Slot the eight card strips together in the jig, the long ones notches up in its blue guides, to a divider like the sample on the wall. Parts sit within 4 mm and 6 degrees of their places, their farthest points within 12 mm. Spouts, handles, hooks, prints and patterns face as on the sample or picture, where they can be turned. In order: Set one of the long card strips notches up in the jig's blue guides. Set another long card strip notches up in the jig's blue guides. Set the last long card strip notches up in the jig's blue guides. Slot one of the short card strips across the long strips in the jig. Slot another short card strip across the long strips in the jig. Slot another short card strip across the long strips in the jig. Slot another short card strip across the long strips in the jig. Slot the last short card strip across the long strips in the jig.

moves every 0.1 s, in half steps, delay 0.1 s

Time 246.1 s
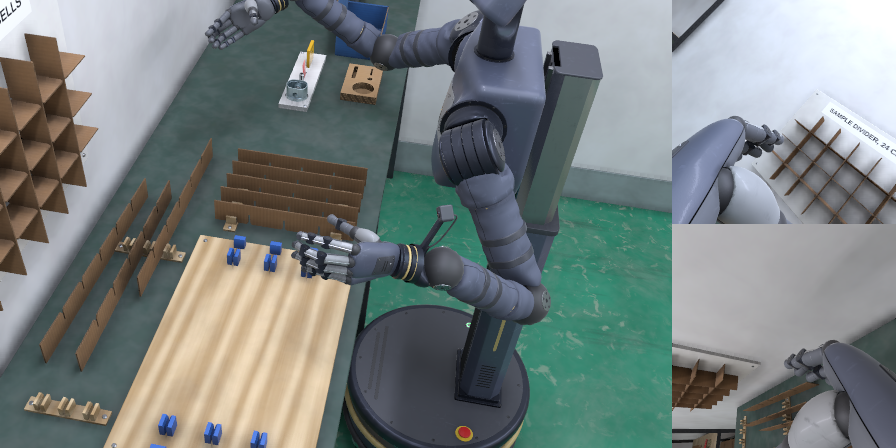C542 R457710640483500401411543516096t515488623i521606624m504606625r487607622l472604602e552748691 L510710472413493548543535583096t515512623i521394624m504394625r487393622l472396602e616775498

hold
B500500504
B500500515
B500500530
R499500496 L502500498 B500500545
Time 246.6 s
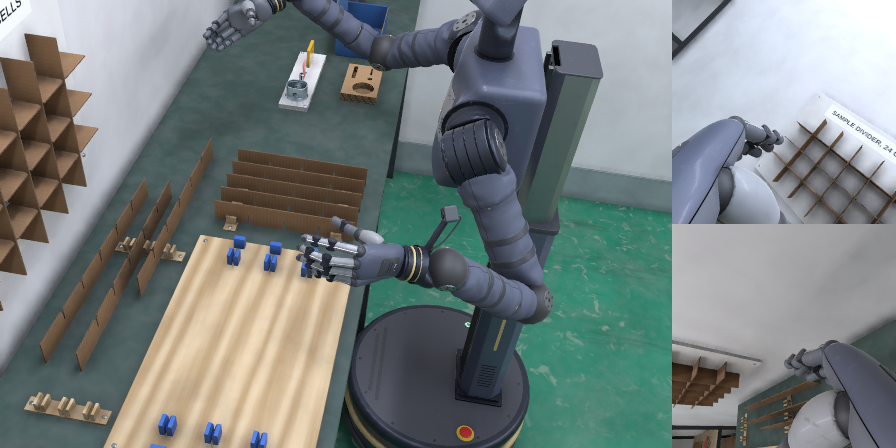C542 R455710636486500401410543513096t515488623i521606624m504606625r487607622l472604602e551748690 L513709470411493546541535584096t515512623i521394624m504394625r487393622l472396602e617775498

R499500494 B500500556
L503502495 B500500565
R500498498 B500500570
L502500500 B500500573
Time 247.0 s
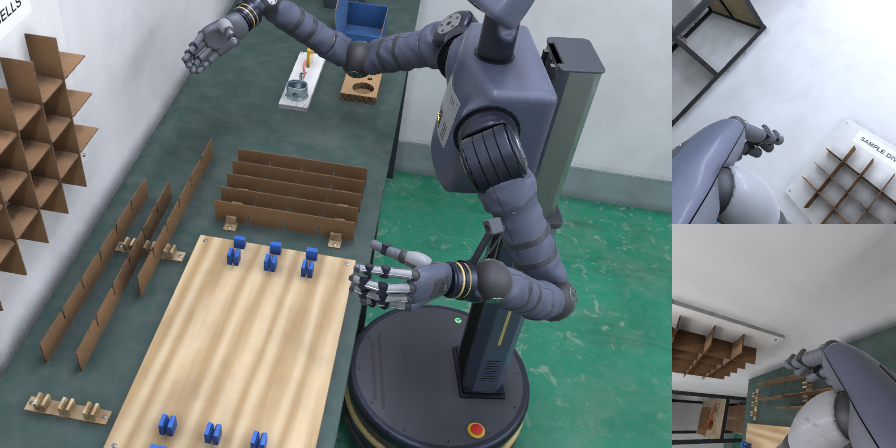C542 R446710604506500400410543495096t515488623i521606624m504606625r487607622l472604602e528748675 L537710453404493527523535591096t515512623i521394624m504394625r487393622l472396602e634775503

B500500573
B500500569
B500500562
B500500552
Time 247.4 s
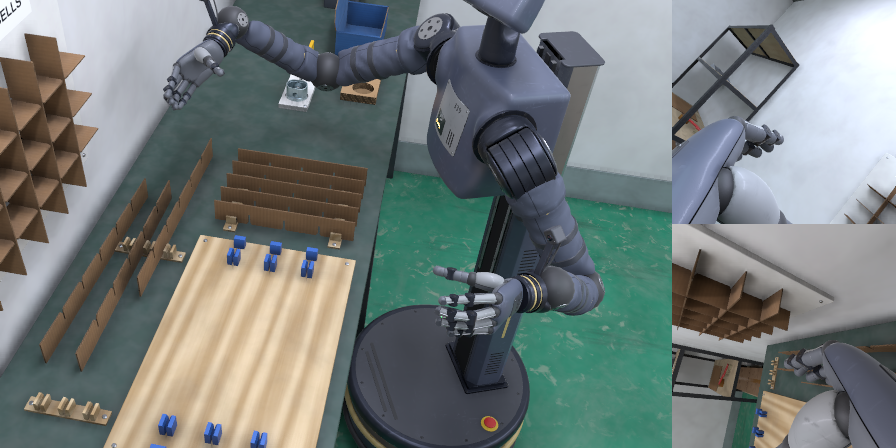C542 R444710574524500403412543478096t515488623i521606624m504606625r487607622l472604602e513747661 L561710442401493509506535594096t515512623i521394624m504394625r487393622l472396602e646775508

B500500540
R501500504 L498498502 B500500526
L496498501 B500500511
R499500504
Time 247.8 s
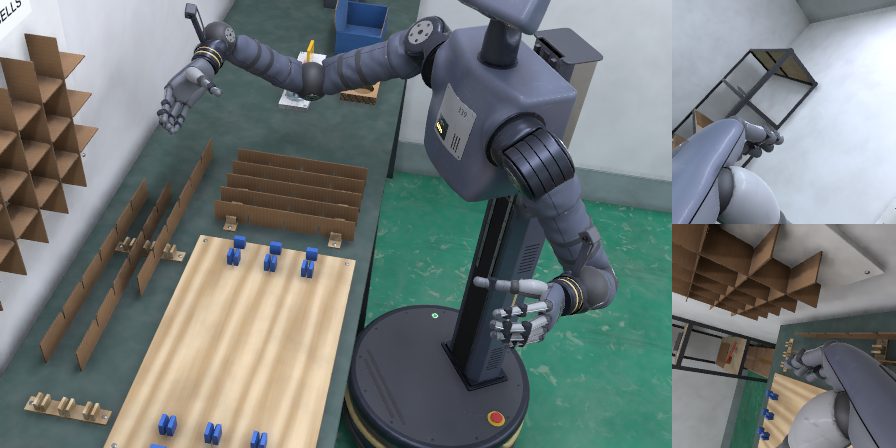C542 R446710557534500406415542469096t515488623i521606624m504606625r487607622l472604602e503748649 L576710438400493498496535594096t515512623i521394624m504394625r487393622l472396602e654775514

R499500504 L498500502
hold
L500500500
hold
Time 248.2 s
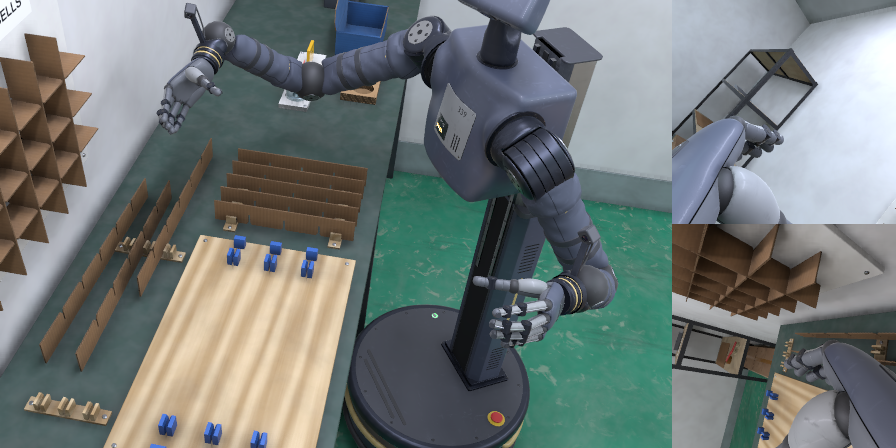C542 R445710558534500406415542469096t515488623i521606624m504606625r487607622l472604602e503748649 L575710438400493499496535594096t515512623i521394624m504394625r487393622l472396602e654775514

hold
hold
R493504493502500502500t500503501i500497501m500497500r500497500l500498501
R485508485505502503500t500511501i500489501m500488500r500488500l500491504
R472514473509506506500t500512501i500489501m500488500r500488500
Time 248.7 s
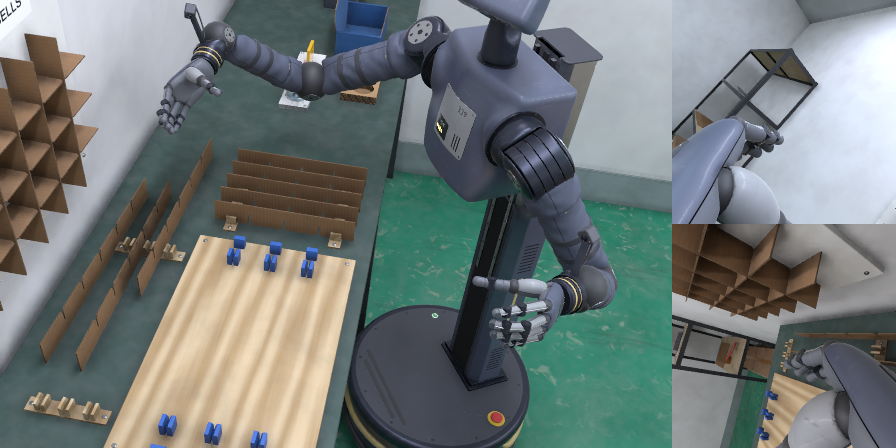C542 R444710557534502406414542470096t515489623i521604625m504605625r487605622l472603603e502747648 L575710438400493499496535594096t515512623i521394624m504394625r487393622l472396602e654775513

R462520463517508511500t500513500i500488500m500488500r500489500
R458522456524510516500t500511500i500489500m500488500r500488500l501494503
R458522456526512517500t500512500i500489500m500488500r500488500l501487503
R461522459528514519500t500514500i500489500m500488500r500488500l501480503
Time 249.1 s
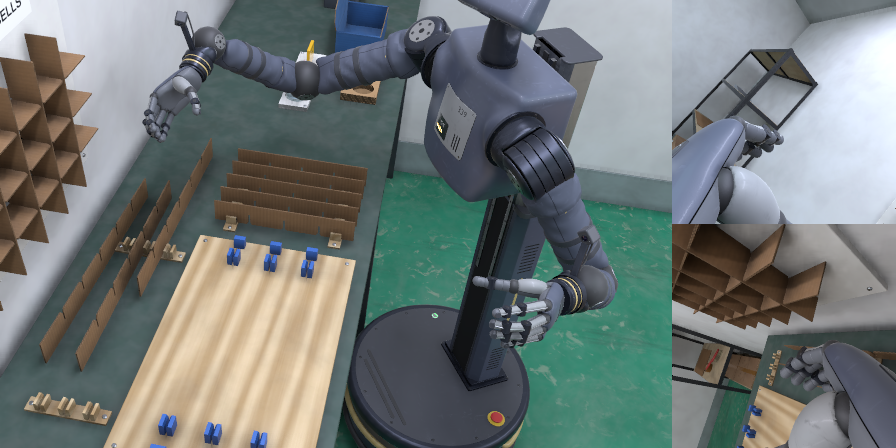C542 R436715549527517405409538481068t515505624i521588626m504588625r488589622l472594607e498742641 L575710438400493499496535594096t515512623i521394624m504394625r487393622l472396602e654775513

R466520464529514521500t500512500i500489500m500488500r500488500l500485501
R471520467529514521500t500510500i500488500m500488500r500488500l500489500
R471520469528514519500t500509500i500488500m500488500r500488500l500490500
R473520469528514519500t500509500i500488500m500489500r500489500l500496500
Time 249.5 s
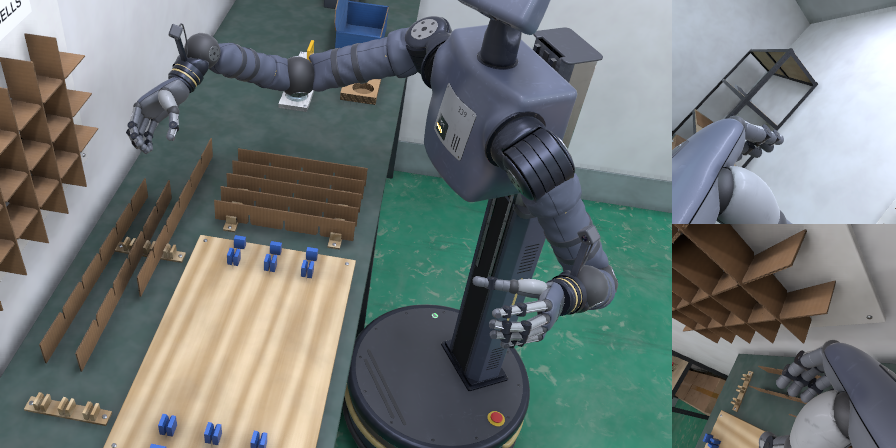C542 R429720542516537409404528495043t515518624i521576626m504575625r488576622l473576609e495737637 L575710438400493499496535594096t515512623i521394624m504394625r487393622l472396602e654775513

R475520468528514519500t500509500i500494500m500495500r500495500l500496500
R475524468528514519500t500503500i500496500m500496500r500496500l500497500
R475526468526514519500t500501500m500499500
R476528472524512518500t500505499i500496499m500497499
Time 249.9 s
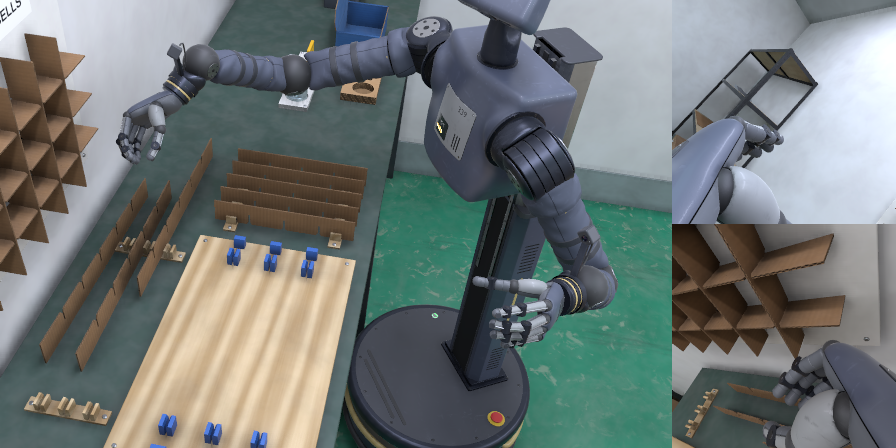C542 R423726536501557418401514509023t515527625i521565626m504566625r488566622l473569610e492732629 L575710438400493499496535594096t515512623i521394624m504394625r487393622l472396602e654775513

R476528474521510514500t500502500i500499500m500499500
R484520481514508509500
R491514487507504505500
R495508495503502504500
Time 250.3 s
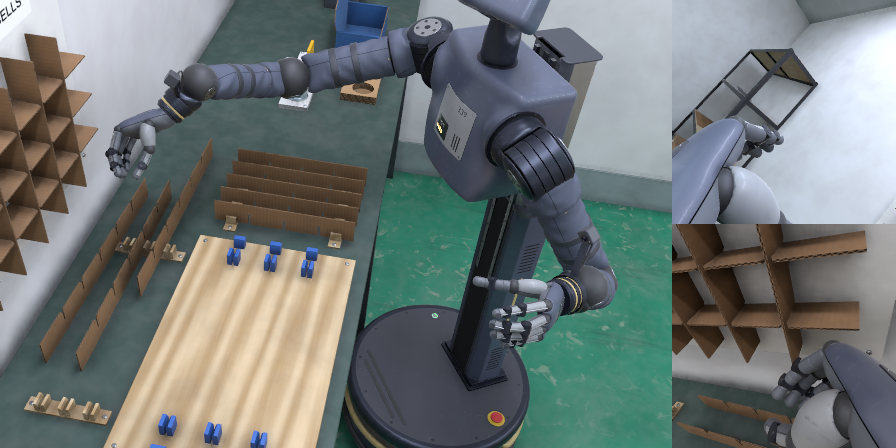C542 R417732530488568428402502517019t515529624i521564626m504564625r488565622l473567610e491730622 L575710438400493498496535594096t515512623i521394624m504394625r487393622l472396602e654775513

R498504498
hold
hold
R500500500
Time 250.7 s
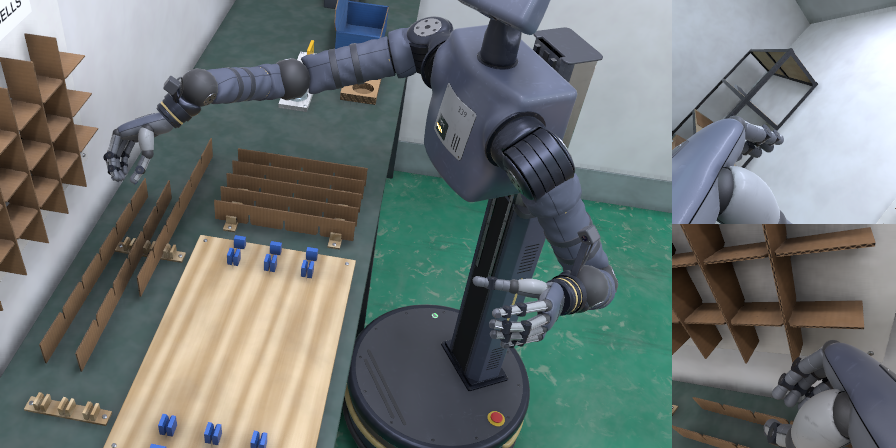C542 R417733530487569429402500518020t515529624i521564626m504564625r488565622l473567610e491730621 L575710438400493499496535594096t515512623i521394624m504394625r487393622l472396602e654775513

hold
R500500500502500500500
Re495486507
R500498500500500500500e489468517
Re489458525
Re489452525
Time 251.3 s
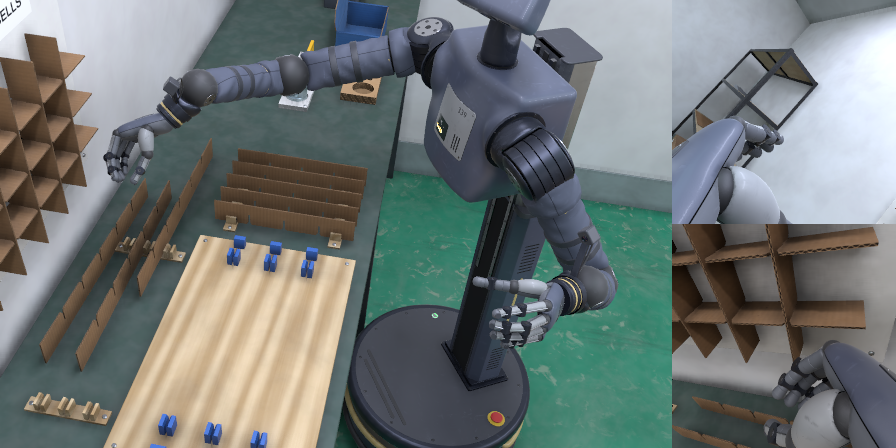C542 R417733530487570429402500518020t515529624i521564626m504564625r488565622l473567610e490727623 L575710438400493499496535594096t515512623i521394624m504394625r487393622l472396602e654775513

Re490450522
Re494454520
R500500500e495452515
Re497450513
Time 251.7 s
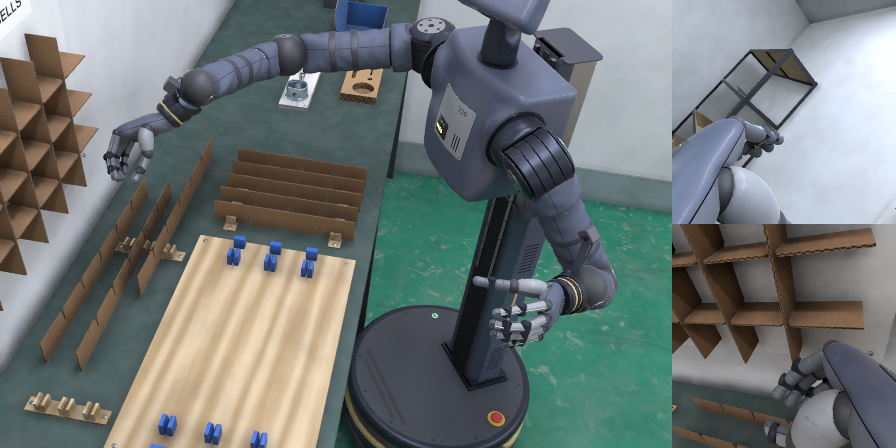C542 R417733530487569429402500518020t515529624i521564626m504564625r488565622l473567610e488714628 L575710438400493499496535594096t515512623i521394624m504394625r487393622l472396602e654775513

Re498450511
Re497452507
hold
hold
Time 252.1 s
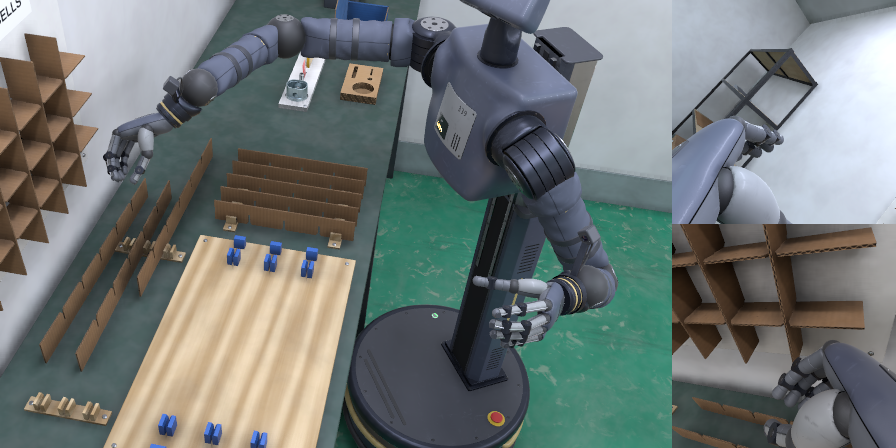C542 R417733530487569429402500518020t515529624i521564626m504564625r488565622l473567610e487705629 L575710438400493499496535594096t515512623i521394624m504394625r487393622l472396602e654775514

hold
hold
hold
R500508500e500502500 L500508500e500510498
R500522500e500516500 L500522500e500524498
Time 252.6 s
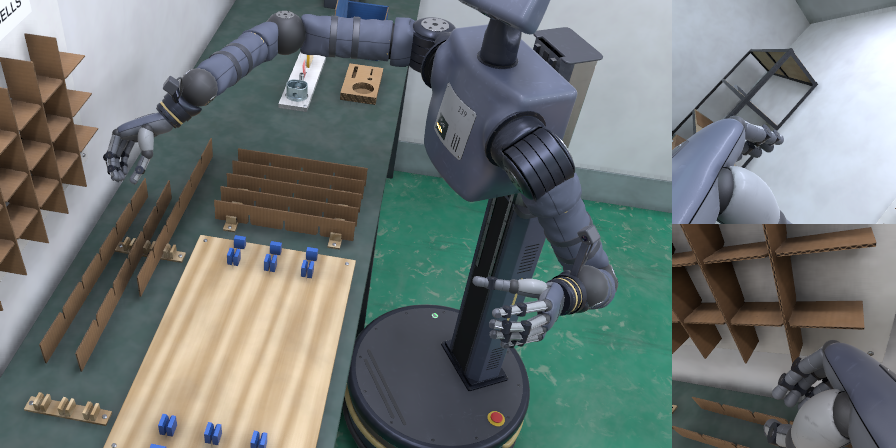C542 R417734530487569429402500518020t515529624i521564626m504564625r488565622l473567610e487706629 L575710438400493499496535594096t515512623i521394624m504394625r487393622l472396602e654775514

R500536500e500534500 L500536500e500538498
R500546500e500544500 L500546500e498544502
R500554500e500550500 L500554500e498546511
R500550500e500548500 L500550500e500542508
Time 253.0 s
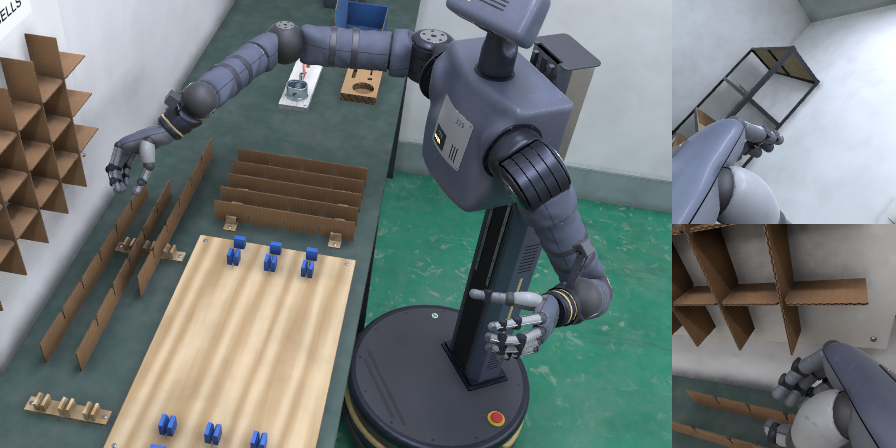C542 R416742530487569429402500518020t515529624i521564626m504564625r488565622l473567610e487712629 L575718438400493499496535594096t515512623i521394624m504394625r487393622l472396602e654782514

R500542500e500542500 L500542500e500540502
R500538500e500538500 L500538500e502540498
R502540500e500540500 L500542500e500542500
R500542500e500542500 L500542500e500542500
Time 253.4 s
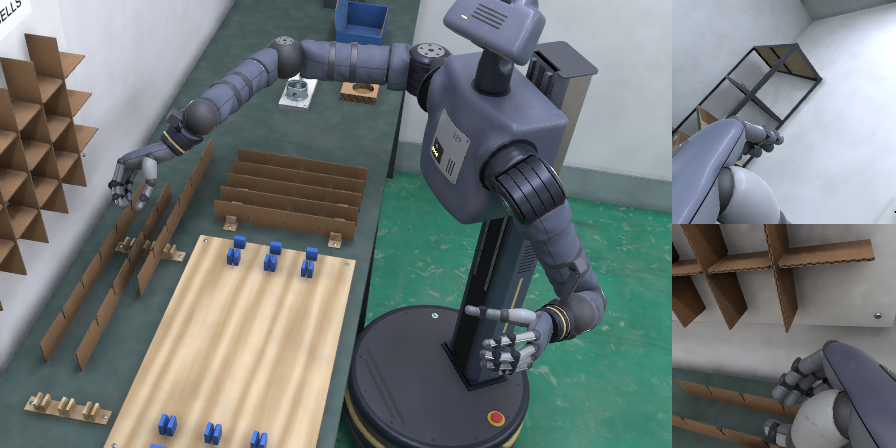C542 R417753530487569429402500518020t515529624i521564626m504564625r488565622l473567610e487723629 L575729438400493499496535594096t515512623i521394624m504394625r487393622l472396602e654793515

R500540502e500542500 L500540500e500540500
R500538500e500540500 L500538500e502538498
R500536500e500538500 L500536500e501540496
R500528500e500534500 L500528500e502540489
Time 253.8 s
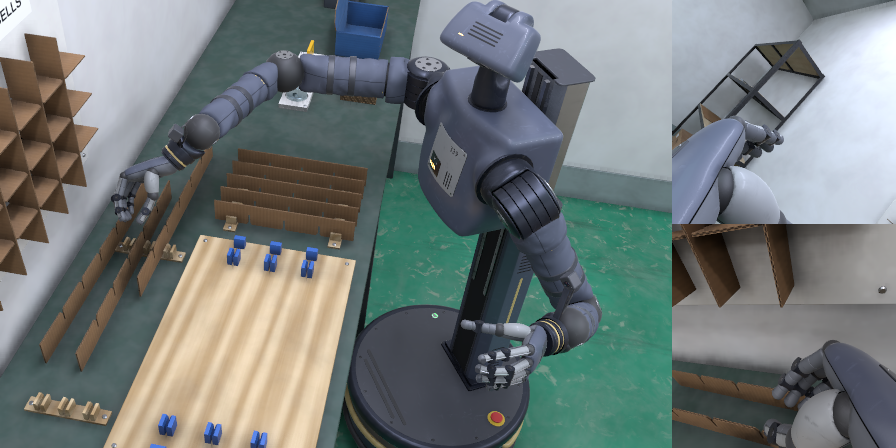C542 R417760530487569429402500518020t515529624i521564626m504564625r488565622l473567610e487730630 L575737438400493499496535594096t515512623i521394624m504394625r487393622l472396602e654799515

R500514500e500520500 L500514502e502526489
hold
hold
hold
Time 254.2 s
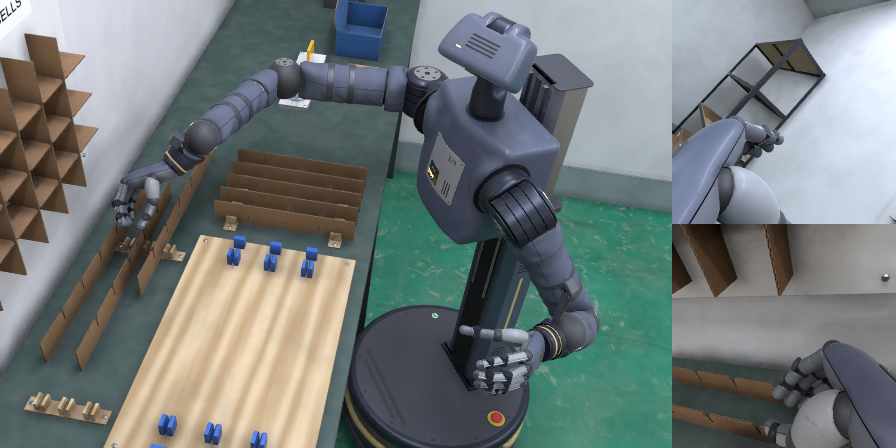C542 R417763530487569429402500518020t515529624i521564626m504564625r488565622l473567610e487735629 L575739438400493499496535594096t515512623i521394624m504394625r487393622l472396602e654805513

hold
R494502499
R485502499
R471506496
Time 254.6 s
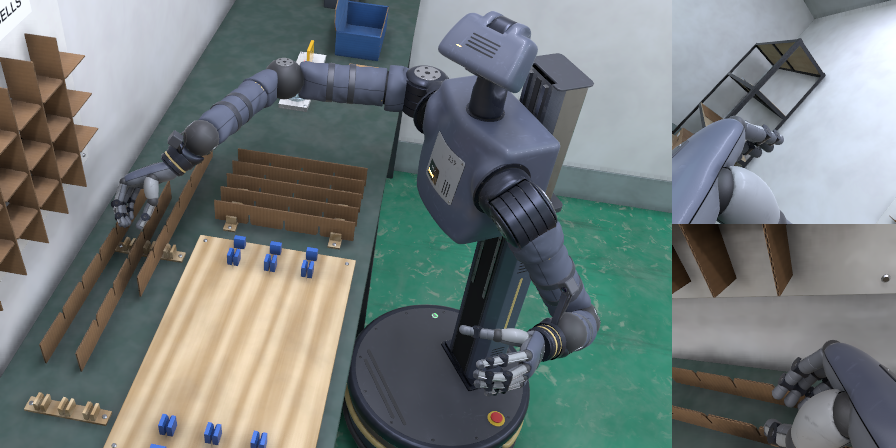C542 R415763530487569429402500518020t515529624i521564626m504564625r488565622l473567610e487735629 L575740438400493499496535594096t515512623i521394624m504394625r487393622l472396602e654805513

R456510493500502500500
R445518493
R443526493
R456540495
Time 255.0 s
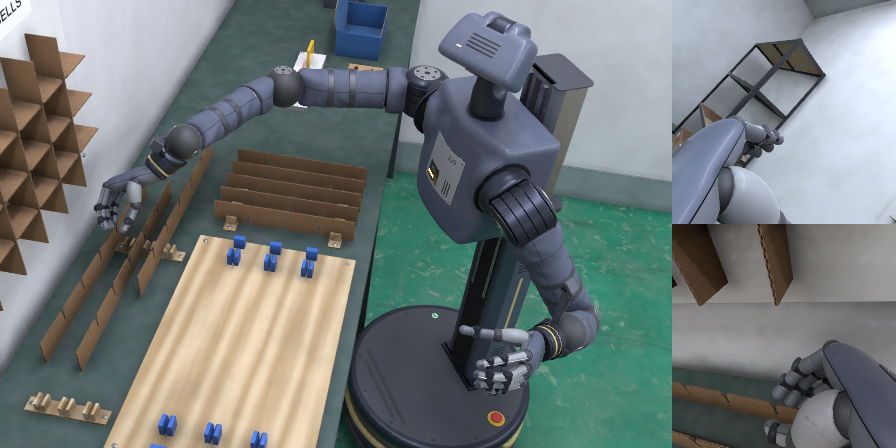C542 R404767528487570430402500519020t515529624i521564626m504564625r488565622l473567610e487737619 L575740438400493499496535594096t515512623i521394624m504394625r487393622l472396602e654805513

R473550497 L500500500
R488554500
R496550501
R500538500
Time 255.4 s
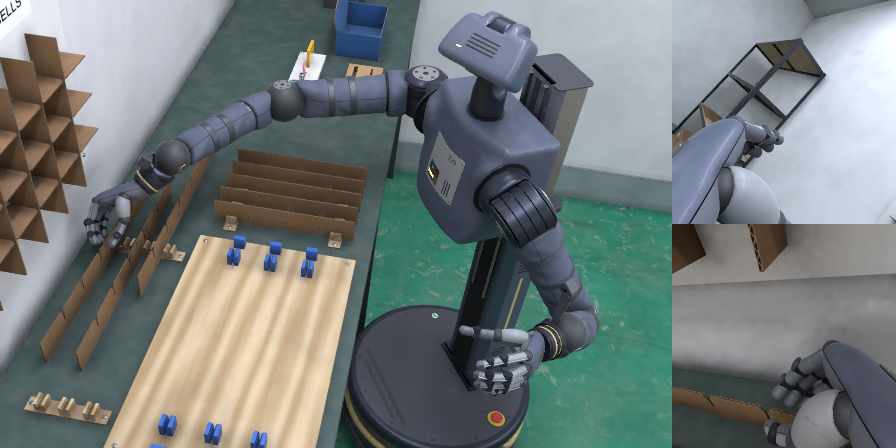C542 R401778528487570429402500519020t515529624i521564626m504564625r488565622l473567610e488742615 L575740438400493499496535594096t515512623i521394624m504394625r487393622l472396602e654805513

R500522500
R500510500
hold
hold
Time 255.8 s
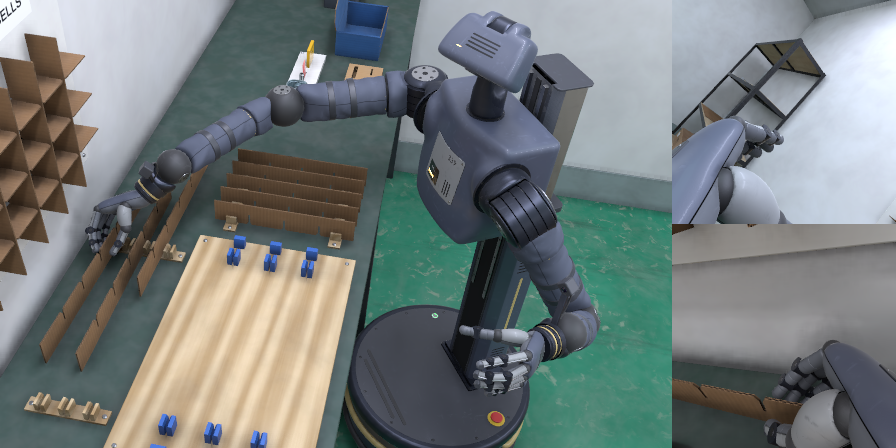C542 R401781528486570429402500519020t515529624i521564626m504564625r488565622l473567610e488744614 L575740438400493499496535594096t515512623i521394624m504394625r487393622l472396602e654805513

Rt501507500i500497500m500496500
Rt501510499i500493498
Rt501510499i500493498m500496500
Rt501511498i500493498m500495500
Rt501510498i500493497m500495499
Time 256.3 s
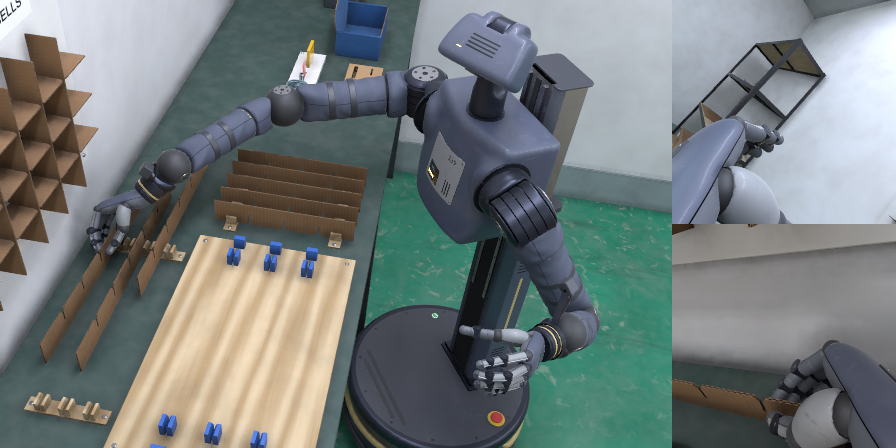C542 R401781528486570429402500519005t516538624i521557624m504560626r488565622l473567610e488744614 L575740438400493499496535594096t515512623i521394624m504394625r487393622l472396602e654805513

Rt501508498i500493497m500495499
Rt502512496i500493497m500494498
Rt502515494i500493497m500494497
Rt501515494m500493496
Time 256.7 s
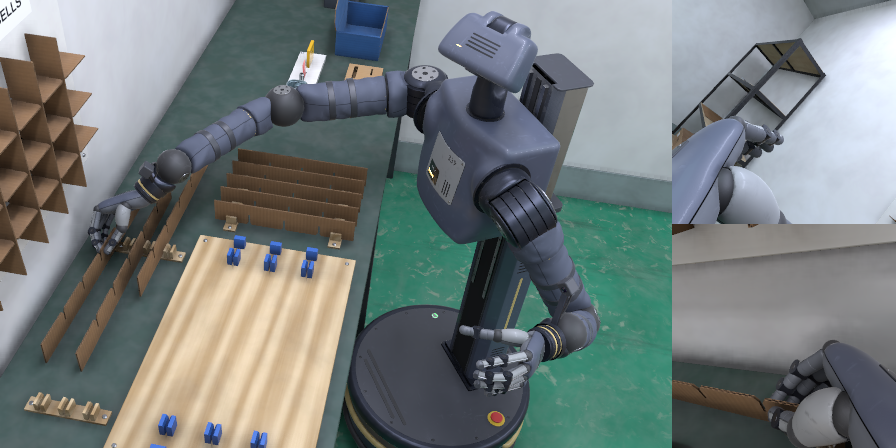C542 R401781528486570429402500519000t517542624i522555623m504556625r488565622l473567610e488744614 L575740438400493499496535594096t515512623i521394624m504394625r487393622l472396602e654805513

Rt500516494
Rt500516493
Rm501493497
R500498500
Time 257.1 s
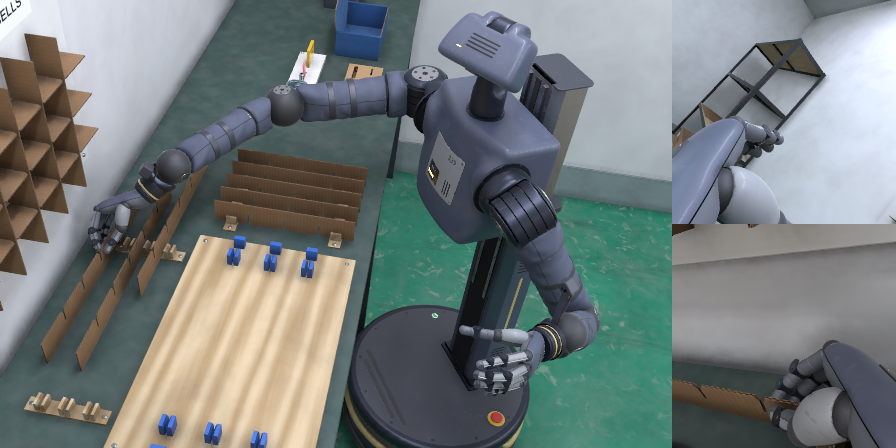C542 R401781528486569429402500519000t516543623i522556623m503556625r488565622l473567610e488744614 L575740438400493499496535594096t515512623i521394624m504394625r487393622l472396602e654805513

R500490500
R500474500
R500450500
R506430499
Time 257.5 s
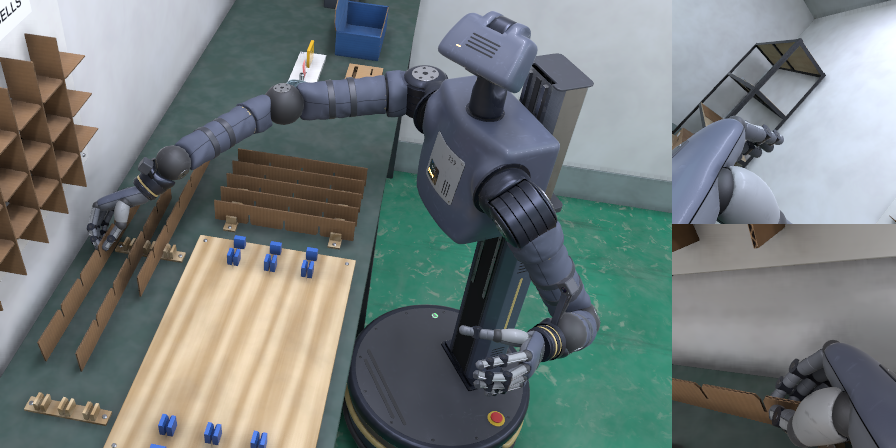C542 R400777528486569429402500519000t516543623i522556624m504556625r488565622l473567610e488743615 L575740438400493499496535594096t515512623i521394624m504394625r487393622l472396602e654805513

R526420488
R552424475
R576442462
R591462455
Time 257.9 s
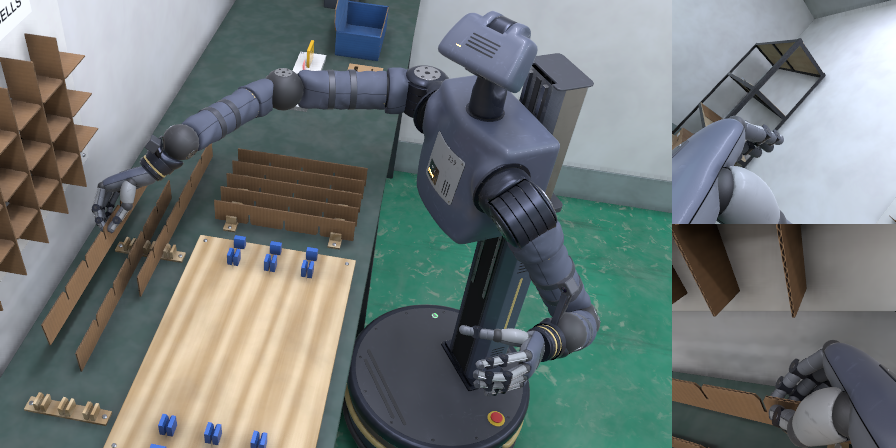C542 R410760523486569429402500519000t516543623i522557624m504556625r488565622l473567610e488733619 L575740438400493499496535594096t515512623i521394624m504394625r487393622l472396602e654805513

R598476449500498500500
R598484449
R598490449500498502500
R600494449500498502500
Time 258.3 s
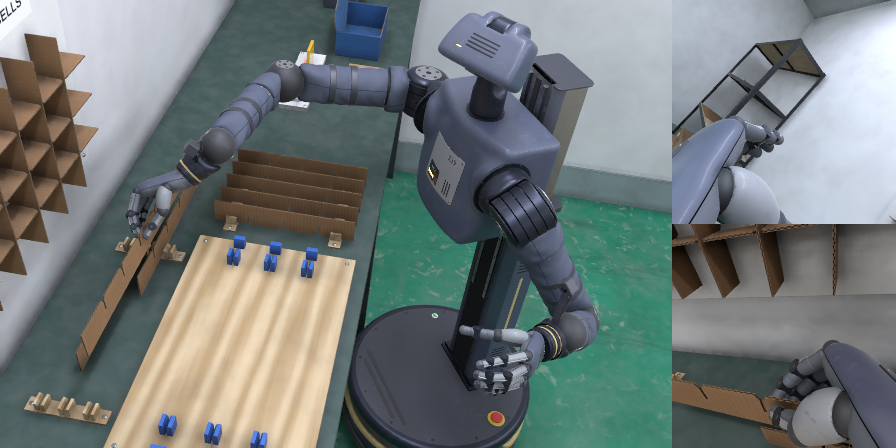C542 R429756514486569429402499519000t516543623i522557624m504556625r488565622l473567610e488730619 L575740438400493499496535594096t515512623i521394624m504394625r487393622l472396602e654805513

R602496448500498502500
R600498449500498502500
R600500449
R598500449500498500500
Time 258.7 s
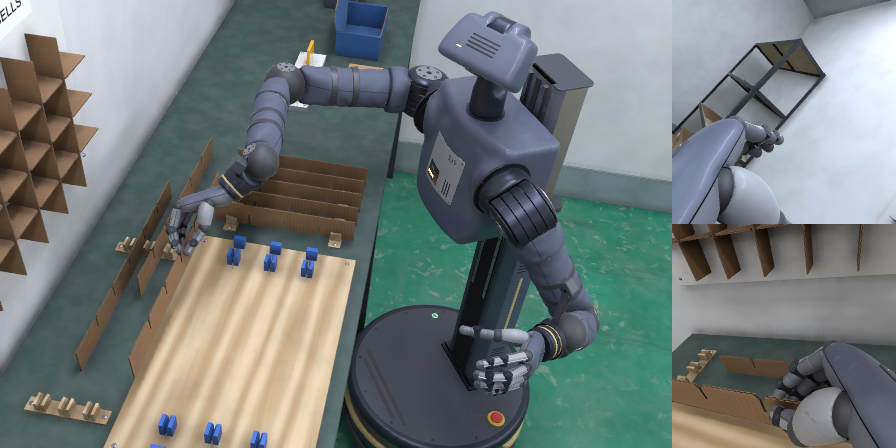C542 R453755501485569429402497518000t516543623i522557624m504556625r488565622l473567610e489728611 L575740438400493499496535594096t515512623i521394624m504394625r487393622l472396602e654805513

R598502449500496502500
R600504449
R600508451
R600510451500498500500
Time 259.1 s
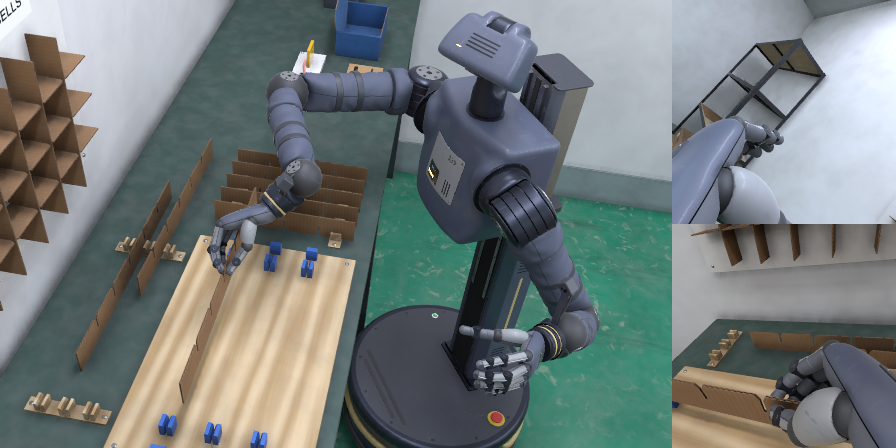C542 R475756490486569429401496516000t516543623i522557624m504556625r488565622l473567610e492728599 L575740438400493499496535594096t515512623i521394624m504394625r487393622l472396602e654805513

R598516449498498502500
R594522452
R583532458
R565534468
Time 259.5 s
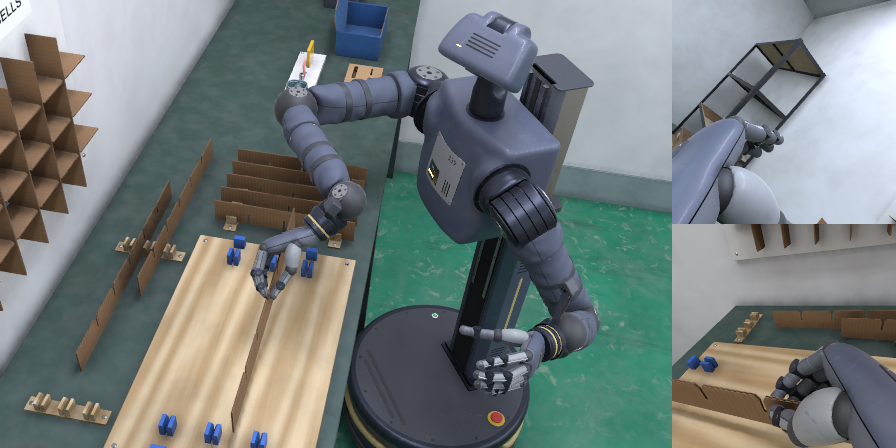C542 R495761480485568429401495516000t516543623i522557624m504556625r488565622l473567610e498729585 L575740438400493499496535594096t515512623i521394624m504394625r487393622l472396602e654805513

R539530482
R515522493
R504514497
R500508500
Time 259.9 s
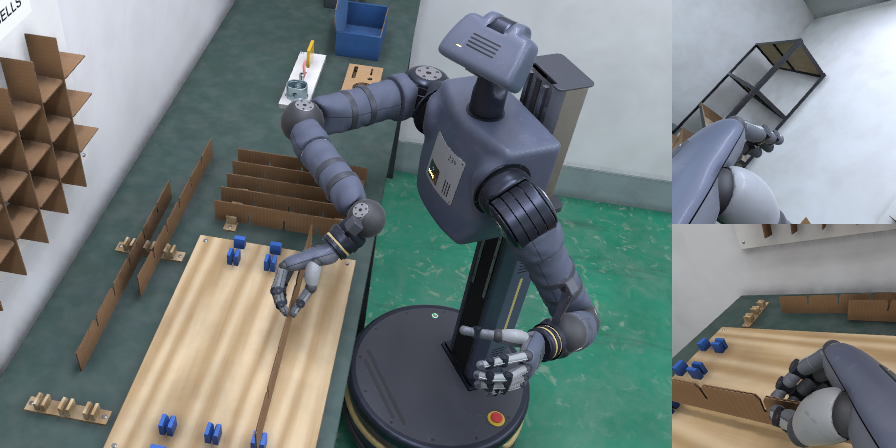C542 R500766477485568429401495516000t517543623i522557624m504556625r488565622l473567610e500732581 L575740438400493499496535594096t515512623i521394624m504394625r487393622l472396602e654805513

hold
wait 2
R498500500500500502500
R496502501498502502500
R498508500
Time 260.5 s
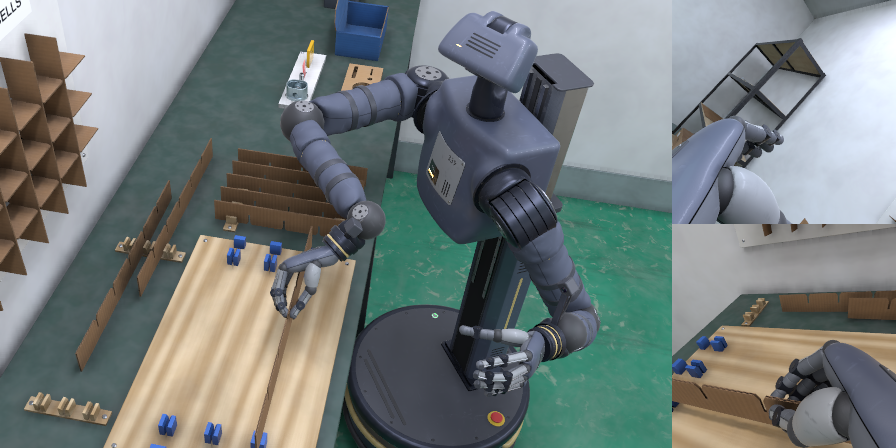C542 R500767477485568429401495516000t516543623i522557624m504556625r488565622l473567610e500732581 L575740438400493499496535594096t515512623i521394624m504394625r487393622l472396602e654805513

R498514502
R500516502
R500520500
R500522500
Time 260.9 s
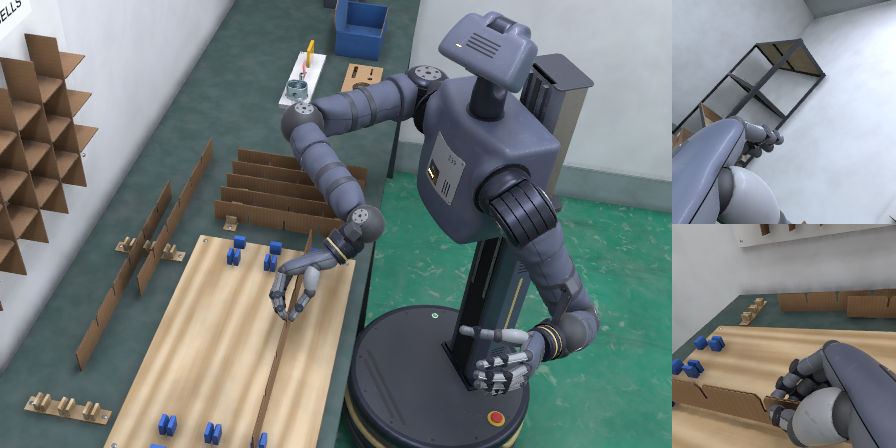C542 R499769477484568428402494516000t517543623i522557624m504556625r488565622l473567610e500734580 L575740438400493499496535594096t515512623i521394624m504394625r487393622l472396602e654805513

R500524500
R500526500500500502500e503522495
R500528500e502528498
R500526502e500534502
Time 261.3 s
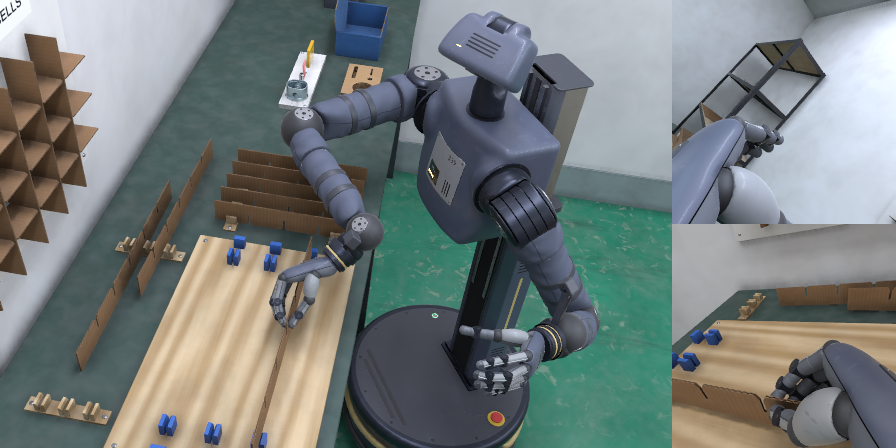C542 R499774477484568428402494516000t517543623i522557624m504556625r488565622l473567610e500737580 L575740438400493499496535594096t515512623i521394624m504394625r487393622l472396602e654805513

R500520502e502532500
R500512500
hold
hold
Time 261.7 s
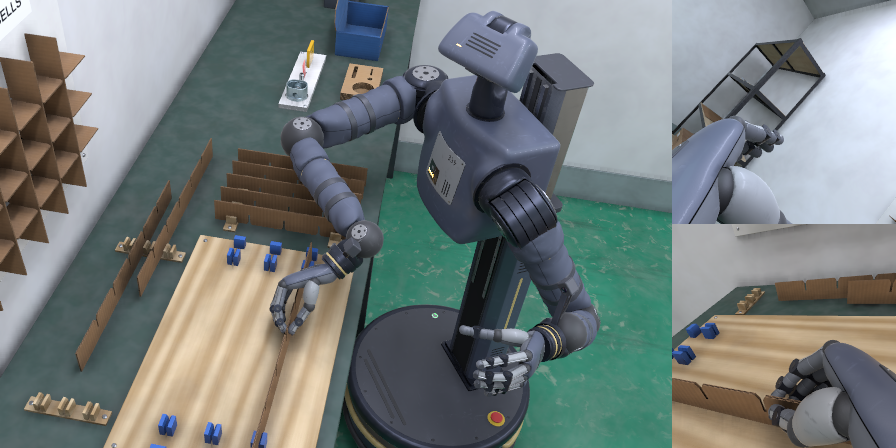C542 R499778477484568428402494516000t517544623i522557624m504556625r488565622l473567610e500742580 L575740439400493499496535594096t515512623i521394624m504394625r487393622l472396602e654805513

hold
Rt500508497i500496499m500498499
Rt500499500i500499500m500499500
Rt500498500i500501500m500501500r500502500l500502500
Rt500497500i500503500m500503500r500503500l500503500
Rt499497500i500504500m500504500r500505500l500505500
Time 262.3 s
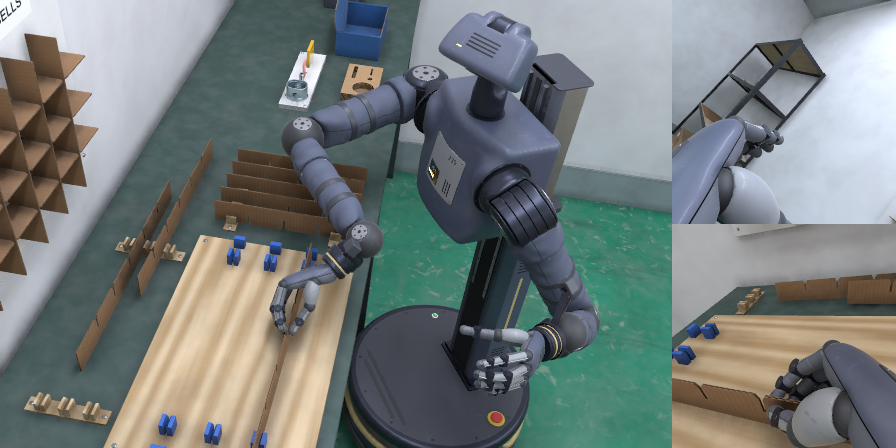C542 R499778477484568428402494516000t517541623i523557624m504556625r488565622l473567610e500742580 L575740438400493499496535594096t515512623i521394624m504394625r487393622l472396602e654805513

R500498500t499491500i500507500m500507500r500505500l500505500
Rt498491501i499506501r500501500l500501500
Rt499492501i499503501r500497500l500497500
Ri499500501r500495500l500495500
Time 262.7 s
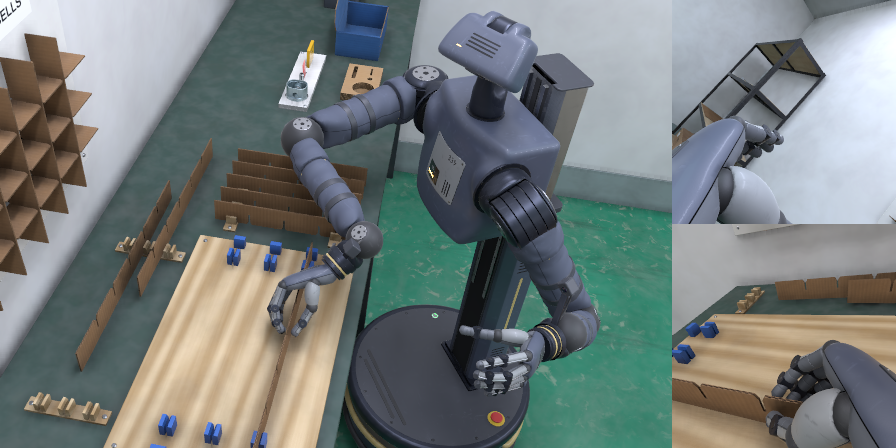C542 R499779477484568428402494516016t516533624i522565624m504563625r488570622l473572610e500742580 L575740438400493499496535594096t515512623i521394624m504394625r487393622l472396602e654805513

Rt499497500
hold
R500498502
hold
hold
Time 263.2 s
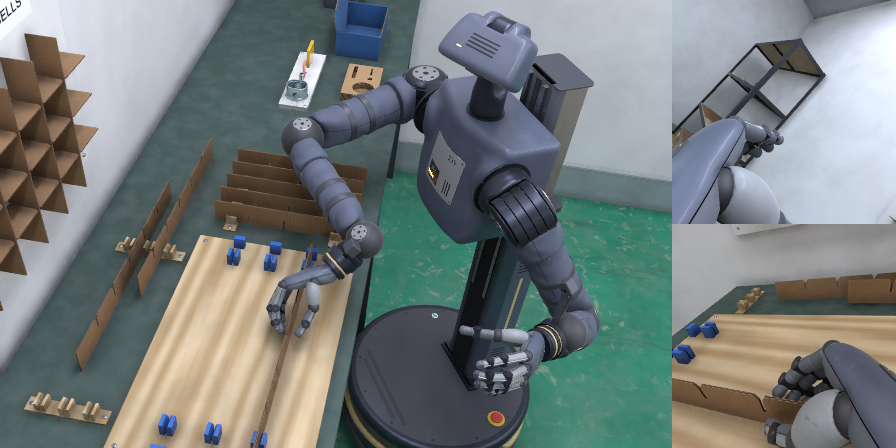C542 R499778478484568428402494516020t515529624i521564625m504564625r488565622l472568610e500742581 L575740438400493499496535594096t515512623i521394624m504394625r487393622l472396602e654805513

R500490500
R498476500
R491454504
R480440510
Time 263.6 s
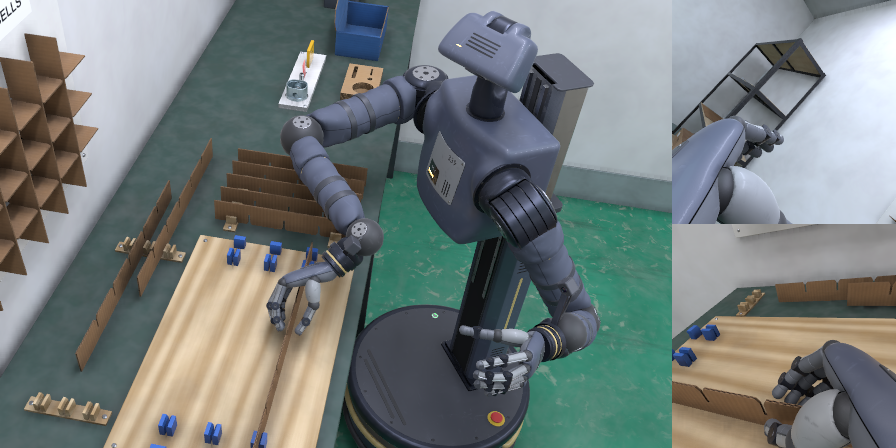C542 R499775478484568428402494516020t515529624i521564625m504564625r488565622l472568610e500739581 L575740438400493499496535594096t515512623i521394624m504394625r487393622l472396602e654805513

R451440522
R425452534500500498500
R406466540
R403478543500500498500
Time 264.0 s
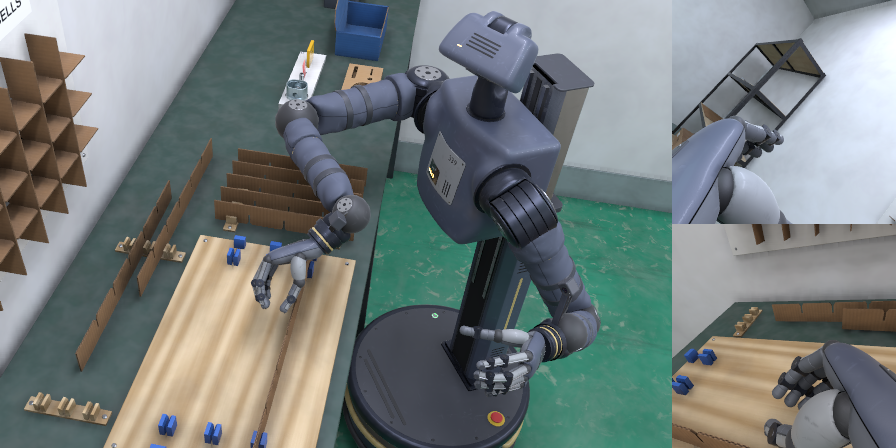C542 R487763483484568428402494517020t515529624i521564625m504564625r488565622l472567610e494734591 L575740438400493499496535594096t515512623i521394624m504394625r487393622l472396602e654805513

R401486543502500498500
R401490543501500496500
R401494545
R401498545500502498500
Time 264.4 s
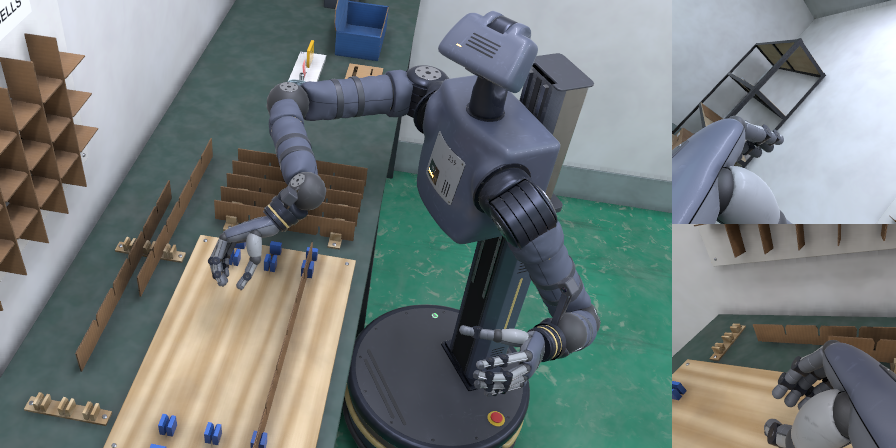C542 R468761491486569429401496516020t515529624i521564625m504564625r488565622l472567610e491733601 L575740438400493499496535594096t515512623i521394624m504394625r487393622l472396602e654805513

R401500545500502498500
R401502543501500496500
R401502545
R401504545500500498500
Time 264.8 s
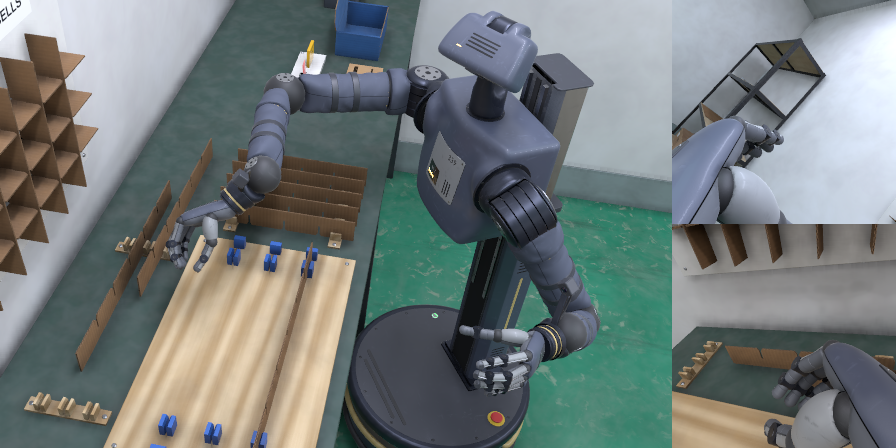C542 R447760500487569429401499517020t515529624i521564625m504564625r488565622l472567610e489733610 L575740438400493499496535594096t515512623i521394624m504394625r487393622l472396602e654805513

R401506545
R403506543500502498500
R414508538
R431512531
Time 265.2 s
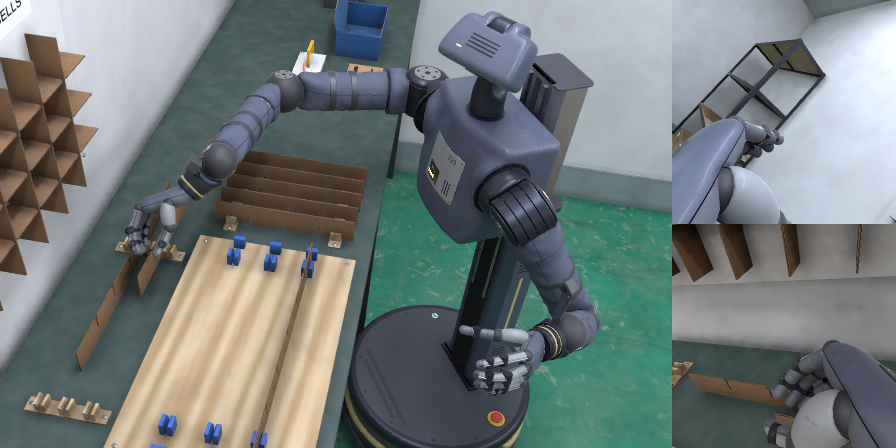C542 R426762510488569429401500517020t515529624i521564625m504564625r488565622l472568610e488734614 L575740438400493499496535594096t515512623i521394624m504394625r487393622l472396602e654805513

R455512519
R476512511
R491508504
R496506501
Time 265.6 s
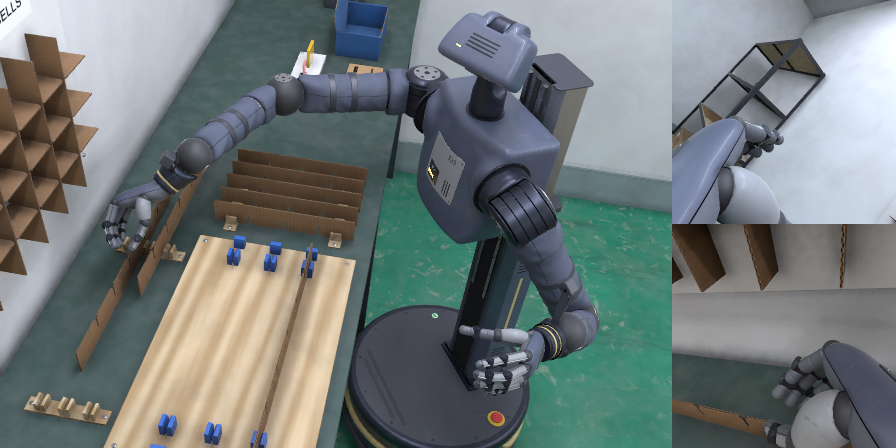C542 R414765515488569429401501517020t515529624i521564625m504564625r488565622l472568610e488736613 L575740438400493499496535594096t515512623i521394624m504394625r487393622l472396602e654805513

hold
hold
hold
R500516500500498500500
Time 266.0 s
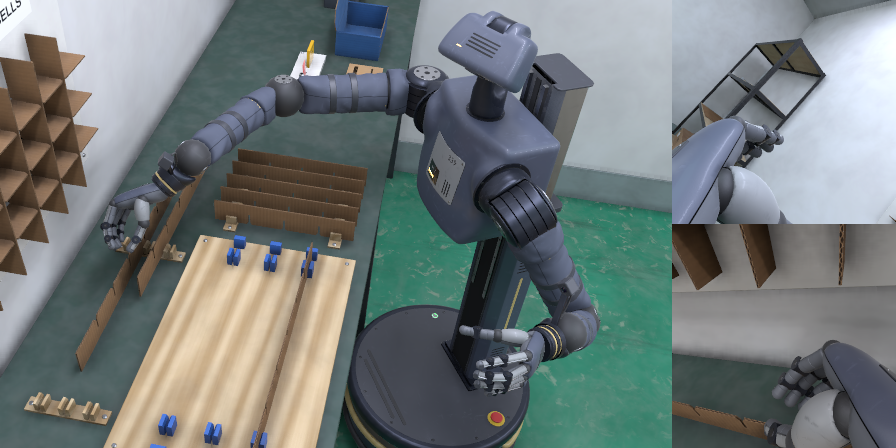C542 R414765515488569429402500517020t515529624i521564625m504564625r488565622l472568610e488736613 L575740438400493499496535594096t515512623i521394624m504394625r487393622l472396602e654805513

R500534500
R500554500
R500560500
R500552500
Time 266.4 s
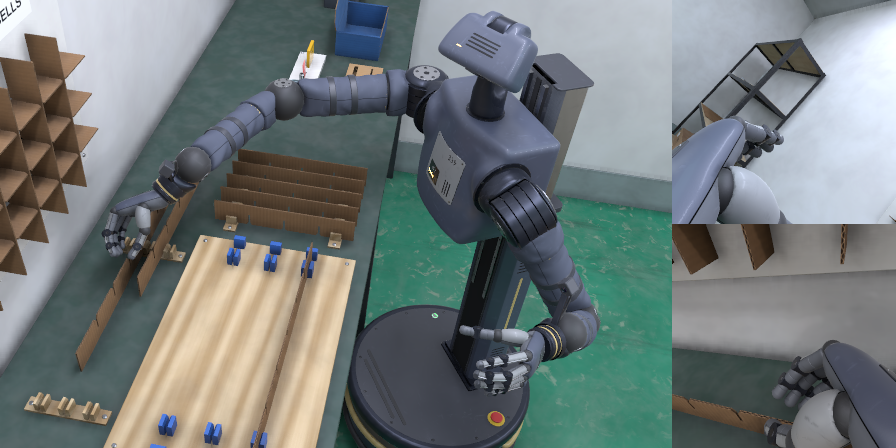C542 R414772515488570429401500517020t515529624i521564625m504564625r488565622l472568610e488740613 L575740438400493499496535594096t515512623i521394624m504394625r487393622l472396602e654805513

R500536500
R500516500
hold
hold
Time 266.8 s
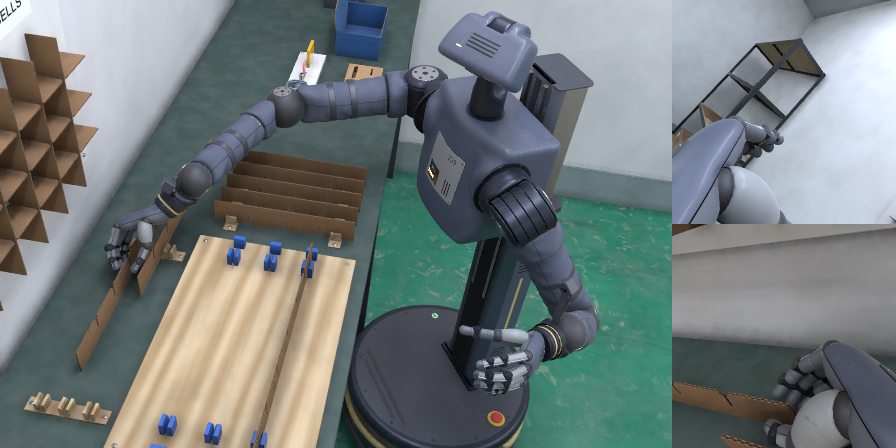C542 R414780515489569429401501516020t515529624i521564625m504564625r488565622l472568610e489744612 L575740438400493499496535594096t515512623i521394624m504394625r487393622l472396602e654805513

R500500502t501506500i500497500m500496500
Rt500508500i500493498
Rt501508500i500493498
Rt501510499i500493498m500496500
Rt502511498i500493498m500496500
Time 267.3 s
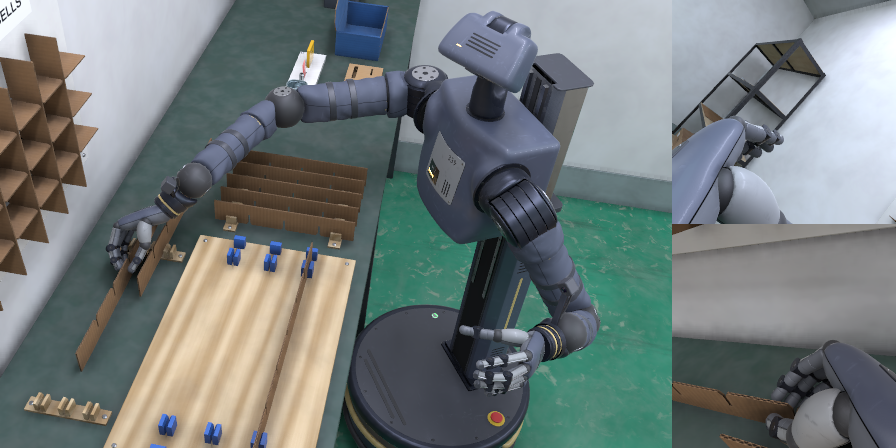C542 R414780515488569429401501517009t515536624i521558624m504561625r488565622l472567610e489744613 L575740438400493499496535594096t515512623i521394624m504394625r487393622l472396602e654805513

Ri499493497m500495499
Rt502512496i499493497m500495499
Rt502514494m500494498
Rt501516494m500494498
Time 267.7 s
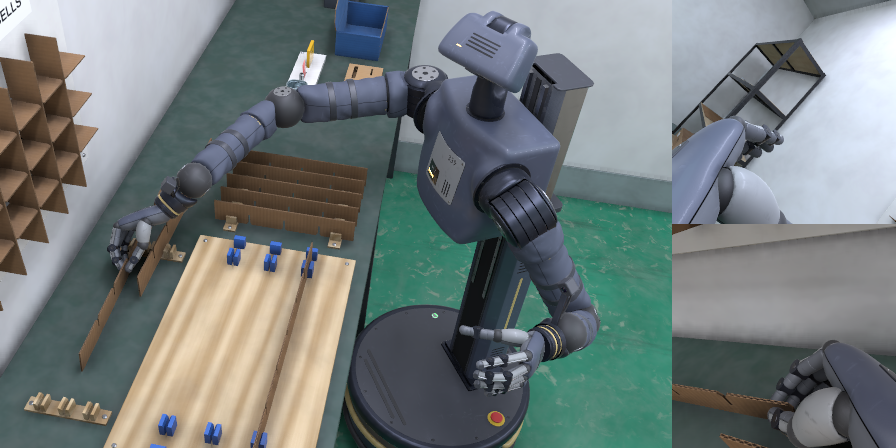C542 R414780515488569429401501517000t516541624i521555623m504557625r488565622l472567610e489744613 L575740438400493499496535594096t515512623i521394624m504394625r487393622l472396602e654805513

Rm501493497
Rt500516493m501493496
Rt500517492
hold
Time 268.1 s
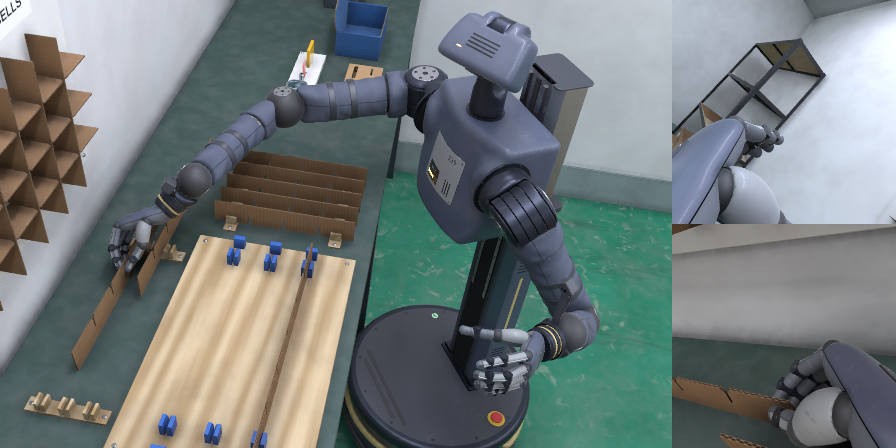C542 R414780515488569429401501517000t516543623i521556623m504556625r488565622l472567610e489744613 L575740438400493499496535594096t515512623i521394624m504394625r487393622l472396602e654805513

hold
hold
R500500500
hold
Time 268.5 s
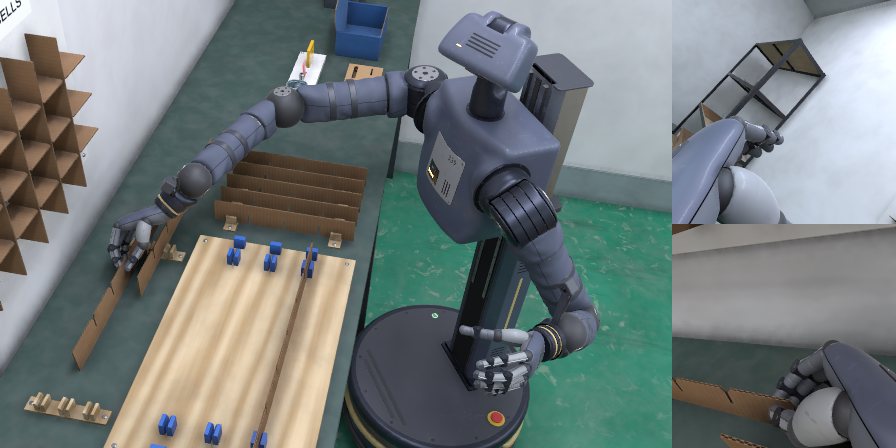C542 R414780515488569429401500517000t516543623i521556623m504556625r488565622l472568610e489744613 L575740438400493499496535594096t515512623i521394624m504394625r487393622l472396602e654805513

hold
R500488500
R500470500
R500442500
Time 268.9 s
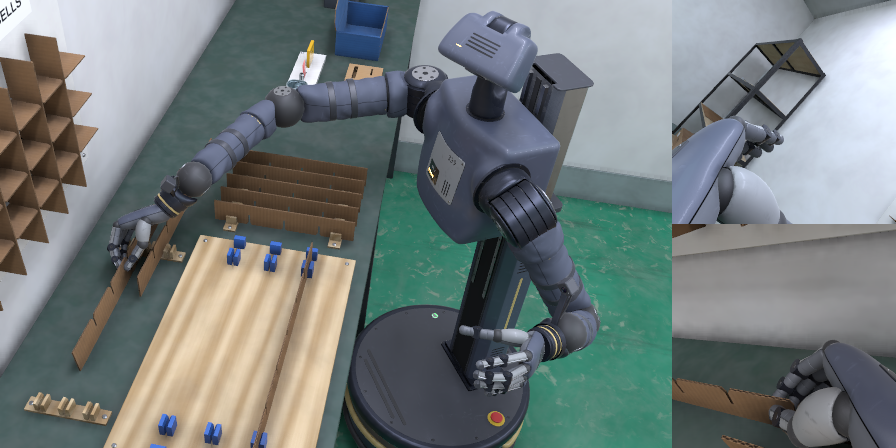C542 R414777515488569429401501517000t516543623i521556623m504555625r488565622l472567610e488742613 L575740438400493499496535594096t515512623i521394624m504394625r487393622l472396602e654805513

R505422497
R527414482
R552422465500500502500
R575442450
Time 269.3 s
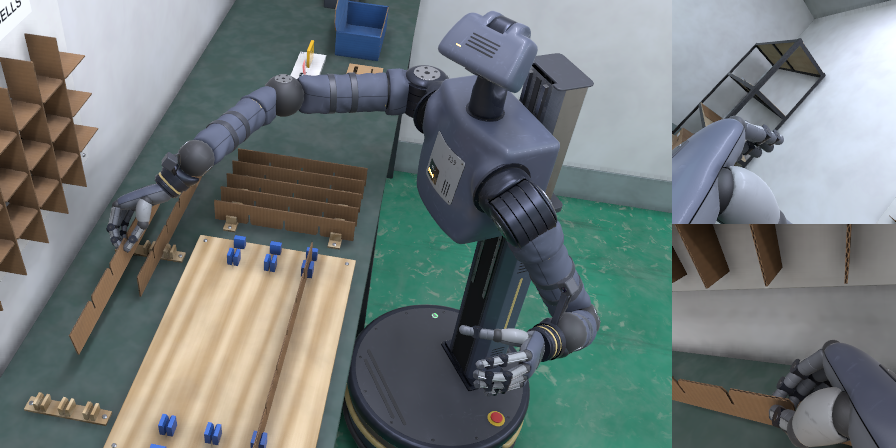C542 R420760511488569429401500517000t516543623i521556623m504555625r488565622l472568610e488734612 L575740438400493499496535594096t515512623i521394624m504394625r487393622l472396602e654805513

R588464441501498504500
R591480438
R593488436499500504500
R595494436499500504500
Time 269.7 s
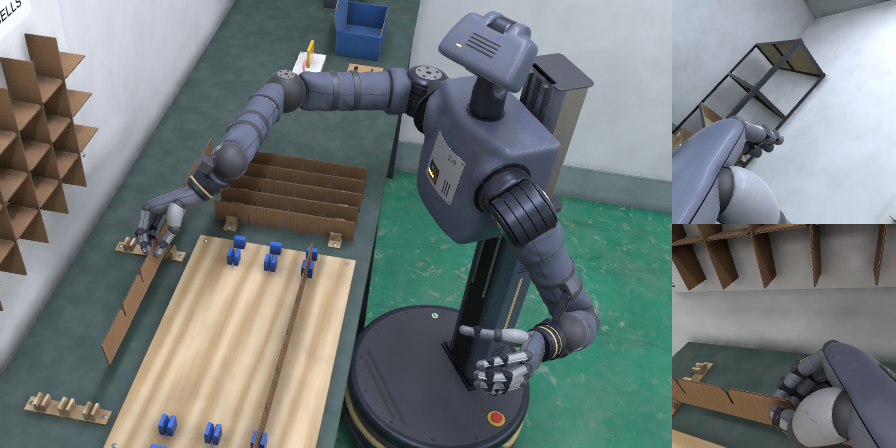C542 R436755500487569429401498516000t516543623i521556623m504555625r488565622l472567610e489731609 L575740438400493499496535594096t515512623i521394624m504394625r487393622l472396602e654805513

R595500436499498504500
R593502438501498504500
R593506438501498504500
R593514438501498504500
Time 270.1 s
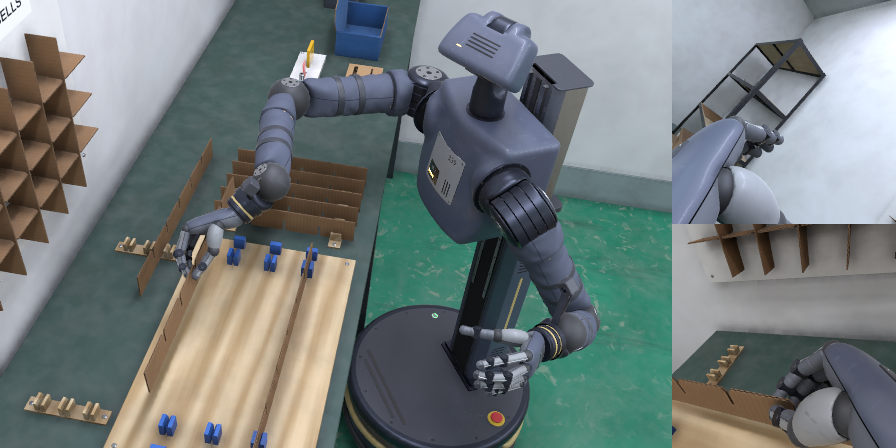C542 R459755485485568429401494515000t516543623i521556623m504555625r488565622l472567610e493729595 L575740438400493499496535594096t515512623i521394624m504394625r487393622l472396602e654805513

R591522438499500504500
R580534445
R563544457
R538540476
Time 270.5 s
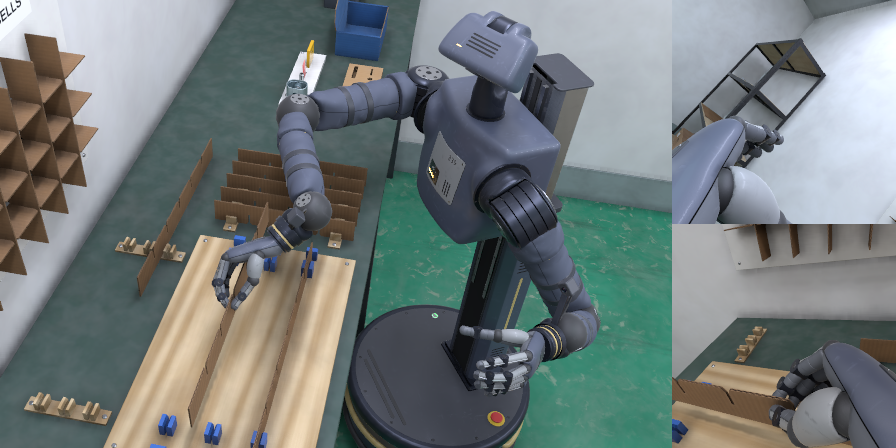C542 R475761474483568429402492515000t516543623i521556623m504555625r488565622l472567610e497731585 L575740438400493498496535594096t515512623i521394624m504394625r487393622l472396602e654805513

R516526490500498500500
R504516499
R500508500
R500504500
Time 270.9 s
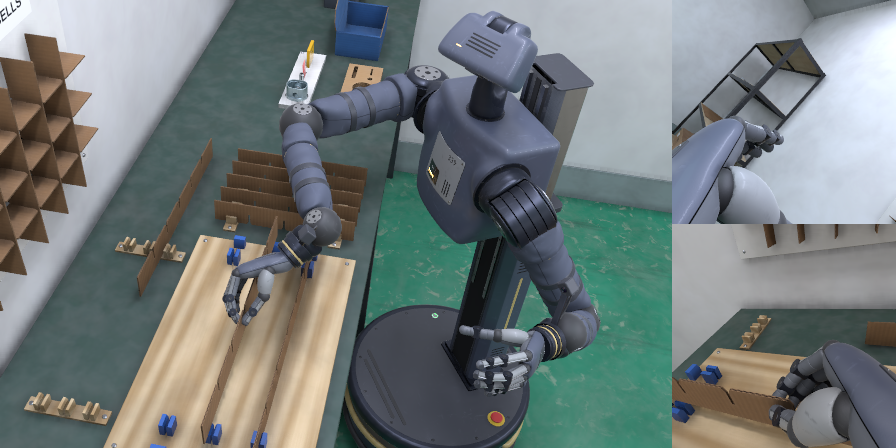C542 R478766471484568428401492515000t516543623i521556623m504555625r488565622l472567610e499734581 L575740438400493499496535594096t515512623i521394624m504394625r487393622l472396602e654805513

hold
hold
hold
R500500502498500500500
R500502502494500501500
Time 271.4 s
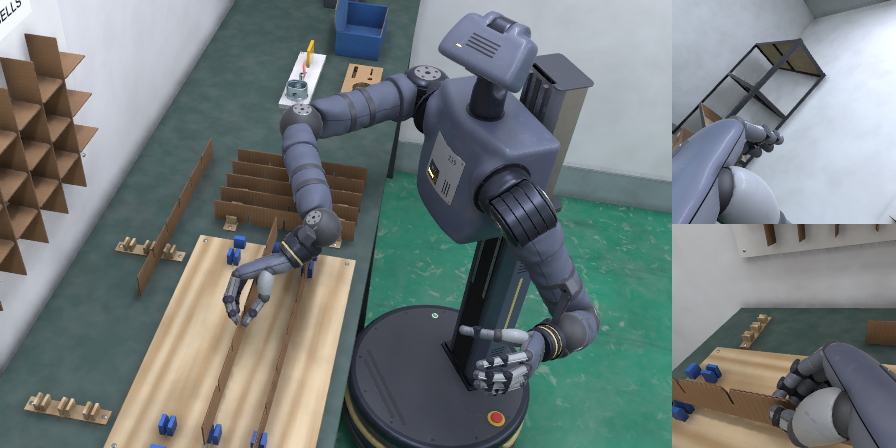C542 R478766471484568428401492515000t516543623i521556623m504555625r488565622l472567610e499734581 L575740438400493499496535594096t515512623i521394624m504394625r487393622l472396602e654805513

R500506502494498501500
R500512502
R498516502
R500520500
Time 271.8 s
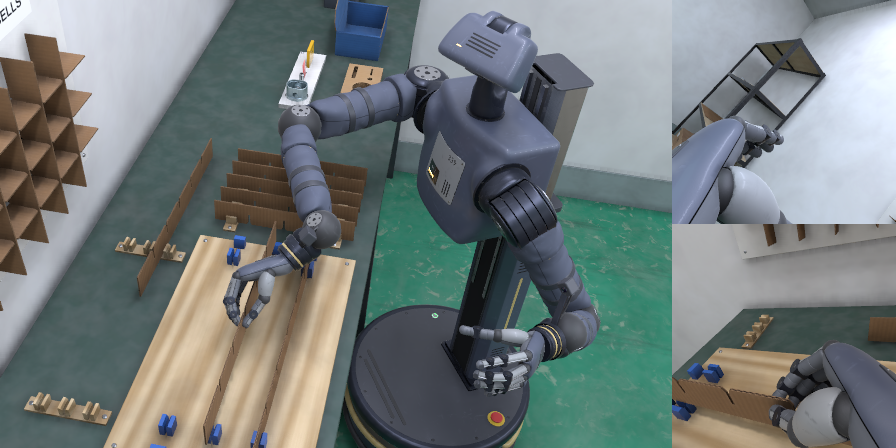C542 R478768472484566426401492514000t516543623i521556623m504555625r488565622l472567610e499736583 L575740438400493499496535594096t515512623i521394624m504394625r487393622l472396602e654805513

R500522500
R500524500
R500526502
R500528502
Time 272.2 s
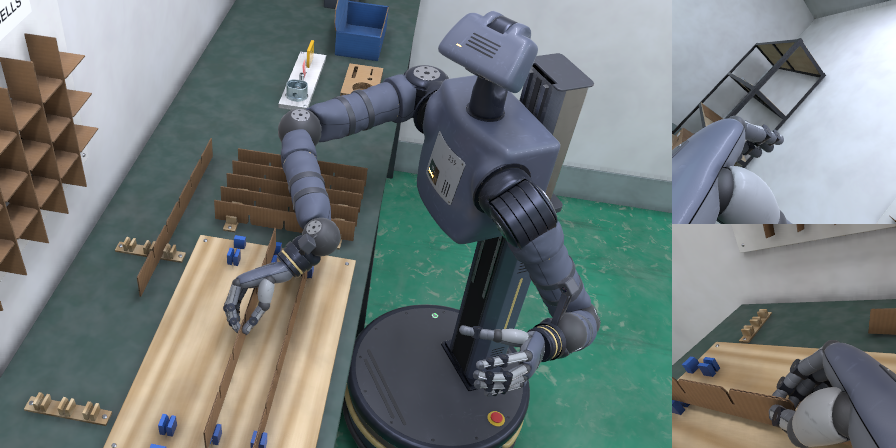C542 R478774472484566426401492514000t516543623i521556623m504555625r488565622l472567610e499739582 L575740438400493499496535594096t515512623i521394624m504394625r487393622l472396602e654805513

R500526500
R500522500
R500514502
R500504502
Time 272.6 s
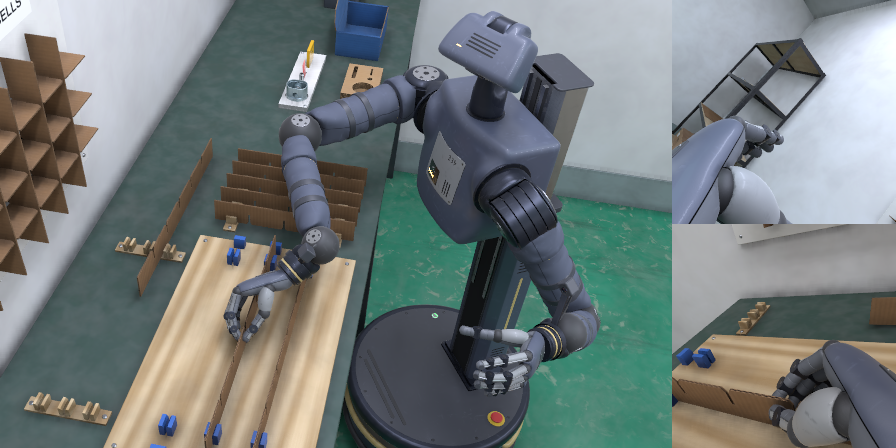C542 R478778472484566426401492514000t516543623i521557623m504556624r488565622l472567610e499741582 L575740438400493499496535594096t515512623i521394624m504394625r487393622l472396602e654805513

hold
hold
Rt498503499i500494498m500497500
Rt499501500i500498500m500499500
Rt500499500i500501500m500501500r500501500l500501500
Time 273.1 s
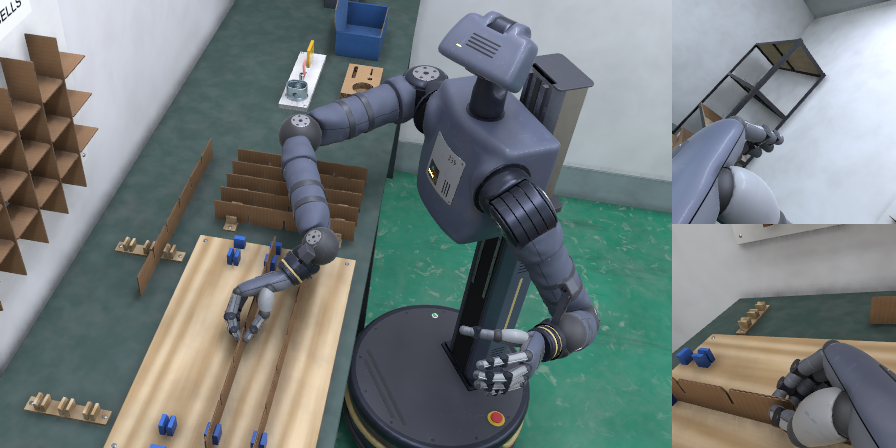C542 R478778472484565426401492514000t516542623i521556623m504556625r488565622l472567610e499742582 L575740438400493499496535594096t515512623i521394624m504394625r487393622l472396602e654805513

Rt500499499i500502500m500502499r500503500l500503500
Rt500498499i500504499m500503499r500504500l500504500
Rt500496500i500504500m500504500r500505500l500505500
R500498500t499491501i500508501m500506500r500502500l500502500
Rt499491501i500505502m500505501r500498500l500498500
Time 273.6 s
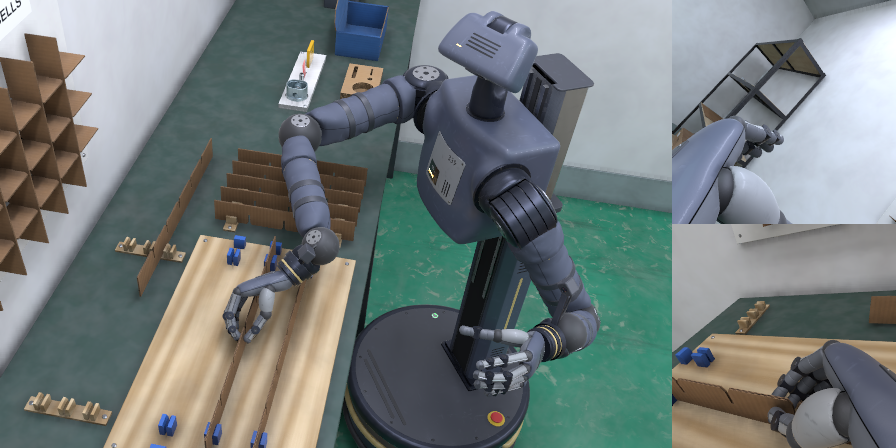C542 R478778472484566426401492514007t516539623i521561623m504560625r487570622l472572610e499742582 L575740438400493499496535594096t515512623i521394624m504394625r487393622l472396602e654805513

R500496500t499493501i500502502r500495500l500495500
R500488500t499496501
R498476502m500501500
R494454511
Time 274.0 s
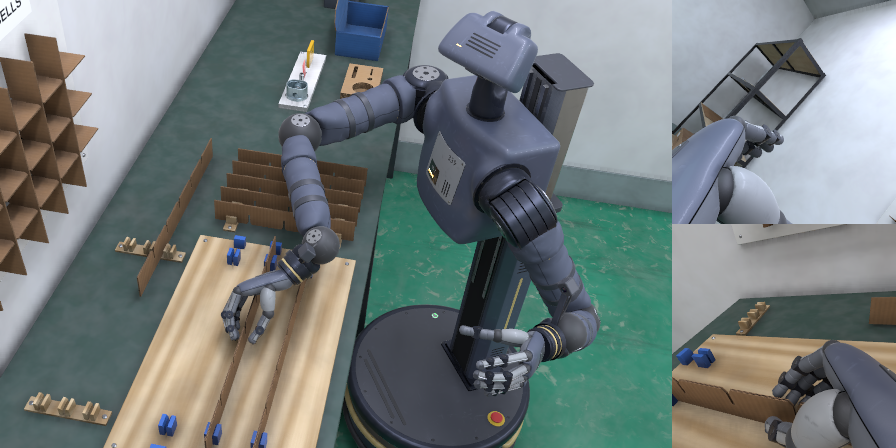C542 R478777472484566426401492514019t515531624i521565625m504564625r487566622l472568610e499741582 L575740438400493499496535594096t515512623i521394624m504394625r487393622l472396602e654805513

R489438525t500499500
R476442552e472474553
R463454579
R454470595502502498500
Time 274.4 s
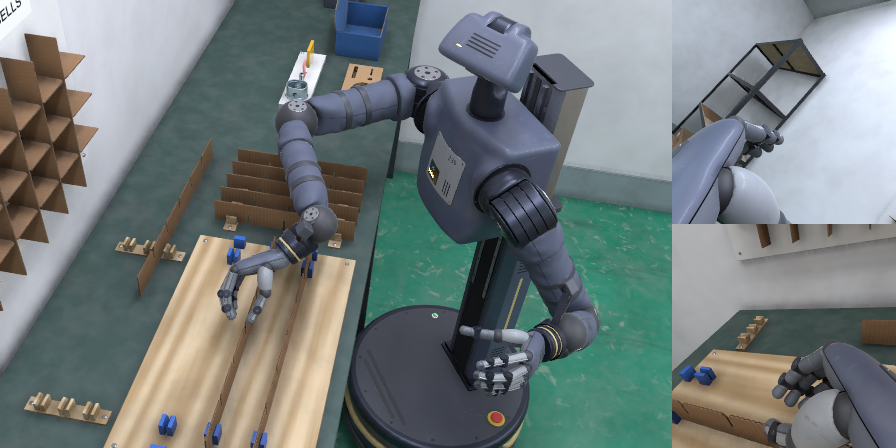C542 R475765480484566426401492514020t515529625i521564625m504564625r488565622l472568610e493734593 L575740438400493499496535594096t515512623i521394624m504394625r487393622l472396602e654805514

R455478599
R455486599504500497500
R455490599505500495500
R453494600
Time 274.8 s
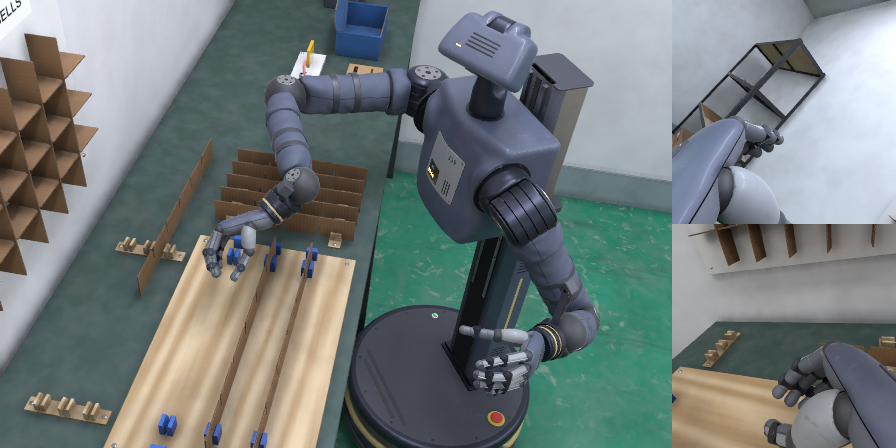C542 R466761498484567427401493515020t515529625i521564625m504564625r488565622l472568610e489732609 L575740438400493499496535594096t515512623i521394624m504394625r487393622l472396602e654805514

R453496600503500495500
R454498601505502495500
R455498599
R455500599504500497500
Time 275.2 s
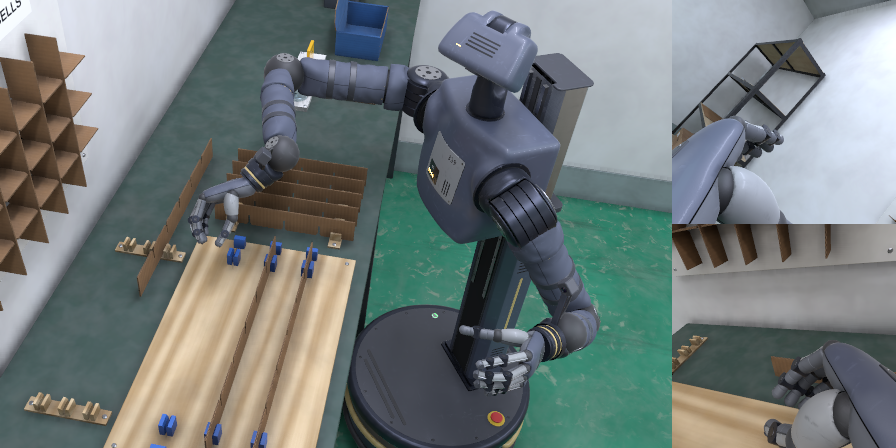C542 R456760520486569429401496516020t515529625i521564625m504564625r488565622l472568610e488731631 L575740438400493499496535594096t515512623i521394624m504394625r487393622l472396602e654805514

R453502600505500495500
R454502601
R454504601503502495500
R455506599e533494579
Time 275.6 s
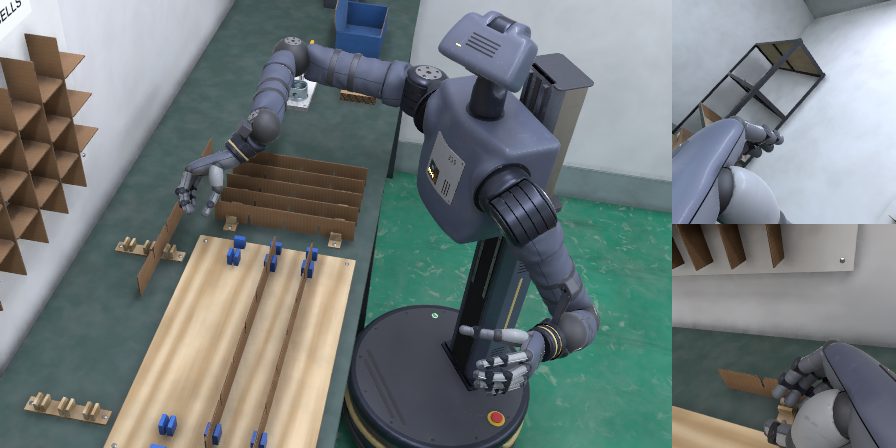C542 R445761545487572431401498516020t515529625i521564625m504564625r488565622l472568610e493732655 L575740438400493499496535594096t515512623i521394624m504394625r487393622l472396602e654805514

R455506597502500498500e533496569
R459510588
R466512574502500500500
R479514549
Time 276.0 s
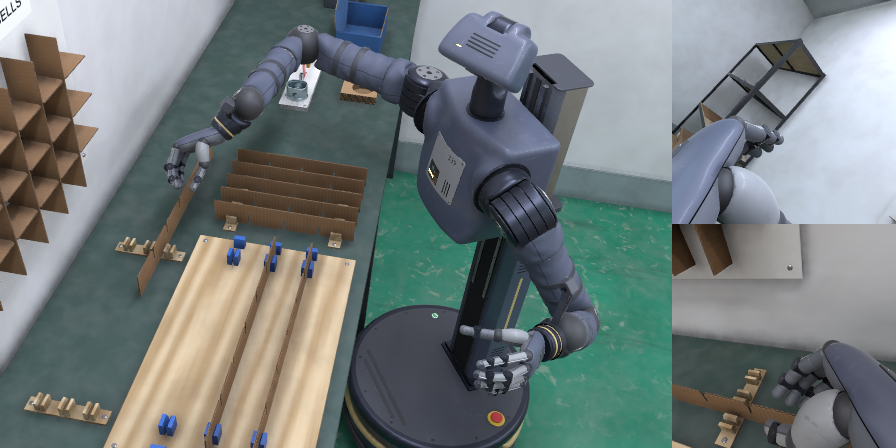C542 R436763565489573432401500516020t515529625i521564625m504564625r488565622l472568610e500732668 L575740438400493499496535594096t515512623i521394624m504394625r487393622l472396602e654805513

R489510525
R494508509
R496506503
hold
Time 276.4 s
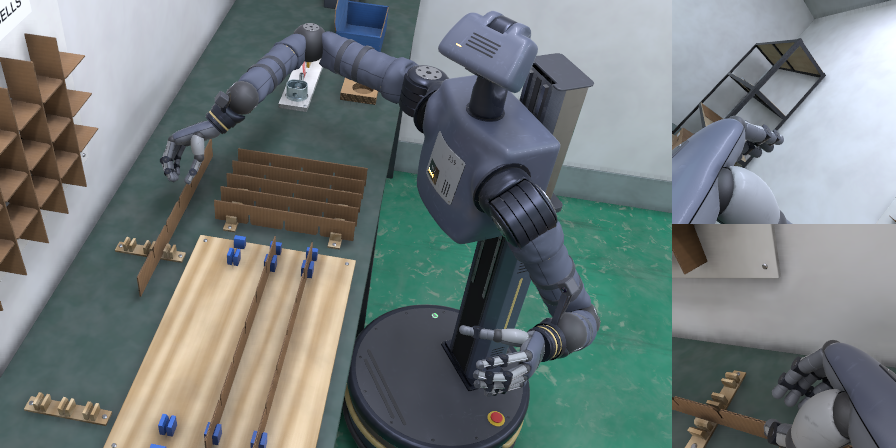C542 R434764570489573433401500516020t515529625i521564625m504564625r488565622l472568610e501733670 L575740438400493499496535594096t515512623i521394624m504394625r487393622l472396602e654805513

hold
hold
hold
R502518500
R502536500500502498500
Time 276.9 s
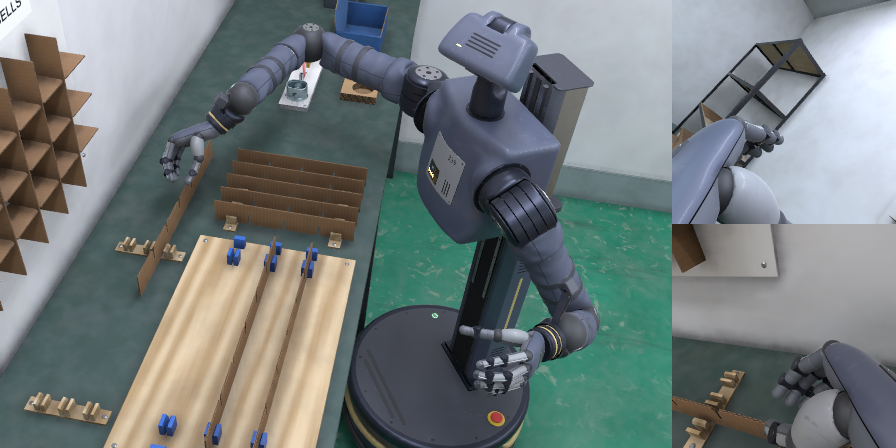C542 R434765570488573433401499516020t515529625i521564625m504564625r488565622l472568610e501733670 L575740438400493499496535594096t515512623i521394624m504394625r487393622l472396602e654805513

R500554500
R500562500
R500554500
R500534500
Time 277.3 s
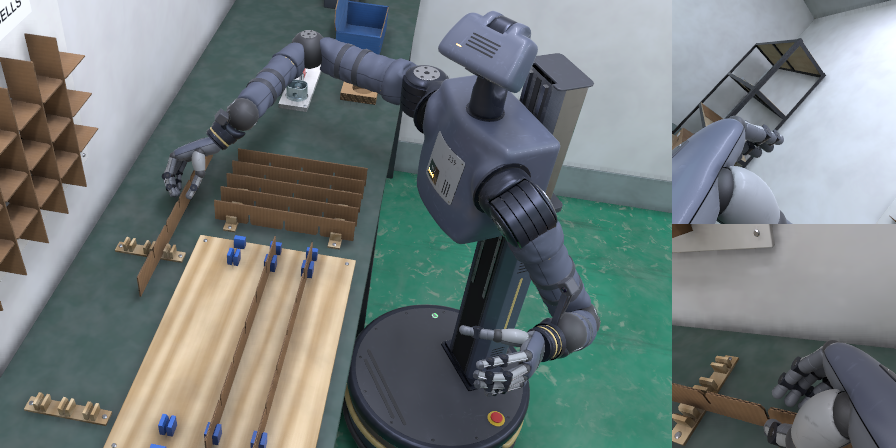C542 R434778570489573433401500517020t515529625i521564625m504564625r488565622l472568610e501738670 L575740438400493499496535594096t515512623i521394624m504394625r487393622l472396602e654805513

R500516500
hold
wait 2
Rt501510499i500493498m500496501
hold
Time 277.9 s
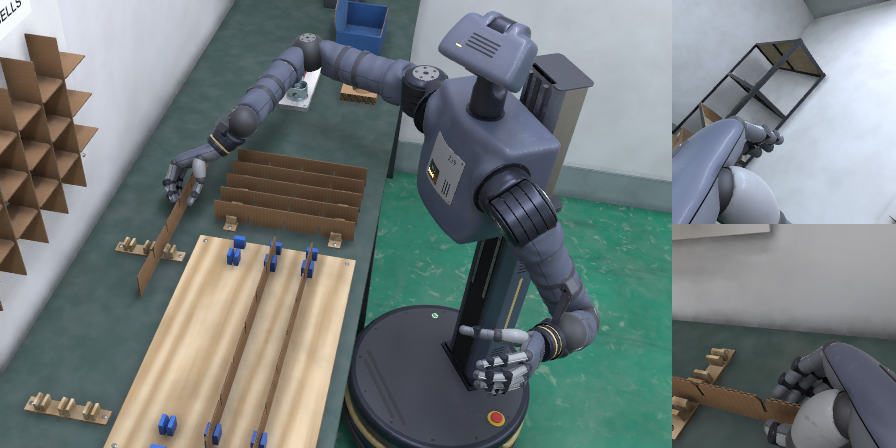C542 R434780570488573433402500517020t515529625i521564625m504564625r488565622l472568610e501739670 L575740438400493499496535594096t515512623i521394624m504394625r487393622l472396602e654805513

Rt501510499i500493498
Rt501510498i500493497m500495499
Rt501509498i500493497m500494498
Rt501509498i499493497m500494498
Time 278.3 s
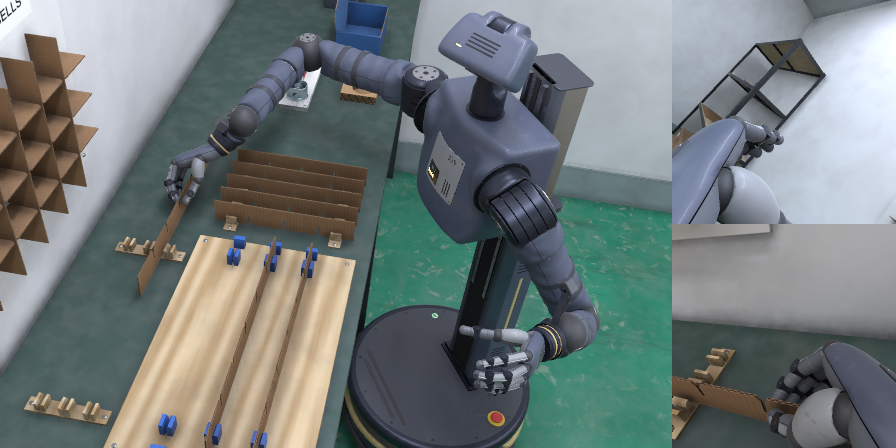C542 R434780570488573433402500517003t516540623i521556623m504560626r488565622l472568610e501739670 L575740438400493499496535594096t515512623i521394624m504394625r487393622l472396602e654805513

Rt502513496i499493497m500494498
Rt502515495m500494498
Rt501515494m500494497
Rt501516494m500493497
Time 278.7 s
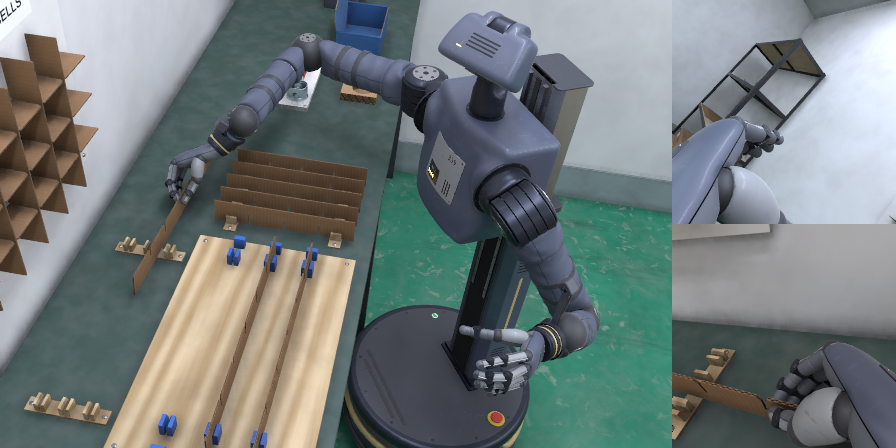C542 R434780570488573433402500517000t516542624i521555623m504557625r488565622l472568610e501739670 L575740438400493499496535594096t515512623i521394624m504394625r487393622l472396602e654805513

Rt501516493
Rt500517493
R500498500
R500488500
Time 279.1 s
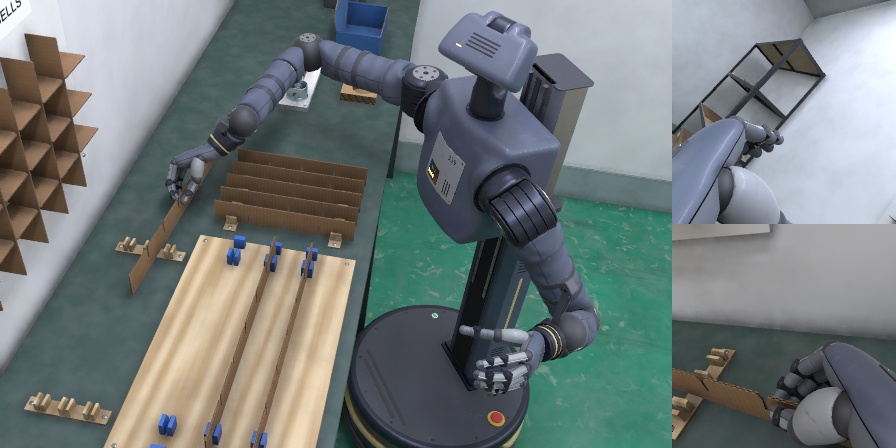C542 R434780570488573433402500517000t516543623i521556623m503556625r488565622l472568610e501739670 L575740438400493499496535594096t515512623i521394624m504394625r487393622l472396602e654805513

R502474500
R502452500e498474500
R503432493
R509424465
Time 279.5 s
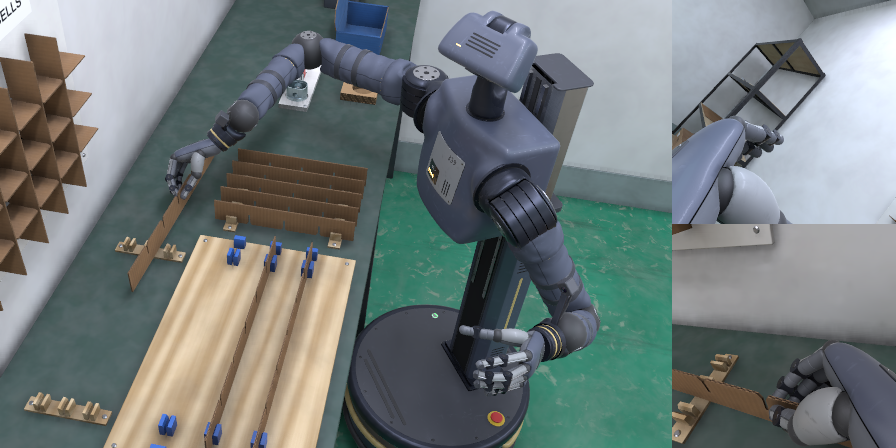C542 R434775570488573433402500517000t516544623i521557623m503556625r488565622l472568610e501737670 L575740438400493499496535594096t515512623i521394624m504394625r487393622l472396602e654805514

R521434432502498500500
R528452408
R530468398
R531480394498498502500e467484417
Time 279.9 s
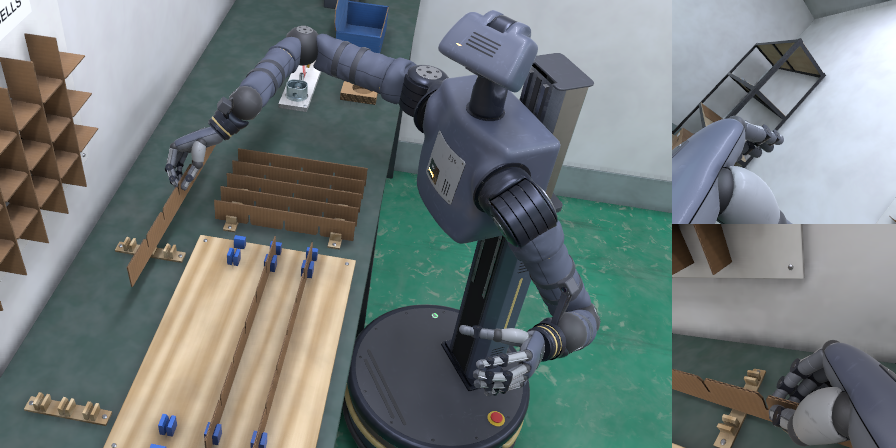C542 R439760554489574433401500516000t516544623i521557623m503556625r487565622l472568610e494730657 L575740438400493498496535594096t515512623i521394624m504394625r487393622l472396602e654805514

R531488394e472482412
R532494395500498502500e475492409
R533496393500498502500e480496404
R533498393e486496403
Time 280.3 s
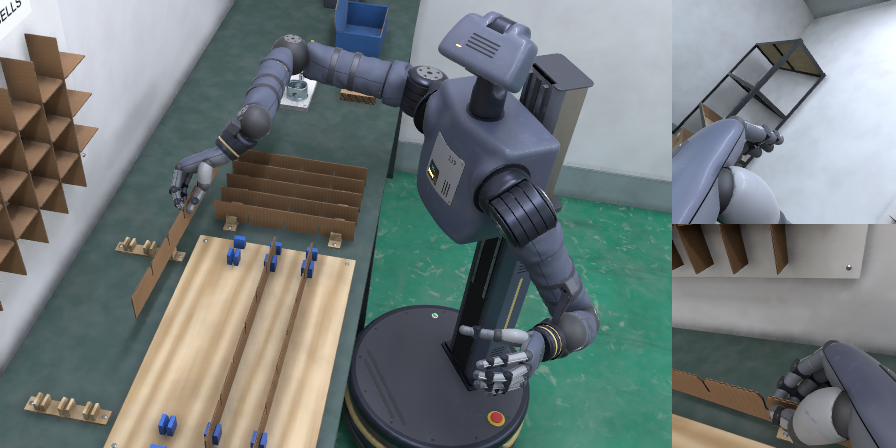C542 R445758534489573433401499515000t516544623i521557623m503556625r487565622l472568610e490728642 L575740438400493498496535594096t515512623i521394624m504394625r487393622l472396602e654805513

R534502395500500502500e493494397
R533502393501498504500
R533506393
R534510395
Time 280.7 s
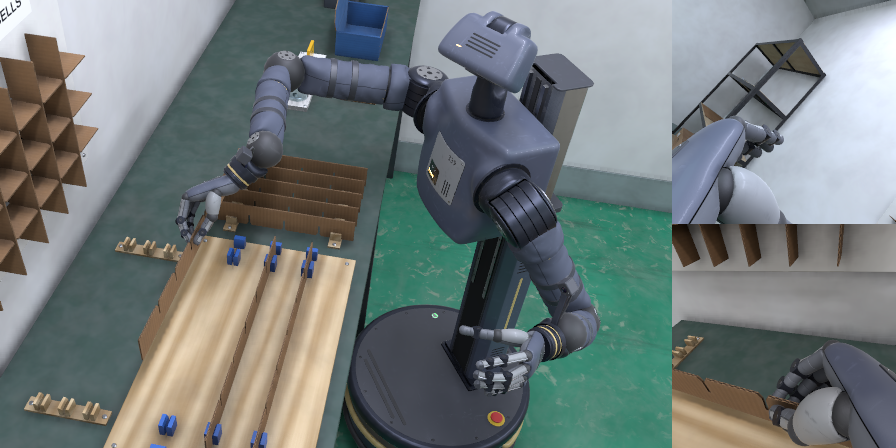C542 R452758511489573433401498514000t516544623i521557623m503556625r487565622l472568610e488727620 L575740438400493498496535594096t515512623i521394624m504394625r487393622l472396602e654805513

R532516399498500502500
R527524411
R522528428
R513526456
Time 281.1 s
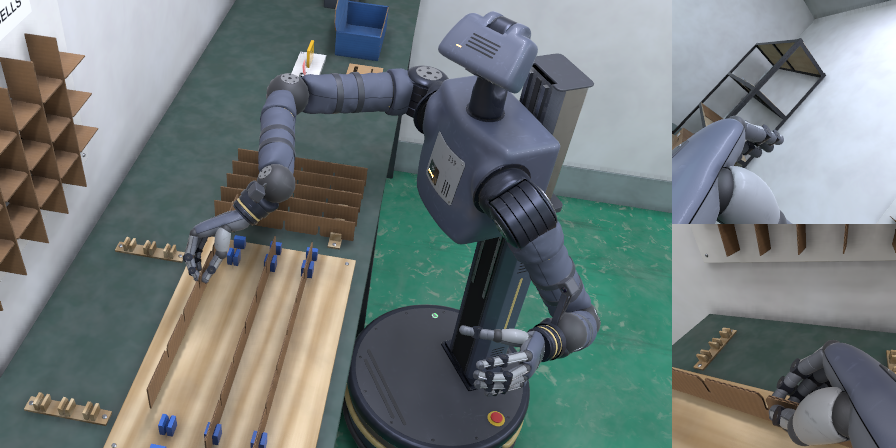C542 R458761490488573433401497513000t516544623i521557623m503556625r488565622l472568610e491729599 L575740438400493498496535594096t515512623i521394624m504394625r487393622l472396602e654805513

R507520482
R501512496
R502506500
R500504500
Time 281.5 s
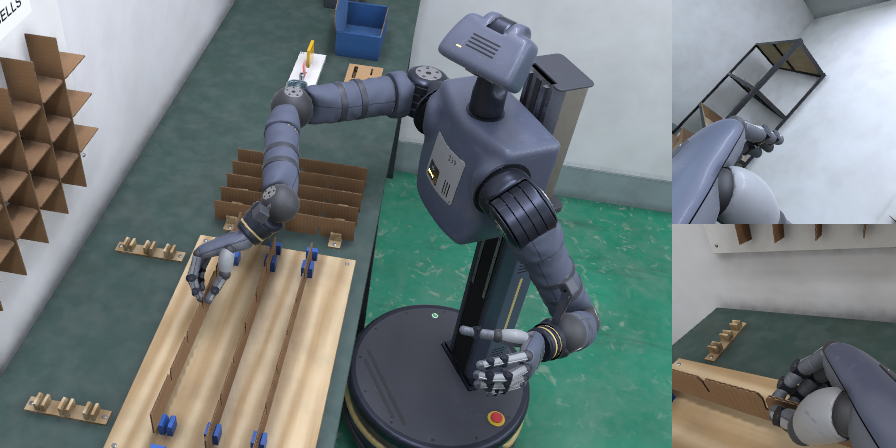C542 R460766483488573433401496514000t516544623i521557623m503556625r488565622l472568610e494731593 L575740438400493499496535594096t515512623i521394624m504394625r487393622l472396602e654805513

hold
hold
hold
R500500502498496498500
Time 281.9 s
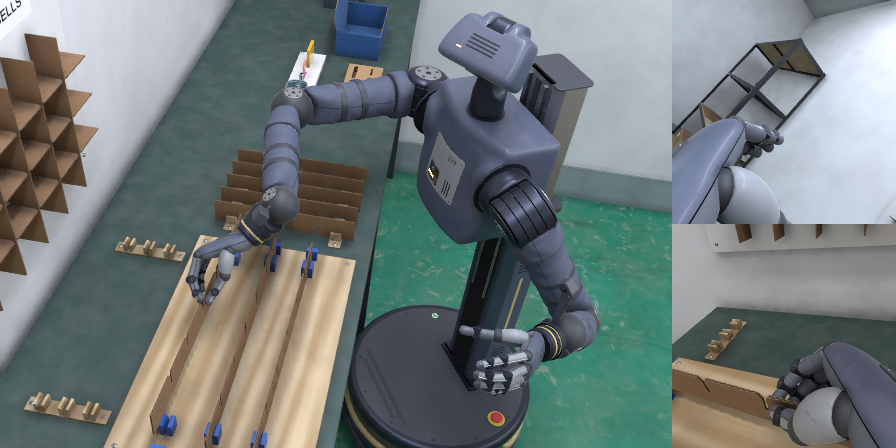C542 R460766483488573433401496514000t516544623i521557623m503556625r488565622l472568610e494732593 L575740438400493499496535594096t515512623i521394624m504394625r487393622l472396602e654805513

R500502500497494496500
R498506500497496496500
R498512500
R500516502
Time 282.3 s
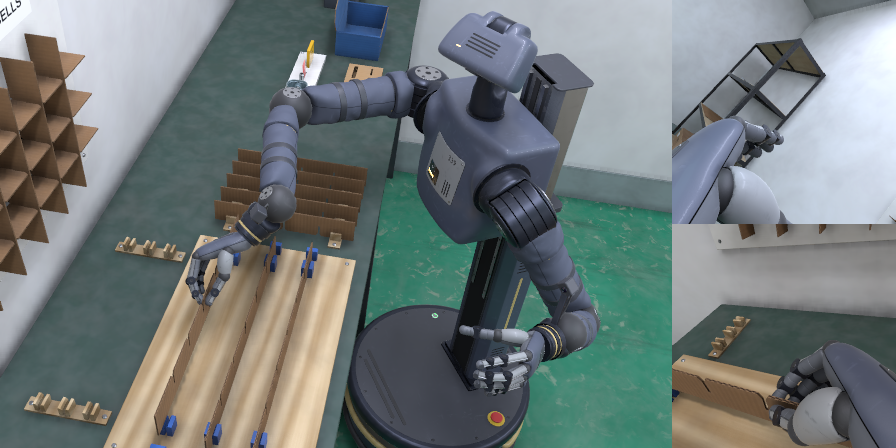C542 R460768483491572431401499511000t516544623i521557623m503556625r488565622l472568610e493733594 L575740438400493499496535594096t515512623i521394624m504394625r487393622l472396602e654805513

R500520502500498500500
R500522500
R500524500
R500526500
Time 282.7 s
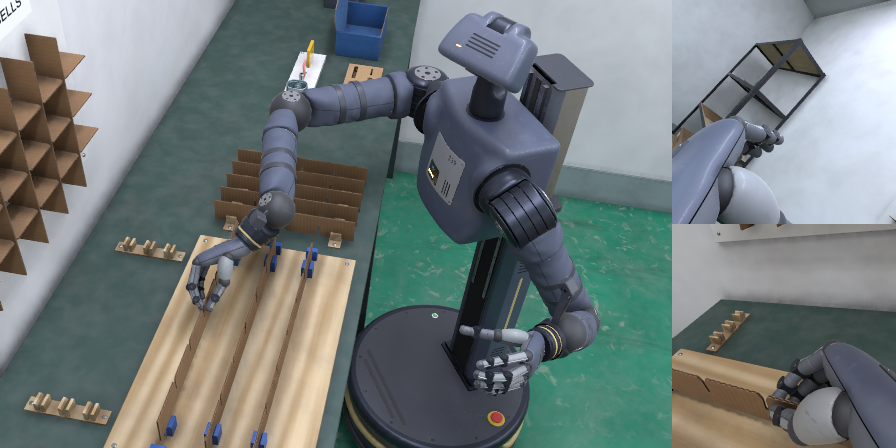C542 R460772483492572431401499510000t516544623i521557623m503556625r488565622l472568610e493735595 L575740438400493499496535594096t515512623i521394624m504394625r487393622l472396602e654805513

R500528500
R500526500
R500522500
hold
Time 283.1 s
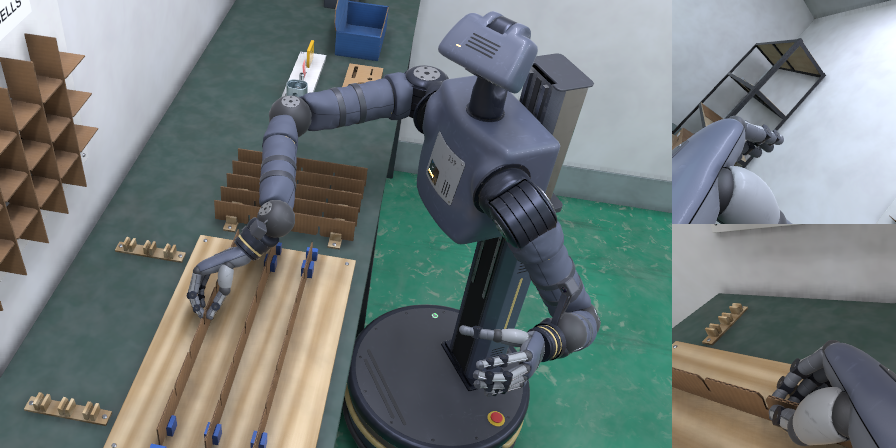C542 R460777483492572431401498510000t516544623i521557623m503556625r488565622l472568610e493738594 L575740438400493499496535594096t515512623i521394624m504394625r487393622l472396602e654805513

R500504502
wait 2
Rt499503499i500494498m501497499
Rt500501499i500498499m500499499
Rt500499500i500501500m500501500r500501500l500501500
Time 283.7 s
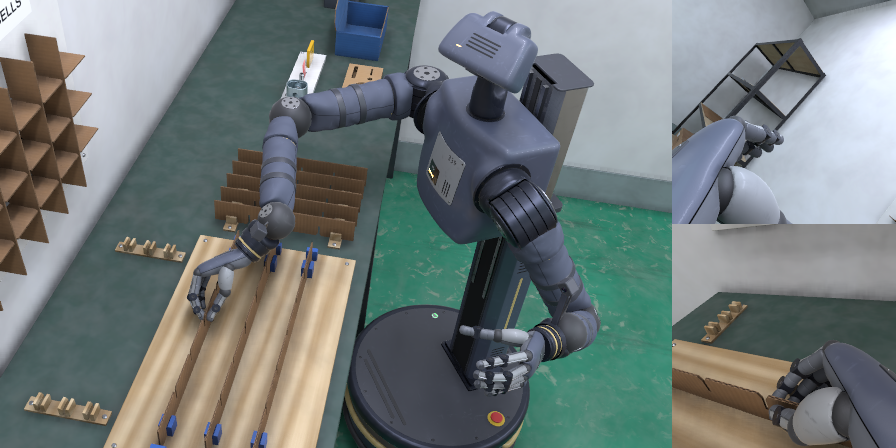C542 R460778483492572431401498510000t516543624i521557623m503556625r488565622l472568610e493739594 L575740438400493499496535594096t515512623i521394624m504394625r487393622l472396602e654805513

Rt500499500i500502500m499502500r500503500l500503500
Rt500498500i500504500m500504500r500504500l500504500
Rt500496500i500504500m500504500r500505500l500505500
R500498500t499490500i500509501m500506500l500503500
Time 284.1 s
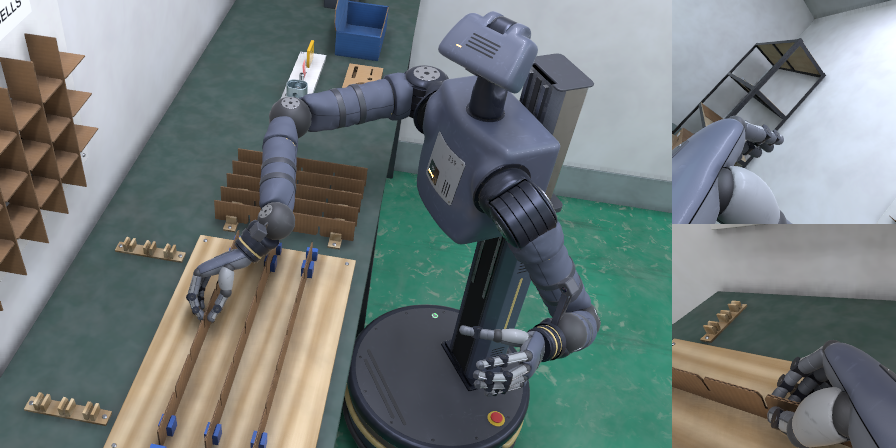C542 R460779484492572431401499510005t517540624i522560623m503560625r487569622l472571610e493739595 L575740438400493499496535594096t515512623i521394624m504394625r487393622l472396602e654805513

Rt499490500i500507502m501505500r500499500l500499500
Ri500504502m501503500r500496500l500496500
R500498500i499499501r500494500l500494500 Lt500496501i500504501m500504500r500504500l500503502
R500490500t500498501i499497501r500496500 L496494501498502500500t500489501i500512501m500512500r500512500l500509505
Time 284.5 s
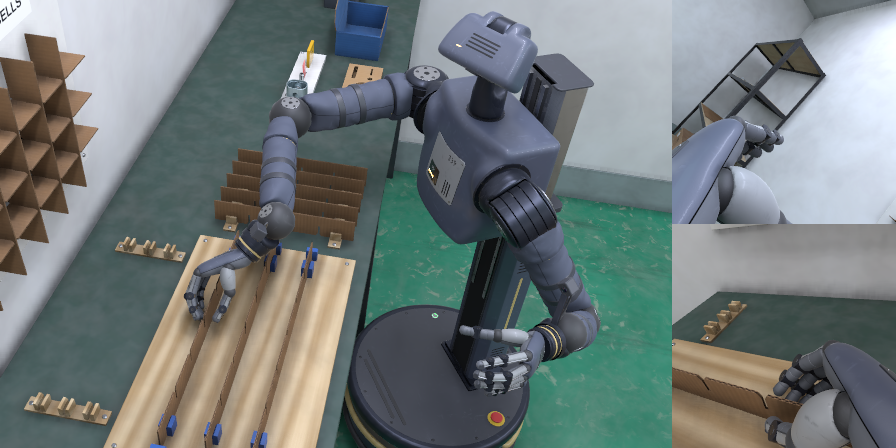C542 R460778484492572431401499510020t515531624i521567625m504564625r487567622l472569610e493739595 L575740438400493499496535594096t515511623i521395625m504394625r487394622l472396602e654805513

R500476500 L489488504494506499500i500512501m500512500r500512500
R500454500 L477476509485512499500t500487500i500512500m500512500r500512500l501509504
R498432502 L468466513480518500500t500488500i500511500m500512500r500512500l501510503
R495412507500502500500 L460460516475522499500t500487500i500511500m500512500r500512500l501509502
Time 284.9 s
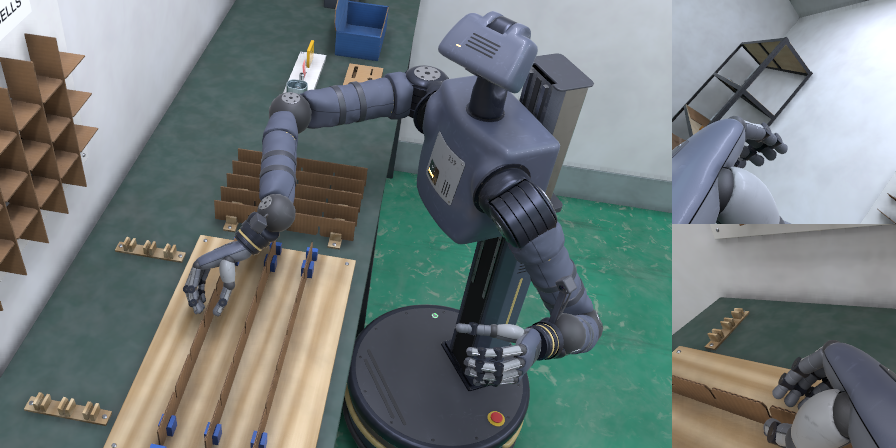C542 R460769484492572431401499510020t515529625i521564626m504564625r487565622l472567610e493734595 L571735440401493508504544590071t515496624i521411626m504410625r488410622l473408608e654804506

R493402516500504500500 L453456522473524497500t500486500i500511500m500512500r500512500l500512501
R487400527500506500500 L450454527471524498500t500488500i500511500m500512500r500512500l500513500
R482404541500506500500 L451454530471526500500t500490500i500512500m500512500r500512500l500512500
R475414556500510500500 L449456531471526500500t500491500i500513500m500512500r500512500l500512500
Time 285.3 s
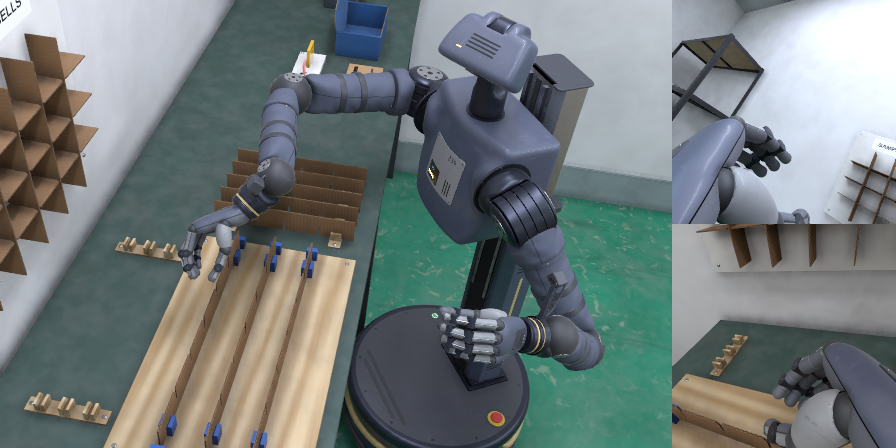C542 R458751488490572431401499513020t515529625i521564626m504564625r487565622l472567610e493725597 L562727445403498524518559579045t515483624i521423626m504423625r488423622l473422609e650803493

R471424567500512500500 L448458535471526498500t500491500i500508500m500511500r500510500l500505500
R467438576500514500500 L448462537471524498500t500492500i500506500m500505500r500505500l500505500
R464446583500514500500 L449462539471524500500t500497500i500503500m500503500r500503500l500504500
R461456588500516500500 L448464543471526500500i500501500
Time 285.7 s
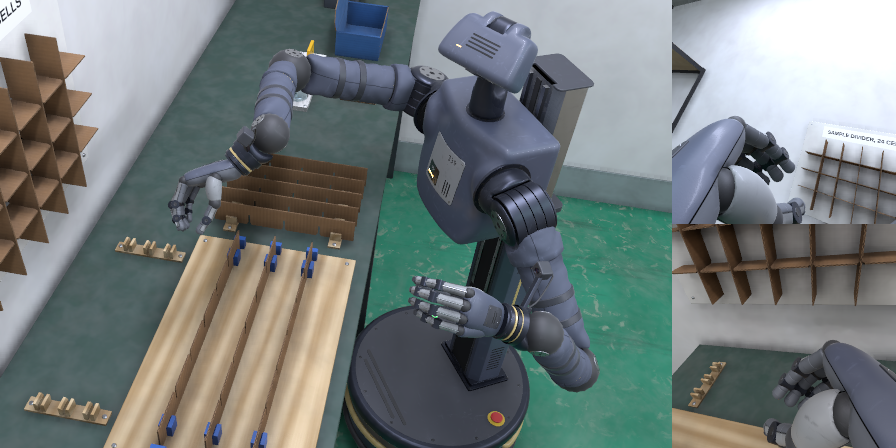C542 R451735503483572432403498523020t515529625i521564626m504564625r487565622l472567610e491717607 L551718454409506542532574559024t515473624i521434626m504434625r488434622l473430609e642799477

R459462590500516500500 L446466546471526498500t500495499i500504499m500503499l500502500
R457470590500516500500 L447466548473524497500t500498500i500501500m500501500r500501500
R458474592500516500500 L447468550473524499500t500494499i500504499m500502499
R458478594502518500500 L446470554471526500500t500501500i500499500m500499500
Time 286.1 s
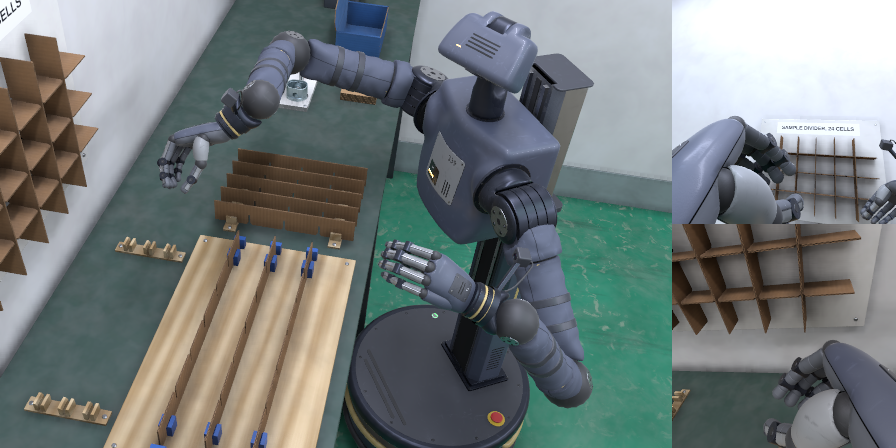C542 R442727522475571435406498534020t515529625i521564626m504564625r487565622l472567610e491713621 L539711464419517556542584535019t515470624i521437625m504436625r488435622l473433609e632791462

R458482592502518500500 L445472558471526498500
R462488581500516500500 L445474560471524498500e458428443
R469492570500512500500 L445476562471524500500e455424448
R479496547500508500500 L446478564473524499500
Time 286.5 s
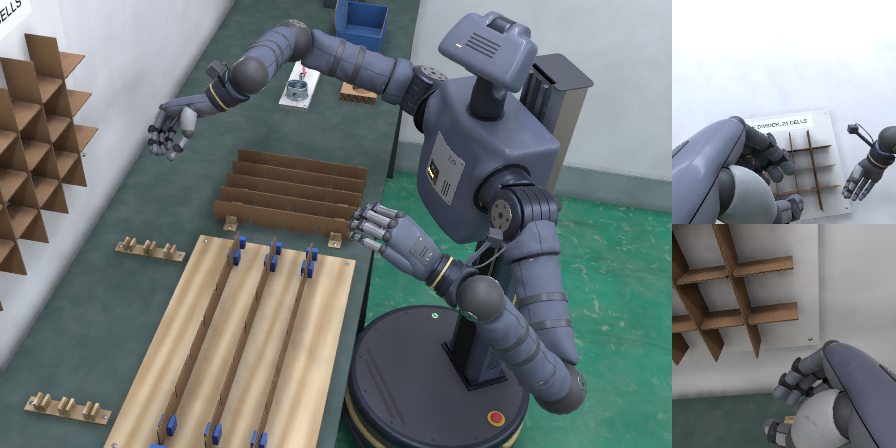C542 R433724541467572438411498545020t515529625i521564626m504564625r487565622l472567610e491712634 L528706477431532565548588507020t515471624i521436625m504436625r488435622l473433609e622777448

R487498527500506500500 L446480564473524499500
R494500511 L444482567473524499500
R499500504 L445484569473524499500
L449486570475522499500
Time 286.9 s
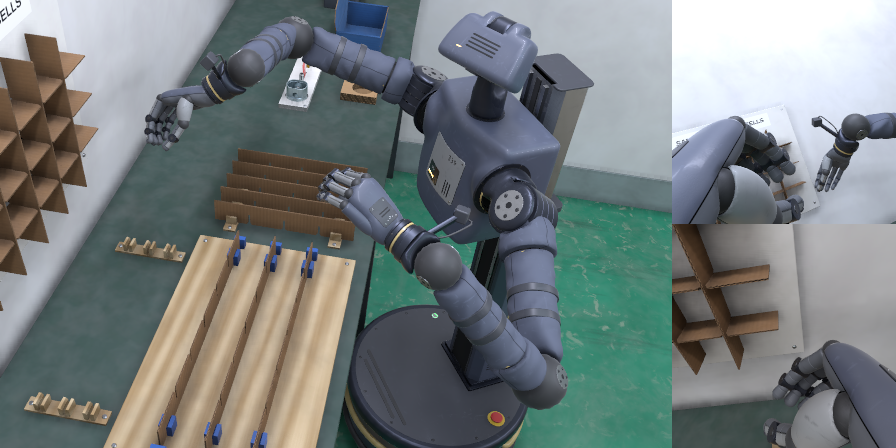C542 R431724547465572440412498548020t515529625i521564626m504564625r487565622l472567610e492713638 L515702493446548569547585477020t515471624i521436625m504435625r488435622l473433609e602760440

L454488567478520501500
L466490552484514499500
L478494533490510500500
L491496516
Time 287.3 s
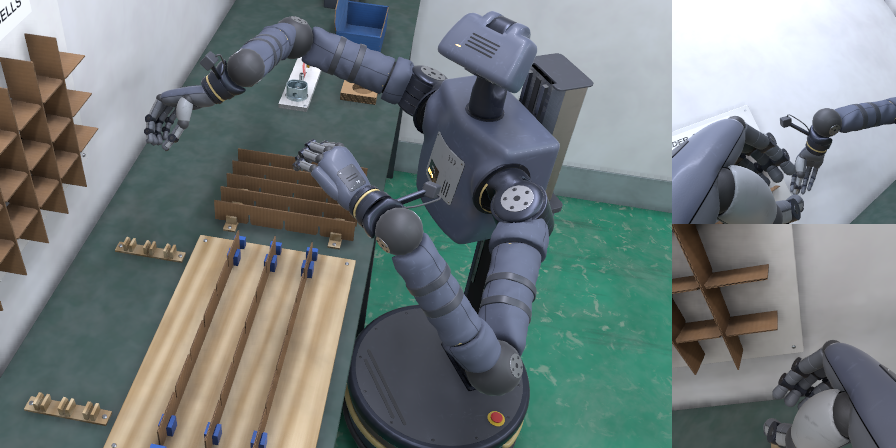C542 R431724547465572440413498548020t515529625i521564626m504564625r487565622l472567610e492713638 L508701504454557568544581462020t515471624i521436625m504435625r488435622l473433609e587756442

hold
L500500502500500500500
R500500500
hold
Le515486493
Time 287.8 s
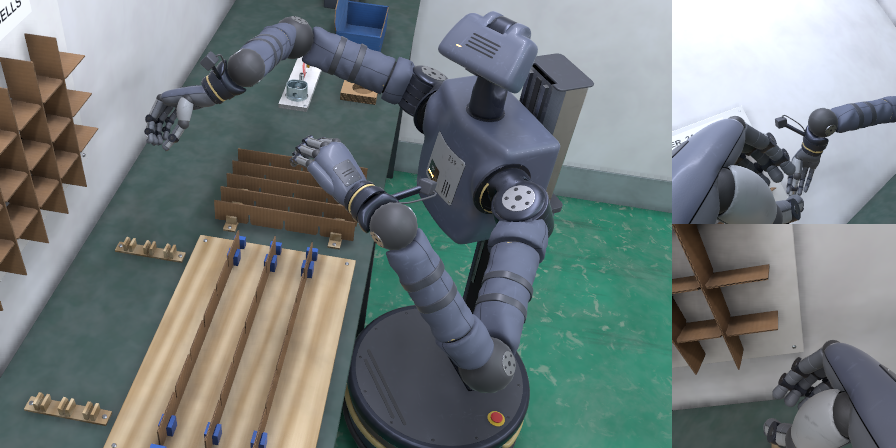C542 R431724547465572440412498548020t515529625i521564626m504564625r487565622l472567610e492713638 L507701505454558568543581460020t515471624i521436625m504435625r488435622l473433609e584755442

Le533468483
Le545456479
Le538458484
Le536460486
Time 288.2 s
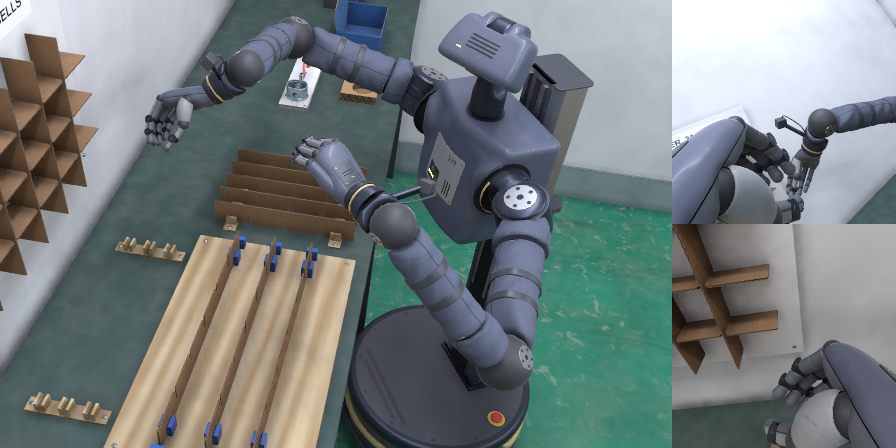C542 R431724547465572440412498548020t515529625i521564626m504564625r487565622l472567610e492713638 L508701505454558568543581460020t515471624i521436625m504435625r488435622l473433609e591747439

Le532462489
Le527466492
hold
hold
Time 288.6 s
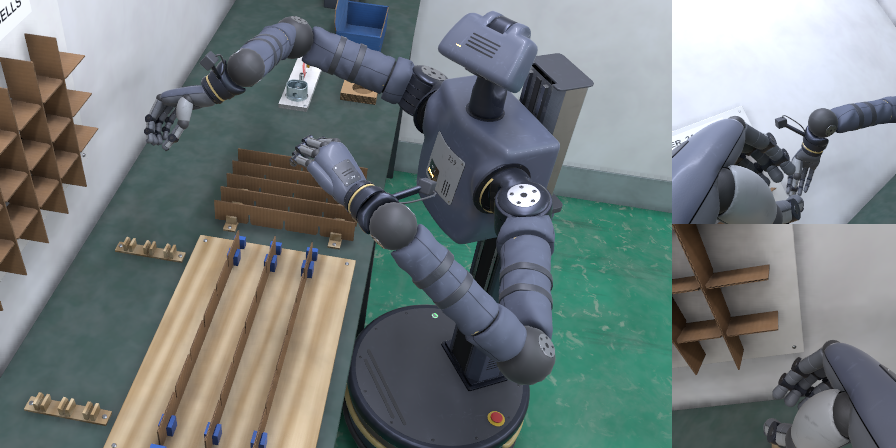C542 R431724547465572440412498548020t515529625i521564626m504564625r487565622l472567610e492713638 L508701505454558568543581460020t515471624i521436625m504435625r488435622l473433609e597740437

L500500500
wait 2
B500500499
B500500492
B500500479
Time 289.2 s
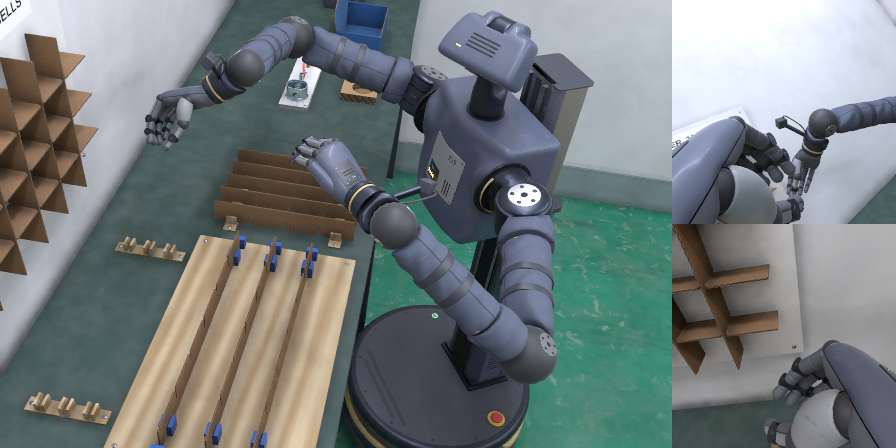C542 R431724547465572440412498548020t515529625i521564626m504564625r487565622l472567610e492713638 L508701505454558568543581460020t515471624i521436625m504435625r488435622l473433609e596740437

R498500502 L498500502 B500500464
R497500507 B500500450
L497500507 B500500439
R501500504 B500500432
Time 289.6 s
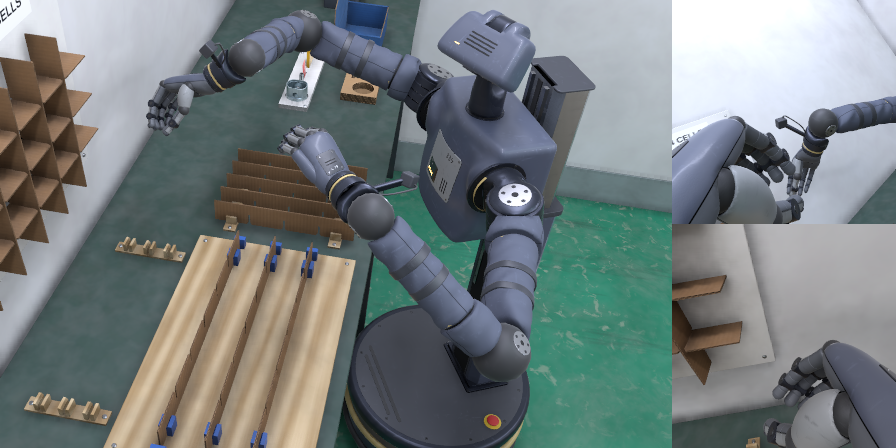C542 R428724568458572444419498559020t515529625i521564626m504564625r487565622l472567610e502713654 L499701517463558573538581455020t515471624i521436625m504435625r488435622l473433609e576741440

B500500428
R502498502 B500500427
B500500428
B500500434
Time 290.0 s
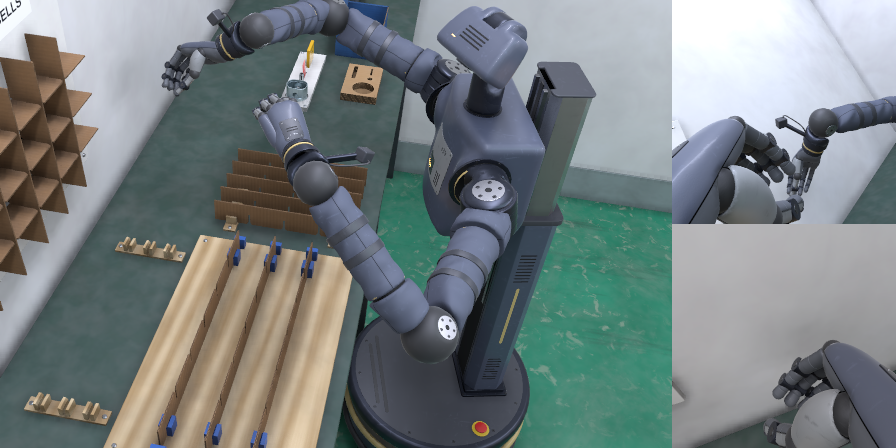C542 R431724607447572454433498574020t515529625i521564626m504564625r487565622l472567610e521713675 L489701542479558579528581448020t515471624i521436625m504435625r488435622l473433609e547741450

R500500500 B500500442
B500500453
R499500496 B500500466
L501500496 B500500482
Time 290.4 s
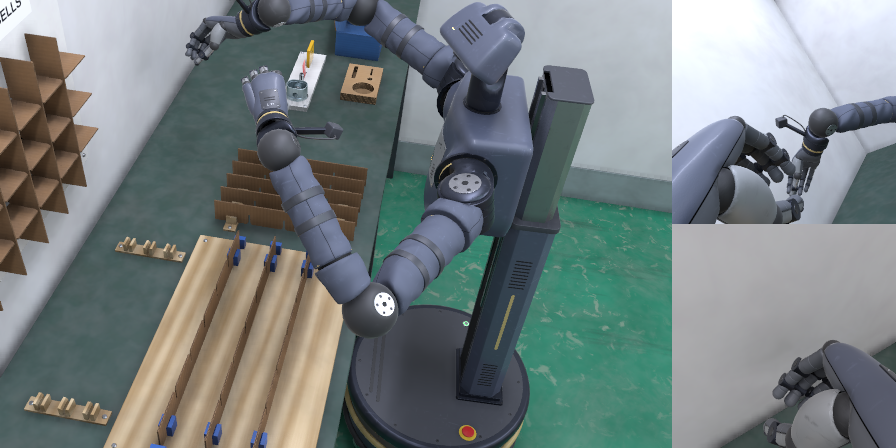C542 R437724633441572463445498584020t515529625i521564626m504564625r487565622l472567610e534713685 L485701560491558581520581444020t515471624i521436625m504435625r488435622l473433609e532740458

hold
R499500494 L501500494
hold
hold
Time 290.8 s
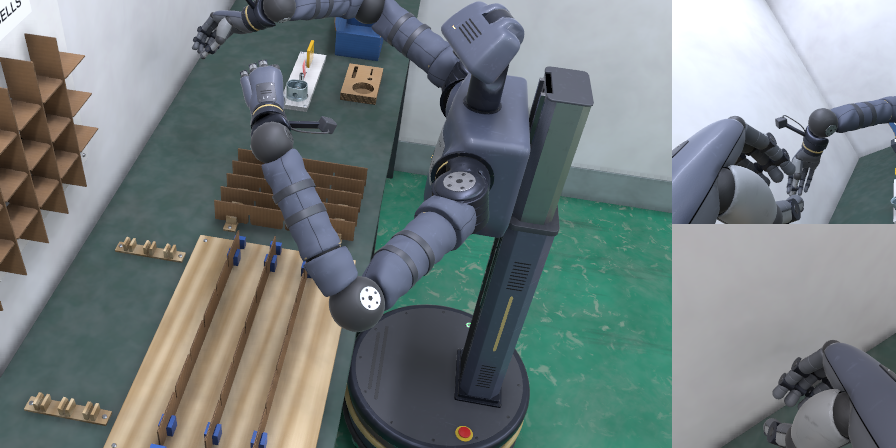C542 R439724638440572465448498585020t515529625i521564626m504564625r487565622l472567610e537713687 L485701563494558581518581444020t515471624i521436625m504435625r488435622l473433609e528741460

hold
L502508510498500502500
L502518520495500505500
L504534538489500508500
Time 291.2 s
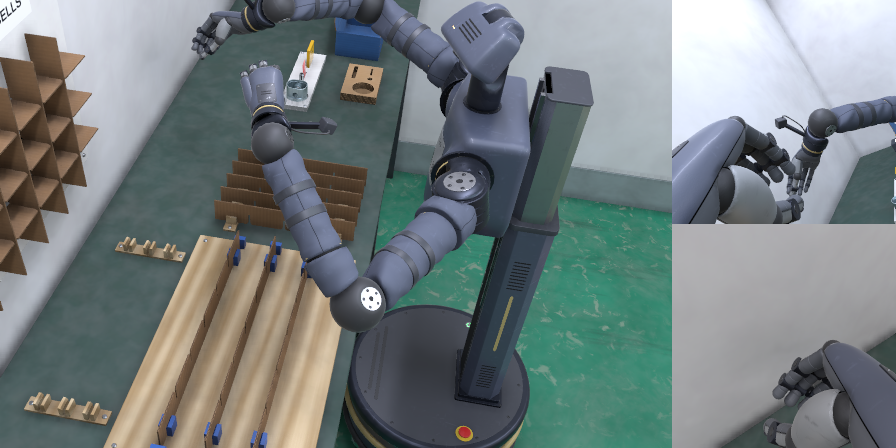C542 R439724638440572465448498585020t515529625i521564626m504564625r487565622l472567610e537713687 L485702564493558581517581444020t515471624i521436625m504435625r488435622l473433609e528741460

L507548556484498513500
L509560565480498521500
L510564567475500526500
L509562563471498526500e472478524
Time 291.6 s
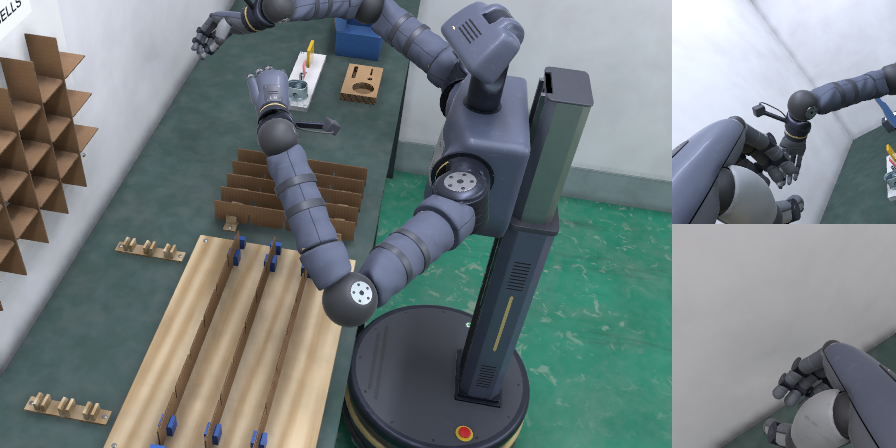C542 R439724638440572465448498585020t515529625i521564626m504564625r487565622l472567610e537713687 L486712574487566574510575435020t515471624i521436625m504435625r488435622l473433609e524740464

L508558558471498526500e473472526
L509554551473498526500e473474528
L510554549473498526500
L509554545471498526500
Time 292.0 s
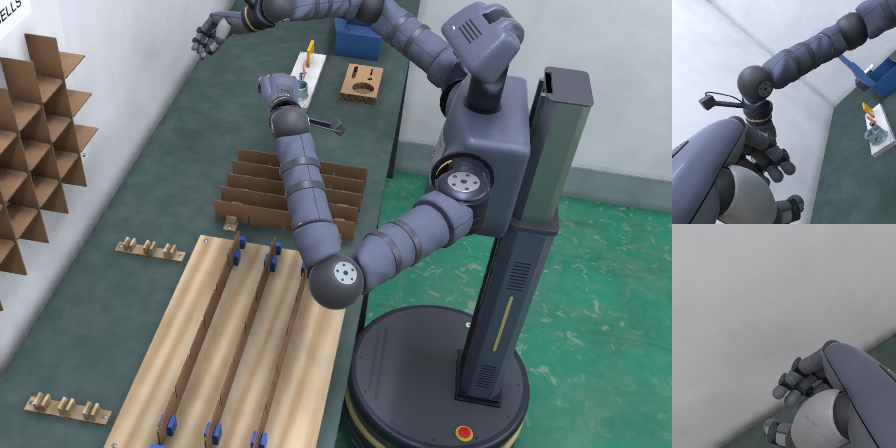C542 R439724638440572465448498585020t515529625i521564626m504564625r487565622l472567610e537713687 L487726588470577557496559419020t515471624i521436625m504435625r488435622l473433609e517735471

L507554543471498526500
L507552543473498526500
L508554541473500526500
L507558542471500526500
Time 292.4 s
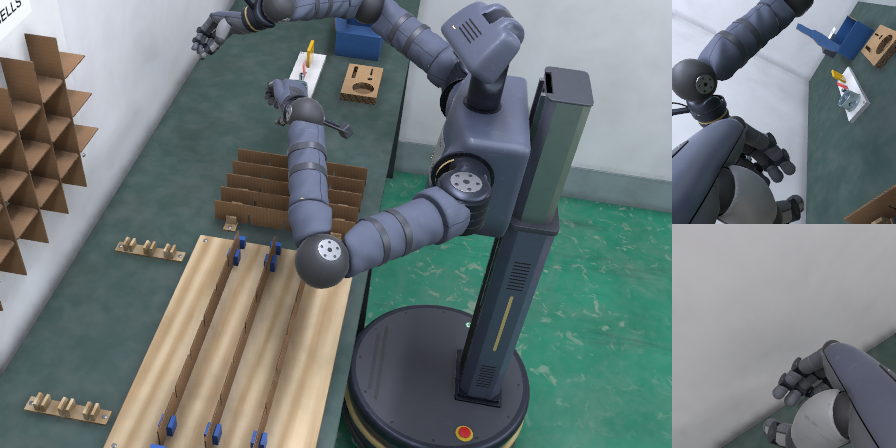C542 R439724638440572465448498585020t515529625i521564626m504564625r487565622l472567610e537713687 L488738597454580540487538409020t515471624i521436625m504435625r488435622l473433609e510731481

L507564542471498526500
L507568543473498526500
L509574543473498526500
L508578539476498523500e473508569
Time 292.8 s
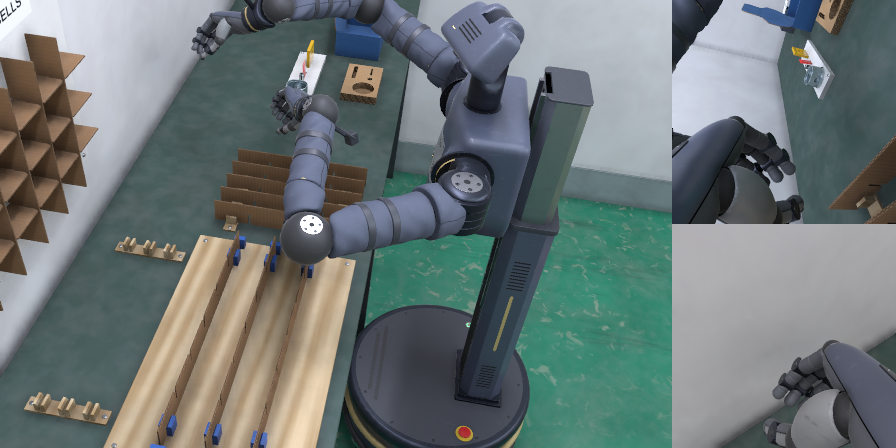C542 R439724638440572465448498585020t515529625i521564626m504564625r487565622l472567610e537713687 L489752605439576523483515403020t515471624i521436625m504435625r488435622l473433609e503731495

L507574535481500518500
L505554524488500513500
L502530512493500507500
L501514504
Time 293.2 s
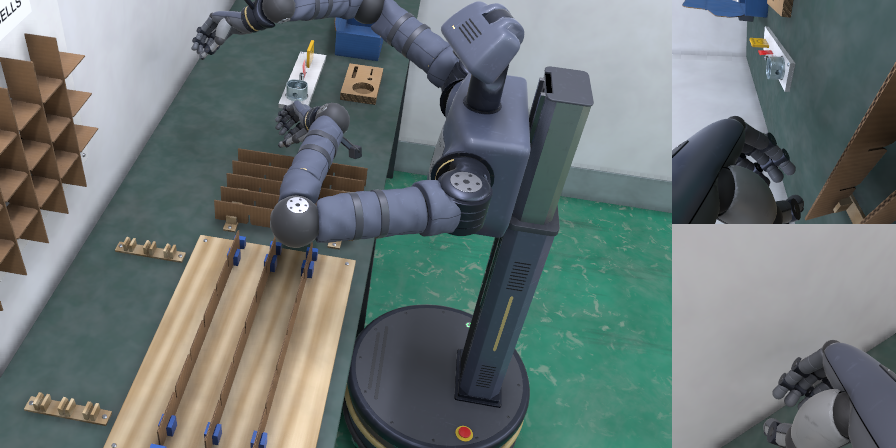C542 R439724638440572465448498585020t515529625i521564626m504564625r487565622l472567610e537713687 L490765611430570513483502402020t515471624i521436625m504435625r488435622l473433609e500734503

L501508504
hold
hold
hold
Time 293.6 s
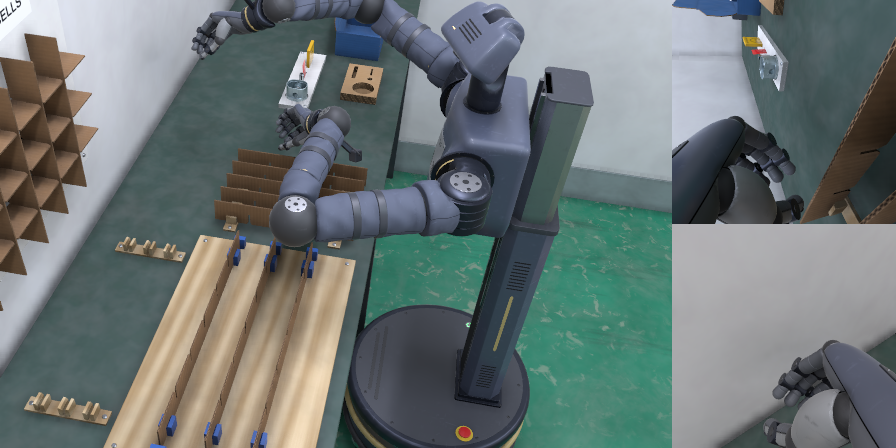C542 R439724638440572465448498585020t515529625i521564626m504564625r487565622l472567610e537713687 L490767612429570513483500402020t515471624i521436625m504435625r488435622l473433609e499735505

hold
L499506496
L498514492500498500500
L498524490
L498532490
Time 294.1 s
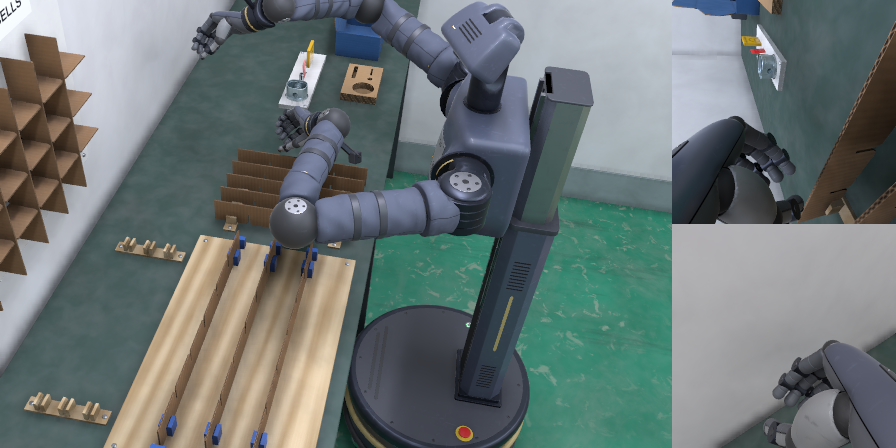C542 R439724638440572465448498585020t515529625i521564626m504564625r487565622l472567610e537713687 L489769611429570512483500401020t515471624i521436625m504435625r488435622l473433609e499736504

L499536494
L500536498
L500530500
L500520500
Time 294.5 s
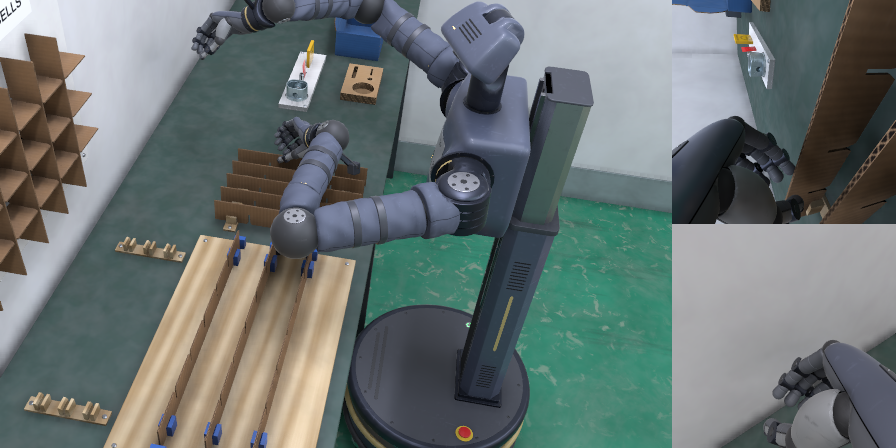C542 R439724638440572465448498585020t515529625i521564626m504564625r487565622l472567610e537713687 L489776610429570512483500401020t515471624i521436625m504435625r488435622l473433609e500741503

L502510500
hold
hold
hold
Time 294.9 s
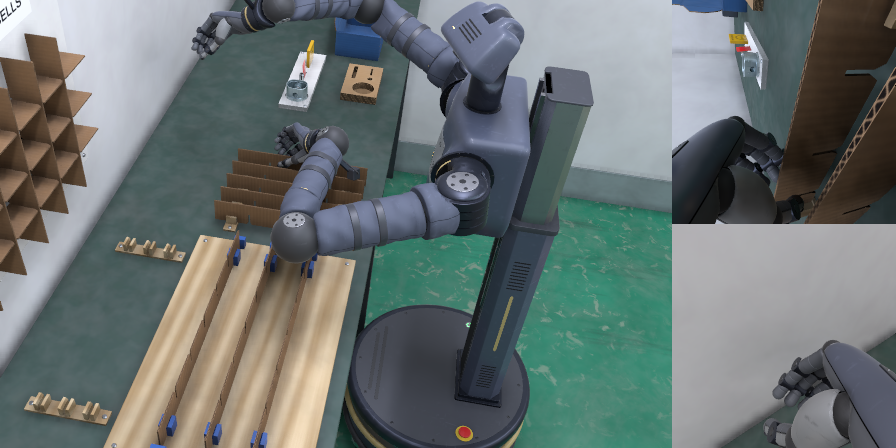C542 R439724638440572465448498585020t515529625i521564626m504564625r487565622l472567610e537713687 L489779610429570512483500401020t515471624i521436625m504435625r488435622l473433609e500743503

Lt501490500i500508498m500508497
Lt501488499i500509497m500509496
Lt501488498i500509497m500509496
Lt502487497i500509497m500508496
Lt502489497i500508497m500507497
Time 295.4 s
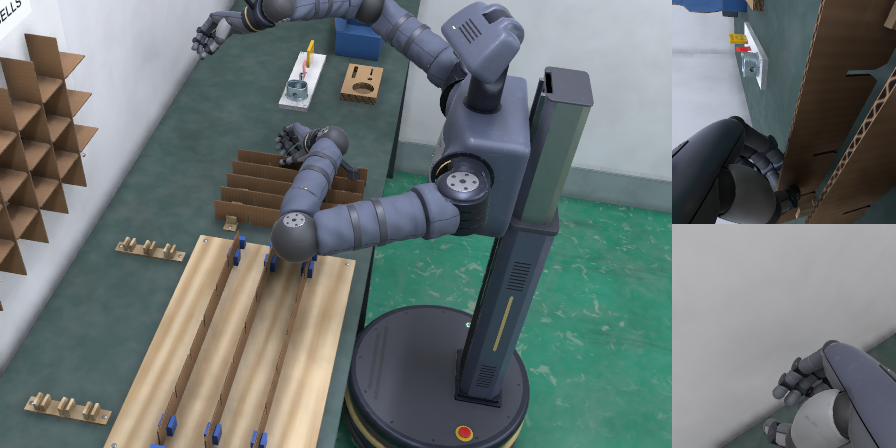C542 R439724638440572465448498585020t515529625i521564626m504564625r487565622l472567610e537713687 L489779610429570512483500401000t516460623i521445622m504445621r488435622l473433609e500743503

Lt502486496i500509496m501508496
Lt502483494i499509496m501508495
Lt501481493m501508495
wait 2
L500488500
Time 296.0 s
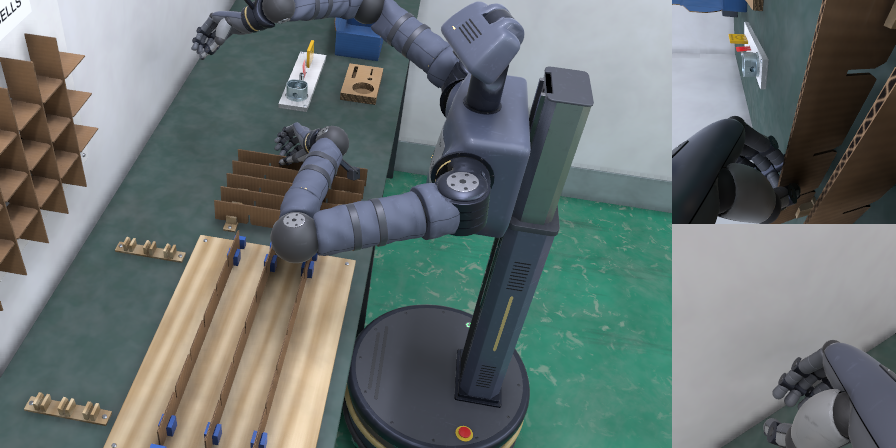C542 R439724638440572465448498585020t515529625i521564626m504564625r487565622l472567610e537713687 L489779610429570512483500401000t516459624i521446622m505447620r488435622l473433609e500743503

L500474500
L500448502
Re500500500 L499428496e500444498
L494422469
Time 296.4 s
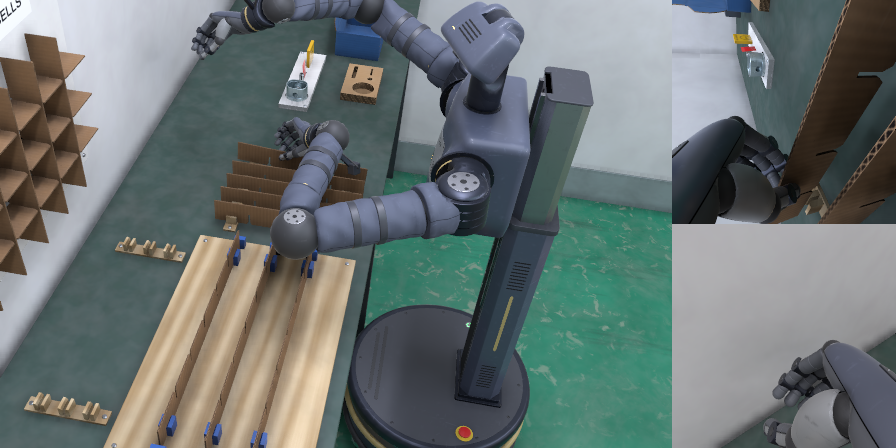C542 R438724638440572465448498585020t515529625i521564626m504564625r487565622l472567610e537713687 L489773610429570512483500401000t516459624i521446622m505447620r488435622l473433609e500739503

L489428437
L486446411
L483462397498500498500
L482476391
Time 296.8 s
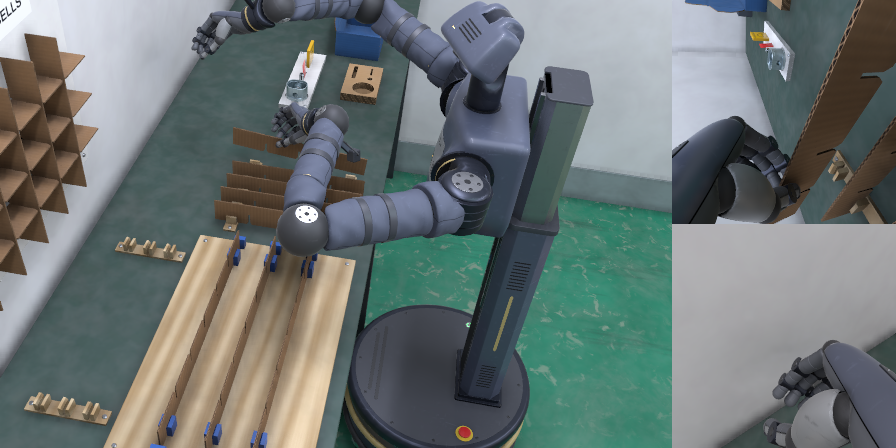C542 R439724638440572465448498585020t515529625i521564626m504564625r487565622l472567610e537713687 L487758595429570512483500401000t516459624i521446622m505447620r488435622l473433609e508729484

L482482391
L482486391496498501500
L481490389496498499500
L481492389e591502424
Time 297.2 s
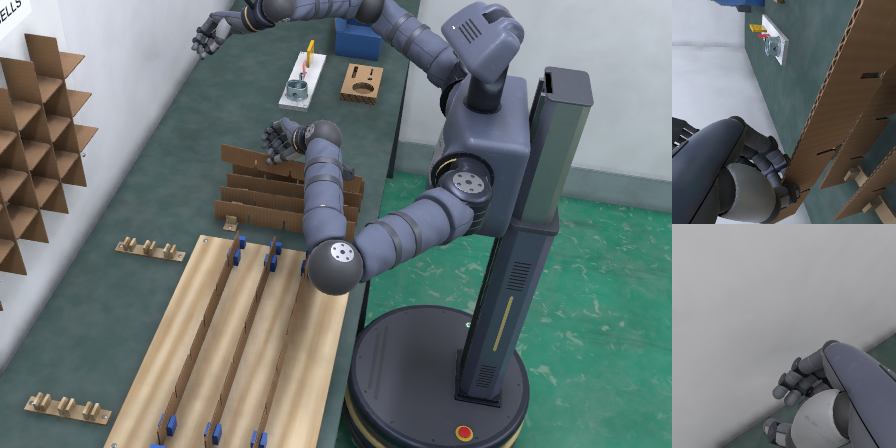C542 R439724638440572465448498585020t515529625i521564626m504564625r487565622l472567610e537713687 L483754572429570510484498401000t516459624i521446622m505447620r488435622l473433609e525730463

L479492390498500498500
L479494390496500499500
L482496391496500499500
L482498391496500499500
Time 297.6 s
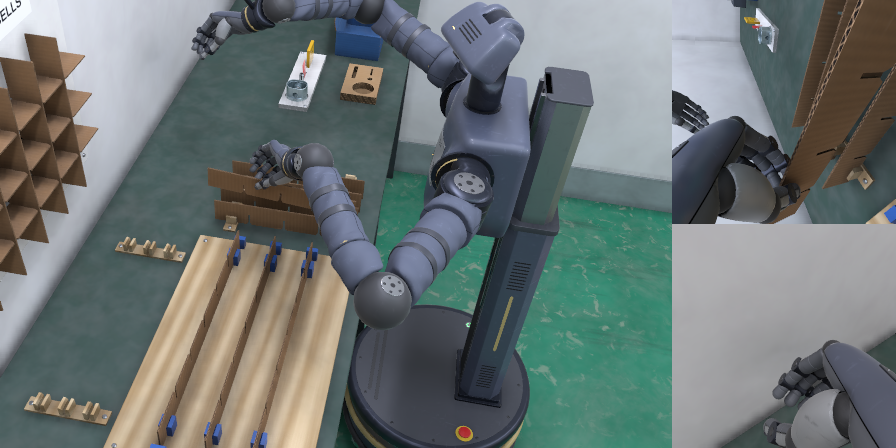C542 R439724638440572465448498585020t515529625i521564626m504564625r487565622l472567610e537713687 L479752550430571509484497401000t516459624i521446622m505447620r488435622l473433609e540731453

L481498389496500499500
L481500389494500499500
L481500389
L481500389496500499500
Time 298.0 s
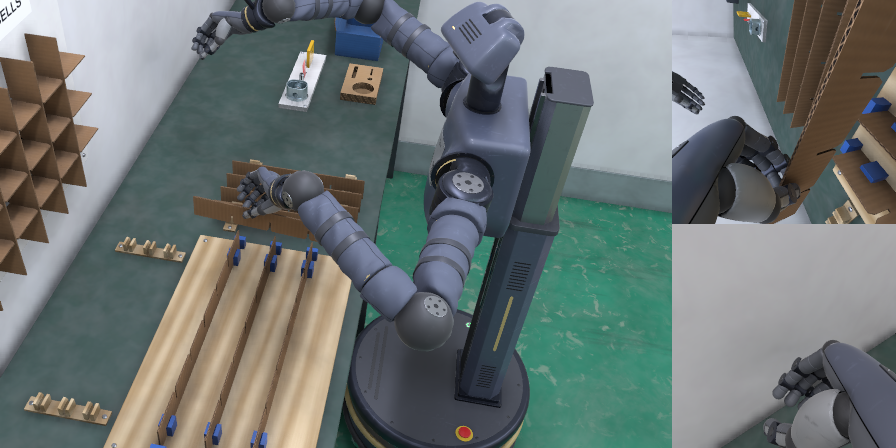C542 R439724638440572465448498585020t515529625i521564626m504564625r487565622l472567610e537713687 L475752527430571507484494401000t516459624i521446622m505447620r488435622l473433609e556734446

L481500389496500499500
L480500392496500499500
L480502392496500499500
L481502389496498499500
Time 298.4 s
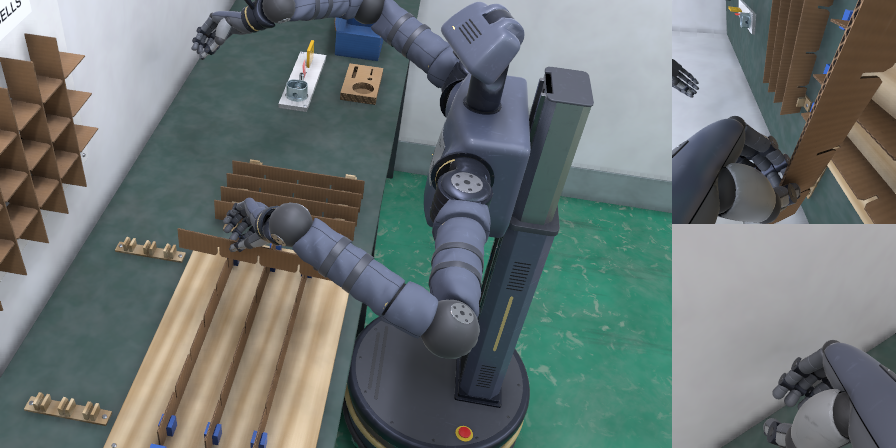C542 R439724638440572465448498585020t515529625i521564626m504564625r487565622l472567610e537713687 L471752503431572506483492402000t516459624i521446622m505447620r488435622l473433609e565734444

L481502389496498499500
L482502391496500499500
L482504391
L481504389496500499500
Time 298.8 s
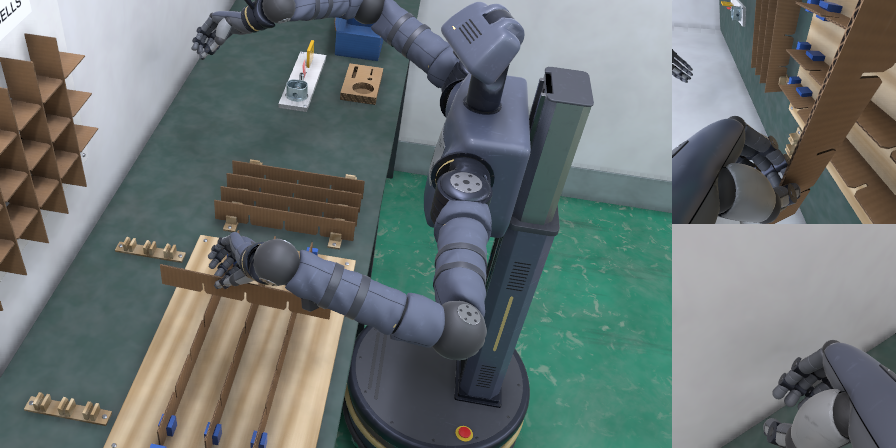C542 R439724638440572465448498585020t515529625i521564626m504564625r487565622l472567610e537713687 L467753476432573504483490402000t516459624i521446622m505447620r488435622l473433609e567734443

L479506390
L480508392
L482510393
L484514403498498500500
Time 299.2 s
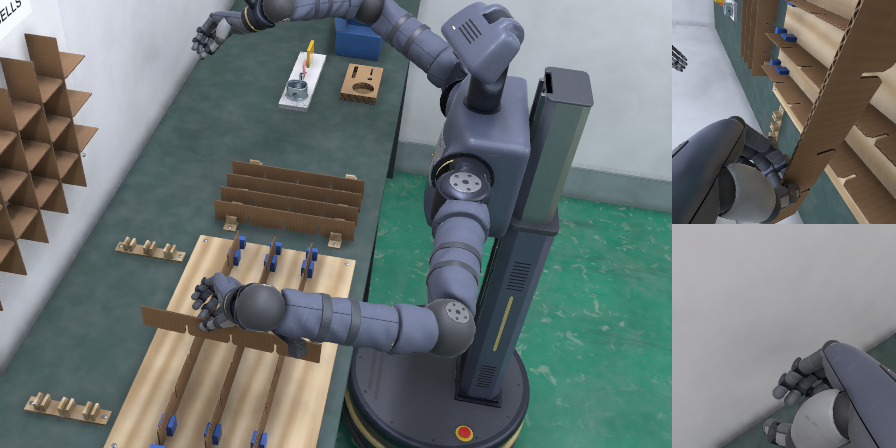C542 R439724638440572465448498585020t515529625i521564626m504564625r487565622l472567610e537713687 L463754455432573503483489402000t516459624i521446622m505447620r488435622l473433609e562734444

L485516419e458494515
L489514447e470494512
L494512473e483496508
L498510490e495500503
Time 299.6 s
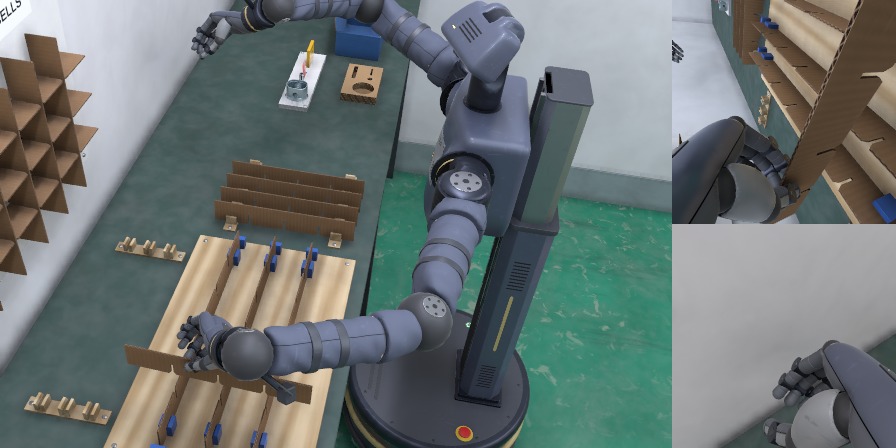C542 R438724637440572465448498585020t515529625i521564626m504564625r487565622l472567610e537712687 L460757438432573503483489402000t516459624i521446622m505447620r488435622l473433609e553733447

L499504496
hold
hold
hold
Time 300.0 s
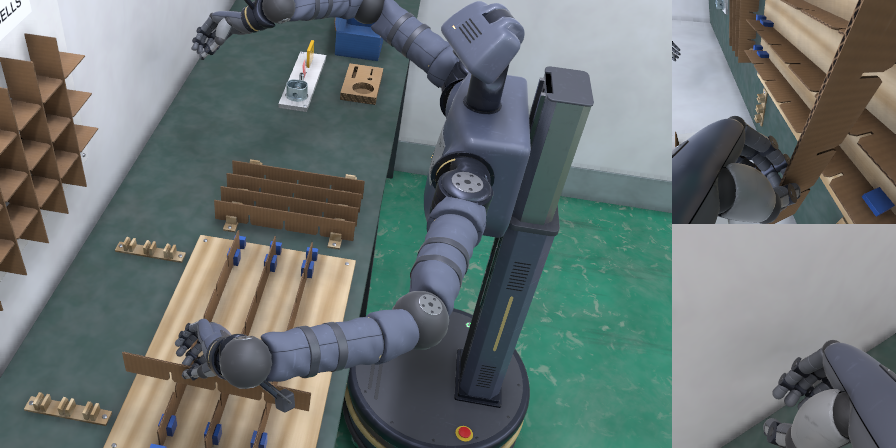C542 R439724638440572465448498585020t515529625i521564626m504564625r487565622l472567610e537713687 L460758436432573502484488402000t516459624i521446622m505447620r488435622l473433609e553733447

L503502504494498499500
L503506505490496500500
L503512505492496500500
L503518504494498501500
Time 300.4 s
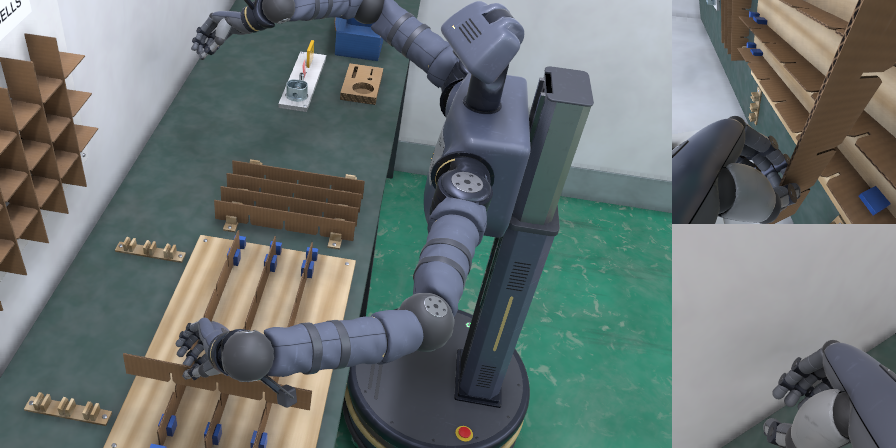C542 R439724638440572465448498585020t515529625i521564626m504564625r487565622l472567610e537713687 L460759437432573498486483402000t516459624i521446622m505447620r488435622l473433609e555734446

L500522500
L500524500
L500528500
L500532502
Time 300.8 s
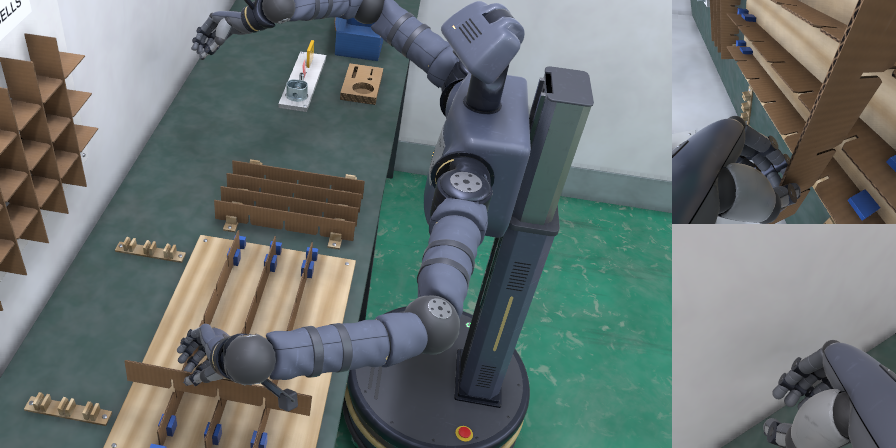C542 R439724638440572465448498585020t515529625i521564626m504564625r487565622l472567610e537713687 L460764437431573496486482403000t516459624i521446622m505447620r488435622l473433609e557734445

L500534500
L500534500
L500536500499500496500
L502536500
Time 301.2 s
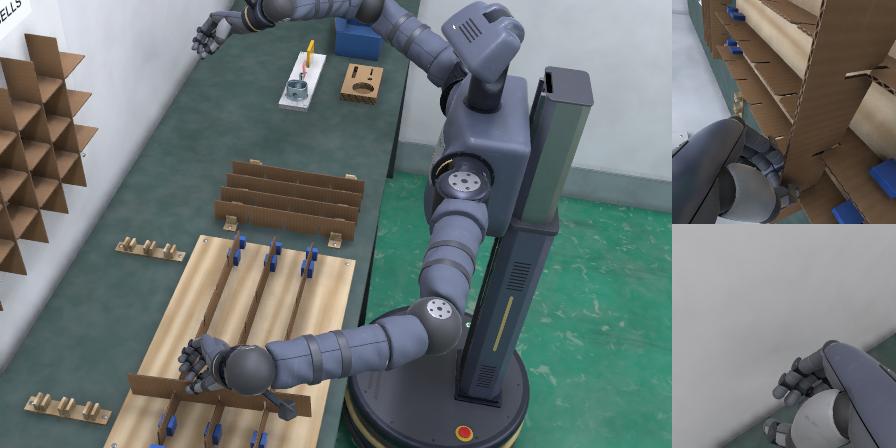C542 R439724638440572465448498585020t515529625i521564626m504564625r487565622l472567610e537713687 L460772437432573496486482403000t516459624i521446622m505447620r488435622l473433609e558735445

L504534497499500496500
L504526497499500496500
L502516500
hold
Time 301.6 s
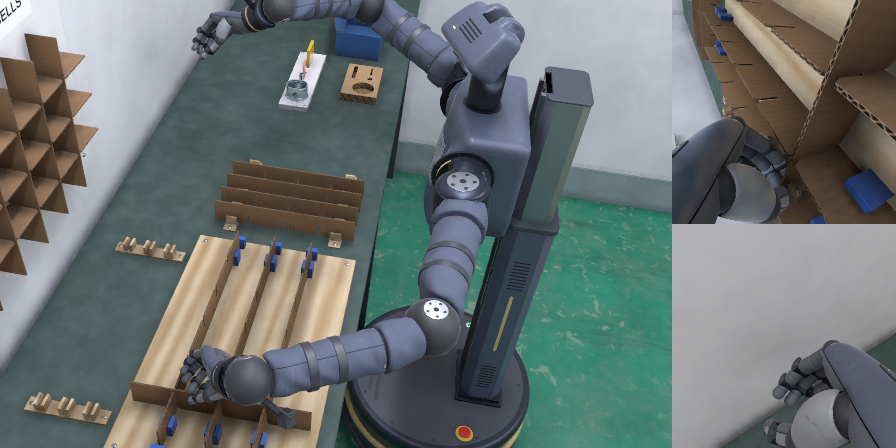C542 R439724638440572465448498585020t515529625i521564626m504564625r487565622l472567610e537713687 L461778437434575496486481403000t516459624i521446622m505448619r488435622l473433609e557736445

hold
hold
hold
hold
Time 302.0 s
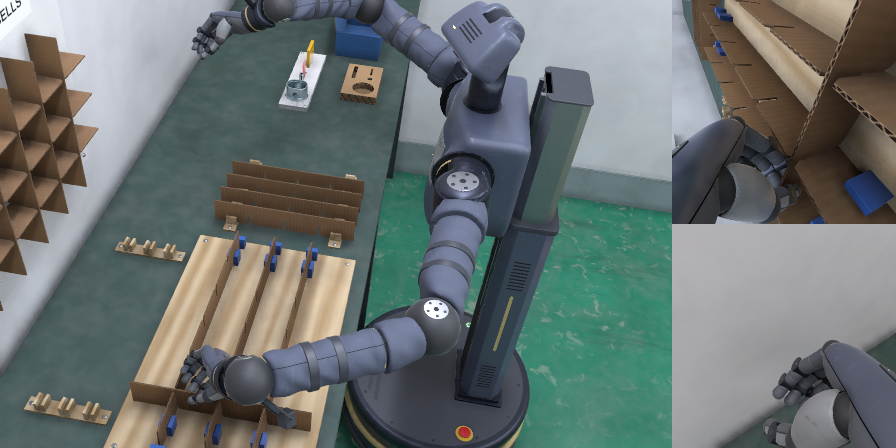C542 R439724638440572465448498585020t515529625i521564626m504564625r487565622l472567610e537713687 L461778437434575495486481403000t516459624i521446622m505448619r488435622l473433609e558736445

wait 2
L500502500t501490497i500504499m500503499
Lt500501500i500501500m500501500
Lt500501500i500499500m500498500r500498500l500498500
Lt500502500i500497500m500497500r500497500l500497500
Lt500503499i500496500m500495500r500495500l500495500
Lt500509499i500493501m500493502
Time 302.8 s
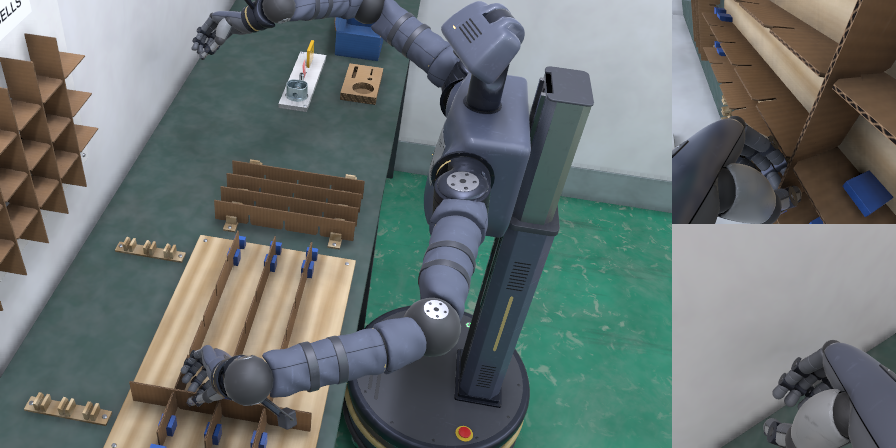C542 R439724638440572465448498585020t515529625i521564626m504564625r487565622l472567610e537713687 L461778437434575495485481403001t516462625i521445623m505446619r488434622l473432609e558736445

Lt500508500i500492502m500493504r500499500l500499500
Lt499506500i500495502m499495504r500503500l500503500
Lm499497504r500505500l500505500
L500496502i500500501m499498502
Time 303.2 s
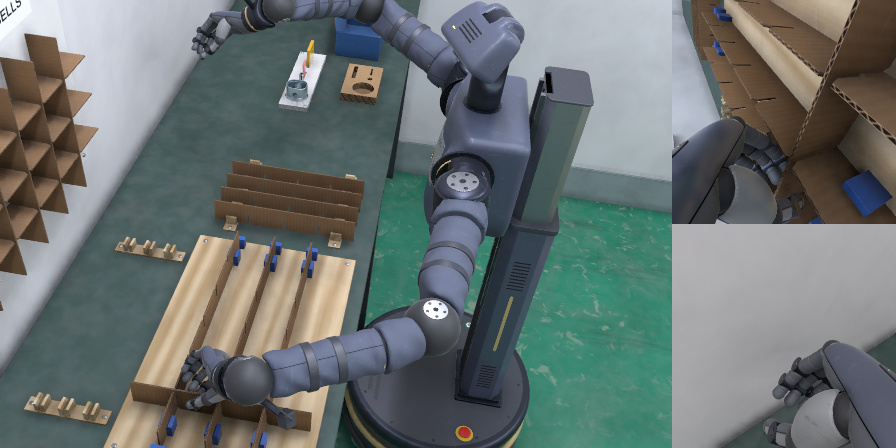C542 R439724638440572465448498585020t515529625i521564626m504564625r487565622l472567610e537713687 L461778437434575495485481403017t516470624i521436624m505439623r488431622l472429609e557736445

Lm500498501r500502500
L500498500
hold
Li500499500
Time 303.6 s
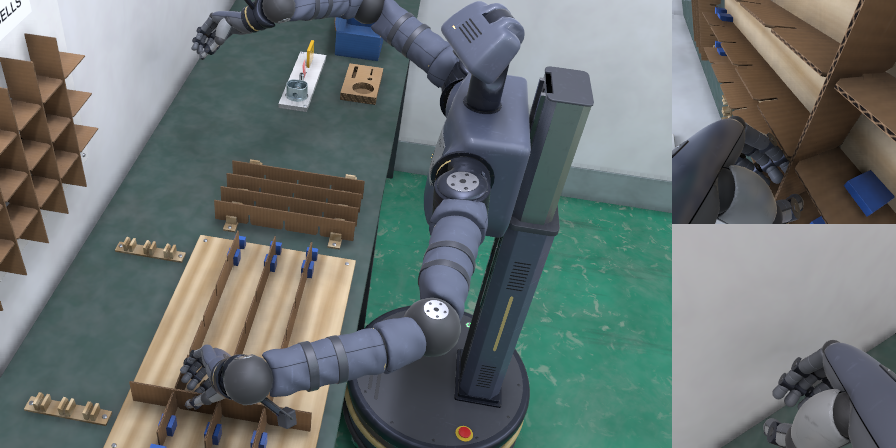C542 R439724638440572465448498585020t515529625i521564626m504564625r488565622l472567610e537713687 L461778437434575495486481403019t515470624i521436625m504436625r488435622l472433609e558736445

L500494500
L500480500
L502462512
L506446531
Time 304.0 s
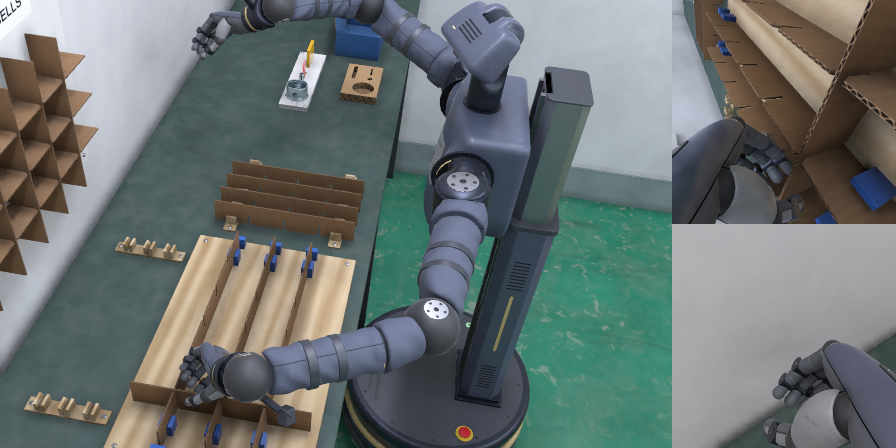C542 R439724637440572465448498585020t515529625i521564626m504564625r487565622l472567610e537713687 L460775437434575496485481403020t515470624i521435625m504436625r488435622l472433609e557735445

L510444557502500500500
L513456585
L517472603
L519482611502500502500
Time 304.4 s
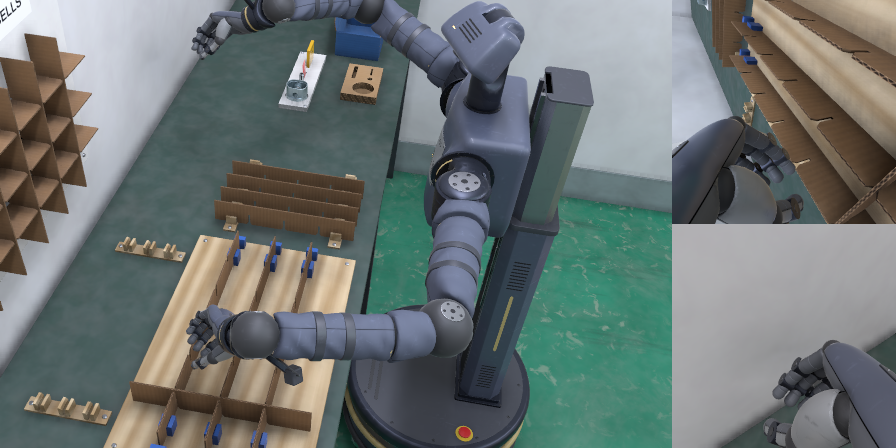C542 R439724638440572465448498585020t515529625i521564626m504564625r487565622l472567610e537713687 L463765451434575496486482403020t515470624i521435625m504436625r488435622l472433609e562734444

L519486612504500501500
L519490612506502501500e513504495
L519492612e505506497
L519494611504502501500e500504498
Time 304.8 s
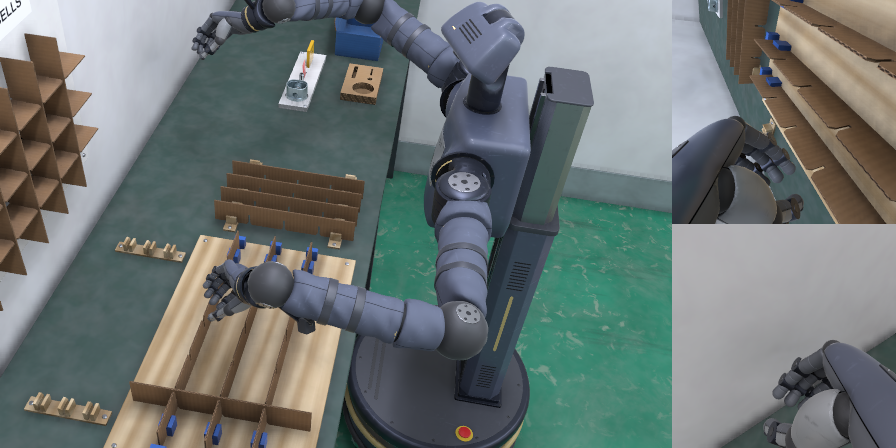C542 R439724638440572465448498585020t515529625i521564626m504564625r487565622l472567610e537713687 L467762478433575498486484402020t515470624i521435625m504436625r488435622l472433609e568735443

L519494611506502501500
L519496611508502500500
L519498611506500501500
L517500613507500503500
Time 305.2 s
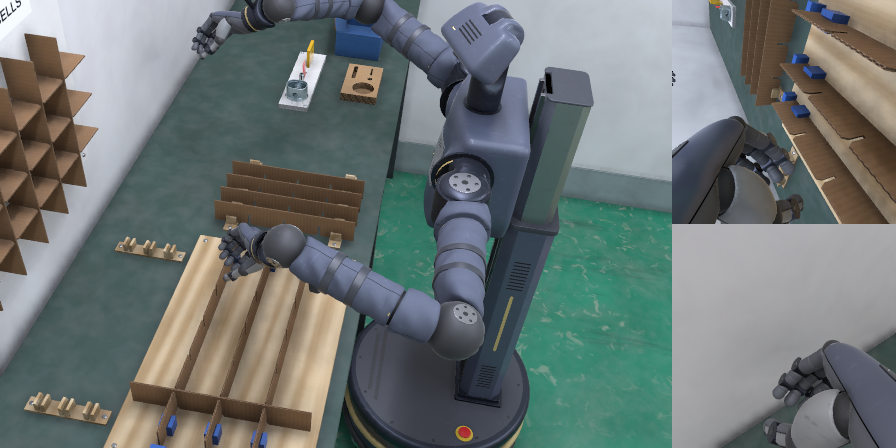C542 R439724638440572465448498585020t515529625i521564626m504564625r487565622l472567610e537713687 L471761499433574501485488402020t515470624i521435625m504436625r488435622l472433609e567735443

L519500612507502503500
L519500611506502501500
L519500611506502501500e448496513
Re500496500 L519500611506502501500e440492518
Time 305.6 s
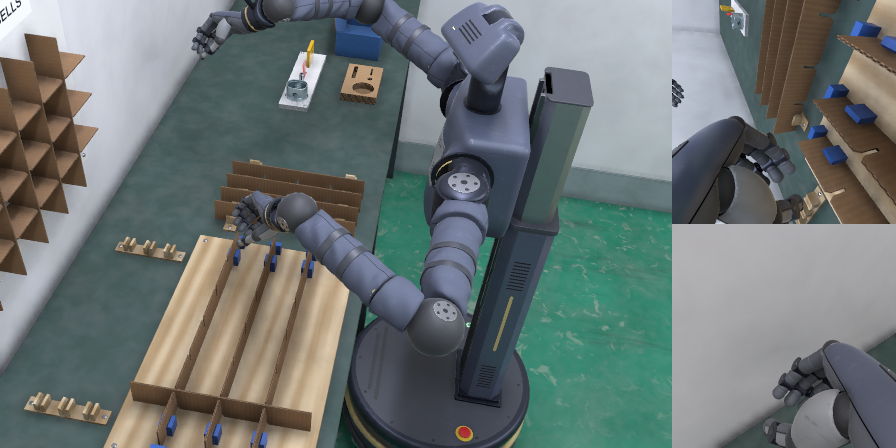C542 R439724638440572465448498585020t515529625i521564626m504564625r487565622l472567610e537713687 L475761524432573504485492402020t515470624i521435625m504436625r488435622l472433609e559735445

L519502611507500503500e433492524
L519502611507500503500e425496532
L519502612506500501500e416494540
L519502611506500501500e412496549
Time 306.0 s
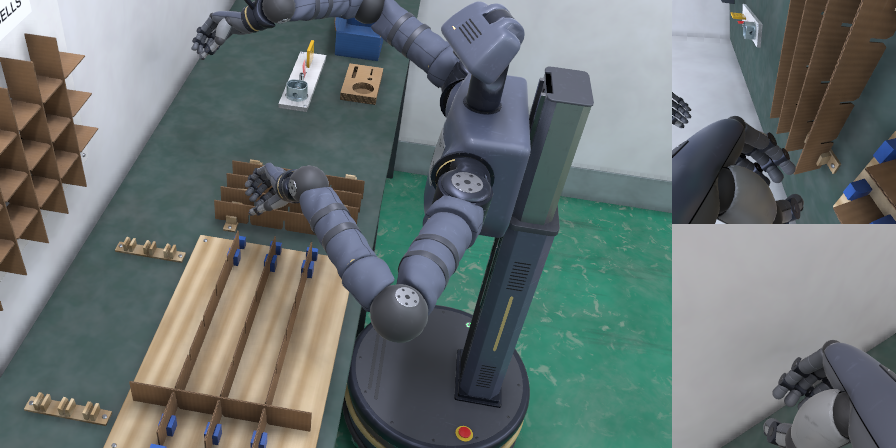C542 R439724638440572465448498585020t515529625i521564626m504564625r487565622l472567610e537712687 L479761548431572508484496401020t515470624i521435625m504436625r488435622l472433609e544734450

L519504611e410494557
L519506611504502501500
L519508612504502501500
L519510611504500501500
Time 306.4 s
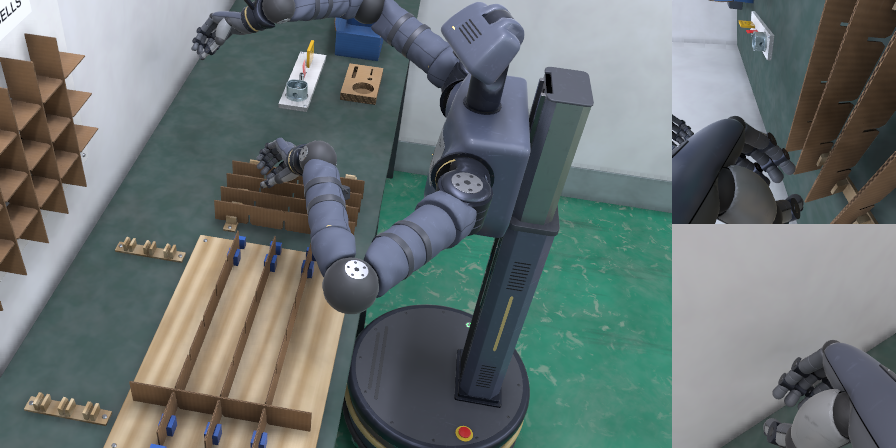C542 R439724638440572465448498585020t515529625i521564626m504564625r487565622l472567610e537713687 L483762575431571511483499401020t515470624i521435625m504436625r488435622l472433609e520733468

L517514605
L515518595
L513518573502500500500
L509518543
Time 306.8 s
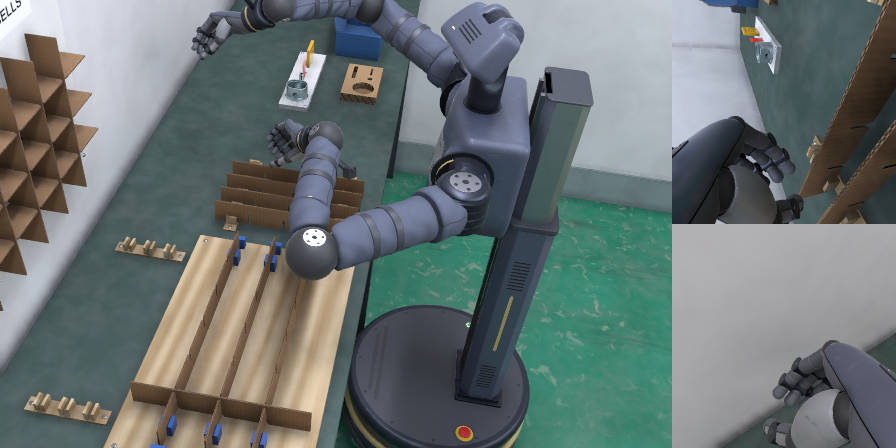C542 R439724638440572465448498585020t515529625i521564626m504564625r487565622l472567610e537712687 L486766595431571511484500401020t515470624i521435625m504436625r488435622l472433609e506736487

L504514520
L501508504
L500504500
hold
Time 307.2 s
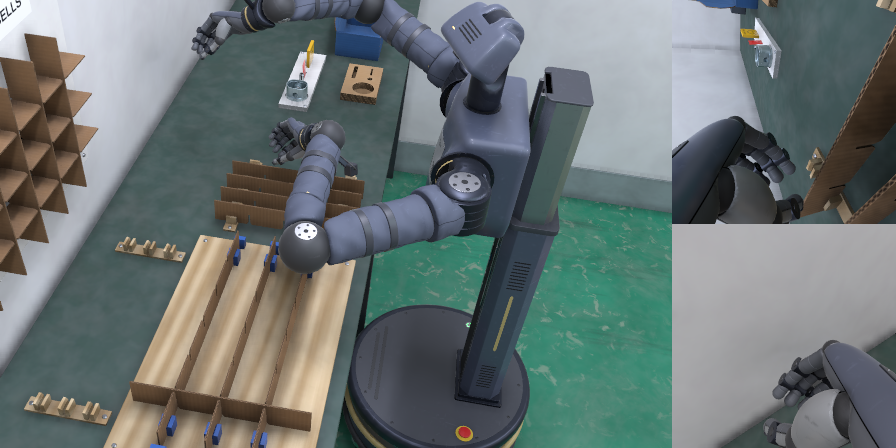C542 R439724638440572465448498585020t515529625i521564626m504564625r488565622l472567610e537712687 L487768598431571512484500401020t515470624i521435625m504436625r488435622l472433609e505737490

hold
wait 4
L502502500
hold
hold
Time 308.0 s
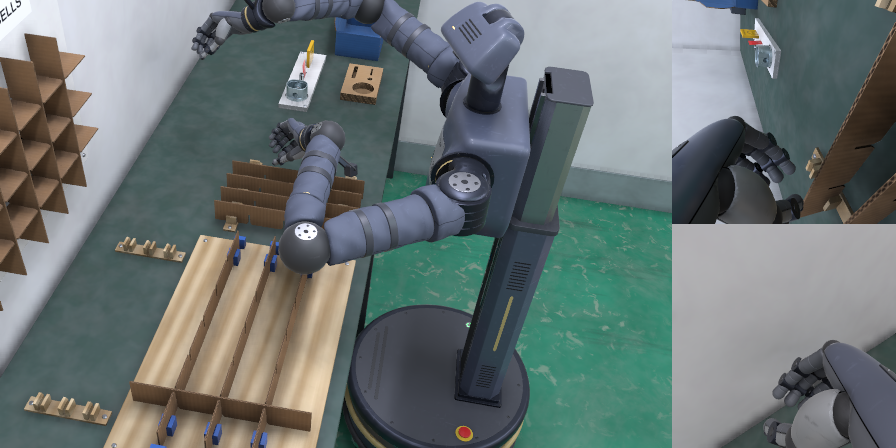C542 R439724638440572465448498585020t515529625i521564626m504564625r487565622l472567610e537713687 L487768598431571512484501401020t515470624i521435625m504436625r488435622l472433609e505738490

hold
L500512498
L500524498e502510500
L500538500498502502500e501514496
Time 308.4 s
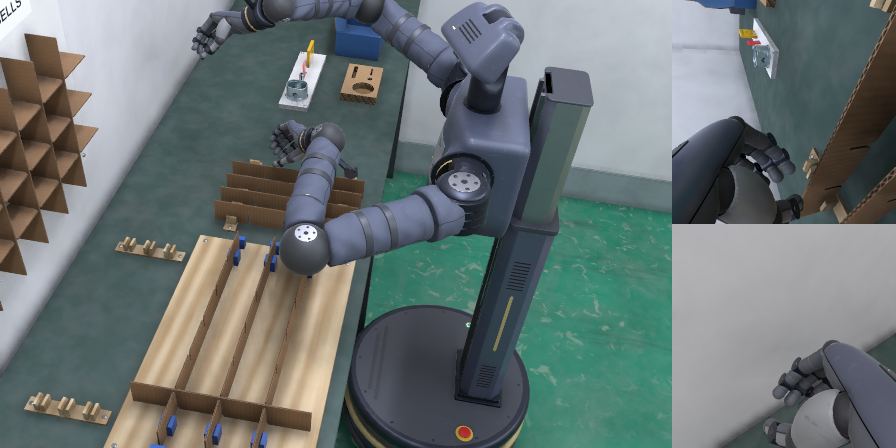C542 R439724638440572465448498585020t515529625i521564626m504564625r487565622l472567610e537712687 L487771597431571512484500401020t515470624i521435625m504436625r488435622l472433609e505739489

L502544500e502526502
L502536500500500500500e502526502
L500524500
L500512500
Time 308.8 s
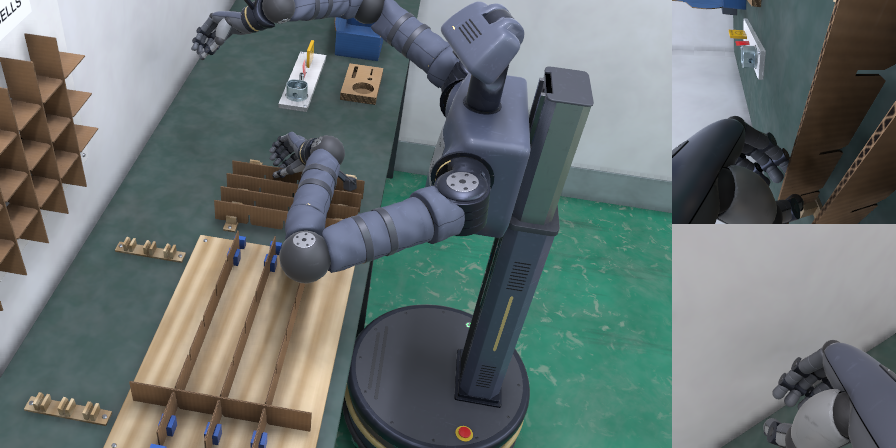C542 R439724638440572465448498585020t515529625i521564626m504564625r487565622l472567610e537713687 L487778598430571512483500401020t515470624i521435625m504436625r488435622l472433609e505743489

hold
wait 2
Lt501489499i500507499m500508497
Lt501488499i500509497m500509496
Lt501488498i500509497m500509496
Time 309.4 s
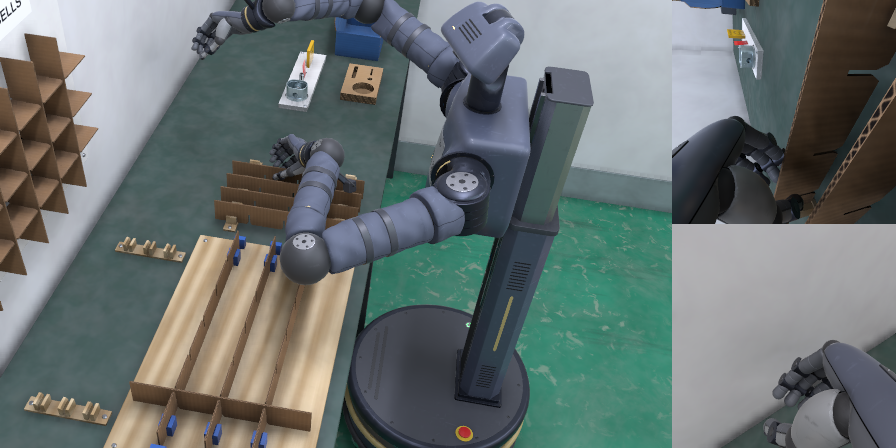C542 R439724638440572465448498585020t515529625i521564626m504564625r487565622l472567610e537712687 L487779598430571512483500401017t515469624i521436625m504437624r488435622l472433609e505744489

Lt502488498i500509497m501508496
Lt502488497i500508497m501508496
Lt502485495i499509496m501508495
Lt502481492i499509496m500508495
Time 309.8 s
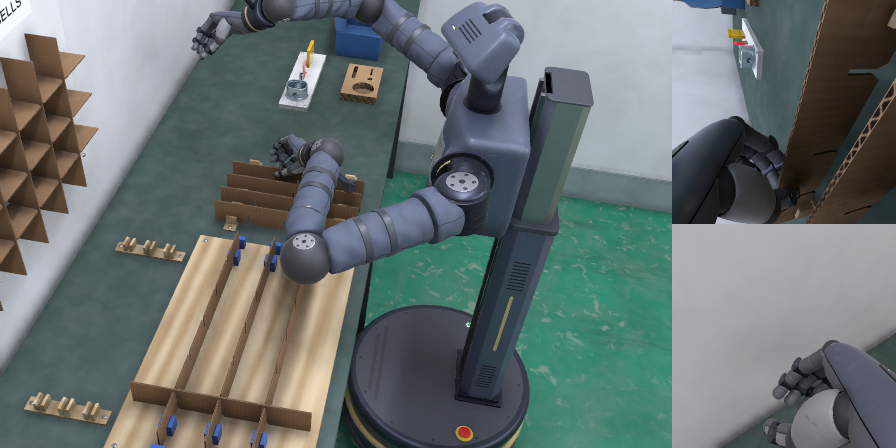C542 R439724638440572465448498585020t515529625i521564626m504564625r487565622l472567610e537712687 L487779597430571512483500401000t516459624i522445623m505446621r488435622l472433609e505744489

L500500500t502480491
Lt502479491m500508495
Lt501479490m500508495
Lt501478489
hold
L500498500
L500486500
L500470500
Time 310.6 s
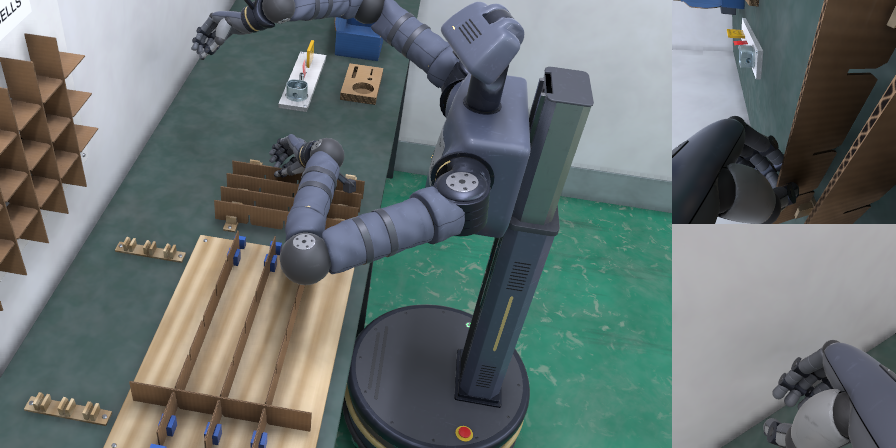C542 R439724638440572465448498585020t515529625i521564626m504564625r487565622l472567610e537712687 L487779597430571512483500401000t516458623i521445623m503446620r488435622l472433609e505743489

L500444500
L499420494
L495418466
L490428433
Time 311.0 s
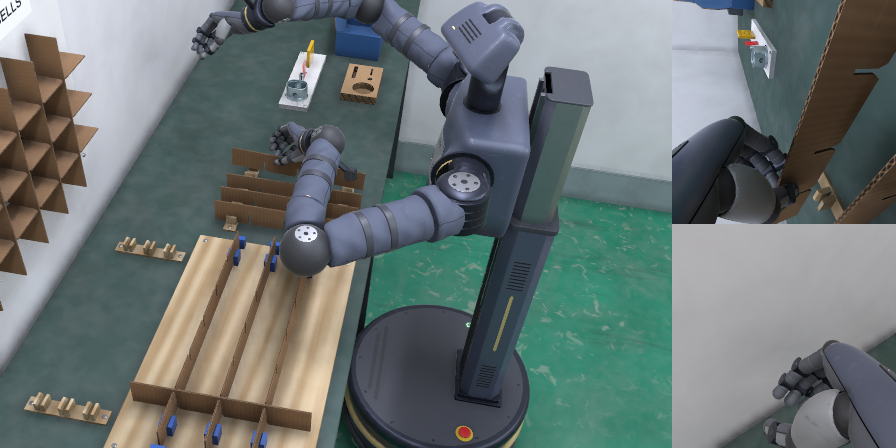C542 R439724638440572465448498585020t515529625i521564626m504564625r487565622l472567610e537712687 L487768597430571512483500401000t516458623i521445623m503446620r488435622l472433609e505737489

L485446407498500498500
L483462395e572478403
L482476391498500498500
L481484389496500499500
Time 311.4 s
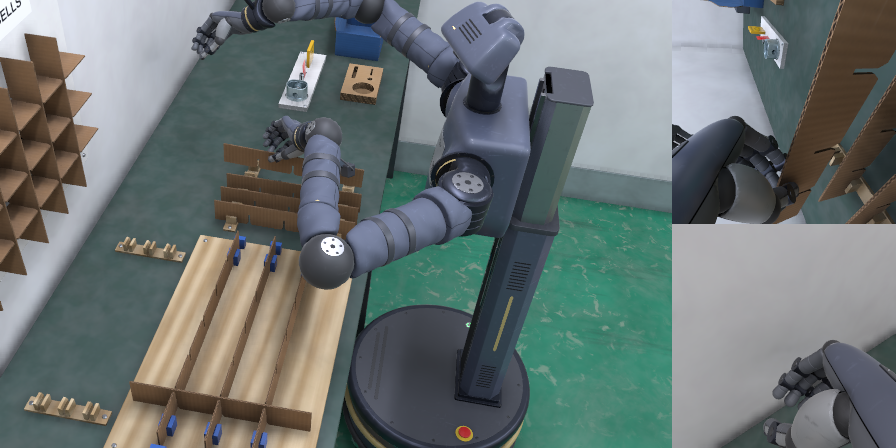C542 R439724637440572465448498585020t515529625i521564626m504564625r487565622l472567610e537712687 L484756579431571511483499401000t516458623i521445623m503446620r488435622l472433609e516730472

L481488389496498499500
L481490389496498499500
L481494389493500497500
L481494389493500497500
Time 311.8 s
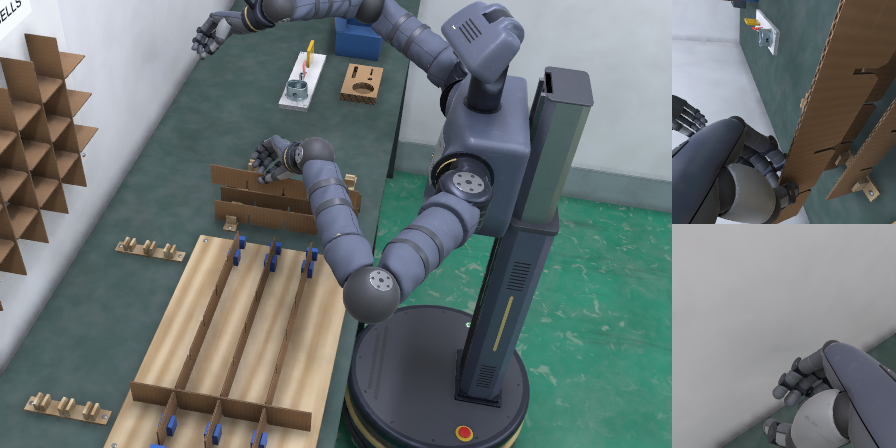C542 R439724638440572465448498585020t515529625i521564626m504564625r487565622l472567610e537712687 L480753555431572509484497401000t516458623i521445623m503446620r488435622l472433609e535731455

L481496389494500499500
L481498389494498499500
L481500389493498497500
L481500389493500497500
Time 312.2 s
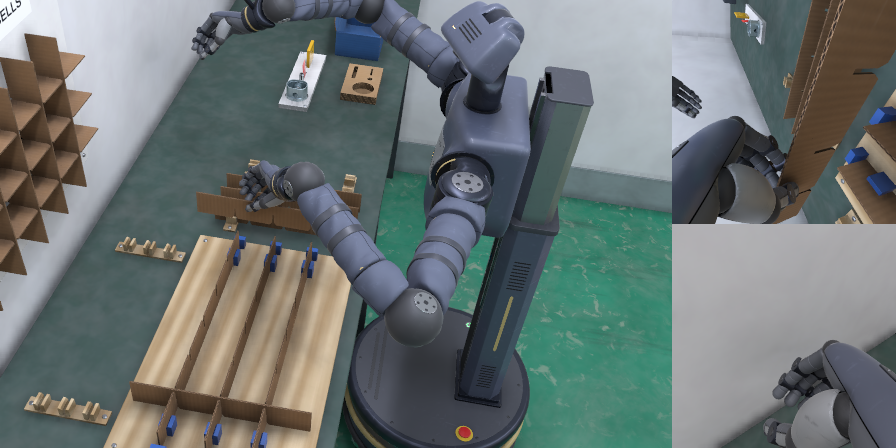C542 R439724638440572465448498585020t515529625i521564626m504564625r487565622l472567610e537712687 L476752531432573506484493402000t516458623i521445623m503446620r488435622l472433609e552733447

L481500389494500499500
L481502389494500499500
L481502389
L481502389496498499500
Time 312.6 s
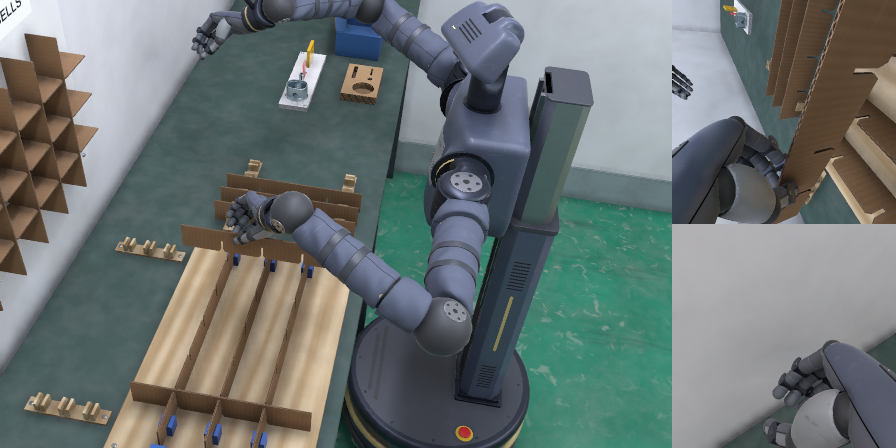C542 R439724638440572465448498585020t515529625i521564626m504564625r487565622l472567610e537712687 L472752507433574503484489402000t516458623i521445623m503446620r488435622l472433609e563734444

L481504389493498497500
L481506389
L481508389496500499500
L482510391
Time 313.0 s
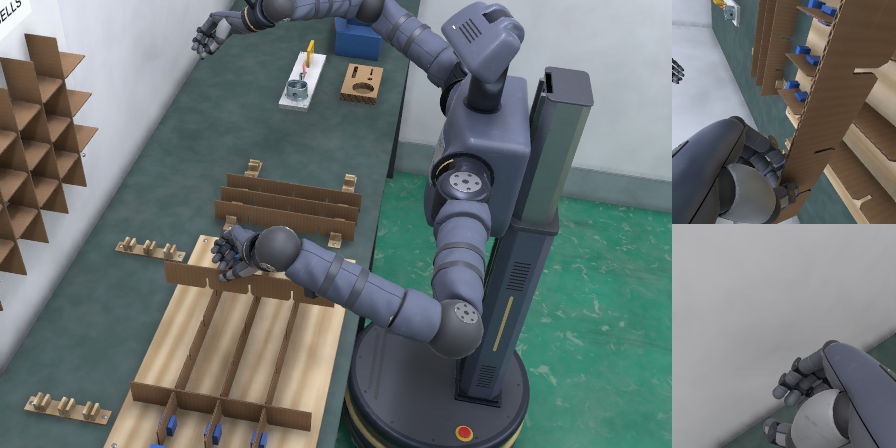C542 R439724638440572465448498585020t515529625i521564626m504564625r487565622l472567610e537712687 L468753483433575501484487402000t516458623i521445623m503446620r488435622l472433609e566734443

L483514399
L484516413498498498500
L490516441
L494514469
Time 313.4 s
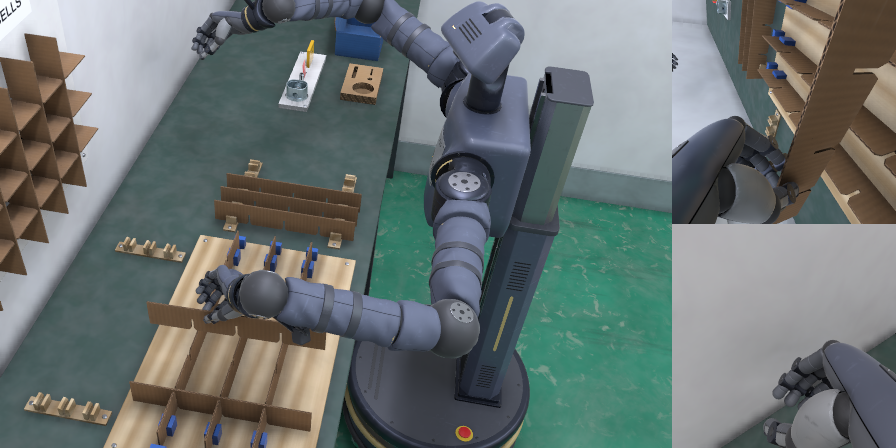C542 R439724637440572465448498585020t515529625i521564626m504564625r487565622l472567610e537712687 L464756461434575500484486402000t516458623i521445623m503446620r488435622l472433609e564734444

L498510488
L500506498
hold
hold
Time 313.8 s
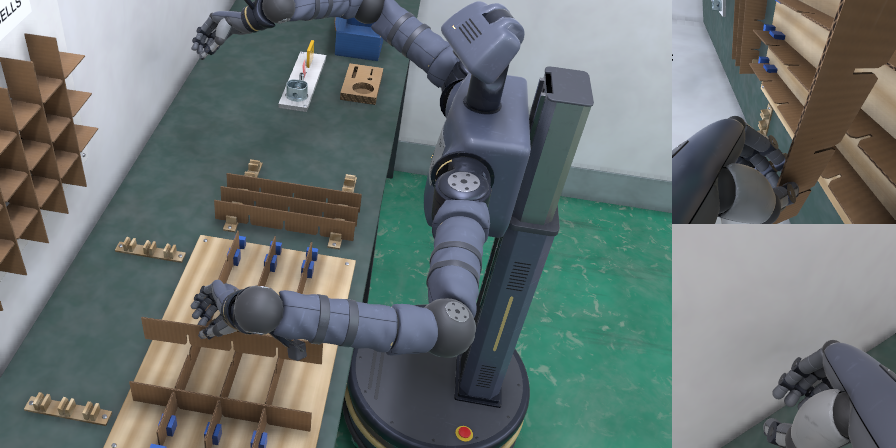C542 R439724638440572465448498585020t515529625i521564626m504564625r487565622l472567610e537712687 L464758456434575499485485402000t516458623i521445623m503446620r488435622l472433609e563734444

hold
L500502500501502506500
L500506498504502509500
L500514498504502507500
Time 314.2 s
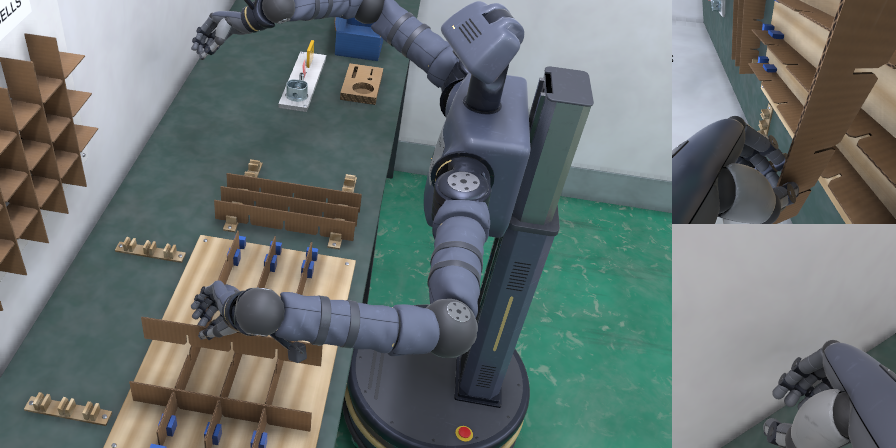C542 R439724638440572465448498585020t515529625i521564626m504564625r487565622l472567610e537712687 L463759456432573500484486402000t516458623i521445623m503446620r488435622l472433609e565734444

L500520500503502504500
L500524500
L500526502
L500530500
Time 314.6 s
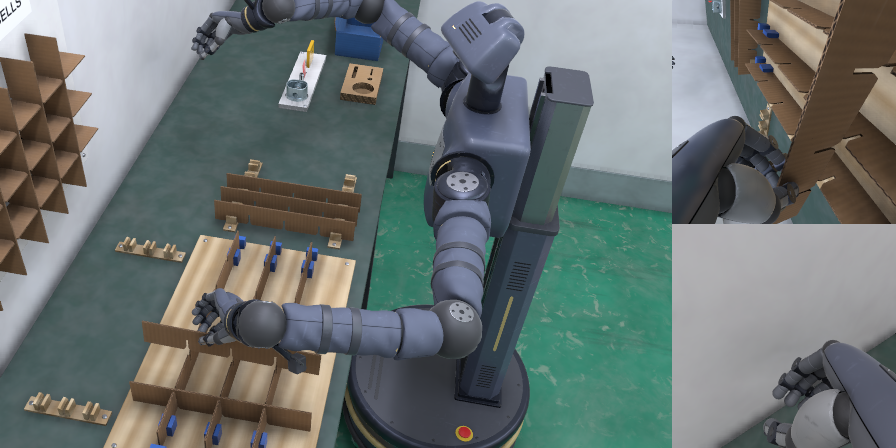C542 R439724638440572465448498585020t515529625i521564626m504564625r487565622l472567610e537712687 L463764456430572502484487402000t516458623i521445623m503446620r488435622l472433609e566734443

L500532500
L500534500
L500534500
L500536500
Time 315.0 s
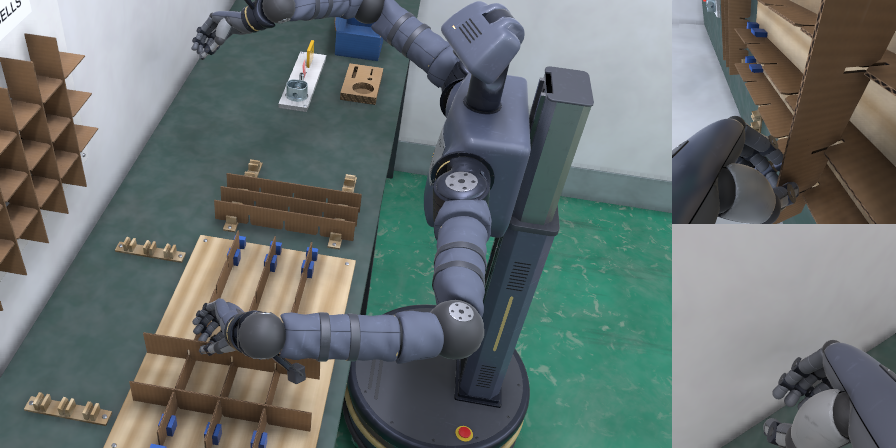C542 R439724638440572465448498585020t515529625i521564626m504564625r487565622l472567610e537712687 L463770456430572502484487402000t516458623i521445623m503446620r488435622l472433609e567734443

L500536500499500496500
L502532500
L504526499499500496500m501507497
L504520499
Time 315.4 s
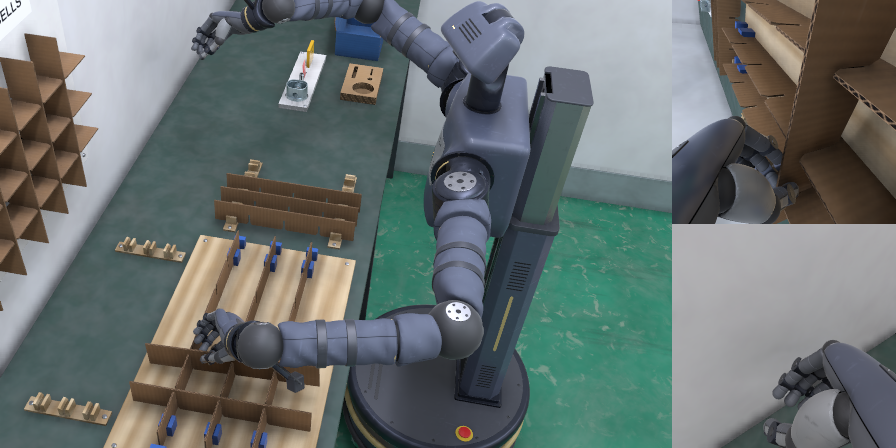C542 R439724638440572465448498585020t515529625i521564626m504564625r487565622l472567610e537712687 L464777456432573501484487402000t516458623i521445623m503446619r488435622l472433609e566734443

hold
Lm501507497
L500502500
hold
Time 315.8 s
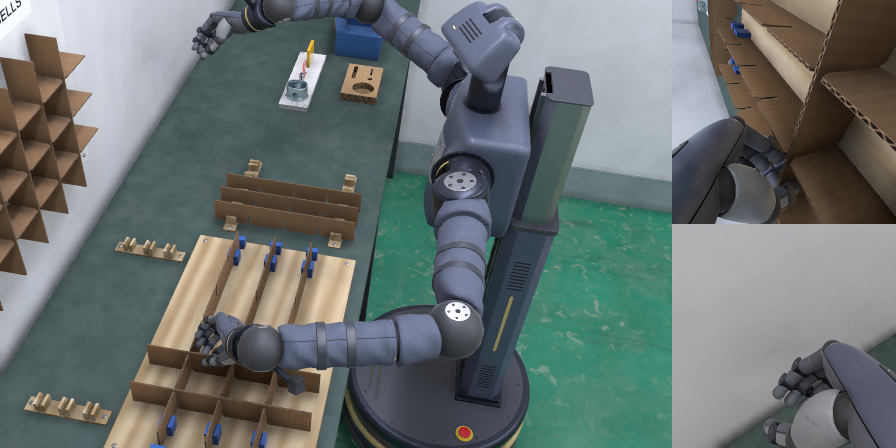C542 R439724638440572465448498585020t515529625i521564626m504564625r487565622l472567610e537712687 L464778456432573501484487402000t516458623i521445623m504446620r488435622l472433609e566734443

hold
hold
hold
hold
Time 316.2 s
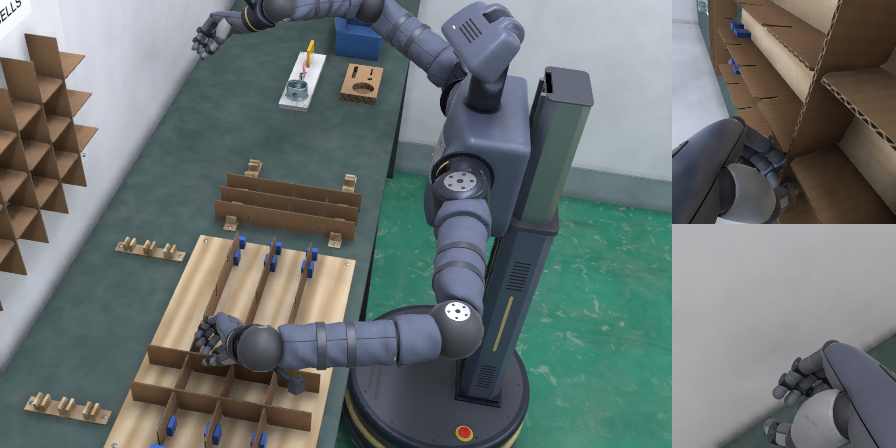C542 R439724638440572465448498585020t515529625i521564626m504564625r487565622l472567610e537712687 L464778456432573501484487402000t516458623i521445623m504446620r488435622l472433609e566734443

Lt501484493i499507497m500505498
Lt500494498i500502499m500502499
L500500500t500501500i500499500m500499500r500499500l500499500
Lt500502500i501498500m500498500r500497500l500497500
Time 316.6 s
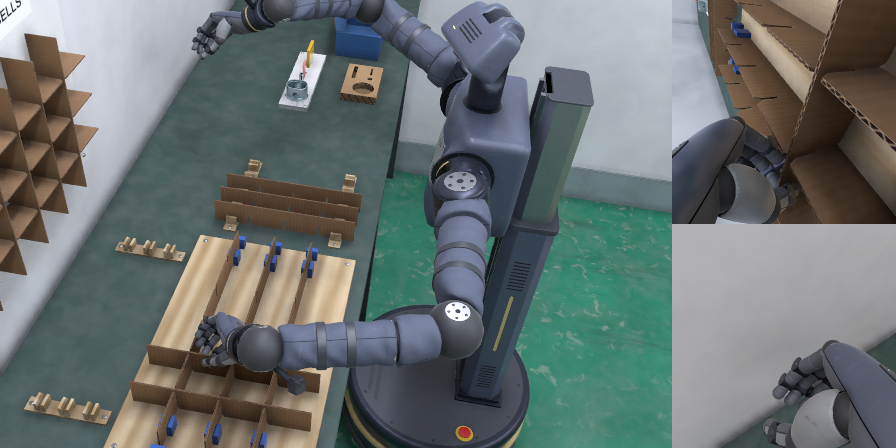C542 R439724638440572465448498585020t515529625i521564626m504564625r487565622l472567610e537712687 L464778456432573501484487402000t516459623i521444623m504446620r488435622l472433609e566734443

Lt500503499i500497500m500497500r500496500l500496500
Li500497500m500497500l500497500
Lt500502500r500501500l500501500
Lt500507501i500497501m500497502r500503500l500503500
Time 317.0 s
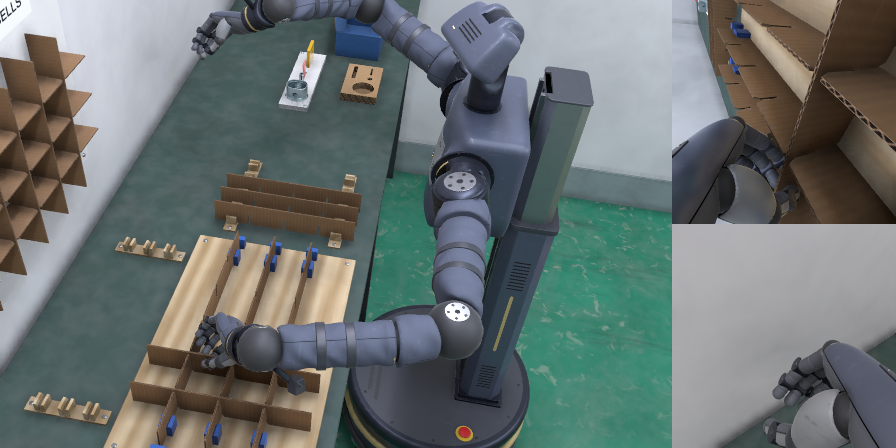C542 R439724638440572465448498585020t515529625i521564626m504564625r487565622l472567610e537712687 L464778456432574501484487402005t515462623i521440623m504442620r488432622l472430609e566734443

L500488500t500508502i500498502m500496504
L500476502i500497502m500496504r500502500
L502456512t500504501i500498501m500496503
L504442530
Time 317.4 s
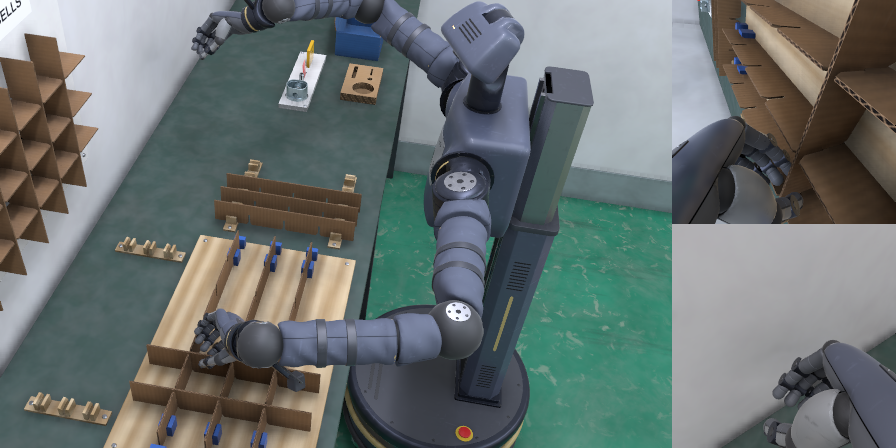C542 R439724637440572465448498585020t515529625i521564626m504564625r487565622l472567610e537712687 L464773457432574501484487402017t515469624i521437625m504438624r488435622l472433609e567734443

L511446561i500499500m500498501
L516460589t500501500
L517472603502500500500
L518480607504500499500i500499500
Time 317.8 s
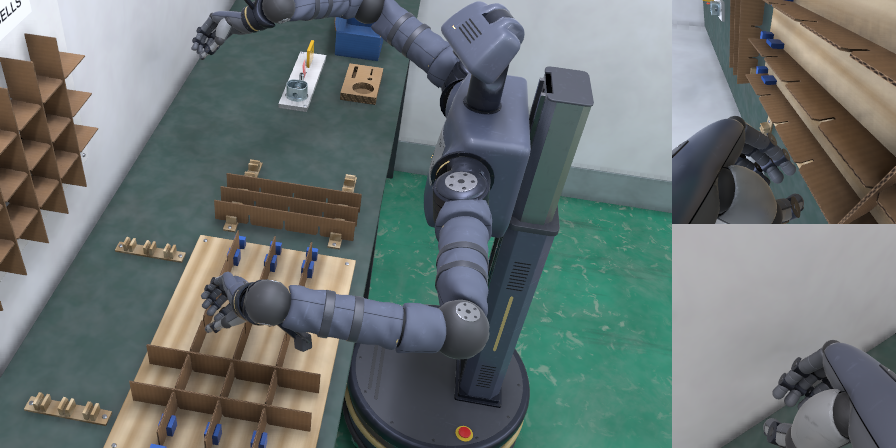C542 R439724638440572465448498585020t515529625i521564626m504564625r487565622l472567610e537712687 L466764474432574501484487402019t515470624i521436625m504436625r488435622l472433609e569733443

L518488609
L518490609504502501500
L516494609506502501500
L518496609506500501500
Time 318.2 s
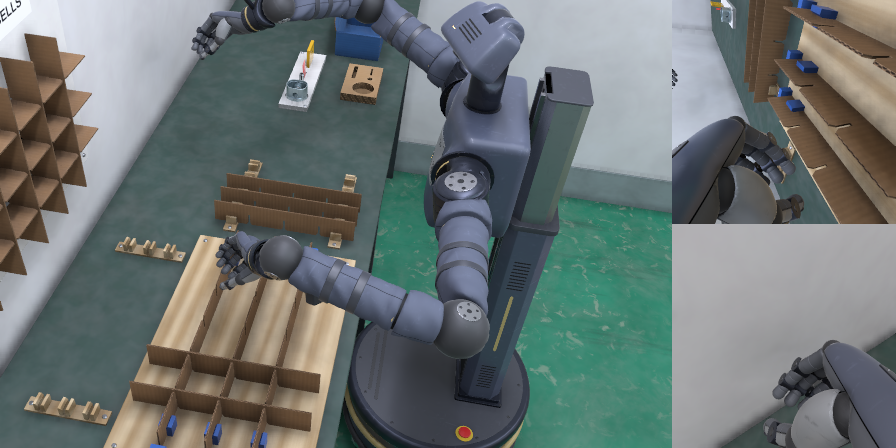C542 R439724638440572465448498585020t515529625i521564626m504564625r487565622l472567610e537712687 L470761495432573503484489402020t515470624i521436625m504436625r488435622l472433609e569733443

L518496609506500501500
L518498609
L518500607506500499500
L518500607506500501500
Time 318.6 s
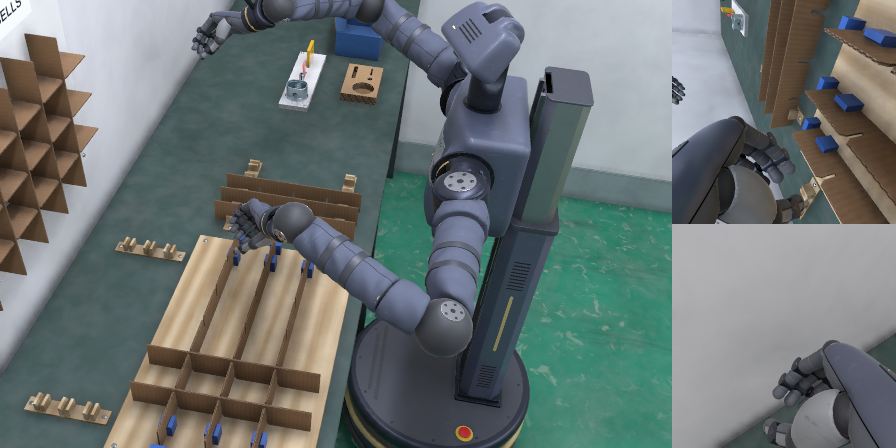C542 R439724638440572465448498585020t515529625i521564626m504564625r487565622l472567610e537712687 L474761518432573505484492402020t515470624i521436625m504436625r488435622l472433609e562734444

Re500500500 L518500609506500501500e439504519
L518500609
L518500609504500501500
L518504609506500501500
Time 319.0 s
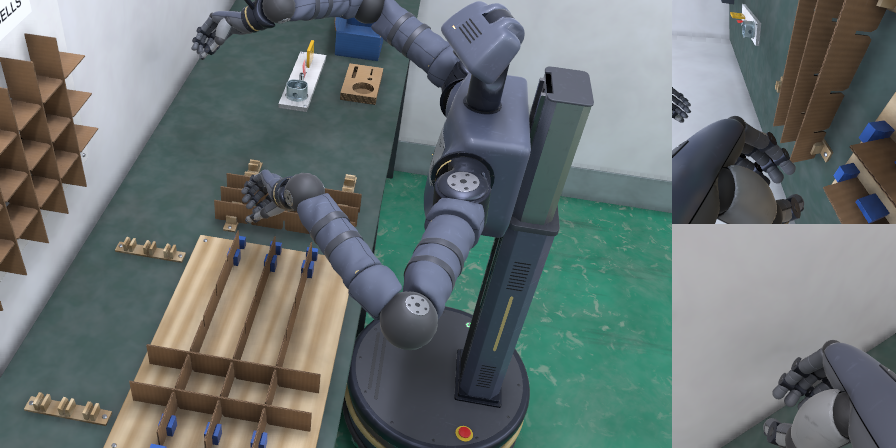C542 R439724638440572465448498585020t515529625i521564626m504564625r487565622l472567610e537712687 L478761545432573508484496401020t515470624i521436625m504436625r488435622l472433609e544736450

L518506609
L518506607504500499500
L518508609504500499500e410504570
L517512605
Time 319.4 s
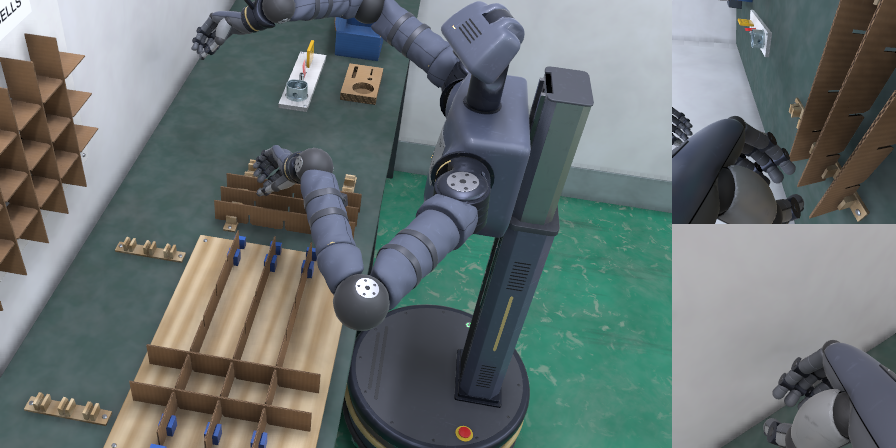C542 R439724638440572465448498585020t515529625i521564626m504564625r487565622l472567610e537712687 L481762565432573510484499401020t515470624i521436625m504436625r488435622l472433609e530738459

L515514593502500502500
L514518577
L510516549
L505514525
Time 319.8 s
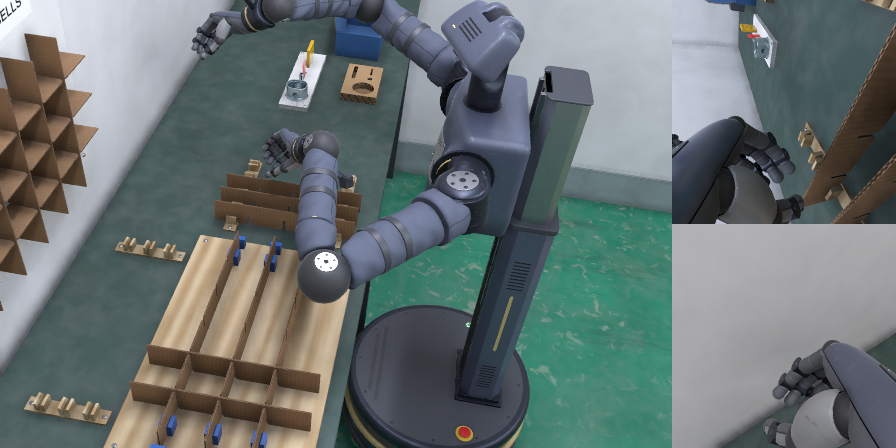C542 R438724638440572465448498585020t515529625i521564626m504564625r487565622l472567610e537712687 L485766585432572511484500401020t515470624i521436625m504436625r488435622l472433609e512741477

L502510508
L500506502
L500502500
hold
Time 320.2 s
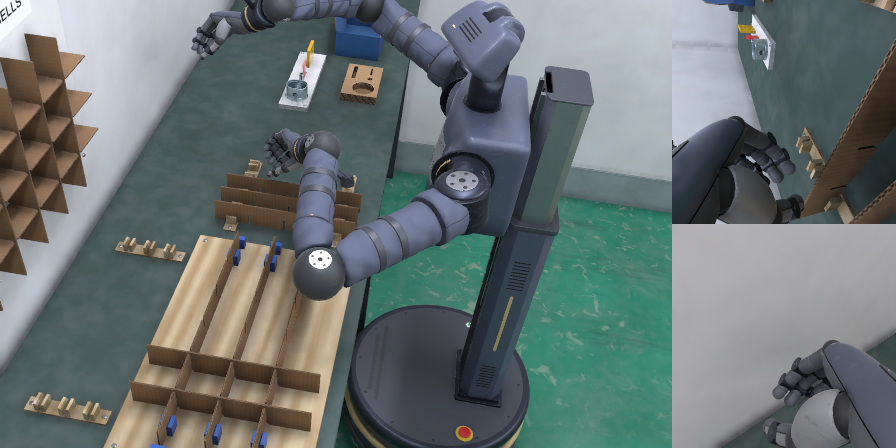C542 R439724638440572465448498585020t515529625i521564626m504564625r487565622l472567610e537712687 L485768586432572511484500401020t515470624i521436625m504436625r488435622l472433609e511742478

hold
L502514498
L503528495
L504542497502500498500
L502546498
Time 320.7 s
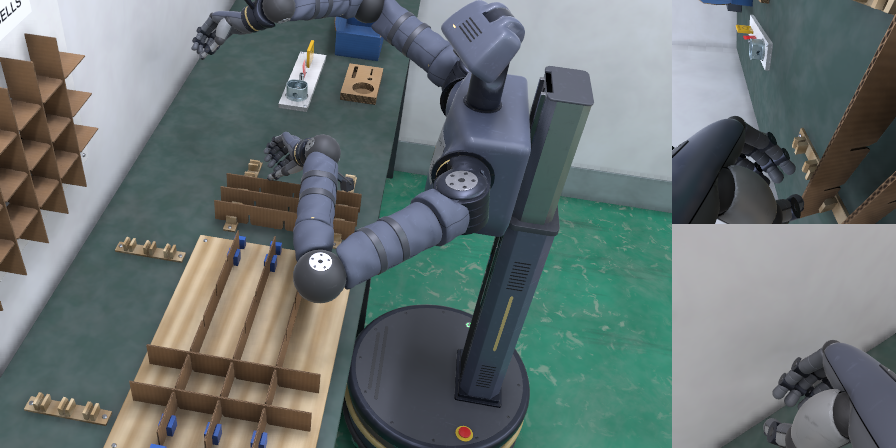C542 R439724638440572465448498585020t515529625i521564626m504564625r487565622l472567610e537712687 L485771585432572511484500401020t515470624i521436625m504436625r488435622l472433609e512745478

L500540498500500500500
L500526500
L500514500
hold
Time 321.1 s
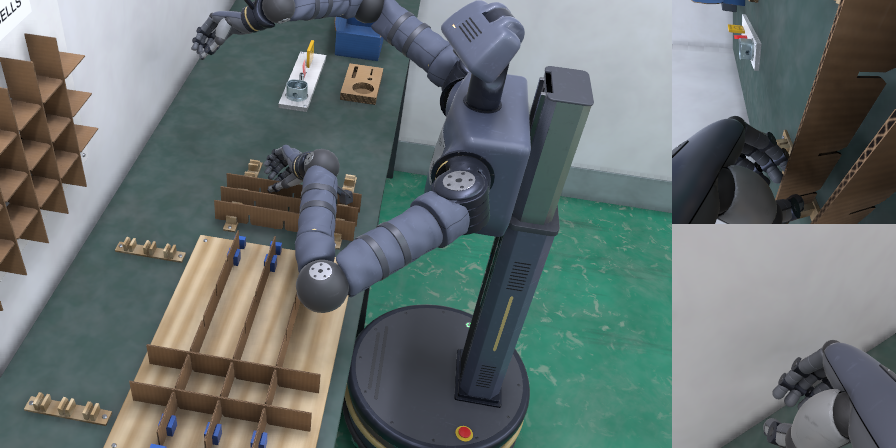C542 R439724638440572465448498585020t515529625i521564626m504564625r487565622l472567610e537712687 L485779585432572511484500401020t515470624i521436625m504436625r488435622l472433609e513749477

hold
hold
Lt501487498i500508498m500509496
Li500509497
Lt502487498i500509497m500509496
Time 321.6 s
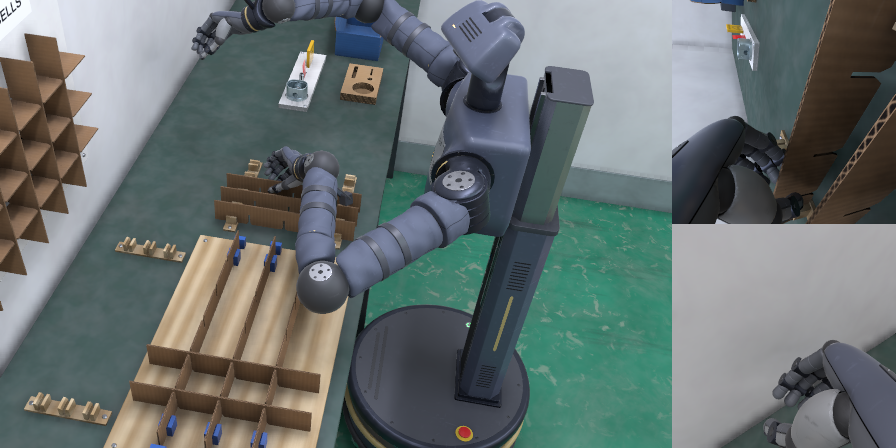C542 R439724638440572465448498585020t515529625i521564626m504564625r487565622l472567610e537712687 L485779585432572511484500401010t516465624i521439624m504440623r488435622l472433609e514749477

Lt502489498i500508497m501508496
Lt502486496i500507497m501508495
Lt502484494i499507497
Lt502481492i499508497
Lt502480491m500507496
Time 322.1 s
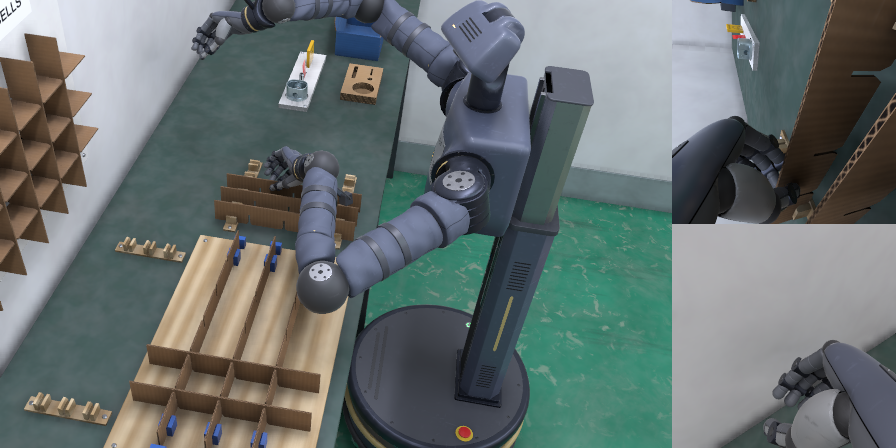C542 R439724638440572465448498585020t515529625i521564626m504564625r487565622l472567610e537712687 L485779585432572511484500401000t517459624i522445622m505445621r488435622l472433609e514749477

Lt501479491
Lt501479490i499509496
hold
hold
L500488502
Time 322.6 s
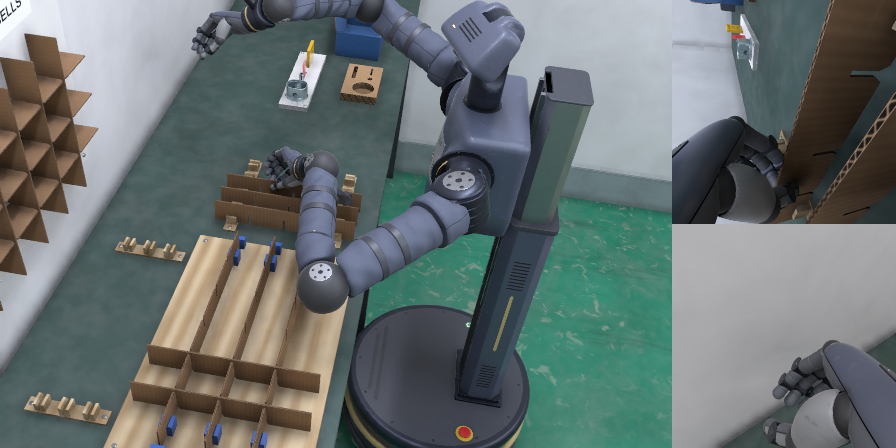C542 R439724638440572465448498585020t515529625i521564626m504564625r487565622l472567610e537712687 L485779585432573511484500401000t516457623i521445622m504445621r488435622l472433609e514749477

L500474502
L500452500
L499434496
L497424474
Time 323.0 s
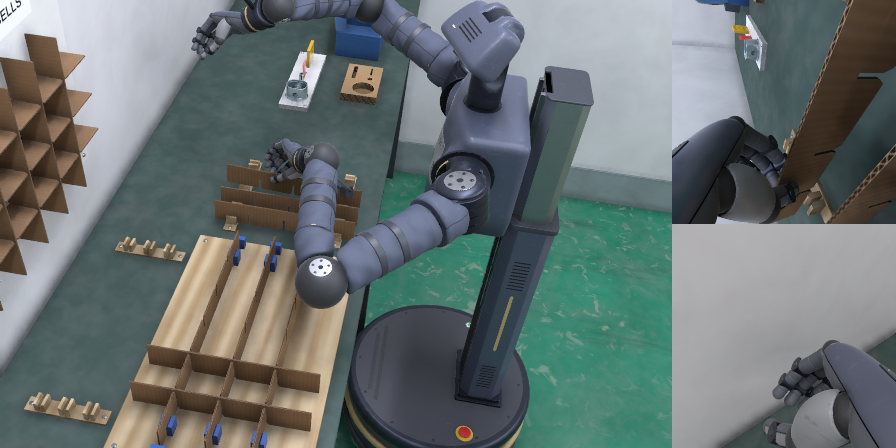C542 R439724638440572465448498585020t515529625i521564626m504564625r487565622l472567610e537712687 L485770585432572512484500401000t516457623i521444623m504445621r488435622l472433609e512744477

L491426445
L487440419498500498500
L484458403496500499500
L483474397496500499500
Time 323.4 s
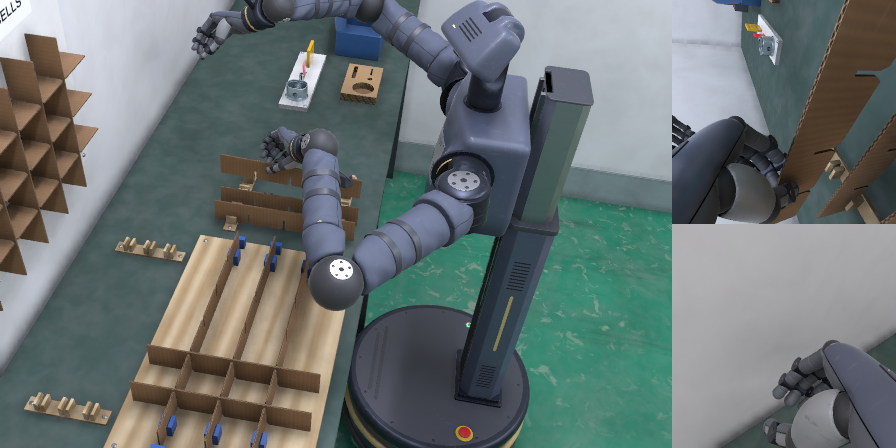C542 R439724638440572465448498585020t515529625i521564626m504564625r487565622l472567610e537712687 L482757569432573510484499401000t516457623i521444623m504445621r488435622l472433609e523736465

L483482395496500499500
L483488395495500497500
L482492393493500497500
L480496394493500497500
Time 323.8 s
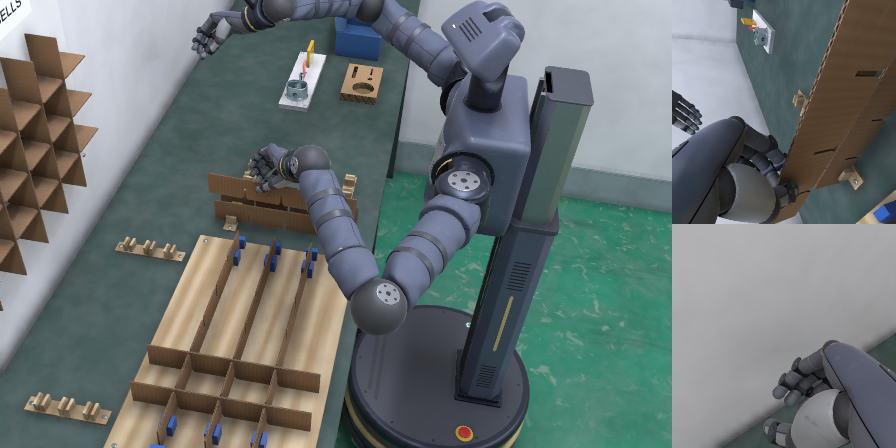C542 R439724638440572465448498585020t515529625i521564626m504564625r487565622l472567610e537712687 L479754549433574509483497401000t516457623i521444623m504445621r488435622l472433609e536735454

L480498394494498499500
L483500395494498499500
L483498395493500497500
L482500393493500497500
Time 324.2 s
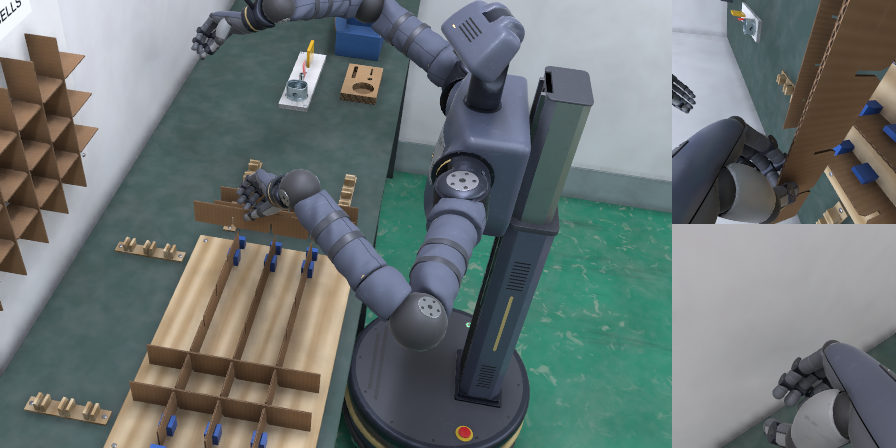C542 R439724638440572465448498585020t515529625i521564626m504564625r487565622l472567610e537712687 L475754526434575505484492402000t516457623i521444623m504445621r488435622l472433609e552734447

L482502393494500499500
L483502395494500499500
L483504395493498497500
L483506395494498499500e520502496
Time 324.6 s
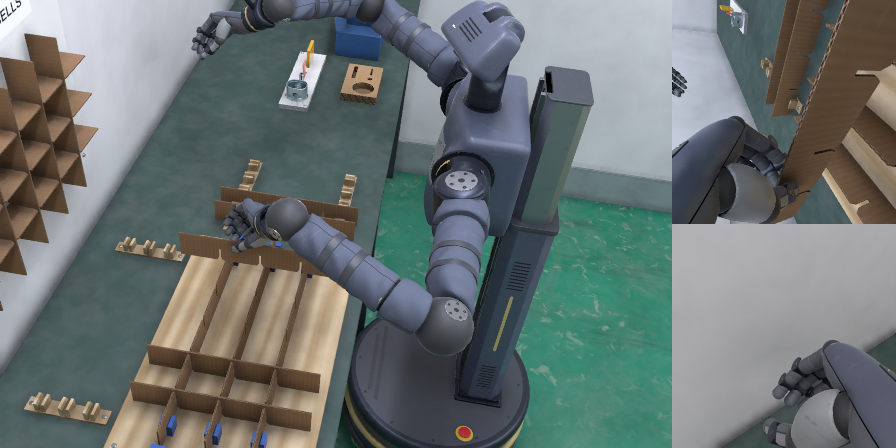C542 R439724638440572465448498585020t515529625i521564626m504564625r487565622l472567610e537712687 L471754500435576501484488402000t516457623i521444623m504445621r488435622l472433609e564733444

L483508397496500499500e515504495
L483512408e507502496
L486512423e505500497
L492514451498498500500e504500499
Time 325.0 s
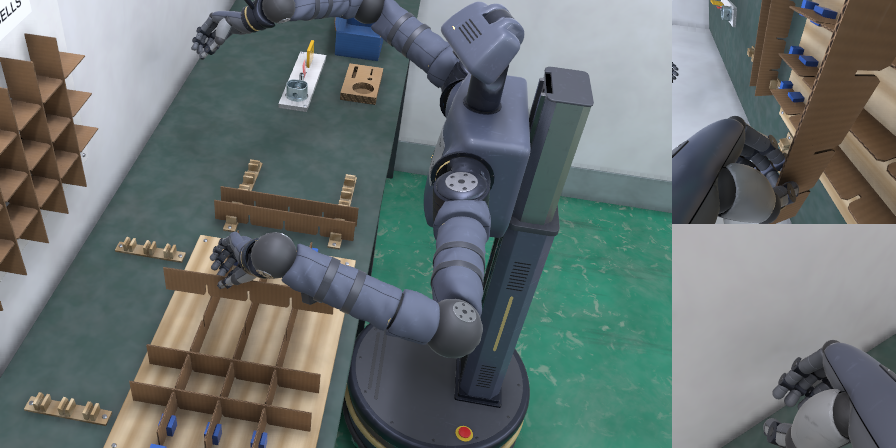C542 R439724637440572465448498585020t515529625i521564626m504564625r487565622l472567610e537712687 L468756482435576500484487402000t516457623i521444623m504445621r488435622l472433609e566734443

L497512474e502500498
L498508490e500502500
L500504498
hold
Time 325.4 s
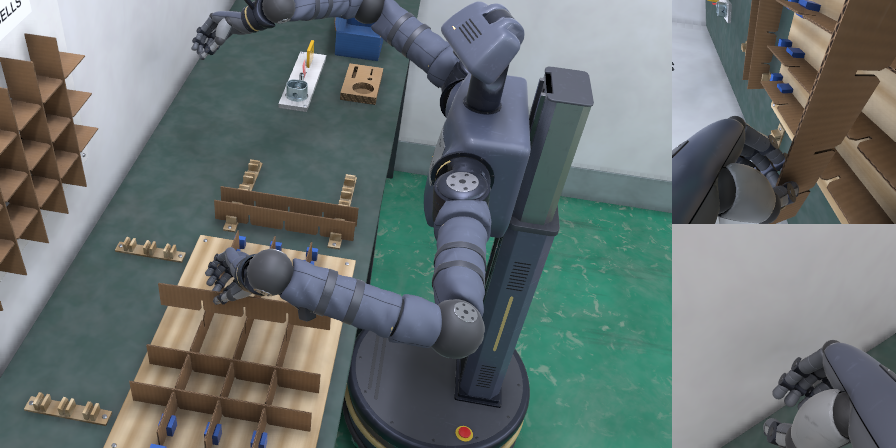C542 R439724638440572465448498585020t515529625i521564626m504564625r487565622l472567610e537713687 L467759477435576500484486402000t516457623i521444623m504445621r488435622l472433609e567734443

hold
L500500500
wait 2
L500502500503502504500
L498506498507502507500
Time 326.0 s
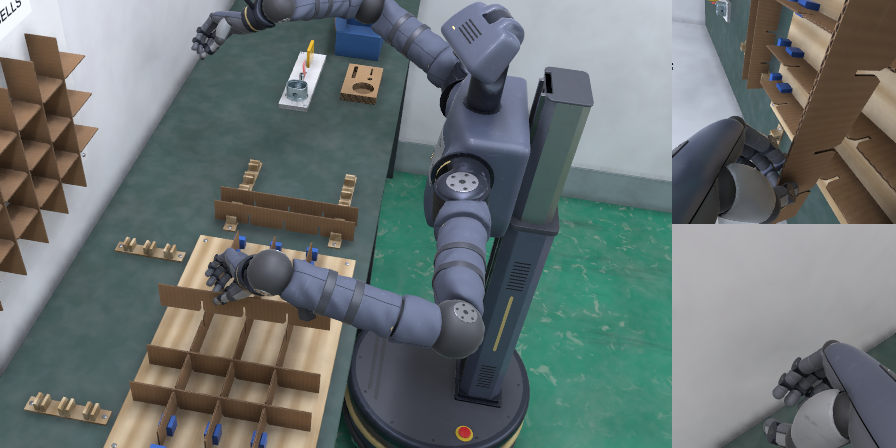C542 R439724638440572465448498585020t515529625i521564626m504564625r487565622l472567610e537713687 L467759477435576500484487402000t516457623i521444623m504445621r488435622l472433609e567734443

L500514498507502505500
L500520498505500503500
L500522498
L500524500
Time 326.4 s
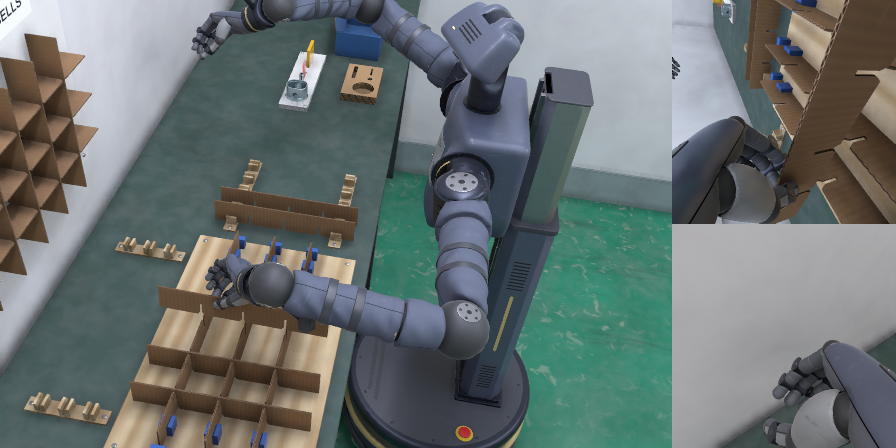C542 R439724638440572465448498585020t515529625i521564626m504564625r487565622l472567610e537713687 L467763476432574503484490402000t516457623i521444623m504445621r488435622l472433609e569734443

L500530500
L500534500
L500534500
L500534500
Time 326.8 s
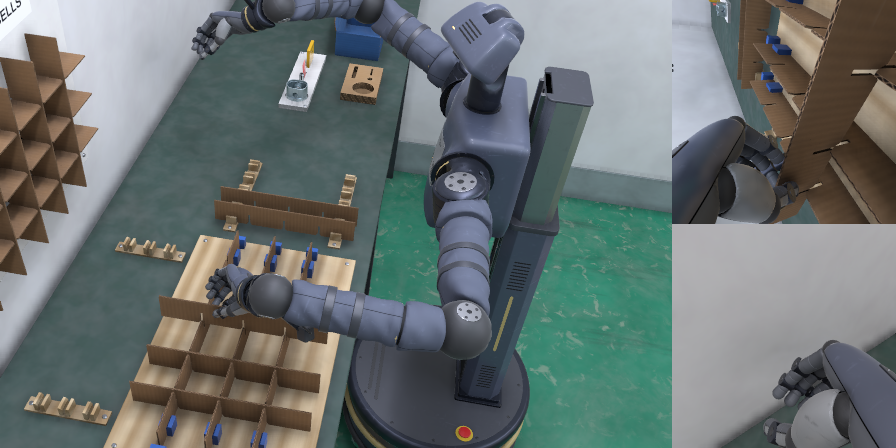C542 R439724638440572465448498585020t515529625i521564626m504564625r487565622l472567610e537713687 L466768476432574503484490402000t516457623i521444622m504445621r488435622l472433609e569734443

L500536500500502498500t500489495i499508496
L502536500499502496500t501484493
L502532500499500496500t502480491i500508497
L502526500499500496500t502479490
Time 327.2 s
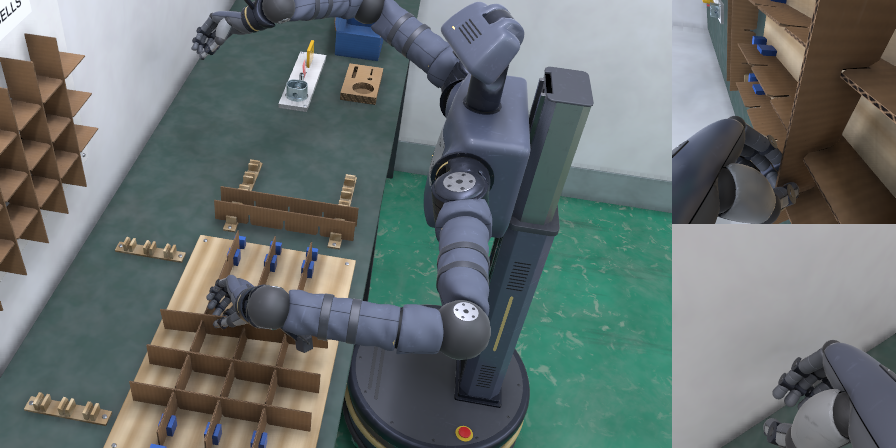C542 R438724638440572465448498585020t515529625i521564626m504564625r487565622l472567610e537713687 L467776476434575504483490402000t516458623i520445622m504446620r488435622l472433609e569734443

L502516500t502478489
hold
hold
L500504500
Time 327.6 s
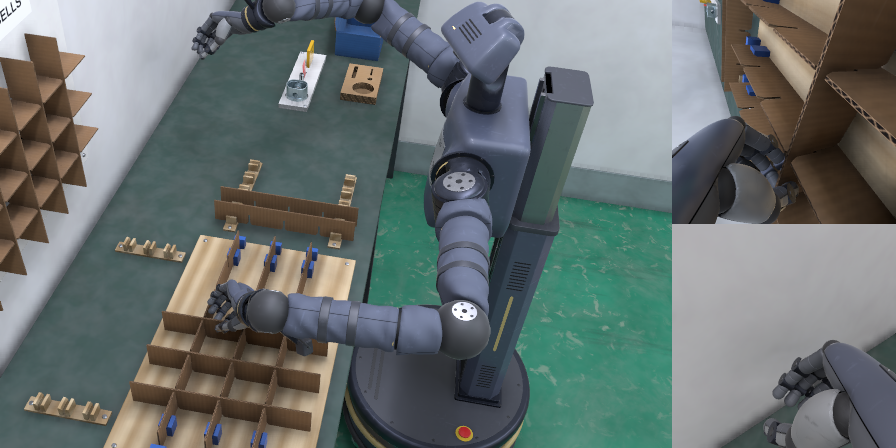C542 R439724638440572465448498585020t515529625i521564626m504564625r487565622l472567610e537713687 L467778476434575504483490402000t516457623i522444622m504446620r488435622l472433609e569734443

hold
hold
hold
Lt499495498i500506497m500505497
L500502500t500498499i500502499m500502499
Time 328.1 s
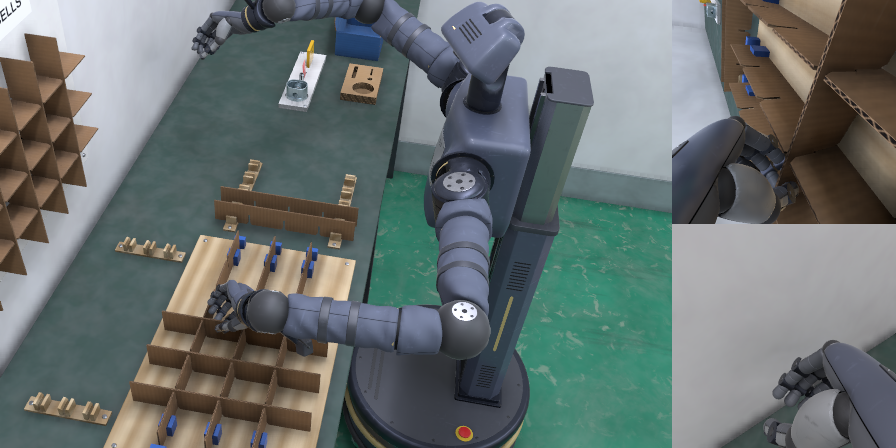C542 R439724638440572465448498585020t515529625i521564626m504564625r487565622l472567610e537713687 L467778476434575503483490402000t516457623i522444622m504446620r488435622l472433609e569734443

Lt500501500i500499500m500499500r500499500l500499500
Lt500501500i500497501m500497501r500497500l500497500
Lt500502500i500496501m500496501r500496500l500496500
Lr500498500l500498500
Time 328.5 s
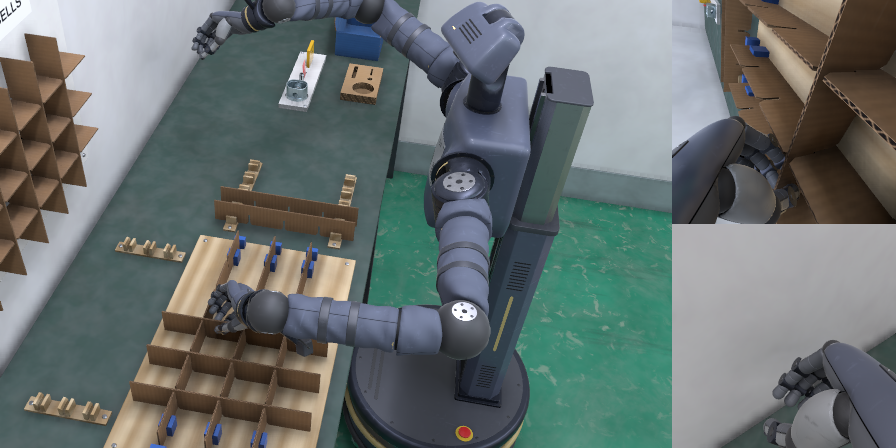C542 R439724638440572465448498585020t515529625i521564626m504564625r487565622l472567610e537713687 L467778476435576503483490402003t516460623i522442623m504443621r488433622l472430609e569734443

Li500498500r500502500l500502500
L500496500t500507501i500497501m500498502l500504500
L500486500t500508501m500496503r500503500l500503500
L500474502t500508501i499498502m500495503
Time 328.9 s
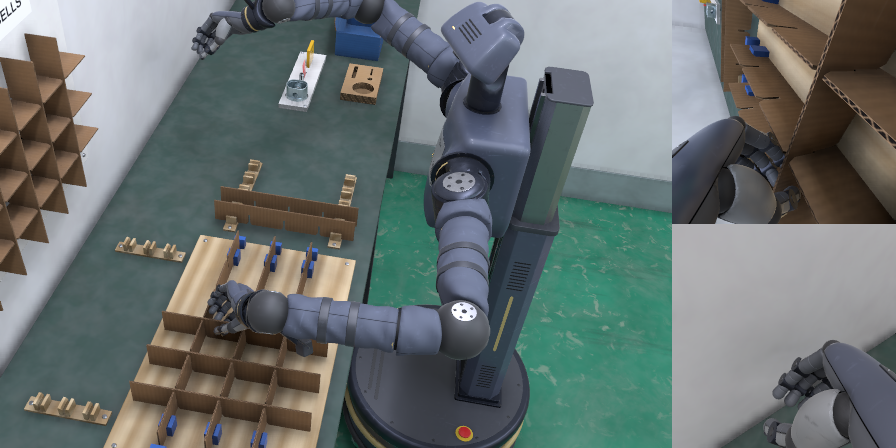C542 R439724638440572465448498585020t515529625i521564626m504564625r487565622l472567610e537713687 L467778476435576504483490402009t516464624i522439624m504441622r488434622l472432609e569734443

L503454514i499498501m500496502
L504438530
L511442561
L515458591502500500500t500501500m500499501
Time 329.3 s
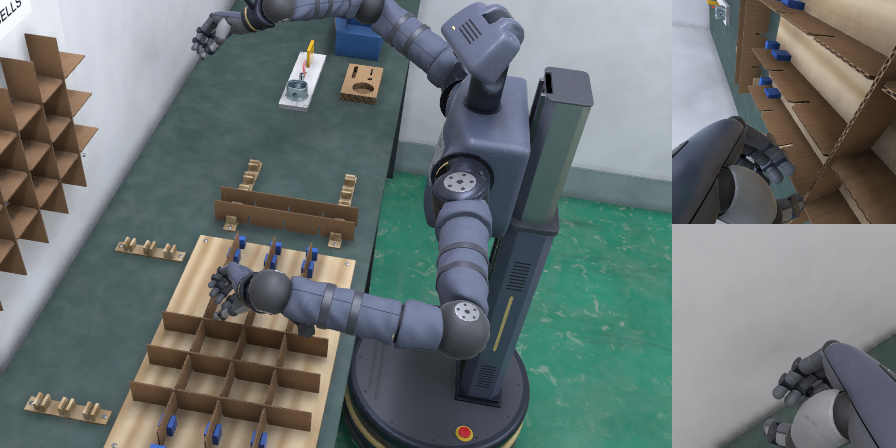C542 R439724637440572465448498585020t515529625i521564626m504564625r487565622l472567610e537713687 L468766483435576503483490402018t515470624i521436625m504437625r488435622l472433609e568734443

L518472607504500501500
L518482609
L519490611504500501500
L519492611506500501500
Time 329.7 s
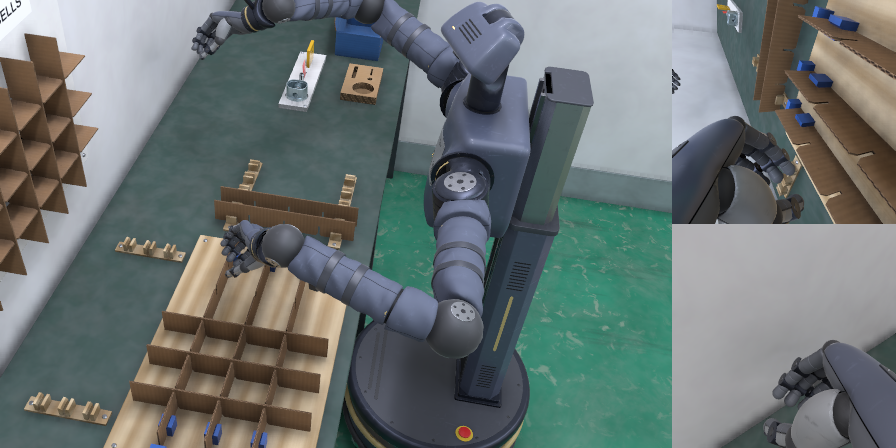C542 R439724638440572465448498585020t515529625i521564626m504564625r487565622l472567610e537713687 L471762503434575505483492402020t515470624i521436625m504436625r488435622l472433609e566734443

L519496611
L519498611504500501500
Re500498500 L519500612506500501500e442502516
L519502611506500501500
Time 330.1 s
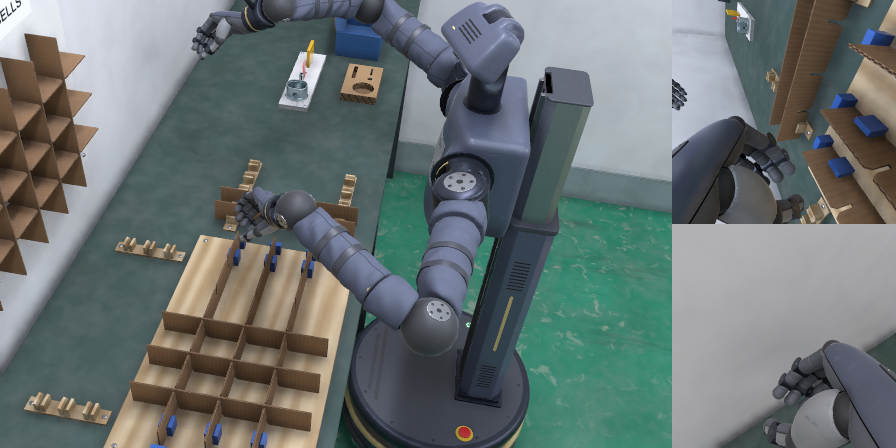C542 R439724638440572465448498585020t515529625i521564626m504564625r487565622l472567610e537713687 L475761528434575507484495401020t515470624i521436625m504436625r488435622l472433609e557736445

L519502611506500501500
L519506611506500501500
L519506611
L518510609504500501500
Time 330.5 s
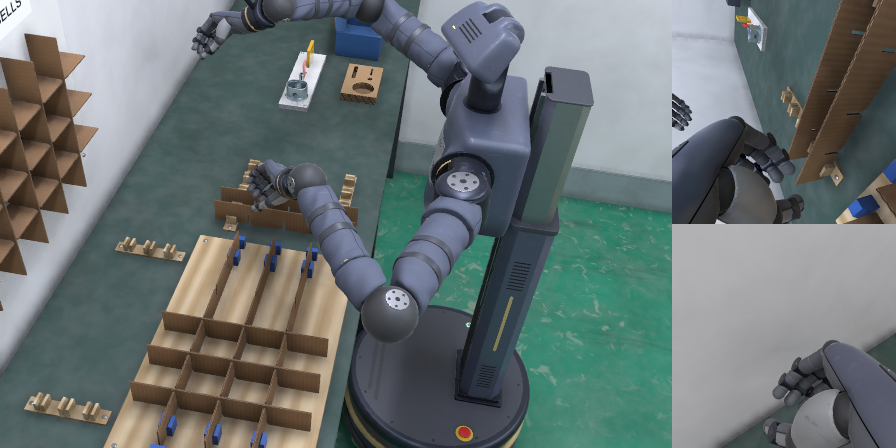C542 R439724638440572465448498585020t515529625i521564626m504564625r487565622l472567610e537712687 L480762555433574510484499401020t515471624i521436625m504436625r488435622l472433609e536737455

L518516596e422506557
L515520581
L509516551
L505516525
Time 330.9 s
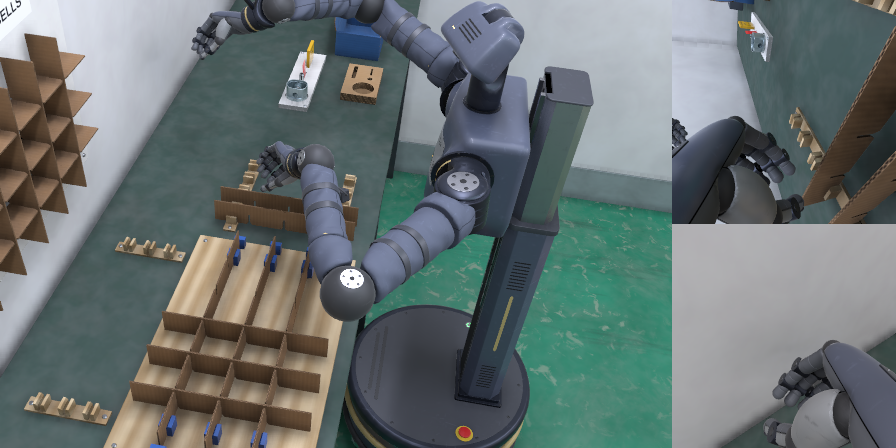C542 R439724638440572465448498585020t515529625i521564626m504564625r487565622l472567610e537712687 L483765571433573511484500401020t515470624i521436625m504436625r488435622l472433609e524738464

L502512508
L500506502
L500502500
hold
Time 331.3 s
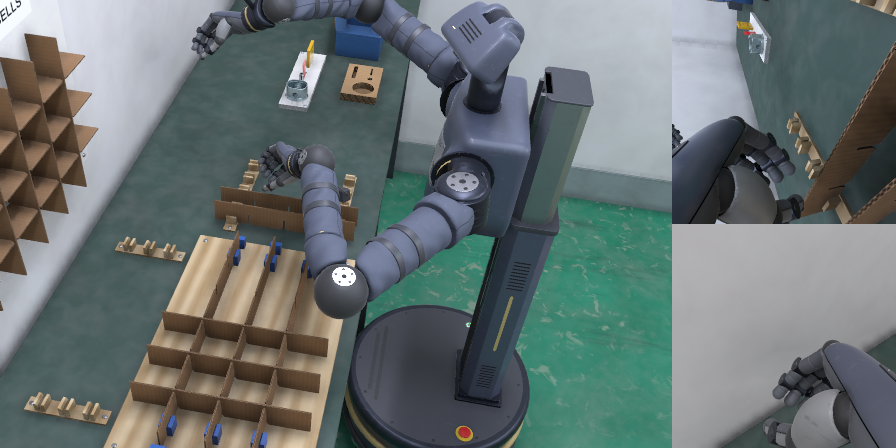C542 R439724638440572465448498585020t515529625i521564626m504564625r487565622l472567610e537712687 L483768573433573511484500401020t515471624i521436625m504436625r488435622l472433609e521740467

hold
hold
L502514500
L502528500
L502540500
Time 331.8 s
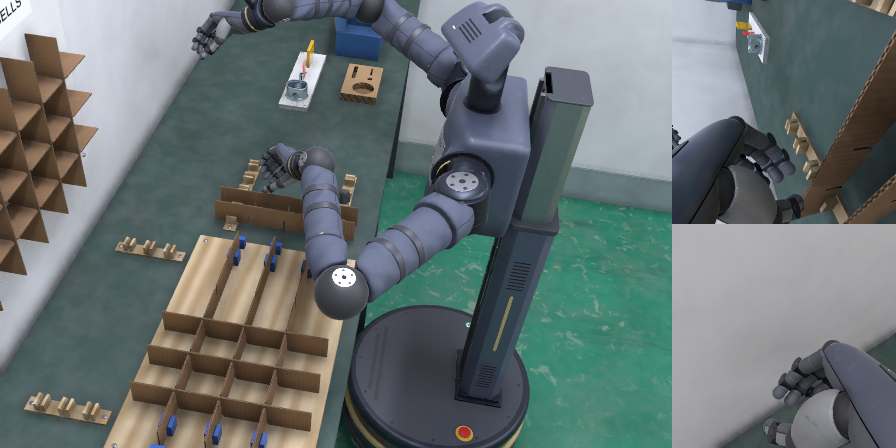C542 R439724638440572465448498585020t515529625i521564626m504564625r487565622l472567610e537712687 L483770573433573511484500401020t515471624i521436625m504436625r488435622l472433609e521740466

L500546498
L500540500
L500528500
L502514500
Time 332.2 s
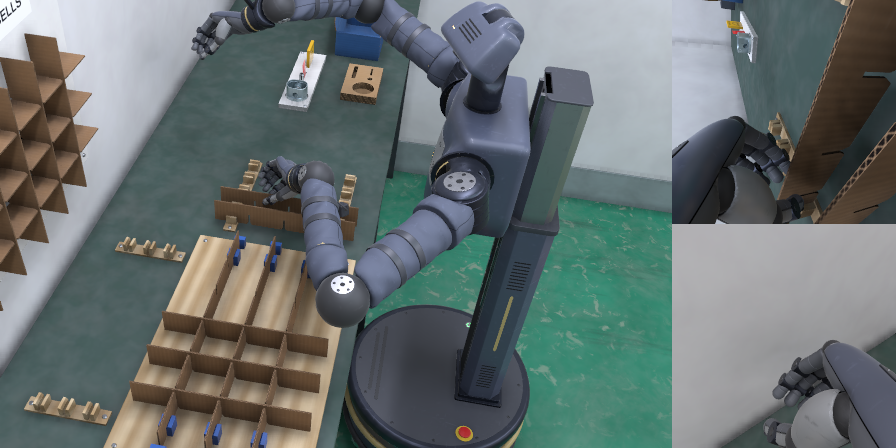C542 R439724638440572465448498585020t515529625i521564626m504564625r487565622l472567610e537712687 L483778573433573511484500401020t515471624i521436625m504436625r488435622l472433609e522745466

hold
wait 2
Lt501488498i500509497m500509496
Lt501487498
Lt501487498i500509497m501509496
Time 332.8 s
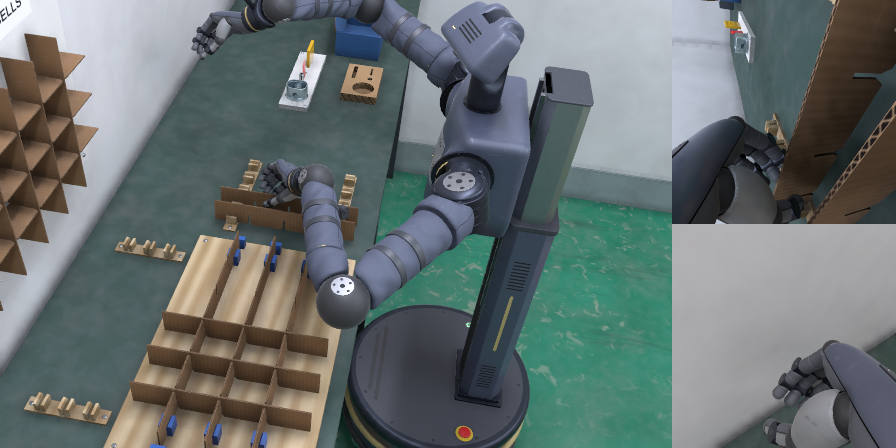C542 R439724638440572465448498585020t515529625i521564626m504564625r487565622l472567610e537712687 L483779573433573511484500401016t515469624i521438624m504437625r488435622l472433609e522746466

Lt502488498i500507498m501508496
Lt502488497i500507498m501508496
Lt501486496i500508497m500508495
Lt501482493i500509496m500508495
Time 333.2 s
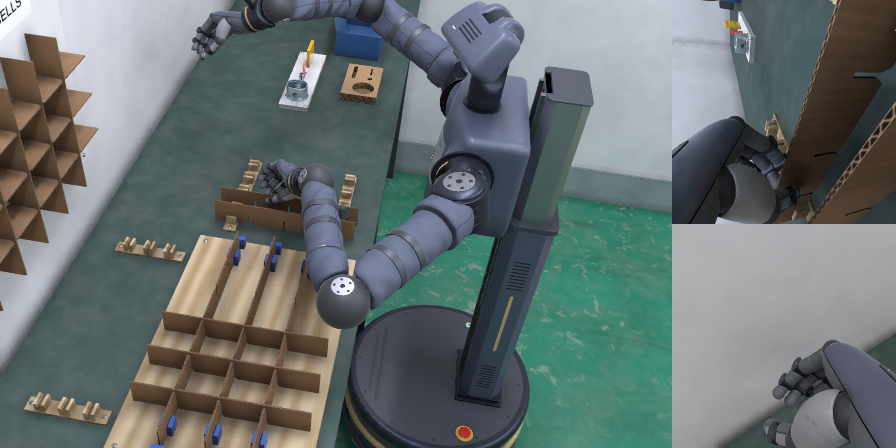C542 R439724638440572465448498585020t515529625i521564626m504564625r487565622l472567610e537712687 L483779573433573511484500401000t517459624i521445622m505446621r488435622l472433609e522746466

Lt501480491
Lt501479491
Lt501478490i498509496
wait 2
L500488502
L498474502
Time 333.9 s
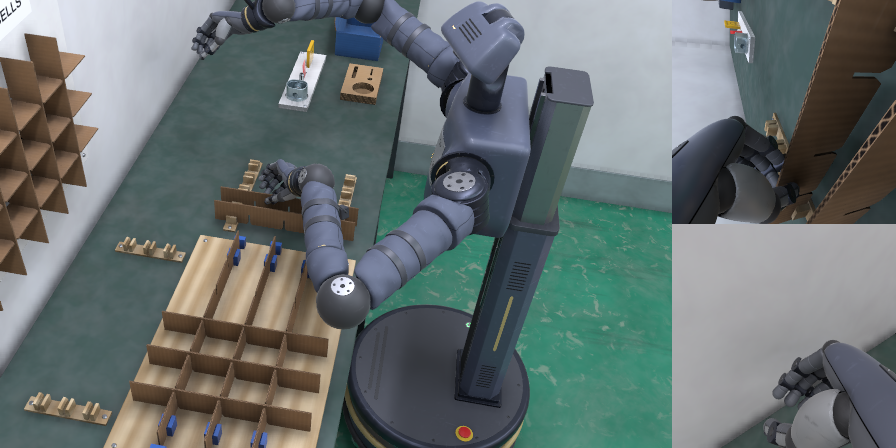C542 R439724638440572465448498585020t515529625i521564626m504564625r487565622l472567610e537712687 L483778573433573511484500401000t516458624i521445622m504446621r488435622l472433609e522745466

L498450500
L499432494
L496422470
L490426441498500498500
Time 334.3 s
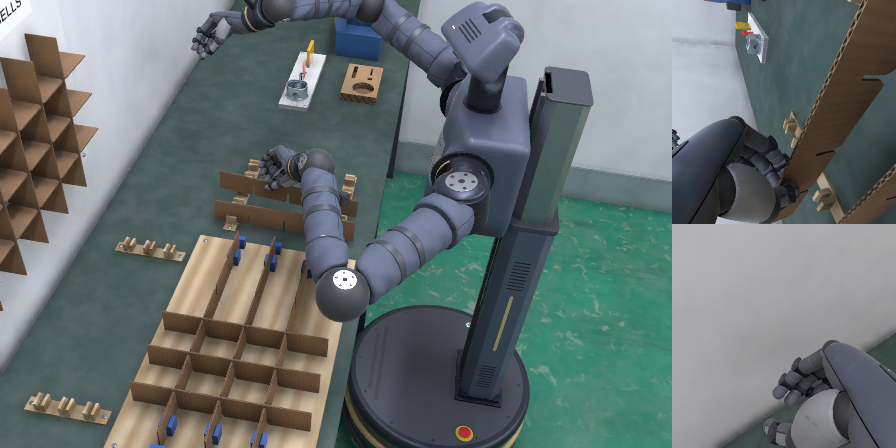C542 R438724638440572465448498585020t515529625i521564626m504564625r487565622l472567610e537712687 L483765571433573511484500401000t516458623i521445623m504446620r488435622l472433609e523739464

L487442415495500497500
L484462401495498497500
L483480395493498497500
L480488394493500497500
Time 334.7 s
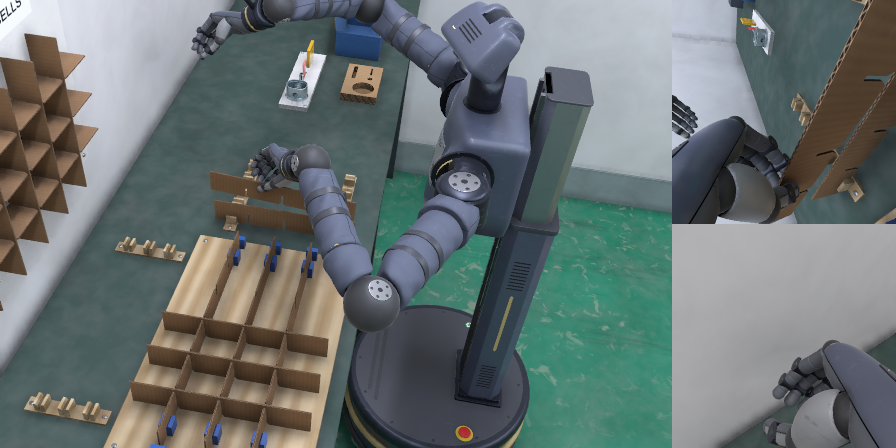C542 R439724638440572465448498585020t515529625i521564626m504564625r487565622l472567610e537712687 L480756553434575508484497401000t516458623i521445623m504446620r488435622l472433609e533735456

L482492393491500498500
L482498393491500498500
L482500393491500498500
L482502393491498498500
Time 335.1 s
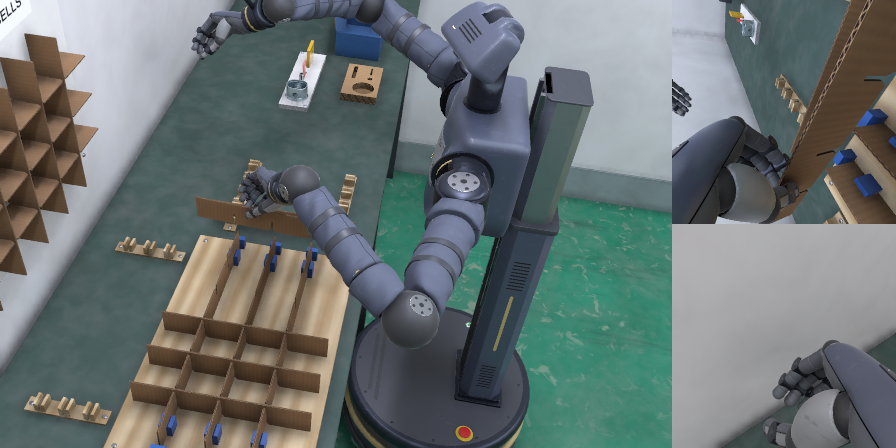C542 R439724638440572465448498585020t515529625i521564626m504564625r487565622l472567610e537712687 L475755527435576504484491402000t516458623i521445623m504446620r488435622l472433609e552735447

L482502393493498497500
L483506395494500499500
L483508406496500499500
L486510421
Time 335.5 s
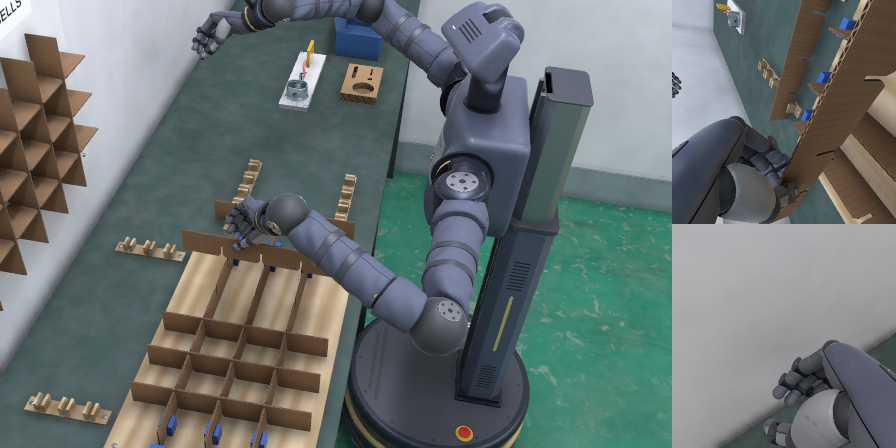C542 R439724638440572465448498585020t515529625i521564626m504564625r487565622l472567610e537712687 L472756507436577501484488402000t516458623i521445623m504446620r488435622l472433609e560734445

L491510449
L496510472498500500500
L498508490
L499504496
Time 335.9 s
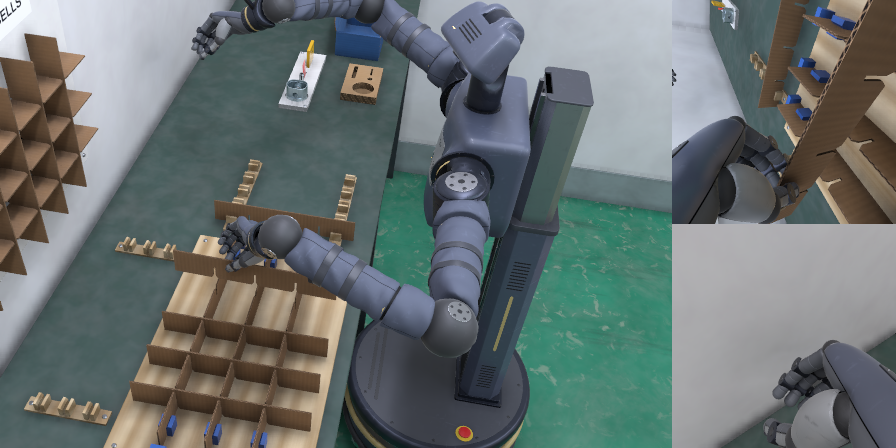C542 R439724638440572465448498585020t515529625i521564626m504564625r487565622l472567610e537712687 L470758497436577500484487402000t516458623i521445623m504446620r488435622l472433609e564734444

L500502500
hold
hold
hold
L500502500498498502500
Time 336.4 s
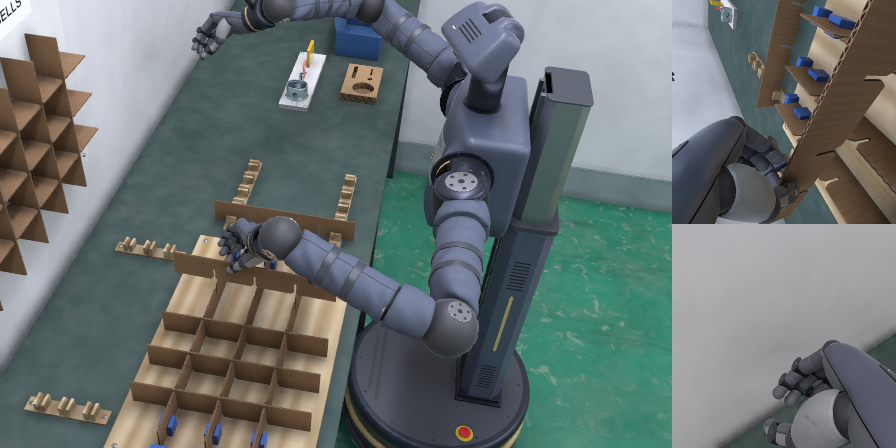C542 R439724638440572465448498585020t515529625i521564626m504564625r487565622l472567610e537712687 L470759497436577500484487402000t516458623i521445623m504446620r488435622l472433609e564734444

L498504502497496505500
L500512502
L500518500
L500522500
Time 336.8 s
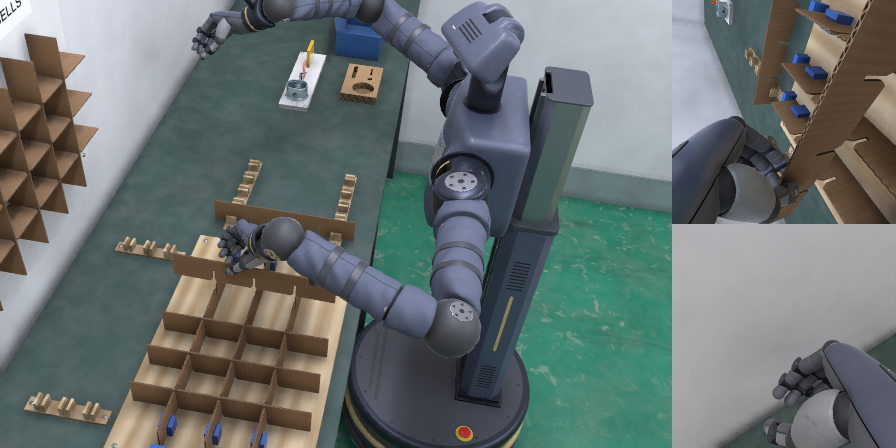C542 R439724638440572465448498585020t515529625i521564626m504564625r488565622l472567610e537712687 L470761497435576498486485402000t516458623i521445623m504446620r488435622l472433609e565734444

L500526500
L500530500
L500532500
L500534502
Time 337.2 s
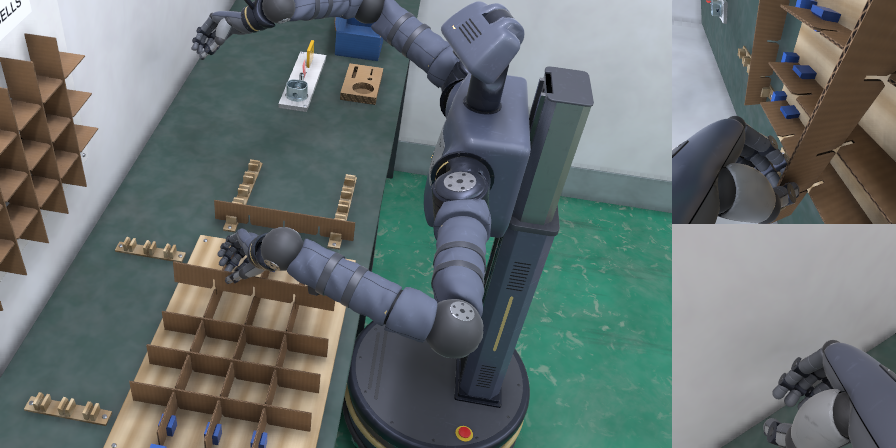C542 R439724638440572465448498585020t515529625i521564626m504564625r487565622l472567610e537712687 L470766497435576498486485402000t516458623i521445623m504446620r488435622l472433609e566734443

L500536500
L502536500
L502534500500500498500
L502532500499498496500
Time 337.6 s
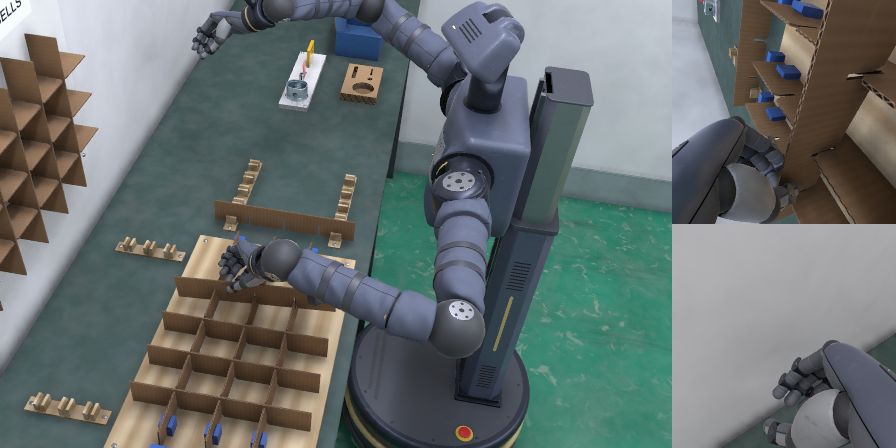C542 R439724638440572465448498585020t515529625i521564626m504564625r487565622l472567610e537712687 L470774497435576498486485402000t516458624i521445622m504446620r488435622l472433609e567734443

L502526500499498496500
L502516500499500496500
hold
hold
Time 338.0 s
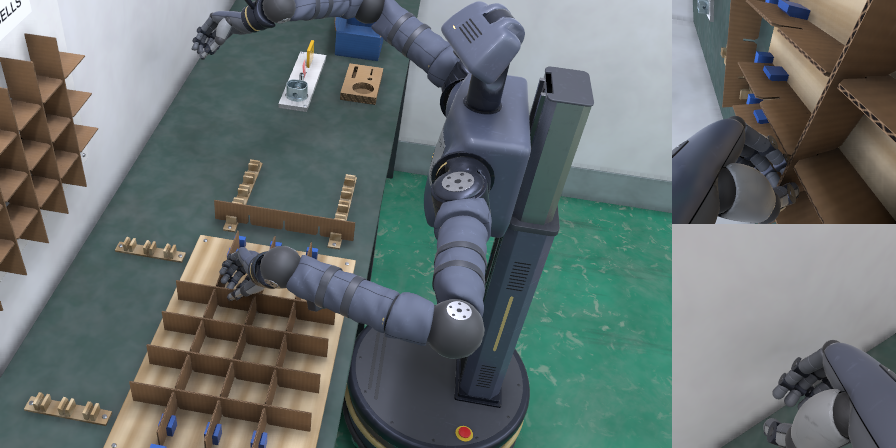C542 R439724638440572465448498585020t515529625i521564626m504564625r487565622l472567610e537712687 L471778497437578497486485402000t516458624i521445622m504446620r488435622l472433609e566734443

hold
Lt500496498i500505498m500504498
Lt500501500i500501500m500501500
Lt500501500i500498500m500498500r500498500l500498500
Lt500501500i500497501m500497501r500497500l500497500
Lt500502499i500496500m500495500r500495500l500495500
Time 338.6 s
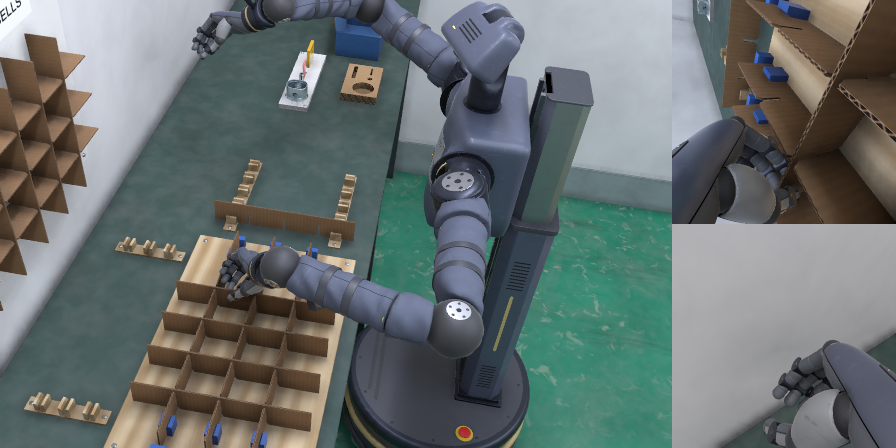C542 R439724638440572465448498585020t515529625i521564626m504564625r488565622l472567610e537712687 L471778497437578497486485402000t515461624i521445623m504446620r488435622l472433609e566734443

Lt500503499i500496500r500498500l500498500
Lt500505500i500497500m500497501r500501500l500501500
L500496502t500507501i500497502m500497503r500504500l500504500
L500488500t500507501m500496504
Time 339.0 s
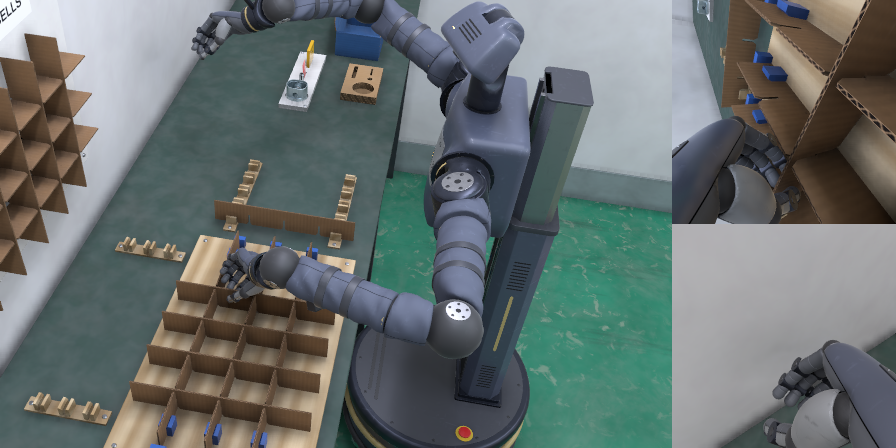C542 R439724638440572465448498585020t515529625i521564626m504564625r487565622l472567610e537712687 L471778497437578497486485402008t515463623i521440623m504442620r488432622l472429609e566734443

L500478500i500498502
L499458506i500498501m500497502
L502442518
L507440545502500502500
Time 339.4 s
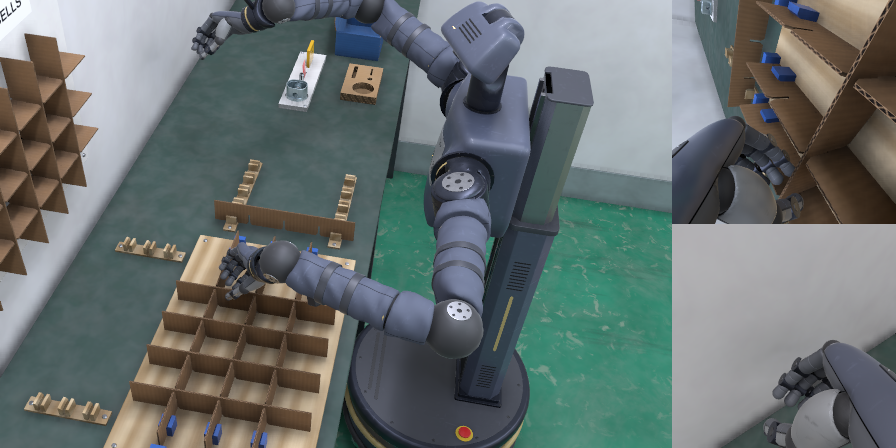C542 R439724637440572465448498585020t515529625i521564626m504564625r487565622l472567610e537712687 L470773497437578497486485402017t515470624i521437625m504438624r488435622l472433609e566734443

L513450573504500501500i500499500m500499501
L515466593506502501500
L516480599509502502500
L517490603509502502500
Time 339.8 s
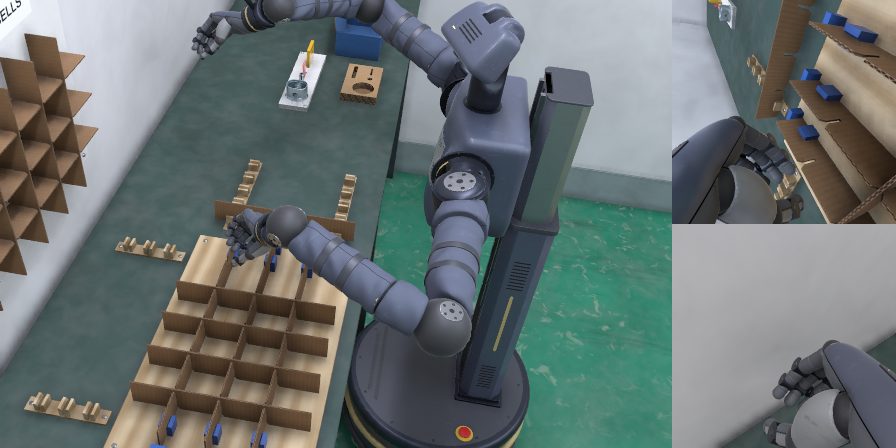C542 R439724638440572465448498585020t515529625i521564626m504564625r487565622l472567610e537712687 L473762514436577500486489402019t515470624i521436625m504436625r488435622l472433609e558735445

L517496603511502502500
L517500603511502504500
L517502603511502504500
L519506600509502502500e438508527
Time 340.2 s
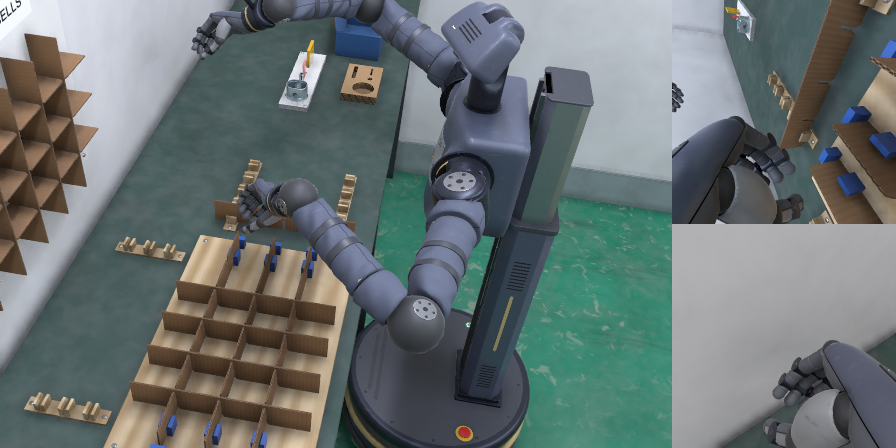C542 R439724638440572465448498585020t515529625i521564626m504564625r487565622l472567610e537712687 L476761534435576505485494401019t515470624i521436625m504436626r488435622l472433609e550737448

L518510598506502501500e433508532
L516516587506502501500
L512522569
L507520542
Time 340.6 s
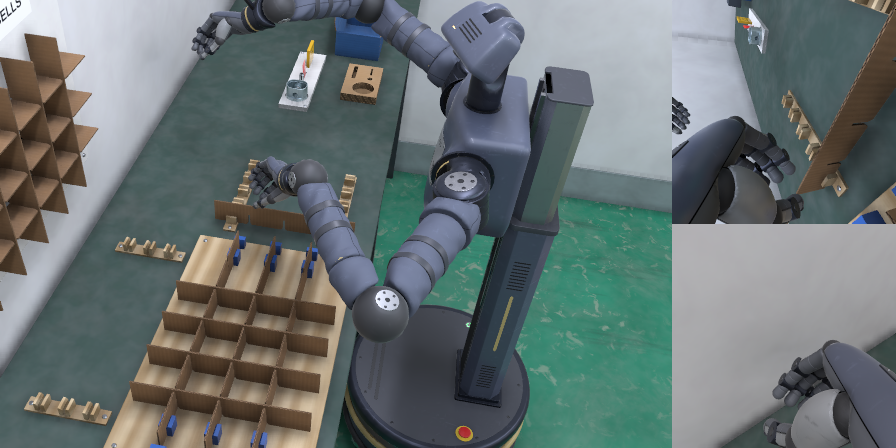C542 R439724638440572465448498585020t515529625i521564626m504564625r487565622l472567610e537712687 L480763555434575510484499401019t515470624i521436625m504436626r488435622l472433609e536739455

L504516520
L501510506
L502506502
L500504500
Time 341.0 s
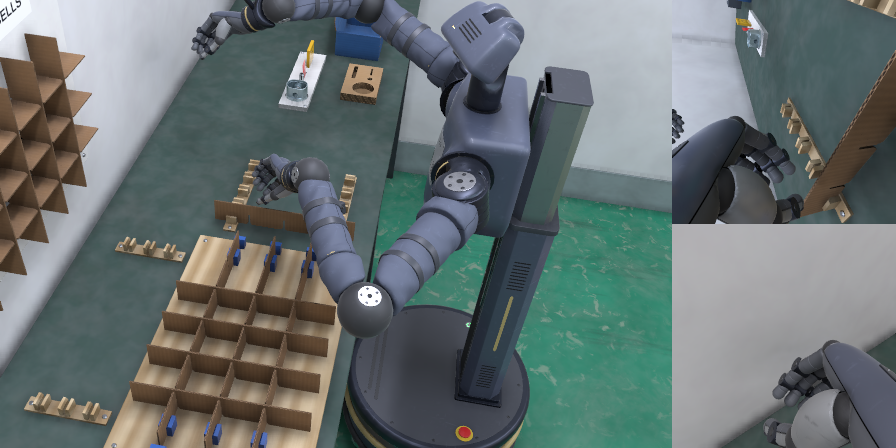C542 R439724638440572465448498585020t515529625i521564626m504564625r487565622l472567610e537712687 L481767561434575511484500401019t515470624i521436625m504436626r488435622l472433609e531742458

hold
hold
hold
L502512500500500502500
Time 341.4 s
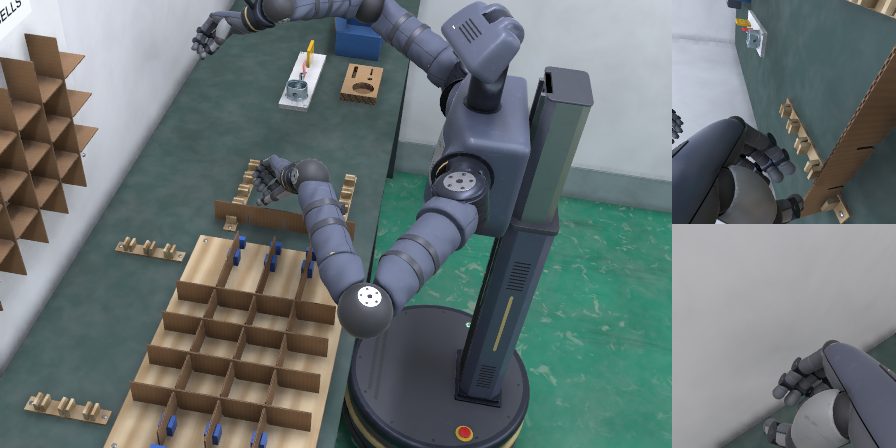C542 R439724638440572465448498585020t515529625i521564626m504564625r487565622l472567610e537712687 L481767561434575511484500401019t515470624i521436625m504436626r488435622l472433609e531742458

L502528500
L502540500
L502546498
L500540498
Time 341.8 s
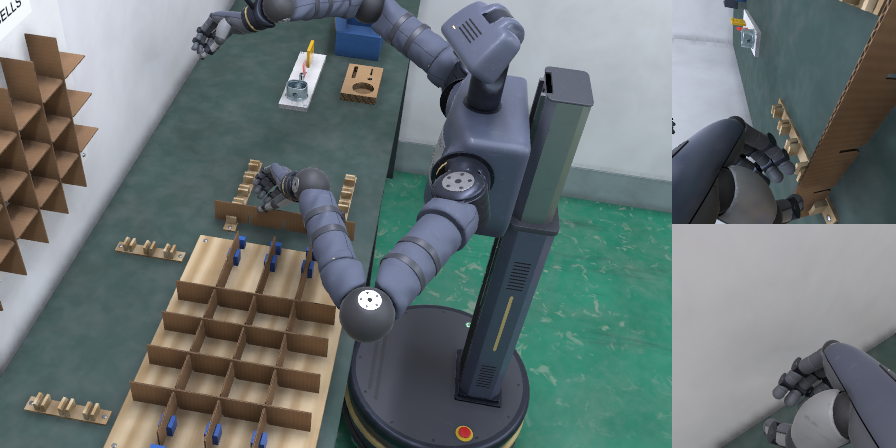C542 R439724638440572465448498585020t515529625i521564626m504564625r488565622l472567610e537712687 L481774561434574511484500401019t515470624i521436625m504436626r488435622l472433609e532744457

L500526500
L500512500
hold
L500500500
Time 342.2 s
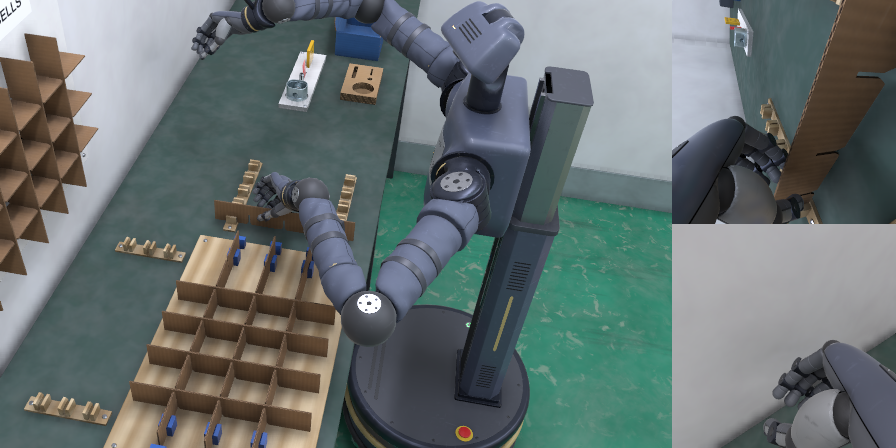C542 R439724638440572465448498585020t515529625i521564626m504564625r487565622l472567610e537712687 L481779560434574511484500401019t515470624i521436625m504436626r488435622l472433609e533746457

hold
Lt500494500i500504500m500505500
Lt501488498i500509497m501509496
Lt501487498i500509497m501509496
Lt502487497i500509497m501509496
Lt502490498i500509497m500508496
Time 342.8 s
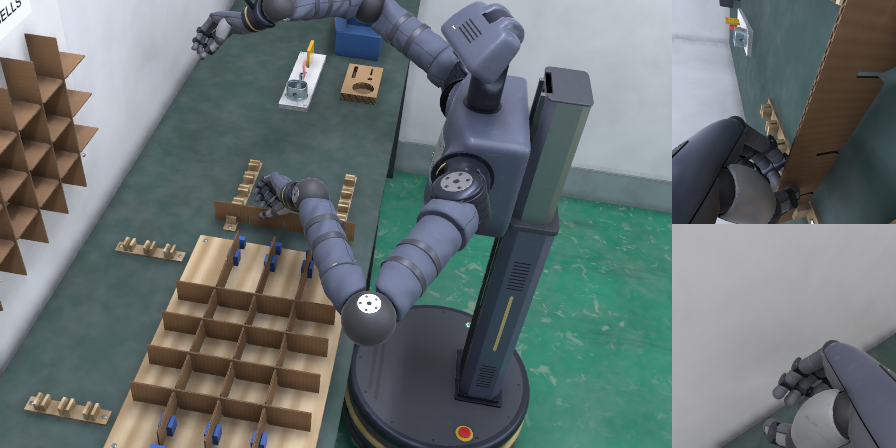C542 R439724638440572465448498585020t515529625i521564626m504564625r487565622l472567610e537712687 L481779560434574511484500401000t516459623i521444623m505444622r488435622l472433609e533746457

Lt502487496i500509496m500508495
Lt501485495
Lt501482493
hold
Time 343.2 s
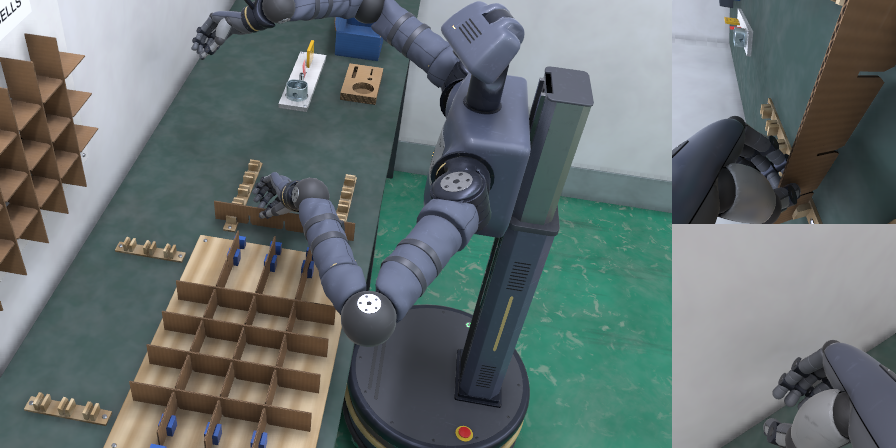C542 R439724638440572465448498585020t515529625i521564626m504564625r487565622l472567610e537712687 L481779560434574511484500401000t516459624i522446622m504446621r488435622l472433609e533746457

hold
L500488500i499509496
L500472500
L500444500
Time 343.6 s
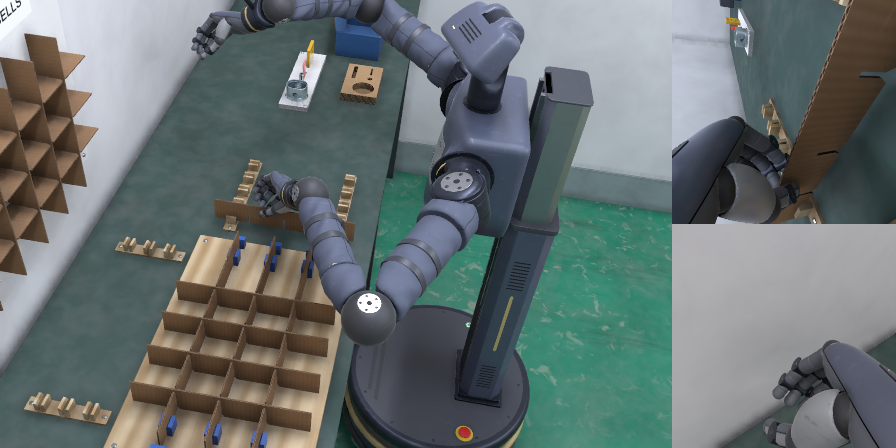C542 R439724638440572465448498585020t515529625i521564626m504564625r487565622l472567610e537712687 L481776560434574511484500401000t516458623i522445623m504446621r488435622l472433609e533745457

L501424494
L496414470498500498500
L490420441493500497500
L485442415489500496500
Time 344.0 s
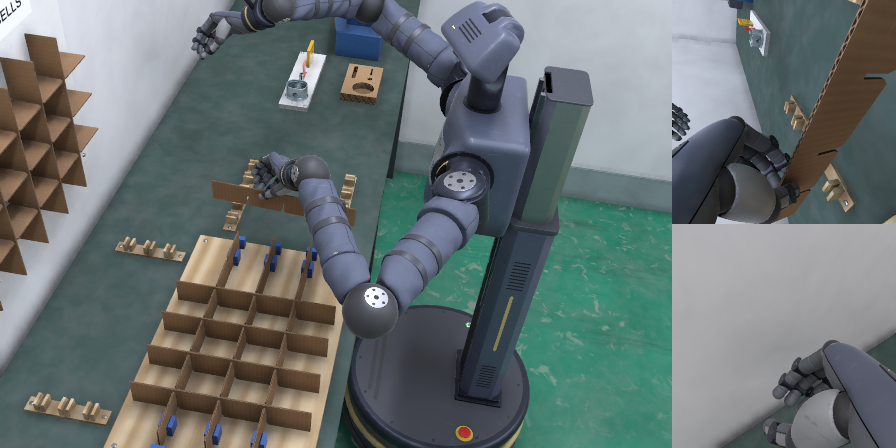C542 R439724638440572465448498585020t515529625i521564626m504564625r487565622l472567610e537712687 L480759554434575509484498401000t516458623i522445623m504446621r488435622l472433609e535739455

L483468399487498497500
L482488391487498497500
L482498391489500496500
L481506400491500496500
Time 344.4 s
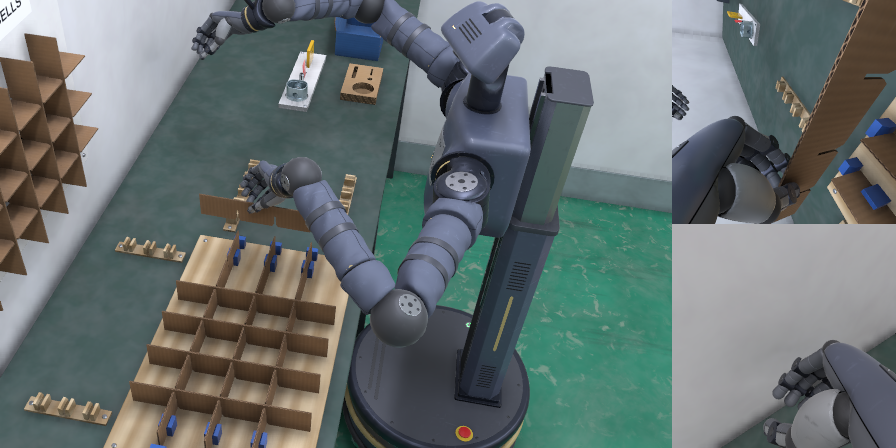C542 R439724638440572465448498585020t515529625i521564626m504564625r487565622l472567610e537712687 L477755534436577503484491402000t516458623i522445623m504446621r488435622l472433609e545736450

L484512413493498497500
L490514443496498499500
L496512470
L498508488498500500500
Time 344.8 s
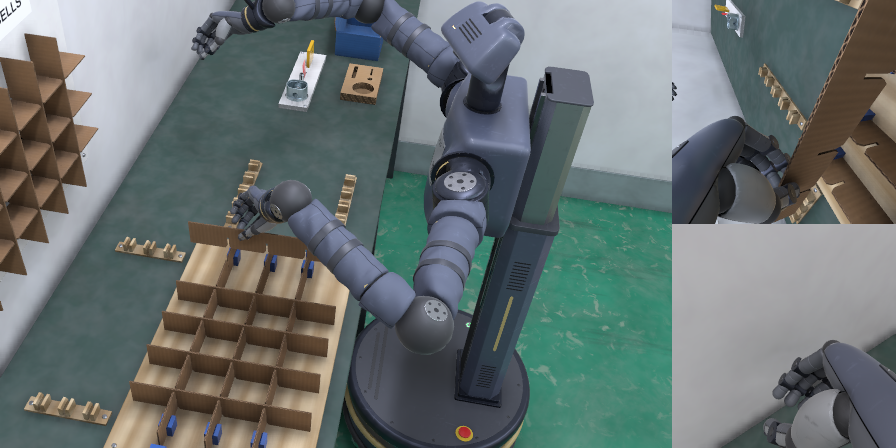C542 R439724637440572465448498585020t515529625i521564626m504564625r487565622l472567610e537712687 L474758518437578500484487402000t516458623i522445623m504446621r488435622l472433609e555735446

L499506496
L500504498
L500502500
hold
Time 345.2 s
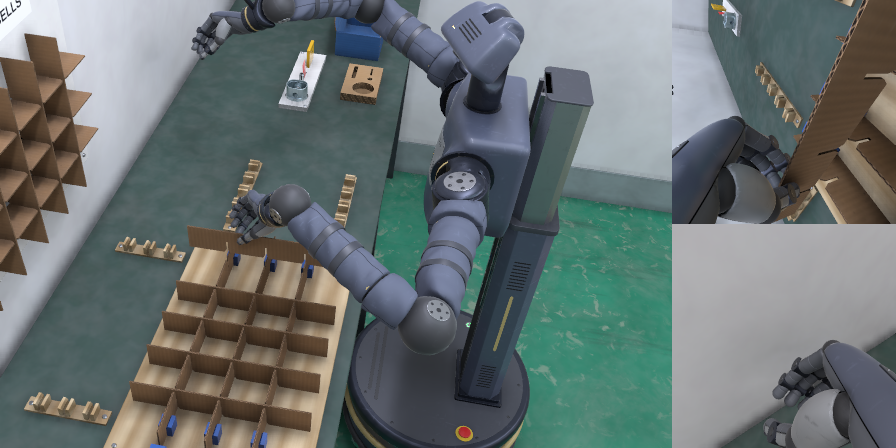C542 R439724638440572465448498585020t515529625i521564626m504564625r487565622l472567610e537712687 L474759517437578499484487402000t516458623i522445623m504446621r488435622l472433609e556735446

hold
hold
L498500500501498504500
L498504502502498508500
L500512502502498508500
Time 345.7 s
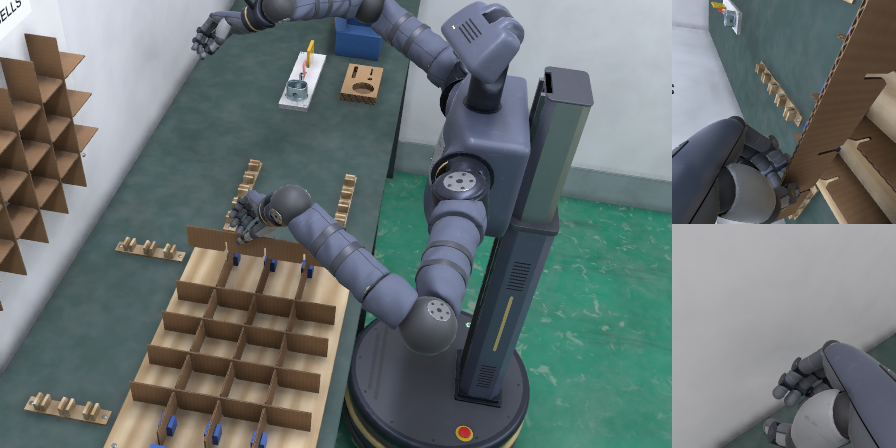C542 R439724638440572465448498585020t515529625i521564626m504564625r487565622l472567610e537712687 L473759517436577499486487402000t516458623i522445623m504446621r488435622l472433609e556735446

L500518502501500506500
L500522500
L500526500
L500528500
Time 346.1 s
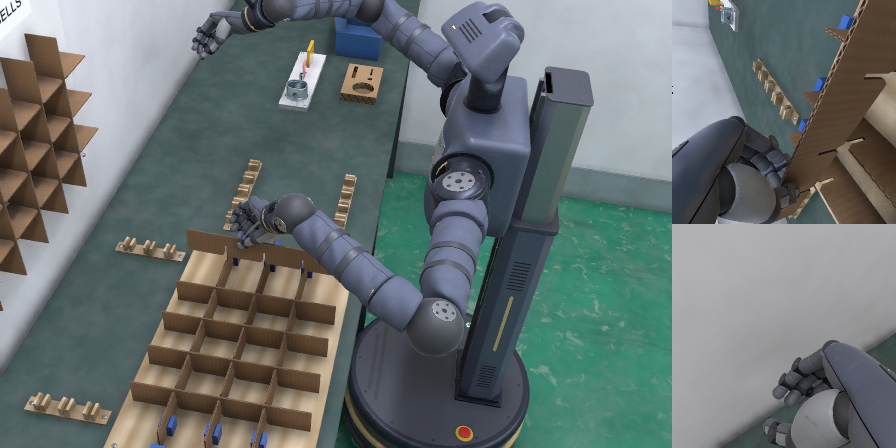C542 R439724638440572465448498585020t515529625i521564626m504564625r487565622l472567610e537712687 L473763517433574499486487402000t516458623i522445623m504446621r488435622l472433609e559735445

L500532500
L498534500
L500534500
L502536500500500498500
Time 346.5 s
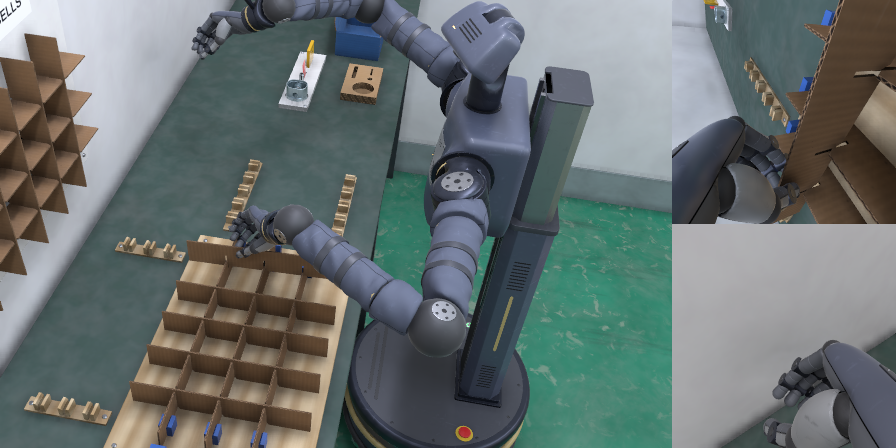C542 R439724638440572465448498585020t515529625i521564626m504564625r487565622l472567610e537712687 L473770517433574500486487402000t516458624i522445622m504446621r488435622l472433609e560735445

L502534500499500496500
L504534499
L504530499499500496500
L502516500
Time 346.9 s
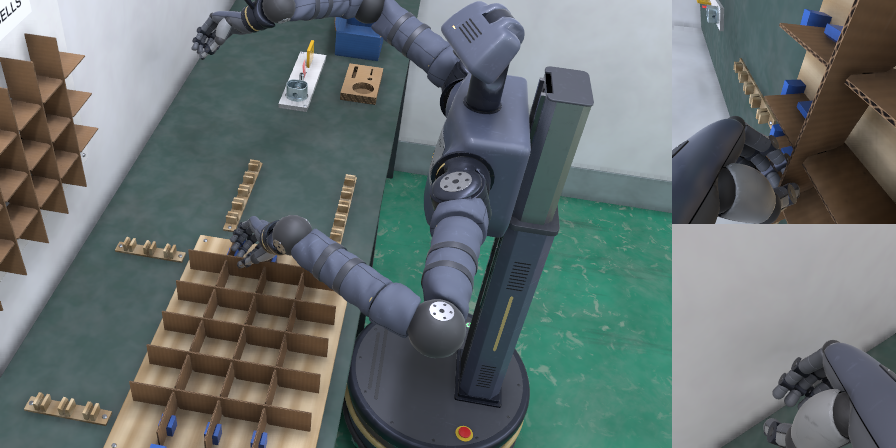C542 R439724638440572465448498585020t515529625i521564626m504564625r488565622l472567610e537712687 L474776517434575499486487402000t516459624i522445622m504447620r488435622l472433609e560736445

L498508500
hold
hold
Lt501487495i499507497m500504498
Lt500496498i500502499m500502499
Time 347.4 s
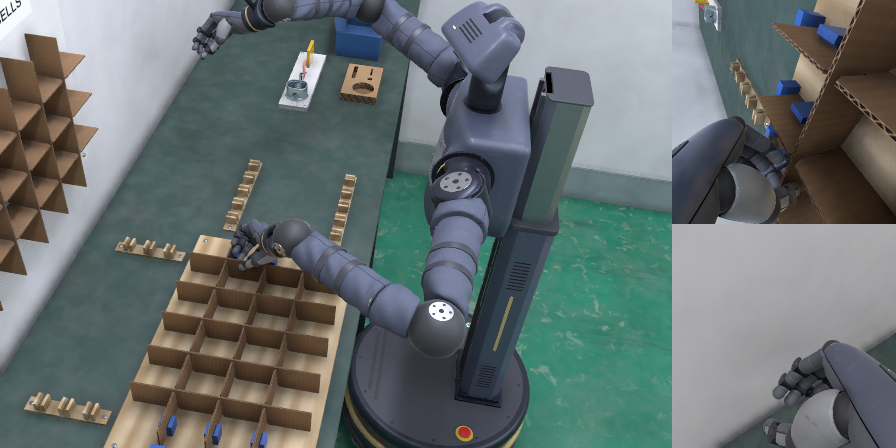C542 R439724638440572465448498585020t515529625i521564626m504564625r487565622l472567610e537712687 L474777517435576499486487402000t516459624i522445622m504447620r488435622l472433609e560736445

Lt500501500i500499500m500499500r500499500l500499500
Lt500502500i500498500m500498500r500497500l500497500
Lt500503500i500496500m500496500r500496500l500496500
Lt500503500m500496501r500496500l500496500
L500498500r500499500l500499500
L500496500t500508501i500494502m500494503
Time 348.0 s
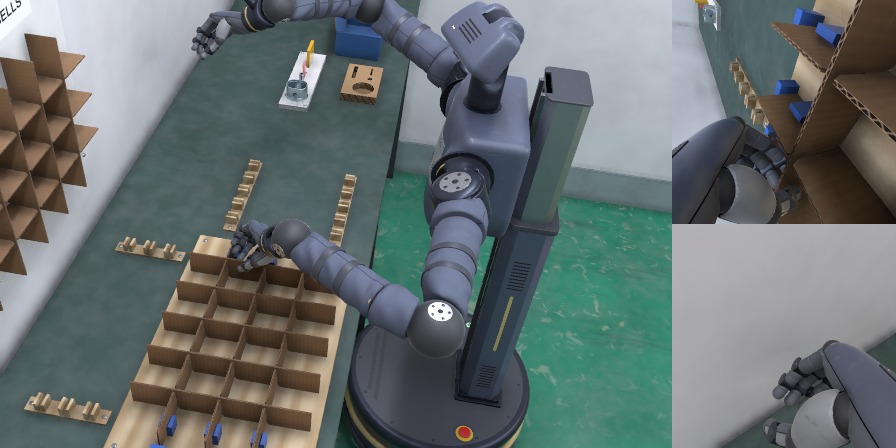C542 R439724638440572465448498585020t515529625i521564626m504564625r487565622l472567610e537712687 L473778517435576499486487402006t516463624i522441622m504443620r488431622l472429609e559736445

L500486500t499517501i500484503m500484504r500493500l500493500
L502476498t499524501i500476503m500476504r500487500l500484500
L503456493t499522500i499479501m500479502r500487500l501486500
L505436487i499488500m500487501r500489500
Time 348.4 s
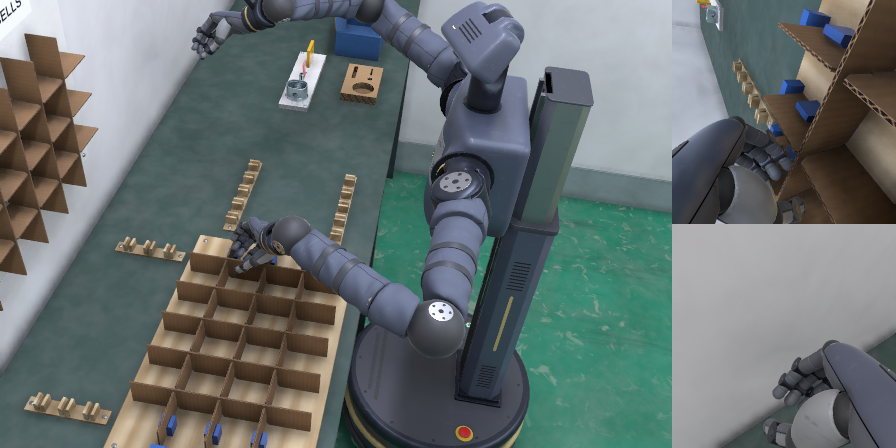C542 R439724638440572465448498585020t515529625i521564626m504564625r487565622l472567610e537712687 L473775517435576499486487402035t515477625i522427626m504428625r487425622l472422610e560736445

L510418471l501497500
L517414454m500498500l500498500
L522422436
L527432423e545492491
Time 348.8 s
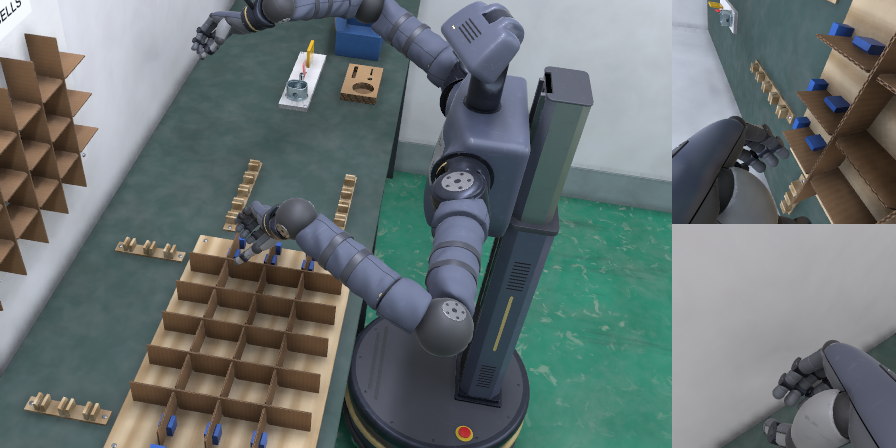C542 R439724638440572465448498585020t515529625i521564626m504564625r487565622l472567610e537712687 L476759511435576499486487402061t515491625i521415626m504415625r487414622l473412610e563734444

L529442414e549500492
L530452410
L532464406
L533470403
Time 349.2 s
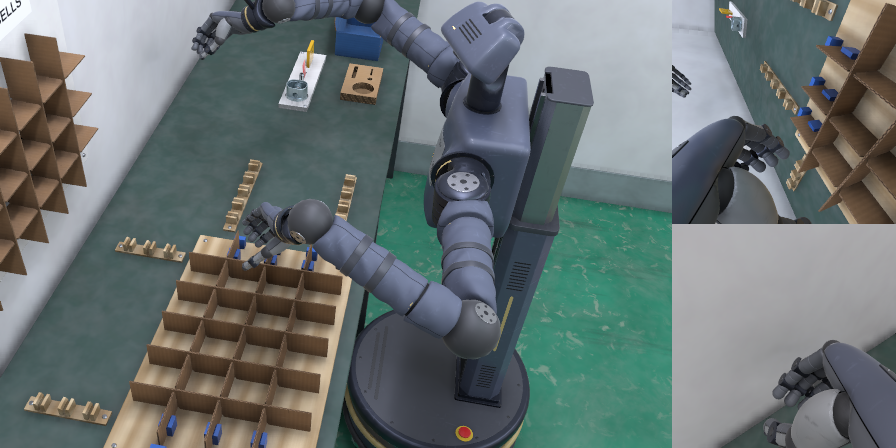C542 R439724638440572465448498585020t515529625i521564626m504564625r487565622l472567610e537712687 L482746493435576499486487402061t515491624i521415626m504415625r487414622l473412609e574733443

L535472403
L535478401
L535482401
L533486403
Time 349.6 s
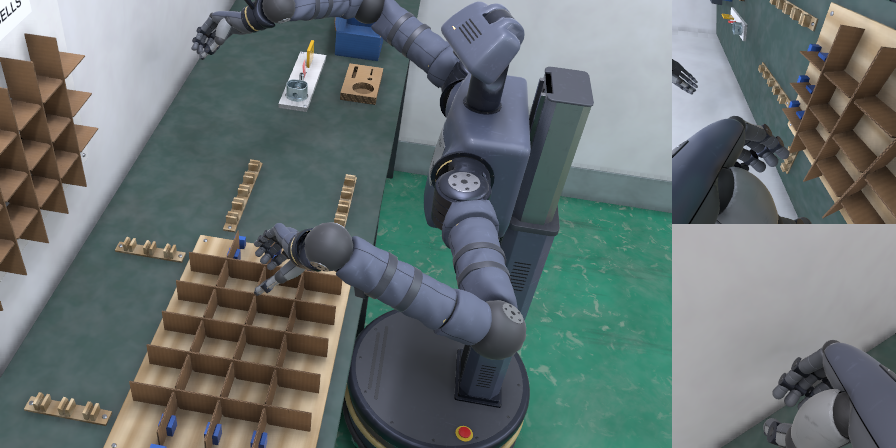C542 R439724638440572465448498585020t515529625i521564626m504564625r487565622l472567610e537712687 L490740469435576500486487402061t515491624i521415626m504415625r487414622l473412609e586732443

L529490414
L524494428
L516498450
L510500469
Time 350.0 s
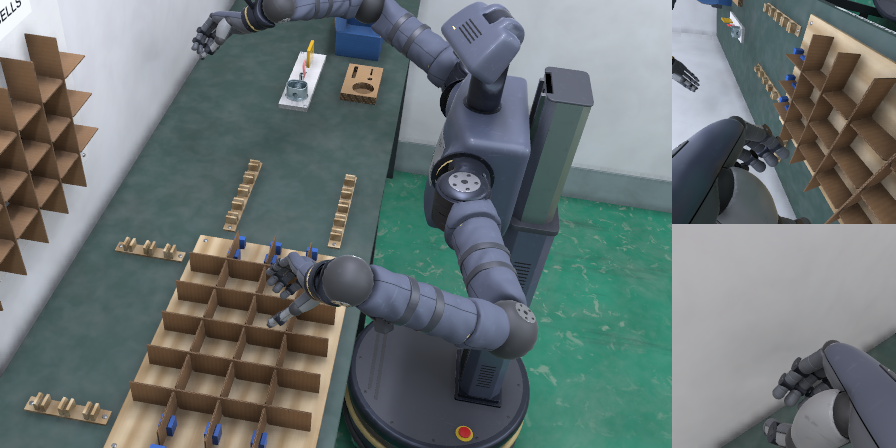C542 R439724638440572465448498585020t515529625i521564626m504564625r487565622l472567610e537712687 L496738453435576500486487402061t515491624i521415626m504415625r487414622l473412609e588732443

L505500487
hold
hold
hold
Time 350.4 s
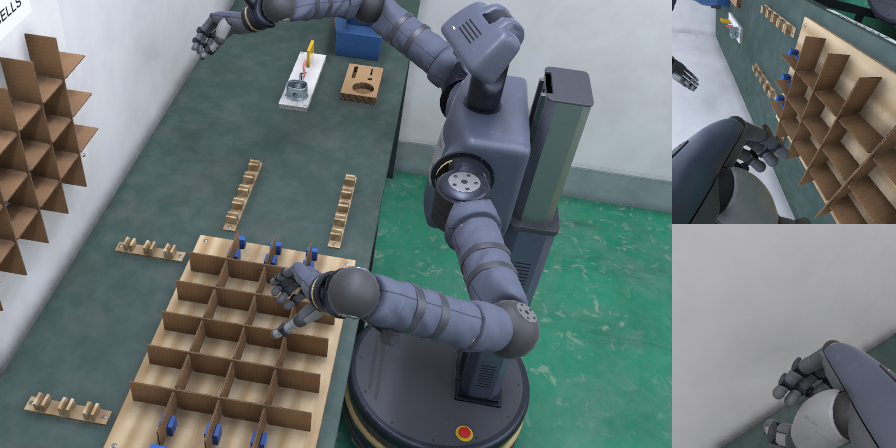C542 R439724638440572465448498585020t515529625i521564626m504564625r487565622l472567610e537712687 L497738449435576499486487402061t515491624i521415626m504415625r487414622l473412609e588732443

hold
hold
hold
hold
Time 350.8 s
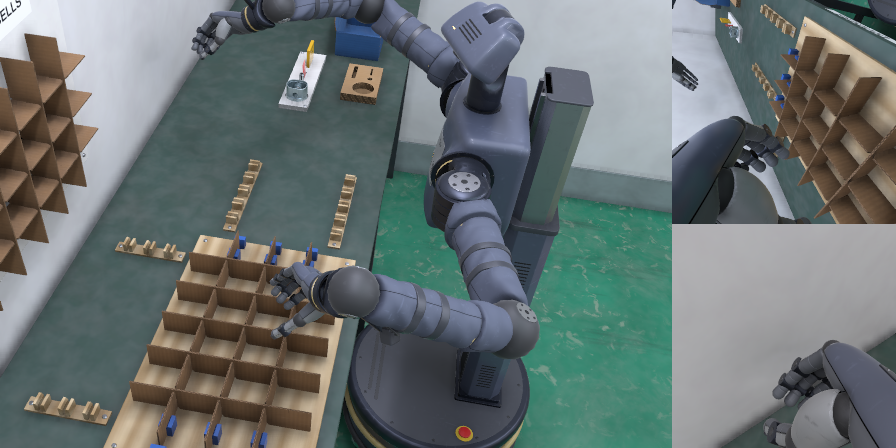C542 R439724638440572465448498585020t515529625i521564626m504564625r487565622l472567610e537712687 L497738449435576499486487402061t515491624i521415626m504415625r487414622l473412609e588732443

hold
hold
hold
hold
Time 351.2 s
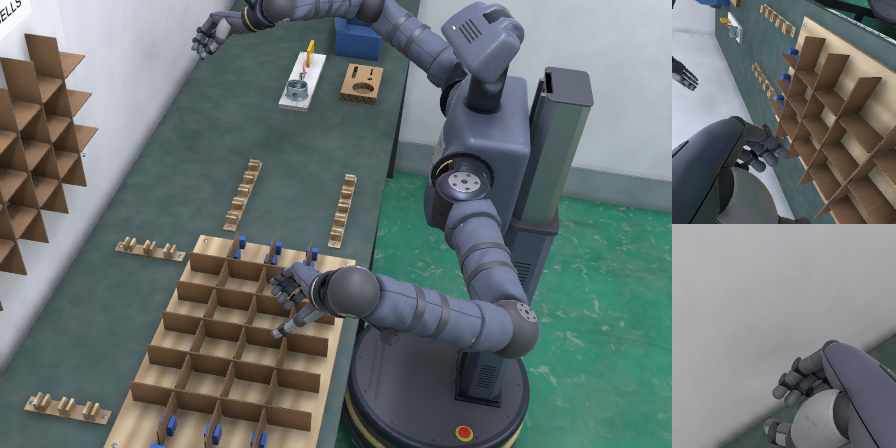C542 R439724638440572465448498585020t515529625i521564626m504564625r487565622l472567610e537712687 L497738449435576499486487402061t515491624i521415626m504415625r487414622l473412609e588732443

done
